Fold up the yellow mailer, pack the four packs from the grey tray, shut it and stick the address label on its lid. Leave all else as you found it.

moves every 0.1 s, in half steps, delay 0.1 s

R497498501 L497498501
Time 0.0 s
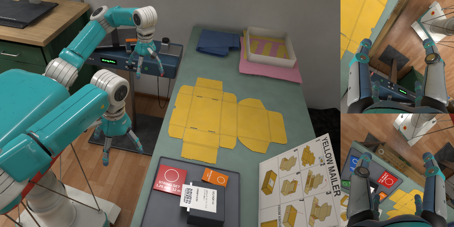C545 R468643362500600500534500594126t500427623i572500623m500572623r428500623e422602307 L481644464500600500466500406126t500573623i573500623m500427623r427500623e434617512

L498498499
L499498494497500501500
L498498485493502500500
R500496500 L496500473489504502500
L495502463485504502500
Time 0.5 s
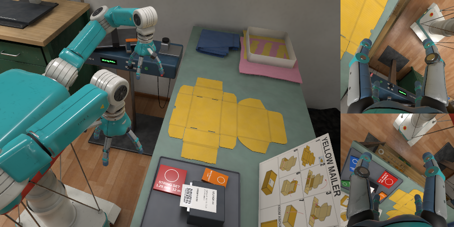C545 R467643362500600500534500594126t500427623i572500623m500572623r428500623e422602307 L481644463499600498465498406126t500573623i573500623m500427623r427500623e434617512

L495502452479502503500
L492502442475502505500
L488500433471502508500
L485496424466502509500
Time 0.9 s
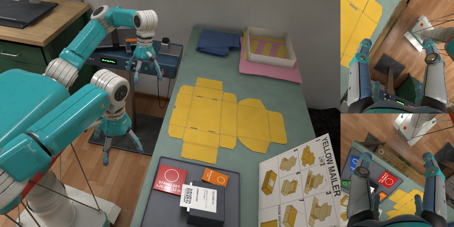C545 R468643362500600500534500594126t500427623i572500623m500572623r428500623e422602307 L480645452496598483463483409126t500573623i573500623m500427623r427500623e435616511

L481490414462500511500
L480484409458496514500
L480478404455492519500
L482472403453490522500
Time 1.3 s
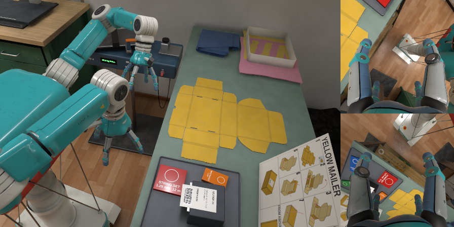C545 R468643362500600500534500594126t500427623i572500623m500572623r428500623e422602307 L476644433488589457466455417126t500573623i573500623m500427623r427500623e437615509

L483464401451484525500
L488456404450478530500
L497452408450474537500
L507450414452468541500
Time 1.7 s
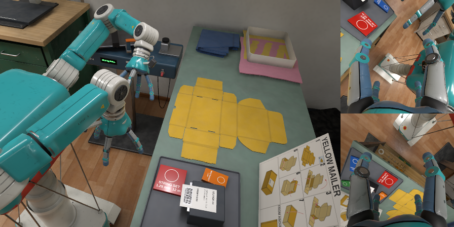C545 R468643362500600500534500594126t500427623i572500623m500572623r428500623e422602307 L472636411479565427488424436126t500573623i573500623m500427623r427500623e440613507

L520450420455462545500e514490485
L534456432460458548500
L549468441465452551500
L563484453469446556500
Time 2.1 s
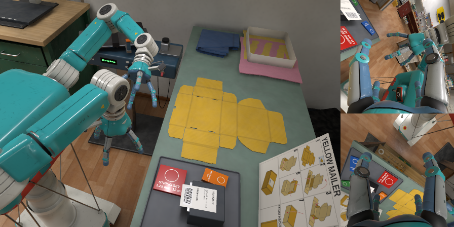C545 R468643362500600500534500594126t500427623i572500623m500572623r428500623e422602307 L477625392486531406530411467126t500573623i573500623m500427623r427500623e444611503

L573504468476442560500
L577526480485440561500e520498484
L576550492491438563500e520496480
L571568508498438563500
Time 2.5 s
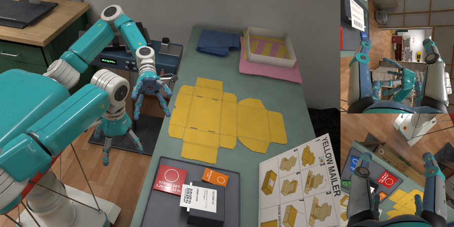C545 R468643362500600500534500594126t500427623i572500623m500572623r428500623e422602307 L491625385514514402570428500126t500573623i573500623m500427623r427500623e449611499

L564582522505438563500
L556578536510438559500e517500485
R497498501 L549568546512438555500e514498485
L538554555515438550500e511494486
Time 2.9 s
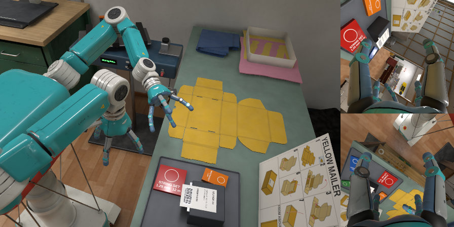C545 R468643362500600500534500594126t500427623i572500623m500572623r428500623e422602307 L509643388550534420586471542126t500573623i573500623m500427623r427500623e453611496

L526540559518442547500e508492488
L511530561517448544500e503490488
L494522558519454545500e502488489
L478516553519460545500e502488489
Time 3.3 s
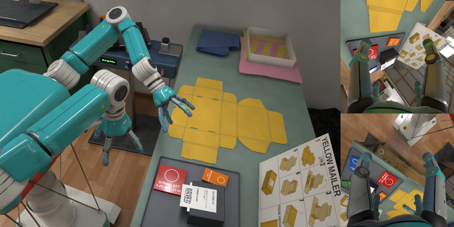C545 R468643362500600500534500594126t500427623i572500623m500572623r428500623e422602307 L516655401560563451567493574126t500573623i573500623m500427623r427500623e454609493

L464514548520466543500e501490491
L454510542518472542500
L449504536516478541500
L445498531517482540500
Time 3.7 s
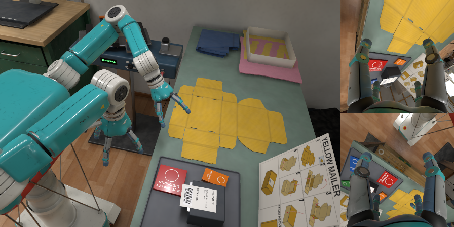C545 R468643362500600500534500594126t500427623i572500623m500572623r428500623e422602307 L509659413545586476547500588126t500573623i573500623m500427623r427500623e454607491

L445494527517486537500
L447490523513490535500
L449488520511492531500
L456488517510494525500
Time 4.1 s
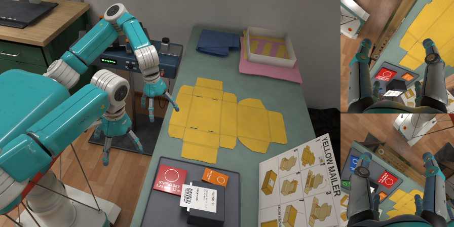C545 R468643362500600500534500594126t500427623i572500623m500572623r428500623e422602307 L496659419520598491536501593126t500573623i573500623m500427623r427500623e454605490

L462488511510498521500
L469488508508498517500
L477488507506498513500
L485492505502500508500
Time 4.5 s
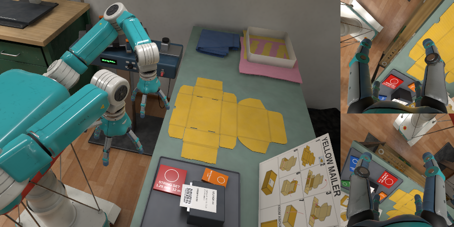C545 R468643362500600500534500594126t500427623i572500623m500572623r428500623e422602307 L488657422504600499534500594126t500573623i573500623m500427623r427500623e454604489

hold
L496498502
hold
hold
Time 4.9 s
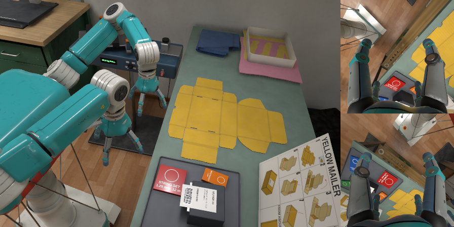C545 R468643362500600500534500594126t500427623i572500623m500572623r428500623e422602307 L486656423500600500534500594126t500573623i573500623m500427623r427500623e454604489

hold
hold
hold
L497494501
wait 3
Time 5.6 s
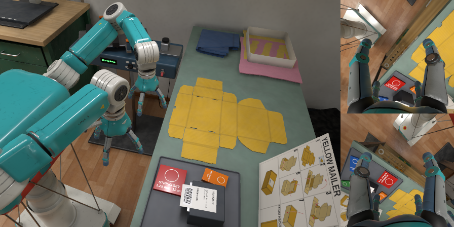C545 R468643362500600500534500594126t500427623i572500623m500572623r428500623e422602307 L486656423500600500534500594126t500573623i573500623m500427623r427500623e454604489

R497492501e509512496 L498492499e511512502
R496478502e523528493 L497478501e525524506
R497462501e530528498 L499462502e529522507
R497452501e525520506 L499452502e529514502
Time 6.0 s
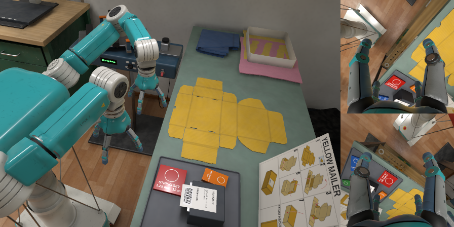C545 R467640362500600500533500594126t500427623i572500623m500572623r428500623e424605307 L485652423500600500534500594126t500573623i573500623m500427623r427500623e456607490

R497454501e520512513 L497452501e527512498
R500462500e516508512 L497460501e525512495
R500476500e512506510 L500474500e525518495
R498490499499500502500e507506504 L500490500502500501500e520526494
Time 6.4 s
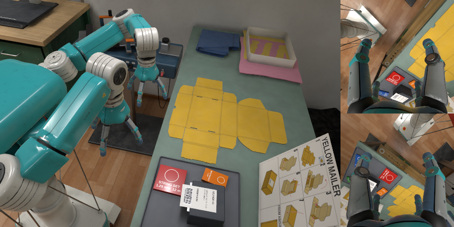C545 R468630362500600501534499594126t500427623i572500623m500572623r428500623e429608308 L485643423500600500534500594126t500573623i573500623m500427623r427500623e462610490

R497498501 Le509516496
L498496499500500500500
hold
L497496501
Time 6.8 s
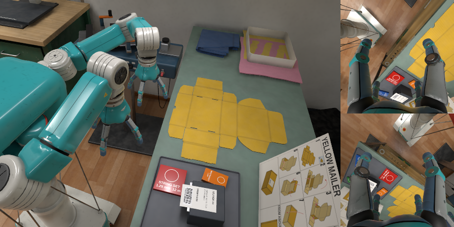C545 R468630362500600500534500594126t500427623i572500623m500572623r428500623e430609309 L486643423500600500534500594126t500573623i573500623m500427623r427500623e465613489

B500500501
B500500505
B500500512
B500500520
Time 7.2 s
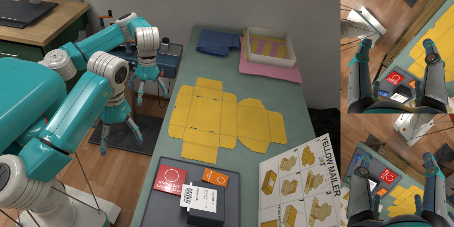C545 R468630362500600500533500594126t500427623i572500623m500572623r428500623e430608309 L486643424500600500533500594126t500573623i573500623m500427623r427500623e464613489

B500501527
R498496503 L496496502 B500502534
B500503540
L499498502 B500504545
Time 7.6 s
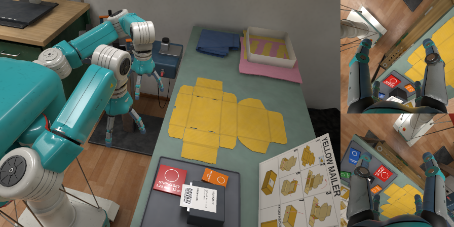C545 R469630369500600500526500597126t500427623i572500623m500572623r428500623e435608314 L482643432500600500526500597126t500573623i573500623m500427623r427500623e456613495

B500506550
B500507556
R499498502 L499498502 B500509559
B500512563
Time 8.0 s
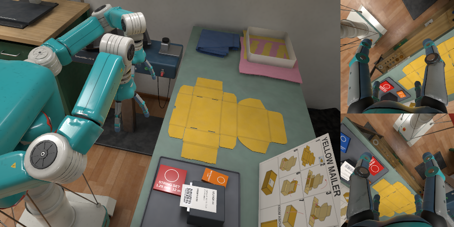C545 R470630385500600500509500600126t500427623i572500623m500572623r428500623e445608323 L472643449500600500509500600126t500573623i573500623m500427623r427500623e437613506

L499498502500498500500 B501514568
B501516570
R499498502 B501519573
B501521575
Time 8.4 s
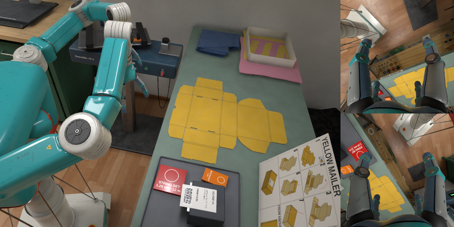C545 R467630405500600500487500599126t500427623i572500623m500572623r428500623e456608339 L456643468500600500487500599126t500573623i573500623m500427623r427500623e410613516

B502524580
B504527582
L499498502 B505529578
B506533567
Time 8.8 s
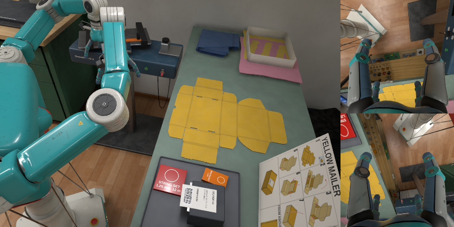C545 R458630429500600500461500592126t500427623i572500623m500572623r428500623e465608361 L430643486500600500460500592126t500573623i573500623m500427623r427500623e375613520

B505536561
B505538561
B504541561
B504544557
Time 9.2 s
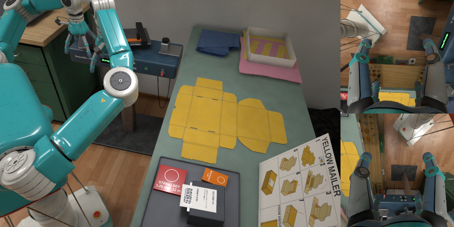C545 R447630448500600500440500580126t500427623i572500623m500572623r428500623e471608385 L406643496500600500439500579126t500573623i573500623m500427623r427500623e343613516

B504547552
B503549550
B502551544
L500496500 B502553539
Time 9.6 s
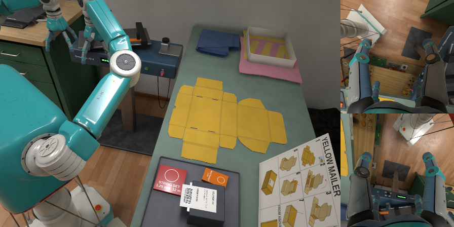C545 R434630463500600500424500564126t500427623i572500623m500572623r428500623e470608407 L383643501500600500423500564126t500573623i573500623m500427623r427500623e317613506

B501556534
B501558530
B500560524
B500562517
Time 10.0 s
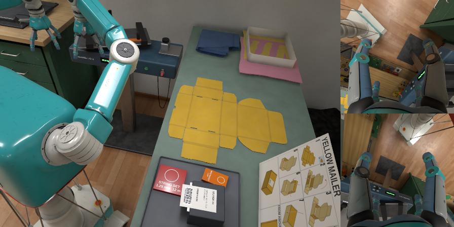C545 R422630473500600500414500551126t500427623i572500623m500572623r428500623e467608424 L366643502500600500414500551126t500573623i573500623m500427623r427500623e299613495

L501498498500502500500 B499563512
B498564506
B497565504
B497565506
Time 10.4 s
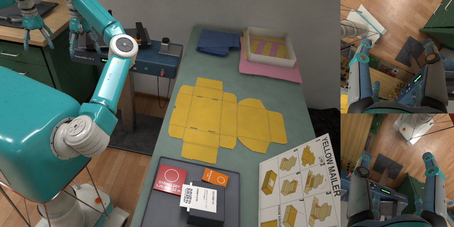C545 R418630476500600500411500546126t500427623i572500623m500572623r428500623e465608431 L360643502500600500411500546126t500573623i573500623m500427623r427500623e292613490

B497566504
B503567497
L503498499 B513567496
B525567492
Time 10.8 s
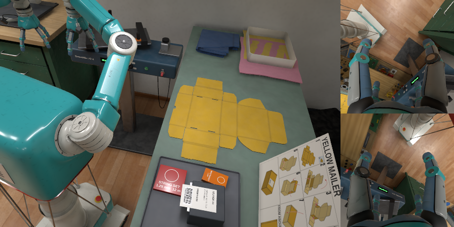C545 R415630479500600500409500542126t500427623i572500623m500572623r428500623e464608436 L355642503500600500409500542126t500573623i573500623m500427623r427500623e289613487

B536566493
B546566496
B554566498
B558565499
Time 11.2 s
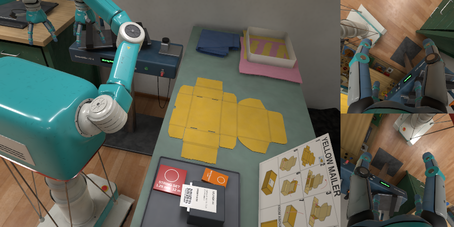C545 R418630496500600500408500538126t500427623i572500623m500572623r428500623e469608456 L358643517500600500408500538126t500573623i573500623m500427623r427500623e291613499

B560565499
B559565498
B555565496
B548565494
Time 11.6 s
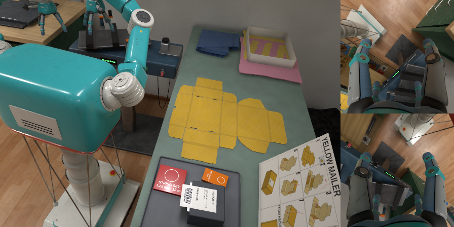C545 R423631524500600500405500533126t500427623i572500623m500572623r428500623e476608486 L361643541500600500405500533126t500573623i573500623m500427623r427500623e296613518

B539565491
B529565487
R500496496 B516565483
B504566478
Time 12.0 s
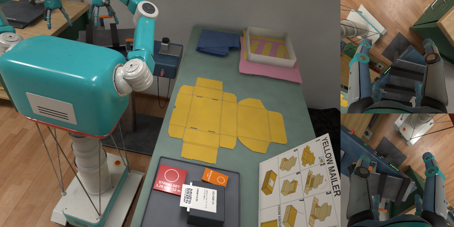C545 R425631544500600499404500528126t500427623i572500623m500572623r428500623e480608507 L363643558500600499404500528126t500573623i573500623m500427623r427500623e298613532

B499566471
L504496498 B498565471
B500564474
B503563461
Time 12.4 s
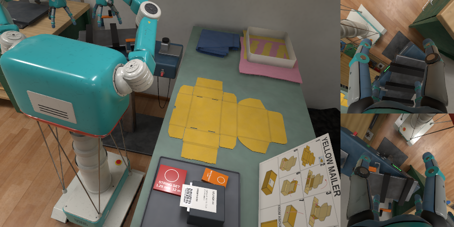C545 R429630545500600500405500532126t500427623i572500623m500572623r428500623e482608507 L367643561500600500405500532126t500573623i573500623m500427623r427500623e302613538

B504563445
B505562434
R502496497 L502498497 B507560427
B509557420
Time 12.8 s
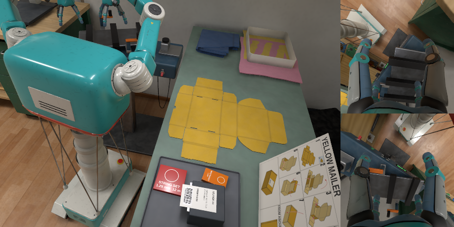C545 R437630546500600500408500539126t500427623i572500623m500572623r428500623e487608506 L378643568500600500408500539126t500573623i573500623m500427623r427500623e309613549

B510555414
R501498498 B512553409
B513550405
B515546401
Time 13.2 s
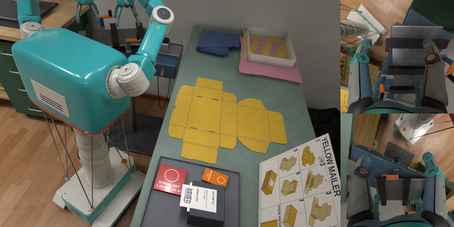C545 R455630545500600500417500555126t500427623i572500623m500572623r428500623e497608497 L401643577500600500417500555126t500573623i573500623m500427623r427500623e329613570

L503498499 B516543397
R501498498 B517540393
B518536392
B520532391
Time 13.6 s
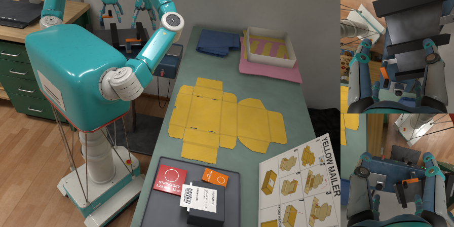C545 R475630540500600500429500570126t500427623i572500623m500572623r428500623e507608484 L428643583500600500429500570126t500573623i573500623m500427623r427500623e359613591

R501498498 L501498498 B521529390
R501498498500502500500 B522525388
B522521388
B522518391
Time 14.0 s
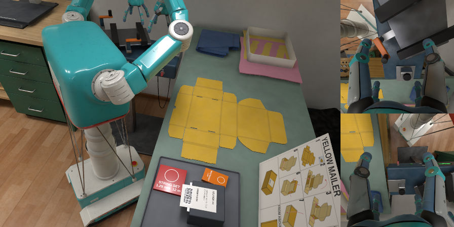C545 R501630528500600500452500588126t500427623i572500623m500572623r428500623e515609467 L467643581500600500451500587126t500573623i573500623m500427623r427500623e398613607

B523514394
B524511395
R503498499 B523508396
B523505400
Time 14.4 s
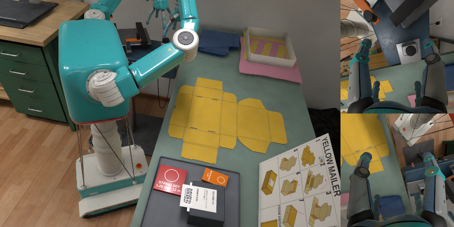C545 R520630512500600500474500597126t500427623i572500623m500572623r428500623e520609449 L500643572500600500473500596126t500573623i573500623m500427623r427500623e439613614

B523501411
B522498422
B520496431
B519493443
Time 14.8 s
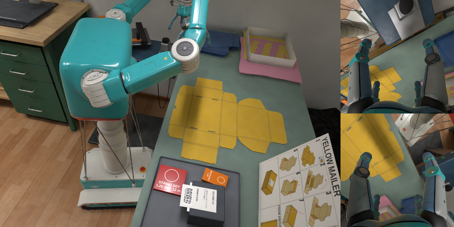C545 R534630492500600500498500600126t500427623i572500623m500572623r428500623e519608431 L529643555500600500497500600126t500573623i573500623m500427623r427500623e481613610

B517491457
R499498502500498500500 L497498501 B515489469
B512487479
B509486488
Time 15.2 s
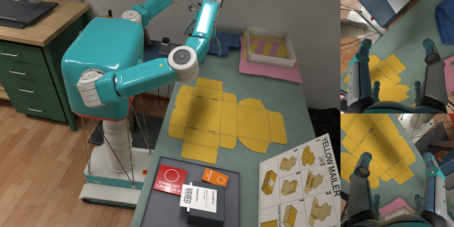C545 R543630477500600500513500599126t500427623i572500623m500572623r428500623e517608418 L548643540500600500514500599126t500573623i573500623m500427623r427500623e511613601

R496496502 L495496504 B506485493
B504484497
hold
hold
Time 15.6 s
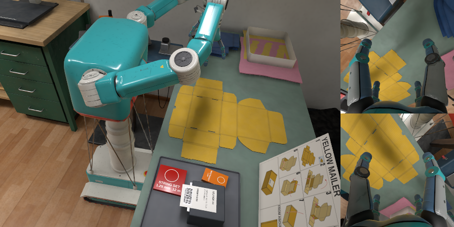C545 R546630474500600500516500599126t500427623i572500623m500572623r428500623e518608415 L553643537500600500517500599126t500573623i573500623m500427623r427500623e520613598

hold
hold
hold
hold
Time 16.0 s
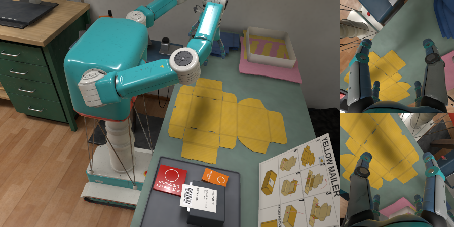C545 R545630474500600500516500599126t500427623i572500623m500572623r428500623e518608415 L552643538500600500516500599126t500573623i573500623m500427623r427500623e519613598

hold
B500500500
Le493490503
Le483470504
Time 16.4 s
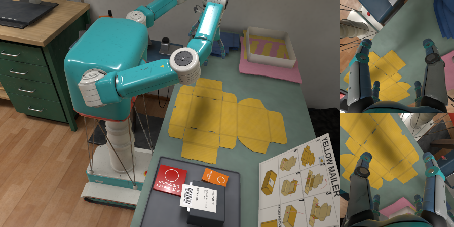C545 R545630474500600500516500599126t500427623i572500623m500572623r428500623e518608415 L552643538500600500516500599126t500573623i573500623m500427623r427500623e519613598

Le482466503
Le483466501
Le482464498
Le483466496
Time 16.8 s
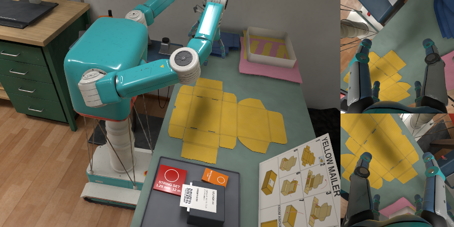C545 R545630474500600500516500599126t500427623i572500623m500572623r428500623e518608415 L552643538500600500516500599126t500573623i573500623m500427623r427500623e516606599

Le483468496
Le484468495
Le485470493
R498498499 Le484468492
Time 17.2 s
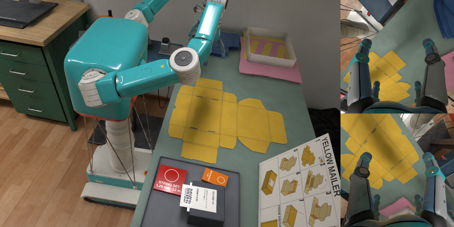C545 R545630474500600500516500599126t500427623i572500623m500572623r428500623e518608415 L552643538500600500516500599126t500573623i573500623m500427623r427500623e512599598

Le484468492
hold
hold
hold
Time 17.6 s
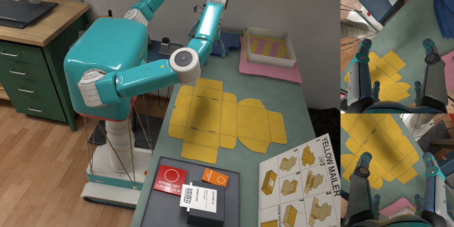C545 R545630474500600500516500599126t500427623i572500623m500572623r428500623e518608415 L552643538500600500516500599126t500573623i573500623m500427623r427500623e509593596

hold
hold
Ri501500500r499500500
Ri506500498r494500498
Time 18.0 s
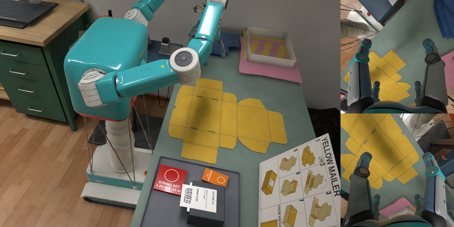C545 R545630474500600500516500599126t500427623i572500623m500572623r428500623e518608415 L552643538500600500516500599126t500573623i573500623m500427623r427500623e509593596

Ri512500494r488500494
Ri515500491r482500489
Ri518500487r484500489
Rr488500491
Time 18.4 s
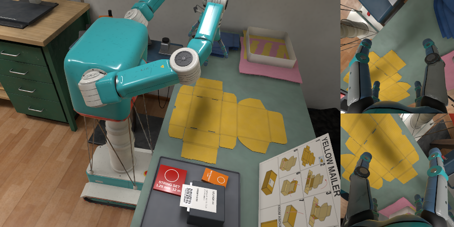C545 R545630474500600500516500599126t500427623i585500617m500572623r413500616e518608415 L552643538500600500516500599126t500573623i573500623m500427623r427500623e509593596

Rr493500494
hold
hold
R502508482t500506500m500494500e501502477 L499510476500492500500t500494500i494500500m500506500r506500500e511490483
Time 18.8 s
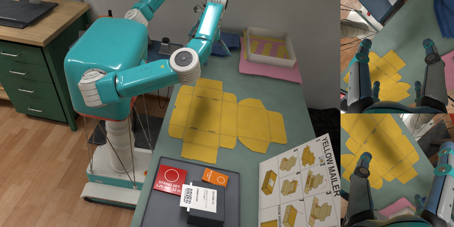C545 R545630474500600500516500599126t500427623i596500609m500572623r404500609e518608415 L552643538500600500516500599126t500573623i573500623m500427623r427500623e509593596

R505520466503500499500t500512500m500488500e502502452 L502522449500484500500t500488500i488500500m500512500r512500500e524486466
R509524453t500512500m500489500e501500443 L503526436500482500500t500489500i489500500m500511500r511500500
R507524455503502499500t500509499m500490499e498498444 L504528438500482500500t500491500i489500500m500511500r511500500
R507524459t500506500m500490500e496500447 L503528443498482499500t500494500i489500500m500511500r511500500
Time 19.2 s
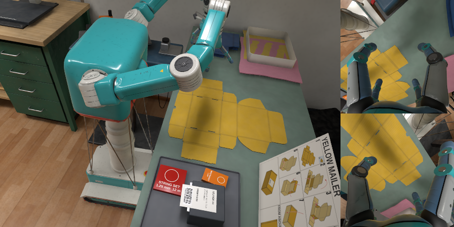C545 R547635466500600502516498599107t500440623i596500608m500561624r404500608e518609407 L553648527499600500505500600108t500561623i561500624m500439624r439500623e514591590

R507524459t500505500m500489500e494500451 L502526442499482497500t500495500i490500500m500510500r510500500
R506524457503500499500t500505500m500488500e492496450 L501528439501482498500t500495500i496500500m500504500r504500500
R506524457t500506500m500489499e489496450 L503526440500482500500t500494500i497500500m500503500r503500500
R508524458503502499500t500507500m500489495e491506454 L502526442498482499500t500501500i494500500m500506500r506500500
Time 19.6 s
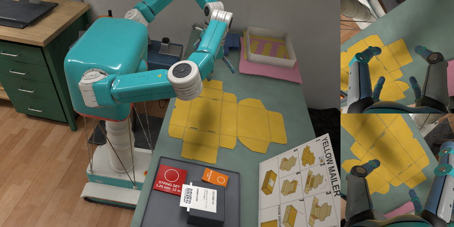C545 R549641457500600503517497599087t500447623i596500608m500548623r404500608e517608396 L554655514500600501491499600092t500554624i552500624m500448624r448500623e521590580

R508524458503502499500t500508500m500488491 L502528442498482499500t500491500i478500497m500522497r522500497
R506524457t500508499m500487489 L502528442500482500500t500497500i500500499m500500499r500500499
R506524457503500499500t500508497m500489492 L503528440500482500500i506500500m500494500r494500500
R508522458t500509494m500496496 L501530439498484499500
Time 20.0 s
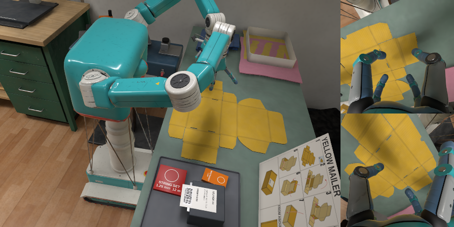C545 R551647448501600505518495598062t500456623i596500608m500532613r404500608e515611386 L554662501500600501477499597076t500548624i542500623m500458623r458500623e527590568

R508522458501502498500t500511491m500497499 L499532435498484499500e519506436
R505524458t500512491m500498500 L500534433498484499500
R506526457503502499500t500509497m500496499 L500532433501484498500
R508524458i498500502m500487494r504500503 L499534435500484500500
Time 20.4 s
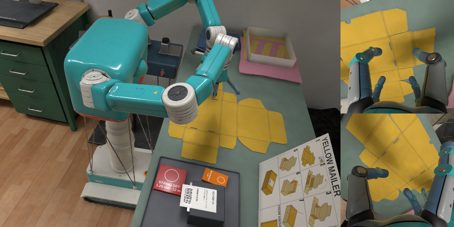C545 R553652440501600506518494598046t500469614i596500608m500528611r404500608e513615378 L555668488500600500466500594085t500549624i549500623m500451623r451500623e532593554

R508524458503500499500t500496502i501500500m500499500r500500501 L499534435498484499500
R509526460t500499497r499500499 L498534437498484499500e509520434
R509528460t500501497m500506503 L499534435498486499500e505522432
R510528462503502499500r499500499 L499534435498486499500
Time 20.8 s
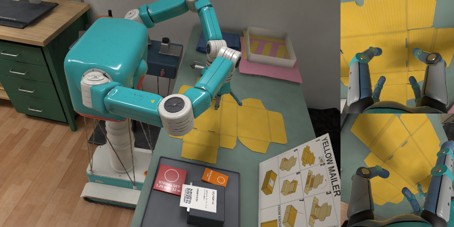C545 R555659429502600508519492598040t500471613i596500608m500524610r405500609e510619370 L555678472500600500453500588085t500549624i550500623m500450623r450500623e535597539

R513530465t500500499m500498499 L498532440500486500500
R514532466t500501500m500501500 L498518463
R513534468t500501500m500501500 L498504489
R516534472501500498500 L497498501499498497500
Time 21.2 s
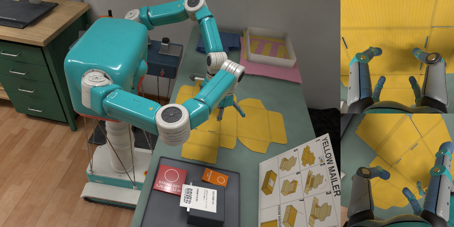C545 R559667421502600510520490598039t500473611i595500609m500525611r404500608e508624365 L554683461500600500447500585085t500549624i550500623m500450623r450500623e536603527

R517534470503502499500
R518534471 L498496499500500500500
R519536474
R518536476501500498500
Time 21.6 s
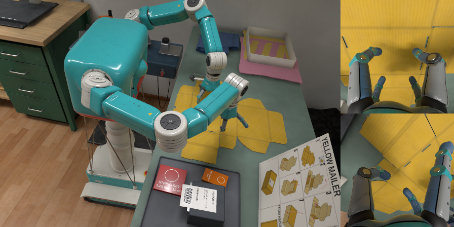C545 R563675415502599511520489597039t500473611i595500609m500526611r404500608e507629363 L554683461500600500446500584085t500549624i550500623m500450623r450500623e536603526

R518538476
R519536474503502499500
R520536477 L499498502
R518536476
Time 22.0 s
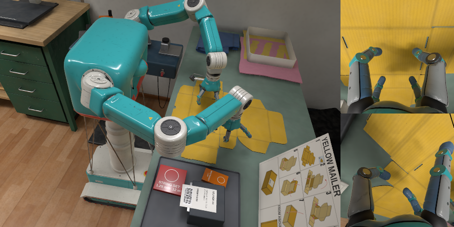C545 R568684410503599513521487597039t500473611i595500609m500526611r404500608e507634362 L554683461500600500446500584085t500549624i550500623m500450623r450500623e536603526

R517534477501500498500
R510520488
R502504497
hold
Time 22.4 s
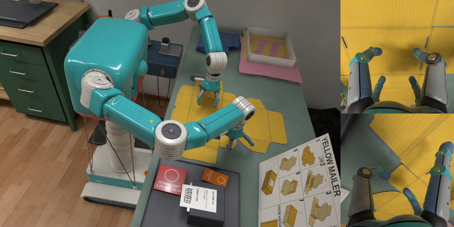C545 R571690406503599514521486597039t500473611i595500609m500526611r404500608e507638362 L555684461500600500446500584085t500549624i550500623m500450623r450500623e536603526

hold
R498498499
hold
R497496501
R497494501
hold
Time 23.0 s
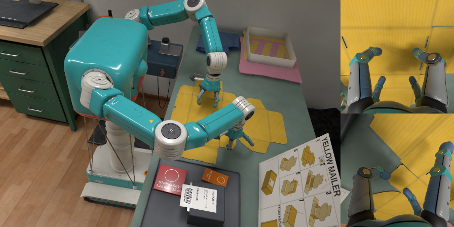C545 R571690406503599513521486597039t500473611i595500609m500526611r404500608e507638362 L555684461500600500446500584085t500549624i550500623m500450623r450500623e536603526

hold
hold
L499528502
L501556503
L501556503e508528488
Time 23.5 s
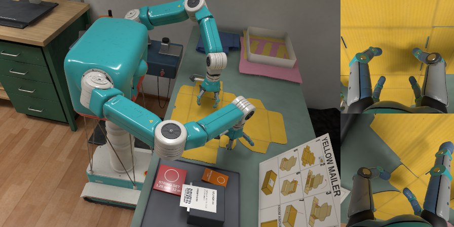C545 R571690406503599513521486597039t500473611i595500609m500526611r404500608e507638362 L555686462500600500446500584085t500549624i550500623m500450623r450500623e536605526

L500540500
L497530501
L497526501
L499518502
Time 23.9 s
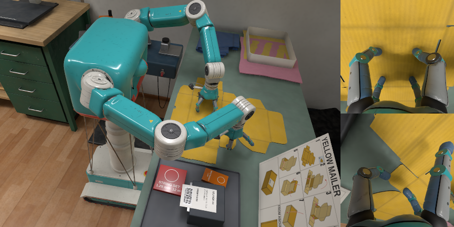C545 R571690406503599513521486597039t500473611i595500609m500526611r404500608e507638362 L555696462500600500446500584085t500549624i550500623m500451623r450500623e538610524

hold
hold
Lt500500499
R502502501 Li500500501
R506524506
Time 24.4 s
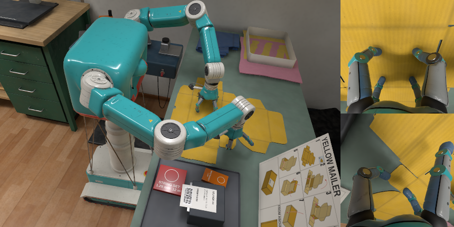C545 R570690406503599513521486597039t500473611i595500609m500526611r404500608e507638362 L555696462500600499446501584085t500549623i550500622m500451623r450500623e538610525

R508546510500498500500
R506548506 Lt500500501i500500502r500500501
R503534502
R501518498
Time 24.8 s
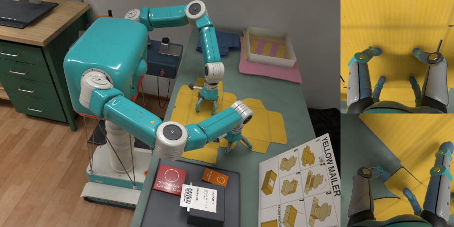C545 R571696408503599513520486597039t500473611i595500609m500526611r404500608e508642364 L555696462500600499446501584085t500549623i550500622m500451623r450500623e538610525

hold
hold
R500506500
R500510500t500499502
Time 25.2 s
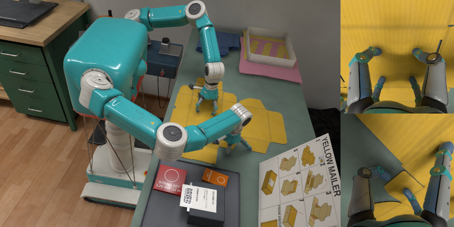C545 R572699408503599513520486597038t500474610i595500609m500526611r404500608e508643364 L555696462500600499446501584085t500549623i550500623m500450623r450500623e538610525

hold
Rt500498503 Li500500502m500500501
Lt500501499
Rt500497504i502500498
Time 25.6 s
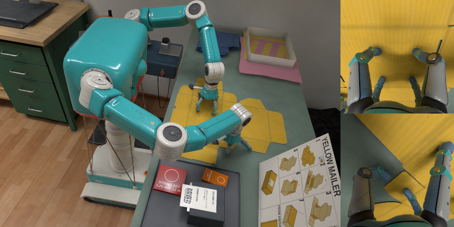C545 R572700407504599513520487597038t500475609i595500609m500526611r404500608e508643364 L555696462500600499446501584085t500549624i550500623m500450623r450500623e538610525

R501508503
R502508508
R504506517t500497504 Lt500499501i500500501
R506504520t500497504 Lm500499500
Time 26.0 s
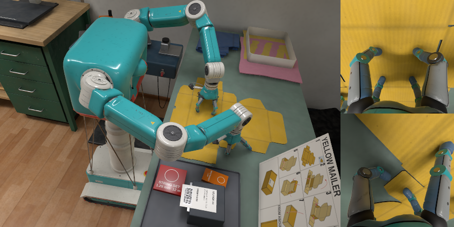C545 R572699408504599513520487597039t500474610i596500609m500526611r404500608e508643364 L555696462500600499446501584086t500550623i549500623m500450624r450500623e538610525

R504502519503498502500
R502502511514500500500i501500499
R502500508524500496500t500501502
R501500506529500495500t500503501
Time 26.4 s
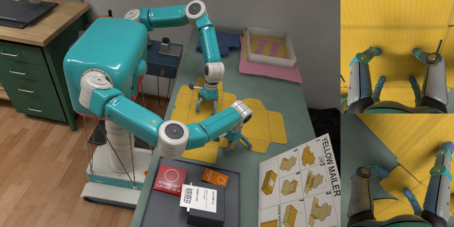C545 R572698411503599516520484597044t500469613i596500609m500526611r404500608e509643366 L555696462500600499446501584085t500549624i549500623m500450624r450500623e538610525

R501500506532500494500t500504501 Lm500499500
R501498506532500494500t500505500 Lm500499500
R500496507533498493500t500506500 Lm500499499
R502494508533498493500t500507499
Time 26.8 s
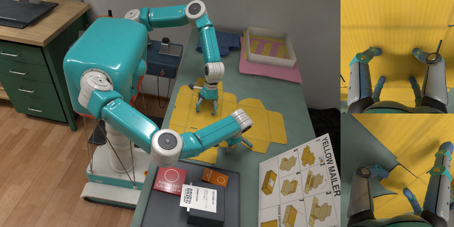C545 R573696410508593535520464591044t500469613i595500610m500526611r404500608e504647360 L555696462500600499446501584085t500549624i549500623m500450624r450500623e538610525

R502492508532498494500t500508497e479520482 Li501500501
R502490511527498496500t500510496 Lm500501500
R500484514t500510496 Lr502500501
R501474520500500500500
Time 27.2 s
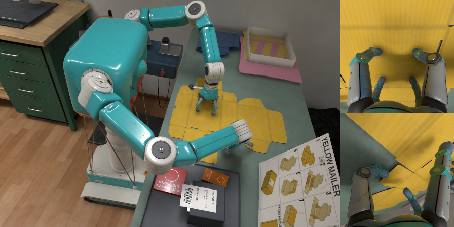C545 R573694410511585551518448584043t500469614i595500610m500526611r404500608e500650356 L555696462500600499446501584086t500549624i549500623m500450623r449500623e538611525

R504470517486500503500t500500499 L497518501i502500501
R505472518475500505500t500496500
R506474520470500507500t500496501
R505476525470500507500 Lr503500500
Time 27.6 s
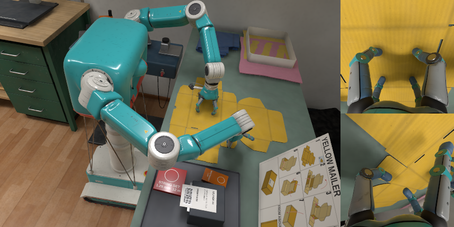C545 R573689414509589545518454587037t500476610i595500610m500526611r404500608e503645359 L555696462500600499446501584085t500549624i549500623m500451623r449500623e538610525

R505482525472500506500 Li503500501
R505488515483500504500
R502494504494500501500
Lt500501499
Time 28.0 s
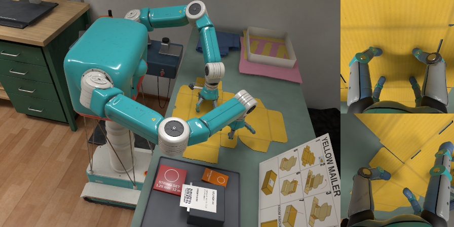C545 R574685419506596527520472594039t500474611i595500610m500526611r404500608e510639366 L555696462500600499446501584085t500549624i549500623m500451623r450500623e538610525

hold
Lr503500501
Lm500499500
R503500499 Lr504500501
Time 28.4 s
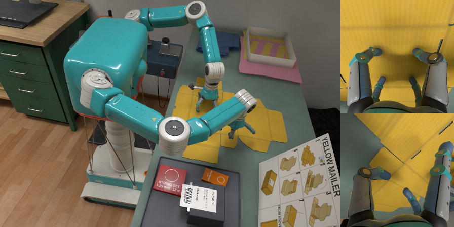C545 R574685419505596527520473594039t500474611i595500610m500526611r404500608e510639367 L555696462500600499446501584086t500550623i549500623m500451623r450500623e538611525

Lt500499501
Li503500502
hold
hold
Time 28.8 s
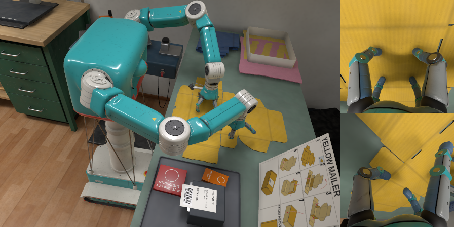C545 R574685419505596527520472594039t500474611i595500610m500526611r404500608e510639367 L555696462500600499446501584086t500550623i549500623m500450623r450500623e538610525

R495506478492500502500
R491512454485500502500
R490512446483500504500 Li504500501r504500501
R489514450483500504500
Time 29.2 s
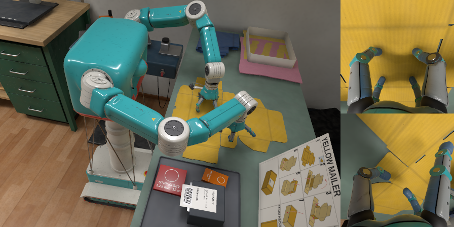C545 R573687414505598521520478595039t500474611i595500610m500526611r404500608e509639365 L555696462500600499446501584085t500549624i549500623m500450623r450500623e538611525

R495508471489500502500e494490491
R498502492
hold
hold
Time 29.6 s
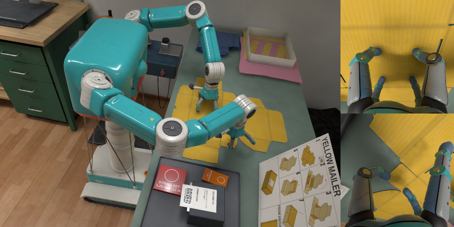C545 R572689407503599513520486597039t500474611i595500610m500526611r404500608e508637364 L555696462500600499446501584085t500549624i550500623m500450623r450500623e538611525

R505526503500498500500
R509554508500496500500
R507554507
R503538502
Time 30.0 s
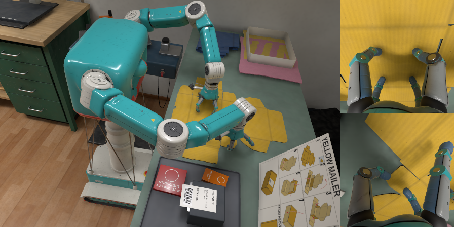C545 R573695408503599514519486597039t500474611i595500610m500526611r404500608e509640365 L555696462500600499446501584085t500549624i550500623m500450623r450500623e538611525

R500520500 Lr504500500
R500504500
R502504508
R502502515t500498501
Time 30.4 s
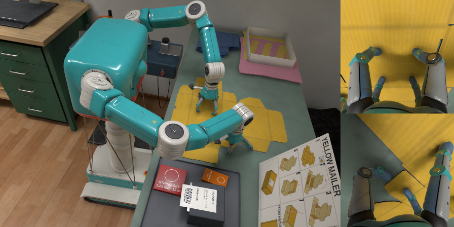C545 R573699408503599513519486597038t500475610i595500610m500526611r404500608e509643366 L555696462500600499446501584085t500549624i550500623m500450623r450500623e538611525

R503502518t500498502
R503502518503500499500
R503500514513500499500 Lt500501499
R502498511524498496500
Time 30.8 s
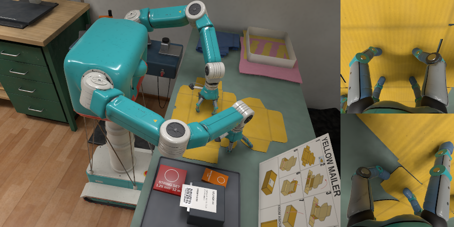C545 R574699411503599513519487597041t500472611i595500610m500526611r404500608e510643367 L555696462500600499446501584085t500549624i549500623m500450623r450500623e538611525

R500498507529498495500t500504501
R501498506532500494500t500505500 Lr505500501
R500496507532500494500t500506500 Li505500501
R500494507532498494500t500507500
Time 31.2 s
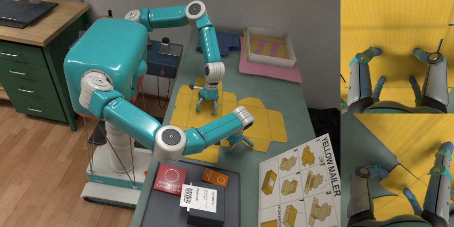C545 R574697411506595531518469593044t500469612i595500610m500526611r404500608e506646362 L555696462500600499446501584086t500550623i549500623m500450623r450500623e538611525

R500494507534498495500t500509499 Lt500499501
R502492508534500495500t500510497
R501490513527498496500t500511497e485516490
R502484515517498496500e493502496
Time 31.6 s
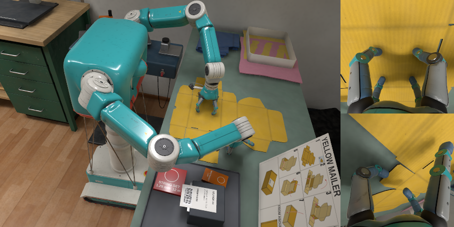C545 R574694411510586550517450585043t500470613i595500610m500526611r404500608e502650358 L555696462500600499446501584086t500550623i550500623m500450623r450500623e538611525

R502476523500500500500t500510497
R503472514483500504500t500498499
R504470517475500505500t500495500
R505474522471500505500t500495501
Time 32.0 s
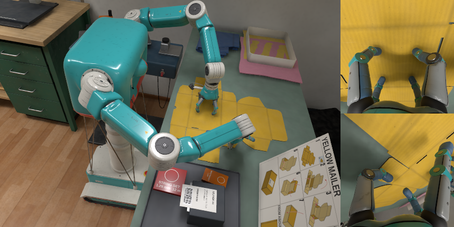C545 R574690414509586550516450585034t500479610i595500610m500526611r404500608e503647359 L555696462500600499446501584085t500549624i551500623m500450623r451500623e538610525

R505478525471500505500t500497501 Li503500501
R505480525472500506500 Lr503500500
R503488514483500504500
hold
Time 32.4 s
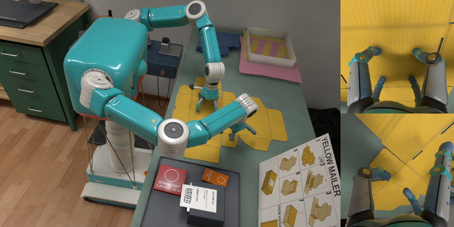C545 R575686419505595530518470594039t500474611i595500610m500526611r404500608e510640367 L555696462500600499446501584085t500549624i551500623m500450623r451500623e538610525

Li502500501r502500501
Lt500500499
R499500497497500501500 Lm500501500r502500501
R496504476492500502500
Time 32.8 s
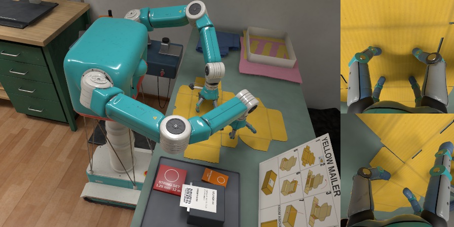C545 R575686419505596528518472594039t500474611i595500610m500526611r404500608e511639368 L555696462500600499446501584085t500549623i551500623m500450623r451500623e538611525

R492510457486500503500 Lr502500501
R490514449483500504500 Li502500501r501500501
R491512451483500504500 Li501500502
R496506469489500502500
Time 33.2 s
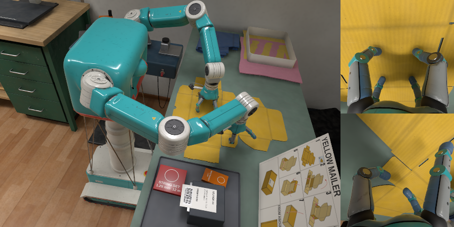C545 R574688412503598519519481596039t500474611i595500610m500526611r404500608e509638366 L555696462500600499446501584085t500549623i550500623m500451623r451500623e538610525

Lt500500501
hold
hold
R504528505500498500500
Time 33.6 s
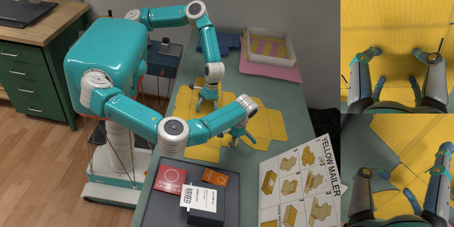C545 R573689408502599514519486597039t500474611i595500610m500526611r404500608e509638365 L555696462500600499446501584085t500549623i550500623m500451623r451500623e538610525

R506554509501496498500e506520509 Li502500501
R506556506500496500500e502524508
R503538502e501518506
R500520500e499510502
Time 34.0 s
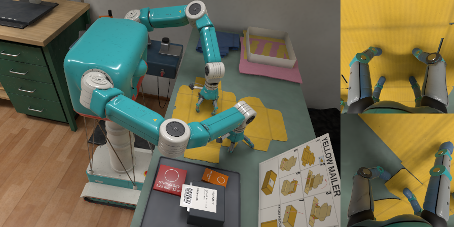C545 R574697409502599514517486598039t500474611i595500610m500526611r404500608e510641367 L555696462500600499446501584085t500549624i550500623m500451623r451500623e538610525

R499506502
R501504510
R503504518
R504504524t500499502
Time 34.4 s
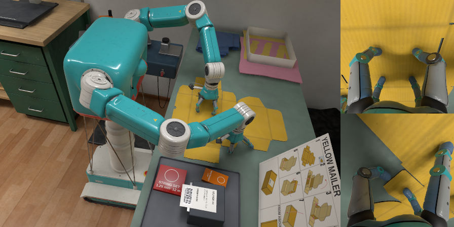C545 R574699410502599513517486598039t500474610i595500610m500526611r404500608e510642368 L555696462500600499446501584085t500549624i550500623m500451623r450500623e538610525

R503504521503500499500
R502502515514500497500
R501500513524498496500
R501500510529498495500t500505501
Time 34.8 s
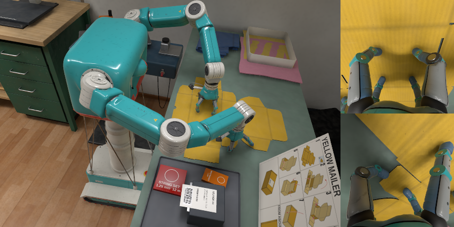C545 R575699412503599516517484597043t500469611i595500610m500526611r404500608e510643368 L555696462500600499446501584085t500549624i549500623m500451623r450500623e538610525

R501500510531500496500 Li503500501
R501498510534498495500t500507500 Lr502500500
R501496510534498495500t500508500
R499496509534498495500t500510499
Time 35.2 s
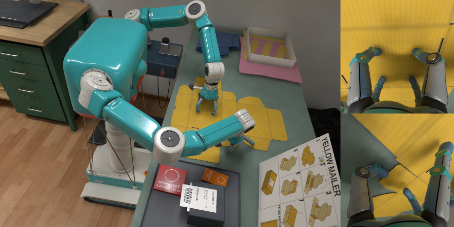C545 R575696412507593535516464592045t500468613i595500610m500526611r404500608e506646363 L555696462500600499446501584085t500549624i549500623m500451623r450500623e538610525

R501494510534498495500
R500492514527498496500t500511496
R499486516517500499500t500510496
R500476522502500501500t500509496 Lm500499500
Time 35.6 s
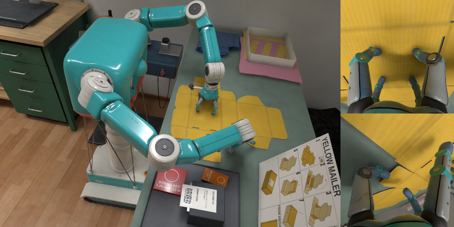C545 R575694412510584553514446583041t500472613i595500610m500526611r404500608e502650359 L555696462500600499446501584085t500549624i549500623m500451623r450500623e538610525

R501470529486498503500
R502472534478498505500 Lm500499501
R505476522471500505500t500498500 Li503500501
R505478522471500505500t500494501 Lt500500499i503500501
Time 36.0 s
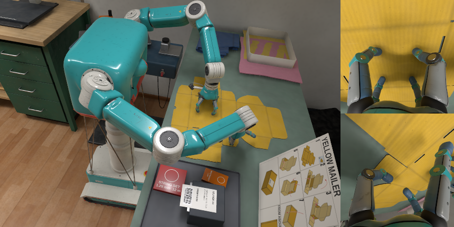C545 R575689417507590543515457589033t500480609i595500610m500526611r404500608e506646362 L555696462500600499446501584085t500549624i550500623m500450623r451500623e538611525

R505480525473500504500t500494502e529462540
R505488515482500503500
hold
R499500497 Lr501500501
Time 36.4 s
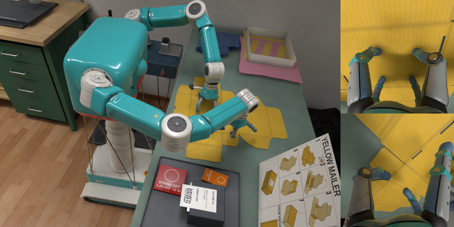C545 R576686421505596527516472595039t500474611i595500610m500526611r404500608e511638369 L555696462500600499446501584085t500549623i550500623m500450623r451500623e538610525

hold
R499500497
R496504476492500502500 Lm500500499
R493510455485500502500
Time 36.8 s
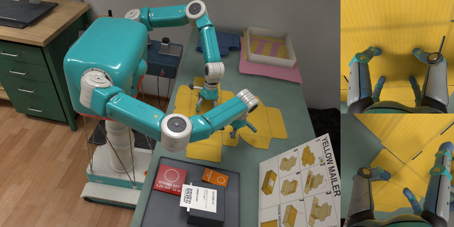C545 R576686420505596527516473595039t500474611i595500610m500526611r404500608e511638369 L555696462500600499446501584085t500549623i550500623m500450623r451500623e538610525

R491512447483500504500
R491512451483500504500
R496506469 Lt500500501m500500501
R499500490
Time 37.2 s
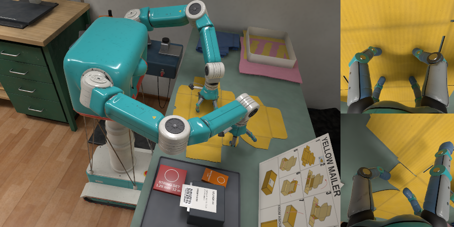C545 R574689409503599514516485598039t500474611i595500610m500526611r404500608e510637366 L555696462500600499446501584085t500549623i550500623m500450623r451500623e538610525

hold
hold
R507528507499498502500 Lr500500501
R511554512499494502500
R508554510
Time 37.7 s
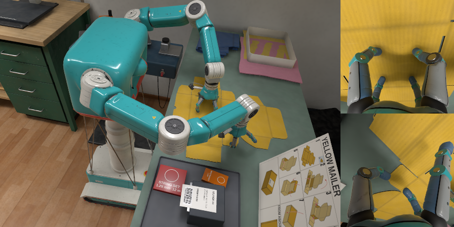C545 R574691409502599514516486598039t500474611i595500610m500526611r404500608e510638367 L555696462500600499446501584085t500549624i550500623m500450623r451500623e538610525

R503538502 Li502500502
R501520498
R502506501
R502504511
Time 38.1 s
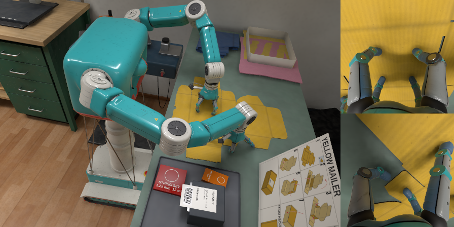C545 R576699410502599514514486598038t500475610i595500610m500526611r404500608e511643369 L555696462500600499446501584085t500549624i549500623m500450623r450500623e538610525

R504504519500500500500 Li503500501
R504504524t500498502
R503504521503500499500
R501502517513500499500e499502494
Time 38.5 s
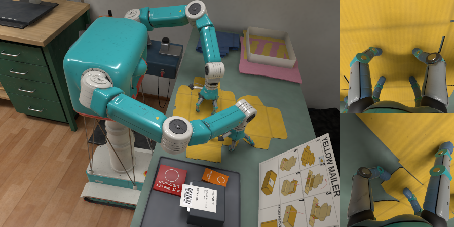C545 R576699413502599513514487598040t500473610i595500610m500526611r404500608e512643371 L555696462500600499446501584085t500549624i549500623m500450623r450500623e538610525

R501500513525498497500t500503501
R501500510530498498500t500505501
R501500510531500496500t500506501 Li504500501
R501498510534500495500t500507500
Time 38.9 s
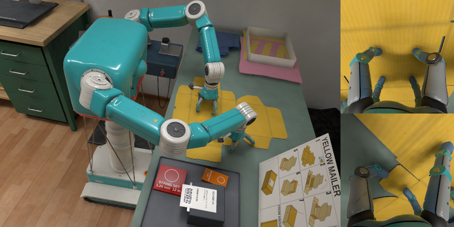C545 R576698414504597525514475596044t500468612i595500610m500526611r404500608e510644368 L555696462500600499446501584085t500549624i549500623m500450623r450500624e538611525

R501496510534498495500t500509500 Lr501500500
R501496510534498495500t500510499
R500494512534498495500t500511497
R499492513527498498500t500511497
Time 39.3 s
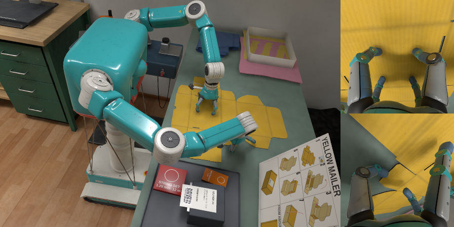C545 R577695414507589545513455588044t500469614i595500610m500526611r404500608e506648363 L555696462500600499446501584085t500549624i550500623m500451623r450500623e538611525

R498486518517498499500t500511496
R501478524502498501500t500511496 Lm500499500r501500500
R503472518485500502500t500501498
R504472517476500504500t500495501
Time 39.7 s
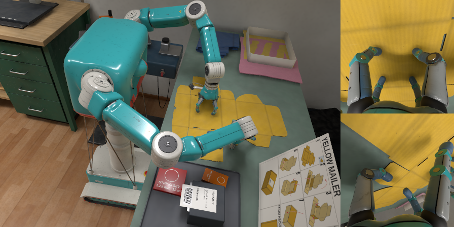C545 R576692416507584553512446584033t500479610i595500610m500526611r404500608e505649362 L555696462500600499446501584085t500549624i550500623m500451623r450500623e538611525

R503474521471500505500t500494501
R504478524469500504500t500496501 Lt500500499i503500500
R504480524472500503500 Lm500499499
R503488514483500504500
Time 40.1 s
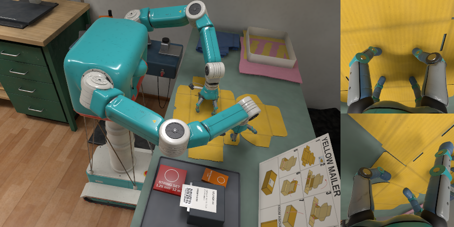C545 R577688420505593537513463592038t500475611i595500610m500526611r404500608e511641368 L555696462500600499446501584085t500549623i550500623m500451623r450500623e538611525

Li503500501m500499500r501500501
hold
hold
R498504477493500500500e497492493
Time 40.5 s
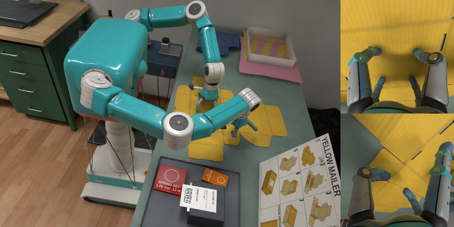C545 R577686422503596527513473595039t500474611i595500610m500526611r404500608e513639372 L555696462500600499446501584085t500549623i551500622m500450623r450500623e538611525

R493510455485500502500e491486485 Lt500500501i502500502m500500501
R491512447482500503500
R492512450482500503500 Lr501500501
R497506467 Lm500501500
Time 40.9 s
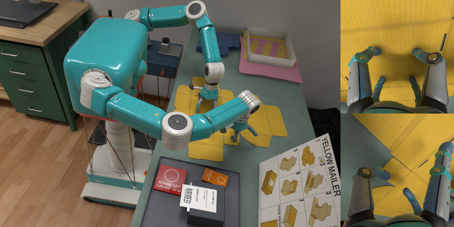C545 R576688414502598518514482597039t500474611i595500610m500526611r404500608e512637370 L555696462500600499446501584086t500549623i550500623m500450623r450500623e538610525

R500502488497500501500 Li501500501
hold
hold
R507528512490496501500 L497522501
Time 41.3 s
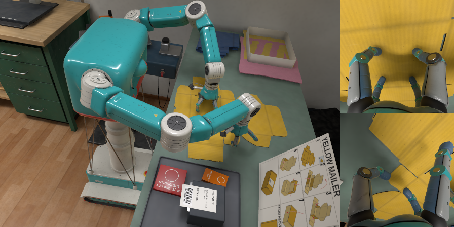C545 R576689410502599514514486598039t500474611i595500610m500526611r404500608e511637369 L555696462500600499446501584085t500549624i550500623m500450623r450500623e538610525

R512554522482494503500 L497526501
R510554518487496501500 L497530501
R504540505 L497534501
R501524498 Li501500502
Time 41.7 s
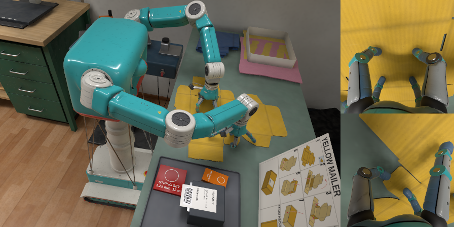C545 R577698413501600505511495599039t500474611i595500610m500526611r404500608e514640375 L555696462500600499446501584085t500549623i550500623m500450623r450500623e538611525

hold
Lt500500499
Rm500501502
hold
R502506504499500502500t500500501i502500498
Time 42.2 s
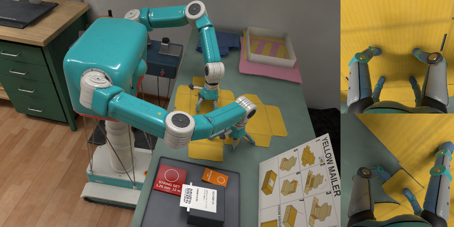C545 R577700413501600505511495599038t500474611i595500609m500526610r404500608e514641375 L555696462500600499446501584085t500549623i550500623m500450623r450500623e538611525

R504506509 Lt500500501
R505506515501500503500m500503503 Li501500502
R505506515t500500501
R503508514m500505504
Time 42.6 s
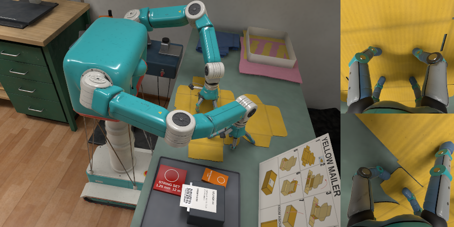C545 R577700414500600505511495599038t500472611i596500609m500524610r404500608e515641377 L555696462500600499446501584085t500550623i550500623m500450623r450500623e538611525

R502508511501498503500m500505503 Lr503500502
Rt500501500i500500499m500498500r501500501
Rt500503498i499500501m500495498r502500502
R503510507504500500500i498500502r503500503
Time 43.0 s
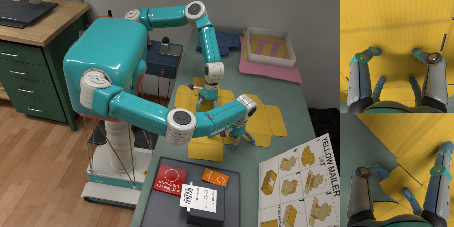C545 R577700415499600504511496599041t500469612i595500610m500524610r404500608e515641378 L555696462500600499446501584085t500549623i550500623m500450623r450500623e538611525

R503512507507500500500i498500502r505500504
R501512506513500499500t500504500
R501510506523498498500t500506501i502500498m500506502r499500500
R501506506533498497500t500507502r499500500
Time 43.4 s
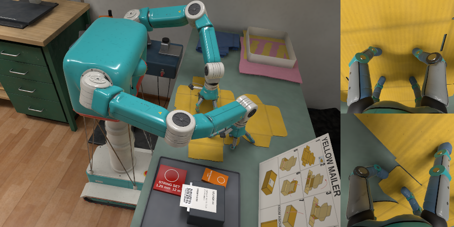C545 R578700415501600508512492599037t500469610i594500611m500520609r405500609e515642376 L555696462500600499446501584085t500549623i550500623m500451623r450500623e538611525

R503500507538500496500t500507502i504500496m500506502r498500498 Li501500503r504500501
R502496508541498495500t500507502i504500497
R502494511541498495500t500507501e479522470
R502492511540498497500t500509500i502500498r497500497
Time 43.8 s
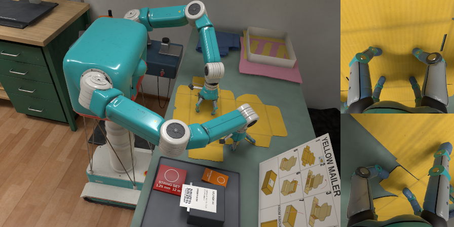C545 R578698415504596528511472595042t500470611i594500610m500526611r405500609e510646368 L555696461500600499446501584085t500549623i549500623m500451623r449500623e538611525

R502488511540498497500t500510498r497500497
R503484514533498497500t500512496 Li502500502r505500501
R503478521513498499500t500513495r497500497
R504468531493498500500t500514494
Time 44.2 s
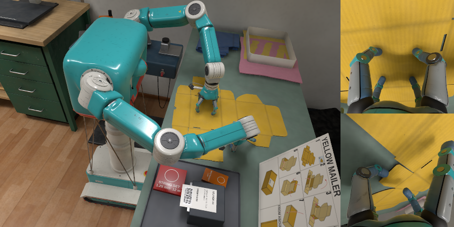C545 R578694414506585552510448585045t500468614i597500608m500526611r406500611e506649364 L555696461500600499446501584085t500549623i549500623m500451623r449500623e538611525

R506466539482498503500t500514494 Lm500499500
R504474545476498504500t500514495 Lr506500501
R503484547473498504500
R504490543473498504500t500504502 Li503500502
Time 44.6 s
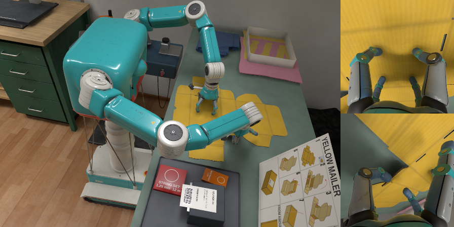C545 R578687418505592540510460591034t500479606i597500608m500526611r406500611e510642368 L555696462500600499446501584085t500549623i549500623m500450623r449500623e538611525

R503498528483500504500t500498506 Lr506500501
R502506511493500503500t500494508
Rt500491508 L497534501r506500501
Rt500488509
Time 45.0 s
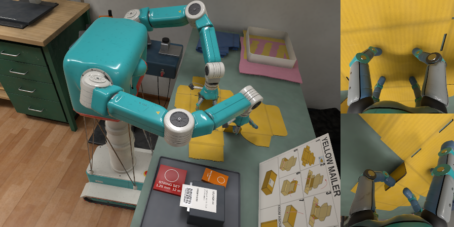C545 R579684423503596527511473596027t500486604i597500608m500526611r406500611e514638374 L555696462500600499446501584085t500549623i550500623m500450623r450500623e538611525

Rt500487510
Rt500487510
Rt500488510
Rt500490509 Li502500501
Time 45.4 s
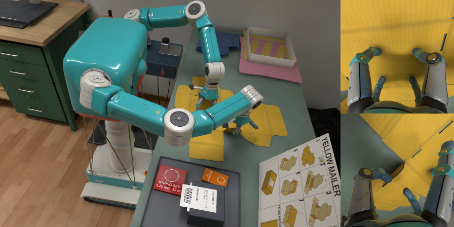C545 R579684422503596526511473596036t500476608i597500608m500526611r406500611e514637374 L555696462500600499446501584085t500549623i550500623m500450623r450500623e538611525

R504502500500500500500 L504500500500500500500t500500499r507500501
hold
Rt500503501 L503502499r504500501
Rt500505499 Li498500499r498500500
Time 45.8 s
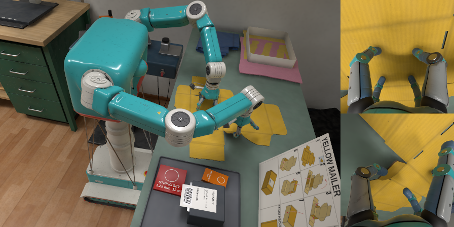C545 R580684422503597525511475596048t500465617i597500608m500526611r406500611e514637374 L556696462499600498445501584085t500549623i552500624m500450623r455500623e538611526

Rt500507498 Lt500500501r498500500
Rt500507497 Lr498500500
Rt500507497 Lr497500500
Rt500506497
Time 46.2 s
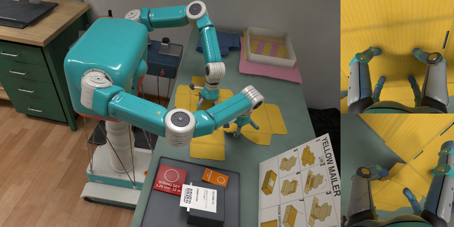C545 R579684422503597525511474596043t500469615i597500608m500526611r406500611e514637374 L556696461500600499445501584085t500549623i550500623m500450623r453500623e538611525

Rt500505497 Lr497500500
Lr496500500
Rt500502498
Lr496500500
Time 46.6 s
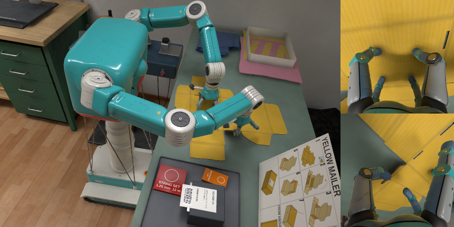C545 R579684422503597526511474596037t500475611i597500608m500526611r406500611e514637374 L556696461500600499446501584085t500549624i550500623m500450623r453500623e538611525

R498502499t500500499 L499502502r496500500
R497522475t500498500 L499508502r495500500
R496548450t500498501 L499518502
R497564460492498502500t500498501 L499526502
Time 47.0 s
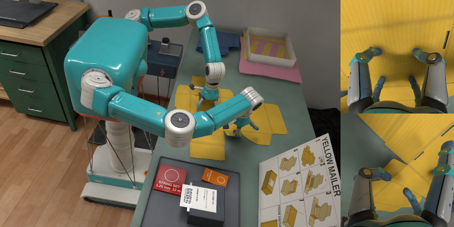C545 R579685422503596526511474596037t500476610i597500608m500526611r406500611e513638373 L556696461500600499446501584085t500549623i549500623m500450623r452500623e538611525

R501564491483494504500 L499534502r495500500
R504534524486494503500 L499536502i500500501
R505496541 Lr495500501
R507464545500500500500 Lm500500501r494500501
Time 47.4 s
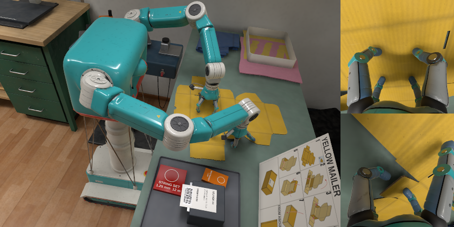C545 R579698417501598518508482598039t500474611i597500608m500526611r406500611e514643375 L556696461500600499446501584086t500550623i550500622m500450623r451500622e538612525

R507448540506500499500 Li500500502
R511452543507500500500
R514462552509500501500
R516478560510500499500e514486537
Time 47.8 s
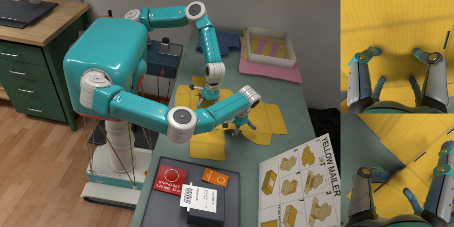C545 R580689427502598521508479597040t500473611i597500608m500526611r406500611e516639380 L556696461500600499446501584086t500550623i550500622m500450623r451500622e538612525

R517496563510500499500t500501500 Lr493500501
R518516561510500499500
R518534554511500498500
R514550542513500499500
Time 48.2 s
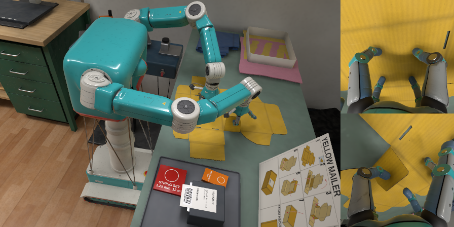C545 R583687441502596528508472596040t500473611i597500608m500526611r406500611e520639390 L556696461500600498446501584086t500550623i549500623m500450623r451500622e538612525

R508556529510500499500t500501500 Lm500501500
R505540515507500500500 Lr492500501
R504510505 Li501500502
R504476498502500501500
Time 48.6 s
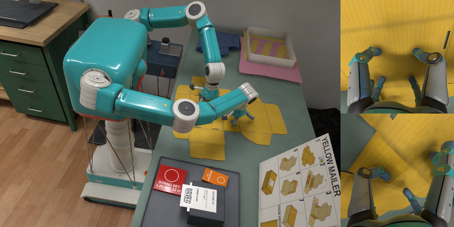C545 R584695447503594534508466594038t500474610i597500608m500526611r406500611e520645394 L556696461500600498446501584085t500550623i549500623m500450623r451500623e538612525

R502432489 Lr492500501
R499406468 Lr492500502
R491410451
R466442442t500499500e477468421 Lr491500502
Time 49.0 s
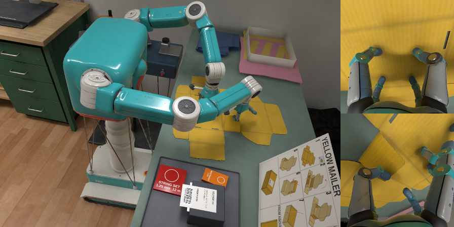C545 R584686446503594535508465593039t500474611i597500608m500526611r406500611e520639391 L556696461500600498446501584085t500550623i549500623m500450623r451500623e538612525

R436472440e463488398 Li502500502m500499500
R419492437e450504392
R416496439 Li503500502
R415502441 Lr492500501
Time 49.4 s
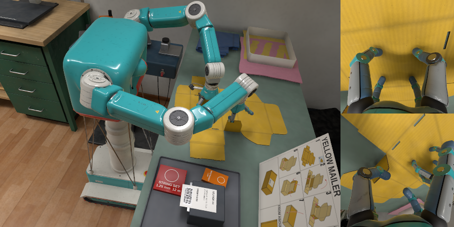C545 R573675434503594535508465593039t500473611i597500608m500526611r406500611e512636371 L555696461500600499446501584085t500550623i548500623m500451623r450500623e538611525

R416504446 Li504500502
R411514457495500504500
R410526471489500502500 Li505500502
R413538484485498502500
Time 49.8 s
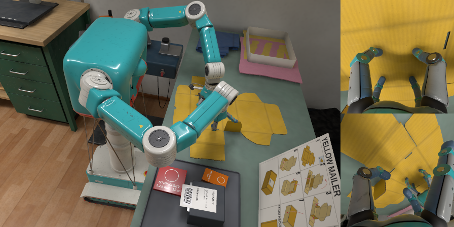C545 R551676420503594533508467594040t500473611i597500608m500526611r406500611e499637353 L555696461501600498446502584086t500550623i548500623m500450623r450500624e538611525

R412546493481500504500e470498473 Lt500500499
R410550499481500504500e481498485 Li506500501r492500500
R416548501482500503500
R449530498489500502500 Li507500501
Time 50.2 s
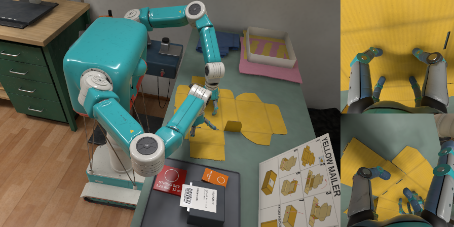C545 R530686418502598520508480598040t500473611i597500608m500526611r406500611e491636346 L555696461501600498446502584085t500549623i548500623m500450623r450500623e538611525

R487508499 Lt500500501
hold
Li507500502
Li508500502
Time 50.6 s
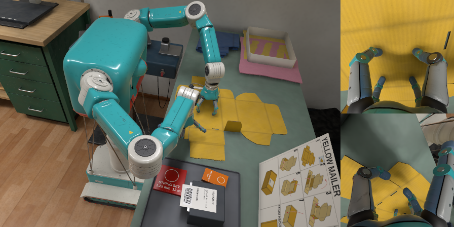C545 R523689418502599515508485598040t500473611i597500608m500526611r406500611e490637346 L555696461500600498446502584085t500550623i548500623m500450623r450500623e538612525

hold
R506502499
Li509500501
R506502499
hold
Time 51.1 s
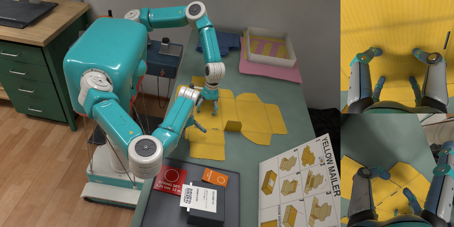C545 R523690418501599515508485598040t500473611i597500608m500526611r406500611e490637346 L555696461500600498446501584085t500549623i548500623m500450623r450500623e538612525

Lr492500501
Li510500501
R502512501494498501500
R501538503487498499500
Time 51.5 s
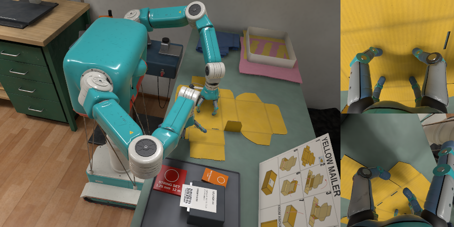C545 R523690418501599515508485599040t500473611i597500608m500526611r406500611e490637346 L555696461500600498446501584085t500549623i548500623m500450623r450500623e538612525

R500554504485500498500 Li511500501
R499548502491500499500
R503532499 Lr492500502
R504514498
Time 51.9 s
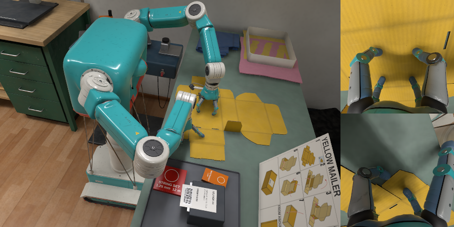C545 R523700419502600506508493599039t500473611i597500608m500526611r406500611e494642349 L555696461500600498446501584085t500549623i548500623m500450623r450500623e538612525

R503508502 Li512500500
R505506508t500500501 Lt500500499r492500501
R504506512m500501502
R505506515r497500497
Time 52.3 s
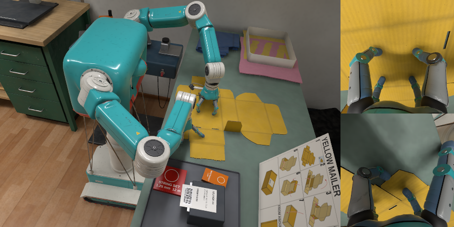C545 R523700420503600506508494600038t500474610i597500608m500525610r406500610e495643349 L556696461501600498446502584085t500549623i549500623m500450623r451500623e538612525

R503508514t500500502m500503503
R504512509506500502500 Lt500500501i512500501r491500501
R503512507515498502500t500503502m500504503
R503508507527498503500t500505502
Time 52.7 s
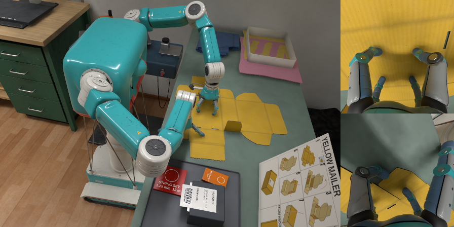C545 R523700421503600508508492599041t500470610i597500608m500525611r406500610e496643350 L556696461501600498446502584086t500550623i549500623m500450623r451500623e538611525

R503504507537500502500m500504502 Lr490500500
R503498507540500500500t500506502m500500499 Li513500500
R503494507542498498500t500507502
R503492507543498499500
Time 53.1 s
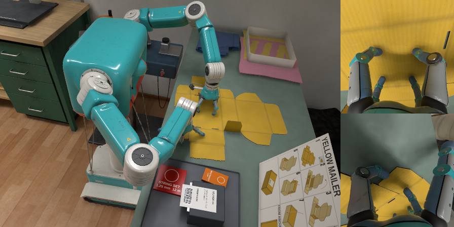C545 R523698421503595530508470595044t500470612i597500608m500528612r406500610e487644344 L556696461500600498446502584085t500550623i549500623m500450623r451500623e538612525

R503488507542500498500t500509500m500499499
R502486508538500496500t500510498
R504480512525500497500t500512497
R504472519504500500500t500513495 Li514500500
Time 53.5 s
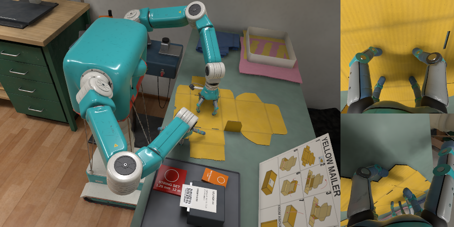C545 R523694421505586552507448585045t500468615i597500608m500527611r406500610e476645338 L556696461500600499446501584086t500550623i549500623m500450623r451500623e538612525

R505466529487498501500t500514494
R505468537479498503500t500515493 Lr489500500
R506474535473498504500t500508496
R507476526470500502500t500496500e568470546
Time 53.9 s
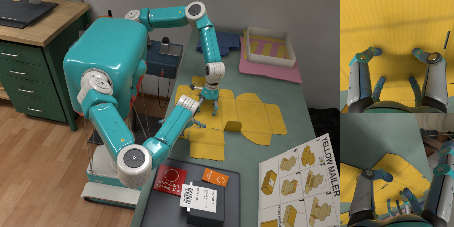C545 R523688426503591541507459591032t500481609i597500608m500527611r406500610e483642341 L556696461500600498446501584086t500550623i550500623m500450623r451500623e538612525

R506482520476500501500t500493502 Lt500500499
R504490512487500501500t500494502
Lr489500501
Lt500500501
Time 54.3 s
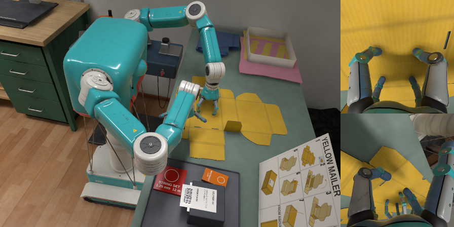C545 R524685429502596527508473596038t500475611i597500608m500527611r406500610e494637348 L556696461500600498446502584086t500550623i550500623m500450623r451500623e538612525

Rt500499500 Lt500500501
R503506488496500500500
R500520467481500500500
R498536456471502501500 Li514500501
R500550460471502498500
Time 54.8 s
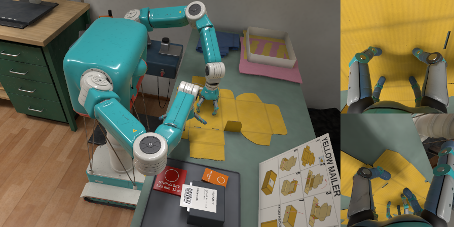C545 R523687426502598521508479597039t500474611i597500608m500527611r406500610e494637348 L556696461500600498446502584086t500550623i550500623m500450623r451500623e538612525

R501558472479500499500 Lr488500501
R501556487490500501500
R503542495 Li514500500
R503520499 Lr488500500
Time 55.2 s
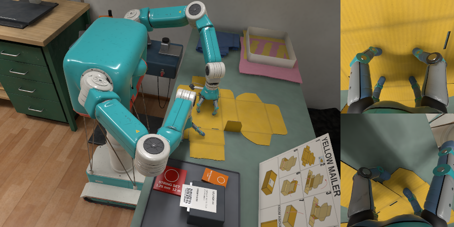C545 R523697419503600506508494599039t500474611i597500608m500527611r406500610e495641349 L556696461500600498446502584086t500550623i550500623m500450623r451500623e538612525

R502510501
R503508507m500501502
R504508512t500500502
R504508517m500503503
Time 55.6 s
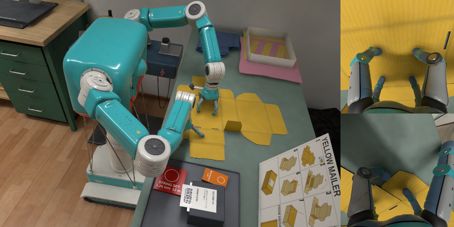C545 R523700420503600505508494599038t500474610i597500608m500525609r406500610e495642350 L556696461500600498446502584086t500550623i549500624m500450623r451500623e538612525

R503506514t500500502m500504504 Li515500499
R502508511m500504504 Lr488500500
Rm500505504
Rt500505502
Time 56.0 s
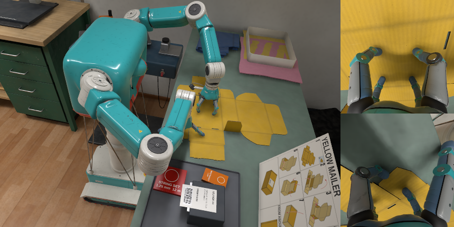C545 R523700421503600504509495600040t500470611i597500608m500524610r406500610e497642351 L556696461500600498446502584086t500550623i549500623m500450623r450500623e538612525

Rm500506504
R503512507504500500500t500506501m500507504
R503514507509500501500t500507501
R503514507518498502500m500508503
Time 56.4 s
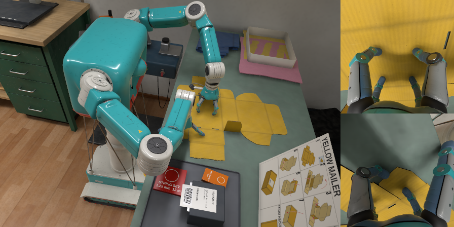C545 R523700421504600505509494599040t500470611i597500608m500524611r406500610e497642351 L556696461500600498446502584086t500550623i549500623m500450623r451500623e538612525

R502510508528498504500t500507500
R502506508538498503500t500507501m500506502
R502500508542498501500t500508501m500498499r497500497
R502496508543500499500m500496498
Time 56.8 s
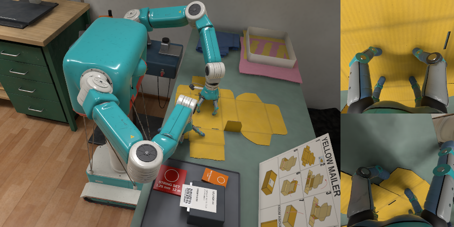C545 R523698421503597524508476597046t500472611i597500608m500532614r406500610e490643346 L556696461500600498446502584086t500550623i549500623m500450623r450500623e538612525

R502492508543500496500m500495498 Lr487500500
R502490511543500496500t500509499
R502486511539498499500t500510497 Lt500499499
R503480514527498498500t500512496 Li516500499
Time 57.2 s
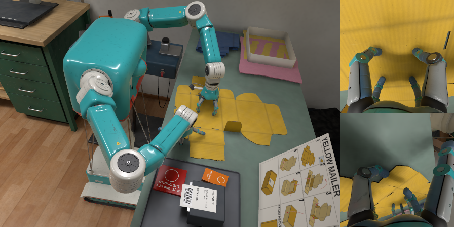C545 R523695421505589545508454589044t500470615i597500608m500527612r406500610e478644339 L556696461500600498446502584086t500550623i549500623m500450623r450500623e538612525

R505472522506500499500t500513495
R507466530487500501500t500513494e542478520 Lt500501501r489500500
R506468535477498502500t500512494 Lt500501501i516500500
R507474538475498503500 Lr491500500
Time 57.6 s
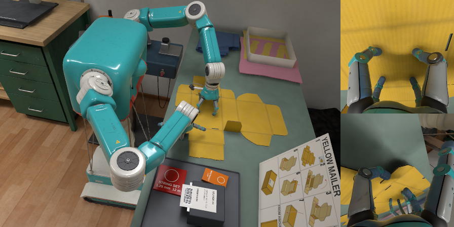C545 R523689423504589546508454589037t500475610i597500608m500527611r406500610e479641339 L556696461501600498446502584085t500549623i550500623m500450623r448500623e538612525

R508480539472500503500t500505499 Lr492500500
R506486532476500504500t500500502 Li514500500
R505494518487500501500t500496504 Li513500500r493500500
Rt500494506 Lt500498500i501500501m500504500r501500501
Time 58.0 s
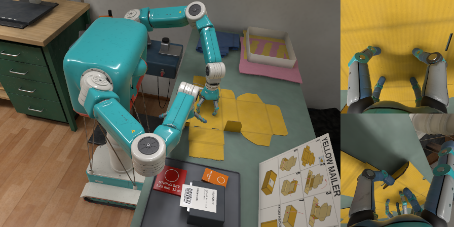C545 R524685428503596529509471595029t500484605i597500608m500527611r406500610e492637347 L556696461500600498445502584085t500549623i552500623m500450623r447500623e538612525

Rt500493507 Lt500494500i491500501m500510500r510500501
Rt500492507 Lt500491500i486500500m500513499r514500500
Rt500492507 Lr515500500
Rt500492506 Lt500493500i488500500m500504500r512500500
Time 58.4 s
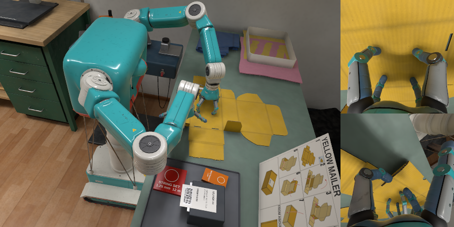C545 R524684428503596527509473596036t500477609i597500608m500527611r406500610e493636348 L556696461500600498445501584077t500549623i552500623m500459623r447500623e538612525

R503506502t500494506 Lt500495500i490500500m500497500r510500500
R501520479 Lt500497500i492500501m500494501r509500501
R496540450 Li493500501m500493501r507500501
R496558455493500503500t500502501 Lt500498501i494500501m500492501r506500501
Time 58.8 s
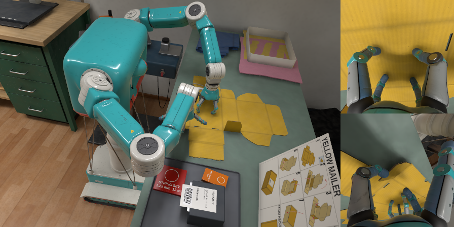C545 R524686426503596527509473596044t500469614i597500608m500527611r405500610e492636347 L556696461500600499445501584074t500549623i552500622m500461622r448500622e538612525

R498568477482502503500t500503498 Li495500501
R505544515483504501500t500503497 Lt500499501m500492501r505500501
R509504541490502501500t500503497 Li496500501
R509470546497500501500 Lm500492501
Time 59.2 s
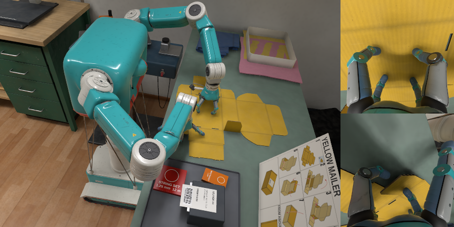C545 R523698423502598518511482598040t500473613i597500608m500526611r405500610e491642347 L556696461500600499445501584075t500549623i552500622m500460622r448500622e538612525

R506450542504500500500 Lr504500501
R504448543510500499500
R502456553510500499500t500500499
R501474562510500499500e532492535
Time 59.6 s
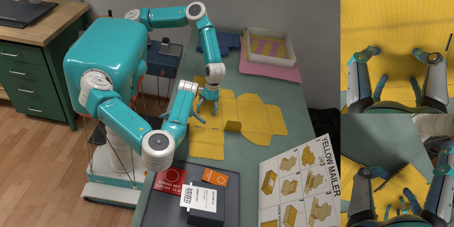C545 R524689432502598520511480597039t500473612i597500608m500526611r405500610e499639353 L556696461500600499445501584076t500549623i552500622m500459622r448500622e538612525

R500492567510500499500 Li497500501
R498512565510500499500t500501499
R499530561512500500500
R500548548513500499500
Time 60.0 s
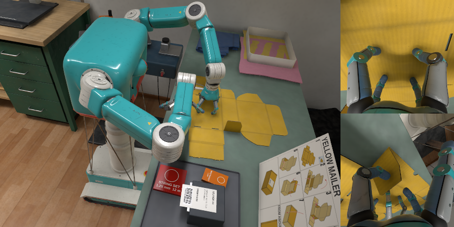C545 R523688447503596528510472595040t500473611i597500608m500526611r405500610e506640361 L556696461500600499445501584077t500549623i552500622m500459622r448500622e538612524

R501558532511500498500t500501500
R502542515t500501500
R503514507
R502480501t500500502
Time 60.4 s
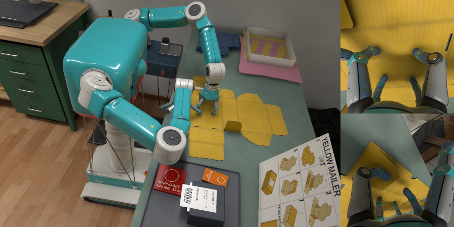C545 R523696453504594533510467594039t500474609i597500608m500526611r405500610e507648365 L556696461500600499445501584077t500549623i552500622m500458622r448500622e538612525

R502438494504500500500
R502412475t500500502
R498410458502500501500t500500501
R510434440
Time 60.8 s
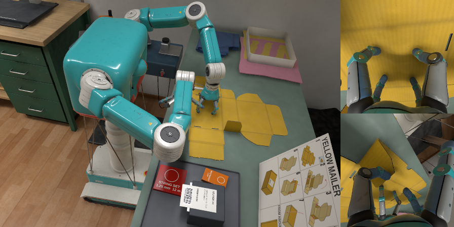C545 R523683450504594534510466593039t500474612i597500608m500526611r405500610e506641362 L556696461500600499445501584077t500549623i552500622m500458622r448500622e538612524

R526458422
R536476414
R542486413
R544492412
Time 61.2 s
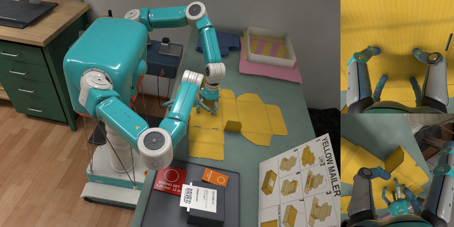C545 R528674433504594534510465593039t500474612i597500608m500526611r405500610e497635351 L556696461500600499445501584077t500549623i552500622m500458622r448500622e538612524

R544498412497500501500
R544514417492500502500
R542534420487500501500
R541546424485500502500e492504495
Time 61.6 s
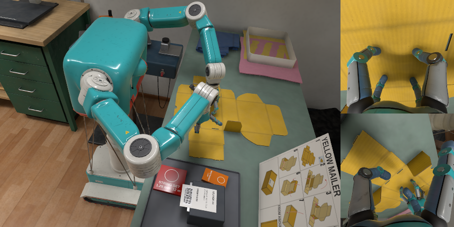C545 R537676414503595531510469595039t500474612i597500608m500526611r405500610e489635345 L556696461500600499445501584077t500549623i552500622m500458622r448500622e538612524

R540552426482500503500
R540554430480500501500
R537554431482500503500
R526534452487500501500
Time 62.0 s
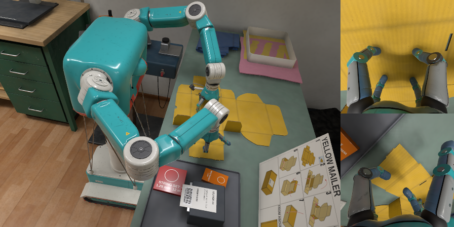C545 R546687398502598518510482598039t500474612i597500608m500526611r405500610e488636344 L556696461500600499445501584077t500549623i552500622m500458622r448500622e538612524

R511512483
hold
hold
hold
hold
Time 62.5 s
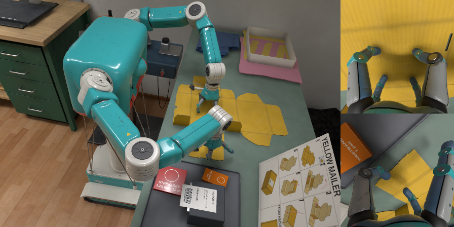C545 R548690394502599514510486598039t500474612i597500608m500526611r405500610e488638344 L556696461500600499445501584077t500549623i552500622m500458622r448500622e538612524

hold
hold
R504526505490500501500
R504552509482500503500
R505552508486500503500
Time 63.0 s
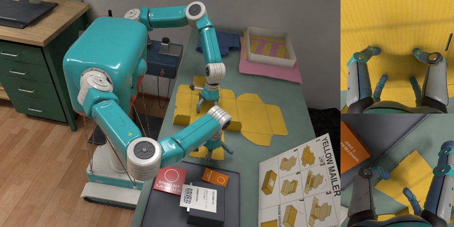C545 R548692394502599511511489599039t500474612i597500608m500526611r405500610e489639345 L556696461500600499445501584077t500549623i552500622m500458622r448500622e538612524

R503538502
R501520498
R501510498t500499500
R502508504t500499500
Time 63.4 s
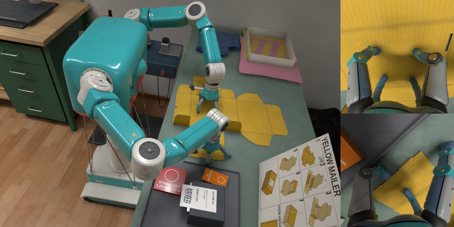C545 R548700395501600505511495599038t500474611i597500608m500526610r405500610e492642347 L556696461500600499445501584077t500549623i552500622m500458622r448500622e538612524

R502508508m500501501
R502506511m500502502
R503506514
Rm500504503
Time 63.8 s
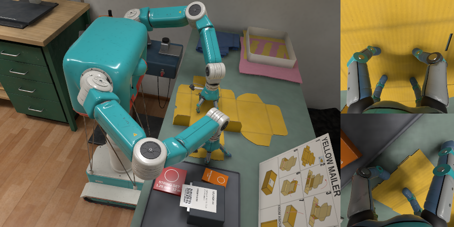C545 R548700396501600505511495599039t500472611i597500608m500524610r405500610e492642348 L556696461500600499445501584077t500549623i552500622m500458622r448500622e538612524

R502506508t500503501
Rm500505503
Rt500504500
R502508508t500505500m500505503
R502512508507500500500t500506500m500505503
R503514507513500499500
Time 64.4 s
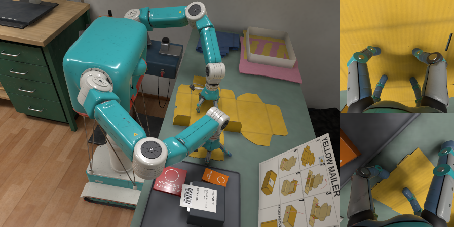C545 R548700397501600504511495599041t500470611i597500608m500525610r405500610e493642348 L556696461500600499445501584077t500549623i552500622m500458622r448500622e538612524

R502510508523498501500t500507500m500506503
R502506508533498500500
R502500508540498497500t500507501m500500499
R502496508541500495500t500508500m500497498
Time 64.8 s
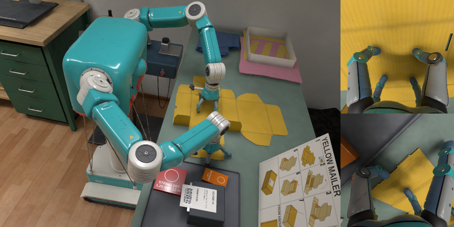C545 R548699396502598518511482598045t500471611i597500608m500530613r405500609e489643345 L556696461500600499445501584077t500549623i552500622m500458622r448500622e538612524

R501492510543500496500t500508500e468512480
R501490510540498497500
R502486511538498496500t500510497
R504482512533500497500t500511496m500499500
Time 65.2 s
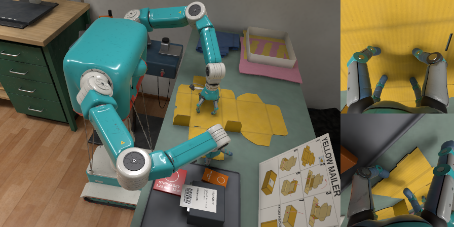C545 R548696396505590543510457590044t500470614i597500608m500528611r405500609e482645341 L556696461500600499445501584077t500549623i552500622m500458622r448500622e538612525

R503476518517500499500t500512495
R504470527502498501500t500513494
R505466534492498502500t500513494
R507470538485498502500t500513495
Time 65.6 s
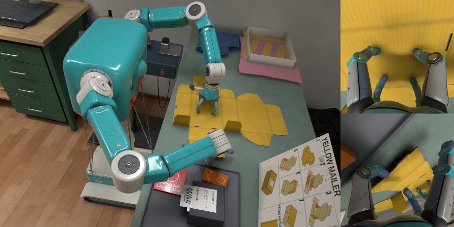C545 R548691396506585552510447584043t500470613i597500608m500527611r404500609e480645340 L556696461500600499445501584077t500549623i552500622m500458622r448500622e538612525

R506474542482498503500
R507478545479498503500t500505501
R507482545476498504500t500500504r499500499
R506486542477500502500t500496506
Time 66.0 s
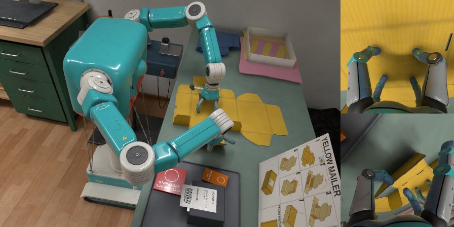C545 R549684403504593538510462592029t500484605i597500608m500527611r404500609e487639343 L556696461500600499445501584077t500549623i552500622m500458622r448500622e538612525

R506492528485500502500t500494506
R504500512t500492506
Rt500491506
Rt500491506
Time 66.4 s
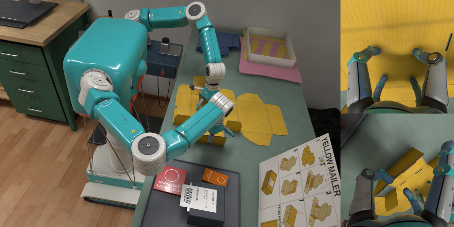C545 R549681408503596526511473596032t500481608i597500608m500527611r405500609e493637348 L556696461500600499445501584077t500549623i552500622m500458622r448500622e538612525

Rt500492506
R502510494t500493505
R498516463t500493505
R494526435
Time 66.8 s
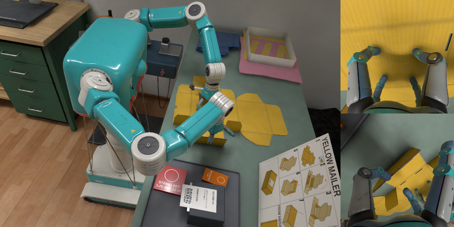C545 R549681408504596526511474596038t500475610i597500608m500527611r405500609e493636347 L556696461500600499445501584077t500549623i552500622m500458622r448500622e538612525

R496548436t500498502
R497564453496500502500t500503498e478516486
R499568483486500503500t500504497
R504556509483500501500t500504497
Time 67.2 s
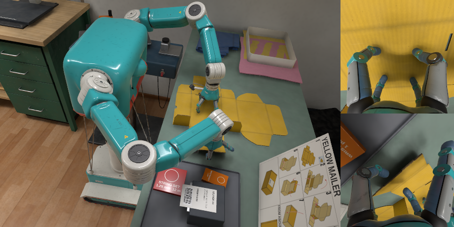C545 R548691395502597526511474596043t500470614i597500608m500527611r405500610e486639343 L556696461500600499445501584077t500549623i552500622m500458622r448500622e538612525

R505532529
R507504540
R508478543506500499500
R506456539510500499500
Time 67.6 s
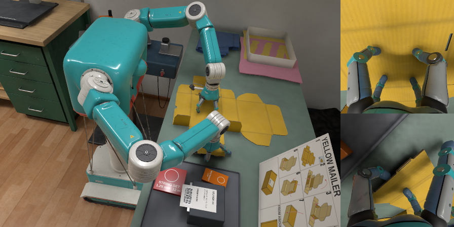C545 R548698400502598518511482598039t500473611i597500608m500527611r405500610e491642346 L556696461500600499445501584077t500549623i552500622m500458622r448500622e538612525

R506438532510500499500
R506428535509500501500
R508428543509500501500
R509432549510500499500
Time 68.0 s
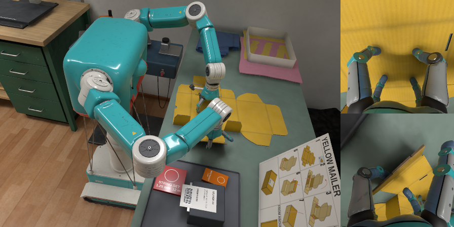C545 R549686408503597525511475596040t500473611i597500608m500527611r405500610e493639348 L556696461500600499445501584077t500549623i552500622m500458622r448500622e538612525

R511440557511500498500
R510450566512500500500e529482528
R510462573512500500500
R513474577513500499500t500502499
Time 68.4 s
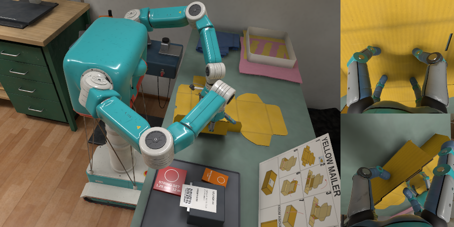C545 R551673421503595533511467594040t500473612i597500608m500527611r405500610e499635353 L556696461500600499445501584077t500549623i552500622m500458622r448500622e538612525

R513486580513500499500
R510494573513500499500
R508498543
R503496502
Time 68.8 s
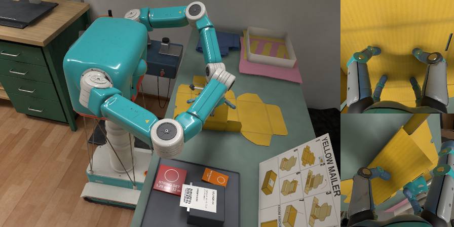C545 R553669438504591541510459591039t500474611i597500608m500527611r405500610e506635361 L556696461500600499445501584077t500549623i552500622m500458622r448500622e538612525

R499480454
R493462417
R492452405
R493454415e455476455
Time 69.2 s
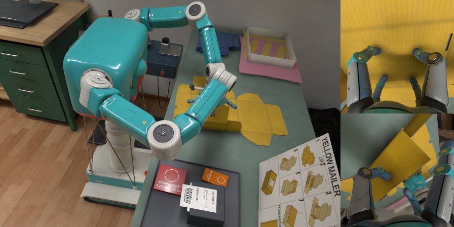C545 R552664430505591542510458590039t500474611i597500608m500527611r405500610e502634356 L556696461500600499445501584077t500549623i552500622m500458622r448500622e538612524

R497474448t500499501e473482476 Le502514497
R502492482
Rt500499500
hold
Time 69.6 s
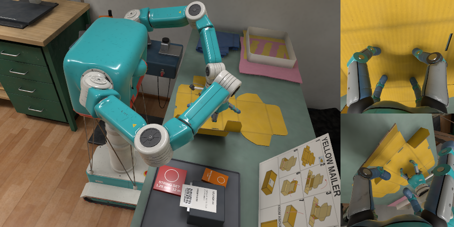C545 R551658418505591542510458590039t500474611i597500608m500527611r405500610e496630351 L556696461500600499445501584077t500549623i552500622m500458622r448500622e538611524

R503500499
Rm500501500
R504500509493512503500t500494503m500509505 L498508506
R505500522482534510500t500490508m500513509 L500466507499502502500
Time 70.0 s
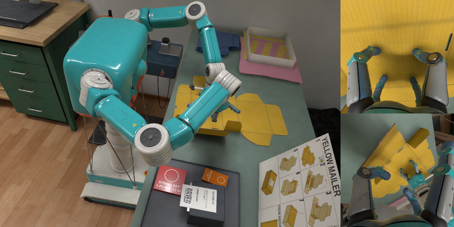C545 R550658418505591542510458590040t500473611i597500608m500527611r405500610e496630351 L556696461500600499445501584077t500549623i552500622m500458622r448500622e538611524

R504498531475548513500t500490508 L512440526497518501500
R499496535475550513500 L525438554494540498500t500501500i500500501m500497500r500500501
R499500535474550514500t500497502 L535454572492554497500r499500500e507482583
R505502534474550514500 L541466581494560498500e504492586
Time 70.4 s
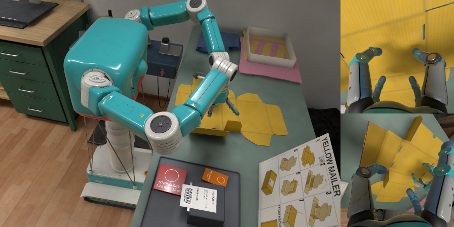C545 R551658424507597523546477586063t500462620i597500608m500540620r405500610e502625357 L560686469499600496464503593083t500549624i550500623m500452623r451500623e539607533

R505500534474550514500 L543472582494560498500m500499500e502502582
R501500532473550513500t500499500 L539472580494560498500
R499498523480538509500t500499500 L529478559497544498500i500500499
R500498512 L512490526498520499500
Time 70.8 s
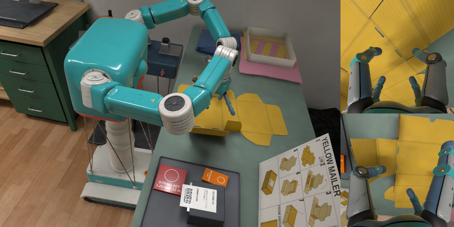C545 R553659431501600501575499566065t500461620i597500608m500540620r405500610e511619371 L569680486498600491507509599084t500549623i550500624m500451623r450500623e539607552

R498500499499504502500
R497500498500500500500
hold
hold
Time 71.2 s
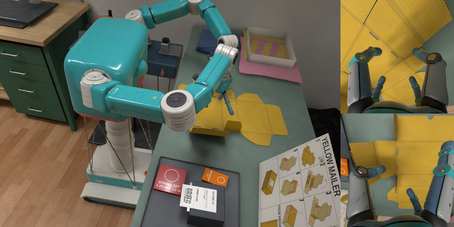C545 R552659432500600500578500563065t500461620i597500608m500540620r405500610e512618373 L570679488498600491512509599084t500549623i550500623m500451623r450500623e539607555

Rt500498501i498500502m500502501r500500499
Rt500489504i492500506m500510503r506500504
Rt500477505i484500512m500521505r514500510
Rt500475502i480500512m500528502r518500510
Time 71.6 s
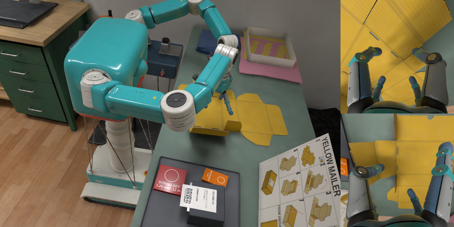C545 R552659432500600500578500563079t500453623i592500612m500546623r410500614e512618373 L570679488498600491512509599084t500549623i550500623m500451623r450500623e539607555

Rt500480499i483500509m500523499r514500507
Rt500490499r507500503
Rt500494499r501500499
Rr498500498
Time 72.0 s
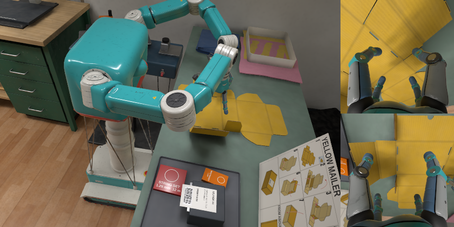C545 R552659432500600500578500563126t500429624i574500622m500572623r430500626e512618373 L570679488498600491512509599084t500549623i550500623m500451623r450500623e539607555

Rr497500498
Rr496500497 Lt500502500i503500501m500498500r497500500
Rr496500497 Lt500508501i514500500m500492501r487500500
Rr496500497 Lt500514501i530500496m500484501r467500494
Rr496500497 Lt500520500i532500492m500480500r464500490
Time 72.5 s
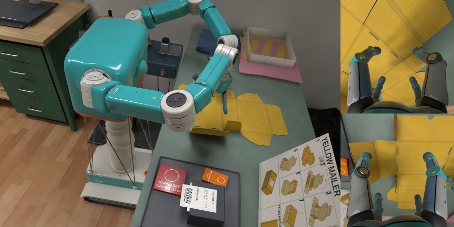C545 R552659432500600500578500563126t500427623i573500623m500573623r431500626e512618373 L570680488498600491512509599090t500552624i554500624m500448623r446500623e539607555

Rr496500497 Lt500514499i527500489m500484499r471500488
Rr496500497 Lt500508499i516500491r485500491
Rr496500497 Lt500503499i510500493r491500493
Rr496500497 Li507500495
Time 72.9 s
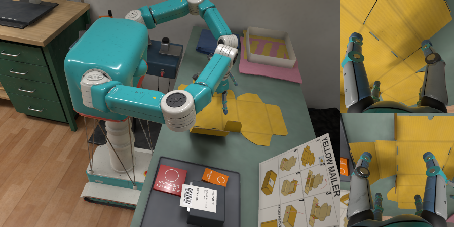C545 R552659432500600500578500563126t500427623i573500623m500573623r432500626e512618373 L570680488498600491512509599126t500570624i587500616m500428623r410500614e539607555

Rt500501500i498500500m500499500r496500497 Lt500500499i505500496m500501500
R501500510t500509500i490500500m500490500r505500497 L501500503t500491500m500510500
R503508525t500512500i487500500m500488500r508500497 L505502503t500488500m500512500
R502512537t500511500i488500500m500489500 L508504505t500488500m500511499
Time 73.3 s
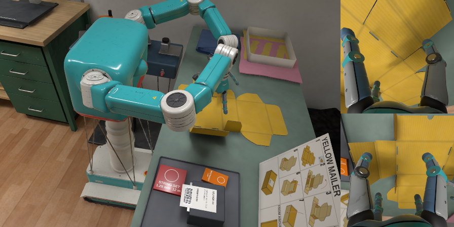C545 R553659432500600500578500563126t500428623i571500623m500572623r432500626e512618374 L570680488498600491512509599126t500572623i596500609m500428623r404500609e539607555

R501514539t500508500i488500500m500489500r504500497e512500526 L508504505t500492500m500510500
R501514536t500506500i489500500m500489500r508500499 L507502507t500494500m500511500
R501516536t500505500i495500500m500496500r509500500 L506502506498500499500t500495500m500512500
R502520534t500506500i496500500m500496500r504500500 L508502505t500495500m500511500
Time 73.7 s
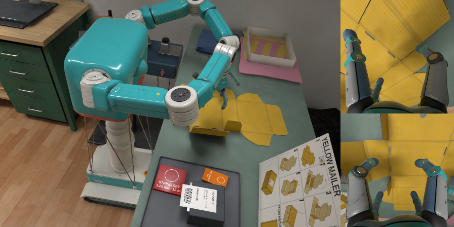C545 R554663440500600500578500563098t500443624i553500623m500554623r443500623e515619380 L572681489498600491512509599098t500556623i594500611m500445623r404500609e539609555

R502526530t500506500m500497500r504500500 L508504505t500494500m500511497
R502530523t500501500i491500500m500492500r507500500 L508504505499500502500t500493500m500512494
R500532519t500510499i477500497m500477497r523500497 L507504507t500492500m500512491
R498534515t500500499i498500500m500497500r502500500 L506502506t500492498m500512490
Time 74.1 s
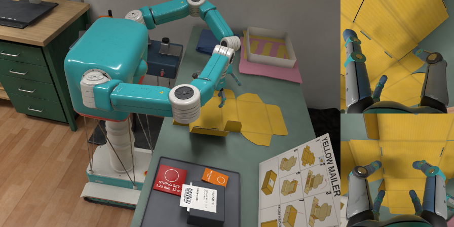C545 R554669447500600500578500563087t500449624i549500623m500549623r450500623e517622385 L575682490498599490512510599076t500549623i594500611m500460621r404500609e540610556

R498536511t500500499i508500500m500506500r494500500 L507502504t500492496m500510493
R499536509t500497500 L508502505t500491493m500503497
R501536510i507500500m500507500 L508502505498500499500t500489490m500503499
R500536512 L507504507t500488492
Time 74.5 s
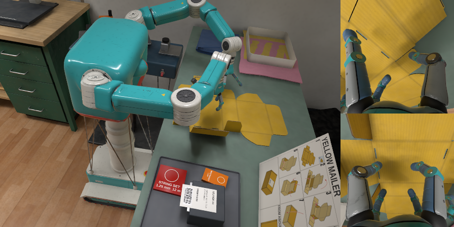C545 R554677449499600500578500563082t500451623i547500623m500547623r453500623e519627387 L577684491498599490512510599053t500538619i594500611m500472611r404500609e540612556

R498538511 L507504507t500491498i502500498m500508497r501500501
R497546508 L508502505t500504503i503500498m500501500r499500500
R498562503 L507502504t500503499
R498560499 L507504504t500500497
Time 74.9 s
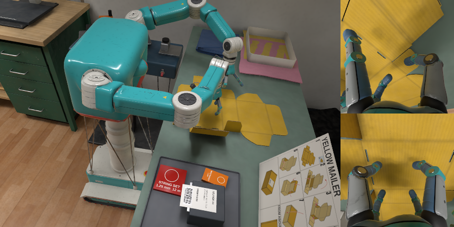C545 R555687452499600500578500563085t500451623i549500623m500549623r451500623e519632389 L579685493498599489512511599038t500528614i594500611m500476610r404500609e540613557

R498542499e501518503 L508504505t500496497
R497530501 L507502507497500501500
R497530501498500499500 L507502507t500495497i499500501m500508496r500500499
R497534498 L508504505t500499500i501500500m500499500r498500498
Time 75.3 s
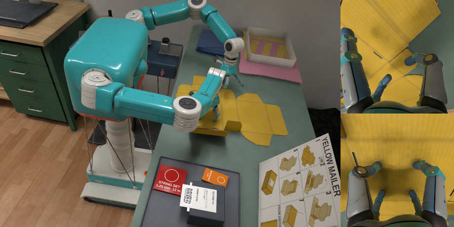C545 R555696452500600501578499562085t500451623i549500623m500549623r450500623e519636389 L581686494498599488512512599040t500528611i596500609m500474611r405500610e541614557

R498534499 L511506505m500498501
Ri500500502 L513506506
L511504505
Rm500501501 L511504505
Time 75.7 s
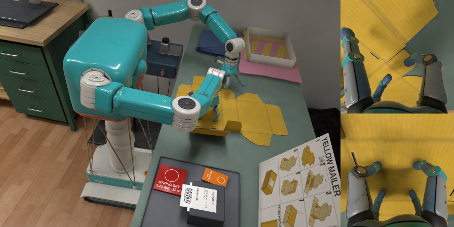C545 R555696452501600501578499562085t500450623i550500622m500549622r450500622e519637389 L582687495498599488512512599038t500526611i596500609m500474611r406500610e541616557

L513506506
L513506506497500501500
Rt500500501i500500503r501500502 L513506506
Rm500501502 L512504508
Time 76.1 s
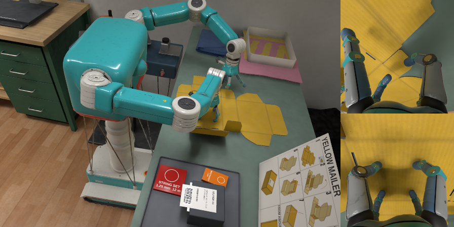C545 R555696452501600501578499562085t500450623i549500622m500549622r450500622e519637389 L584688496498599488512513599039t500526611i595500610m500474611r405500610e541618557

Ri501500503 L510504506
L511506505
Rm500502501 L513506506
L511504505
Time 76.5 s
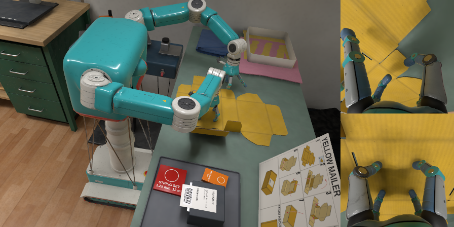C545 R555696452501600501578499562085t500451624i549500623m500549624r450500623e519637388 L586690497498599486512514598039t500526611i595500610m500474611r405500610e542619557

hold
Rm500502500
hold
Rt500500499
Rm500503500
hold
Ri502500501 L507502500
hold
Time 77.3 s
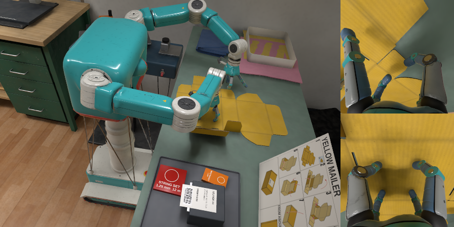C545 R555696452501600501578499562085t500451623i549500623m500549623r450500623e519637388 L587690498498599487512514598039t500526611i595500610m500474611r405500610e542620557

hold
Rm500503500
Rr501500501
L503504499
L505522496508498503500e502504478
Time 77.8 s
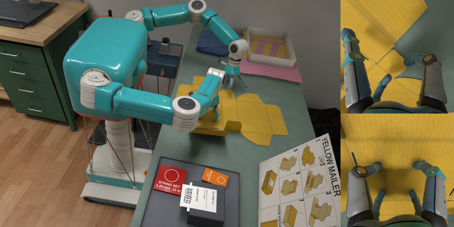C545 R555696452501600501578499562085t500451623i549500623m500549623r450500623e519637389 L588690498498599486512514598039t500526611i595500610m500474611r405500610e542620557

Ri503500502 L505544492517498504500e509518453
L505548492513500501500e507524464
L504542498e505524484
Rm500503500 L503522502e503512495
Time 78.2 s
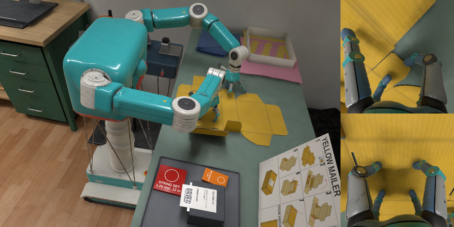C545 R555696452501600501578498562085t500451623i549500623m500549623r450500623e519637389 L588698496497600494511506599039t500526611i595500610m500474611r405500610e543623550

L502512501r499500499
L500510496
L501510491r498500498
L500510486501500503500
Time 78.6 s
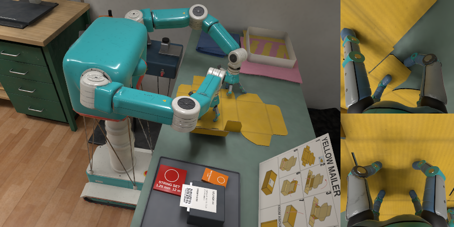C545 R555696452501600501578499562086t500451623i549500623m500551623r450500623e519637389 L588700496498600494511506599038t500526611i595500610m500475610r405500609e543624550

Ri504500502 L499508483
L500508486m500497503r501500500
Rm500501500 Lm500496503
Rr502500501 Lt500501501m500498502r499500499
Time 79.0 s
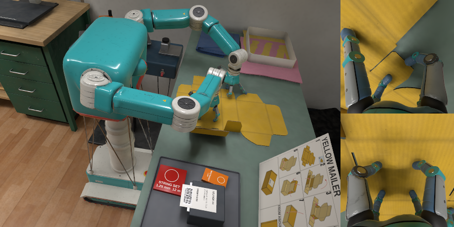C545 R555696452501600501578499562086t500451623i549500623m500551623r450500623e519637389 L588700494498600495510505599040t500529611i595500610m500476610r404500609e543624548

Lt500497499i499500500m500504499r500500499
Lt500497499i498500501r502500501
Ri505500502 L499514494495502504500i498500502r503500502
L499516494489502502500i499500501m500502499r503500503
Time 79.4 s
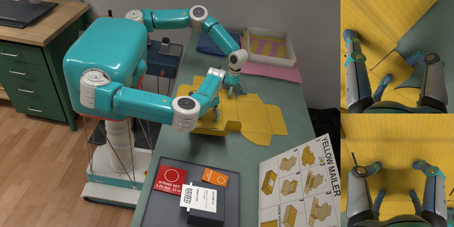C545 R555696452501600501578499562086t500451623i549500623m500551623r450500623e519637389 L588700494498600495510505599039t500531611i593500611m500478610r405500609e543624547

Rm500500501 L499514494479502503500t500495501m500495502r499500499
Rm500499500 L499508494468502501500i499500500r498500498
L497504493463502502500t500494502i500500499
Rr503500502 L498498492459502505500t500494502i502500498r496500497
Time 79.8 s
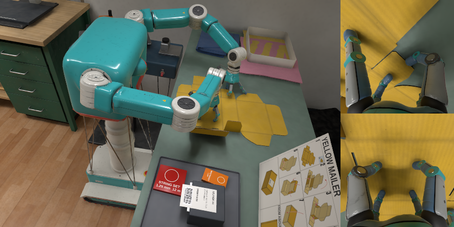C545 R555696452501600501578499562086t500451623i549500623m500551623r450500623e519637389 L589699494499598482510518598040t500530610i593500612m500476611r406500611e543625555

L498494492458502506500t500493502i504500496r498500498e493528552
Ri506500502 L498494492460502507500t500492500i504500496m500499500r498500498
L498492489462500507500t500491499
L497488486466500505500t500490497
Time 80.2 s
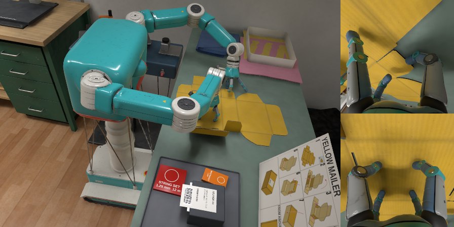C545 R555696452501600501578499562086t500451623i549500623m500550623r450500623e520638388 L589695495496590457510543590043t500531614i591500613m500474611r404500609e541629566

L496480481485502502500t500489496
L497470472504502500500t500488496
R497536498 L495466463520502499500t500487495
Ri507500502 L495472459525502497500t500487495e509452444
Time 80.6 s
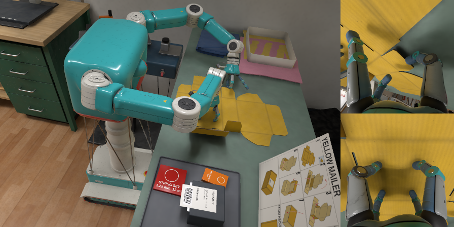C545 R555696452500600501578499562086t500451623i549500623m500550623r450500623e520637388 L589691494495587450509550586043t500530613i591500613m500473611r404500608e540630570

L495478456527500498500
L495484456527500498500
L497498472519500500500t500498502
Rr503500501 L499504487t500503505
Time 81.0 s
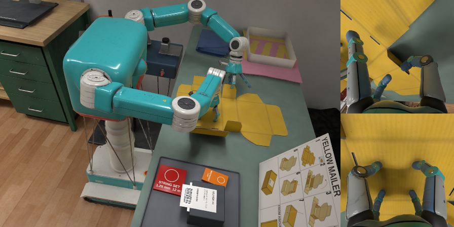C545 R555696452501600501578499562086t500451623i549500623m500550623r450500623e519637389 L588685488497595470510530595030t500517605i591500613m500473611r404500608e542620557

Ri507500502r503500501 Lt500506507
Lt500508507
Ri508500502 Lt500509508
Lt500510508
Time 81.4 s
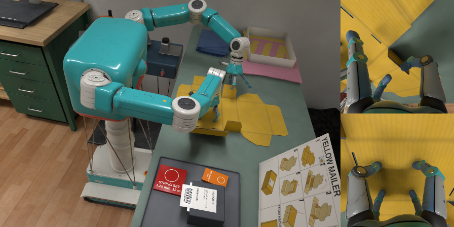C545 R555696452500600501578499562086t500451623i549500623m500550623r450500623e519637388 L588684487498596473510527596031t500518606i591500613m500473611r404500608e542619555

R503500499500500500500 L503502499500500500500t500510508
Ri508500501 Lt500509507
Ri503500499r502500500
Ri496500498r499500499 Lt500499498
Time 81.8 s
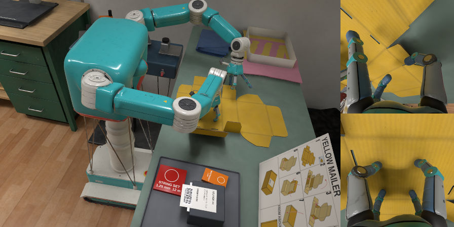C545 R556696451500600502579499562086t500451623i555500625m500550623r453500624e519637388 L588684487497596473510527596042t500529614i591500613m500473611r404500608e542619555

Lt500496497
R500504500i495500499 L501502510t500496497
R498510499r499500500 L500520540
R498518499i495500500 L498540563503500499500
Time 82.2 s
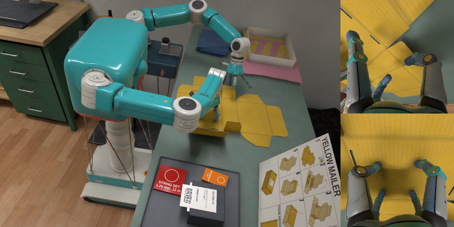C545 R555696452500600501578499562085t500451623i553500623m500550623r451500623e519637388 L588684487498596473510527596041t500528613i591500613m500473611r404500608e542619556

R498528499i495500500 L497562546512502500500
R498534499i494500500 L498564511519502500500e509520470
Rt500500501i494500501r500500501 L500534474514500500500
Ri493500502 L500496452507500500500
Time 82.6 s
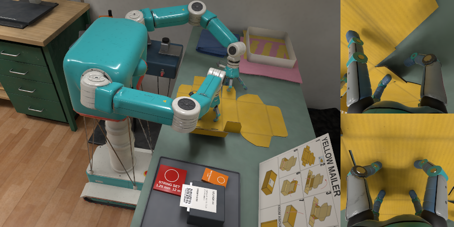C545 R555696452501600501578498562086t500451622i553500622m500550623r451500622e519637388 L588696496498598480511520597039t500527612i591500613m500473611r404500608e542623558

Ri492500502r499500502 L499462454500500500500
L500448460494500501500
Ri491500501m500499501 L503450454493500500500
Rr499500502 L503464443490500501500e501490465
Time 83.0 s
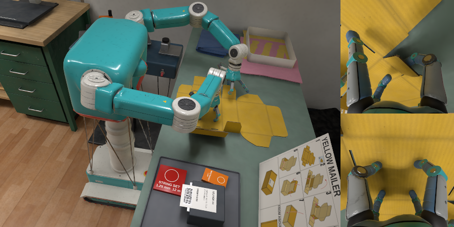C545 R555696452501600501578499562086t500451623i553500622m500550623r451500622e520638389 L587692488498598482511518598039t500527612i591500613m500473611r404500608e543621551

Ri490500502 L504482434490500501500t500500499e501502458
Rt500499501m500499501 L507500433490500501500e502516452
Ri489500502 L508522436489500502500t500499499e503530454
L508538443487500501500
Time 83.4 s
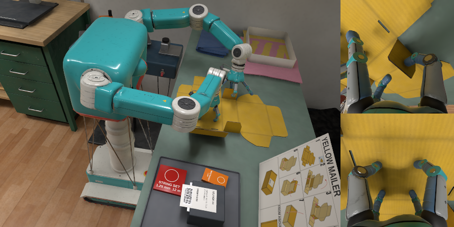C545 R555696452501600501578498562085t500451623i552500623m500550623r450500623e519637389 L587686474497597474510526596040t500527611i591500613m500473611r404500608e543622542

Ri489500502 L504554457487500501500
Rt500501500i492500501m500497500r503500501 L501554472490500501500
Rt500505500i490500500m500491500r509500500 L501534487
Rt500508499i486500499m500487499r513500499 L504498498t500500501
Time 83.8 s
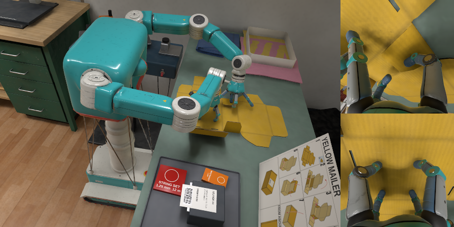C545 R555696452501600501578499562085t500451624i552500623m500550623r450500623e519637389 L587695464496594466510534594039t500526610i591500613m500473611r404500608e543631535

Rt500507500i487500500m500489500r512500500 L505458503
Rt500506500i490500500m500493500r509500500 L506416516e499448523
Rt500505500i494500501m500496500r505500501 L502402537t500500501e499438539
Rt500504500i496500501m500497500r503500501 L493418552e493444562
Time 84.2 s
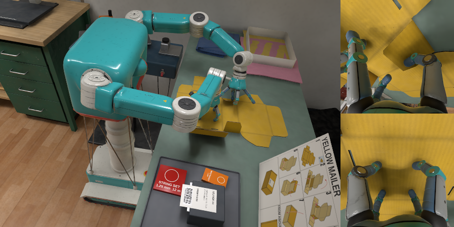C545 R555696452501600501578498562084t500450623i549500622m500547623r452500622e519637389 L588687465496594466510534593039t500526611i591500613m500473611r404500608e543626537

Rt500503500i497500501m500499500r502500501 L466452564e489452588
Ri498500501 L440478571e483460605
Rt500502501m500500501r501500501 L428492575e475466605
Ri499500501 L426496571e469470597
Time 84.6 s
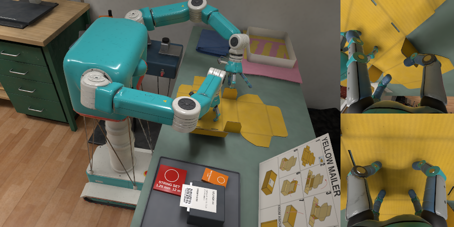C545 R555696452501600501578498562084t500450623i549500622m500547623r452500622e519637389 L580675479497594466510534593039t500526612i591500613m500473611r404500608e541615555

Rr500500501 L424500570e464474589
Rm500501500 L423506565503500502500
L419516553507500500500
Ri500500501m500501501 L413528539512502500500
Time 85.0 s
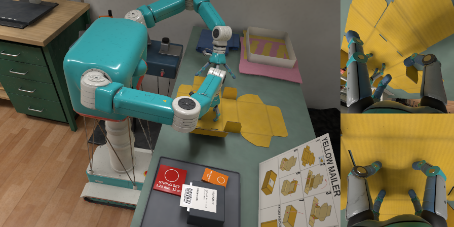C545 R555696452501600501578499562084t500450623i549500622m500547623r452500622e520637389 L564675494497594467510534594039t500526612i591500613m500473611r404500608e534609575

Rt500501500 L412538527516502501500e487484513
L413546518519500500500e497484493
L413548513520500499500e505486482
L423544513519500500500e510492473
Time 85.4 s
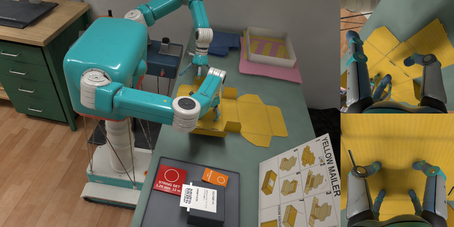C545 R555696452501600501578499562084t500450623i549500622m500547623r452500622e519637389 L546682501498597475511525596039t500526612i591500613m500473611r404500608e530605580

L458522506
L489506502
hold
hold
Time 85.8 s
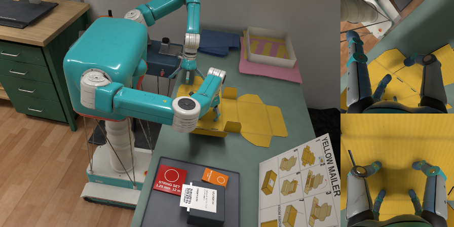C545 R555696452501600501578498562084t500450623i549500622m500547623r452500622e519637389 L533689504498599485510515598039t500526612i591500613m500473611r404500608e531604577

L504528493510504495500
L504554490519506493500
L503556492515504495500
L503540499
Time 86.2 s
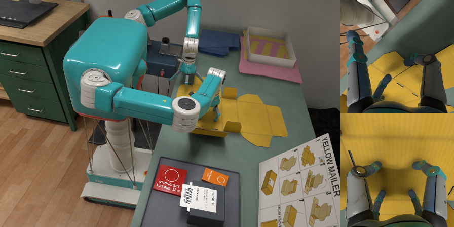C545 R555696452501600502578498562084t500450622i549500622m500547623r452500622e519637389 L533695503501600493513507599039t500526612i591500613m500473611r404500608e535606570

L502520501
L503508499
L502506494t500501500
L500506488
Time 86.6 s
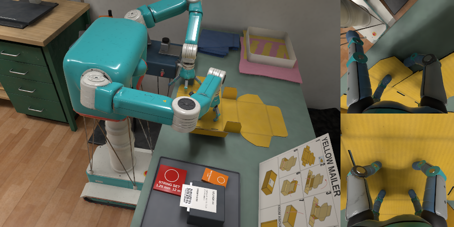C545 R555696452501600501578498562084t500450622i549500622m500547623r452500622e519637389 L533700503502600495514505599038t500526611i591500613m500474610r404500608e537609567

L500504486m500498502
L501504484m500496503
L501504487t500498501
Lm500495503
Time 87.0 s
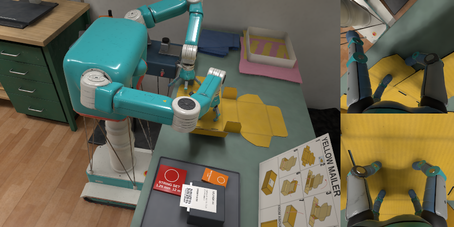C545 R555696452501600501578498562084t500450622i549500622m500547623r452500622e519637389 L533700501502600495514504599039t500529611i591500613m500476609r404500608e537609565

Lt500494500m500495503
hold
L501506491497502501500t500492500m500495503
L500510493493502500500m500494504
L502514494486502503500t500491500
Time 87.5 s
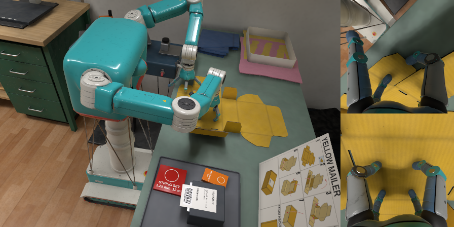C545 R555696452501600501578498562084t500450622i549500622m500547623r452500622e519637389 L533700501502600496514504599042t500531611i591500613m500475610r404500608e537609565

L502510494477500509500t500490500
L501504491469500511500m500495503e487520554
L501500491463502510500t500490500m500498500e481522564
L499494490459502509500m500502498e475526569
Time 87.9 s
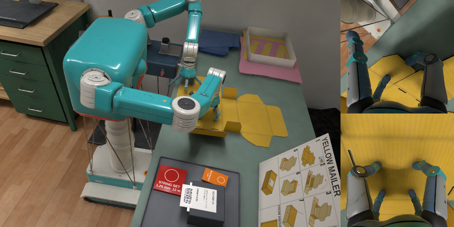C545 R555696452501600501578498562084t500450622i549500622m500547623r452500622e519637389 L533699501499599483513517598045t500529611i591500613m500470614r404500608e535611573

L499490490458502506500t500490500m500503498e471528567
L499488490458502506500t500489499m500503498e470528562
L499486490461500506500t500487497m500502499
L499480487466500505500
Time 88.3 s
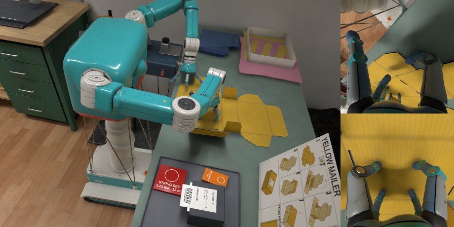C545 R555696452501600501578498562084t500450622i549500622m500547623r452500622e519637388 L533696501495592461513540591045t500530614i591500613m500472612r404500608e529614588

L500472481486500500500t500486495
R498534499 L503466473508500498500t500486494
L501466465521502497500t500487494
L501470461524502496500t500488495
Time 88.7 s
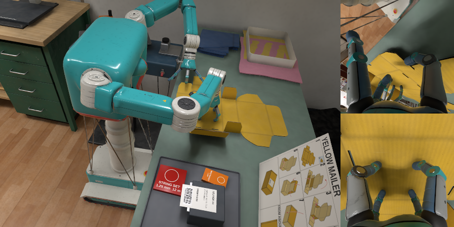C545 R555696452501600501578498563084t500450623i548500622m500547623r452500622e519637388 L532691501493587452511549587040t500527613i591500613m500473611r404500608e526614591

L501478458527500496500
L500482462527500496500t500499501e527462420
L502490478515500498500t500504504
L504498490t500507506
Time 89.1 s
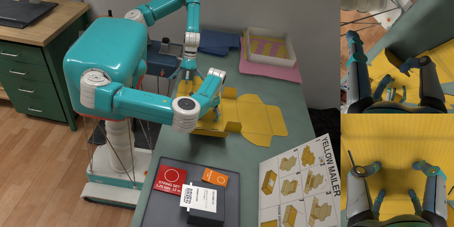C545 R555696452501600501578498563084t500450622i548500622m500547623r452500622e519637389 L532685494497596471513530595027t500514604i591500613m500473611r404500608e532605576

Lt500508507
L504504498500502500500t500509507
Lt500509508
L506514513t500509507
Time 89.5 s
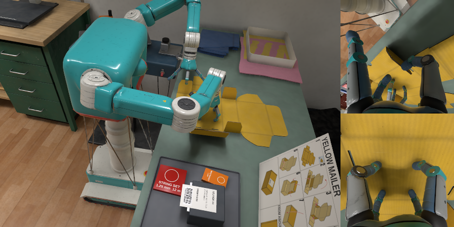C545 R555696452501600501578498563084t500450622i548500622m500547623r451500622e519637389 L531684494497596473513527595032t500519607i591500613m500473611r404500608e532604574

L507532545499500502500t500508507
L507554552504500500500t500506505
L506568532514498500500t500501500
L502554497520498499500t500497497e531514448
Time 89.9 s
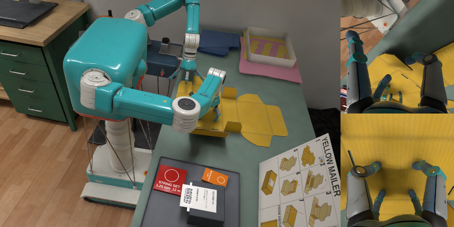C545 R555696452501600501578498563084t500450623i548500622m500547623r451500622e519637388 L532691501497597475514525596043t500530615i591500613m500473611r404500608e531607580

L499518464513498499500t500496497e527496432
L498482451
L498454458497500501500
L495446459492500502500
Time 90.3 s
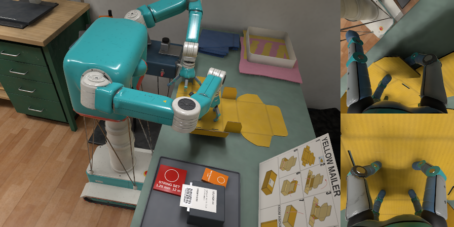C545 R555696452501600501578498563084t500450622i548500622m500547623r451500622e519637389 L532697497498599484512516598040t500527612i591500613m500473611r404500608e536608568

L494452451490500501500
L490470441490500501500t500499499
L486486436489500502500
L483506437489500502500e513506449
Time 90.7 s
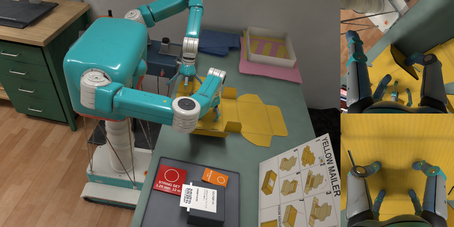C545 R555696452501600501578498563084t500450622i548500622m500547623r451500622e519637389 L529686485498597478512522597040t500527612i591500613m500473611r404500608e536604563

L484526440489500502500
L487542449489500502500
L495556463489500502500
L499550480490500501500
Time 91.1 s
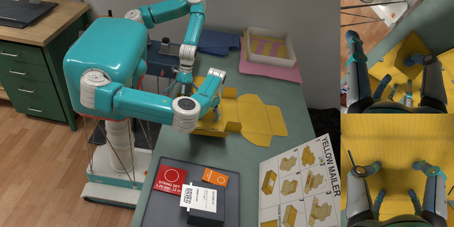C545 R555696452501600501578498563084t500450622i548500622m500547623r451500622e519637389 L525691473496595470512530595039t500527611i591500613m500473611r404500608e540608553

L500526493496500500500
L503492499
L502452504t500500502
L505416518e477448543
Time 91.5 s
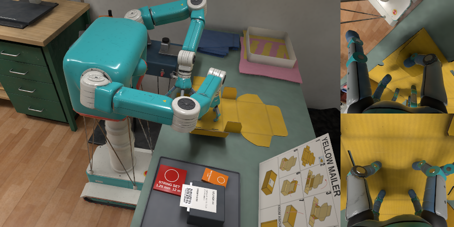C545 R556696452501600501578498563084t500450622i548500622m500547623r451500622e519637389 L525695470496595468512532594039t500526610i591500613m500473611r404500608e541611550

L508406536t500500501e471448560
L520424551e471466574
L538450567e472486582
L552472574
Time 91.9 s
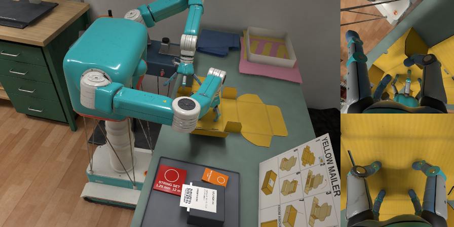C545 R555696452501600501578498563084t500450622i548500622m500547623r451500622e519637389 L526679475496594467512534593039t500526611i591500613m500473611r404500608e535602563

L559484578
L562492578502500501500
L563496576
L562508573507500500500
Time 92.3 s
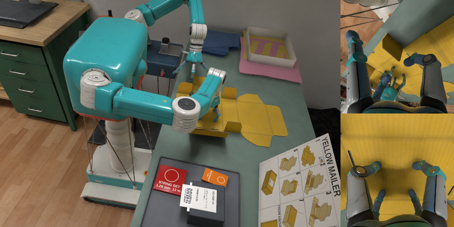C545 R555696452501600501578498563084t500450622i548500622m500547623r451500622e519637389 L539673494496594466512534593039t500526612i591500613m500473611r404500608e529604581

L559528571513500499500e488514526
L558542565517500499500e497512512
L557550563517500499500e504518505
L556554562518500497500e508518498
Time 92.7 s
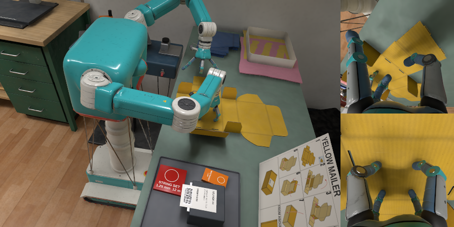C545 R555696452501600501578498563084t500450622i548500622m500547623r451500622e519637389 L551678509497596474512527596039t500526612i591500613m500473611r404500608e526608588

L554554563518500497500
L543540549515500498500
L521520523
hold
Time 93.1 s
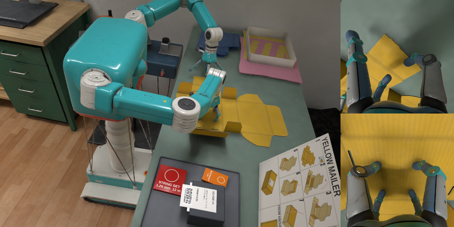C545 R556696452501600501578498563084t500449622i548500622m500547623r451500622e519637389 L562689522498599485513515598039t500526612i591500613m500473611r404500608e528612588

hold
L504526493511500502500
L506554487518500502500
L505554492513500501500
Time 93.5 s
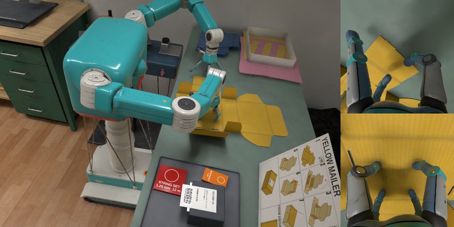C545 R555696452501600501578498563084t500449622i548500622m500547623r451500622e519637389 L563692522498599489513511599039t500526612i591500613m500473611r404500608e530613585

L504538498
L503520499
hold
L500508496t500501500
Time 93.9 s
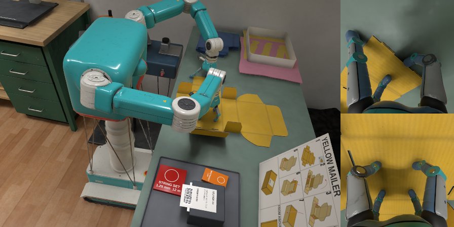C545 R555696452501600501578498563084t500450622i548500622m500547623r451500622e519637389 L563700521498600495513505599038t500526611i591500613m500474610r404500608e533616581

L501508491m500499502
L500506486
L501506484m500496503
Lt500498501
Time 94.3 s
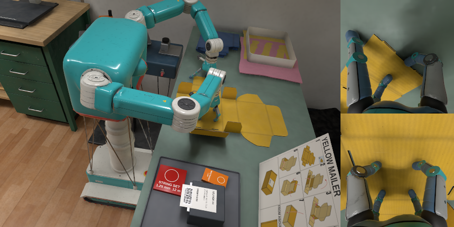C545 R555696452501600501578498563084t500449622i548500622m500547623r451500622e519637389 L563700520498600496513505599038t500529611i592500613m500476609r404500608e534616580

Lt500496501m500495504
Lt500495501
L501508491t500494501m500494504
Lt500493500
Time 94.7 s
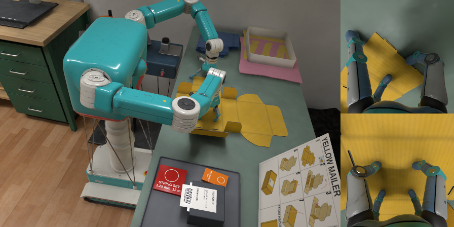C545 R555696452501600501578498563084t500449622i548500622m500547623r451500622e519637389 L563700519498600496512504599041t500531611i592500613m500476610r404500608e534616579

L500512493494500501500t500492500m500493504
L500514493487500501500t500492499
L498510492476502504500t500491499m500493503
L499506490467502503500m500493503e481512538
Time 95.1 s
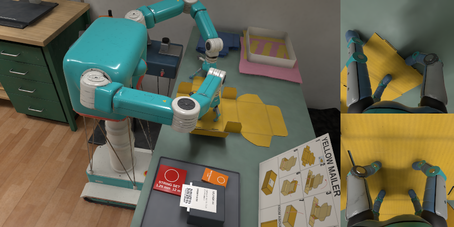C545 R555696452501600501578498563084t500449622i548500622m500547623r451500622e519637389 L563700519498600494512506599041t500530612i592500613m500475611r404500608e533617581

L499500490460502503500t500491500m500498501e474518548
L498494489459502505500t500491500m500503498e474528548
L498492489458500506500m500504498e472526544
L498488489460500507500t500490498m500504498
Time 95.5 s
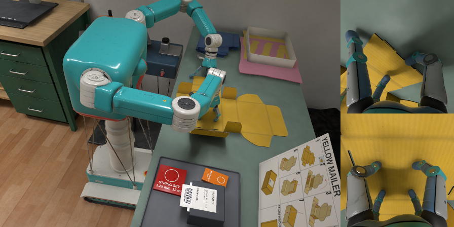C545 R556696452501600501578498563084t500449622i548500622m500547623r451500622e519637389 L563697520497595469512531594046t500529612i592500612m500470613r404500608e528619591

L499486487462502507500t500488497
L498480485466502505500t500487495
L497472479483500501500
L497466472500502500500t500487494
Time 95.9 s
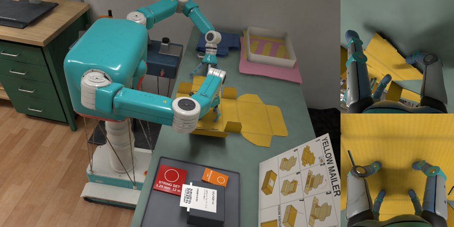C545 R556696452501600501578498563084t500449623i548500622m500547623r451500622e519638388 L564694520493585448510553584043t500530614i592500612m500473611r404500608e522624599

L497466467510502499500t500488496
L498472463515502498500t500490497
L498476458520500499500
L496478457523500498500t500498502
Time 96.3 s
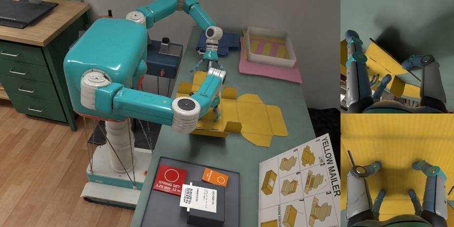C545 R555696452501600501578498563084t500449623i548500622m500547623r451500622e519638388 L563686517495589454511546588032t500519607i592500612m500473611r404500608e523619596

L499476461524500496500t500501502
L499476464524500496500t500503502e527466446
L502486475515500498500t500504502e518474461
Lt500504502
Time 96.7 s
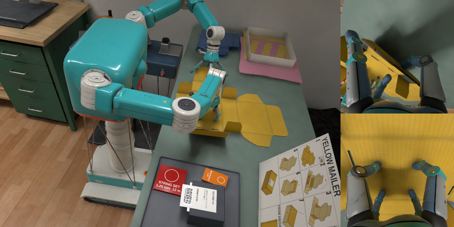C545 R556696452501600501578498563084t500449623i548500622m500547623r451500622e519638388 L562682508497596471512529595032t500520610i592500612m500473611r404500608e530612585

Lt500504501
Lt500503500
hold
L504502517t500501499
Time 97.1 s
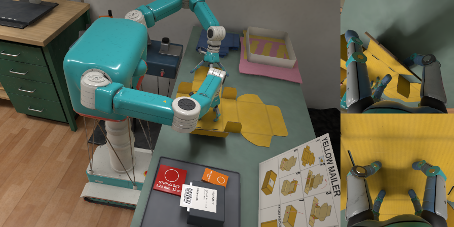C545 R556696452501600501578498563084t500449622i548500622m500547623r451500622e519637389 L562682507497596473512527595038t500526612i592500612m500473611r404500608e530611583

L507508552
L509526572502500501500
L509552560504500500500i503500497
L506568535509500501500
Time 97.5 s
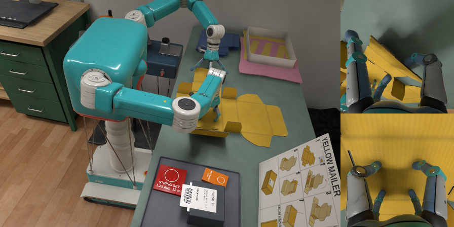C545 R556696452501600501578498563084t500449622i548500622m500547623r451500622e519637389 L563683515497596473512528595040t500527611i592500612m500473611r404500608e527613590

L504566509515500498500e521518478
L501550484515500498500e527508465
L499524464e525504464
L499496457497500501500e517496470
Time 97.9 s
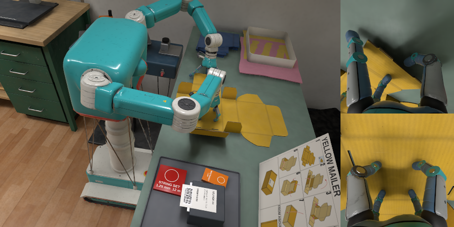C545 R556696452501600501578498563084t500449622i548500622m500547623r451500622e519637389 L563697520498598481512520597039t500527611i591500613m500474611r404500608e530617587

L498470458493500500500e506488483
L497450465492500502500
L498434466492500502500
L498428463492500502500
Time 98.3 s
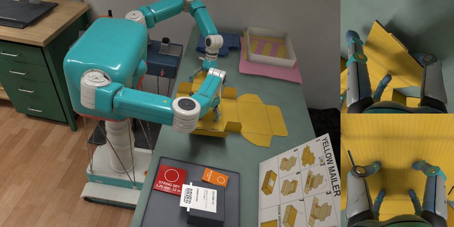C545 R556696452501600501578498563084t500449622i548500622m500547623r451500622e519637389 L562692511497598478512522597039t500527611i591500613m500474611r404500608e532615583

L498430456490500501500
L498436447490500501500t500499500
L497444438489500502500e508480472
L495454430487500501500t500498500e511480464
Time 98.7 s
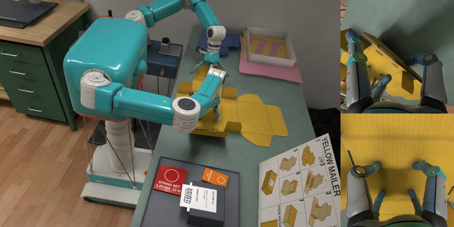C545 R556696452501600501578498563084t500449622i548500622m500547623r451500622e519637389 L561677501497596472512529595040t500528611i591500613m500474611r404500608e532610580

L495466426487500501500
L496476421487500501500
L495488419486500503500
L495498433489500502500i504500496
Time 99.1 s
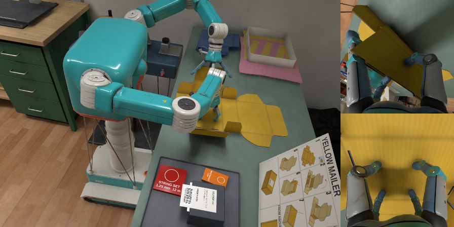C545 R556696452501600501578498563084t500449622i548500622m500547623r451500622e519637389 L559669485496593463512537592040t500528612i591500613m500474611r404500608e535608572

L498502466t500497499i505500496
L504492509i505500495
L509474556t500495498i505500495e479488548
L513458587i505500495e464484574
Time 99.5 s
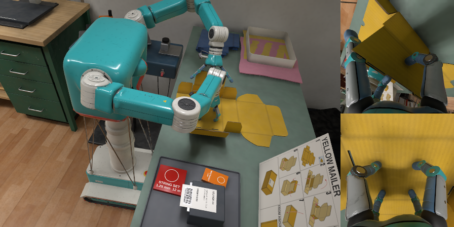C545 R556696452501600501578498563084t500449622i548500622m500547623r451500622e519637389 L558668478495591459511541590041t500529612i593500611m500474611r404500608e537609567

L514450597t500496498i506500494e460490577
L511460579t500499499i504500496e465490558
L508480539t500501500e483496527
Lt500502501
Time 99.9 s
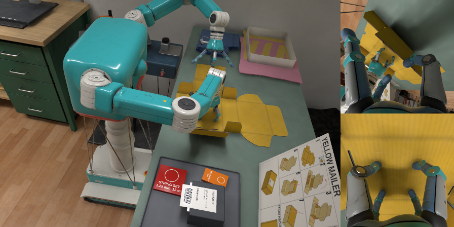C545 R556696452501600501578498563084t500449622i548500622m500547623r451500622e519637389 L560658496495591458511542590036t500524610i595500610m500474611r404500608e529605582

Lt500502501
L503500499i503500497
Lt500502502i501500499m500498501r501500501
Lt500510508i496500503m500490508r506500505
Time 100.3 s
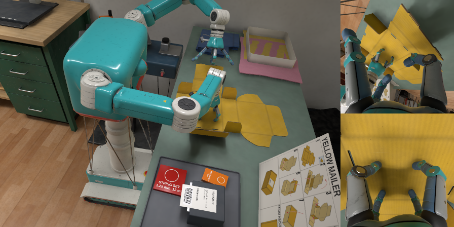C545 R556696452501600501578498563084t500449622i548500622m500547623r451500622e519637389 L560658497495591458512542590039t500526611i594500610m500474611r404500608e528606583

Lt500526513i488500508m500473513r514500510
Lt500536511i483500510m500465511r520500513
Lt500534504i485500508m500469505r518500511
Lt500522499i492500503m500477499r512500506
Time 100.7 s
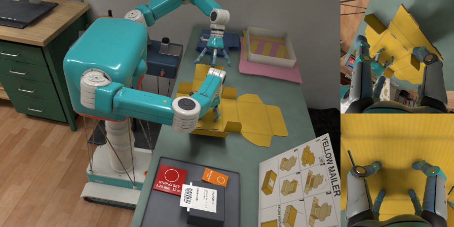C545 R556696452501600501578498563084t500449622i548500622m500547623r451500622e519637389 L560658497495591459511542590099t500557625i578500622m500444625r419500619e528606583

Li498500500m500488498
Li502500498
Li503500497
L500500500500504500500t500492499i496500497m500507499r507500500
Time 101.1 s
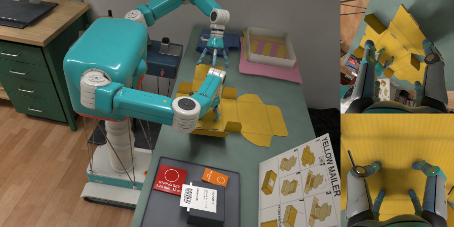C545 R556696452501600501578498563084t500449622i548500622m500547623r451500622e519637389 L560658497495591459511542590126t500573624i569500626m500428624r428500623e528606583

L496502500504508498500t500488500i491500498m500512500r512500500
L491504499508512495500t500489500m500511500r511500500
L489506498508514495500t500492500i491500499m500511500r510500500
L488506500508514495500t500494499i490500499m500511499r511500499
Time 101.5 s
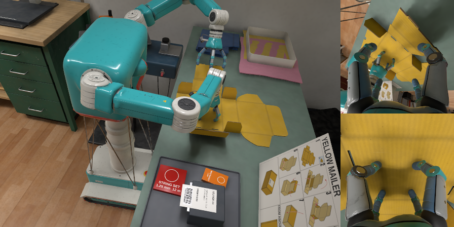C545 R556696452501600501578498563084t500449622i548500622m500547623r451500622e519637389 L558658497495592462519538591107t500561624i561500624m500440624r440500624e529605582

L488504500508512495500t500495499i490500499m500511499r511500499
L488504497508512495500t500494500i489500500m500511500r511500500
L488504497508514495500t500493500i488500500m500513500r512500500
L488504500508514495500t500492500i488500500m500512500r512500500
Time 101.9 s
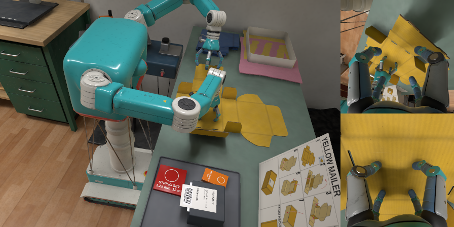C545 R556696452501600501578498563084t500449622i548500622m500547623r451500622e519637389 L555660497495595468529532590086t500553623i548500623m500453623r452500623e529604581

L488504500506514494500t500492500i488500500m500512500r512500500
L488506500506514494500t500492500i488500500m500512500r512500500
L489504498508512495500t500491500i488500500m500512500r512500500
L489504498508512495500t500488500i489500500m500505500r510500500
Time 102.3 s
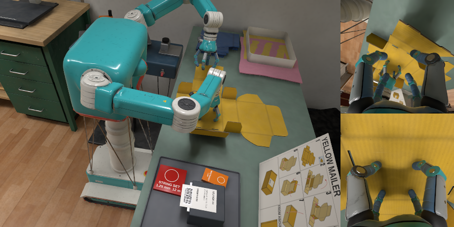C545 R556696452501600501578498563084t500449622i548500622m500547623r451500622e519637389 L552661497496596473540526588062t500543623i534500623m500467623r467500623e529604580

L488504500508514495500t500488500i495500500m500505500r505500500
L488506500508514495500t500488500i496500500m500504500r503500500e500488488
L488506497508514495500t500495498i490500497m500510497r510500497
L489504498508512495500t500498500i498500500m500502500r501500500
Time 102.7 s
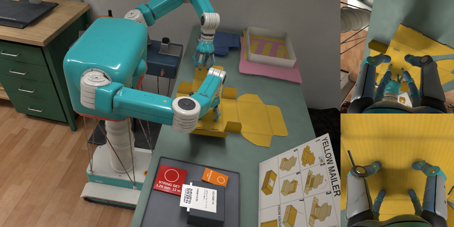C545 R556696452501600501578498563084t500449622i548500622m500547623r451500622e519637389 L548662497498598480550519585040t500528623i526500623m500474623r474500623e530602578

L488504500508512495500t500495499i493500498m500507498r507500498
L488504500508514495500t500486496i484500493m500516493r515500493
L488504500507514497500t500500501i502500501m500498501r498500501
L489504498507514497500t500503502i508500503m500492503r492500503
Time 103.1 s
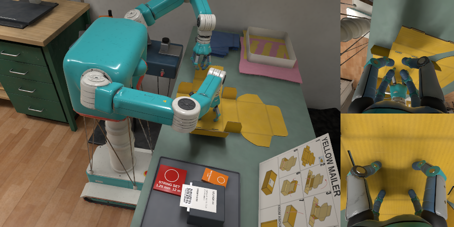C545 R556696452501600501578498563084t500449622i548500622m500547623r451500622e519637389 L545663497500599485559512580020t500519621i514500619m500486619r486500619e530600576

L488504497506512494500i511500504
L488504497506512494500
L487506499508514495500
L488506497508514495500
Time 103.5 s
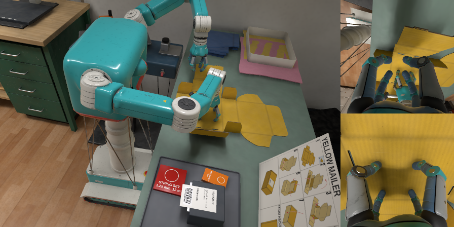C545 R556696452501600501578498563084t500449622i548500622m500547623r451500622e519637389 L542664497502599490567506574036t500525623i524500623m500475623r475500623e530600574

L488506497508512495500
L486508496508512495500
L487508494508514495500
L485508490508514495500
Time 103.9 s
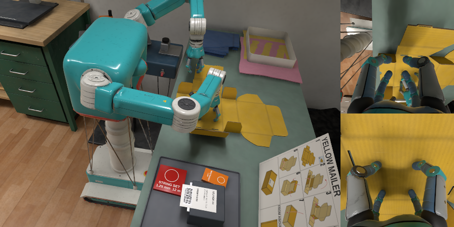C545 R556696452501600501578498563084t500449622i548500622m500547623r451500622e519637389 L538666496506600496574499568036t500525623i525500623m500475623r475500623e531599570

L484510488505512496500
L487512482504508498500
L490512482503504499500
L492512479
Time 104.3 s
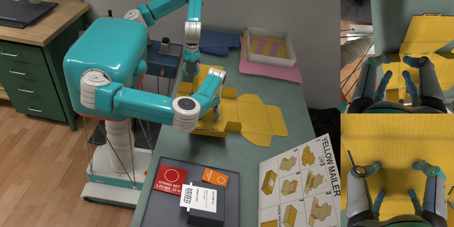C545 R556696452501600501578498563084t500449622i548500622m500547623r451500622e519637389 L535668493508600499579494561036t500525623i525500623m500475623r475500623e533598565

L492512479e506498473
L495510482500500500500
hold
hold
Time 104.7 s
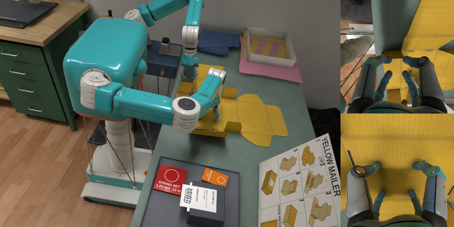C545 R556696452501600501578498563084t500449622i548500622m500547623r451500622e519637389 L533671489509600500579493561036t500525623i525500623m500475623r475500623e534598560

L503500499
L503500499
L504516500
L504548500
L504568500t500494500i495500500m500505500r505500500
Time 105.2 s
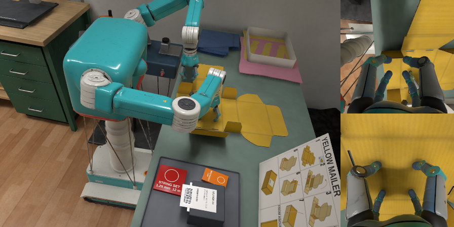C545 R556696452501600501578498563084t500449622i548500622m500547623r451500622e519637389 L533672489509600499579493561036t500525623i525500623m500475623r475500623e535599559

L504562500
L503542499t500494500i495500500m500505500r505500500
L503518499498502499500t500494500i495500500m500506500r506500500
Lt500494500i495500500m500505500r505500500
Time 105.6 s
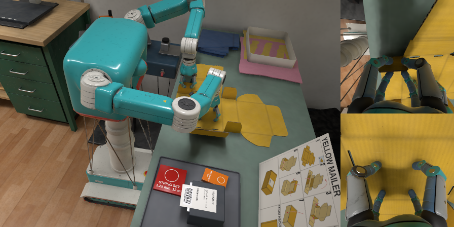C545 R556696452501600501578498563084t500449622i548500622m500547623r451500622e519637389 L533685489509600499579494561026t500519623i521500623m500479623r479500623e538606557

L503500499499500502500t500494500i495500500m500506500r506500500
L503500499t500494500i494500500m500506500r506500500
Lt500494500i494500500m500506500r506500500
Lt500494500i494500500m500506500r506500500
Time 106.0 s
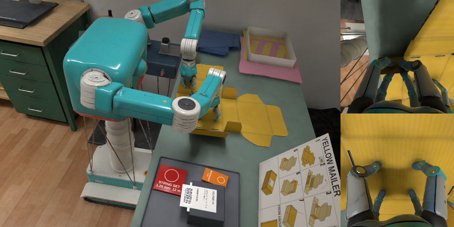C545 R556696452501600501578498563084t500449622i548500622m500547623r451500622e519637389 L533685489509600499579494561013t500512624i515500624m500485624r485500624e538606557

Lt500494499i494500499m500506499r506500499
Lt500499499i494500499m500502499
Li494500500m500501499r501500499
Lt500495498i497500499m500505498r505500498
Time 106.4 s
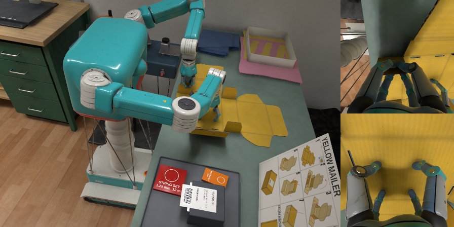C545 R556696452501600501578498563084t500449622i548500622m500547623r451500622e519637389 L533685489509600498579494561006t500508624i509500624m500489624r489500624e538606558

Lt500491496i492500495m500511495r511500495
L511498498501500503500t500488494i487500491m500517491r516500491
L527494496502500508500t500487493i485500490m500517490r517500490e500498500
L542494494501500513500t500488493m500516491
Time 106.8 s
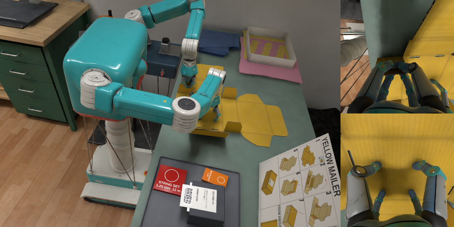C545 R556696452501600501578498563084t500449622i548500622m500547623r451500622e519637389 L534685489507600499579495561002t500507624i508500623m500491623r491500623e538607557

L549498494501500513500r515500491
L551504495501500513500
L551510495501500513500
L548518495502500511500
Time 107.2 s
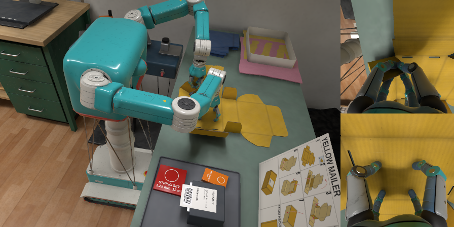C545 R556696452501600501578498562084t500449622i548500622m500547623r451500622e519637389 L542684488496600500579503561001t500507624i507500622m500492623r492500623e539609557

L545526496502500511500
L542534498501498513500
L536540499501500513500
L526536500502500511500t500494497i492500496m500508496r508500496
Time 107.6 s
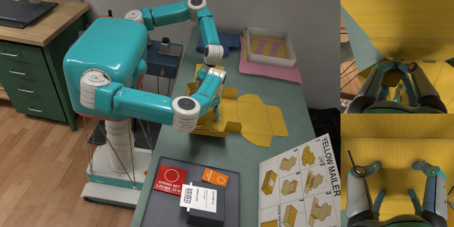C545 R556696452501600501578498562084t500449622i548500622m500547623r451500622e519637389 L550689486486599501578511561001t500507624i507500622m500492623r492500623e541616554

Lt500499500i499500500m500501500r501500500
L506512502t500501500i501500500m500499500r499500500
Lt500502500i502500500m500497500r497500500
Lt500503499i503500499m500497499r496500499
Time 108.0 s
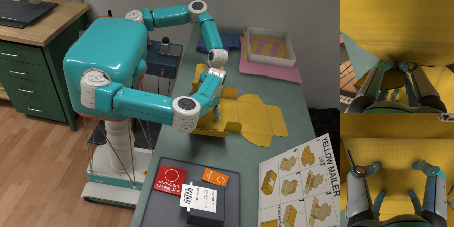C545 R556696452501600501578498562084t500449622i548500622m500547623r451500622e519637389 L552692486482598502578513561005t500509624i509500623m500490623r490500624e542620552

Lt500508499i507500499m500493499r493500499
Lt500512499i512500500m500489500r490500500
Li510500501m500491501
Lt500508500
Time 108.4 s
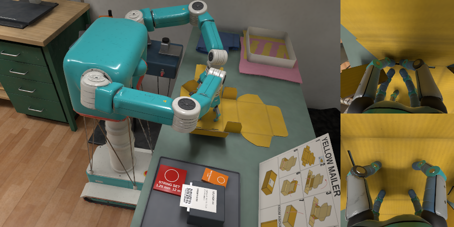C545 R556696452501600501578498562084t500449622i548500622m500547623r451500622e519637389 L552693486483598502578513561021t500517623i517500622m500482623r482500623e543620552

Lt500505500
Lt500504501
hold
hold
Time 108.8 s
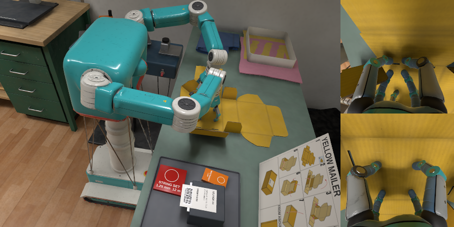C545 R556696452501600501578498562084t500449622i548500622m500547623r451500622e519637389 L552693486483598502578513561030t500522622i521500623m500479623r479500623e543620552

hold
hold
Lt500501501
L507482500
L515446498e494470498
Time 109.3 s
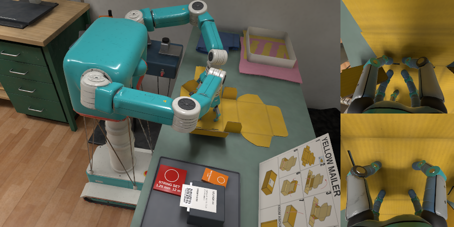C545 R556696452501600501578498562084t500449622i548500622m500547623r451500622e519637389 L552693486483598502578513561030t500523623i521500623m500479623r479500623e543620552

L531424496t500503500i504500500m500496500r496500500e493462493
L553426496t500502500
L570440495499500497500
L578454493499500490500
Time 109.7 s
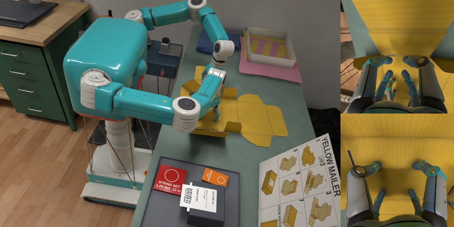C545 R556696452501600501578498562084t500449622i548500622m500547623r451500622e519637389 L559679486483599502578512561035t500525624i523500623m500476623r476500623e541614551

L584466492498500477500
L586476491496500462500e494478487
L569486492496500462500
L538492496
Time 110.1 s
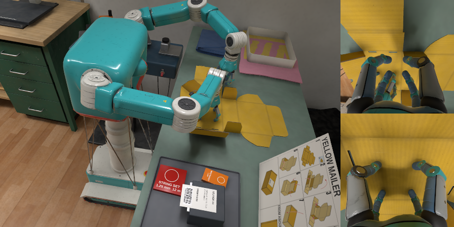C545 R556696452501600501578498562084t500449622i548500622m500547623r451500622e519637389 L577672484500600500579501561037t500525624i525500623m500475623r475500623e541611546

hold
hold
hold
hold
L509536496
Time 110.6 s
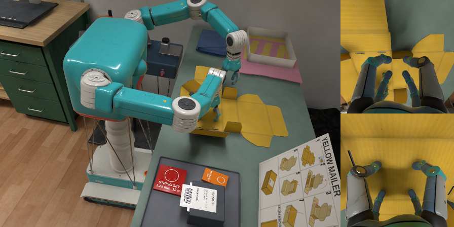C545 R556696452501600501578498562084t500449622i548500622m500547623r451500622e519637389 L581670483508600499579494561037t500525624i525500623m500475623r475500623e540610546

L515568495501502498500t500494500i496500500m500505500r505500500
L514570497i495500500r506500500
L511554498t500493499m500506500
L507530497t500494500i495500500m500506500r506500500
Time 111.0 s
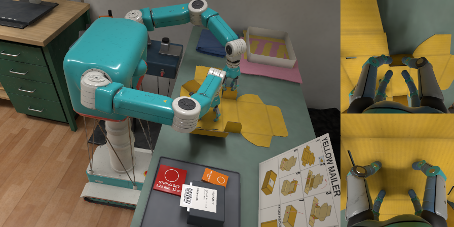C545 R556696452501600501578498562084t500449622i548500622m500547623r451500622e519637389 L583681483509600499579493560030t500521624i522500623m500478623r478500624e542616545

Lt500494500i495500500m500506500r506500500
Lt500495500i495500500m500506500r506500500
L502500501t500494500i495500500m500506500r506500500
Lt500494500i495500500m500506500r506500500
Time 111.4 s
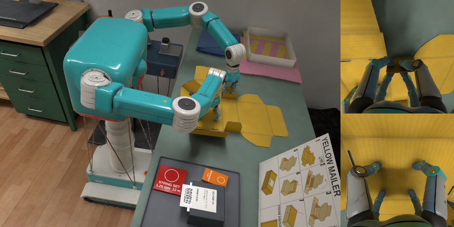C545 R556696452501600501578498562084t500449622i548500622m500547623r451500622e519637389 L584685482509600499579493561018t500515624i518500623m500483624r484500624e543619544

Lt500494500i495500500m500506500r506500500
Lt500494499i495500500m500506499r507500499
Lt500499499i494500500m500502499r502500499
Li494500500
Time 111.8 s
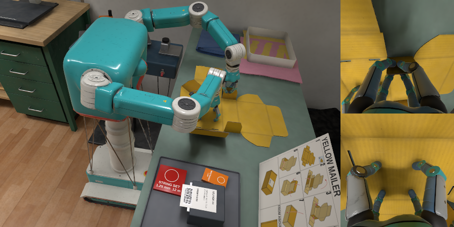C545 R556696452501600501578498562084t500449622i548500622m500547623r451500622e519637389 L584685482509600499579493561006t500509624i512500623m500489624r490500624e543619544

hold
Lt500492496i492500495m500511495r511500495
L500500500t500486493i485500490m500519490r519500489
L486496500499500494500t500483490i480500485m500523485r524500484
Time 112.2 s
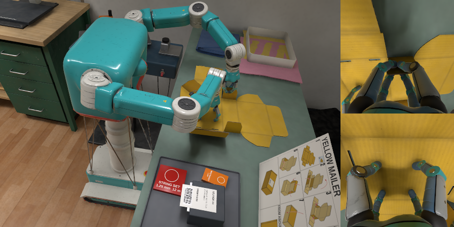C545 R556696452501600501578498562084t500449622i548500622m500547623r451500622e519637389 L584685482509600499579493561005t500509623i508500624m500490624r490500624e543619544

L468492501498500489500r522500486e493470526
L460494503499500487500t500485491
L456500502498500489500
L453506503498500489500
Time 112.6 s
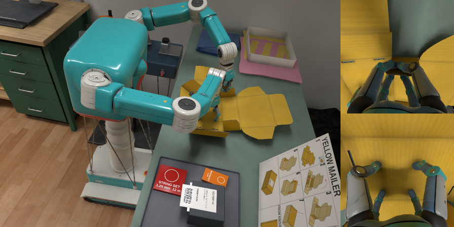C545 R556696452501600501578498563084t500449622i548500622m500547623r451500622e519637389 L578684483518598498578487561001t500507623i507500623m500492623r492500623e542614548

L453514503498500489500
L457522504499502490500
L460528503499502490500
L465536503499500490500
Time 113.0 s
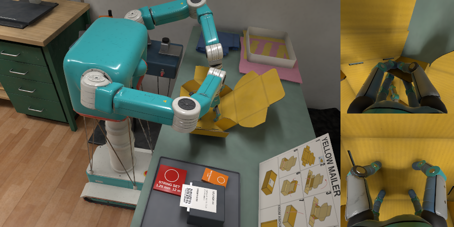C545 R556696452501600501578498563084t500449622i548500622m500547623r451500622e519637389 L570686484529596496577480561001t500507623i507500623m500492623r493500623e540611552

L470538502498500492500e502506497
L482530503e502506497
L493516500500502500500e501502498
hold
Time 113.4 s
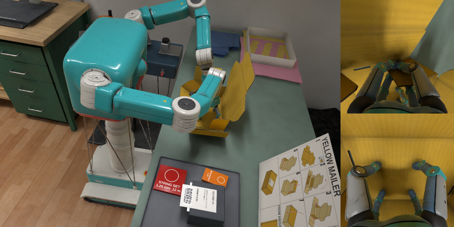C545 R556696452501600501578498563084t500449622i548500622m500547623r451500622e519637389 L565691484535593495575475561001t500507623i507500623m500492623r493500623e540611553

hold
R495490497t500505501i497500502m500497501r505500501 Lm499520486r520501487
R492446495t500509500i491500501m500491500r511500500
R483408489t500511499i485500499m500485498r516500499 L499506502501500503500
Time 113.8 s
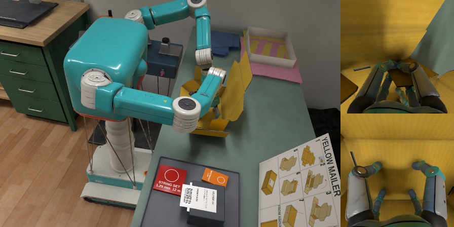C545 R555694452500600501578499562080t500452623i547500623m500546623r454500623e519637388 L565692484535594495575475561001t500507623i507500623m500492623r493500622e540611552

R469400482500502500500t500513498i483500497m500483497r517500497
R466414478500512500500t500502500i498500500m500498500r501500500e486448467
R471436479500522500500t500506501i495500501m500495501r505500501 L498508499i481501486m499520486r519501488
R476458478499538502500t500510502i492500502m500498502r502500502
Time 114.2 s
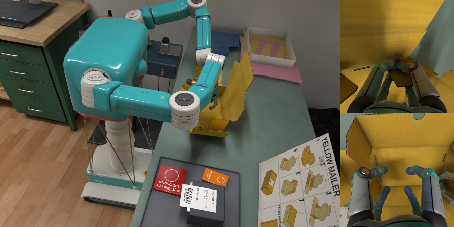C545 R550677448501600501581499559055t500464622i533500622m500532621r468500621e517626383 L565691484535594495575475561001t500507623i507500623m500492623r493500623e540610552

R479478477501552503500t500511501m500494501r509500501
R483488478500558500500t500505500i495500500r504500500
R483494478500562500500t500503500i497500500m500495500r505500500
R483496478500564500500t500505499i494500498m500495499r505500499
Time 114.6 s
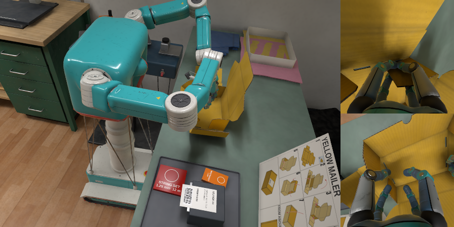C545 R545671443501600501598499522042t500473623i527500623m500528623r472500623e515622377 L565691484535594495575475561001t500507623i507500622m500492623r493500622e540610552

R485496476499562502500t500502500i499500500m500497500r502500500e486488477
R485498479499562502500m500499500e487486480
R485498479500562500500
R486498477500564500500
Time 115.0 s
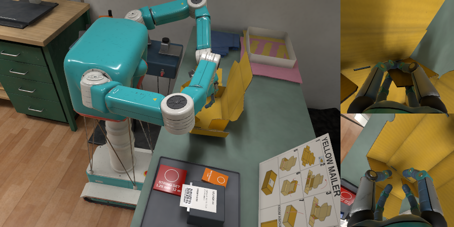C545 R541670438500600500597500475036t500475623i525500623m500525623r475500623e512620372 L565691484535594495575475561001t500507623i507500622m500492623r493500622e540611552

R483500478499562502500
R484502480499562502500 Li481501487r519501489
R487510480500558500500 Li481501487r519501489
R491532485500542500500 Li481501487m499521487r519501489
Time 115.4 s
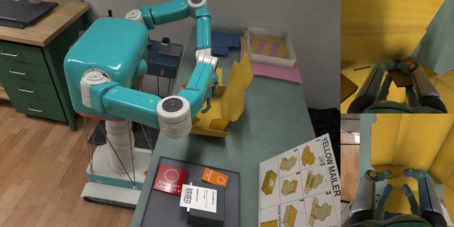C545 R538671433500600500574500433036t500475623i525500623m500525623r475500623e509619368 L565691484535594495575475561001t500507623i507500622m500492623r493500623e540610552

R494552491500524500500t500505500i495500500m500496500r504500500 Li481501486m499521486r519501488
R497558498500510500500m500495500 Li480501486m499521486r519501488
R497552501t500506500i494500500m500495500r505500500 Li481501487m499521486r519501489
R499530502t500506500i494500500m500495500r505500500e502508501 Li481501487m499521486r519501489
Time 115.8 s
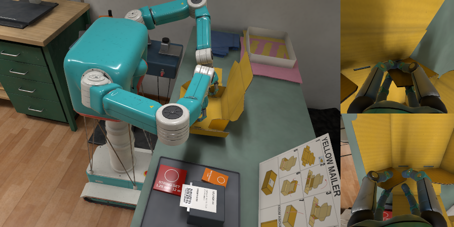C545 R537682431500600500562500422029t500479623i521500623m500522623r478500623e508624365 L565691484535594495575475561001t500507623i507500622m500492623r493500623e540610552

Rt500505500i494500500m500495500r505500500e502500504 Li481501487m499521486r519501489
Rt500506500i494500500m500495500r505500500 Li480501487m499521486r519502489
Rt500506500i494500500m500495500r505500500 Li480502486m499521486r519502488
Rt500506500i494500500m500495500r505500500 Li480502486m499521486r519502488
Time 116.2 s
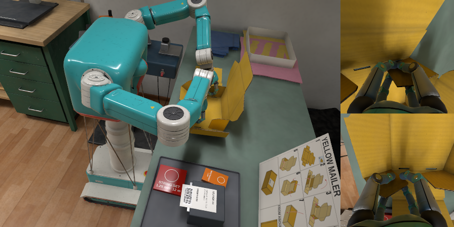C545 R537685431500600500563500422018t500485623i516500624m500517623r483500623e508625365 L565691484535594495575475561001t500507623i507500622m500492623r493500623e540610552

Rt500506500i494500500m500495500r505500500 Li480502486m499521486r519502488
Rt500506500i494500500m500494500r505500500 Li480502486m499521486r518502488
Rt500506500i493500500m500494500r505500500 Li480502486m499521486r518502488
Rt500502499i494500499m500498499r501500499 Li480502487m499521486r518502489
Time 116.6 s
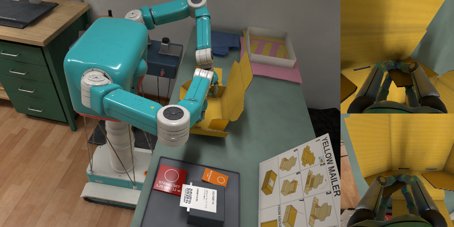C545 R537685431500600500563500422006t500492624i509500624m500512624r488500624e508625365 L565691484535594495575475561001t500507623i507500622m500492623r493500623e540610552

Rt500506496i493500495m500492495r507500496 Li480502486m499521486r518502489
Rt500510493i487500491m500487492r512500493 Li480502486m499521486r518502489
R503500499t500512492i484500489m500484490r515500491 Li480502486m499521486r518502489
R513504499i485500490m500485491r514500492 Li480502486m499521486r518502489
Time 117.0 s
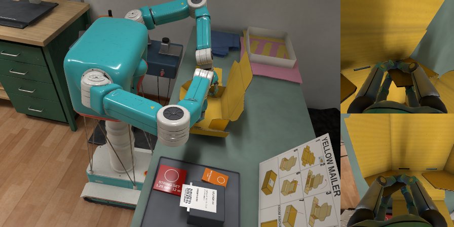C545 R537685431500600500563500422004t500493623i507500623m500510623r490500623e508625365 L565691484535594495575475561001t500507623i507500622m500492623r493500623e540610552

R523510501499500502500t500511494 Li480502486m499521486r518502489
R529514499m500487493 Li480502486m499521486r518502489
R528520497501500503500 Li480502486m499521486r518502489
R524524496 Li480502486m499521486r518502489
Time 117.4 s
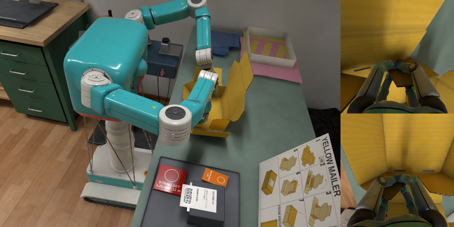C545 R542687431498600500563501422002t500494623i507500623m500509622r491500622e510627367 L565691484535593495575475561001t500507623i507500622m500492623r493500623e540611552

R521528497r512500494 Li480502486m499521486r518502489
R518532497499500502500 Li480502486m499521486r518502489
R515532498 Li480502486m499521486r518502489
R508522498 Li480502486m499521486r518502489
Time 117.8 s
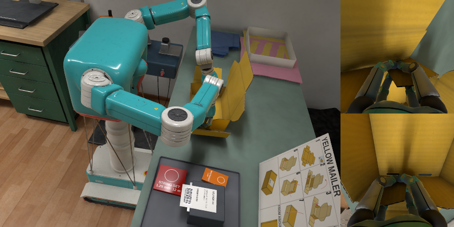C545 R546692431496600500563502422002t500494623i507500623m500509622r491500622e511630369 L565691484535594495575475561001t500507623i507500622m500492623r493500623e540611552

Li480502486m499521485r518502489
Li480502486m499521485r518502489
Li480502486m499521485r518502489
L499508502500500500500t500482489i477502483m499524482r521502486
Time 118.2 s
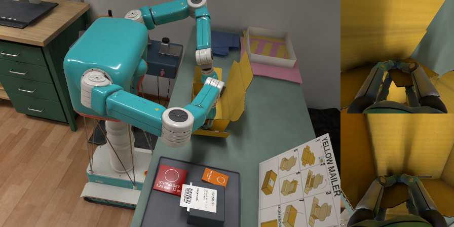C545 R547694431496600500563502422002t500494623i507500623m500509622r491500622e511632369 L565691484535594495575475561001t500507623i507500622m500492623r493500623e540611552

Ri485499491m501489494r511499494 L497512501499500490500t500479485i473502477m499529476r526502481
Ri485499490m501489493r511499494 L496518502499500480500i472502476m499530475r527502480
Rt500511493i485499490m501489493r511499494 L496520502497500475500t500478484i472502476m499530475r527502480
Ri485498491m501489494r511498495 L496520500497500472500i472502476m499530475r527502480
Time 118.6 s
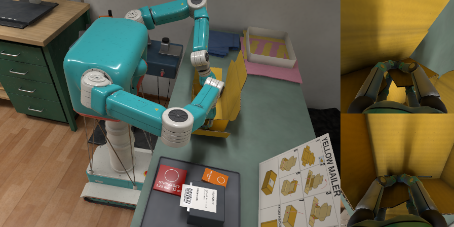C545 R547694431496600500563502422002t500494623i507500623m500509622r491500622e511632369 L565693484543590494572469562001t500507623i507500622m500492623r493500623e540611552

Ri485498491m501489494r511498495 L497520501497500472500i472502476m499530475r527502480
Ri485498491m501489494r511498495 L497520501497498475500i472502476m499530475r527502480
Ri485498491m501489494r511498495 L497518501500500486500i472502477m499530476r527502480
Ri485498490m501489494r511498494 Lr530500476
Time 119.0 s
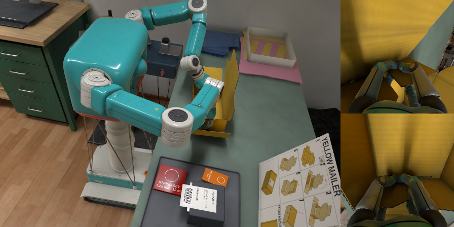C545 R547694431497600500563502422002t500494623i507500623m500509622r491500622e511632369 L565694484562578492563456564001t500507623i507500622m500492623r493500623e541613549

Ri485498490m502489494r511498494
Ri485498490m502489494r511498494
Rt500508495i488498493m501491496r508498496
Rt500503499i496499498m500497499r503499499
Rt500499500i501500500m500501500r499500500
Rt500498500i502500500m500502500r498500500
Rt500497500i503500500m500503500r497500500
Rt500496500i504500500m500504500r496500500
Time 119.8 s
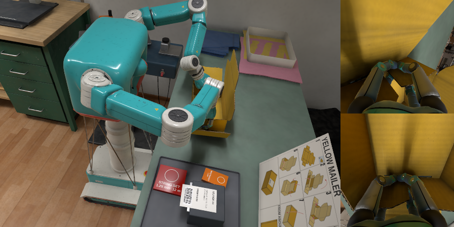C545 R547694431497600500563502422005t500492623i509500623m500511623r489500622e511632369 L565694484562578492564456563001t500507623i507500622m500492623r493500623e541613549

Rt500487500i513500500m500513500r487500501
Ri511500500m500511500
Rt500492500i508500500m500506501r494500501
Rt500498500m500502501
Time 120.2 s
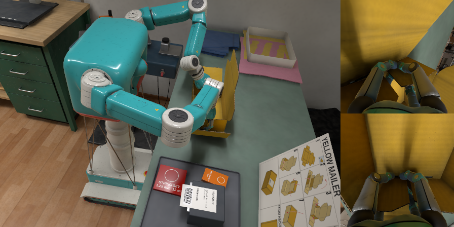C545 R547695431497600500563502422025t500481623i518500623m500519622r480500623e511632369 L565694484562578492564456563001t500507623i507500622m500492623r493500623e541613549

hold
hold
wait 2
R500492500
R500456500
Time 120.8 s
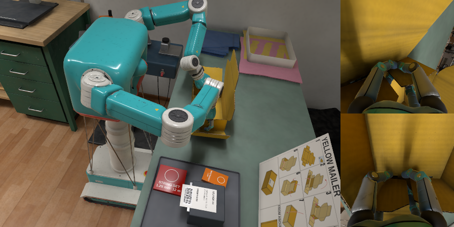C545 R547694431497600500563502422028t500479623i521500623m500521623r479500623e511632369 L565694484562578492564456563001t500507623i507500622m500492623r493500623e541613549

R502418497502500501500t500496500i504500500m500505500r496500500
R500408478510500499500t500488500i512500500m500513500r488500500
R499416454517500496500t500486500i514500500m500514500r486500500e460460448
R499434428524502496500i511500500m500511500r489500500 L499518502501498498500
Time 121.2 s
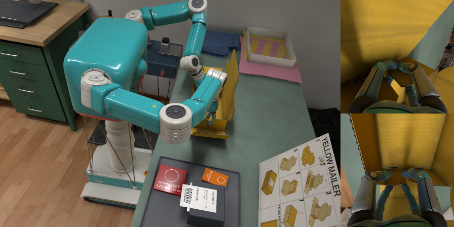C545 R547681429497600503563504422038t500474623i525500623m500526623r475500623e509625366 L565694484562578491564456563001t500507623i507500622m500492623r493500623e541613549

R499450412529502495500 L499518502
R498462404532500494500
R497464401532500494500
R500478400529500495500
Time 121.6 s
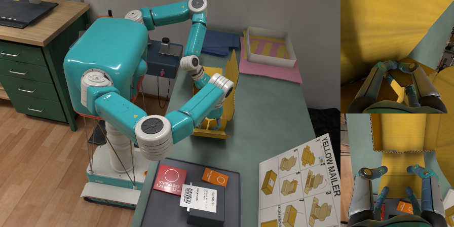C545 R546669411501597524563517424058t500464623i536500623m500536623r464500623e493623349 L565694484562578492564456564001t500507623i507500622m500492623r493500623e541614549

R500496400524500496500
R502518404518500497500
R503540414514500500500
R502568444509500501500e480526487
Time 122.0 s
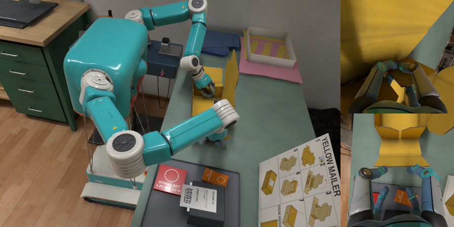C545 R546667390505591541563529428059t500464623i536500623m500536623r464500623e478626339 L565694484562578492564456564001t500507623i507500622m500492623r493500623e541614549

R503586481506500499500e492528495
R506576513511500498500
R509548534520500499500
R510518547528500497500
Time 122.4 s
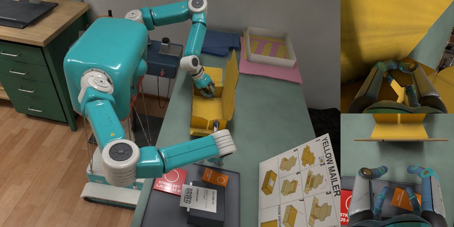C545 R547683385505587549564535431059t500464623i536500623m500536623r464500623e475632337 L565694484562578492564456564001t500507623i507500622m500492623r493500623e541614549

R514496552534500495500
R519488555535500497500
R525488554534502495500
R525488557533500497500
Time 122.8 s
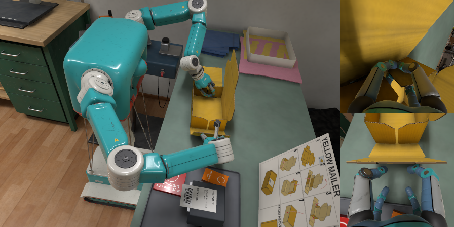C545 R550684396507573568565548441059t500464623i536500623m500536623r464500623e478640338 L565694484562578492564456564001t500507623i507500622m500492623r493500623e541614549

R525484557531500496500
R519480560524500496500
R511478561517500499500
R508480565513500499500t500499500e522504514
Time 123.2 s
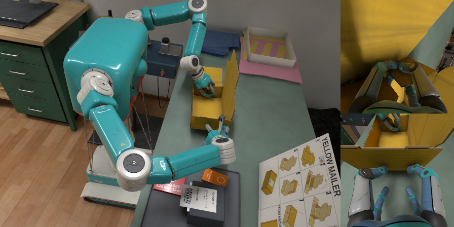C545 R555681407509558581566558452059t500464623i536500623m500536623r464500623e482647341 L565694484562578492564456564001t500507623i507500622m500492623r493500623e541614549

R508486565e524500515
R507492566e530498519
R507498564494500501500e531498522
R505502544480500501500i501500500e530476519
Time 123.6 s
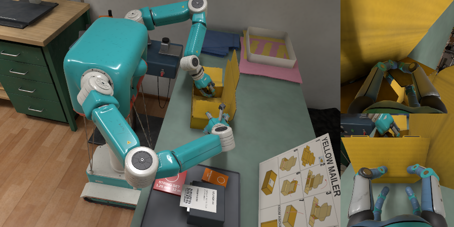C545 R557677423509551585566561456059t500464623i535500623m500536623r464500623e488647345 L565694484562578492564456564001t500507623i507500622m500492623r493500623e541614549

R504504524467500503500
R502502511462500504500i502500501
R501504510461500506500
R501506510461500506500
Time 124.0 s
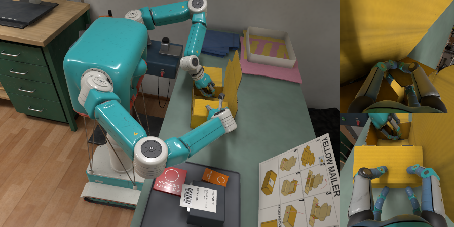C545 R557678429508568573565552445059t500463623i535500622m500536623r464500623e494640349 L565694484562578492563456564001t500507623i507500622m500492623r493500623e541613549

R501506510461500506500i503500502
R502508508461500506500
R502508508460500507500
R503508507460500507500
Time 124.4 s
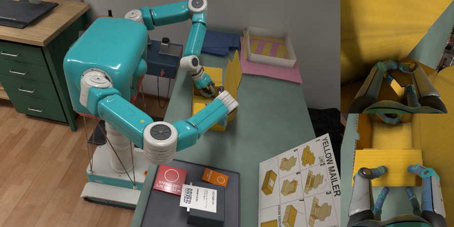C545 R557679431507584555564538433059t500463623i537500623m500536623r464500623e501630355 L565694484562578492563456564001t500507623i507500622m500492623r493500623e541613549

R501510506459500505500i499500500
R501510506459500505500
R502510504461500506500i498500500
R502510504461500506500i498500500e531472560
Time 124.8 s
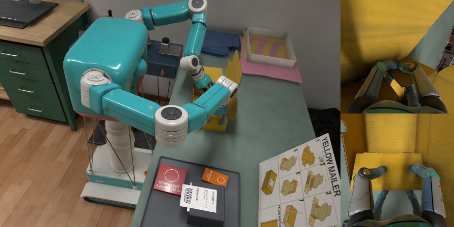C545 R558681432504596528563519425059t500463623i539500624m500536623r464500623e508623365 L565694484562578492563456564001t500507623i507500622m500492623r493500623e541613549

R501508503462500507500i498500500
R500504500476500504500i498500500
Ri497500500
hold
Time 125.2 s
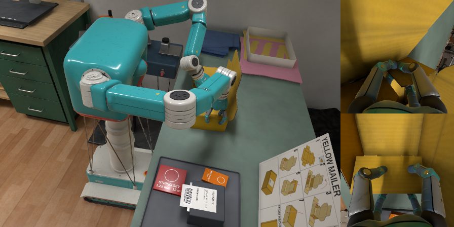C545 R558682433500600501563500422059t500463623i538500624m500536623r464500623e513619376 L565694484562578491563456564001t500507623i507500622m500492623r493500623e541614549

Ri497500499
R501502498i496500499
R501512498
R501522498
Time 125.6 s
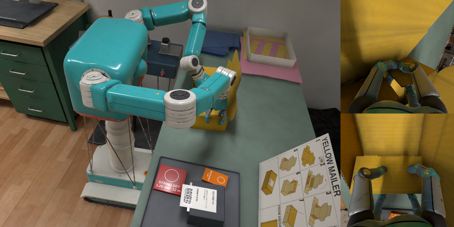C545 R558683432500600500563500422059t500463623i538500624m500536623r464500623e513619376 L565694484562578492563456564001t500507623i507500622m500492623r493500623e541614549

R500528500i496500500
R500526500t500503500i499500500m500497500r503500500
R501518498499500502500t500505499i493500499m500492498r508500498
R500510496t500506499i491500499m500490498r510500498
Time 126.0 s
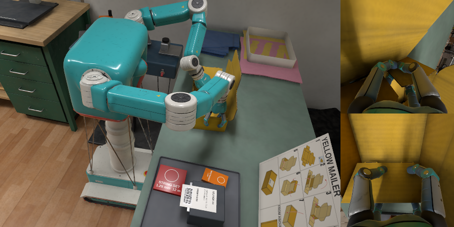C545 R558688432500600500563500422058t500464623i536500623m500536623r464500623e514622376 L565694484562578492563456564001t500507623i507500622m500492623r493500623e541614549

R500506496i492500498m500493498
R500504496t500506499i491500498m500493499r507500499
R500504496t500507498i490500497m500492498r508500498
R500504496t500507498i488500497m500491498r509500497
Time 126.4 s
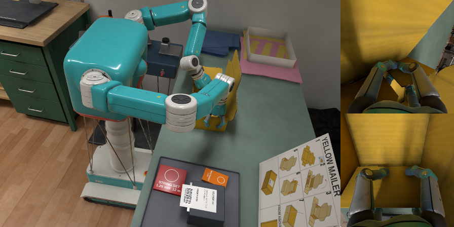C545 R558690432500600500563500422045t500470622i531500622m500528622r472500622e514623376 L565694484562578492563456564001t500507623i507500622m500492623r493500623e541614549

R500504493t500507498i487500496m500491497r509500497
R500506493t500507498i486500496m500491497r509500497
R500506493t500507498i485500495m500492497r509500497
R500506493t500508498i484500495m500492498
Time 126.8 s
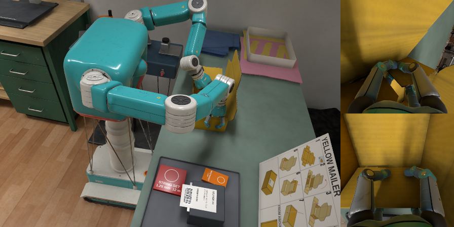C545 R558690431500600500563500422036t500473622i529500622m500523620r477500620e514623375 L565694484562578492563456564001t500507623i507500622m500492623r493500623e541614549

R498508492t500509497i483500494m501492497r508500497
R499508490t500509497i482500494m501491497r509500497
Rt500509497i482500493m501491497r509500497
R500506493t500510496i482499492m501491496
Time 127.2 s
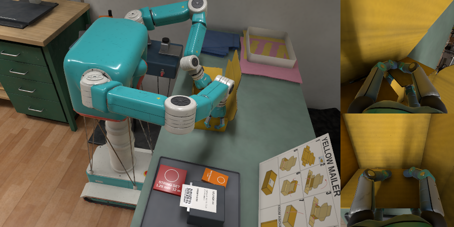C545 R557691430500600501563500422031t500475621i526500622m500520620r481500619e513623374 L565694484562578492563456564001t500507623i507500622m500492623r493500623e541614549

Rt500510496i481499492m501491497r509499497
Rt500510495i481499491m501491496r509499496
Rt500510495i480499490m502490495r510499495
Rt500511495i479499490m502489495r511499495
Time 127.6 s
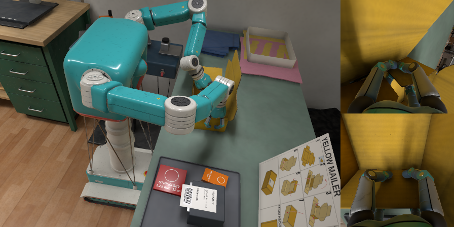C545 R557691430500600500563500422026t500478621i524500621m500517619r483500619e513624374 L565694484562578492563456564001t500507623i507500622m500492623r493500623e541614549

Ri479499489m502488494r512499494
Rt500511495i478499488m502487494r513499494
Ri478499487m502486493r513499493
Rt500512495i477499487m502486493r514499493
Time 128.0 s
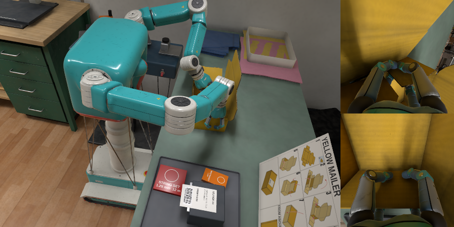C545 R557691430500600500563500422024t500479620i522500621m500517619r484500619e513624374 L565694484562578492563456564001t500507623i507500622m500492623r493500623e541614549

Rt500512494i476499486m502485492r515499492
Rt500513493i475499485m502484491r516499491
Ri475499485m502483491r517499491
Rt500513493i474499484m502482490r517499490
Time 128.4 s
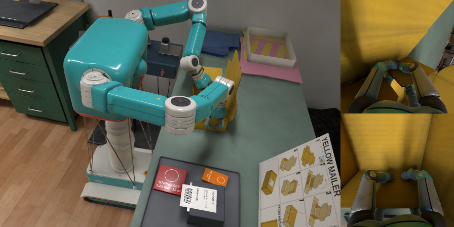C545 R557692430500600500563500422021t500481620i521500620m500516618r484500618e513624374 L565694484562578492563456564001t500507623i507500622m500492623r493500623e541614549

Rt500513493i474499483m502482489r518499490
Rt500514492i474500484m500479486r521500486
hold
hold
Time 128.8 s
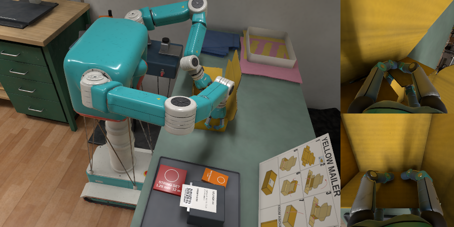C545 R557692430500600500563500422019t500482619i520500620m500515618r485500618e513624374 L565694484562578492563456564001t500507623i507500622m500492623r493500623e541614549

hold
hold
Lt500485491i480500487m500521486r521500486
Lt500496498i495500497m500505497r505500497
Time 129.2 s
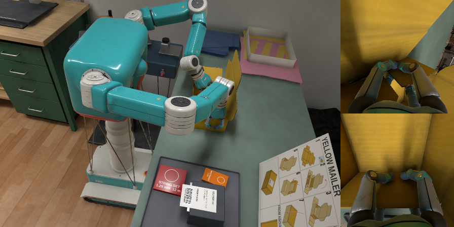C545 R557692429500600500563500422018t500482619i519500620m500514618r486500618e513624374 L565694484562578492563456564001t500507623i507500622m500492623r493500623e541614549

Lt500501500i501500500m500499500r499500500
Lt500502500i503500500m500498500r498500500
Lt500503500i503500500m500497500r497500500
Lt500505500i505500500m500495500r495500500
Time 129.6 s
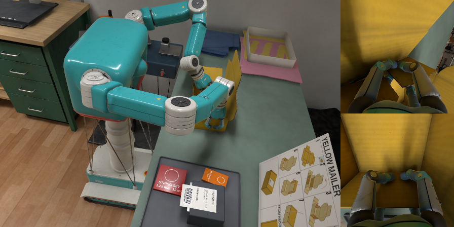C545 R557692429500600500563500422017t500483619i518500620m500514618r486500618e513624374 L564694484562578492564457564005t500509623i509500622m500490623r491500623e541614549

Ri476500484 Lt500511500i513500501m500489500r489500500
Lt500510499i515500501m500488499
Lt500505500i515500501m500493500r494500500
Lt500501500i513500501m500498500
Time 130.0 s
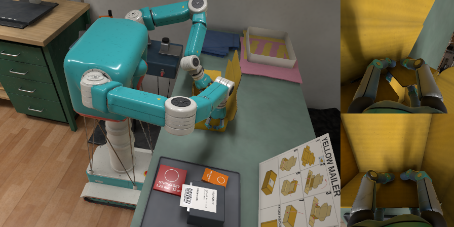C545 R557692429500600500563500422017t500483618i518500620m500514618r486500618e513624374 L564695484561579491565457563020t500517623i513500622m500484623r484500623e541614550

Li511500502
hold
L495504504i509500503
L475468505i509500504e493472496
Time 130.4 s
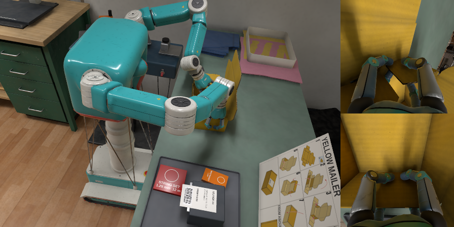C545 R557692429500600500563500422017t500483618i518500620m500514618r487500618e513624374 L564694484561579491564457563027t500520623i521500621m500479623r480500623e541614550

L458432506500496496500t500495500i503500503m500504500r505500500e484448499
Rm500483489r518500488 L452418498496488500500i497500500e482446498
Rt500507496i482500489m500488492r513500492 L457432489491476506500t500500499i493500499m500504500r505500500e486460489
Rt500504498i486500492m500492495r509500495 L470454476485460512500t500502500i493500499m500504500r505500500e494480472
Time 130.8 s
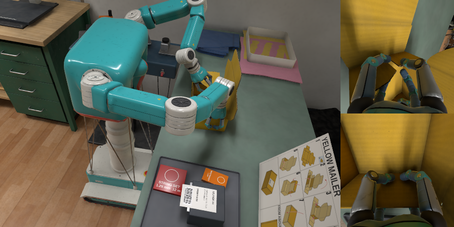C545 R557692429500600500563500422014t500484618i517500619m500512617r488500617e513624374 L557683485561579493562458566021t500517623i526500624m500482623r483500623e539605550

Ri487500493m500493496r508500496 L477472469482448517500i494500500m500504500r505500500e499494461
Rt500506497i485500491m500490494r511500494 L479478465480444520500i499500500m500504500r505500500
Rt500509495i481500488m500487491r514500491 L481480467480444520500i501500500m500505500r505500500
Rt500511493i478500485m500484489r517500488 L483484468480446520500i502500500m500505500r505500500
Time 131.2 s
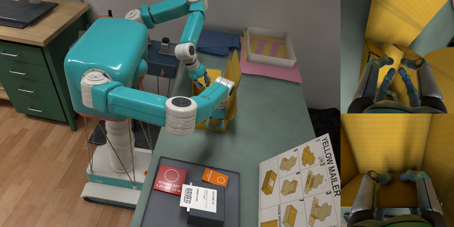C545 R558692429500600500563500422015t500484618i517500619m500512617r488500617e513624374 L552677480554584502542471586019t500519623i519500623m500486623r488500623e538602543

Rt500508495i482500489m500488492r513500492 L483484468478444519500m500505500r506500500
Rt500504498i487500493m500492496r508500495 L483484468478444519500m500505500r506500500
Rt500505497i486500492m500491495r509500494 L483484468478446519500m500505500e499502480
Rt500504498i489500493m500493496r507500496 L481484467480444520500m500506500r504500499e499502480
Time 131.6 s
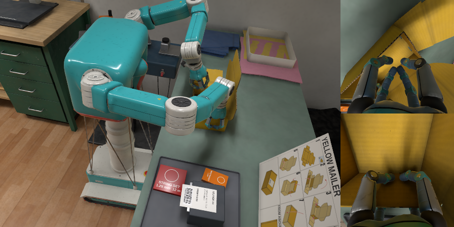C545 R558692429500600500563500422014t500484618i516500619m500511616r489500617e513624374 L547673473537592508504490599015t500519623i521500623m500490623r493500624e538604537

L480484464480444520500t500495498i493500497m500508496r509500495
L480486457478446519500t500498500i498500500m500503499r503500499
L481488448479450518500t500495500i496500500m500505498
L483492437486460515500i497500501r503500499
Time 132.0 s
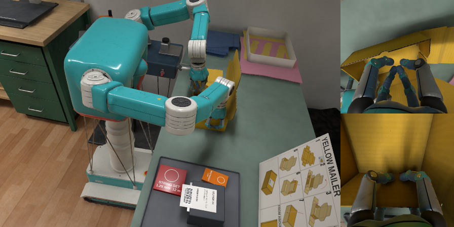C545 R558692429500600500563500422014t500484618i516500619m500512616r489500617e513624374 L543670463517598504458504591010t500516623i518500622m500492624r495500624e538606533

L484496425492472509500t500495500i496500500
L486502410495486504500t500495500i495500500m500505498
L488506404t500495500i495500500r503500498e472518406
Ri489500494 L489512410t500495500i495500500e466518412
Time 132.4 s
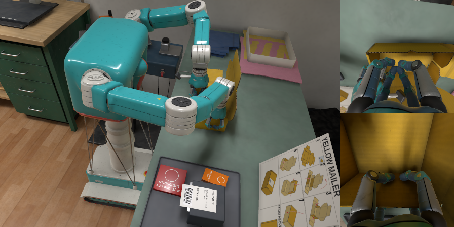C545 R558692429500600500563500422014t500484618i516500619m500512616r489500617e513624374 L539670447509600500439506579005t500511623i515500623m500492625r494500625e536609520

L490514430t500495500i495500500m500504498e469516430
L493508462t500494499i495500500e482510465
Li494500500e497504493
Lt500495499i494500499
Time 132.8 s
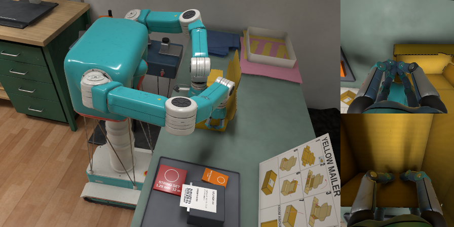C545 R558692429500600500563500422014t500484618i516500619m500512616r489500617e513624374 L537673432508600500439505579001t500508624i510500624m500492625r493500625e530612505

Lt500495497i495500497m500507496r507500496
L498498499t500493496i493500496m500510495r509500495
Li493500496
R497500501 L498504503
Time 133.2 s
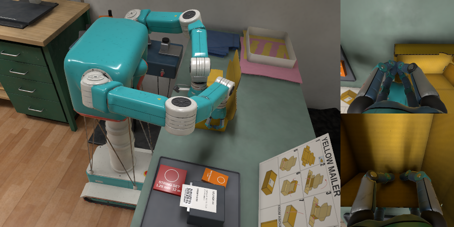C545 R558692429500600500563500422014t500484618i516500619m500512616r489500617e513624374 L537673432509600499439506579000t500507624i508500624m500493625r494500625e530613505

R497502501 L497514508t500494497
L497520508r508500496
Rt500507496i486500492m500491495r509500494 L498518503m500508496
Rt500509495i483500490m500487493r512500492 L497512501
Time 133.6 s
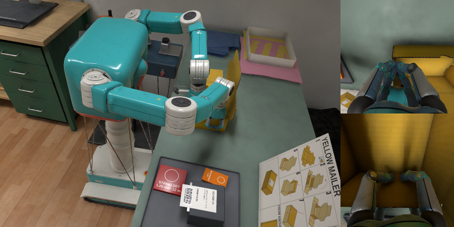C545 R558692429500600500563500422014t500484618i516500618m500512616r489500617e513624374 L537676433509600499439506579000t500507624i508500624m500493625r494500625e531614506

Rt500511493i480500487m500484490r515500489 L497512501500498500500t500495497i494500497r507500496
Rm500484489r516500489 Lm500507496
Rt500510494i480500486
hold
L497516501r507500496
L497524501i495500497
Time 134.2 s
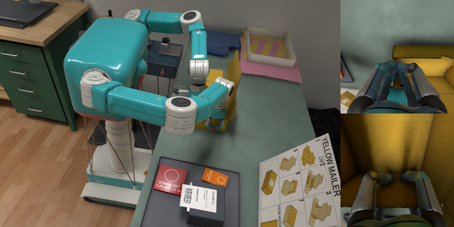C545 R558692429500600500563500422013t500485617i515500618m500511616r489500616e513624374 L537676433509600498438507578000t500507624i507500623m500493624r493500624e531614506

L497526501t500495497
L497526501m500506497r506500496
R500500500
hold
Li496500498m500505498
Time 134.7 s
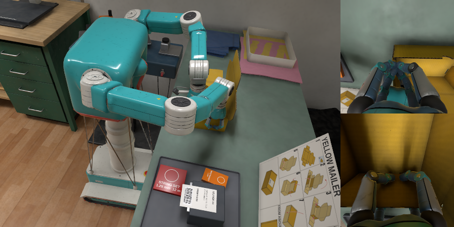C545 R558692429500600500563500422013t500485617i515500618m500511616r489500616e513624374 L537676433510599498438508578000t500507623i507500621m500494622r493500624e531614506

L496524502t500496497
hold
Rt500507497i483500490m500488493r512500493 L496526502i497500499
Rt500500501i494500498m500499500r501500500 L496526502503502502500r506500497
Rt500492505i506500504m500511506r489500506 L496528502
Rt500491505i510500505m500514507r486500507 L496530502m500504499
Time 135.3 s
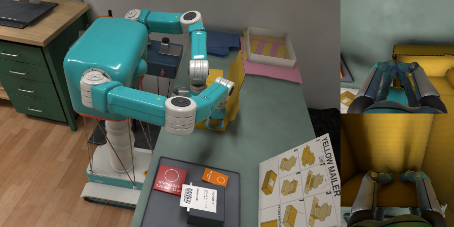C545 R558692429500600500563500422013t500484618i515500619m500511616r489500616e513624374 L537677433510599497438508578000t500507623i507500621m500494622r493500624e531615506

Rt500490504i511500504m500515506r485500506 Lt500496498r505500497
Rt500496502i509500503m500507503r493500503 Lm500504499
Rt500499500i505500501r498500500
Ri500500499m500499500 Li498500500
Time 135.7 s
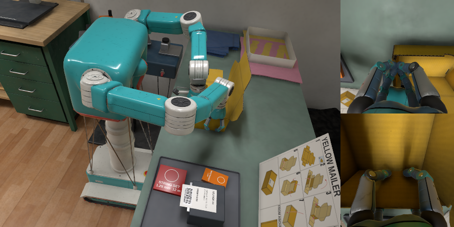C545 R557693429500600500563500422038t500474624i527500624m500526624r475500624e513624374 L537677433510599497438508578000t500507623i507500621m500494621r493500623e531615506

Ri498500499
Rt500501500
Lm500503499
Rt500502500
Lr505500497
R499498497 Li499500500
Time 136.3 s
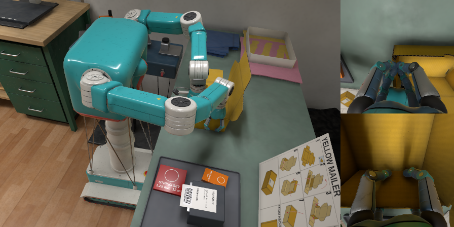C545 R557693429500600500563500422037t500475623i525500623m500525624r475500623e513624374 L537677433510599497438508578000t500507623i507500620m500494621r493500623e531615506

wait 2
Rt500500499i501500500m500501499r498500500 L496528502
Rt500499499 L496530502m500502500
Rm500502500 L496532502
L496534502t500497498i500500501
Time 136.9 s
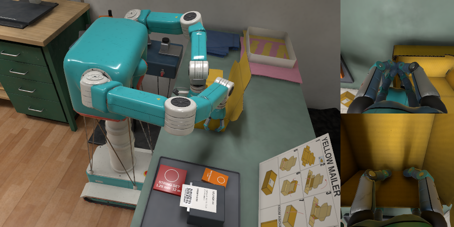C545 R557692429500600500563500422038t500474623i526500623m500526623r474500623e513624374 L537677433510599497438508578000t500507623i507500620m500493620r493500623e531615506

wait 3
L496534502
L496536502m500501501
Rt500500501 L496538502r504500497
L496540502i501500502r504500498
Lr504500498
L498538503
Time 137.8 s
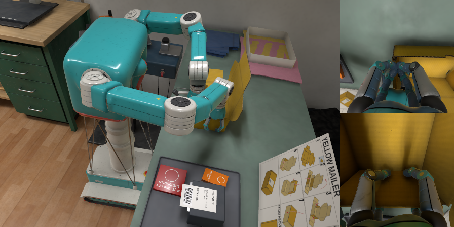C545 R557692429500600500563500422039t500473624i526500623m500527623r473500623e513624374 L537678432510599497438509578000t500507622i507500618m500494618r493500623e531615506

hold
R501498498
hold
hold
Rt500500499
hold
hold
hold
hold
hold
Lm500502502
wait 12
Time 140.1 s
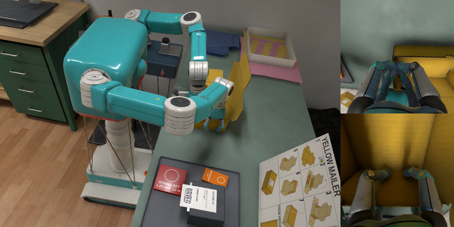C545 R557692429500600500563500422040t500473623i526500623m500527623r473500623e513624374 L537678432510599497438509578000t500507622i507500618m500494618r493500623e531615506

hold
hold
Lr504500498
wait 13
Lt500497498
hold
hold
hold
hold
hold
hold
hold
hold
hold
hold
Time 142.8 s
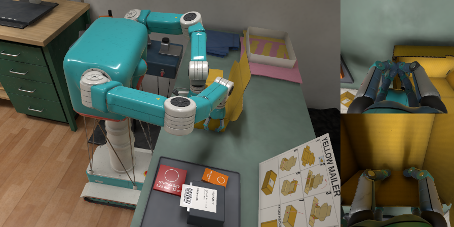C545 R557692429500600500563500422040t500473623i526500623m500527623r473500623e513624374 L537678432510599497438509578000t500507622i507500618m500494618r493500623e531615506

Lm500503502
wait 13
L498530503
Rt500503500i496500500m500496500r503500500 L498522503
Rt500504500i495500500m500495500r504500500 L498514503
R502498501t500499500m500495500r504500500 L498508503
Ri501500500m500495500r504500500 L498508503
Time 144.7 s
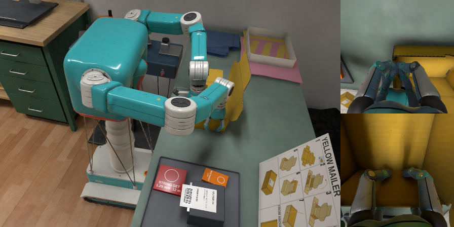C545 R557692429500600500563500422036t500474623i525500623m500524623r475500623e513624374 L537677432509600498439508579000t500507622i507500619m500494619r492500623e531615506

Rm500495500r504500500 Li500500501
R497498501m500495500r504500500
Rm500495500r504500500
R500498500m500495500r504500500
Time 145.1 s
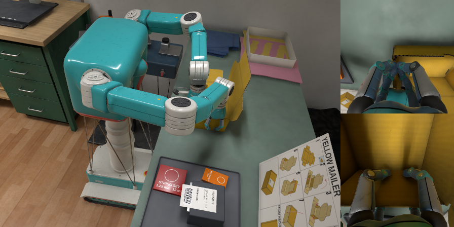C545 R557692429500600500563500422032t500473623i526500623m500519623r480500623e513624374 L537677433509600498439507579000t500507622i507500620m500494620r492500623e531615506

Rm500494500r504500500
Rm500494500r505500500
Rm500494499r505500500
Rm500499499r505500500
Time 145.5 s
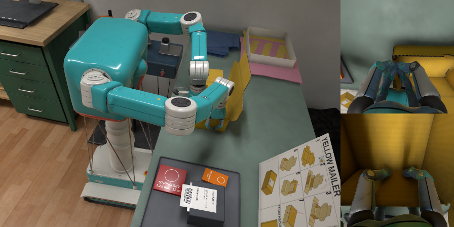C545 R557692429500600500563500422027t500472623i526500623m500513624r484500623e513624374 L537677433509600498439507579000t500507622i507500620m500494620r492500623e531615506

Rr505500500
Rr505500500
Rt500505499i492500497m500491496r507500496
Rt500516494i477500489m500477486r521500485
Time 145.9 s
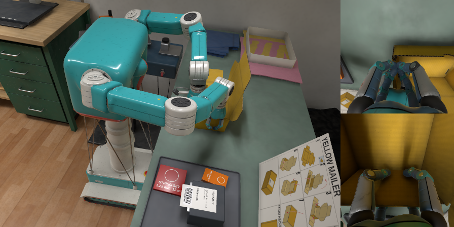C545 R557692429500600500563500422027t500472623i526500623m500513623r489500624e513624374 L537677433509600498439507579000t500507622i507500620m500494620r492500623e531615506

Rt500523488i467500480m500467475r531500474 Lr504500498
Rt500519490i470500482m500472477r527500478
Ri473500483m500472476r527500477
Rt500516490i470500479m500470472r529500473
hold
Rt500516491i470500480
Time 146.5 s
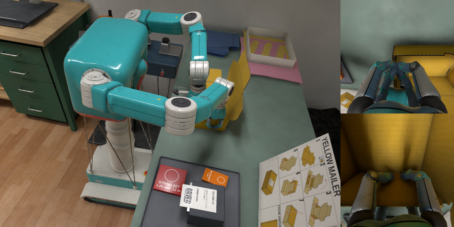C545 R557693429500600500563500422011t500482620i518500620m500506621r494500620e513624374 L537677433509600498439507579000t500507622i507500620m500494620r492500623e531615506

Rm500470473 L497516501
L497522501
L498526503
L498528503
L498530503r503500498
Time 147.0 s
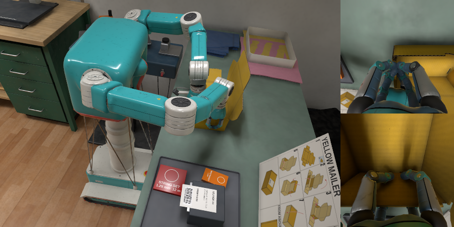C545 R557693429500600500563500422011t500482620i518500621m500506621r494500620e513624374 L537677433509600498439508578000t500507622i507500619m500494620r492500623e531615506

Rt500515491i470501480m500469472r529501473
L496530502
hold
Ri470501480r530501473
Rt500515492i470501480r530501473
Ri470501480m500469471r530501473
Rt500511494i475502484m500473476r526501477 L498532503
Rt500508496i479502488m500475480r523502481 L498534503
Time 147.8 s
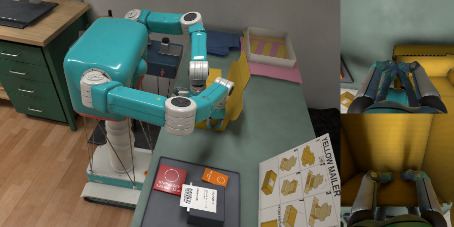C545 R557692429500600500563500422011t500482620i518500621m500506621r494500620e513624374 L537677432510599497438508578000t500507622i507500619m500494619r492500623e531616506

Rt500506497i481502490m500478483r521502484
Rt500505498i484502492m500480485r519502486
Rt500504498i485502493m500481486r518502487 L496534502
Rt500503499i486503494m500482487r517502488
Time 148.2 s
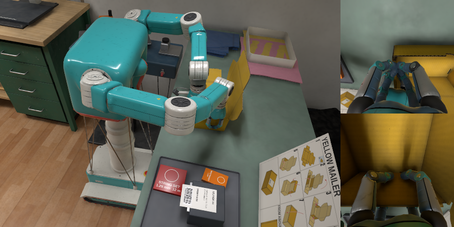C545 R557692429500600500563500422011t500481620i518500621m500506621r494500620e513624374 L537678433510599497438508578000t500507622i507500619m500495619r492500623e531616506

Ri487503494r516502489
Rt500503499i487503494m500483488r516502489
Rt500502499i488503495m500484489r515503490
Ri489503495r514503490
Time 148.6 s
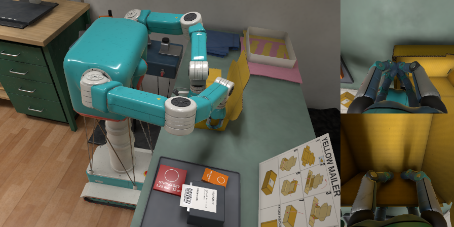C545 R557692429500600500563500422012t500481621i519500621m500506621r494500620e513624374 L537678433510599497438508578000t500507622i507500619m500495619r492500623e531616506

Rt500501500i490503496m500485490r514503491 L496534502
Ri490503495r513503491
Ri490503495r513503491 L496536502
Rt500500499i493502497m500490493r509502494 Lr504500498
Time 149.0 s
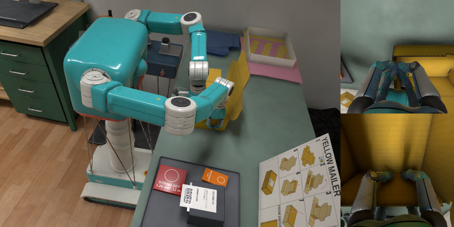C545 R557692429500600500563500422013t500480621i519500622m500506621r494500620e513624374 L537678433510599497438508578000t500507622i507500619m500495619r492500623e531616506

Rt500500499i498501499m500497498r503501498 L496536502
Rt500499500i501500500m500501500r499500500
Rr501500500
Ri499500500m500499500r501500500
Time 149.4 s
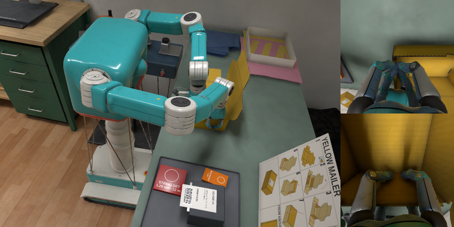C545 R557692429500600500563500422015t500479621i520500622m500508621r492500621e513624374 L537678433510599497438508578000t500507622i507500619m500495619r492500623e531616506

Rt500501500
Rt500501500m500498499r502500499
Rm500497499
Ri498500499m500497498r502500498
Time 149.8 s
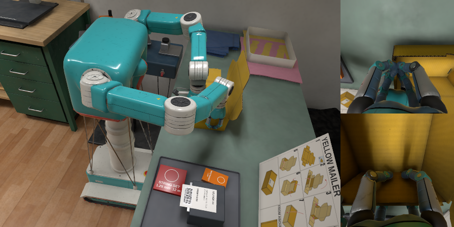C545 R557692429500600500563500422016t500479621i521500622m500509622r491500622e513624374 L537678433510599497438508578000t500507622i507500619m500495619r492500623e531616506

Rr503500498
Rm500496498
Ri498500499
Ri497500499m500496498
Rr504500498
Rm500496498
Rm500495498
Rr504500498
Rt500501499m500495497 Li501500502
Rr505500498
Ri496500498r505500497
L496536502
Rm500494497
Rr505500497
Rt500501500
Rm500494496
hold
Ri496500498r506500497
hold
Ri495500499
Rm500493497
R502496501t500506498i488500495m500490494r510500494 L496520502t500498499i502500503m500500503r502500499
R502496504t500516492i476500486m500478484r522500484 L496494502t500506500i509500504m500492504r494500500e495490497
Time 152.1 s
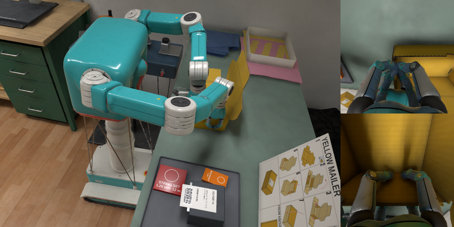C545 R557692429500600500563500422015t500479621i520500622m500508621r492500621e513624374 L537678433510599497438508578000t500507622i507500618m500495619r492500623e532616506

R501494506t500523487i467500476m500470473r530500473 L501466517t500513501i516500504m500484504r485500501
Rt500520488m500470473r530500473 L509440541499500502500t500522501i525500503m500474503r475500501
Rt500517490i471500480m500472476r528500476 L515444569493500503500t500525500i527500501m500471501r472500500
Rt500511494i478500487m500478484r522500484 L523468591491500504500t500518500i519500501m500479501r480500500
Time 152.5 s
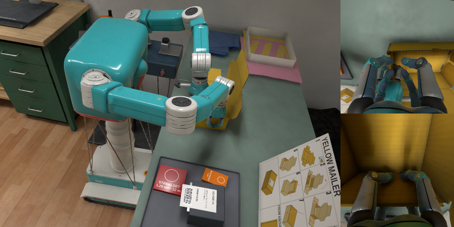C545 R558692430500600500563500422010t500483620i518500621m500507621r493500620e514624375 L539669439508600497439507579035t500525623i525500623m500476623r475500624e532611510

R498502499 L525488602488500504500i510500500m500489500r490500500e535494624
R498504499t500512494 L524494603487500506500t500503500i503500500m500497500r497500500e523496627
Ri477501487r522501484 L523492605487502506500
L525492606488502504500t500499500i499500500r501500500
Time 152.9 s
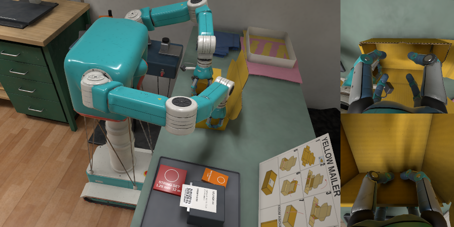C545 R558692430500600500563500422011t500483621i518500621m500507621r493500621e514624375 L545667461505599488438513578063t500538623i539500623m500461624r461500624e539608536

L525494606488500504500m500501499
L523494605487500506500i498500500
L524492603488500507500m500501500r501500500
Ri477501487r522501484 L526492604490500505500e464512608
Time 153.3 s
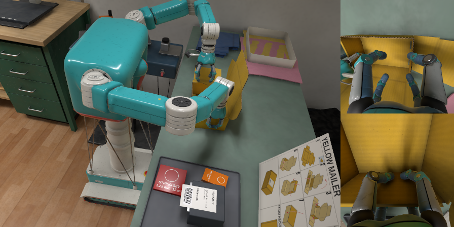C545 R558692430500600500563500422011t500482621i518500621m500507621r493500621e514624375 L551665483501597477438519576061t500537623i538500623m500462623r462500624e538612564

Ri477501486m499478483r522501483 L526494604488502504500m500501500e456512602
Ri477501486m499478483r522501483 L523492605487502506500i499500500r502500499e450516596
Ri477502486m499478483r522501483 L522496602490492508500e448510581
Ri477502487m499478484r522502484 L523498598491476513500
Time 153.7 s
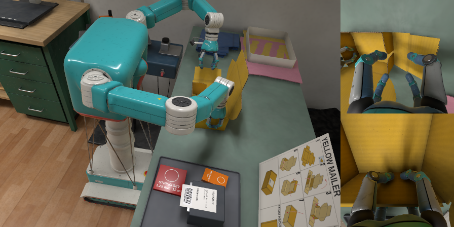C545 R558692430500600500563500422011t500483621i518500621m500507621r493500621e514624375 L557664506497595468437523574060t500537623i537500623m500463623r463500623e529615587

Ri477502487m499478484r522502484 L519502581494462517500
Ri477502486m499478483r522502483 L515506562497450519500
Ri477502486m499478483r522502483 L510510544499442523500
Ri477502486m499478483r522502483 L506510535501440524500
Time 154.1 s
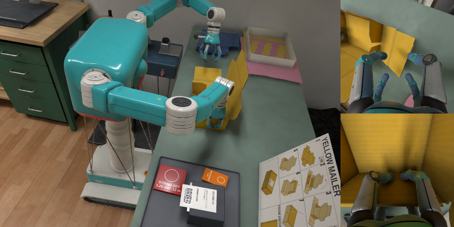C545 R558692430500600500563500422011t500482621i518500621m500507621r493500621e514624375 L561665522496593463415516550060t500537623i537500623m500463623r464500623e520616599

Ri477502486m499478483r522502483 L505510529502440523500
Ri477502486m499478483r522502483 L506512528504440524500
Ri477502486m499478483r522502483 L505512525504440524500
Ri477503486m499478483r522502483 L505510522502442523500e492494505
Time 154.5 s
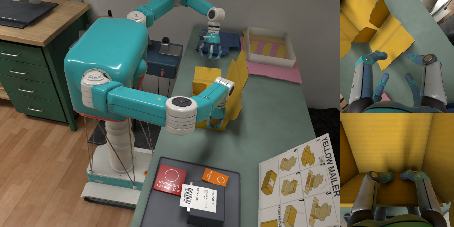C545 R558692430500600500563500422011t500482621i518500621m500507621r493500621e514624375 L563668529495593463400497506060t500537623i537500623m500463623r464500623e517616602

Rt500513493i476503485m499476482r524502482 L504512524502442523500e488490507
Rt500512494i477503486m498478483r522503483 L504514524502440523500
Ri477503486m498478483r522503483 L503522521503444521500
Ri477503486m498478483r522503483 L503530518503452518500
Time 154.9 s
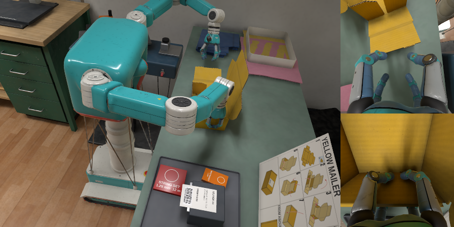C545 R558692430500600500563500422011t500482621i518500621m500507621r493500621e514624375 L564672533496592462409480463060t500537623i537500623m500463623r464500623e514615604

Ri477503486m498478483r522503483 L502524511501466513500
Ri477503486m498478483r522503483 L500510504501486506500
Ri477503486m498478483r522503483
Ri477503486m498478483r522503483 L497498501500500500500
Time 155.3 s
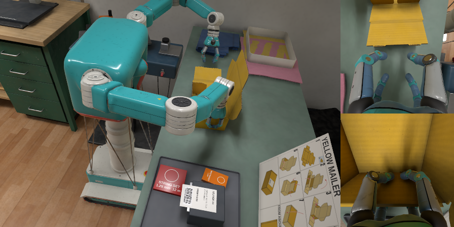C545 R558692430500600500563500422011t500482621i518500621m500507621r493500621e514624375 L565676535496593462420474445060t500537623i537500623m500463623r464500623e514616604

Rt500511494i477503486m498478483r522503483
Ri477504486m498478483r522503483
Ri477504486m498478482r522503483 L498496499
R496500502i477504486m498477482r522503483 L496494500
Ri477504486m498477482r522503483
Rt500513493i475504484m498475480r525503480 L496496500
Rt500516491i472503481m498472476r527503477
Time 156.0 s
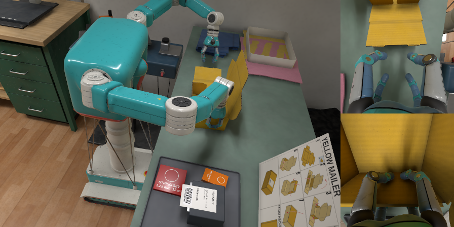C545 R557692430500600500563500422011t500482621i518500621m500507621r493500620e514624375 L564676535496593462420474445060t500537623i537500623m500463623r464500623e514616605

Rt500518489i469503477m498470472r530503473
Ri469503477m498469471r530503472
Ri469503477m498470472r530503472 L498528499500498500500
Ri469503477m498470473r530503472 L498570496499496502500
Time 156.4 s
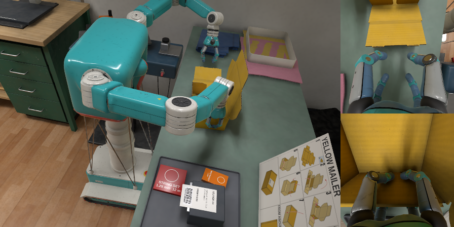C545 R557692430500600500563500422010t500483620i518500621m500507621r493500620e514624375 L564676535496593462421474445060t500537623i537500623m500463623r464500623e514616605

Ri469503477m498470473r530503472 L497566482489498502500
Ri469504477m498470473r530503472 L498530463475498503500
Rt500517490i469504477m498470473r530503472 L498500451466498505500
Ri469504477m498470473r530503472 L499484450463500505500
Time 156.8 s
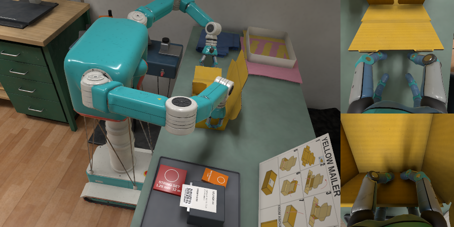C545 R557692430500600500563500422010t500483620i518500621m500507621r493500620e514624375 L564687529494587451423465447060t500537623i537500623m500463623r464500623e516622604

Ri469504477m498470473r531503472 L503480447462500504500
Ri469504477m498470473r531503472 L505482444462500504500
Ri469504477m498470473r531503472 L509484442463500502500e515528488
Ri469504477m498470473r531503472 L513484439465500503500
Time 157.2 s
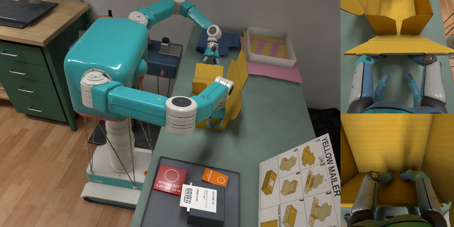C545 R557692430500600500563500422010t500483620i518500621m500507621r493500620e514624375 L565683517491569429424449460060t500537623i537500623m500463623r464500623e518628604

Ri469504477m498470472r531503471 L508480436470500502500
Ri469504477m498470472r531503471 L499476435477500502500
Ri469504477m498470472r531504471 L494476435486500500500
Ri469504477m498470472r531504471 L491480432490500501500
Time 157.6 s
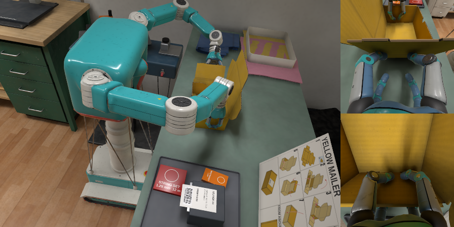C545 R557692430500600500563500422010t500483620i518500621m500507621r493500620e514624375 L566679503490553416425440471060t500537623i536500623m500463623r464500623e522635600

Ri469504477m498470472r531504471 L490488430
Ri469504477m498470472r531504471 L490496430503500499500
Rt500516491i469504478m498470473r531504472 L492498445515500498500e534468455
Ri469504478m498470473r530504474 L493500470528500497500e527442458
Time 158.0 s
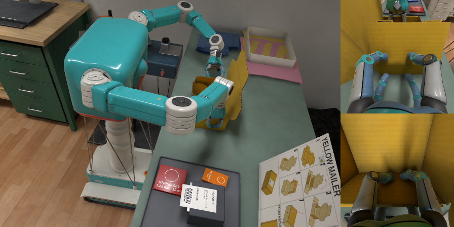C545 R557692430500600499562500422010t500483620i518500621m500507621r493500620e514624375 L565677488490553416425440471060t500537623i534500622m500463623r464500623e528636593

Ri469504478m498470473r530504472 L495502485537500495500i504500501
Ri469504477m498470472r531504471 L498502489541502495500
Ri469504478m498470473r531504471 L496506491540502497500i504500501
Ri469505478m498470473r530504472 L498504492541500495500
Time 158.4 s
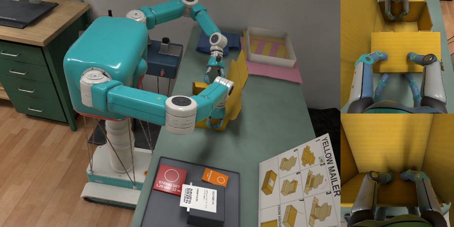C545 R557692430500600500562500422010t500483620i518500621m500507621r493500620e514624375 L564678485492571430424450459060t500537623i535500622m500463623r464500623e533623584

Ri469505477m498470472r531504471 L500504493541498495500i503500501
Ri469505477m498470472r531504471 L500504493541500495500i502500501
Ri469505477m498470472r531504470 L499506494540500497500e510456433
Ri469505477m498470472r531504471 L499506494538500496500i501500501
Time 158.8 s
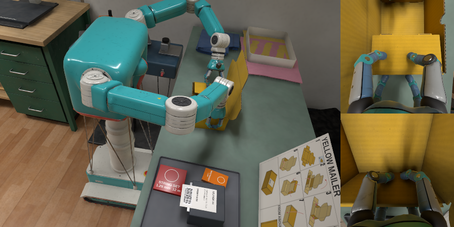C545 R557692430500600500562500422010t500483620i518500621m500507621r493500620e514624375 L564679483495590457422469446060t500537623i538500623m500463623r464500623e536612572

Ri469505477m498470472r531504471 L499504494539500494500
Ri469505477m498470472r531504470 L499504494538500496500i500500501
Ri469505477m498470472r531504470 L499506494538500496500
Ri469505477m498470472r531504470 L499506494538500496500i499500501
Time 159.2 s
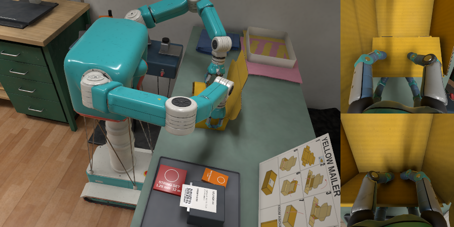C545 R557692430500600500562500422010t500483620i518500621m500507621r493500620e514624375 L564681483498599484421489439060t500537623i538500624m500463623r464500623e538605557

Rt499515492i469505478m498470473r531504471 L498504496527500498500
Ri470505478m498470473r531504471 L498502499i498500500
Ri470505477m498470472r531504470 L499502502503500499500
Ri470505477m497470472r531504470
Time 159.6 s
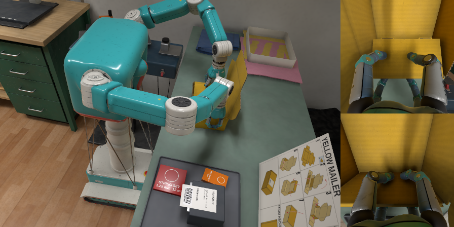C545 R557692430500600500562500422010t500483621i518500621m500507621r493500620e514624375 L564682482500600499421500438060t500537623i538500624m500463623r464500623e538603546

Ri470505477m497470472r531504470 Li498500500m500501500
Ri470505478m497470472r531504470 L497506501r500500501
Ri470505478m497470472r531504470 L497518501
Ri470505478m497470472r531504470 L497528501
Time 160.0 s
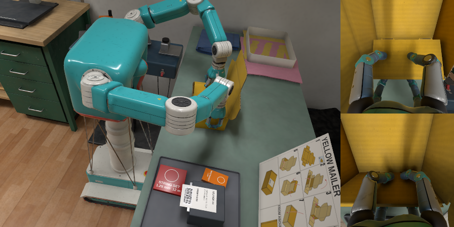C545 R557692430500600500562500422010t500483621i518500621m500507621r493500620e514624375 L564683482501600500421501438060t500537623i537500624m500463623r463500623e538603545

Ri470505478m497470472r531505470 L497528501i497500500r502500500
Ri470505478m497470472r531505470 L497522501t500497500i494500499m500504500r505500499e503508495
Rt499515492i470505478m497470472r531505470 L498512503t500494499i489500497m500510498r510500497
Rt499515492i470506478m497470472r531505470 L498506506t500494499r510500498
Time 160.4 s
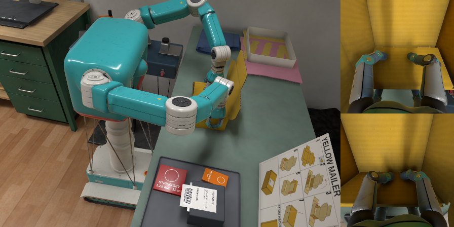C545 R557692430500600500562500422010t500483621i518500621m500507621r493500620e514624375 L564688483501600500421501438057t500535623i536500623m500464623r465500623e539605544

Rt499515492i470506478m497470472r531505470 L498506506t500495499i490500498m500509498r510500498
Rt499515492i470506478m497470472r531505470 L498504503t500496499i491500498m500508498r509500498
Rt499515492i470506478m497470472r531505470 L498504503t500496499i491500498m500508498r508500498
Rt499515492i470506478m497470472r531505470 L500504504t500496499i491500498m500508498r508500498
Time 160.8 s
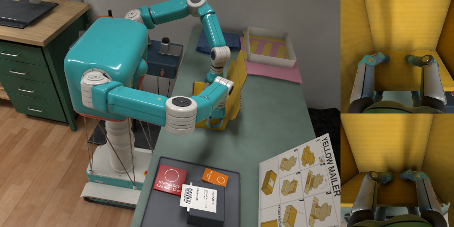C545 R557692430500600500562500422010t500483621i518500621m500507621r493500620e514624375 L564689484500600500421500438045t500529622i529500622m500471622r472500622e539606545

Rt499515492i470506478m497470472r531505470 L500504504t500492498i486500496m500513497r513500496
Rt499515492i470506478m497470472r531505470 L498504503t500491498i486500496m500513497r513500496
Rt499515492i470506478m497470472r531505469 L498502503t500491498i486500495m500513496r514500496
Ri470506478m497470472r531505469 L498506506i484500494m500514495r514500495
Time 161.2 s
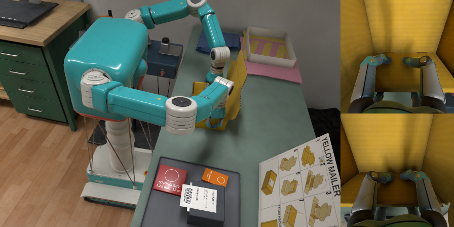C545 R557692430500600500563500422010t500482621i518500621m500507621r493500620e514624375 L564690484501600500421500438034t500524621i525500621m500476621r477500621e539606546

Rt499514492i470506478m497470472r532505469 L498508506t500492497i482500493m500515494r515500494
Rt499514492i470506478m497470472r531505470 Li482500493m500515493r516500493
Ri470506478m497470472r531505470 Lt500492497i481500492m500516493r517500493
Ri470506478m497470472r531505470 Lt500491496i480500491m500517492r518500492
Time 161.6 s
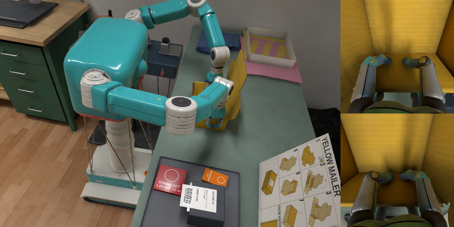C545 R557692430500600500563500422011t500482621i518500621m500507621r493500620e514624375 L564690485501600499421500439031t500522621i524500621m500477621r478500621e539606546

Rt499514493i470506478m497470472r531505470 Lt500490495i479500490m500519491r519500491
Rt499514493i470506478m497470472r532505470 Lt500489495i478500489m500520490r520500490
Ri470506478m497470472r532505469 Li477500489m500521490r521500490
Ri470506478m497470472r531505469 Lt500488495i476499488m500522489r522499489
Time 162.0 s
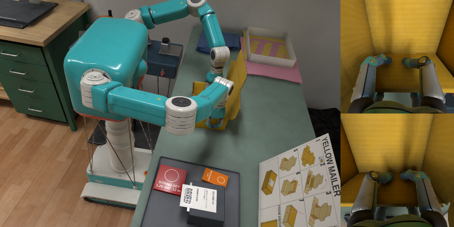C545 R557692430500600500563500422011t500482621i518500621m500507621r493500620e514624375 L564690485501600499421500439030t500522621i524500621m500478621r478500621e539606547

Ri470506478m497470471r531505470 Lt500487494i475499487m500523488r523499488
Rt499514493i470506479m497470472r531505470 Lt500486493i473499486m500524487r524499487
Rt499514493i470506479m497470472r532505470 Li473499485m501524486r525499486
Rt499514493i470506478m497470472r532505469 Lt500485492i472499484m501525485r525499485
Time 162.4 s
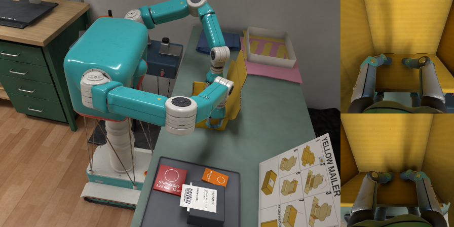C545 R557692430500600500563500422011t500482621i518500621m500507620r493500620e514624375 L564690485501600499421500439029t500521620i523500621m500479621r479500621e539606547

Rt499514493i470507479m497470472r531505470 L498506503i472499484m501525485r526499484
Rt499514493i470507479m497470472r531506471 Li475499486m501524486r524499485
Rt499514493i470507478m497470472r530506473 Lt500489495i480500488m500522487r523500486
Rt499514493i470507479m497470472r530506473 Lt500489495i478500487m500523486r523500485
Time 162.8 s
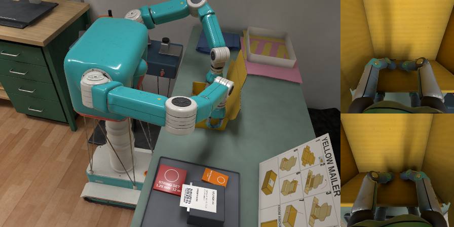C545 R557692430500600500563500422011t500482621i518500621m500507620r493500620e514624375 L564691486500600500421500439013t500512616i512500616m500486617r486500617e539607547

Rt499512494i473505482m498473477r527505477 Lt500488494i478500486m500524485r524500484
Rt500505498i488503494m498487492r513502492 Li477500485m500524484
Rt500499500i501500500m500501500r499500500 Lr524500483
Rt500498500i502500500m500502500r498500500
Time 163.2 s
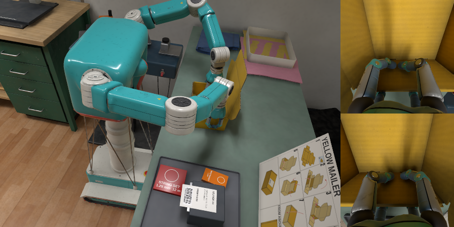C545 R557692430500600500563500422011t500482621i518500621m500507621r493500621e514624375 L564691486501600500421501439012t500512617i512500618m500486618r487500619e539606547

Rt500497500i503500500m500503500r497500500
Rt500496500i504500500m500503500r497500500 Li477500484m500524483
R499498502t500487501i512500501m500519501r481500501
Rt500485502i515500502m500528501r472500501
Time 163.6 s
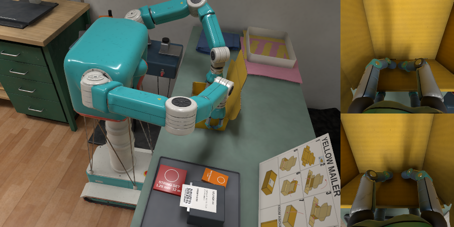C545 R557693430500600500563500422018t500479621i521500621m500511621r489500621e514624375 L564691486501600500421501439012t500512617i512500618m500486618r487500619e539606547

Rt500490501i510500501r475500501
Rt500497501m500512501r488500501
Rm500502500r498500500
Rm500499500
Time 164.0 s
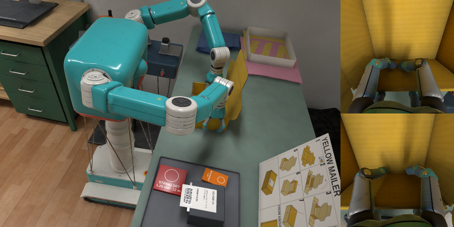C545 R557693430500600500563500422056t500466623i534500623m500536623r464500623e514624375 L564691486501600500421501438012t500512617i512500618m500486619r487500619e539606546

R498494499m500499500r501500500
R500462500
R499422502t500503500i498500500m500499501r501500501
R497408505500494500500t500505500i496500500m500496500r504500500e492450505
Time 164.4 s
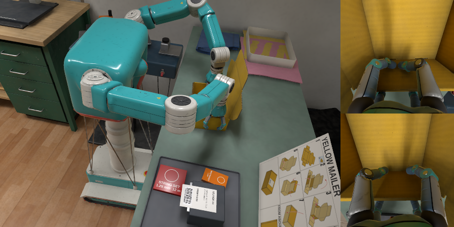C545 R557687430500600500563500422055t500466623i534500623m500535623r465500623e513623375 L564691485501600500421501438012t500512617i512500618m500486619r487500619e539606546

R491418511500482500500t500505500i496500500m500496500r504500500
R484444521498466499500t500505500i496500500m500495500r505500500
R478472534497450498500t500505500i496500500m500496500r504500500
R475488539497440498500t500505500i496500500m500496500r504500500
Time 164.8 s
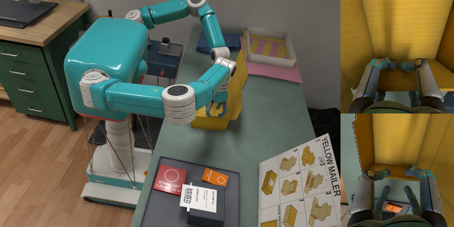C545 R555673434501600499576499435044t500473623i530500623m500530623r469500623e512614375 L564691485501600500421501438012t500512617i512500618m500486619r487500619e539606546

R474492540498438499500t500505500i496500500m500496500r504500500
R475492539498440499500t500505500i496500500m500496500r504500500
R474492538497440498500t500505500i496500500m500496500r504500500
R474492538497440498500t500505500i496500500m500496500r504500500e506492520
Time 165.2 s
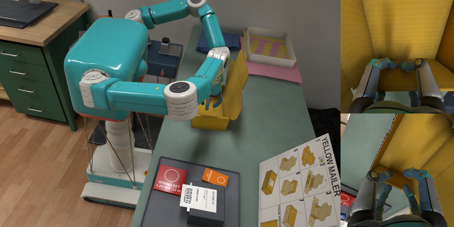C545 R550671442503600498597496477033t500479623i525500623m500526623r474500623e513614379 L564691485501600500421501438012t500512618i512500618m500486619r487500619e539606546

R475490539497440498500t500505500i496500500m500496500r504500500
R474490540497440498500t500505500i496500500m500496500r504500500
R474492540498440499500t500505500i496500500m500496500r504500500
R475494546498440499500t500505500i496500500m500495500r505500500
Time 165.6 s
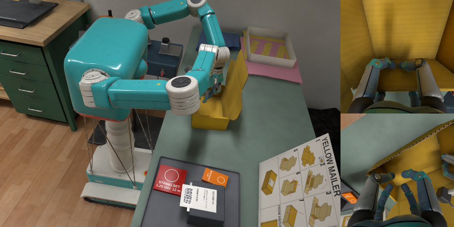C545 R544670451506600498597495523023t500485623i521500623m500521623r478500623e515612384 L564691485501600500421501438012t500512618i512500618m500486619r487500619e539606546

R479494555497442498500t500505500i496500500m500495500r505500500
R485496569497454498500t500505500i496500500m500495500r505500500
R493500578498466499500t500505500i495500500m500495500r505500500e513498568
R499502590501480498500t500505500i495500500m500495500r505500500
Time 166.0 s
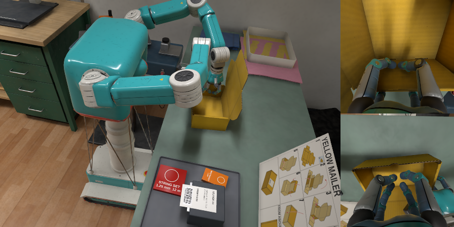C545 R540669464508600498581494558011t500491623i516500623m500516623r484500623e518613393 L564691485501600500421501438012t500512618i512500618m500486619r487500619e539606546

R507504597t500505500i495500500m500495500r505500500
R509512589500500500500i495500500m500495500r505500500
R508514576i495500500m500495500r505500500
R505510548i494500500m500495500r506500500
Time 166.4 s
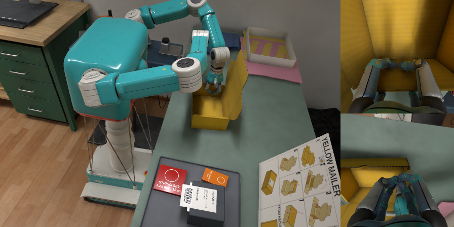C545 R542671484508600499578495563001t500496624i511500624m500511623r489500624e520615412 L564691485501600500421501438012t500512618i512500618m500486619r487500619e539606546

R500504519i494500499m500494499r506500499
Ri493500499m500494499r507500499
Rt500505497i493500496m500494497r507500496
Ri492500495m500494496r508500495
R504504498i492500495m500494496r508500495 L498504499
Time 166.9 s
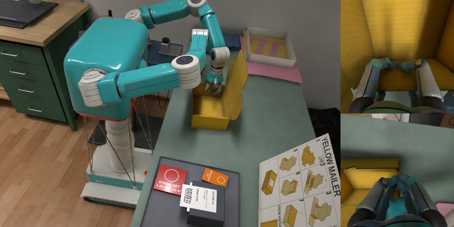C545 R542673488508600499578494563000t500496624i509500625m500507624r491500625e520616419 L564691485501600500421501438012t500512618i512500618m500486619r487500619e539606546

R509514494i492500496r508500496 L498506499
R506520494m500494497 L498508499
R502520497501500498500
R500512500i493500496
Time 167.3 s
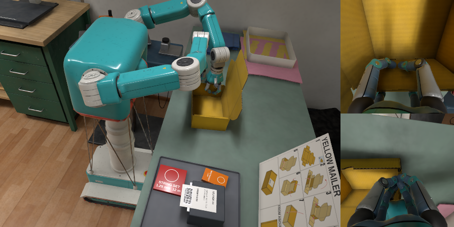C545 R544676487508600499578494562000t500496624i509500624m500507623r491500624e520618418 L564691485501600500421501438012t500512618i512500618m500486618r487500619e539606546

Rr507500496
Ri494500497
Rt500504497
hold
R501510498i495500498
R503514499
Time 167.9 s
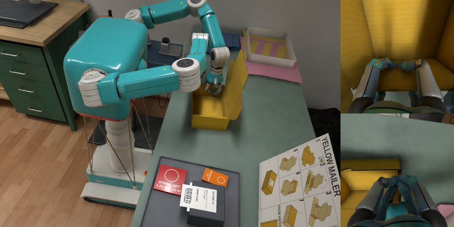C545 R544676487509600500578493563000t500496623i508500623m500507623r491500624e520619418 L564691485501600500421501438012t500512618i512500618m500486618r487500619e539606546

R503520499t500504498
R503524499r506500497 Lt500489493i478500485m500523485r523500484
R502524497i496500499 Lt500493496i482500489m500519489r518500489
R502526497t500503498 Lt500495497i486500491m500515491r515500491
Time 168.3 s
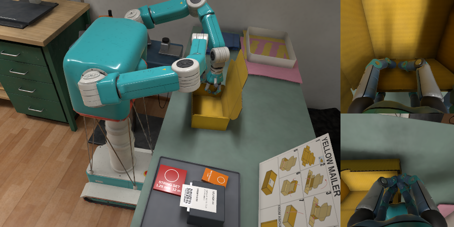C545 R543677488509600500578492563000t500496623i508500622m500507623r491500624e520619418 L564691486501600500421501438012t500512618i512500618m500486618r487500619e539607546

Ri497500499 Lt500496498i488500493m500513493r513500493
R504526498 Lt500498498i490500494m500511494r511500494
R504528498t500503498 Lt500498499i491500495m500510496r509500495
R501528498i498500500m500495498 Lt500498499i492500496m500509496r508500496
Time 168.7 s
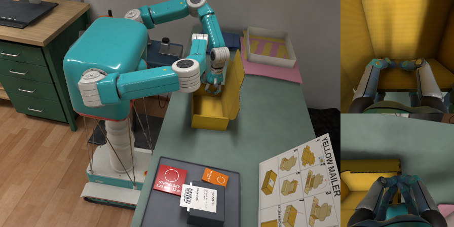C545 R544677488510600501578492563000t500495623i508500621m500506622r491500624e520619418 L564691486501600500421501438013t500513618i512500619m500486618r487500619e539607546

Ri498500500 L498506499t500498499m500508496
Rt500503498m500496499
hold
Ri499500500
Rt500502498
hold
Rm500497499
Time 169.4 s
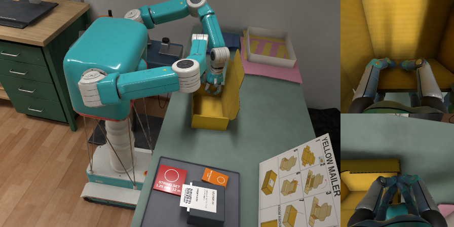C545 R544677488510600501578492562000t500495622i508500620m500505621r491500624e520619418 L564691485501600500421501438013t500513618i513500619m500486618r487500618e539607546

R499528497
R499530497e501508506
R499530497i499500501
R499532497 Lt500499499i493501496m500507497r507501497
R499534497t500502499i500500501r505500497
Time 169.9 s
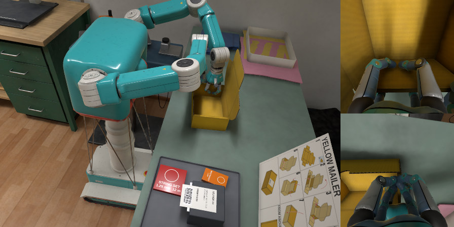C545 R544678488510600501578492562000t500495622i508500620m500506620r491500624e520618418 L564691486501600500421501438013t500513618i513500619m500486618r487500618e539607546

R499536497 Li494501497m500506498r506501498
Rm500498500 Lt500499500i497500499m500503499r503500499
Li499500500m500501500r501500500
Rm500498501
Rt500505497i496500500m500495499r509500495 Li499500500m500501500r501500500
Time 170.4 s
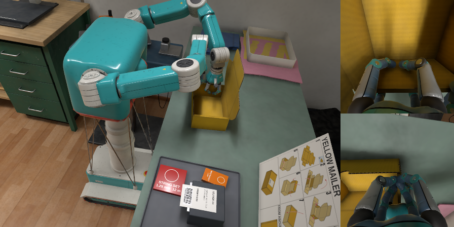C545 R544678488510599501578492562000t500495622i508500619m500505619r491500623e520619418 L564691485501600500421501438014t500514618i513500619m500486619r487500619e539607546

Rt500515491i482500490m500481489r523500484
Rt500524483i470500478m500470477r534500471
Rt500527480i468500474m500468474r535500468
Ri468500474 Li498500499m500502499r502500499
R499532497t500525482i470500477r534500469 Lt500502500i501500499m500499499r499500499
R499512497t500520485i474500481m500475481r528500477 Lt500514502i514500501m500487501r486500501
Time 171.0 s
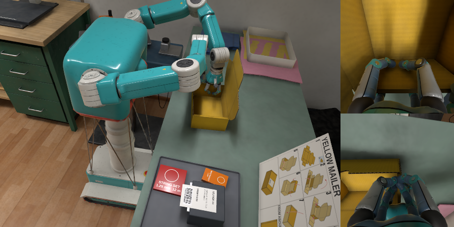C545 R544678488510600501578492562000t500496622i507500619m500504619r493500622e520619418 L564692485501600500421500438014t500514619i514500619m500485619r486500619e539607546

R498486496t500508494i487500494m500489494r515500491 L500500500t500522503i521500502m500480503r479500503
R493458481t500487500i510500502m500511502r491500500 L500464500t500519503i520500503m500481504r480500504
R485434464t500477501i520500503m500522503r480500501 L498418499t500508503i511500503m500490503r490500503
R487440439500500500500i519500502 L495396504i504500502e478450519
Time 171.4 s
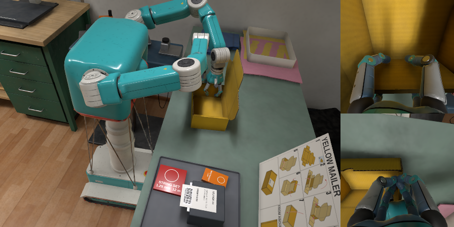C545 R544674486509600499578494562000t500494622i508500621m500506621r491500623e520617416 L564690485500600500421500438050t500533622i530500621m500469621r469500622e539606547

R498462418i513500502r487500501 L495400516t500499501e476450523
R504478405500500507500t500496500i505500500 L488414537e472454544
R500482403499500509500 L477430561499504502500t500497500i498500500m500502500r502500500e470462566
R495484404501498510500t500492500i509500500m500510500r491500500 L477446561497518498500t500494500i495500500m500505500r505500500
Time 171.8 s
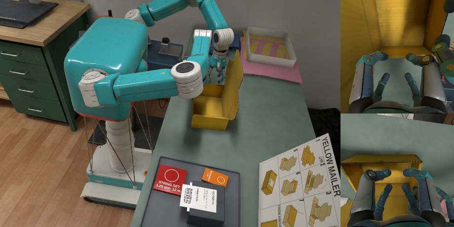C545 R542665472509600500578493563036t500474623i526500623m500523623r475500623e519612400 L564671488501600500421500438054t500534623i535500623m500466623r466500623e534595553

R492484405501496510500t500484500i517500500m500518500r483500500e477498414 L481460548493534496500i495500500
R493488400500492507500t500477500i524500500m500524500r476500500e471500415 L487470532493546493500t500494500i495500500m500505500r505500500
R492488402500486504500t500475500i526500500m500526500r474500500e466500419 L488474526491554492500i495500500m500505500r505500500
R490486401499482502500r481500499 L488476523488560492500i495500500m500504500r504500500
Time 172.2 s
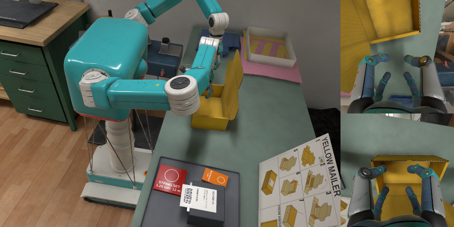C545 R541662448501600501576499565069t500458624i540500624m500541624r460500624e514612381 L559659500503600495409501458043t500527623i530500623m500470623r471500623e528591568

R489486403499480502500t500491499m500511499 L489478521488560492500t500495498i494500498m500506498r506500498
R492488402499478502500 L492478521489560491500t500500499i498500500m500502500r501500500
R490488404500478500500 L492478521489560491500t500501500
R490486401500478500500 L490478520489560491500r499500501
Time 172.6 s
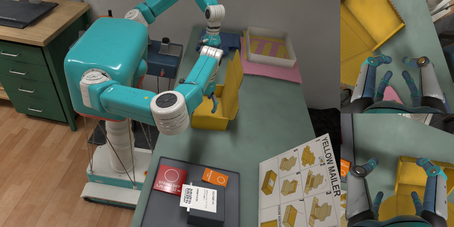C545 R540660429500600501567499574103t500441623i558500624m500558624r442500623e504613363 L557655504505599485400505496034t500523622i524500622m500475622r476500622e525594579

R489486405500480500500 L488480519489560491500e483514537
R492492438497486501500 L491480518488560492500e483512534
R498496477 L491478518488560492500
L493480522489560491500
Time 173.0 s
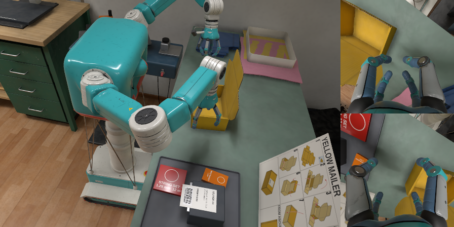C545 R538658407500600500553499584105t500441623i559500624m500559623r441500623e493614351 L555650508502596473412515545036t500525623i525500623m500475623r475500623e521597588

R499498502500500500500 L493480519489558491500
L492486512492540495500
L495492504497516498500
hold
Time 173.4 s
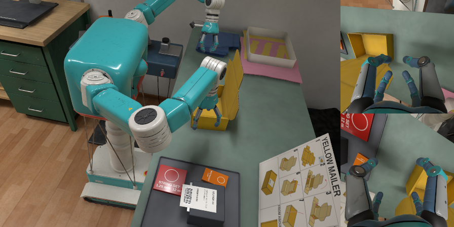C545 R538658407500600500553500585105t500441623i559500624m500559623r441500623e493614351 L554646512496594466437524574036t500525623i525500623m500475623r475500623e519601593

hold
hold
B499500507
B496500520
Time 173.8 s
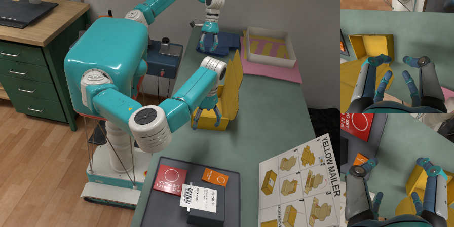C545 R538658407500600500553500585105t500441623i559500624m500559623r441500623e493614351 L554646512496594466438524574036t500525623i525500623m500475623r475500623e519601593

L496498502 B494500530
B495501526
B498503514
hold
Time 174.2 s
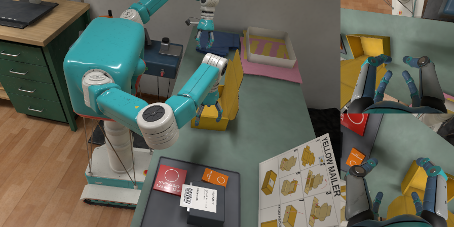C545 R540657412500600500548500588105t500441623i559500624m500560623r441500623e498613354 L550646518498594466434524571036t500525623i525500623m500475623r475500623e510601597

L501498498
hold
hold
hold
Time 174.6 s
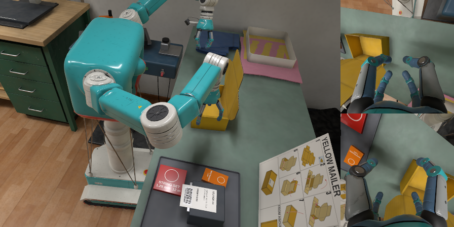C545 R540658413500600500547500588105t500441623i559500624m500560623r441500623e500614354 L549646519498594466433524570036t500525623i525500623m500475623r475500623e508601597

hold
hold
R482502476500518500500 B500500500
R467508451500538500500t500495500i505500500m500505500r495500500
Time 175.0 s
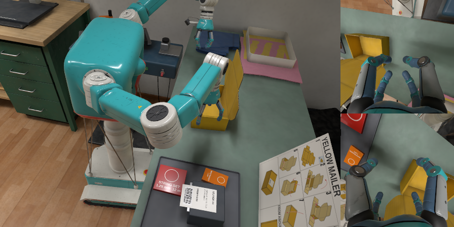C545 R541658413500600500547500588105t500441623i559500624m500560623r441500623e500614355 L549646519498594466433524570036t500525623i525500623m500475623r475500623e508601597

R461512439500546500500
R458512435500550500500
R458512435500550500500
R458512435500550500500
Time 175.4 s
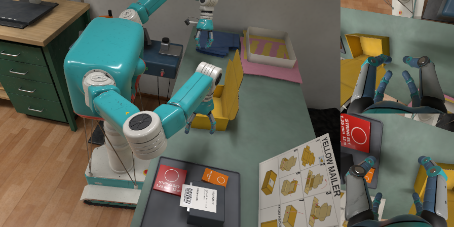C545 R533660401500600500573500569114t500436623i563500624m500564623r437500623e488614345 L549646519498594466433524570036t500525623i525500623m500475623r475500623e508601597

R457514434500550500500
R458514435500550500500
R458512435500550500500
R458512435500550500500
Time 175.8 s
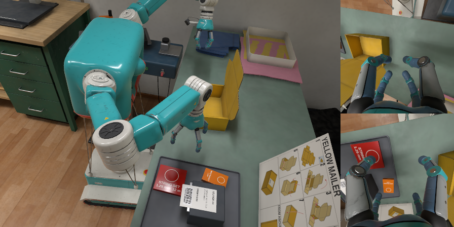C545 R524664387500600500593500536115t500436623i563500624m500564623r436500623e472613337 L549646519498594466433524570036t500525623i525500623m500475623r475500623e508601597

R457512434499550502500
R458514435500550500500
R461524439500548500500
R465536444500542500500
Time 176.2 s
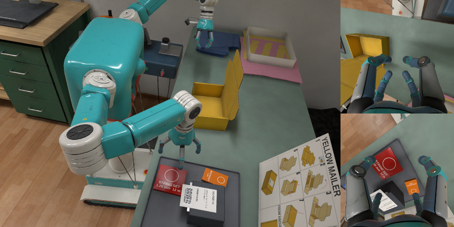C545 R515667373500600500600500498115t500436623i563500624m500564623r436500623e454612334 L549646519498594466433524570036t500525623i525500623m500475623r475500623e508601597

R478554464500526500500
R491566485498510499500
R498544496
R498512499500500500500
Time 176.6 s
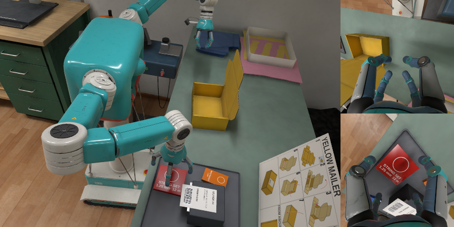C545 R510679365500600500597500477115t500436623i563500624m500564623r436500623e446612333 L549646519498594466433524570036t500525623i525500623m500475623r475500623e508601597

hold
hold
hold
hold
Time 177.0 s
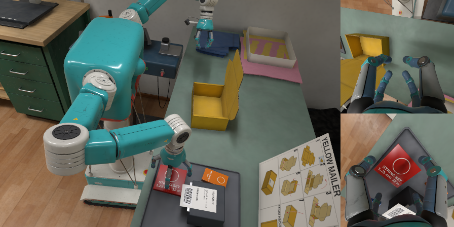C545 R510681365500600500597500477115t500436623i563500624m500564623r436500623e447612333 L549646519498594466433524570036t500525623i525500623m500475623r475500623e508601597

hold
hold
R500498500
hold
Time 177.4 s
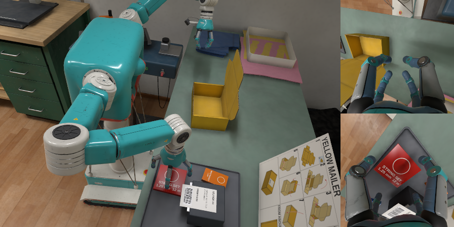C545 R510681365500600500597500477115t500436623i563500624m500564623r436500623e447612333 L549646519498594466433524570036t500525623i525500623m500475623r475500623e508601597

hold
hold
R503524499499502502500
R506552499499504502500
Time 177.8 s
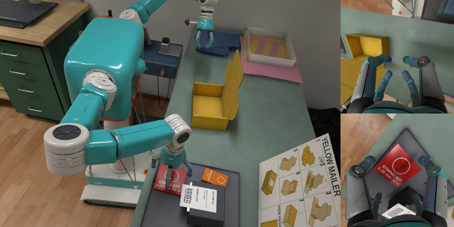C545 R511681364500600500597500477115t500436623i563500624m500564623r436500623e447612333 L549646519498594466433524570036t500525623i525500623m500475623r475500623e508601597

R506556499
R503546499
R500528500
R500512500
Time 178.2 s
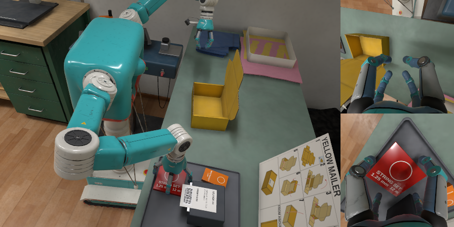C545 R512692364499600500597500475115t500436623i563500624m500564623r436500623e451616332 L549646519498594466433524570036t500525623i525500623m500475623r475500623e508601597

R506504499
R511502498
R508504498
R501506498
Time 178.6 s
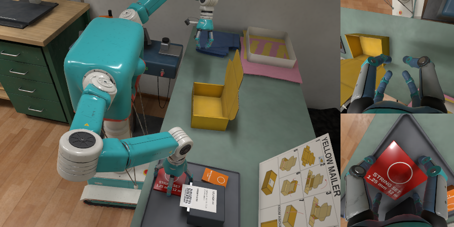C545 R513695364500600500597500475115t500436623i563500624m500564623r436500623e453617332 L549646519498594466433524570036t500525623i525500623m500475623r475500623e508601597

hold
hold
Rt500505500i497500500m500496500r505500500
Rt500513500i489500500m500488500r512500500
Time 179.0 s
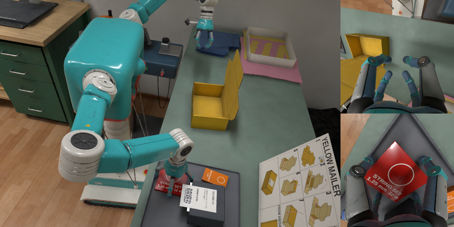C545 R514696364500600500597500475114t500436623i563500624m500564623r436500623e454617332 L549646519498594466433524570036t500525623i525500623m500475623r475500623e508601597

Rm500488500r512500500
Rt500508500i490500500m500490500r505500500
Rt500498501i496500501m500495501r506500501
Rt500505501i487500501m500486501r515500501
Rt500512501i479500500m500478500r524500500
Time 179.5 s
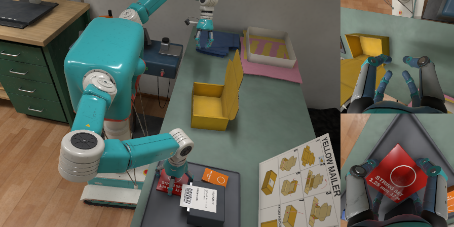C545 R514696364500600500597500475101t500443623i558500623m500558623r443500623e454617332 L549646519498594466433524570036t500525623i525500623m500475623r475500623e508601597

Rt500513501i478500500m500477500
Ri478500500
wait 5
R499494502
R496472502
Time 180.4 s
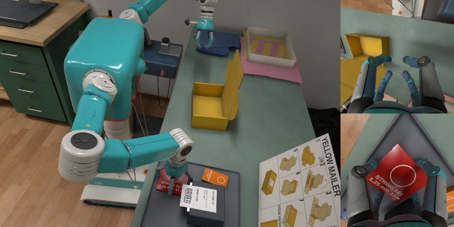C545 R514695364500600500597500475099t500443624i557500624m500557623r445500623e454617332 L549646519498594466433524570036t500525623i525500623m500475623r475500623e508601597

R494444501
R492420502
R494406506500502500500
R504408519500506500500
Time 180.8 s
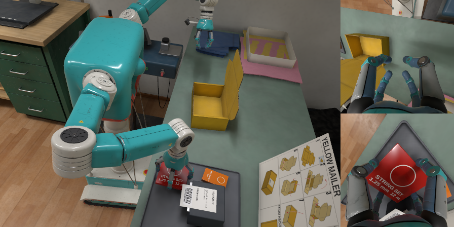C545 R513683364500600500597500475099t500443624i557500624m500557623r445500623e450614333 L549646519498594466433524570036t500525623i525500623m500475623r475500623e508601597

R517422540500514500500
R530454564500522500500e561500506
R540484582500528500500e586506510
R542500591500530500500t500512500i479499500r522499499e598510518
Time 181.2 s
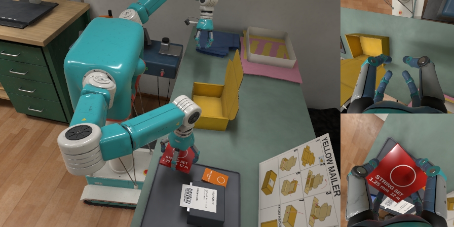C545 R517669375500600500593500463099t500443624i557500624m500557623r445500623e455612334 L549646519498594466433524570036t500525623i525500623m500475623r475500623e508601597

R541504592500532500500i479499500r522499499e600510526
R541502592500532500500i478499500r522499499e599506535
R542500591501532498500i478498500r522498499
R542500591501532498500i478498500r522498499
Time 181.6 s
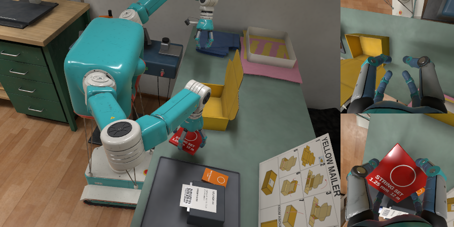C545 R525670392499600499583500445099t500444624i557500624m500557623r445500623e477614339 L549646519498594466433524570036t500525623i525500623m500475623r475500623e508601597

R542500591500532500500i479498500r522498499
R542500591500532500500i479498500r522498499
R540502590501532498500i479498500r522498499
R539502591499532497500i478498500r522498499
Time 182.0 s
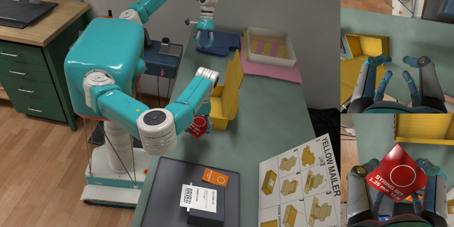C545 R536671415499600500565500424099t500444624i556500624m500557623r445500623e497616351 L549646519498594466433524570036t500525623i525500623m500475623r475500623e508601597

R539500591499532497500i478498500r522498499
R541500592501532498500i478498500r522498499
R540500590501530498500i479498500r522498499e550500582
R540500590501530498500i478498500r522498499e544496587
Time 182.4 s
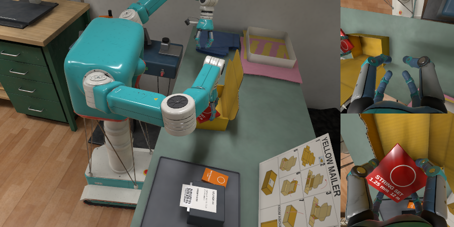C545 R544672432499600500548500412099t500444624i556500624m500557623r445500623e512617368 L549646519498594466432524570036t500525623i525500623m500475623r475500623e508601597

R540500590500532500500i478498500r522498499e537496590
R540500590500532500500i478498500r522498499e534506595
R537500583499528497500i479498500r522498499e526506590
R521500552499518497500i478497500r522498499
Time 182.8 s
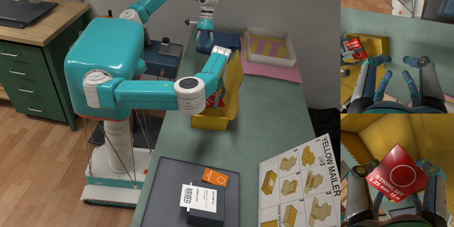C545 R555673455499600500522500403099t500444624i556500624m500557623r445500623e521617388 L549646519498594466433524570036t500525623i525500623m500475623r475500623e508601597

Ri478497500r522497499
Ri478497500r522497499
Ri478497500r522497499
R497504501i478497500r522497499
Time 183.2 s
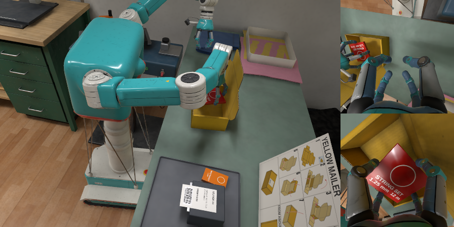C545 R557673459500600499517499402099t500444624i556500624m500557623r445500623e522617396 L549646519498594466433524570036t500525623i525500623m500475623r475500623e508601597

R497534501i478497500m501477500r522497499
R498568499i478497500m501477500r522497499
R498584499i478497500m501477500r522497499
R497582501i478497500m501477500r522497499
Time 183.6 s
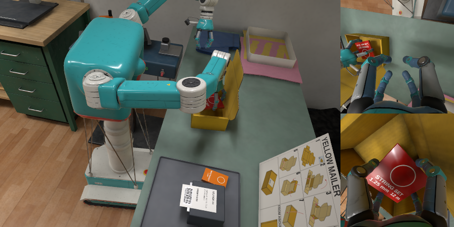C545 R557681459500600499517500402099t500444624i556500624m500557623r445500623e523621395 L549646519498594466433524570036t500525623i525500623m500475623r475500623e508601597

R497562501i478497500m501477500r522497499
R498540499t500509500i484498500m500483500r517498500
R498520499t500503501i495499501m500494501r506499501
Rt500499500i501500500m500501500r499500500
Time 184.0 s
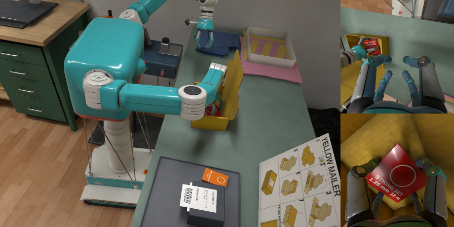C545 R557695459500600500517500402100t500443624i556500624m500557623r444500623e524630396 L549646519498594466433524570036t500525623i525500623m500475623r475500623e508601597

Rt500498500i502500500m500502500r498500500
Rt500497500i503500500m500503500r497500500
Rt500496500i503500500m500504500r496500500
Rt500495500i506500500m500505500r494500500
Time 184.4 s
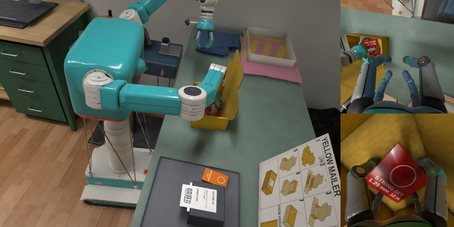C545 R557696459500600500517500402106t500440624i560500624m500560623r441500623e524630395 L549646519498594466433524570036t500525623i525500623m500475623r475500623e508601597

Ri506500500
Ri502500500
hold
hold
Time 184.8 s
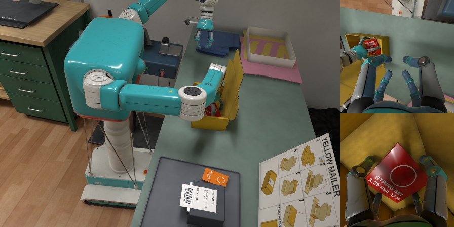C545 R557696459500600500517500402114t500436624i565500624m500564623r436500623e524630395 L549646519498594466433524570036t500525623i525500623m500475623r475500623e508601597

hold
hold
hold
R499490502
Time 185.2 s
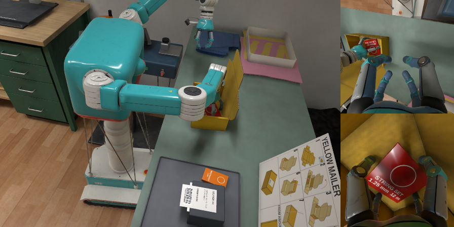C545 R557696459500600500517500402115t500436624i564500624m500564623r436500623e524630396 L549646519498594466433524570036t500525623i525500623m500475623r475500623e508601597

R499452502e497468498
R497410501
R498390499
R495396490500502500500t500504500i497500500m500497500r504500500
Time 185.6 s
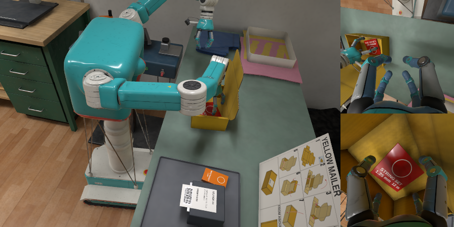C545 R557683459500600500518500402115t500436624i564500624m500564623r436500623e523624395 L549646519498594466433524570036t500525623i525500623m500475623r475500623e508601597

R485426457500508500500t500505500i496500500m500496500r505500500
R472456425500514500500m500496500
R466480405500516500500i496500500m500496500r505500500e466478409
R462492400500518500500t500502500m500496500
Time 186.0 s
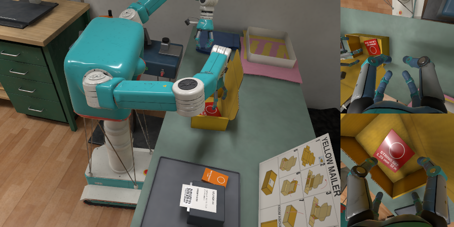C545 R553670447500600500511500401106t500440624i561500624m500560623r441500623e520616386 L549646519498594466433524570036t500525623i525500623m500475623r475500623e508601597

R462496400499518502500i496500500
R464498401501518503500t500502500
R464498401500518500500t500502500i495500500m500495500r506500500
R463496398500518500500i499500500m500499500r501500500
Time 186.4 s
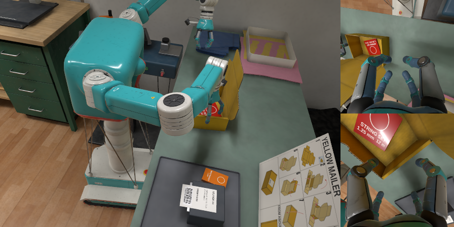C545 R546670428500600500498500400101t500442624i557500624m500557623r444500623e509614366 L549646519498594466433524570036t500525623i525500623m500475623r475500623e508601597

R462496400499516502500t500504500i493500500m500493500r507500500
R462498400499516502500t500500499i501500500m500502500r497500500
R464496401500518500500m500502500r497500500
R462496400500518500500
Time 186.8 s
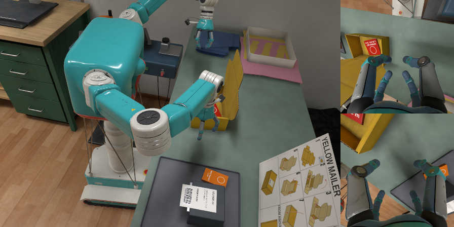C545 R537670403500600500484500401095t500445623i553500624m500554623r447500623e493613349 L549646519498594466433524570036t500525623i525500623m500475623r475500623e508601597

R462498400499518502500
R464496401499518502500
R463496398500518500500
R461496397500518500500
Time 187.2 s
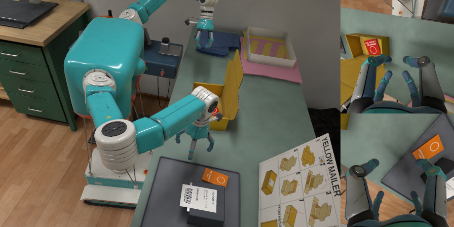C545 R530669384500600500472500404099t500444623i556500624m500556623r444500623e474613338 L549646519498594466433524570036t500525623i525500623m500475623r475500623e508601597

R462496400498518499500
R463498398497518501500
R463498398499518502500
R462498400500518500500
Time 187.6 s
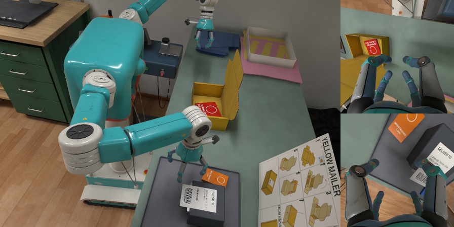C545 R521669359500600500457500410099t500443623i556500624m500556623r444500623e455612334 L549646519498594466433524570036t500525623i525500623m500475623r475500623e508601597

R460498399500518500500
R460496399500516500500
R463496398500518500500
R462498400497518501500
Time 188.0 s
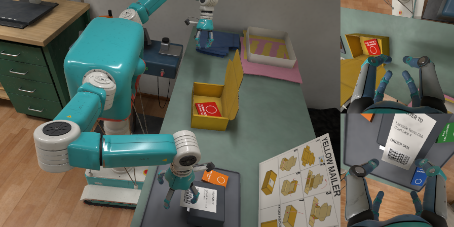C545 R513669336500600500446500416099t500443623i556500624m500556623r444500623e442611334 L549646519498594466433524570036t500525623i525500623m500475623r475500623e508601597

R462502400497518501500
R465512406500516500500
R475544434500512500500
R485570464
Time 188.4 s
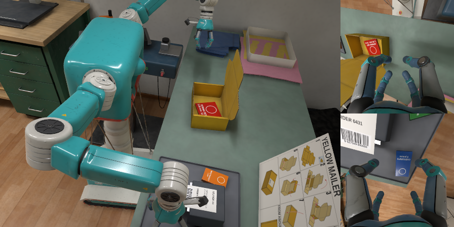C545 R506672316500600500435500424099t500443623i556500624m500556623r444500623e437610335 L549646519498594466433524570036t500525623i525500623m500475623r475500623e508601597

R493552486498502499500
R498518496
hold
hold
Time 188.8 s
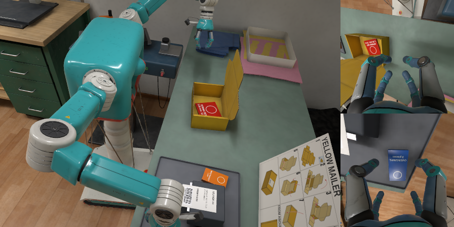C545 R504681313500600500434500425099t500443623i556500624m500556623r444500623e438611334 L549646519498594466433524570036t500525623i525500623m500475623r475500623e508601597

R510526499t500504501i497500500m500497500r503500500
R520556499t500506500i495500500m500495500r506500500
R515558498t500503500i498500500m500498500r503500500
R506544499t500504500i495500500m500494500r506500500
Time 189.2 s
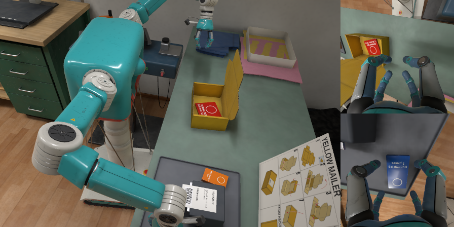C545 R507689312500600500434500425091t500448623i553500624m500553623r448500623e441612333 L549646519498594466433524570036t500525623i525500623m500475623r475500623e508601597

R499530502t500509500i487500500m500487500r513500500
R499518502t500499500i501500500m500501500r498500500
R499508502
Rt500494500i507500499m500507499r492500499
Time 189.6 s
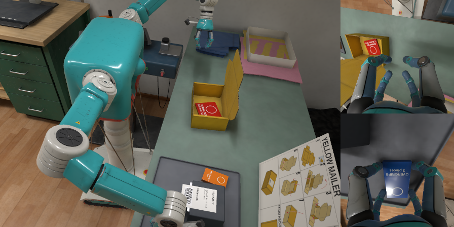C545 R508695312500600500434500425081t500453623i547500624m500547623r453500623e444614333 L549646519498594466433524570036t500525623i525500623m500475623r475500623e508601597

Rr497500499
Rt500504500i497500500m500496500r504500500
Rt500512500i488500500m500488500r513500500
Rt500506500i493500500m500493500r507500500
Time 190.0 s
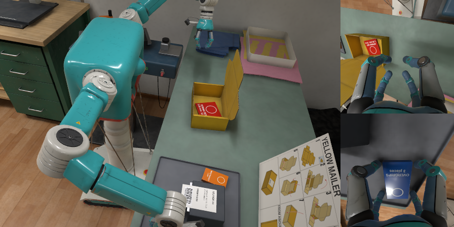C545 R508696313500600500434500425087t500450623i551500623m500551623r449500623e444614333 L549646519498594466433524570036t500525623i525500623m500475623r475500623e508601597

Rt500499500i498500500m500498500r502500500
Rt500499500i494500500m500494500r506500500
R498498499t500507499i486500498m500485498r515500498
Rt500513498i478500496m500477496r523500496
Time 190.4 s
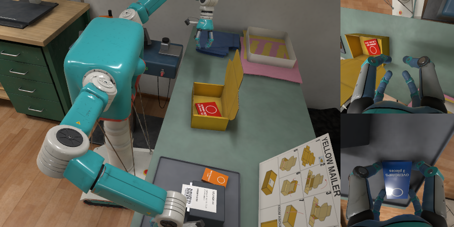C545 R508696313500600500434500425080t500452623i546500623m500546623r454500623e444614333 L549646519498594466433524570036t500525623i525500623m500475623r475500623e508601597

Rt500513498m500479496
Rt500512499i483500497
hold
hold
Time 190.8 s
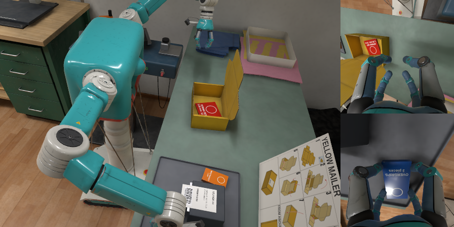C545 R508696312500600500434500425076t500454623i543500623m500544623r456500623e444614333 L549646519498594466433524570036t500525623i525500623m500475623r475500623e508601597

hold
hold
hold
R500492500
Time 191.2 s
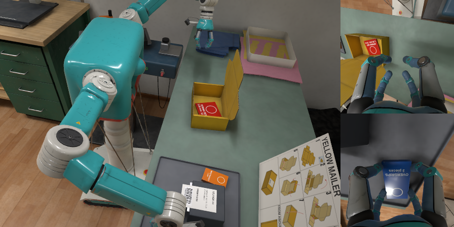C545 R508696312500600500434500425075t500454623i543500623m500544623r456500623e444614333 L549646519498594466433524570036t500525623i525500623m500475623r475500623e508601597

R500468500
R500440500
R497414501
R500402504
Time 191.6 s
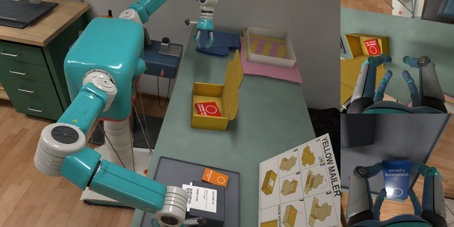C545 R508687312500600500434500425075t500454623i543500623m500544623r456500623e442613333 L549646519498594466433524570036t500525623i525500623m500475623r475500623e508601597

R507410526500494500500m499481496
R517430551502486501500i483499497m499481496r521499496
R525460576502478501500i483499497m498481496r521499496
R532488592500474500500m498481497
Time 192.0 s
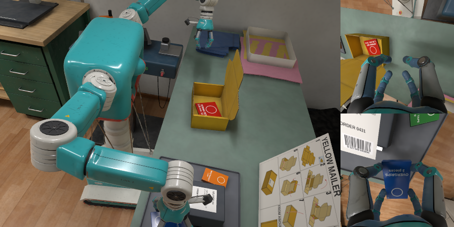C545 R510670320500600500440500420075t500454623i543500623m500543623r456500623e439610334 L549646519498594466433524570036t500525623i525500623m500475623r475500623e508601597

R532500599500474500500m498481497
R532500601500474500500i483499498m498481497
R532500601500472500500i483499497m498481496r521499496
R532500599502472501500i483499497m498481496r521499496
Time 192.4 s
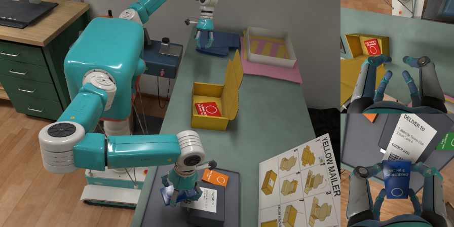C545 R517670342500600499457499410075t500454623i543500623m500543623r456500623e445611333 L549646519498594466433524570036t500525623i525500623m500475623r475500623e508601597

R532500599502474501500i483499497m498481496r521499496
R532500601501474498500i483499497m498481497r521499496e563506505
R532500599501472498500i483499497m498481497r521499496
R532498599500472500500i483499497m498481497r521499496
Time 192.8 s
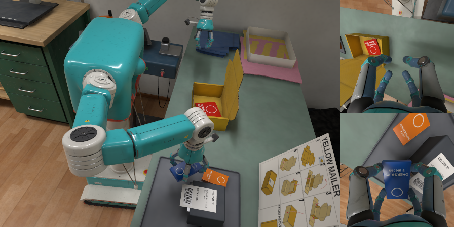C545 R525670364500600499477500403075t500454623i543500623m500543623r456500623e457614333 L549646519498594466433524570036t500525623i525500623m500475623r475500623e508601597

R532500599502474501500i483499497m497481496r521499496
R532500601502472501500i483499497m497481496r521499496
R532500601500472500500i483499497m497481496r521499496
R531500600501474498500i483499497m497481497r521499496e585504542
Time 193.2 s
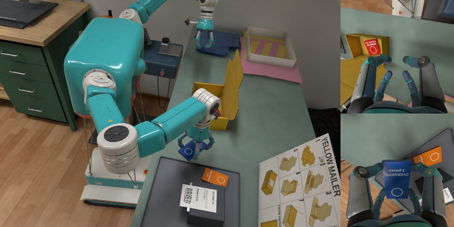C545 R532671386499600500498500400075t500454623i543500623m500543623r456500623e475616338 L549646519498594466433524570036t500525623i525500623m500475623r475500623e508601597

R531500600501474498500i483499497m497481497r521499496e581502547
R531498600501472498500i483499497m497481496r521499496
R531500600500472500500i483499497m497481496r521499496
R532500599500472500500i483499497m497481496r521499496
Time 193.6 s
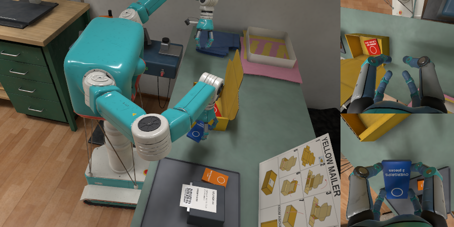C545 R539671408500600500519500402075t500454623i543500623m500543623r456500623e494618348 L549646519498594466433524570036t500525623i525500623m500475623r475500623e508601597

R532500599500472500500i483498497m497481497r521499496
R530498598501474498500i483498497m497481497r521498496
R529500599501474498500i483498497m496481497r521498496
R529500599501472498500i484498497m496481496r521498496
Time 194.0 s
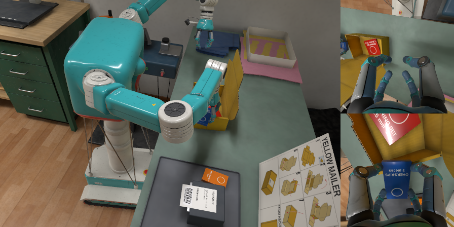C545 R546672429500600500539500408075t500454623i543500623m500543623r456500623e510620364 L549646519498594466433524570036t500525623i525500623m500475623r475500623e508601597

R531500600500472500500i484498497m496481496r521498496
R531500600500474500500i484498497m496481496r521498496e538502596
R530498598501474498500i484498497m496481497r521498496e530498595
R527498591501474498500i484498498m496481497r521498496
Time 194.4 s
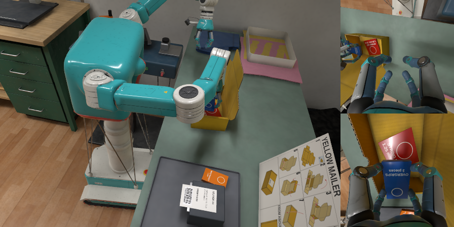C545 R554673452499600500557500418075t500454623i543500623m500543623r456500623e520621385 L549646519498594466433524570036t500525623i525500623m500475623r475500623e508601597

R515498555500484500500i484498498m496481497r521498496
R504498519i484498498m496481497r521498496
Ri484498497m496481497r521498496
R498498499501500498500i484498497m496481497r522498496
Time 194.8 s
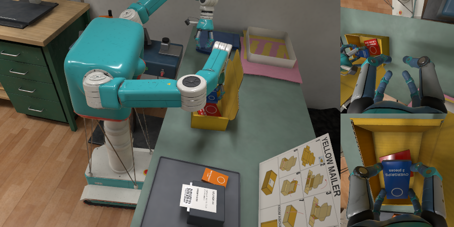C545 R557673462499600499565500424075t500454623i543500623m500543623r456500623e523622398 L549646519498594466433524570036t500525623i525500623m500475623r475500623e508601597

R498502499i484498497m496481497r522498496
R498530499i484498497m496481497r521498496
R498560499i484498497m496481496r521498496
R497574501i484498497m496481496r521498496
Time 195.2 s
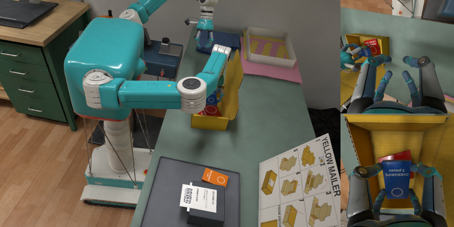C545 R557676461500600500565500424075t500454623i543500623m500544623r456500623e524623397 L549646519498594466433524570036t500525623i525500623m500475623r475500623e508601597

R497570501i484498497m496481496r521498496
R498554499i484498497m496481496r521498496
R498536499t500509499i488499498m497486498r516499498
R498518499t500503500i496500500m499495500r505500500
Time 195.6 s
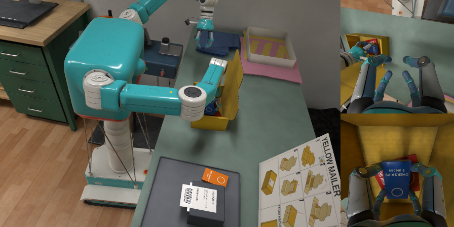C545 R557692461500600500565500424075t500454623i543500623m500543623r456500623e524632397 L549646519498594466433524570036t500525623i525500623m500475623r475500623e508601597

R497504501t500499500i501500500m500501500r499500500
Rt500498500i502500500m500502500r498500500
Rt500497500i503500500m500503500r497500500
Rt500496500i504500500m500503500r497500500
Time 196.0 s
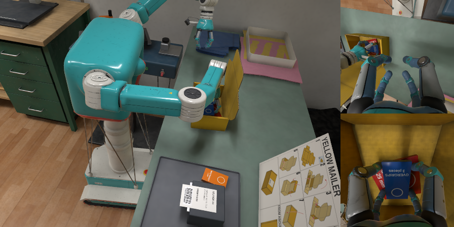C545 R557693461500600500565500424081t500452623i545500623m500546623r453500623e524633397 L549646519498594466433524570036t500525623i525500623m500475623r475500623e508601597

Rt500490500i512500500m500511500r490500500
Rt500492500i514500500
Rt500496500i513500499m500507500r494500500
Ri509500499m500502500
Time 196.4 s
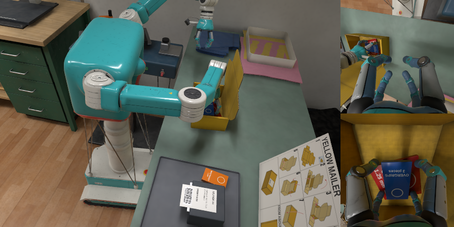C545 R557693461500600500565500424097t500444623i554500623m500555623r445500623e524633397 L549646519498594466433524570036t500525623i525500623m500475623r475500623e508601597

Rt500501500i501500500
Ri497500500
Ri495500500
hold
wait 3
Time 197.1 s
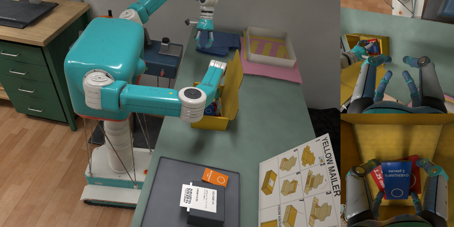C545 R557693461500600500565500424099t500444623i557500623m500557623r444500623e524633397 L549646519498594466433524570036t500525623i525500623m500475623r475500623e508601597

hold
R498490499
R498454499e501470503
R498416499
R498400496500498500500
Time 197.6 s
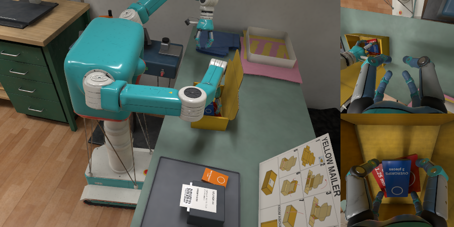C545 R557692461500600500565500424099t500444623i557500623m500557623r444500623e524631397 L549646519498594466433524570036t500525623i525500623m500475623r475500623e508601597

R497406486500496500500i498500501m500499500r501500500
R494432454500488500500t500504501i492500501m500493501r507500501
R489464421499482502500t500499500i499500500m500499500r501500500
R488486404499478502500t500500499r499500500
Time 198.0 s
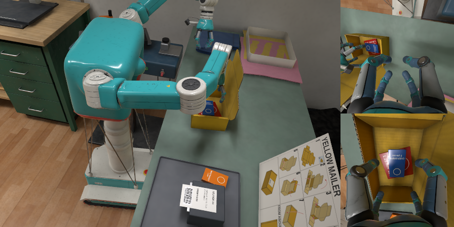C545 R556671457500600500568500427097t500445623i554500623m500555623r445500623e522621393 L549646519498594466433524570036t500525623i525500623m500475623r475500623e508601597

R487494401500476500500t500499500e470498414
R485496400500476500500i502500500e462494414
R485496400501476503500
R487496401501476503500
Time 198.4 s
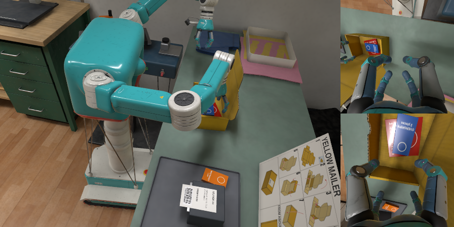C545 R554669438500600500578500438097t500444623i555500623m500555623r445500623e516620374 L549647519498594466433524570036t500525623i525500623m500475623r475500623e508601597

R487498401500476500500
R485496400500476500500
R485496400500476500500
R487496401500474500500
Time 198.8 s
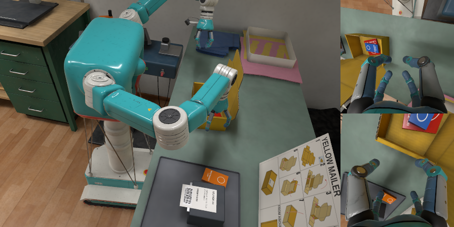C545 R551669413500600500590500456097t500444624i556500623m500555623r445500623e505621358 L549646519498594466433524570036t500525623i525500623m500475623r475500623e508601597

R492496402500472500500
R497498401499462502500
R502498404499454502500e457498468
R510498418500446500500e471498479
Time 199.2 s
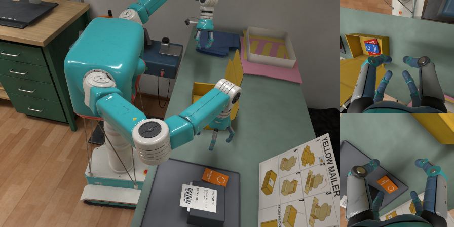C545 R549669391500600500597500478097t500444624i556500623m500555623r445500623e493622346 L549646519498594466433524570036t500525623i525500623m500475623r475500623e508601597

R517500433500442500500e481500488
R519510444500442500500
R520522451500446500500
R513546468498462499500
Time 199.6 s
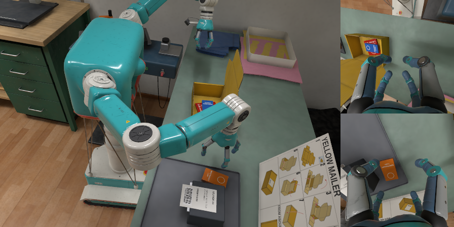C545 R553670376499600500598501519097t500444624i556500623m500555623r445500623e488622343 L549647519498594466433524570036t500525623i525500623m500475623r475500623e508601597

R505566484498480499500
R502548494
R499514497500498500500
hold
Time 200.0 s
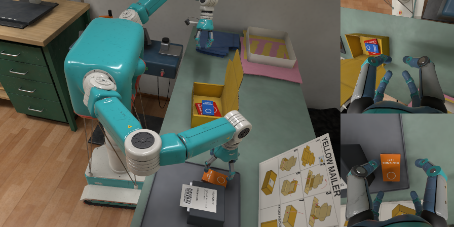C545 R555681371499600500593500538097t500444624i556500623m500555623r445500623e489627343 L549646519498594466433524570036t500525623i525500623m500475623r475500623e508601597

hold
hold
hold
R501520491t500502500i497500500m500498500r502500500
R503544481499502497500t500508499i490500500m500490500r509500500
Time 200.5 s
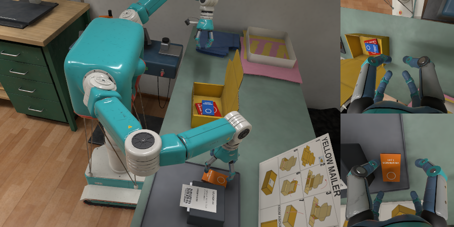C545 R555682371499600500593501538097t500444624i556500623m500555623r445500623e489627343 L549646519498594466433524570036t500525623i525500623m500475623r475500623e508601597

R498550477t500502500i498500500m500498500r502500500
R492542483t500507500i490500500m500490500r509500500
R492528490500500500500t500498500i502500500m500503500r498500500
R493518496i503500500m500503500
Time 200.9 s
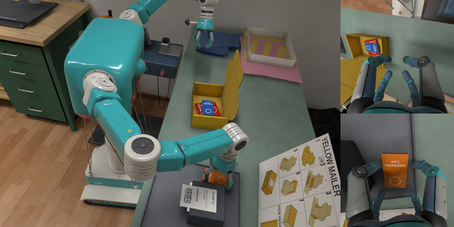C545 R555692367500600500593500537086t500449623i550500623m500549623r450500623e487631341 L549646519498594466433524570036t500525623i525500623m500475623r475500623e508601597

R497512498
R498506499t500504500i495500500m500495500r504500500
R498502499t500512500i489500500m500489500r511500500
Rm500489500r511500500
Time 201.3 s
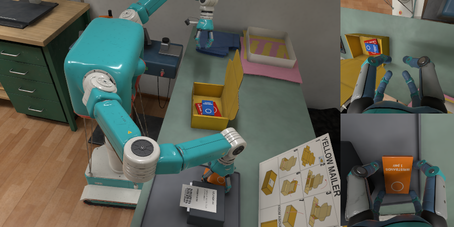C545 R554695366500600500593500537088t500449623i550500623m500551623r449500624e487633341 L549646519498594466433524570036t500525623i525500623m500475623r475500623e508601597

Rt500503500i495500500m500496500r504500500
Rt500507499i487500498m500488498r511500498
Rt500513498i479500496m500479496r520500496
Rm500480497
Rr518500497
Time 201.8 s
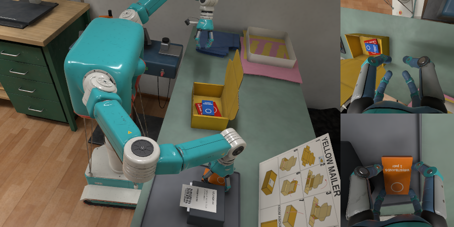C545 R554695366500600500593500537075t500455623i543500623m500544623r456500623e487633341 L549646519498594466433524570036t500525623i525500623m500475623r475500623e508601597

Ri482500497m500482497
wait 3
R499492502
R505468508
R509440513
R507414514e509464508 Le500498500
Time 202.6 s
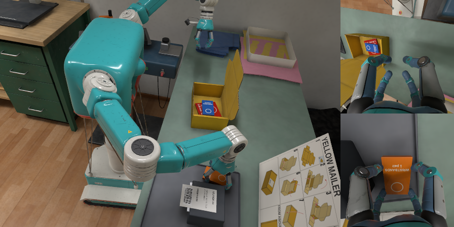C545 R555691367500600500593500537075t500455623i543500623m500544623r456500623e487632341 L549646519498594466433524570036t500525623i525500623m500475623r475500623e508601597

R505398515500504500500e508456510
R493410522500518500500
R483432534500532500500
R478460545500542500500
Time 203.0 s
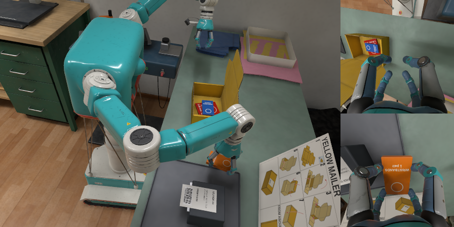C545 R556674370500600500595500532075t500455623i543500623m500544623r456500623e488624343 L549646519498594466433524570036t500525623i525500623m500475623r475500623e508601597

R474482555500550500500
R476494563500552500500
R481496571500552500500
R487498587500548500500
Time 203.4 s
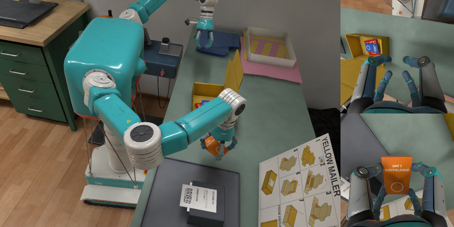C545 R551669382500600499600500496075t500455623i543500623m500544623r456500623e489622344 L549646519498594466433524570036t500525623i525500623m500475623r475500623e508601597

R495500601501546498500e544494535
R503502606501538498500
R508502607500532500500
R510502606500530500500
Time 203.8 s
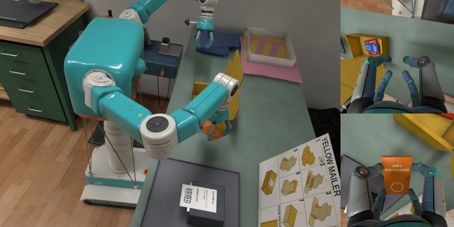C545 R550670406500600500592499461075t500455623i543500623m500544623r456500623e499621351 L549646519498594466433524570036t500525623i525500623m500475623r475500623e508601597

R512502607500528500500
R512502607501528498500
R512504607501528498500
R512504607501526498500e545496586
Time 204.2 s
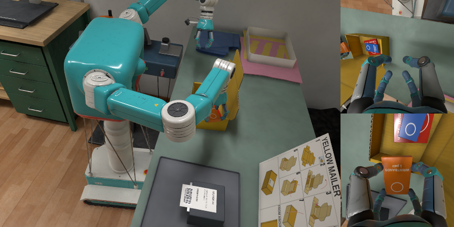C545 R553671429500600499582500442075t500455623i543500623m500544623r456500623e512622367 L549646519498594466433524570036t500525623i525500623m500475623r475500623e508601597

R511504609500526500500
R511502609501528498500
R510502599501526498500
R506500561501516498500
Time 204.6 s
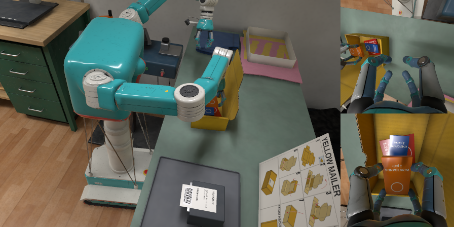C545 R555672450500600500570500428075t500455623i543500623m500544623r456500623e521622387 L549646519498594466433524570036t500525623i525500623m500475623r475500623e508601597

hold
R498496499
hold
R497502501
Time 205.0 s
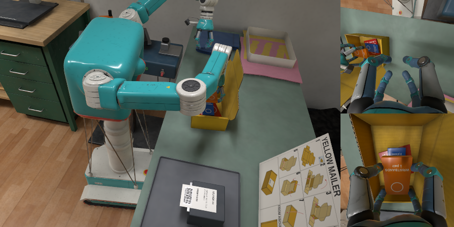C545 R556672458500600500564500423075t500455623i543500623m500544623r456500623e523622394 L549646519498594466433524570036t500525623i525500623m500475623r475500623e508601597

R498526499
R498552499
R498560499
R497556501
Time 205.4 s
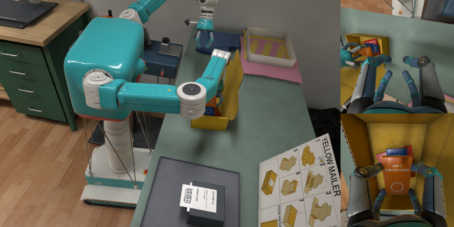C545 R557680458500600500564500424075t500455623i543500623m500544623r456500623e523626393 L549646519498594466433524570036t500525623i525500623m500475623r475500623e508601597

R497544501e502518501
R497530501t500509498i486499498m500487498r513499498
R500514500t500503500i495500500m500495500r505500500
R498502499t500499500i501500500m500501500r499500500
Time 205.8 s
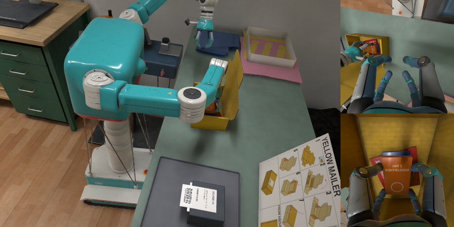C545 R556690458500600500565500424075t500455623i543500623m500544623r455500623e524630393 L549646519498594466433524570036t500525623i525500623m500475623r475500623e508601597

Rt500498500i502500500m500502500r498500500
Rt500497500i503500500m500503500r497500500
Rt500496500i503500500m500504500r496500500
Rt500490500i511500500m500510500r490500500
Rt500492500i509500500r492500500
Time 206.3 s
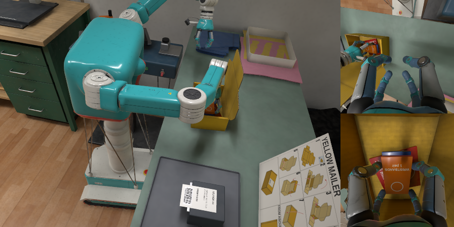C545 R556690458500600500564500424082t500452623i547500623m500547623r452500623e524631393 L549646519498594466433524570036t500525623i525500623m500475623r475500623e508601597

Rt500496500i506500500m500505500r495500500
Rr499500500
hold
hold
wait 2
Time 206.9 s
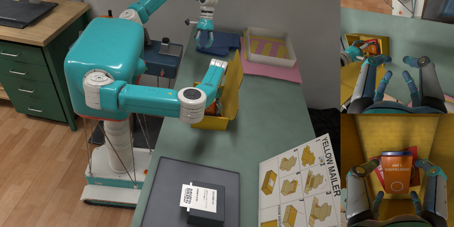C545 R557690458500600500564500424098t500444623i555500623m500555623r444500623e523631393 L549646519498594466433524570036t500525623i525500623m500475623r475500623e508601597

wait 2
R497490501
R497454501
R498416499t500505500i496500500m500496500r504500500
R496406483500496500500
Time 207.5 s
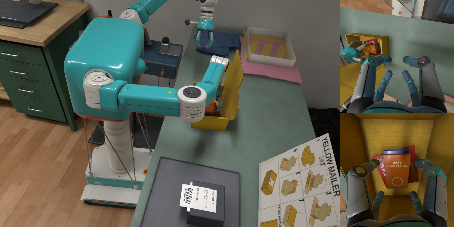C545 R556683458500600500564500424097t500444623i555500623m500555623r444500623e523629393 L549646519498594466433524570036t500525623i525500623m500475623r475500623e508601597

R493416462500490500500t500501500i499500500m500499500r501500500
R491448432500484500500t500504500i494500500m500494500r506500500
R487480409499478502500t500501500i498500500m500498500r502500500
R486496399499476502500t500503500i493500500m500494500r506500500e467500415
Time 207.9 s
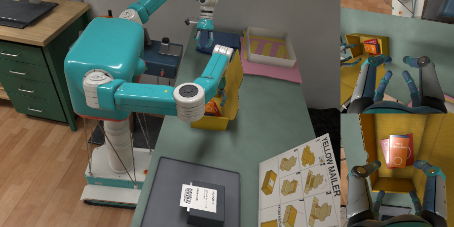C545 R555669449501600500570499428090t500448623i552500623m500552623r448500623e521621386 L549646519498594466433524570036t500525623i525500623m500475623r475500623e508601597

R486496399500476500500t500508500i486500499m500486499r514500499e460496415
R484496399500476500500t500499500i502500500m500501500r499500500
R485496398499476502500t500497500i506500500
R485496398499476502500m500508500
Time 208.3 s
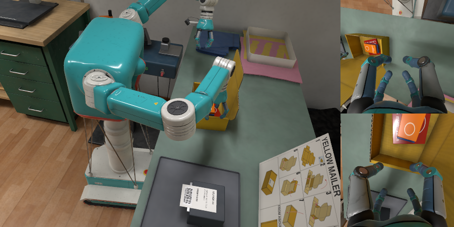C545 R553669427501600500582499442075t500454623i543500623m500543623r457500623e512621367 L549646519498594466433524570036t500525623i525500623m500475623r475500623e508601597

R486496399500476500500
R486496399500476500500
R486496399499476502500
R486496399499476502500
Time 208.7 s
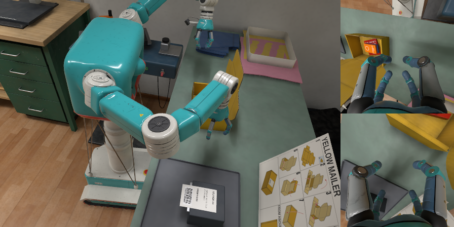C545 R549669402500600500592500461087t500449623i551500623m500550623r450500623e500621352 L549646519498594466433524570036t500525623i525500623m500475623r475500623e508601597

R490496401500476500500
R491498399500478500500e444490464
R495498397500478500500
R495496400500478500500
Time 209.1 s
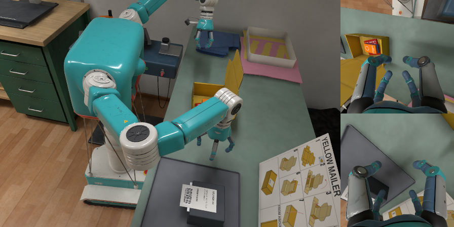C545 R548669379500600500597500477087t500449623i551500623m500550623r450500623e487621343 L549646519498594466433524570036t500525623i525500623m500475623r475500623e508601597

R496498398500478500500
R496498398500480500500
R496498398498480499500
R496498398497478501500
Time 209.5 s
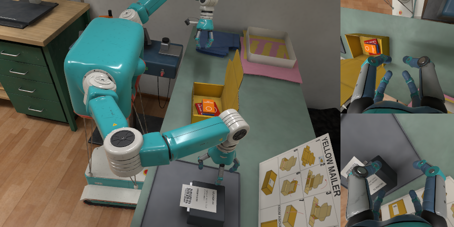C545 R547669357500600501600500493087t500449623i551500623m500550623r450500623e478621338 L549646519498594466433524570036t500525623i525500623m500475623r475500623e508601597

R496498398499478502500
R496498398500478500500
R497500401498478499500
R498498399498478499500e508500503
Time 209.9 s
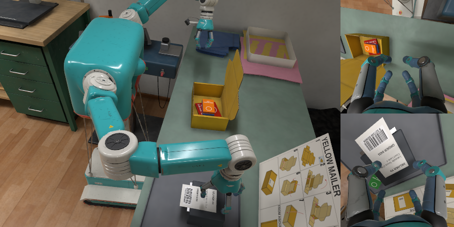C545 R547669334500600500600500510087t500449623i551500623m500550623r450500623e475621336 L549646519498594466433524570036t500525623i525500623m500475623r475500623e508601597

R498500399500478500500
R497502401500480500500
R497514405500480500500
R497546434498486499500
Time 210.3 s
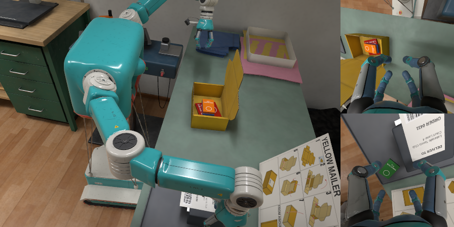C545 R547670312500600501597500525087t500449623i551500623m500550623r450500623e479623338 L549646519498594466433524570036t500525623i525500623m500475623r475500623e508601597

R498570466497492501500
R497550486
R498516496
hold
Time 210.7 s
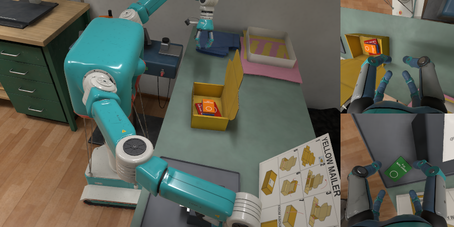C545 R547681305500600500595500531087t500449623i551500623m500550623r450500623e483629339 L549646519498594466433524570036t500525623i525500623m500475623r475500623e508601597

hold
R502518501500490500500
R503538502500478500500
R504546505501474498500
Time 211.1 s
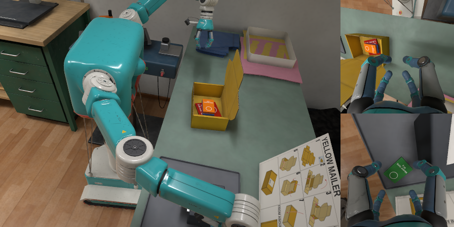C545 R547684305500600500593500536087t500449623i551500623m500550623r450500623e483630339 L549646519498594466433524570036t500525623i525500623m500475623r475500623e508601597

R502544504501476498500
R501540503500486500500
R500532500
R498516499
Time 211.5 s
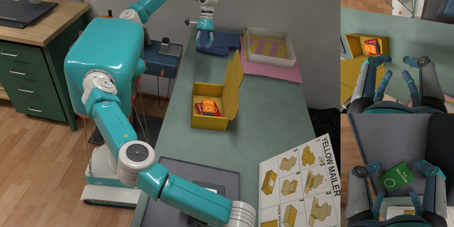C545 R548694306500600500588500548087t500449623i551500623m500550623r450500623e484635339 L549646519498594466433524570036t500525623i525500623m500475623r475500623e508601597

hold
hold
Rt500505500i496500500m500496500r504500500
Rt500513500i488500500m500488500r512500500
Ri488500500m500488500
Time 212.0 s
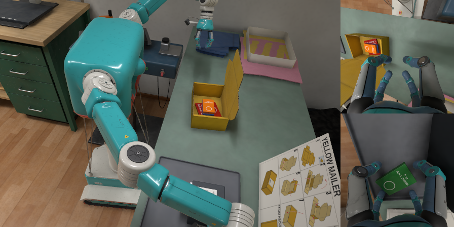C545 R548696306500600500588500548086t500450623i550500623m500550623r450500623e484636339 L549646519498594466433524570036t500525623i525500623m500475623r475500623e508601597

Rt500511500i488500500m500488500r512500500
Rt500512500i501500500m500488500r499500500
Rt500512500m500488500
Rt500506500m500488500
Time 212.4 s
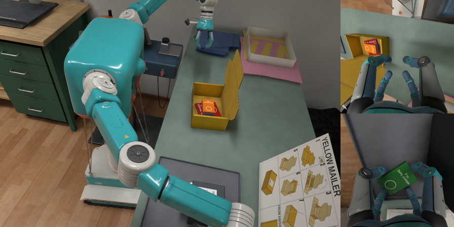C545 R548696306500600500588500548056t500466624i543500624m500536623r457500624e484636339 L549646519498594466433524570036t500525623i525500623m500475623r475500623e508601597

Rt500502499i495500499m500497499r505500499
Rt500507497i486500498m500490496r514500498
Rt500513495i479500496m500483493r521500496
Rt500514494i479500495m500482492r521500495
Rm500482493
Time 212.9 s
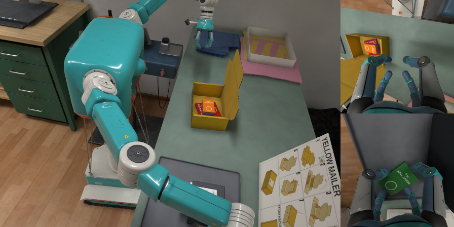C545 R548696306500600500588500548045t500471623i542500623m500530623r458500623e484636339 L549646519498594466433524570036t500525623i525500623m500475623r475500623e508601597

Rt500513495
Ri480500496
hold
hold
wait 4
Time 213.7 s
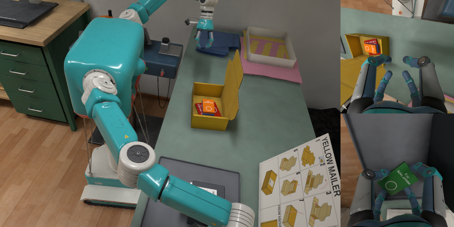C545 R548696306500600500588500548045t500471623i542500623m500530622r458500623e484636339 L549646519498594466433524570036t500525623i525500623m500475623r475500623e508601597

hold
hold
hold
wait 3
R500492500
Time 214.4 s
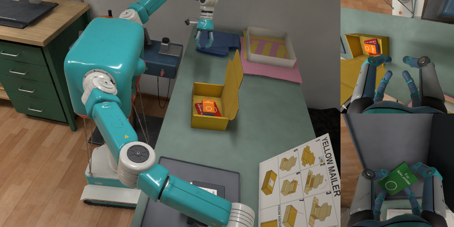C545 R548696306500600500588500548045t500471623i542500623m500530622r458500623e484636339 L549646519498594466433524570036t500525623i525500623m500475623r475500623e508601597

R500470500
R499442502
R497416501e496458500
R497408501
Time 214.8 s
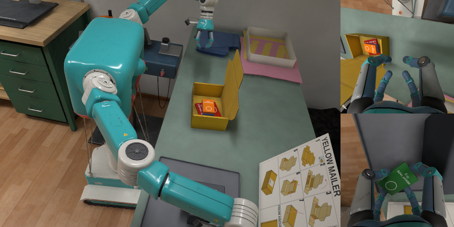C545 R548687306500600500588500548045t500471623i542500623m500530622r458500623e484633339 L549646519498594466432524570036t500525623i525500623m500475623r475500623e508601597

R497438501
R498478499i480499496m500483494r520499496
Ri480499496r520499496
R499498502i480499496r520499496
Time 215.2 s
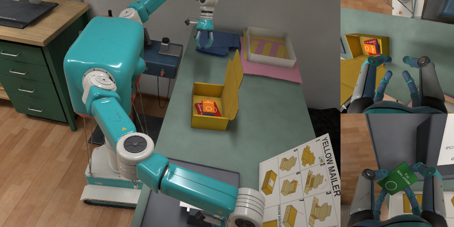C545 R548677305500600500588500548045t500471623i542500623m500530622r458500623e484627340 L549647519498594466433524570036t500525623i525500623m500475623r475500623e508600597

Ri480499496r520499496
Ri480499496r520499496
R498492503i480499496r520499496
R499466523500502500500i480498496r520498496
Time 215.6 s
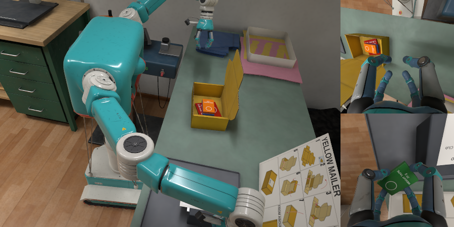C545 R548677306500600500588500548045t500471623i542500623m500530623r458500623e484627340 L549646519498594466433524570036t500525623i525500623m500475623r475500623e508600597

R500444548501504498500i480498496r520498496
R499456575501508498500i480498496r520498496
R498482596500510500500i480498496r520498496
R497496600500510500500i480498496r520498496e477484492
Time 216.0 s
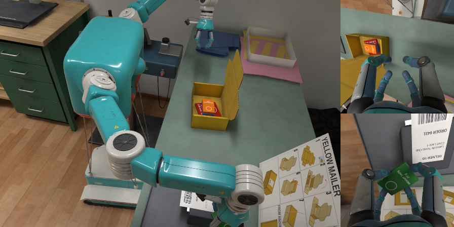C545 R548669319501600500590499544045t500471623i542500623m500530622r458500623e479623338 L549646519498594466433524570036t500525623i525500623m500475623r475500623e508600597

R499496602500510500500i480498496r520498496
R500496604500512500500i480498496r520498496
R500496604502512501500i480498496r520498496
R498496603503510499500i480498496r520498496
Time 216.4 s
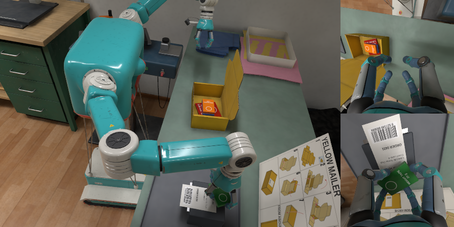C545 R548669341500600499593500537045t500471623i542500623m500530622r458500623e475621337 L549646519498594466433524570036t500525623i525500623m500475623r475500623e508601597

R500496604501510498500i480498496r520498496
R499496602500512500500i480498496r520498496
R500496604502512501500i480498496r520498496
R500496604502510501500i480498496r520498496
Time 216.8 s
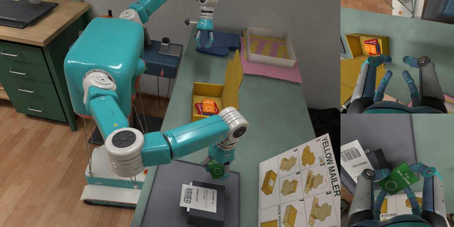C545 R548669364500600500596500529045t500471623i542500623m500530622r458500623e479621338 L549646519498594466433524570036t500525623i525500623m500475623r475500623e508601597

R501498603500510500500i480498496r520498496e542494524
R503498604500512500500i480498496r520498496e547494530
R504498602501512498500i480498496r520498496
R505500603500510500500i480498496r520498496
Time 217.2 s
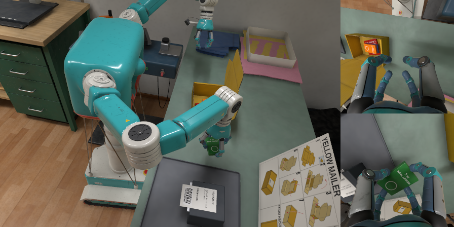C545 R548669384500600500598500522045t500471623i542500623m500530622r458500623e488621343 L549646519498594466433524570036t500525623i525500623m500475623r475500623e508601597

R508500602500512500500i480498496r520498496
R510502604501512498500i480498496r520498496
R511502602501512498500i480498496r520498496
R512502600500512500500i480497496r520497496
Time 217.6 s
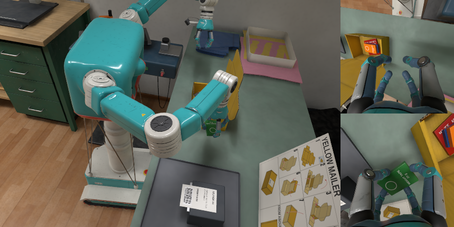C545 R550670409501600500599499512045t500471623i542500623m500530622r458500623e501622353 L549646519498594466433524570036t500525623i525500623m500475623r475500623e508601597

R511502602502512501500t500512496i480497496r520497496
R510502604501512498500i480497496r520497496e550496575
R511502602501512498500i480497496r520497496
R511502602501512498500i480497496r520497496
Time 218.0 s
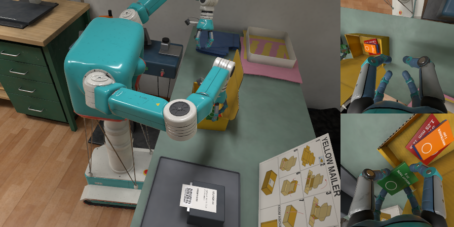C545 R553671432500600500600500503045t500471623i542500623m500530622r458500623e513623369 L549646519498594466432524570036t500525623i525500623m500475623r475500623e508601597

R511504602500512500500i480497496r520497496
R511502602500510500500i480497496r520497496
R508502595501510498500i480497496r520497496
R504498557501506498500i480497496r520497496
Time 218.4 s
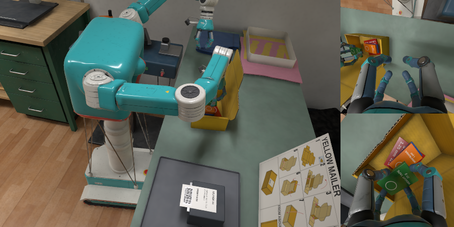C545 R556672452500600500600500495045t500471623i542500623m500530622r458500623e522623388 L549646519498594466433524570036t500525623i525500623m500475623r475500623e508601597

R501498517i480497496r520497496
Ri480497496r520497495
Ri480497496r520497495
R497502501i480497496r520497496
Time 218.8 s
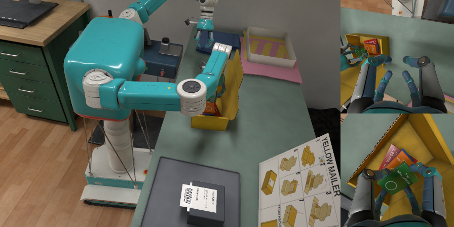C545 R557672459500600500600500492045t500471623i542500623m500530622r458500623e523624395 L549646519498594466433524570036t500525623i525500623m500475623r475500623e508601597

R498534499i480497496r520497496
R498566499i480497496r520497496e504532500
R498566499i480497496r520497496
R500544500t500509497i484497497m500487496r516497497
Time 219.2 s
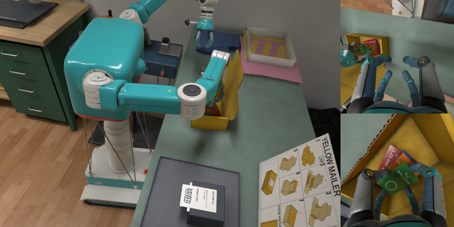C545 R557682459500600500600500492045t500471623i542500623m500530622r458500623e524627395 L549647519498594466433524570036t500525623i525500623m500475623r475500623e508601597

R497520501t500503499i495499499m500495499r505499499
Rt500499500i501500500m500501500r499500500
Rt500498500i502500500m500502500r498500500
Rt500497500i503500500m500503500r497500500
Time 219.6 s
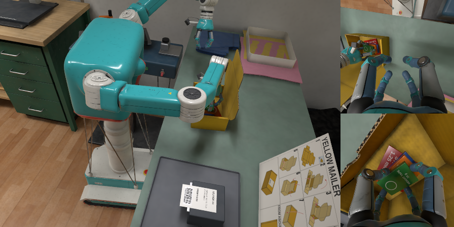C545 R557687459500600500600500492048t500470623i544500623m500531623r457500623e524631394 L549646519498594466433524570036t500525623i525500623m500475623r475500623e508601597

Rt500496500i504500500m500504500r496500500
Rt500484500i511500500m500515500r489500500
Rt500483500i512500500m500517500r488500500
Ri507500500r493500500
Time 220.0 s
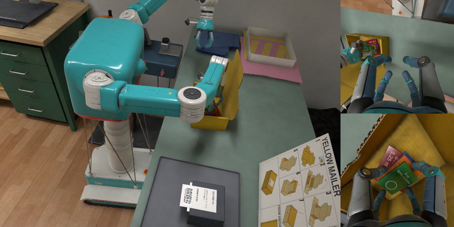C545 R557687459500600500600500492067t500459623i551500623m500540623r449500623e524631394 L549646519498594466433524570036t500525623i525500623m500475623r475500623e508601597

Rt500494500i500500501r501500500
Ri496500500r504500500
Ri496500500
Rm500501500
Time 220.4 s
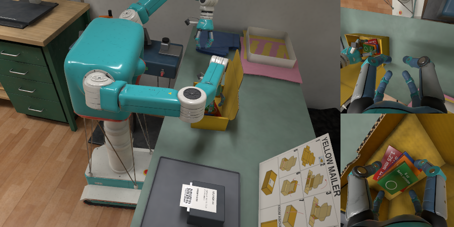C545 R557687459500600500600500492086t500450623i553500623m500550623r448500623e524631394 L549646519498594466433524570036t500525623i525500623m500475623r475500623e508601597

hold
Ri499500500
hold
hold
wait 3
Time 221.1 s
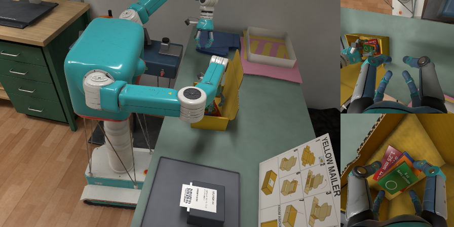C545 R557687459500600500600500492087t500450623i551500623m500550623r449500623e524631394 L549646519498594466433524570036t500525623i525500623m500475623r475500623e508601597

hold
hold
R494452498
R487408494t500503500i496500500m500496500r504500500
R476398478t500511500i488500500m500488500r512500500
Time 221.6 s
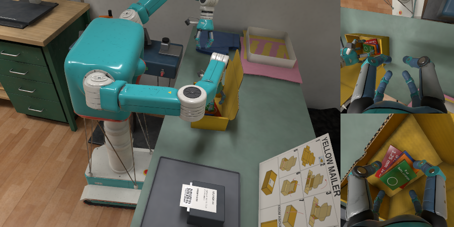C545 R556680459500600500600500492087t500450623i551500623m500550623r449500623e524629394 L549646519498594466433524570036t500525623i525500623m500475623r475500623e508601597

R470410457501496498500i488500500m500488500r512500500
R476426437506478494500t500509500i488500500m500488500r512500500e473460428
R485438426513458491500t500512500i488500500m500488500r512500500e464478411
R493454426516448489500t500512500i488500500m500488500r512500500e462498411
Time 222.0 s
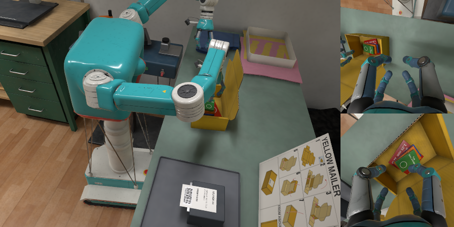C545 R551662448504600504600496504062t500461623i538500623m500537623r462500623e519619384 L549646519498594466433524570036t500525623i525500623m500475623r475500623e508601597

R500466429518442487500t500509500m500492500
R505470432516440486500t500505498i493500498m500493498r507500498
R504470434517440485500t500503500i497500500m500497500r503500500 L502496497499504497500
R504470434519440486500t500504499i495500499m500496499r505500499 L524496470495524492500
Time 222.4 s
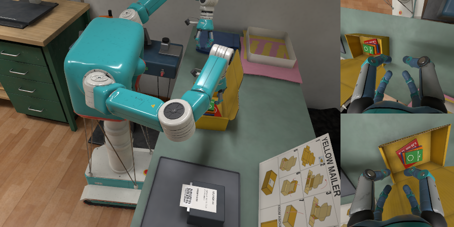C545 R552655433509598519588483544040t500473622i527500622m500527622r473500622e510620365 L549646519498594466433524570036t500525623i525500623m500475623r475500623e508601597

R505470432519440486500t500508498i489500497m500489497r511500497 L546498444491544485500
R511474438515440484500t500501500i498500500m500498500r502500500 L555500440490554479500
R513476449514440483500t500505499i493500498m500493498r507500498 L551496450491556477500
R516478460510440480500t500497502i505500502m500505502r495500502 L544494464491556477500
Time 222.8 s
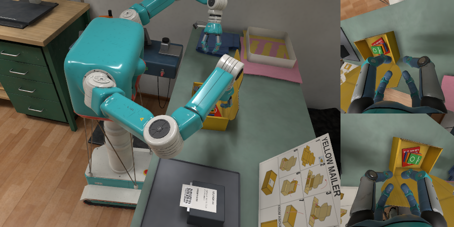C545 R554649419508593536557466575029t500478622i521500621m500521621r479500621e502624353 L559646508497592460463536586036t500525623i525500623m500475623r475500623e517604590

R520484468507440478500t500497501r496500502 L541496474492556476500e526516471
R526488478505440474500 L538496482491554473500
R529490485505440474500 L535494489491554473500
R530492491503442473500 L533494493493554474500
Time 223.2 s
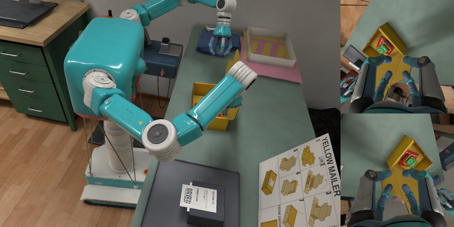C545 R559646413505590544513456589036t500475623i525500623m500524623r476500623e501627352 L568646502497589455508545589036t500525623i525500623m500475623r475500623e523608582

R532492494502444471500 L532494494494554472500
R531492496502442471500e515500517 L531494496494554472500
R532492499502442471500 L530494498494554472500e514512478
R534494498502444471500 L533494497494554472500
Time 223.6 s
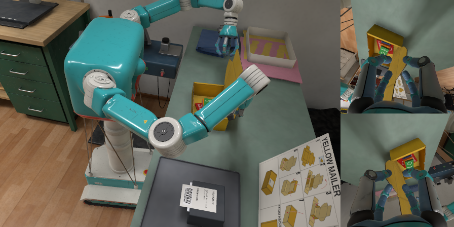C545 R566645412504588548465457583036t500475623i525500623m500525623r475500623e505628356 L576645501495588452551543574036t500525623i525500623m500475623r475500623e527613578

R532494499502448471500 L530492498493550474500
R517496499500468481500 L515496498495532485500
R504496500500488493500 L504496500
hold
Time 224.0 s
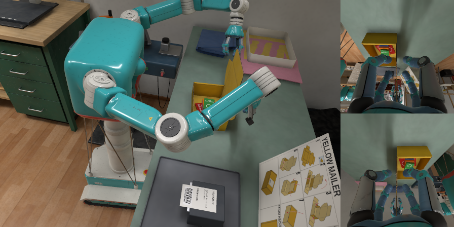C545 R572644412504587550436464567036t500475623i525500623m500525623r475500623e509628361 L581644501494586450576537554036t500525623i525500623m500475623r475500623e530615573

L497498501
R498498499
hold
hold
R496498500
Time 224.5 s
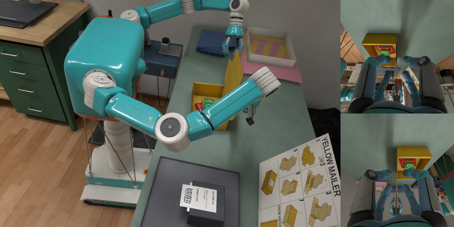C545 R572644412504587550435464567036t500475623i525500623m500525623r475500623e509628361 L581644501494586450576536554036t500525623i525500623m500475623r475500623e530615573

hold
hold
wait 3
R498498499e498496499 Le499492502
Re497496498 L498498499
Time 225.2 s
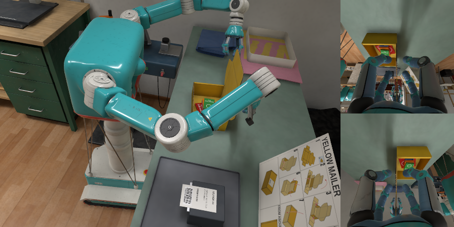C545 R572644412504587550435464567036t500475623i525500623m500525623r475500623e509629361 L581644501494586450576536554036t500525623i525500623m500475623r475500623e530615573

Re497492498 Le499490502
Re497492498 Le498490503
Re495488497 Le497488505
R497498501e495486497 L497498501e500486504
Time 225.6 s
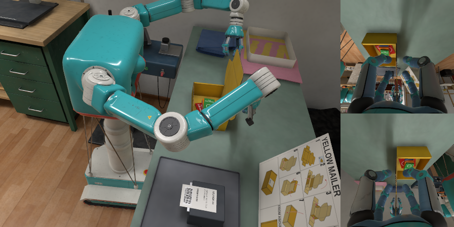C545 R572644411504587550435464567036t500475623i525500623m500525623r475500623e508627360 L581644501494586450576536554036t500525623i525500623m500475623r475500623e530613573

Re495486497 L497500501e500486504
Re495484497 Le498482503
Re495484497 L497500501e498482503
Re495482497 Le498480506
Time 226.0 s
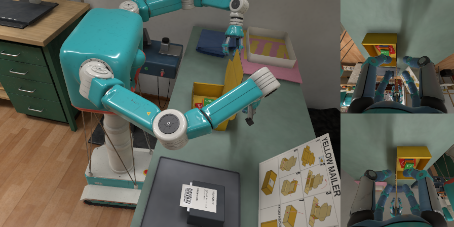C545 R572644412504586550435464567036t500475623i525500623m500525623r475500623e507623360 L581644501494586450576536554036t500525623i525500623m500475623r475500623e530609574

Re493478496 Le501478503
Re493478496 L497498501501500498500e500478504
R498500499e494480498 Le499480502
Re494480498 Le499480502
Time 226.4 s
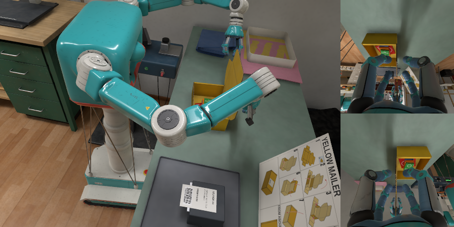C545 R572644411504586550435464567036t500475623i525500623m500525623r475500623e505619359 L581644501494587450576536554036t500525623i525500623m500475623r475500623e529604575

R497498501e494480498 Le500480500
Re496480500 L497498501e500480500
Re496480500 Le500480500
Re496480500 Le500480500
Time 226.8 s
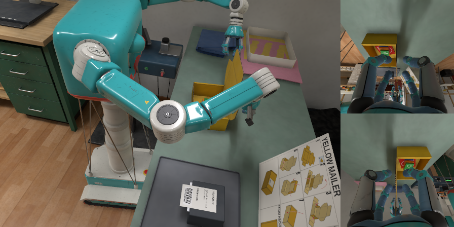C545 R572644411504586550435464567036t500475623i525500623m500525623r475500623e504614359 L581644501495587450576536554036t500525623i525500623m500475623r475500623e529600575

Re496480500 L497496501e500480500
Re497482501 L497496501e500484500
Re496484502 Le501484498
R497496501e496480502 Le499482497
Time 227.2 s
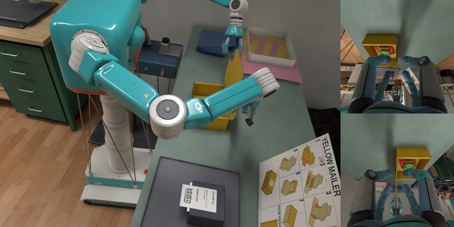C545 R572644411504586550435464567036t500475623i525500623m500525623r475500623e503610359 L581644501495587450576536554036t500525623i525500623m500475623r475500623e529596575

Re496476502 Le499478497
Re496482502 Le499482497
Re497486501 Le499488497
Re499490502 L497496501e501490498
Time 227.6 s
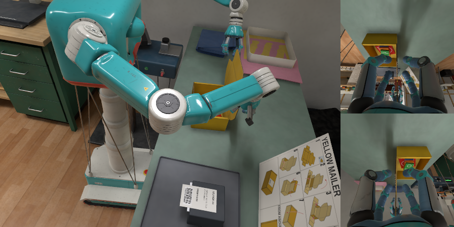C545 R572644412504586550435464567036t500475623i525500623m500525623r475500623e502605359 L581644501495587450576536554036t500525623i525500623m500475623r475500623e529591575

R498494499 L497494501e501492498
Le501494498
hold
hold
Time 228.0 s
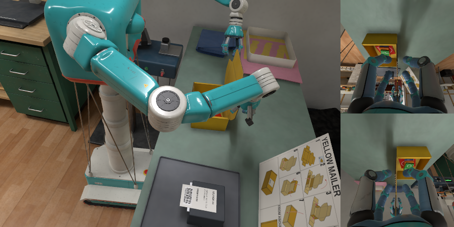C545 R572644412504586550435464567036t500475623i525500623m500525623r475500623e502604359 L581644501495587450576536554036t500525623i525500623m500475623r475500623e529590575

hold
hold
hold
Re501510506
R497496501e500528512
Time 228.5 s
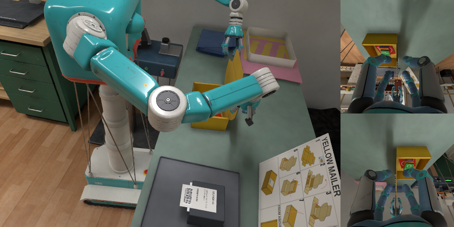C545 R572644411504586550435464567036t500475623i525500623m500525623r475500623e502604359 L581644501495587450576536554036t500525623i525500623m500475623r475500623e529589575

Re501538517
R497498501e500544522
Re502540523
R496498502e503538525
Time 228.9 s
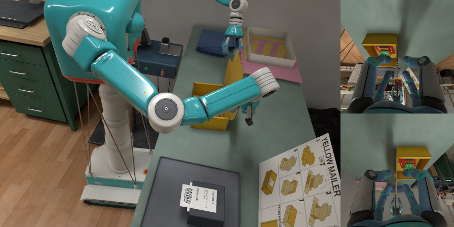C545 R572644411504586550435464567036t500475623i525500623m500525623r475500623e502611363 L581644501495587450576536554036t500525623i525500623m500475623r475500623e529589575

Re503534525
hold
hold
hold
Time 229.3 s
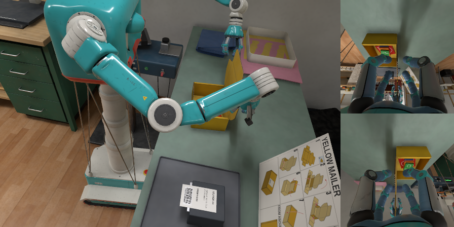C545 R572644412504586550435464567036t500475623i525500623m500525623r475500623e502618367 L581644501495587450576536554036t500525623i525500623m500475623r475500623e529589575

hold
Le500518500
Le498536499
Le497542498
Le495540497
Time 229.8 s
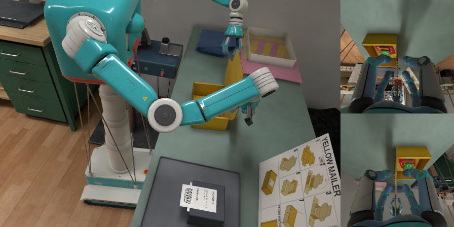C545 R572644412504586550435464567036t500475623i525500623m500525623r475500623e502618367 L581644501495587450576536554036t500525623i525500623m500475623r475500623e529593575

Le496536495
hold
hold
hold
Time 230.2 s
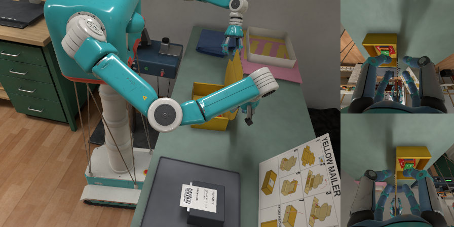C545 R572644412504586550435464567036t500475623i525500623m500525623r475500623e502617367 L581644501495587450576536554036t500525623i525500623m500475623r475500623e528600574

R500522514499498502500 L498520485500502500500
R502546527t500504500i496500500m500496500r505500500 L495544471t500496500i496500500m500504500r504500500
R502548530i495500500 L496548469i495500500r505500500
R502536523t500505500i495500500m500495500r506500500 L496536476t500495500i495500500m500505500r505500500
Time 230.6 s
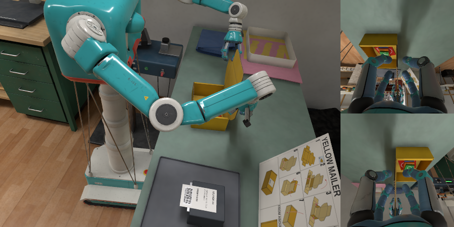C545 R572649415503587550435464566035t500476623i525500623m500524623r476500623e503619369 L581649497494587450577536553035t500524623i524500623m500476623r475500623e528602571

R499520513498500499500t500505500i495500500m500495500r506500500 L495520485t500495500i495500500m500505500r505500500
R497504505t500504500i495500500m500495500r506500500 Lt500496500i495500500m500505500r505500500
Rt500504500i495500500m500495500r506500500 Lt500495500i495500500m500505500r505500500
Rt500504500i495500500m500495500r506500499 Lt500495500i495500500m500505500r505500500
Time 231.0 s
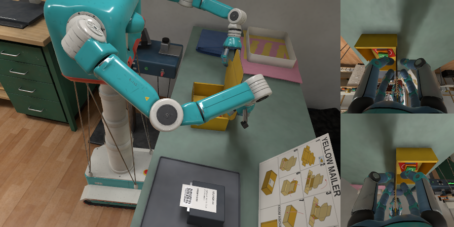C545 R573655418503587549435464567023t500482623i519500623m500519623r483500624e502622371 L581655494494587450577536553023t500518623i518500623m500481623r481500623e528605568

Rt500504500i495500500m500495500r506500499 Lt500495500i495500500m500505500r505500500
Rt500505500i495500500m500495500r506500499 Lt500495500i494500500m500505500r505500500
Rt500505500i494500500m500495500r505500500 Lt500495500i494500500m500505500r506500500
Rt500505500i494500500m500495500r505500500 Lt500495500i494500500m500505500r506500500
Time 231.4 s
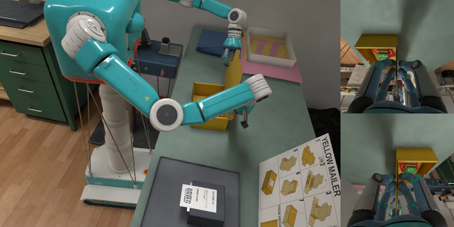C545 R573655418503587549435465567011t500488623i512500624m500512623r490500623e502622371 L581655494494587450576536553010t500511623i512500624m500487623r488500623e528605568

Rt500505500i496500500m500494500r500500499 Lt500495500i493500499m500506500r506500500
Rt500505500i499500499m500499499r500500499 Lt500501500i499500499m500501500r506500500
Rt500504497i490500494m500492495r510500495 Lt500495497i490500495m500509495r509500495
R497498501500504500500t500509493i482500489m500484490r519500490 L496498500500496500500t500489493i482500489m500516489r516500489
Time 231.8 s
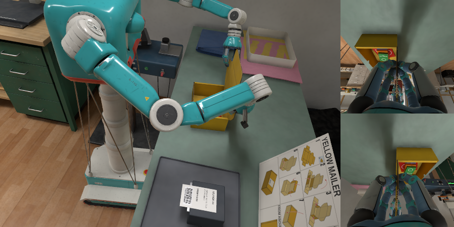C545 R573655418503587549435465567005t500492624i511500624m500510624r490500623e502622371 L581654494494587450576536554006t500510624i510500624m500490624r491500625e528605568

R486496503495520497500t500513490i477500484m500478485r523500485 L486498500507480497500t500484490i476500484m500522485r521500484
R475496505490538496500i478500486m500480487r521500486 L474494500510462495500t500486491i478500485m500520486
R470496507488548497500 L468494498509452494500i479500486m500519487r520500486
R470496509488550497500i480500487r520500487 L470496495509450494500
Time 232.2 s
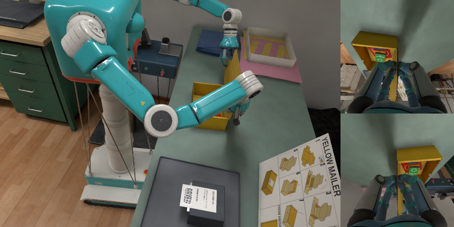C545 R570655418511589545445468577002t500492622i508500623m500508622r493500623e499625368 L578655494503589454568532566002t500508623i508500623m500492623r493500623e527604573

R474498512489550498500 L472498492509450496500
R475500513490550501500 L473496490508450498500
R476500515492550502500 L473496487507450500500
R475500520494550501500 L474498486506448502500
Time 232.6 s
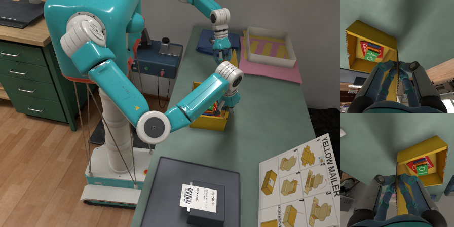C545 R565655420527591530477475594002t500492622i507500623m500508622r493500623e493629366 L573655493521591464540525588003t500508623i507500623m500492622r493500623e526602576

R474502522494550501500 L473500483504448500500e510496478
R474504522496550500500 L473502483504450498500e509502475
R473508523498550496500 L470504481502450494500e507514471
R470514524498550492500 L467508481498450492500e504522472
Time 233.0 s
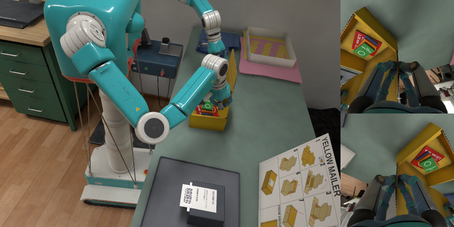C545 R560656424537592514519478596002t500492622i508500623m500508622r493500623e492633369 L567656490533592479500522598002t500508623i508500623m500492622r493500623e528602572

R469518526502548489500 L468512480495450490500
R474520526505548489500 L471514479492450490500t500486491i480501487m500518489r520501486
R477522525509548489500e479544541 L474516478488452490500
R478524526511546490500e475544543 L475518479485454490500
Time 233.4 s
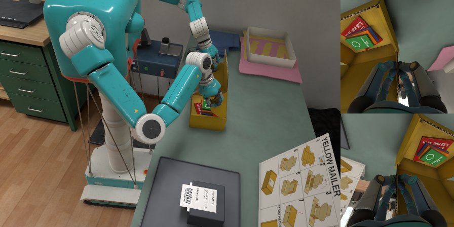C545 R554658429548588501550471582002t500492622i508500623m500508622r493500623e489640375 L561658487546588490466529590002t500508623i508500623m500492622r493500623e528608566

R479528525513542487500 L475522479484456488500
R480534520513536480500t500513492i481499488m499482489r520499487 L477528480483464482500
R477544514506520468500 L476538489486478470500
R477552507501506458500 L473544497491492459500i480501486r520501486
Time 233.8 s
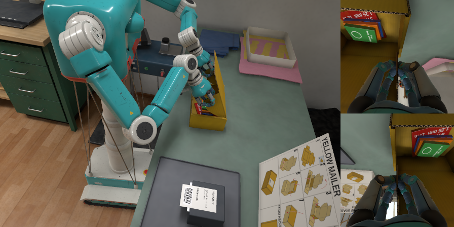C545 R550663433560580494566455560002t500492622i508500623m500508622r492500623e482649382 L556663483560580494447545572001t500508622i508500623m500492622r493500623e526617560

R476556504497500453500 L474548500495500452500i480501486r520501486
R479552503495498456500 L477544499496502455500i480501486r520501486e477544488
R487536501496498473500 L485528498498502473500i480501486r520501486
R494518501498498492500i481499488m499482489r520499487 L495508497501500491500i480502486m500517490r520502486
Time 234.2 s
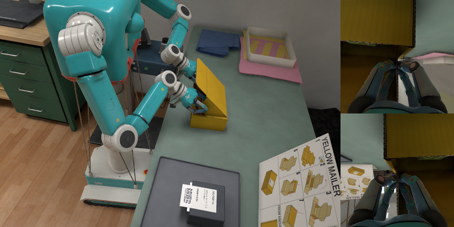C545 R546672434583555492548437561002t500492622i507500623m500508622r493500623e466656378 L552673484583556492464564568001t500508622i508500623m500492622r493500623e521628558

Ri481499488m499482489r520499487 Li480502486r520502486
Ri481499488m499482489r521499487 Lt500486491i480502486r520502486
Rt500510494i485499491m499486492r516499491 Lt500489493i484501490m500513492r516501490
R500502500t500503498i495500497m500495497r506500497 L501496498t500496498i494501497m500505498r506500497
R500496500t500499500i501500500m500501500r499500500 L501494498t500501500i501500500m500499500r499500500
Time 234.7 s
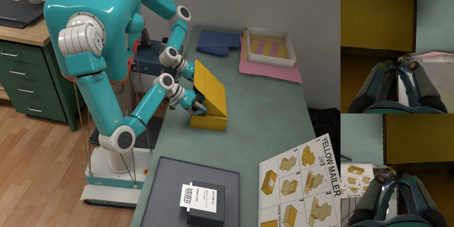C545 R546672434584553492546435561002t500492622i508500623m500508622r492500623e464657377 L552673483584554492465564568002t500508622i508500623m500492622r492500623e520629557

Rt500498500i502500500m500502500r498500500 Lt500502500i502500500m500498500r498500500
R494498501t500497500i503500500m500503500r497500500 L496494500t500503500i503500500m500497500r497500500
R473488504499502502500t500496500i504500500m500504500r496500500 L476484504502502501500t500504500i504500500m500496500r497500500
R449476505t500494500i507500500m500506500r494500499 L451470509500506500500t500506499i507500499m500493500r494500499
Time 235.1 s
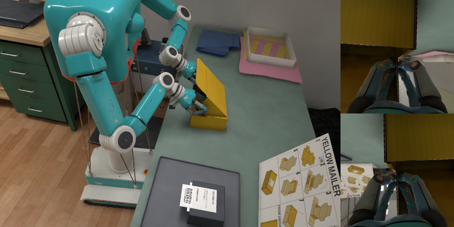C545 R545671434584554492547436561009t500489623i511500623m500511622r489500623e464657377 L551672483584554492465564568008t500511623i511500624m500490622r488500623e520629557

R431464496500496500500r494500499 L438460519500510500500t500505500m500495501r494500499
R431460477500484500500i504500500m500503501r496500500 L442458534500518500500i504500500r496500500e504476545
R462472445499464502500r498500501e444456398 L476470560500534500500r498500501e505440600
R495486419498448503500t500502500i497500500m500498500r502500500e436422366 L509478579500546504500t500497500i497500500m500502500r502500500
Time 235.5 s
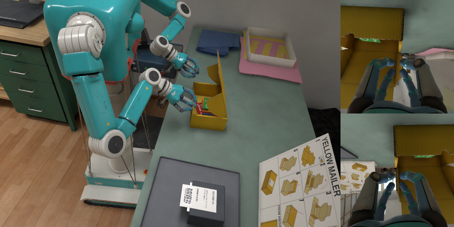C545 R532664431584554500542436565019t500483623i516500623m500516623r483500623e457657372 L539664489582554481474564572018t500516623i517500623m500484623r483500623e520627564

R518488424490442505500t500504500i495500500m500495500r505500500e477392369 L514464571490532520500t500498500i497500499m500504499r503500499
R534488443480444506500i495500500r505500500e531376392 L509442546481508538500t500493497i490500495m500511495r510500495
R548492459470446509500t500504500i495500500m500495500r505500500e567378424 L503434521477488547500t500499499i498500499m500502499r502500499
R554494475465448511500t500504501i495500500m500495500r505500500 L500434504477478551500t500495498i493500497m500507497r507500497
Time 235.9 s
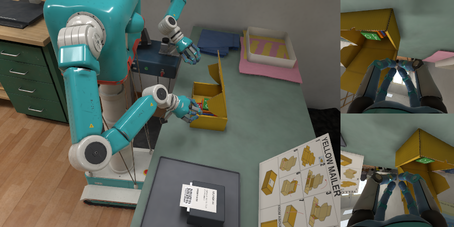C545 R536663417575560527512447584011t500487623i512500623m500512623r487500623e453635346 L541655502566565463473567569008t500512622i511500621m500490621r488500621e518606590

R557494482462450511500t500504501i495500500m500495500r505500500 L498436499477474551500t500502501i503500502m500497502r497500502
R556494483462450511500t500505500i494500500m500495500r505500500 L496436500478472550500t500497499i495500498m500505498r505500498
R556494483462450511500t500506500i494500500m500494500r506500500 L496436500479472551500t500503502i504500503m500495503r497500503
R556494486462450511500t500506499r506500499 L496436500479472551500t500499500i498500500m500502500r501500500
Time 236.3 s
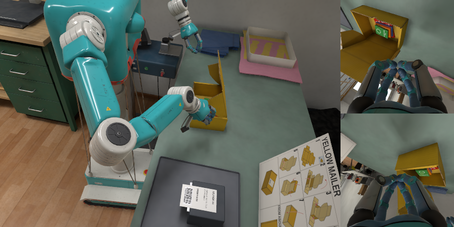C545 R548662413558574533481473594003t500492624i508500624m500508624r491500624e471613340 L540641502545580462436559549005t500511621i509500621m500492621r490500620e518591594

R558494492461450513500t500505497i492500496m500492496r507500496 L494436498477472551500t500502502i504500502m500495502r497500502
R559496497461450513500t500507497i490500495m500490495r509500496 L493436496477472551500
R561500513465454511500i490500495r509500496 L494440484479476548500t500502501
R562504530471460508500 L494444468481478545500e512478481
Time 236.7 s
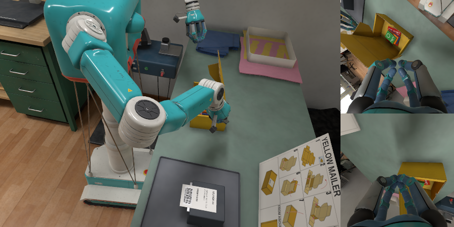C545 R561663412540587528449496586000t500493624i507500625m500507625r493500624e488601345 L539628500522586455410536524011t500513623i512500622m500488623r488500622e516581597

R560508555480472506500 L496460440487484532500
R556512576489486502500 L496478414492490516500
R554516587496496500500 L496492402496496507500
R550516589t500506497m500491496r508500496 L495496400
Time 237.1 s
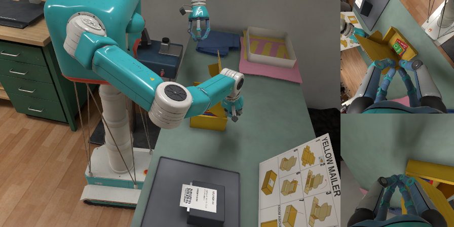C545 R575665425532592523434504575000t500493625i507500625m500507625r493500625e504602361 L538621485509585449402518512013t500513623i513500623m500487623r487500623e522579587

R548514592498500499500i491500496m500492496 L496498398
R548516592t500505497 L496498402
R548518592i492500496 L495498437
R544524587 L497496479
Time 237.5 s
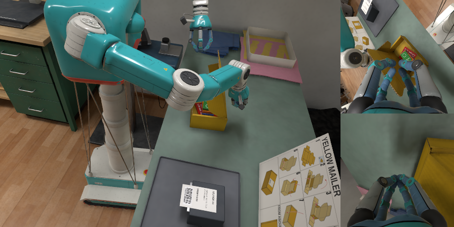C545 R586670445532592522434504575000t500493625i507500625m500507625r493500625e515606383 L537621464508585449402517513013t500513623i513500623m500487623r487500623e532580566

R519548567t500506497i491500495m500491495
R491574540
R475572513m500492495
R469550504i492500495
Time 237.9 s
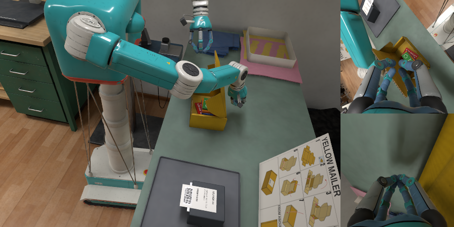C545 R589683457532592522434505575000t500493624i507500625m500507625r493500625e517613403 L537621464509585449402517512013t500513623i513500623m500487623r487500623e532580564

R477524502
R490506501t500505497
hold
hold
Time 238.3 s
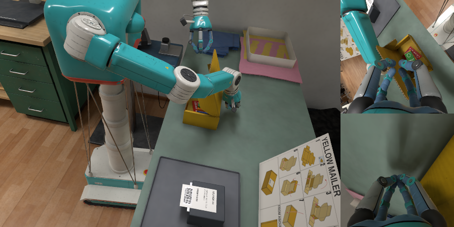C545 R585688458532592522434505575000t500493624i507500624m500507624r493500625e515617402 L537621464509585448402517512013t500513623i513500623m500487623r487500623e532580564

Rt500505497i492500496 L503498533510518485500t500507500i507500500m500493500r492500500e494482517
Rr507500496 L507498564519536470500t500509500i509500500m500491500r490500500
Rm500493496 L507498578524542463500
L506502575525544464500
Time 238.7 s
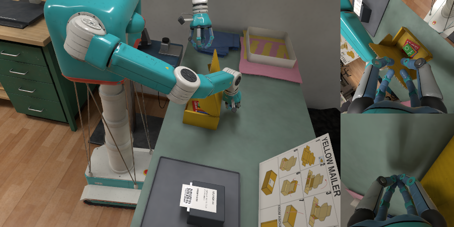C545 R585688458532592522434505575000t500493624i507500624m500507624r493500624e515617402 L538621473513588455410530531026t500520623i519500623m500481623r481500623e531577568

Ri493500496r507500496 L511510564525542464500
L514518556525542464500
L514530545525542464500
Rt500504497 L519542533525544464500
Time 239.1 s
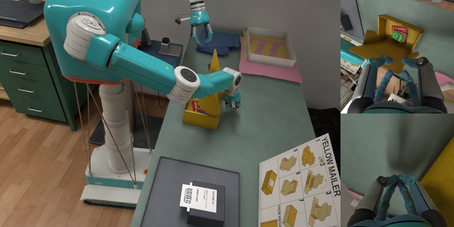C545 R585688458532592522434505575000t500493624i507500624m500507624r493500624e515617402 L542624486526590465436543563031t500522623i522500623m500478623r478500623e527574577

L520550525524544463500
L522554521524542463500
L521554518524542463500
L521556518525542464500e502516501
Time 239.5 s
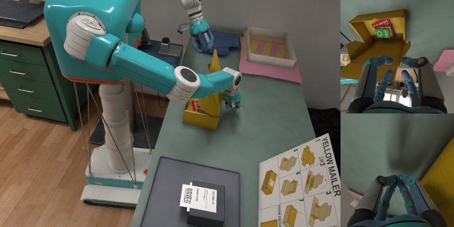C545 R585688458532592522434505575001t500493623i507500624m500507624r493500624e515617402 L547636492540586470473543586031t500522623i522500623m500478623r478500623e526577580

Rr506500496 L521556518524542466500
L520552517522540466500
Rm500494496 L511532512514524478500
Ri494500496 L502506504504508493500
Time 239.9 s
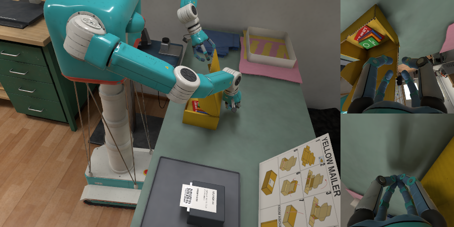C545 R585688458532592522434505575000t500493623i507500624m500507624r493500624e515617402 L553648496552580470510529595031t500522623i522500623m500478623r478500623e526582581

hold
Rr506500497
R497494493 L500502500
R494482461509500501500 L514526493499498497500
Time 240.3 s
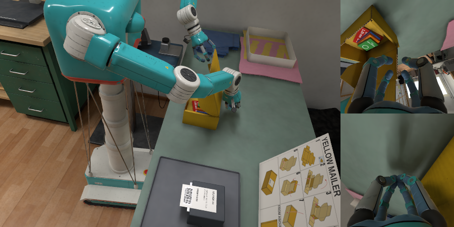C545 R585688458532592522434505575001t500493623i507500624m500507623r493500623e515617402 L553648496553579470512529595031t500522623i522500623m500478623r478500623e526582581

R491468425516500501500e489490403 L528548482t500496500i497500500m500504500r503500500
R487462409519500503500 L530550479499498497500t500495500i496500500m500505500r504500500
R479462411521500504500 L525542483t500495500i496500500m500505500
R468460416524500503500 L513522494498498499500t500495500i496500500m500505500r504500500
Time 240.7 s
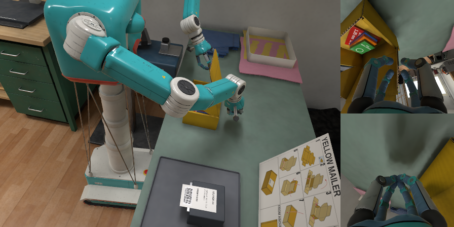C545 R583681442531589533435495575001t500493623i507500624m500507623r493500623e512615385 L559658492554578470511529595024t500519623i519500623m500481623r480500623e528589577

R459462419527502503500 L503504499t500495500i496500500m500505500r504500500
R456462417530504505500 Lt500495500i496500500m500505500r504500500
R451464424530502505500t500504498i494500497 Lt500495500i496500500m500505500r504500500
R438466437528500504500 Lt500495500i495500500m500505500r504500500
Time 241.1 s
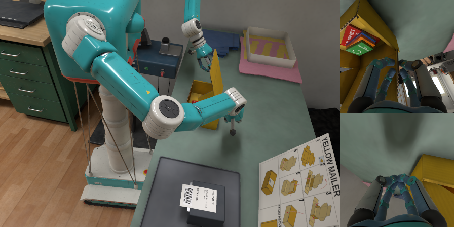C545 R575673424530582550436478574001t500493623i507500624m500507623r493500623e500615363 L560660492555578470510529595012t500513623i515500623m500486623r484500623e528592576

R425468454526500505500e425494428 Lt500495500i495500500m500506500r504500500
R414474483521500504500e431492441 Lt500498500i495500500m500506500r505500500
R409480508516498501500e438492453 Lt500500499i495500500m500501499r505500500
R410486526513498501500 L497498501i495500500r505500500
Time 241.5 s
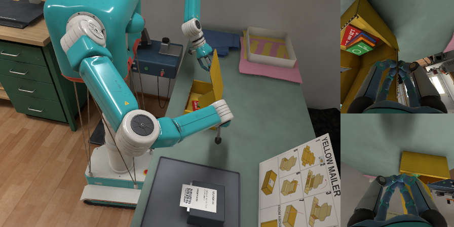C545 R558667417528572563437464569001t500493623i507500624m500507623r493500623e484614347 L560660492555578470510529595006t500510624i510500623m500490625r489500623e528592576

R418488535512498500500t500503498m500495497 L497498498500498500500t500498499i499500500m500502499r502500500
R445494545507498500500r505500497 L493498493497484505500t500492496i492500495m500512494r508500495
R472498551 L489500488494468510500t500487493i484500489m500520489r516500489
R492498542502498501500 L491502485491462513500t500486492i482500488m500521488r517500489
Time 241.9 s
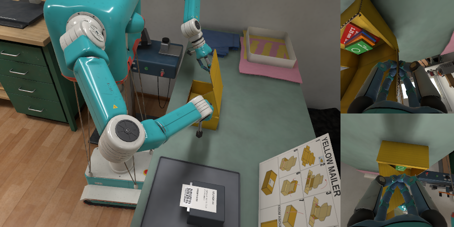C545 R543665424527568568436460566001t500493623i507500624m500507623r493500623e476613342 L560660491555579472505530595005t500510623i509500624m500491624r491500623e529593574

R501500529 L491502485491462513500e509514468
R503500521i495500497 L491500485491462513500t500486492i482500488m500520487r517500489
R504498519 L490500482489462514500t500485491i481500487m500521486r518500488
R501498513t500503498 L492502483489462514500
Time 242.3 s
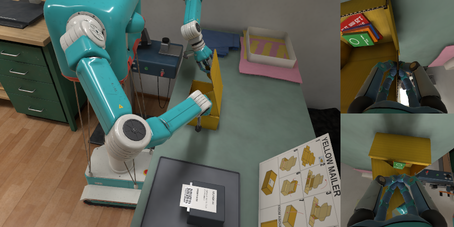C545 R543666432526568569436459565001t500493623i507500623m500507623r493500623e479615345 L557661488553583484471536589002t500508623i507500622m500493623r492500622e530597567

L494502484488466511500
R499496502 L489508491489480498500
L484516499491494485500
Rt500498500i501500500m500502500r498500501 L482522503492500479500
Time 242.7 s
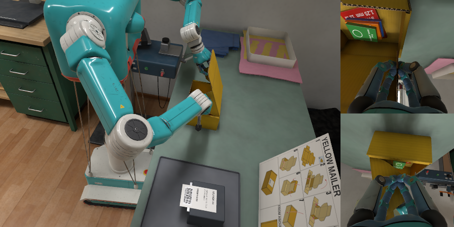C545 R543666433526568569436459565001t500493623i507500623m500507623r493500623e480616345 L556662485552584488453541578001t500508623i507500622m500493623r492500622e531602563

R501490498497500501500t500500499i501500500m500501500r500500501 L483524504495502475500
R510460488481502511500t500501500i499500500 L485524502495502475500e491530499
R524432485464502522500t500501500i499500500 L486524503495502475500
R552442512461502525500r501500500 L486526503493502477500
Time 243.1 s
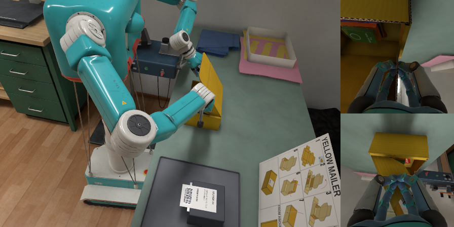C545 R544662432524573564438461567004t500491623i509500624m500509623r493500624e483612345 L553666486566573484461552575001t500508623i507500622m500493623r492500622e529608564

R572470546464502522500 L488524504494502480500
R571486574468502520500i502500499m500505500 L491516499496502488500
R555494597471502519500m500509502
R533504616473502516500i501500499 L490494479498510499500i479500485m500521486r524500486
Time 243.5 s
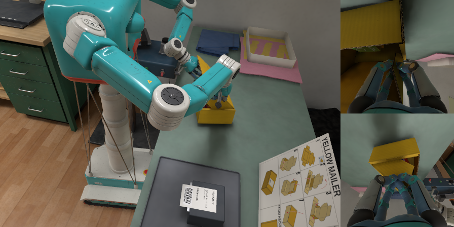C545 R557655437511590542445471578000t500491623i510500624m500501619r491500624e503603361 L553671489577562484466560572000t500506622i509500624m500494623r487500623e526615565

R513512627477500514500i502500500m500516507e570486640
R499498502500500500500t500500498i501500500m500520509r495500499 L499498502500500500500r534500481
Rm500519509 Lt500492495i484500489r523500486
Rt500498500i499500500m500506503r498500499 Lr518500488
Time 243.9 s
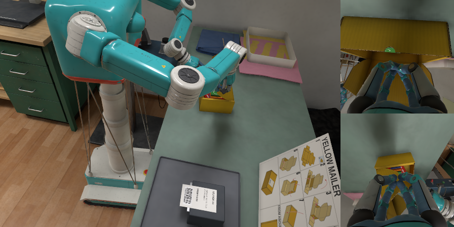C545 R563654444505595532447476581007t500490623i512500623m500510622r490500624e513600376 L553673493577563489460560569000t500502620i505500621m500493623r492500622e525617565

Ri498500500m500500501
Rt500501500m500497499r501500500 Li482500488
Rm500497499 Li481500487
R497496493500504500500t500496500i505500500m500504499r496500500 L498492496t500495497i486500491m500516490r514500492e504490498
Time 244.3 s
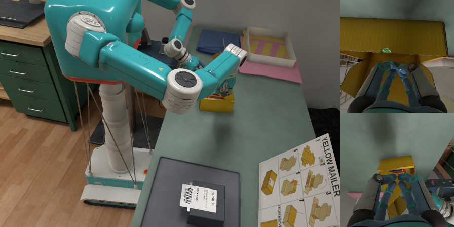C545 R562654445505595532447476581011t500488623i510500623m500513624r488500623e512600372 L553673493577563489462560570000t500503620i507500622m500494623r492500622e525617566

R488486497500524496500t500488500i513500500m500512500r488500500 L489466510504504505500t500500498i492500494m500509493r508500494
R478474500504546490500e481498467 L479438525509510513500t500511501i505500499m500495498r495500499
R475470498506558487500m500508500 L478424534512512515500t500519502i515500501m500484500r486500501
R473468497506560487500m500503500 L487424542514512516500t500518503i515500502m500484501r486500502
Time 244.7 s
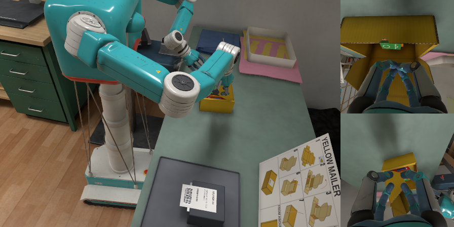C545 R559651444517594531466476591029t500478623i520500623m500521623r480500623e509599369 L550664496573567488462554575003t500509620i510500621m500492621r490500621e526610569

R475470503505562489500i501500500r499500500 L503432552514512519500m500487502
R479474510505562489500 L516440560514512519500t500504501
R483478520506562487500 L526446564513514518500i502500500e476412563
R485486531506560487500 L532456561513512518500m500499500e473424557
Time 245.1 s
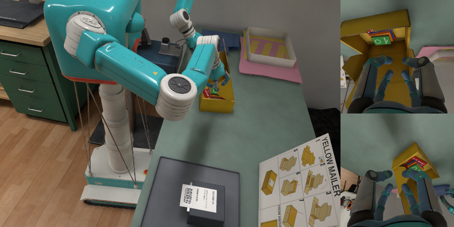C545 R555645445538590522508473596032t500477623i523500623m500523623r477500623e508599365 L552651508562577489464541584032t500523623i523500624m500478623r477500623e525593582

R489494547505562489500 L548478547512510515500
R494502561505560489500 L561504532507508512500t500499501i499500500
R510518559504552490500 L546512517t500499500
R524526548503540492500 L517504506502502501500
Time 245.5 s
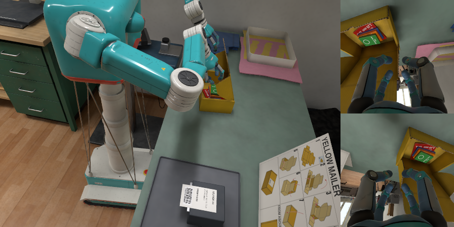C545 R554645455552586505546467582032t500477623i523500623m500523623r477500623e514603379 L563648517553584490466532589032t500523623i523500623m500477623r477500624e521582590

R518518528502524494500
R504504509
hold
hold
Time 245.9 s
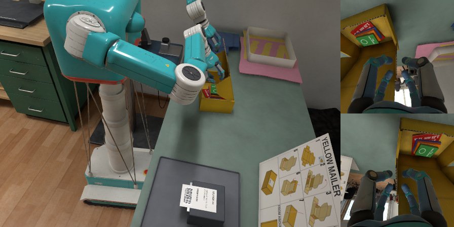C545 R558649460554584498557465574032t500477623i523500623m500523623r477500623e516607390 L563648517553584490467531589032t500522623i522500623m500477623r477500624e521582590

hold
Le501516503
Le494540506
L496498500e492550509
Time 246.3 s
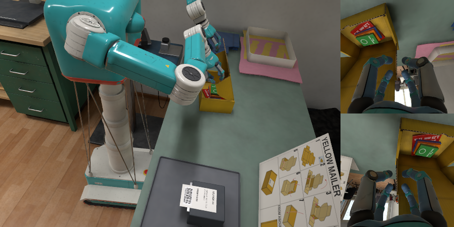C545 R558649460554584498557465574032t500477623i523500623m500523623r477500623e516607390 L563649517553584490467531589032t500522623i522500623m500477623r477500624e521583591

Le491552506
Le491554504
hold
L499498502500498500500e497516501
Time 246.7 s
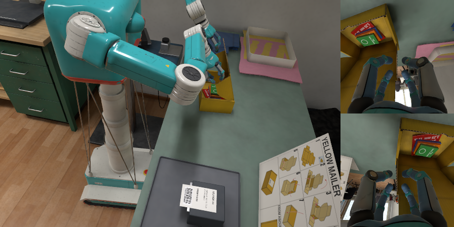C545 R558649460554584498557465574032t500477623i523500623m500523623r477500623e516607390 L563648517553584490467531589032t500522623i522500623m500477623r477500624e519595592

hold
L498498499500500500500
hold
hold
R515526498500498500500 L514524497
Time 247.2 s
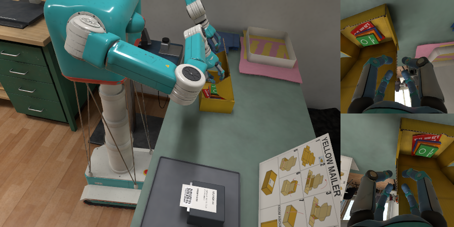C545 R558649460554584498557465574032t500477623i523500623m500523623r477500623e516607390 L563648517553584490467531589032t500522623i522500623m500477623r477500624e518596592

R531552496500496500500t500503500i495500500m500496500r504500500 L529552495500502500500t500496500i495500500m500504500r505500500
R531556496500496500500t500504500m500495500r505500500 L534556495m500505500r506500500
R525544497t500504500i494500500m500495500r505500500 L528544497t500496500i494500500m500505500r506500500
R513522499t500504501i494500500m500495500r505500500 L514524497501500498500t500496501i494500500m500505500r506500500
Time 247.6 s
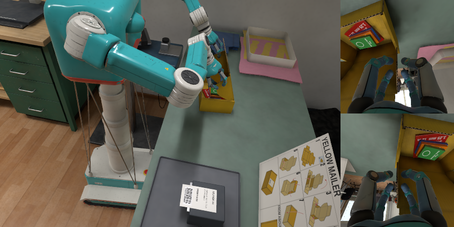C545 R563658459554584499556465575027t500479623i520500623m500520623r480500623e515611390 L569657516553584490467531589026t500520623i519500624m500480623r480500624e519601590

R502504501t500504501i494500500m500495500r505500500 Lt500496501i494500500m500505500r506500500
Rt500505500i494500500m500495500r505500500 Lt500495500i494500500m500505500r506500500
Rt500506500i494500500m500494500r505500500 Lt500494499i494500499m500506499r507500499
Rt500506500i494500500m500494500r505500500 Lt500494499i494500499m500506499r507500499
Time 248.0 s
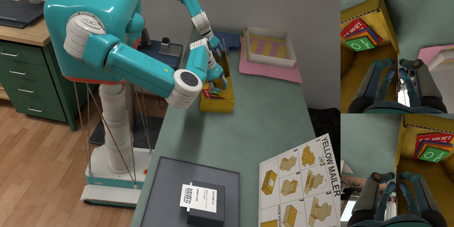C545 R565661459554584499555465576017t500484624i513500624m500515623r485500623e515612391 L571661515554584490467531589016t500515624i513500624m500485623r487500624e519604589

Rt500506500i494500500m500494500r506500500 Lt500495500i494500500m500505500r506500500
Rt500506499i493500499m500494499r506500499 Lt500499500i499500500m500504500r501500499
Rt500501499i498500499m500493499r501500499 Lt500499499i497500498m500501499r504500498
Rt500511494i483500490m500485491r515500491 Lt500489493i483500489m500515490r518500488
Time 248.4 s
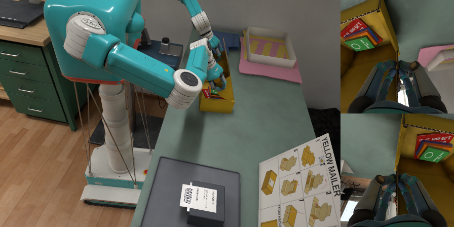C545 R565661459554584499555465576006t500490624i509500625m500510624r490500624e515612390 L571661515554584490467531589007t500510624i509500624m500490624r490500625e519604589

Rt500521486i470500477m500472479r528500479 L498498499499498502500t500479486i471500477m500527479r531500477
R498498503502506504500t500527479i463500465m500465467r536500468 L497498493497488505500t500475481i465500468m500533471r536500467
R497496508505514508500 L496496488493478507500i466500469r535500468
R499496509506518509500r534500470 L497496486492472509500t500479485i468500473m500529476r532500473
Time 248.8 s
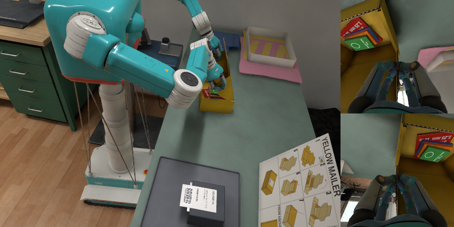C545 R565661459553585499557465574001t500492623i507500623m500507623r492500622e515612391 L571661515552585491463532588002t500508622i507500622m500492622r493500623e520604588

R500496512509518508500t500524481 L497498486492470509500t500478484i467500471m500530474r533500471
R499498509508518510500 L497498486491470511500t500477482i466500469m500532472r534500469
R497500508506516506500 L496500488490474508500
R490508508503510492500 L490508494493486493500
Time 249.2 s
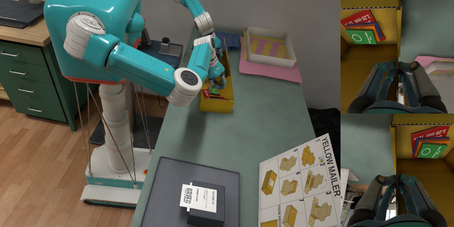C545 R565661461547588497569465564001t500492623i506500623m500507623r492500622e515613395 L570661512547588496443534575001t500507622i507500622m500492621r493500623e522607583

R483516504500504481500 L482516498497496479500
R480522501497496475500 L476522501500500474500
R478522500496492473500e490516486 L473524502500500474500e485526509
R479524499496490473500 L469524504503502473500
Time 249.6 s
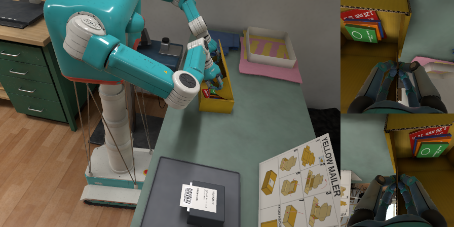C545 R563663462555584496568458560001t500492623i506500623m500507623r492500622e514617394 L568663511556583497442542569001t500507622i507500622m500492621r493500623e520612584

R481524500494488472500 L471524505505504474500
R482524498493486474500 L473526504506506473500
R483524496492486476500 L473526504506506475500
R489514498495492485500 L482516503504504486500
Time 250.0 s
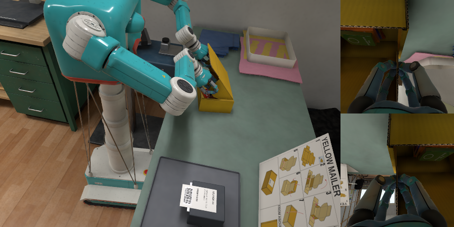C545 R559669461573568498551447568001t500492622i506500623m500507623r492500622e511621392 L563668513574568497454553571001t500507622i507500622m500492621r493500623e516618585

hold
hold
Rt500519486i471500476m500473477r527500479 L496502500502500501500
Rt500507496i489500494m500489494r510500494
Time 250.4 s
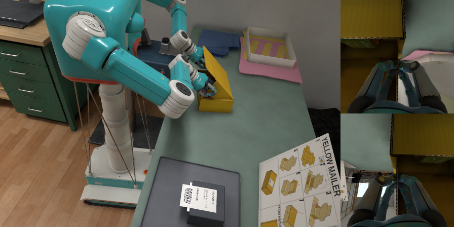C545 R558671461578563499545445570001t500492623i506500623m500507623r492500622e510623391 L561670513578562497459555572001t500507622i507500622m500492621r493500623e514621586

Rt500499500i501500500m500501500r499500500
Rt500498500i502500500m500502500r498500500
Rt500498500i503500500m500503500r497500500 L498500499
Rt500497499i503500499m500504499r496500499
Rt500493500i509500499m500508500r493500500
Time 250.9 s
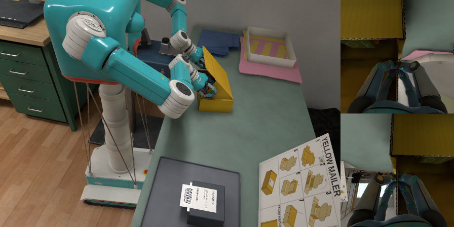C545 R558671461577563499546445570007t500489623i509500624m500509623r489500623e510623391 L561670513578562497459555572001t500507622i507500622m500492621r493500623e514621585

Rt500492499i508500499r493500500
Rt500495500i505500500r495500501
Rt500500501m500502500r499500500
Rt500502501
Rr501500500
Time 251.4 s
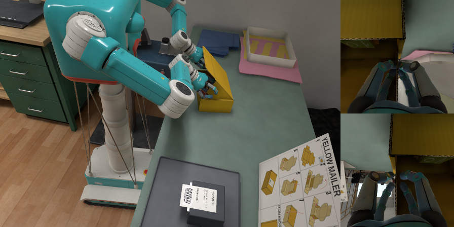C545 R558671461577563499546445570022t500482623i517500623m500517623r482500623e510623391 L561670513578562497459555572001t500507622i507500622m500492621r493500623e514621585

hold
hold
R496494500
R478480500
R458462502
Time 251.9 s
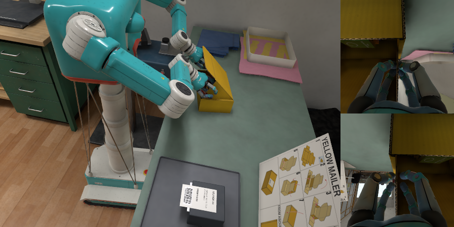C545 R557670461577563499546446570020t500483623i517500623m500517623r483500623e510623391 L561670513578562497459555572001t500507622i507500622m500492621r493500623e514621585

R442448501e506486494
R439446494499502502500
R458458461499514502500
R481468429504526505500t500503500i496500500m500496500r504500500
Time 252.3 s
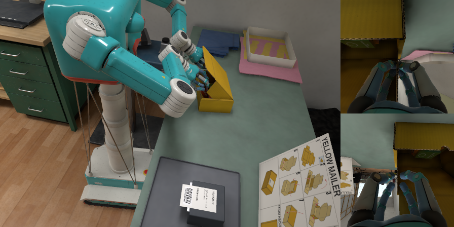C545 R546660460577564498547446570020t500484623i517500623m500517623r483500623e511620390 L561670513578562497459555572001t500507622i507500622m500492621r493500623e514621585

R490464430520530517500t500506497i493500497m500493497r507500497
R488452452536528530500t500503500i497500500m500497500r502500500
R486446474544522535500t500505498i493500497m500493497r507500497e481492448
R486444489547516537500t500510495i486500493m500486493r514500493
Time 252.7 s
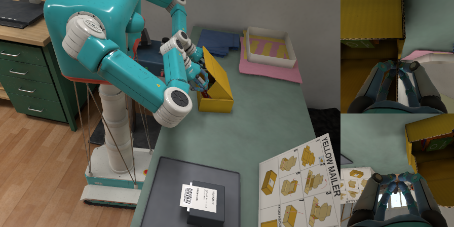C545 R543652447565576496568445548011t500488622i512500622m500512622r487500622e507620379 L561670513578562497459555572001t500507622i507500622m500492621r493500623e514621585

R484446495549514538500t500498500i502500501m500502501r499500501
R484446495549514538500t500495502
R483446496549514538500
R484448499549514538500
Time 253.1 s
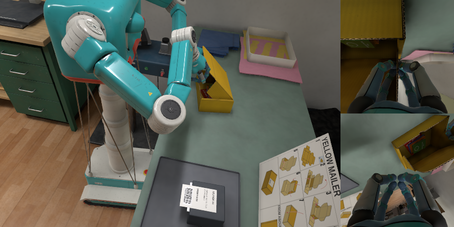C545 R539640446541589521587455521010t500488622i512500622m500512622r489500622e503620370 L561670513578562497459555572001t500507622i507500622m500492621r493500623e514621585

R488452511547514535500m500501501
R491458530540512530500
R495472563526506522500
R501486591514502511500
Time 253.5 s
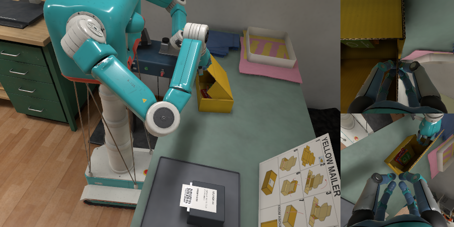C545 R536631451522586547597475500013t500487623i513500623m500514623r487500623e500623368 L561670513578562497459555572001t500507622i507500622m500492621r493500623e514621585

R507496604
R508500607
R508500607
R506500599 Lt500478483i466500468m500531473
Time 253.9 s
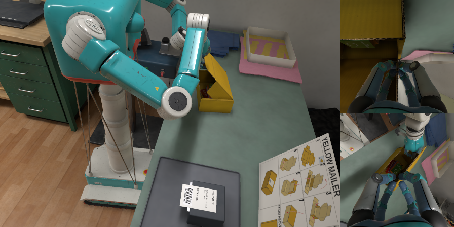C545 R538630474520584550598478499013t500487623i513500623m500514623r487500623e508623385 L561670513578562497459555572001t500507622i507500622m500492621r493500623e514621585

R503500559
R500498519
hold
hold
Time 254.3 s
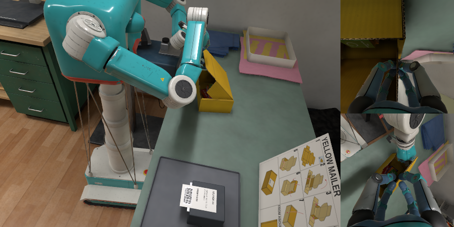C545 R539631484520584550597478499013t500487623i513500623m500514623r487500623e512621397 L561670513578562497459555572001t500507622i507500622m500492621r493500623e514621585

R519514500500502512500
R534530498499502523500
R529530499500500522500 L499500502
R514524500500500514500
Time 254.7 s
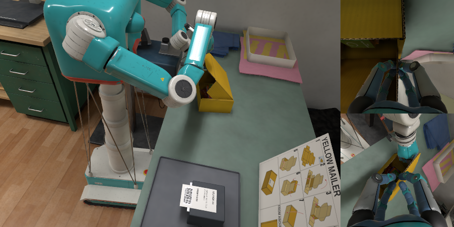C545 R543635484511586550599488498013t500487623i513500623m500514623r487500623e512621398 L561670513578562497459555572001t500507622i507500622m500492621r493500623e514621585

R503518499
R496512500
Rr497500502
hold
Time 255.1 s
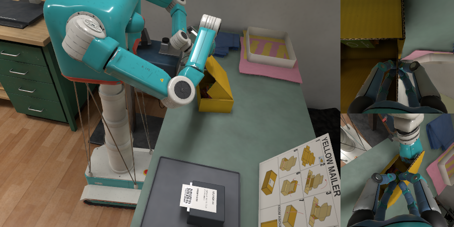C545 R544638484507586550600493498013t500487623i513500623m500514623r489500622e512623399 L561670513578562497459555572001t500507622i507500622m500492621r493500623e514621585

Rr496500502
hold
Rr496500502 Lt500483488i472500477m500525481r528500478
R497502501 Lt500494497i489500494m500509495r511500494
R493506500r495500502 Lt500501500i501500500m500499500r499500500
Lt500502500i502500500m500498500r498500500
Lt500503500i503500500m500497500r497500500
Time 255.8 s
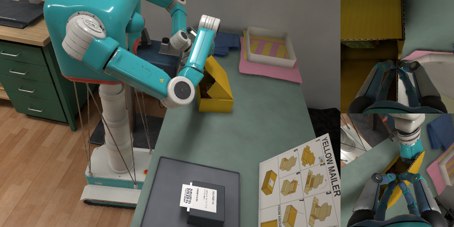C545 R543639484507586550600493498014t500487623i513500623m500514623r488500623e511623398 L561671513578563497459555573004t500509622i508500623m500491622r492500623e514621585

Rm500499499 Lt500504500i503500500m500496500r496500500
L497494501t500506500i507500500m500494501r493500500
Rr496500501 L478478500i507500499m500493501
L458460502499500502500i505500500m500496501
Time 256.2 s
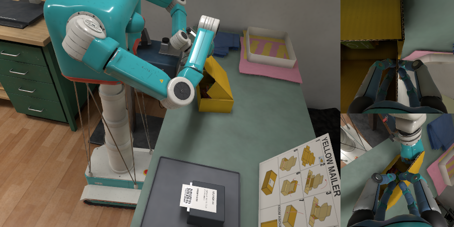C545 R543639484507586550600493498014t500487623i513500623m500514623r487500623e511623398 L561671513578563497458554573013t500514622i513500623m500487622r487500623e514621585

L442448501i502500500
Rm500498500 L441446507500498500500e501488506
L461458539500486500500e494484520
Rr498500501 L490474572503478499500t500497501i497500500m500504500r504500500e482478539
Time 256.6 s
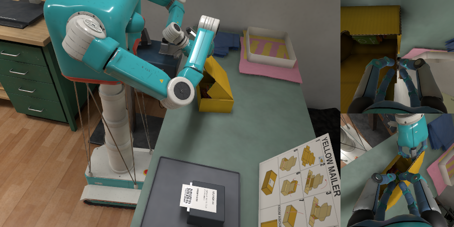C545 R543639484507586550600492498014t500487623i513500623m500514623r486500624e511623398 L550661514577563497458554573019t500516622i517500623m500483623r483500623e514619587

L522486573513496501500i496500500m500505500r505500500
L545494555519518503500t500496500i496500500m500505500r505500500
Rr499500500 L537496531514518504500t500495500i496500500m500505500r505500500
Rm500498499 Lt500495500i496500500m500505500r505500500
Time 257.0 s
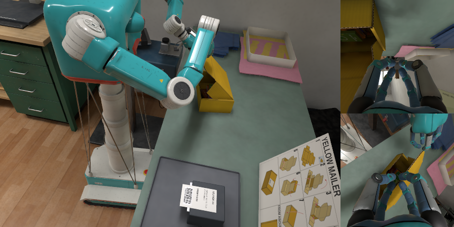C545 R543639484508587550600492498013t500487623i513500623m500514623r485500624e511623398 L552658527577564505454550574014t500514623i514500623m500486623r487500623e510610597

Rr500500499 Lt500495500i496500500m500505500r505500500
Rr501500500 Lt500495500i495500500m500506500r506500500
L497498501t500495500i495500500m500506500r506500500
Lt500495500i495500500m500506499
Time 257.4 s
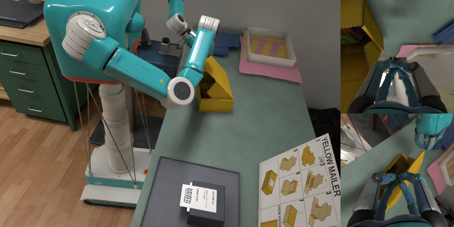C545 R543639484508586550600492498013t500487623i513500623m500514623r486500623e511623398 L555658529576565503458546578002t500508624i510500623m500492624r492500624e510608599

L508500503506512502500i494500499
L523500505518534505500t500494496i493500496m500509495r510500495
L535500508527550506500t500494497i493500497m500509496
L537502509529554507500t500493497i493500496m500509496
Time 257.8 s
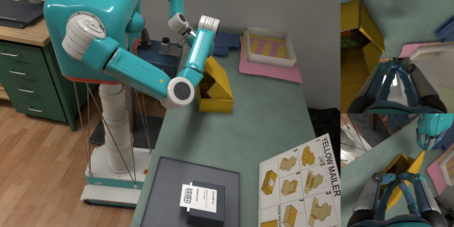C545 R543639484508586550600492498013t500487623i513500623m500514623r486500624e511623398 L557658530575566498467540585000t500506625i508500624m500493625r492500625e509605601

Rm500497499r501500499 L537502509529554507500t500493497i492500496m500509495r510500495
L537500509529554507500i493500497m500509496
L537500509528554508500t500495497i494500497m500507496r508500496e507442500
Rr501500500 L538500508530556509500
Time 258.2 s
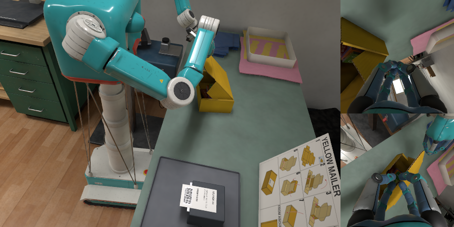C545 R543639484508586550600492498013t500487623i513500623m500514623r486500623e511623398 L566659531569571484504519598000t500506625i508500624m500494625r493500625e509594604

L539500506531556508500m500508496
L539502501529554507500t500494496i493500496r509500495
L541504495528552508500i492500496m500509495
Rr502500499 L543504489526550507500
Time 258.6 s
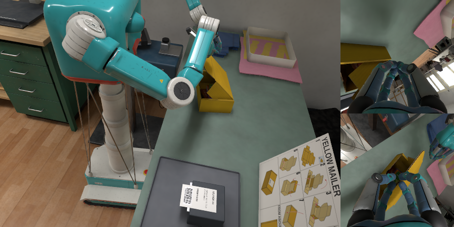C545 R543639484508586550600492498013t500487623i513500623m500514623r486500623e511623398 L574660532555579474543499590000t500506624i508500624m500493625r493500625e513582601

L544504476523544505500
L544506461519536503500i493500496
L544512443514524504500
Rm500497498 L544516424508512503500m500508496
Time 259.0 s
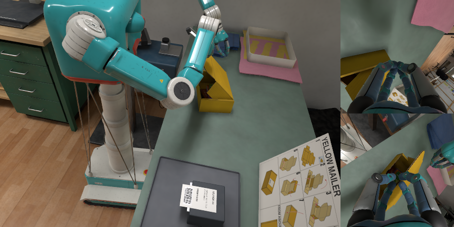C545 R543639484508587550600492498013t500487623i513500623m500514623r487500623e511623398 L583661528545585472568488572000t500506624i508500624m500494624r493500625e522575588

L542516413t500495497
Rr501500500 L541518410r508500496
L541518410e529534410
L542516408
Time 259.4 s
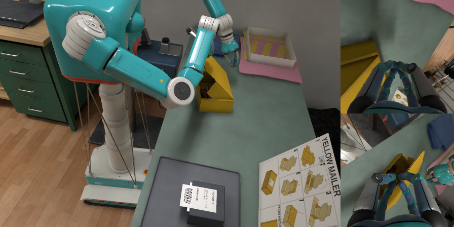C545 R543639484508587550600492498013t500487623i513500623m500514623r487500623e511623398 L594666508541587473574486566000t500506624i508500624m500494625r493500625e531581569

L542518408
Rm500497499 L540524412m500507496
L525542431
L503570459t500495497
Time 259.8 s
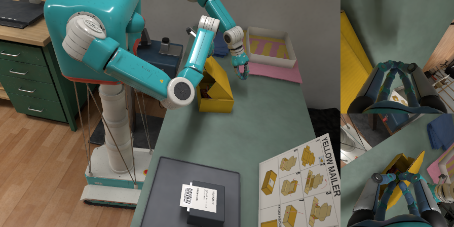C545 R543639484507587550600492498013t500487623i513500623m500513623r487500623e511624398 L603671488541587473574486566000t500506624i508500624m500494625r493500625e534592548

Rr499500500 L488576485r507500496
L485560498i494500497m500507496
L487536501
Lr507500496
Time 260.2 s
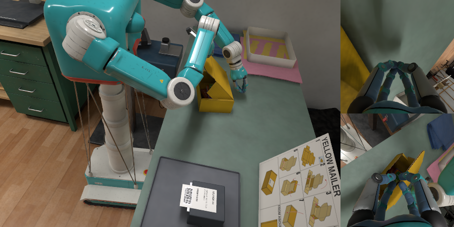C545 R543639484508587550600492498013t500487623i513500623m500513623r487500623e511624398 L602684482541587473574486566000t500506624i508500624m500494624r493500625e531605539

L497500501m500507496
Lt500496497
Rm500496499
R487514501500500496500m500496500
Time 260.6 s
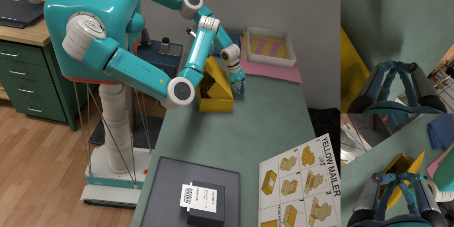C545 R543639484508587550600492498013t500487623i513500623m500513623r487500623e511624398 L601688482541587473574485566000t500507623i508500624m500494624r493500624e531606539

R466540502500500486500r499500501 L496496502
R452560500499498476500 L494496501m500506496
R450568501499498471500m500497499 L494496501e503490499
R457572501499500471500 Lr506500496
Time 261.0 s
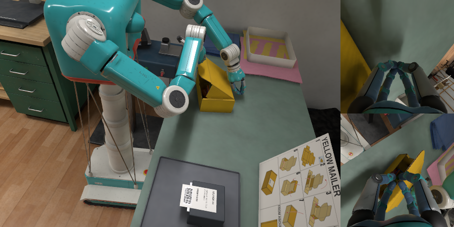C545 R536649484519585549598479498012t500487623i513500623m500513624r486500624e507630395 L600688483541587473574485566000t500507623i508500624m500493624r493500624e531606539

R464574501499500471500m500498499
R469576499499500471500m500498498
R474578500499498471500
R478574500498498473500r500500499 L497498501
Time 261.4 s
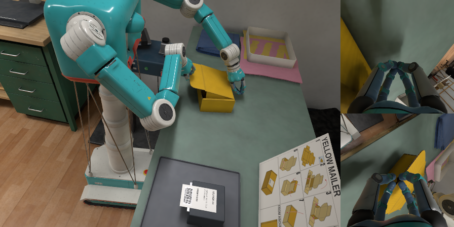C545 R529666484537579549591459498013t500487623i513500623m500513623r486500624e497641390 L600688483541587473574485566000t500507623i508500624m500493623r492500624e531605539

R486568500499500476500m500498499
R491558499500500481500 Lr506500497
R496544500500498488500
R500538500500500488500e483510496
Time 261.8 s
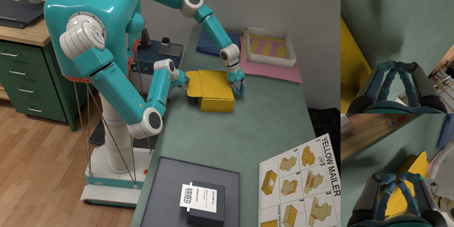C545 R527680484549572549583444499012t500487623i513500623m500512623r486500623e486649388 L600688483541587473574485566000t500507623i508500624m500493623r492500624e531605539

R507538500499500487500m500499500e484510499
R508530498499500490500m500501501e486510500 Li495500497
Rm500502501
Rm500502501
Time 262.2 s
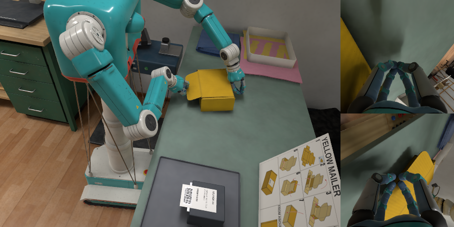C545 R528686484554568549579438499011t500487623i513500623m500511622r486500623e483651388 L600688483541587473574485566000t500507623i508500624m500493623r492500624e531605539

hold
Rm500502501 Lt500497498
R507498500498500499500
R514496500499500494500
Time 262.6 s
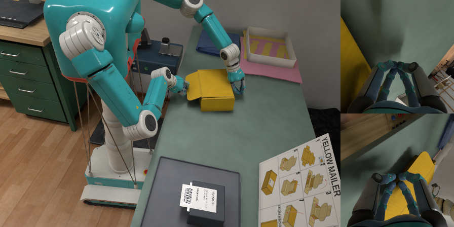C545 R528686484554568549578438499012t500487623i513500623m500512622r486500623e482652388 L600688483541587473574485566000t500507623i508500623m500493623r492500624e531605539

R524492499501500491500 Lm500505497
R529484499499500490500m500504502
R536474499500500488500m500505503r500500501 Lr505500497
R540466500500500488500
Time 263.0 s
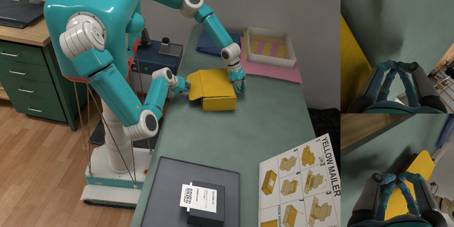C545 R532685484558565549575434499010t500487623i513500623m500511622r487500622e483651388 L601687483541587473574486566000t500507623i508500623m500494623r492500624e531605539

R536466499498500492500m500506503
R532466499499500494500m500506503
R524472499500500496500m500506503
R514484500m500507503
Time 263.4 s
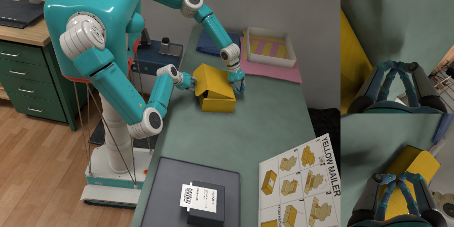C545 R538679484561562550571430500011t500487623i513500623m500511622r487500623e486649388 L600688483541587473574486566000t500507623i508500623m500493623r492500623e531605539

Rm500507503
hold
Rm500508503
R507488500
R514476500
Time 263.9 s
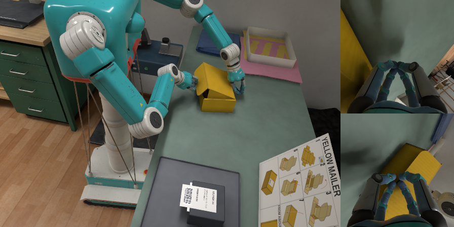C545 R539678484561561550571429500011t500487623i513500623m500512623r487500624e487648388 L601688483541587473574486566000t500507623i508500623m500493623r492500623e531605539

R522468500m500508503
R524468499e525480502
R519474500e521482501
R512486500m500508503
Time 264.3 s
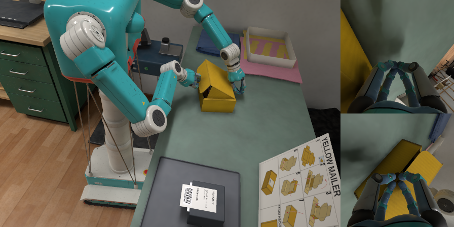C545 R542674484562561550571429500013t500487623i513500623m500513623r487500624e490646388 L601688483541587473574486566000t500507623i508500623m500493623r492500623e531605539

hold
R503494499
Rm500507503
R507496500
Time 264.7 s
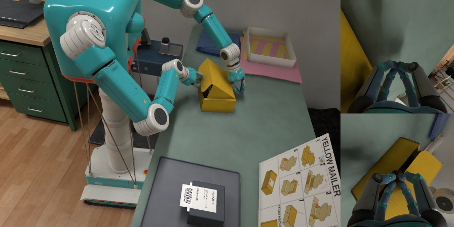C545 R543672484562561550571429500014t500487623i513500623m500514623r487500624e491645388 L601688483541587473574486566000t500507623i508500623m500493623r492500623e531605539

R517502499
R526504500
R529504499 Lt500497498
R523502498
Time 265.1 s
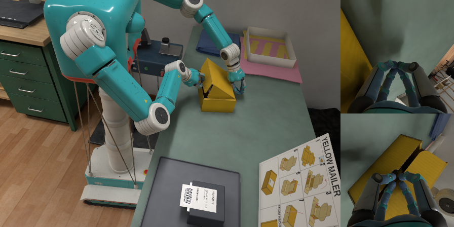C545 R547674484562561550571429500014t500487623i513500623m500514624r487500624e492644389 L601688483541587473574486566000t500507623i508500623m500493623r492500623e531605539

R513498499 Li496500497r505500497
Rm500505502
Lm500504497
Rm500504501
L493490500499500502500
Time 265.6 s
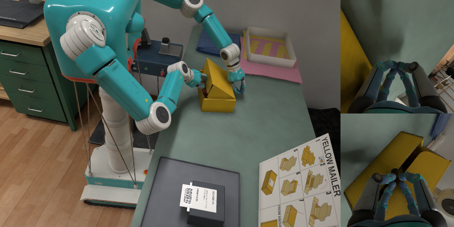C545 R549674484562561550570429500015t500487623i513500623m500515624r487500624e493644389 L601688483541587473574486566000t500507622i508500623m500494623r492500623e531605539

Rm500503501 L486472500500500507500
R504494500 L481460500501500513500
L477460499500500514500
R504496500m500503501 L471466501499500516500
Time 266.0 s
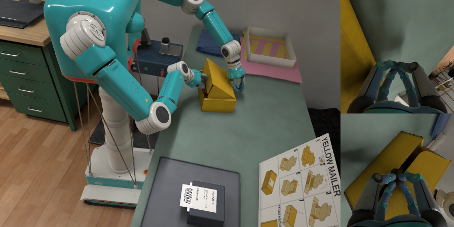C545 R549674484562561550570429500014t500487623i513500623m500515624r487500624e493644389 L598683483536589473574490566000t500507622i508500622m500493623r492500623e532601541

L468468501500498514500r504500498
Rm500503501 L466472502501498513500
L462474500500500512500
L462474500500500512500t500497498
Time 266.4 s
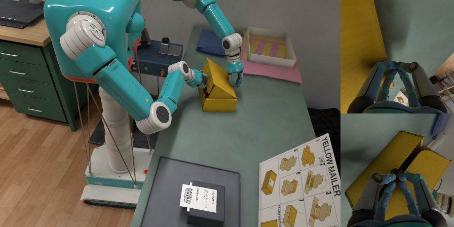C545 R550674484562561550570429500014t500487623i513500623m500514623r487500624e493643389 L591677483527593474575497566000t500507622i508500622m500493623r492500623e533595546

L461476501501500510500
L461478501500500507500e502468515
L460480500498500506500
R497496501m500503502 L461484501500500504500
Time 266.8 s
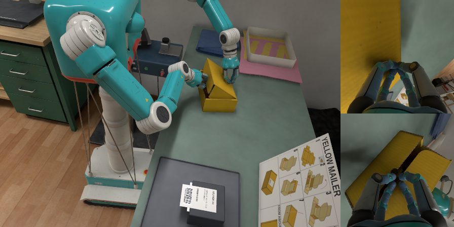C545 R550674484562561550571429500013t500487623i513500623m500513623r487500624e493643389 L583672484520594474575503566000t500507622i507500622m500493623r492500623e534588550

R494496501 L464492501
R493496500 L468498501
R492496502m500505502 L469500499
R494496501m500506502 L476502501
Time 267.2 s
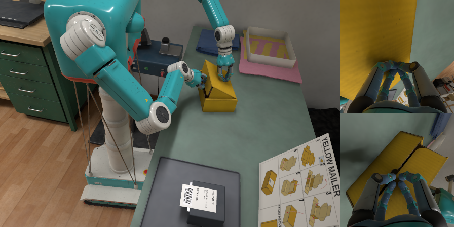C545 R549674484562561549571429500011t500487623i513500623m500511623r487500624e493644389 L577669484518595474575504566001t500507622i507500622m500493623r492500623e534584553

R496496502m500507502 Lt500497498
Rm500508503 Lr505500498
Li497500499m500504498
Rm500509503
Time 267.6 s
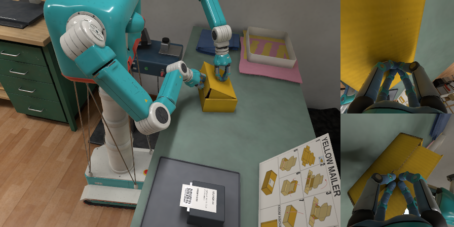C545 R548674484562561549571429500010t500487623i513500623m500511622r487500624e493644389 L573669484518595474575504566000t500507622i507500622m500493622r492500623e534583554

R496496500m500510503 L497502501500498500500
R488496500 L496504502500496500500i498500499
R481496500m500509503 L491506504501496503500t500497498
R471494501 L486508503500498504500
R461486494m500499500e490504486 L483510501498498506500
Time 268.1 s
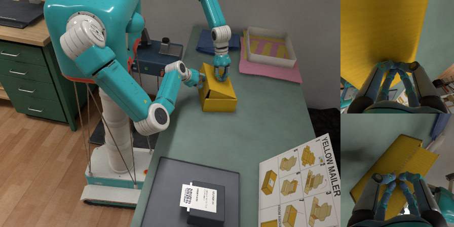C545 R546674484562561549571429500016t500487623i513500623m500517624r487500624e491645389 L573670484518595474574504568001t500507622i507500622m500493622r492500623e534583554

R452474481500498500500m500494498 L479514499500500507500t500503500i502500501m500498500r499500500
R461468456500494500500 L479516499500500507500
R484466428500490500500 L482518498500500507500t500503500m500498500
R502464411500486500500m500498499e497444401 L486518500t500503500m500498500
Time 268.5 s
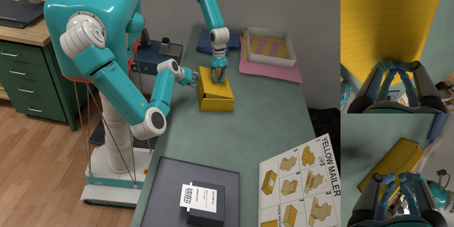C545 R538670481561561550571429500016t500487623i513500623m500517624r487500624e489645382 L569673485514596474573508568003t500509622i508500622m500492623r491500624e534585554

R507462407500486500500e495430397 L488520500t500502500m500498500r501500500
R505462406502486501500m500499500e485422400 L490516501499500502500t500505501i504500502m500493501r501500500
R504462408502486501500e479416406 L493508500t500495497i492500494m500509493r512500492
R505470429500490500500e482432432 L497498501t500485490i479500482m500524481r525500479
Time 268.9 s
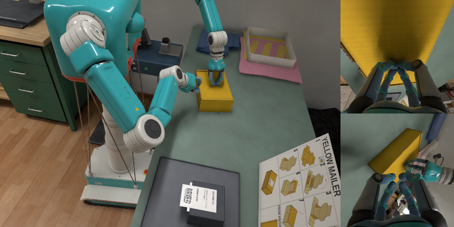C545 R538663462556561556570429507014t500487623i513500623m500514623r487500624e487630360 L566677484511596474572510568008t500511621i507500622m500489623r491500623e534587554

R503484466e492466469 L498490499t500478484i471500472m500532471r531500470
L503474499t500481486i473500475m500529475r528500473
L502460501i473500476r528500474e502474501
L503448499m500528477e501466506
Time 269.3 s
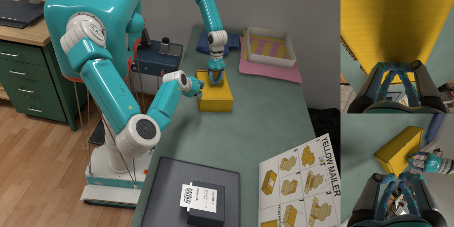C545 R538658450552561559570429512013t500487623i513500623m500514623r487500624e484621351 L566675484510596474572511568000t500507619i504500619m500493619r496500620e534586555

L504440500t500482487m500529477r529500474e498462506
L504450500i472500476m500529476e498472506
L500476500
L500490500t500488491i478500483m500523483r523500481
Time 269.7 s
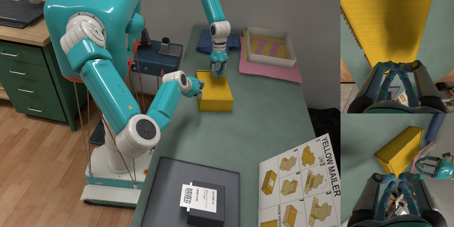C545 R538659450552561559570429512013t500487623i513500623m500514623r487500624e484622351 L567665484511596474572511568000t500507619i504500619m500493619r496500620e533579556

Lt500494496i486500490m500515490r515500489
Lt500500499i495500497m500506497r506500496
Lt500505502i502500501m500498501r499500500
Li502500501r499500500
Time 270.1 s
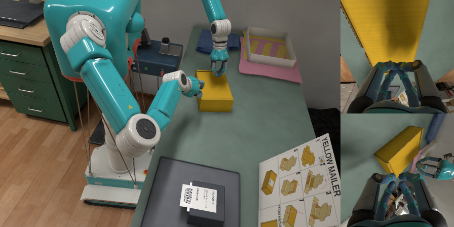C545 R539659450552561559570429512013t500487623i513500623m500514623r487500624e484621351 L567664484510596474572511568004t500509620i505500620m500492621r495500621e533579556

R497498501 Lt500502501
Lt500491496i487500492m500514491r513500491
Lt500481488i475500480m500526479r525500479
R499498502 Lt500479485i472500473m500530473r529500473
Lt500486490i479500482m500522482r522500482
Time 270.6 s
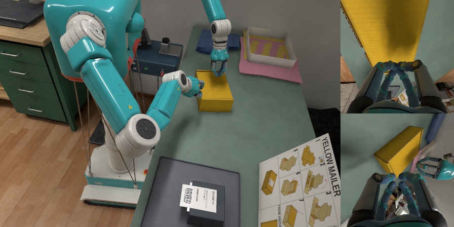C545 R538659450552561559570429512013t500487623i513500623m500514623r487500624e484621351 L567664484510596474572511568002t500508619i505500620m500492620r496500620e533579556

Lt500493496i487500491m500513491r514500491
Lt500500499i496500497m500504497r505500497
Lt500505502i503500502m500497502r498500502
Lm500498501r498500501
hold
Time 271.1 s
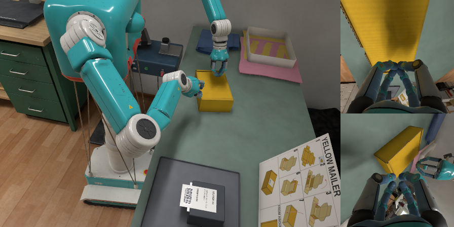C545 R539659450552561559570429511013t500487623i513500623m500514623r487500624e484622352 L567664484510596474572511568007t500511621i507500620m500490621r494500621e533579556

Lt500494497i491500494m500509494r508500494
Lt500484490i478500483m500522483r521500483
Lt500478484i471500473m500529473r528500473
Lt500484489i477500480m500523481r523500480
Lt500492494i485500489m500515490r515500489
Lt500498498i494500496m500506497r507500496
Lt500505502i503500502m500497502r497500502
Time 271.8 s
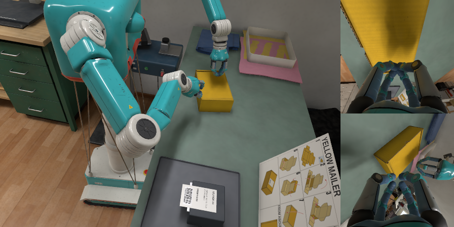C545 R539659450552561559570429511013t500487623i513500623m500514623r487500624e484621352 L567664484510596474572511568001t500507619i504500619m500493618r496500618e533579556

Li503500502m500496502r497500502
Lm500498501
Lt500494497i492500495m500508495r508500495
Lt500484491i478500484m500522485r521500484
Lt500479485i471500474m500529475r528500474
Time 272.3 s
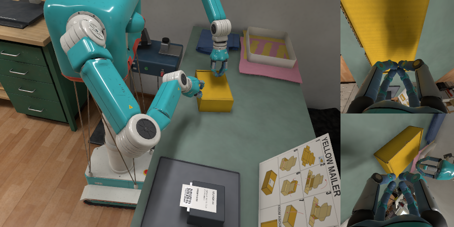C545 R539659450552561559570429511013t500487623i513500623m500514623r487500624e484622352 L567664484510596474572511568007t500511620i506500620m500490620r494500620e533579556

Lt500486491i479500483m500521484r521500483
Lt500493496i487500491m500512492r513500491
Lt500500499i496500498m500503499r504500498
Lt500505502i503500502m500496502r497500502
Lm500497502
hold
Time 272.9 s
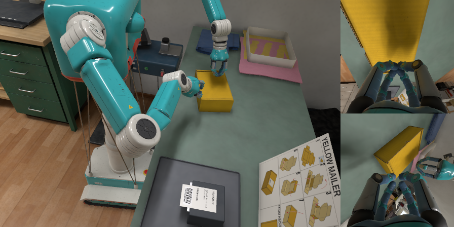C545 R539659450552561559570429511013t500487623i513500623m500514623r487500624e484621352 L567664484510596474572511568006t500510620i506500620m500491620r494500620e533579556

Lt500491495i488500492m500513492r513500492
Lt500481488i475500480m500526480r525500480
Lt500479485i472500474m500530474r528500474
Lt500487491i479500483m500522484r521500483
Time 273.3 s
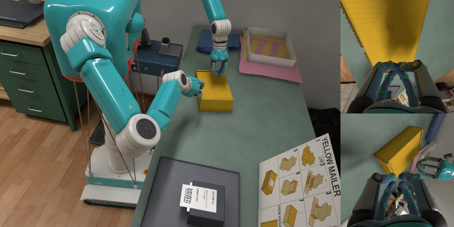C545 R539659450552561559570429511013t500487623i513500623m500514623r487500624e484622352 L567664484510596474572511568001t500507619i504500619m500493618r496500619e533579556

Lt500493496i487500491m500513492r513500491
Lt500500499i496500498m500504499r504500498
Lt500505502i503500502m500497502r497500502
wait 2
Lt500491496i488500492m500513492r512500492
Lt500481488i475500480m500526480r525500480
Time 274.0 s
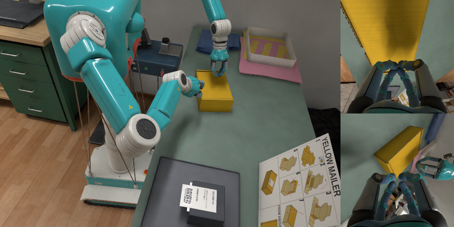C545 R539659450552561559570429511013t500487623i513500623m500514623r487500624e484622352 L567664484510596474572511568009t500512621i507500621m500489621r493500621e533579556

Lt500479485i472500474m500529474r528500474
Lt500487491i479500483m500521483r521500483
Lt500493495i487500491m500513491r513500491
Lt500500499i496500498m500504498r504500498
Lt500505502i504500502m500496502r497500502
hold
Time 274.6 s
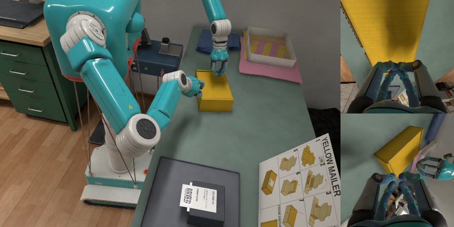C545 R539659450552561559570429511013t500487623i513500623m500514623r487500624e484622352 L567664484510596474572511568003t500509619i505500619m500492619r495500619e533579556

Li502500501
Lt500493496i490500494m500511494r510500494
Lt500483489i477500482m500524482r523500482
Lt500478485i471500474m500530474r529500474
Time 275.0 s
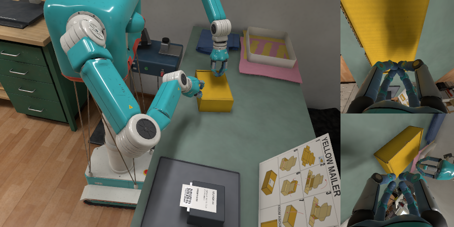C545 R539659450552561559570429511013t500487623i513500623m500514623r487500624e484622352 L567664484510596474572511568004t500509620i505500619m500491620r495500619e533579556

Lt500485490i477500482m500523482r523500481
Lt500492495i486500490m500515490r515500489
Lt500499499i494500497m500506497r506500496
Lt500505502i503500502m500497502r497500502
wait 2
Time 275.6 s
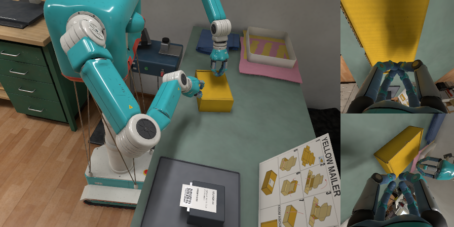C545 R539659450552561559570429511013t500487623i513500623m500514623r487500624e484622352 L567664484510596474572511568005t500510620i506500620m500491620r495500620e533579556

Lt500495498i494500496m500507496r507500496
Lt500485491i480500485m500521485r521500485
Lt500478484i471500473m500530473r529500472
Lt500484489i476500480m500525480r524500479
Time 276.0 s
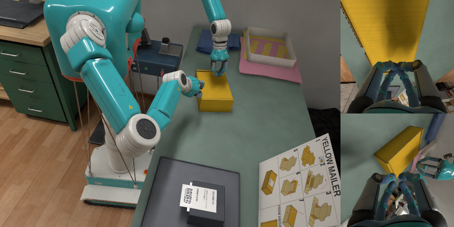C545 R539659450552561559570429511013t500487623i513500623m500514623r487500624e484622352 L567664484510596474572511568001t500507619i504500618m500493619r496500619e533579556

Lt500491494i484500489m500516489r516500488
Lt500497498i493500496m500507496r508500495
Lt500504501i502500501m500498501r498500501
Lt500504502i503500502m500497502r497500502
Lm500498501r498500501
Lt500496498i494500496m500507496r506500496
Lt500485491i480500485m500521485r520500485
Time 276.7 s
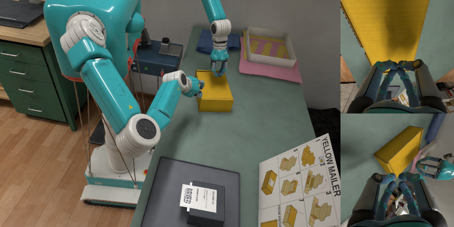C545 R539659450552561559570429511013t500487623i513500623m500514623r487500624e484622352 L567664484510596474572511568009t500512621i507500620m500489621r493500620e533579556

Lt500478484i471500474m500530474r529500473
Lt500484488i476500480m500524480r524500479
Lt500491494i484500489m500516489r516500488
Lt500497499i493500496m500507496r508500496
Lt500504502i502500502m500498502r498500502
Lt500504502i504500502m500497502r497500502
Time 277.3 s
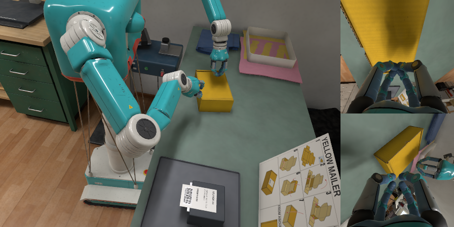C545 R539659450552561559570429511013t500487623i513500623m500514623r487500624e484622352 L567664484510596474572511568003t500509620i505500619m500492619r495500619e533579556

Li503500501
Lt500496498i494500496m500507496r506500496
Lt500485491i480500485m500521485r520500485
Lt500478484i471500474m500530473r529500473
Lt500483487i475500479m500525478r525500478
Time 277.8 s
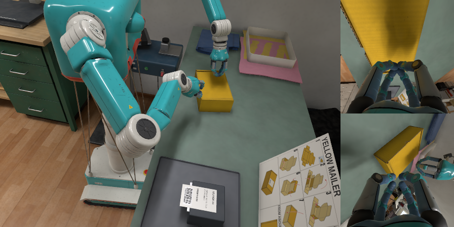C545 R539659450552561559570429511013t500487623i513500623m500514623r487500624e484622352 L567664484510596474572511568005t500510620i506500619m500491620r495500620e533579556

Lt500490493i483500488m500517487r517500487
Lt500496497i491500495m500509494r509500494
Lt500503501i500500501m500499500r500500501
Lt500505502i504500502m500496502r497500502
hold
Lt500498499i498500498m500503498r503500498
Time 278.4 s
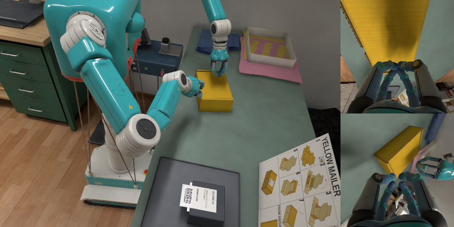C545 R539659450552561559570429511013t500487623i513500623m500514623r487500624e484622352 L567664484510596474572511568007t500511621i506500620m500490620r494500620e533579556

Lt500487493i483500488m500519488r518500488
Lt500478485i472500476m500530476r528500475
Lt500482487i475500478m500526478r526500477
Lt500489493i483500488m500518488r518500487
Lt500496497i491500495m500509495r510500494
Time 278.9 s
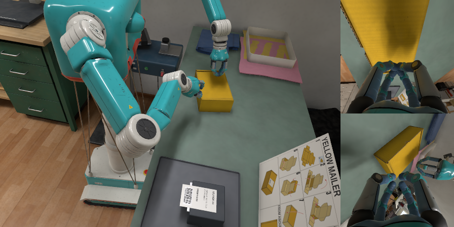C545 R539659450552561559570429511013t500487623i513500623m500514623r487500624e484622352 L567664484510596474572511568001t500507619i504500618m500493618r496500619e533579556

Lt500502501i500500501m500500501r501500500
Lt500505502i503500502m500497502r497500502
Lt500503501
Lt500498499i497500498m500504498r503500498
Lt500487492i483500488m500519487r518500487
Lt500479485i472500476m500529475r528500474
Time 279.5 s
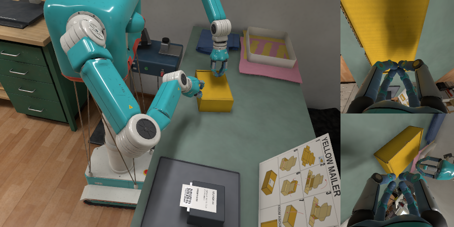C545 R539659450552561559570429511013t500487623i513500623m500514623r487500624e484622352 L567664484510596474572511568009t500512621i507500620m500489621r493500621e533579556

Lt500482487i475500478m500526477r526500477
Lt500490493i483500487m500518487r518500486
Lt500496498i491500495m500509495r509500494
Lt500503501i500500501m500500501r501500500
Lt500505502i504500502m500497502r497500502
hold
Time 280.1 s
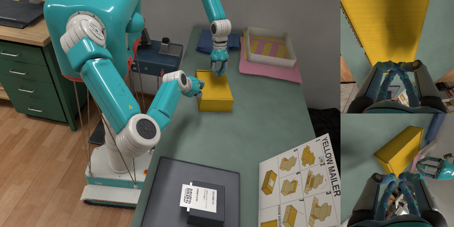C545 R539659450552561559570429511013t500487623i513500623m500514623r487500624e484622352 L567664484510596474572511568004t500509620i505500619m500491620r495500619e533579556

Lt500501501m500499500
Lt500490495i486500491m500515490r514500490
Lt500480487i474500479m500527478r526500478
Lt500479485i472500475m500529474r528500474
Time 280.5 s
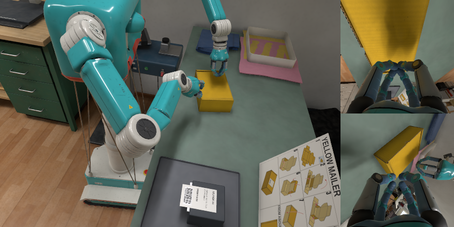C545 R539659450552561559570429511013t500487623i513500623m500514623r487500624e484622352 L567664484510596474572511568003t500509620i505500619m500492619r495500619e533579556

Lt500486490i478500482m500523482r522500482
Lt500492495i486500490m500514490r515500490
Lt500499499i494500497m500506497r506500497
Lt500505502i503500502m500497502r497500502
Li503500502m500497502
hold
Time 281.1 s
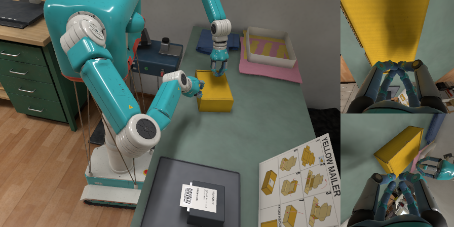C545 R539659450552561559570429511013t500487623i513500623m500514623r487500624e484622352 L567664484510596474572511568005t500510620i506500619m500491620r495500620e533579556

Lt500491495i488500492m500513492r512500492
Lt500482488i476500480m500526480r525500480
Lt500479485i472500474m500529474r528500474
Lt500487491i480500484m500521483r521500483
Lt500494496i488500492m500513491r513500491
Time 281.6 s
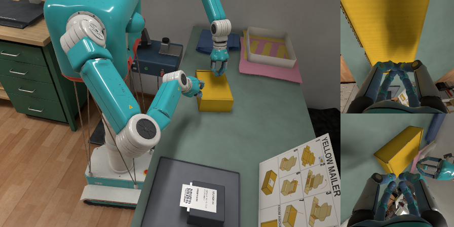C545 R539659450552561559570429511013t500487623i513500623m500514623r487500624e484622352 L567664484510596474572511568001t500508619i505500618m500493619r496500619e533579556

Lt500500499i496500499m500504498r504500498
Lt500505502i504500502m500496502r497500502
Li503500502r497500502
hold
Lt500491495i488500492m500514492r512500492
Lt500481488i475500480m500526480r525500479
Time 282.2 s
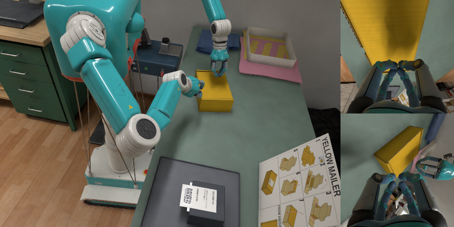C545 R539659450552561559570429511013t500487623i513500623m500514623r487500624e484622352 L567664484510596474572511568009t500512621i507500620m500489621r493500620e533579556

Lt500479485i472500474m500530474r529500473
Lt500487491i479500483m500521483r521500483
Lt500494496i487500492m500513492r513500491
Lt500501500i496500498m500504498r504500498
Lt500505502i503500502m500497502r497500502
hold
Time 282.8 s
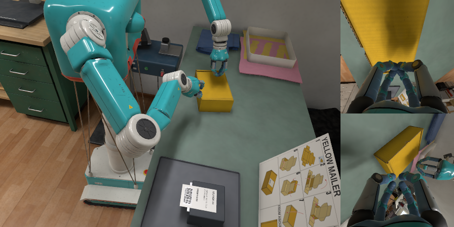C545 R539659450552561559570429511013t500487623i513500623m500514623r487500624e484622352 L567664484510596474572511568004t500509620i505500619m500491620r495500619e533579556

hold
Lt500491496i488500492m500513492r512500492
Lt500481488i476500480m500526480r525500480
R494498487506504502500t500494501i506500501m500506500r494500500 L500496504502502501500t500482488i476500479m500526479r525500479
R484500447527516510500r493500500 L503496514506508502500t500495495i490500491m500511490r510500490
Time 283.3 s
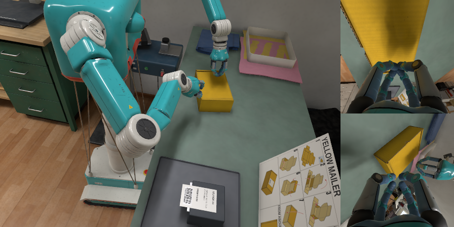C545 R539659450552561559570429511013t500487623i513500623m500514623r487500624e484622352 L567664484510596474572511568002t500508619i505500618m500492619r496500619e533579556

R473500409545526519500t500495500i505500500 L507496523509512501500t500514502i514500502m500487501r486500502
R468500394553530522500m500503500 L506494528509514501500t500524504i528500505m500474505r472500505
R470500395554532520500 L507494530509514501500m500475505r472500506
R470500398553532522500i501500500 L507496530509514501500m500483503r482500503
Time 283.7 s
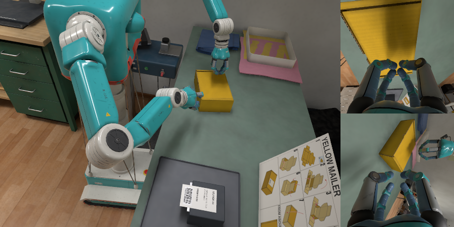C545 R535659437555552565576437486024t500481623i519500623m500519623r481500623e464619340 L568663488508597478577508564013t500514620i509500618m500488618r491500618e533579558

R470502395553532522500 L508496529511514502500i507500501m500494501
R471502396551534521500 L509496527511514502500t500501500r498500500
R471502401553534522500 L508496529509514501500t500499500m500501500
R470502405551534523500 L508494529509514501500i499500500r501500500
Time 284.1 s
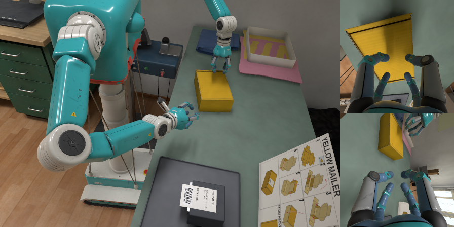C545 R529659414564536568577464447026t500480623i520500623m500520623r480500624e443611333 L570663494505599484583505556050t500531623i531500623m500467623r468500623e533579559

R473504409549534524500 L508494529509514501500
R475506413548534526500 L509496527509514501500m500501500
R476506418547534527500 L509496527511514502500m500501500r501500500
R477508424546534532500 L506494528511514502500m500501500
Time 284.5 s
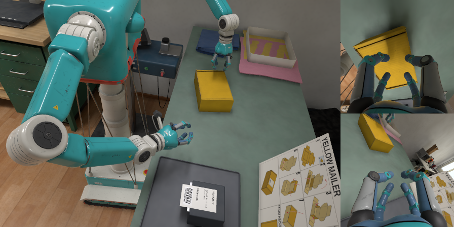C545 R523660391577523560560509420026t500480623i520500623m500520623r480500624e433602331 L573662502503600491589502545048t500530623i531500623m500468623r469500623e533579560

R478510427546534532500 L506494528509514501500i499500500m500501500r501500500e500494500
R478508427544534531500 L508496529509514501500m500501500e500496500
R477510424543534532500 L507496526508512503500e502500497
R477510424545532534500
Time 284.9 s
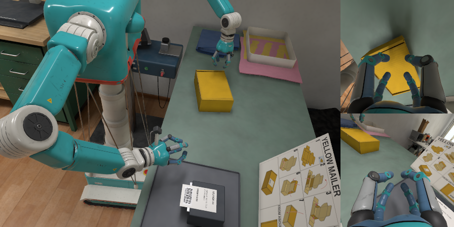C545 R518663374585524548532549419026t500480623i520500623m500520623r480500624e430594330 L575662508501600498594500535047t500530623i530500623m500469623r470500623e533578561

R478516419543532530500
R475528413534526524500
R474540410523516517500
R474548410511508509500
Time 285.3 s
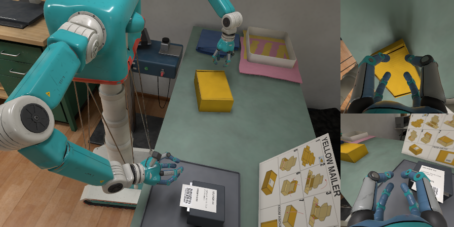C545 R514667356588531537501576435026t500480623i520500623m500520623r480500624e430589330 L575662510500600500594500533047t500530623i530500623m500470623r470500623e533578561

R476548426
R486528458
L499496502
hold
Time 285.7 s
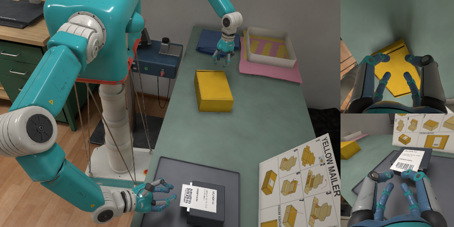C545 R509677340588532535496579439026t500480623i520500623m500520623r480500624e430595330 L575662509500600500594500533047t500530623i530500623m500470623r470500623e533578561

hold
hold
hold
R500496500
hold
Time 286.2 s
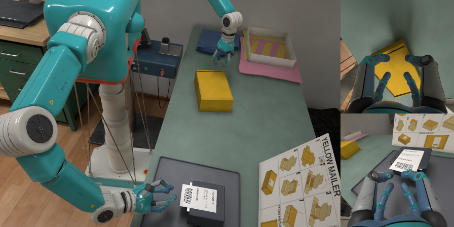C545 R509677340588532535496579438026t500480623i520500623m500520623r480500624e430595330 L575662510500600500594500533047t500530623i530500623m500470623r470500623e533578561

hold
R526502500
R551504502500498500500
R553506503
R538506503
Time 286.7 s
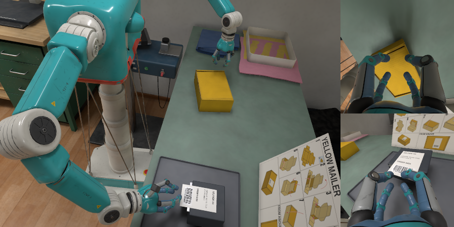C545 R513677340588532535496579438026t500480623i520500623m500520623r480500624e432598330 L575662510500600500594500533047t500530623i530500623m500470623r470500623e533578561

R518504502
hold
hold
Rt500504500i496500500m500496500r505500500
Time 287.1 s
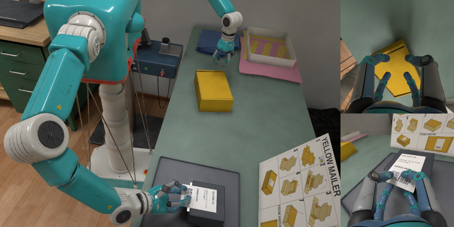C545 R521679341587532536496579438026t500480623i520500623m500520623r480500624e435601330 L575662510500600500594500533047t500530623i530500623m500470623r470500623e533578561

Rt500505500i495500500m500495500r506500500
Rt500505500i495500500m500495500r506500500
Rt500505500i494500500m500495500r506500499
Rt500505500i495500500m500495500r506500499
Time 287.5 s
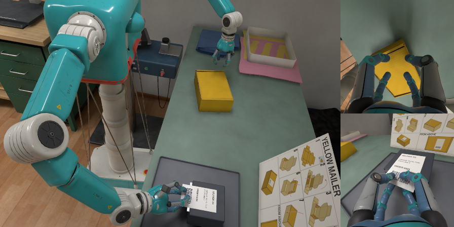C545 R520679341587532536496579438016t500485623i515500623m500515623r485500624e435601330 L575662510500600500594500533047t500530623i530500623m500470623r470500623e533578561

Rt500505500i494500500m500494500r506500500
Rt500505500i494500500m500494500r505500500
Rt500505500i496500500m500494500r505500500
Rt500505500i499500499m500494499r501500499
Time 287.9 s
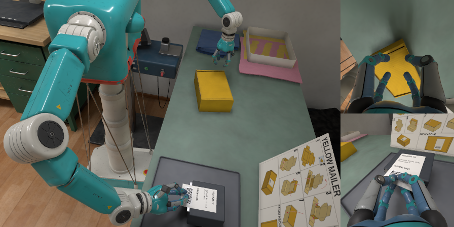C545 R520679341587532536496579438004t500492623i510500624m500509624r490500624e434601330 L575662510500600500594500533047t500530623i530500623m500470623r470500623e533578561

Rt500501499i496500498m500496499r503500498
Rt500506496i486500493m500490494r513500493
Rt500512491i478500486m500481487r522500486
Rt500516489i473500481m500476482r526500482
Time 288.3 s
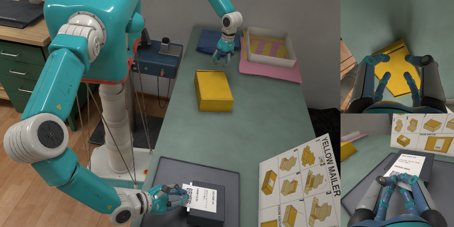C545 R520678341588532536496579438000t500494623i510500624m500507623r492500623e434601330 L575662510500600500594500533047t500530623i530500623m500470623r470500623e533578561

Rm500478483r524500483
Rt500514491
Ri475500483
R497502501r523500484
hold
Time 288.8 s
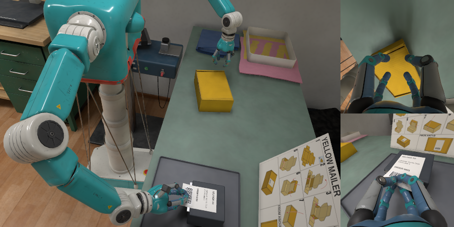C545 R521678341588532536497579438000t500495622i508500623m500506623r493500623e434601330 L575662510500600500594500533047t500530623i530500623m500470623r470500623e533578561

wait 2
R497500501
R500486500
R503472499
R507462497
R511456498
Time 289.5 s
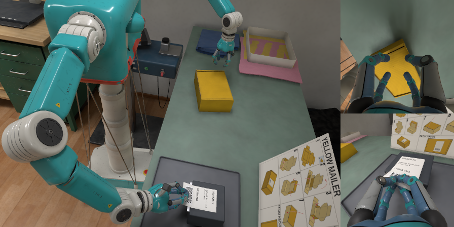C545 R521676341587532536496579438000t500495622i507500623m500506622r493500623e434598330 L575662510500600500594500533047t500530623i530500623m500470623r470500623e533578561

R512454496
R514450497t500509494i483500489m500485490r516500490
R515448498
R513446501
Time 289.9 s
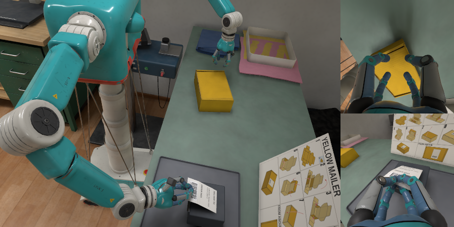C545 R524666340587533536496579438000t500494622i507500623m500506622r493500623e435590329 L575662510500600500594500533047t500530623i530500623m500470623r470500623e533578561

R509440508501500498500
R508442524
R513464558500498500500
R518488590500496500500
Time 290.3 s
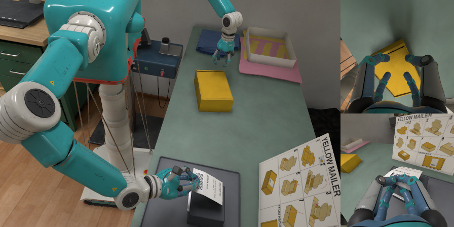C545 R527654343588532536496579439000t500494622i507500623m500506622r493500623e436580330 L575662510500600500594500533047t500530623i530500623m500470623r470500623e533578561

R521500604501496498500
R522502607501496498500i482500488
R521502604500496500500
R521502601
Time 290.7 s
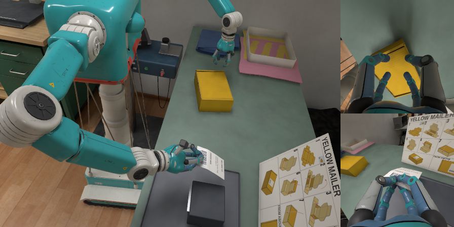C545 R531653364587532539498579439000t500494622i507500623m500506622r493500623e436585329 L575662510500600500594500533047t500530623i530500623m500470623r470500623e533578561

R518502597500496500500e515562502
R517500592500494500500t500509495r515499491e537540502
R521500594e559532504
R519502600500496500500e570534509 L500498500
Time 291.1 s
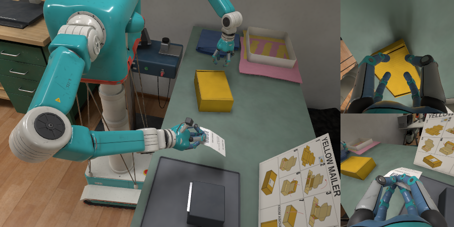C545 R536654385585532541500579439000t500494622i507500623m500506622r493500623e439597330 L575662510500600500594500533047t500530623i530500623m500470623r470500623e533578561

R520502606498496499500i481500487m501485491r515499491
R522502607498496499500
R522502607499496502500
R520502606499496502500
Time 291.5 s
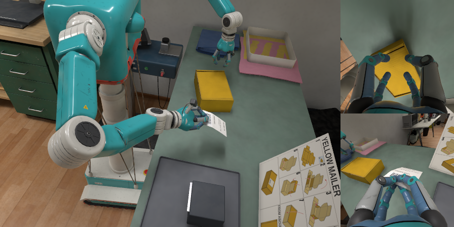C545 R541655408584531543502579439000t500494622i507500623m500506623r493500623e456606333 L575662510500600500594500533047t500530623i530500623m500470623r470500623e533578561

R520502606500496500500
R520502606500496500500
R520500606500496500500
R520500606500496500500
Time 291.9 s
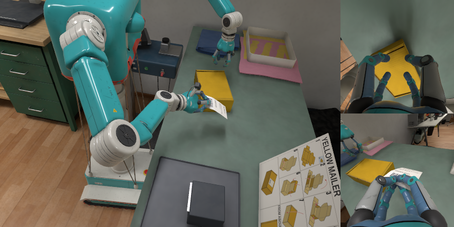C545 R546656431583532546503579439000t500494622i507500623m500506623r493500623e474618343 L575662510500600500594500533047t500530623i530500623m500470623r470500623e533578561

R522502607500496500500
R521500604500496500500i480499486m501485491r515499491e569532582
R520500606500496500500e564526586
R520500606500496500500e554524589
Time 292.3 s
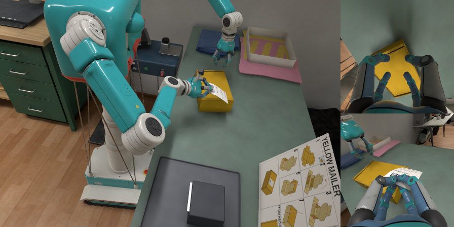C545 R550657452582532548505579439000t500494622i507500623m500506623r493500623e489627360 L575662510500600500594500533047t500530623i530500623m500470623r470500623e533578561

R519500607e547522594
R519500605500496500500t500511494i478499484m501483489r517499490e541516595
R515500581t500509495i480499486m501485491r515499492e531506574
R507498538i480499485m501485491r515499491
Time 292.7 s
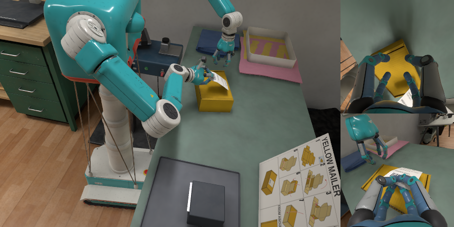C545 R556658478580532551507579439000t500494622i507500623m500506623r493500623e500632380 L575662510500600500594500533047t500530623i530500623m500470623r470500623e533578561

Rt500510494i479499484m501484490r516499490
Ri479499484m501484490r516499490
Ri479499484m501484490r516499490
R497498501i479499484m501484490r516499490
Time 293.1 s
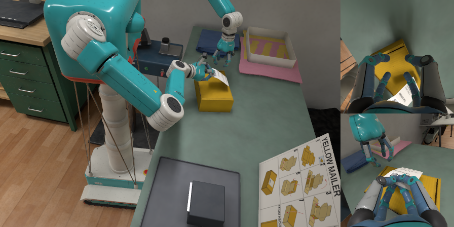C545 R557658482580532551507579439000t500494622i506500623m500506623r493500623e502632385 L575662509500600500594500533047t500530623i530500623m500470623r470500623e533578561

Ri479499484m501484490r516499490
R497498501i479499484m501484490r516499490
Ri478499484m501484490r516499490
R497498501i478499484m501484490r516498490
Ri478499484m501484490r516498490
Ri478499484m501484490r516498490
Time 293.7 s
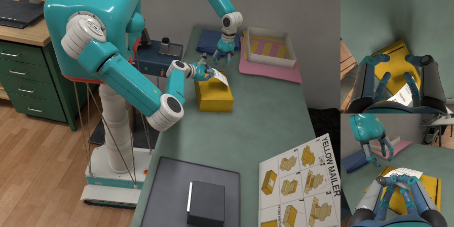C545 R557658483580532551507579439000t500494622i506500622m500506623r493500623e502632385 L575662510500600500594500533047t500530623i530500623m500470623r470500623e533578561

R497502501i478499484m501484490r516498490
R496520502i478499484m501484490r516498490
R495540504i478499484m501484490r516498490 L499498494
R493542503i478499484m501484490r516498490 L501502461
R493536500i478499484m501484490r516498490 L504506424
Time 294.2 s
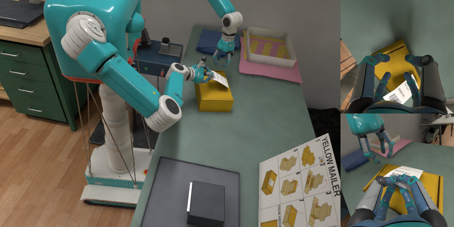C545 R556663483580532551507579439000t500494622i506500622m500506623r493500623e500635386 L575662509500600500594500533047t500530623i530500623m500470623r470500623e533578560

R491530499i478499483m501484490r516498490 L504510408
R491528499i478499483m501484490r516498490 L506514409501500498500e502528411
R494514501i478499483r516498490 L503528421e496536417
Ri478499483m501485490r516498490 L502540435e492542424
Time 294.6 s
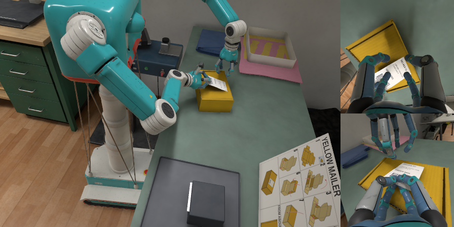C545 R555670483580532551507579439000t500494622i506500622m500506623r493500623e497639387 L576664493499600500594501533047t500530623i530500623m500470623r470500623e534584544

R498498499i478499483m501485490r516498490 L499542464
Ri478499483m501485490r516498490 L499536490
Ri478499483r516498490 L499534502
Ri478499483r516498490 L499530502
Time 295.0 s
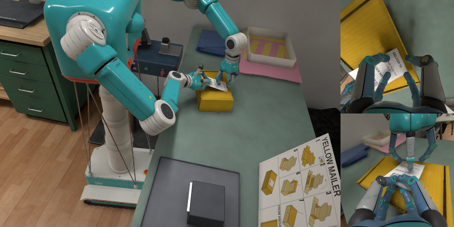C545 R555671483580532551507579439000t500494622i506500622m500506623r493500623e496640387 L577674482500600500594500533047t500530623i530500623m500470623r470500623e532592532

Ri478499483r515498490 L498518499
Rt500511493i481500488m500483489r517498489
Rt500513492i479500486m500480487r519498487
Rt500514491i477500484m501478485r521498485 Lr498500502
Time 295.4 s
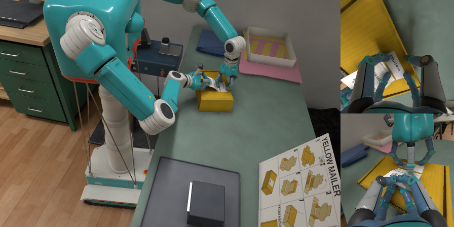C545 R555671483580532551507579439000t500494622i506500622m500506623r493500623e496640387 L577677482501600500594500533046t500530623i530500623m500470623r471500622e532595532

Rt500511493i482500488m500483489r516499489 Li500500501
Rt500504498i494500497m500494497r506500497
Rt500499500i501500500m500501500r499500500 Lr497500502
Rt500498500i502500500m500502500r498500500 Li499500501
Rt500497500i503500500m500504500r497500500 Lr496500503
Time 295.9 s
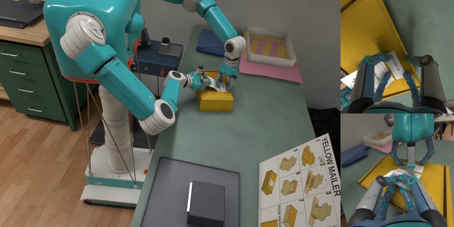C545 R555671483580532551507579439000t500493623i508500623m500507623r492500623e496640387 L577677482501600500594500533046t500530623i530500623m500470623r472500622e532595532

Rt500496499i504500499m500504499r496500499 Lm500499501
Rt500486500i511500500m500514500r487500500 Lm500500501
R501498498t500483500i516500500m500521499r483500500 Lr495500502
Rt500487501m500523500 Lm500500499
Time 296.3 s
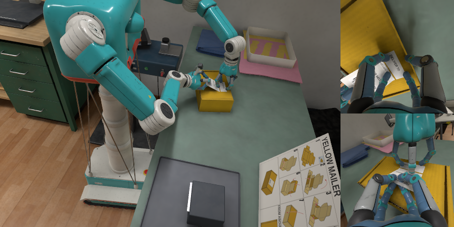C545 R554671484580532551507579439011t500487622i513500623m500511622r487500623e496640387 L577677482501600499594499533047t500530623i530500623m500470624r472500623e532595532

Rm500520500r492500500 L498512503502502501500r494500502
Rm500516500r497500500
Rm500512501 Lr495500501
Lm500500501
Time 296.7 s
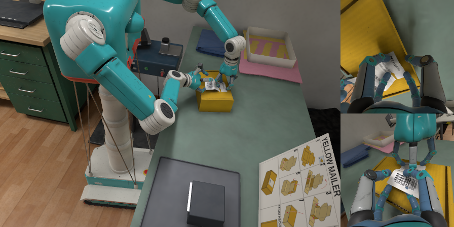C545 R554671484580532551507579440041t500474623i526500623m500529621r474500623e496640387 L577676482500600500594500533047t500530623i529500623m500470622r471500624e532595531

Rm500508502 Lr495500501
R502502494m500507502 Li501500501r495500501
R494500491m500506503 Lm500501501
R484498488e498496489 Li501500501
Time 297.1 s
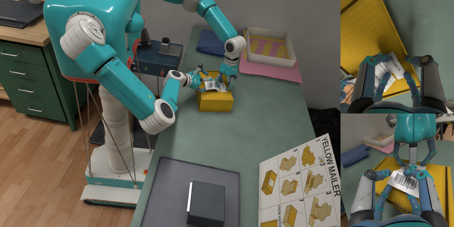C545 R554670484580532551507579440043t500474623i526500623m500530622r474500623e496640387 L577676482500600500594500533046t500530623i529500623m500470623r470500623e532595531

R480496487m500504502
R480494490m500502501 Li502500501r495500502
R477492492m500498500
R469490492m500494499 Li502500500
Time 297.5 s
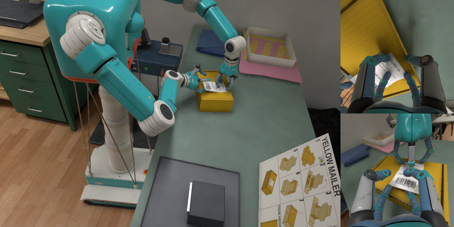C545 R551670482580532551507579439048t500474623i526500623m500536625r473500623e496639385 L577677482500600499594500533046t500530623i529500623m500470623r470500623e532595531

R446480487m500491498
R434470481m500493498 L495506504
R426466479m500495499 L489476502r496500502
R426466479e480506475 L476444501m500499500
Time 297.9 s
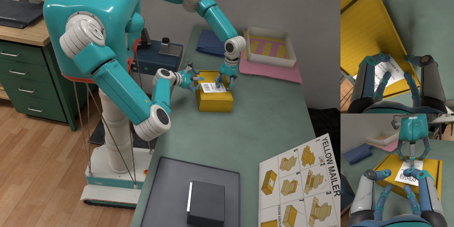C545 R541666479580532551507579439042t500474623i526500623m500530624r473500623e492641380 L577677482501600499594500533046t500530623i530500623m500471623r469500623e532595532

R451476488 L447444497i499500500r500500501
R482490498 L421470497i499500500r503500499e506446535
R497498501 L435498501r504500499
L464518501r503500499
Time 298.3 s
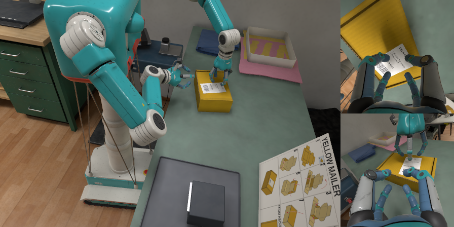C545 R530661476580532551507579439039t500474623i526500623m500527623r473500623e490641377 L566668482500600500595499533046t500530623i530500623m500470624r467500625e534584539

L481528500r502500499
L493532500
L499532502
L498530499
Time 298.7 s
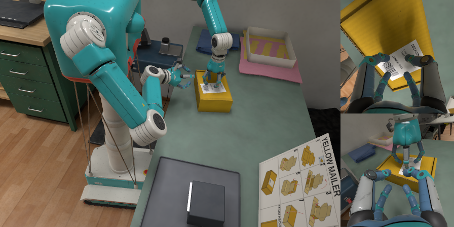C545 R531662476580532551507579439039t500474623i526500623m500527623r473500623e489642377 L561674482500600500594500533047t500530623i530500623m500470624r470500623e534585539

L498516499
hold
Lt500500501
Lr498500501
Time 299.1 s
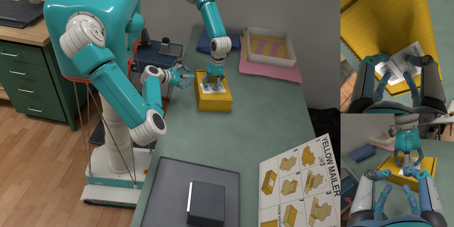C545 R530662476580532551507579439039t500474623i526500623m500527623r473500623e489641377 L562677482501600500594499533046t500530623i530500623m500470623r472500622e534588539

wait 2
L496508502m500501500r497500501
hold
R502498501
hold
Lr496500502
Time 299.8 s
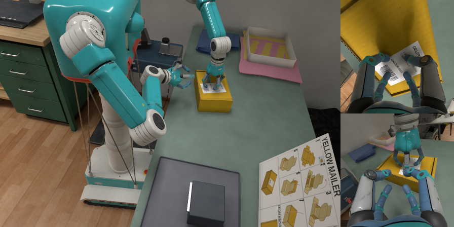C545 R531662476580532551507579439039t500474623i526500623m500527623r473500623e489642377 L562677482501600500594499533046t500530623i530500623m500470623r471500623e534588539

hold
Lm500501499
R500490500t500496500i504500500m500504500r496500500 L498502503t500504501i504500500m500496500r491500502
R500458500t500487500i513500500m500512500r488500500 L497470508t500515501i513500500m500487500r480500501
R500430500t500481500i520500500m500519500r481500500e510490499 L495438518t500522500i516500500m500484500r473500499e503452525
R500446500i516500500e521478501 L492434542t500514499m500487500r485500499e502440549
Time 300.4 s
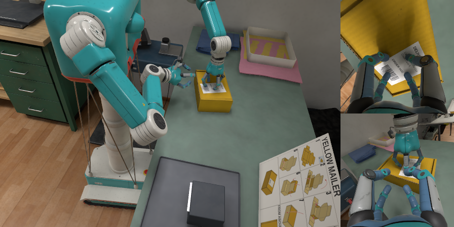C545 R531658476580532551507579439048t500469623i530500623m500531624r470500623e491640377 L561675482500600500595500533055t500535624i534500623m500466623r464500624e534587540

R496480500 L484452570t500504499r497500499e497450572
L484464585r503500500e492460583
L484468585t500498500r504500500e487464580
L482470584e482468581
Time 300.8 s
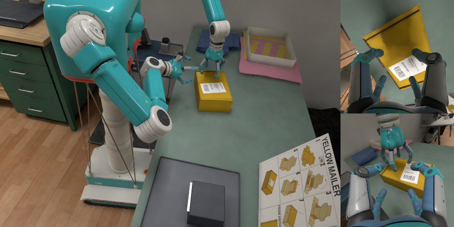C545 R531652476580532551507579439078t500454623i545500623m500546624r455500623e493638377 L559664496500600500595500533080t500548623i546500623m500454623r451500623e533575554

L482470584e478468576
L483470586e472470577
L483472586e468474577
L483472586e463476573
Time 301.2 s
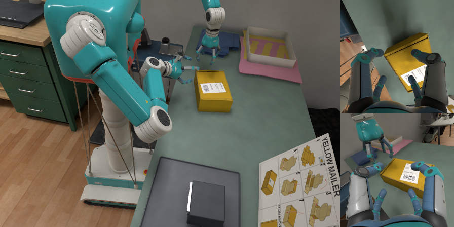C545 R531652476580532551507579439078t500454623i546500623m500546623r454500623e493638377 L556658515501600500594499533079t500547623i546500623m500454623r453500623e528568571

L484472580e460480570
L490482548e475486539
L496492514e494496510
L498498499
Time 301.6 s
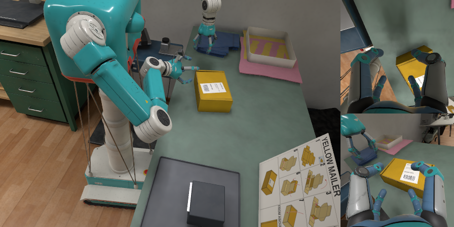C545 R530651476580532551507579439078t500454623i546500623m500546623r454500623e493638377 L553653530501600500595499533079t500547623i546500623m500454623r454500623e521564585

R500498500
hold
hold
hold
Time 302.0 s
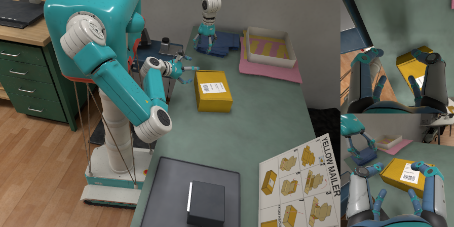C545 R531652476580532551507579439078t500454623i546500623m500546623r454500623e493638377 L553653530500600500595500533079t500547623i546500623m500454623r454500623e521564585

R497496501
hold
hold
hold
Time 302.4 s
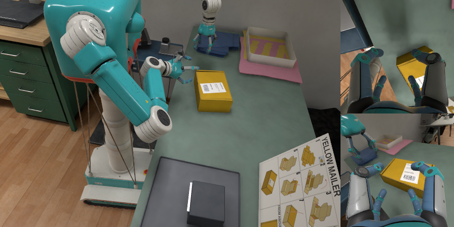C545 R531651476580532551507579439078t500454623i546500623m500546623r454500623e493638377 L553653530500600500595500533079t500547623i546500623m500454623r454500623e521564585

hold
hold
hold
hold
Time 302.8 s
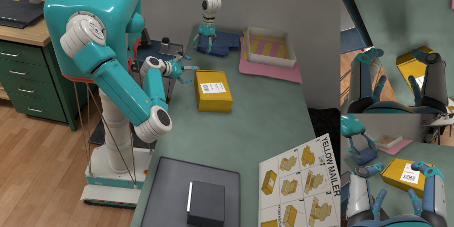C545 R531651476580532551507579439078t500454623i546500623m500546623r454500623e493638377 L553653530500600500595500533079t500547623i546500623m500454623r454500623e521564585

hold
hold
hold
hold
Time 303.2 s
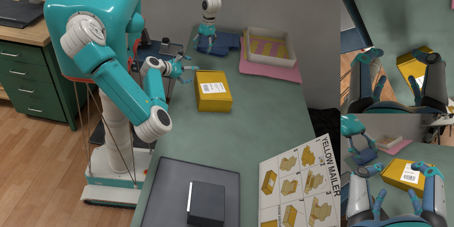C545 R531651476580532551507579439078t500454623i546500623m500546623r454500623e493638377 L553653530500600500595500533079t500547623i546500623m500454623r454500623e521564585

done
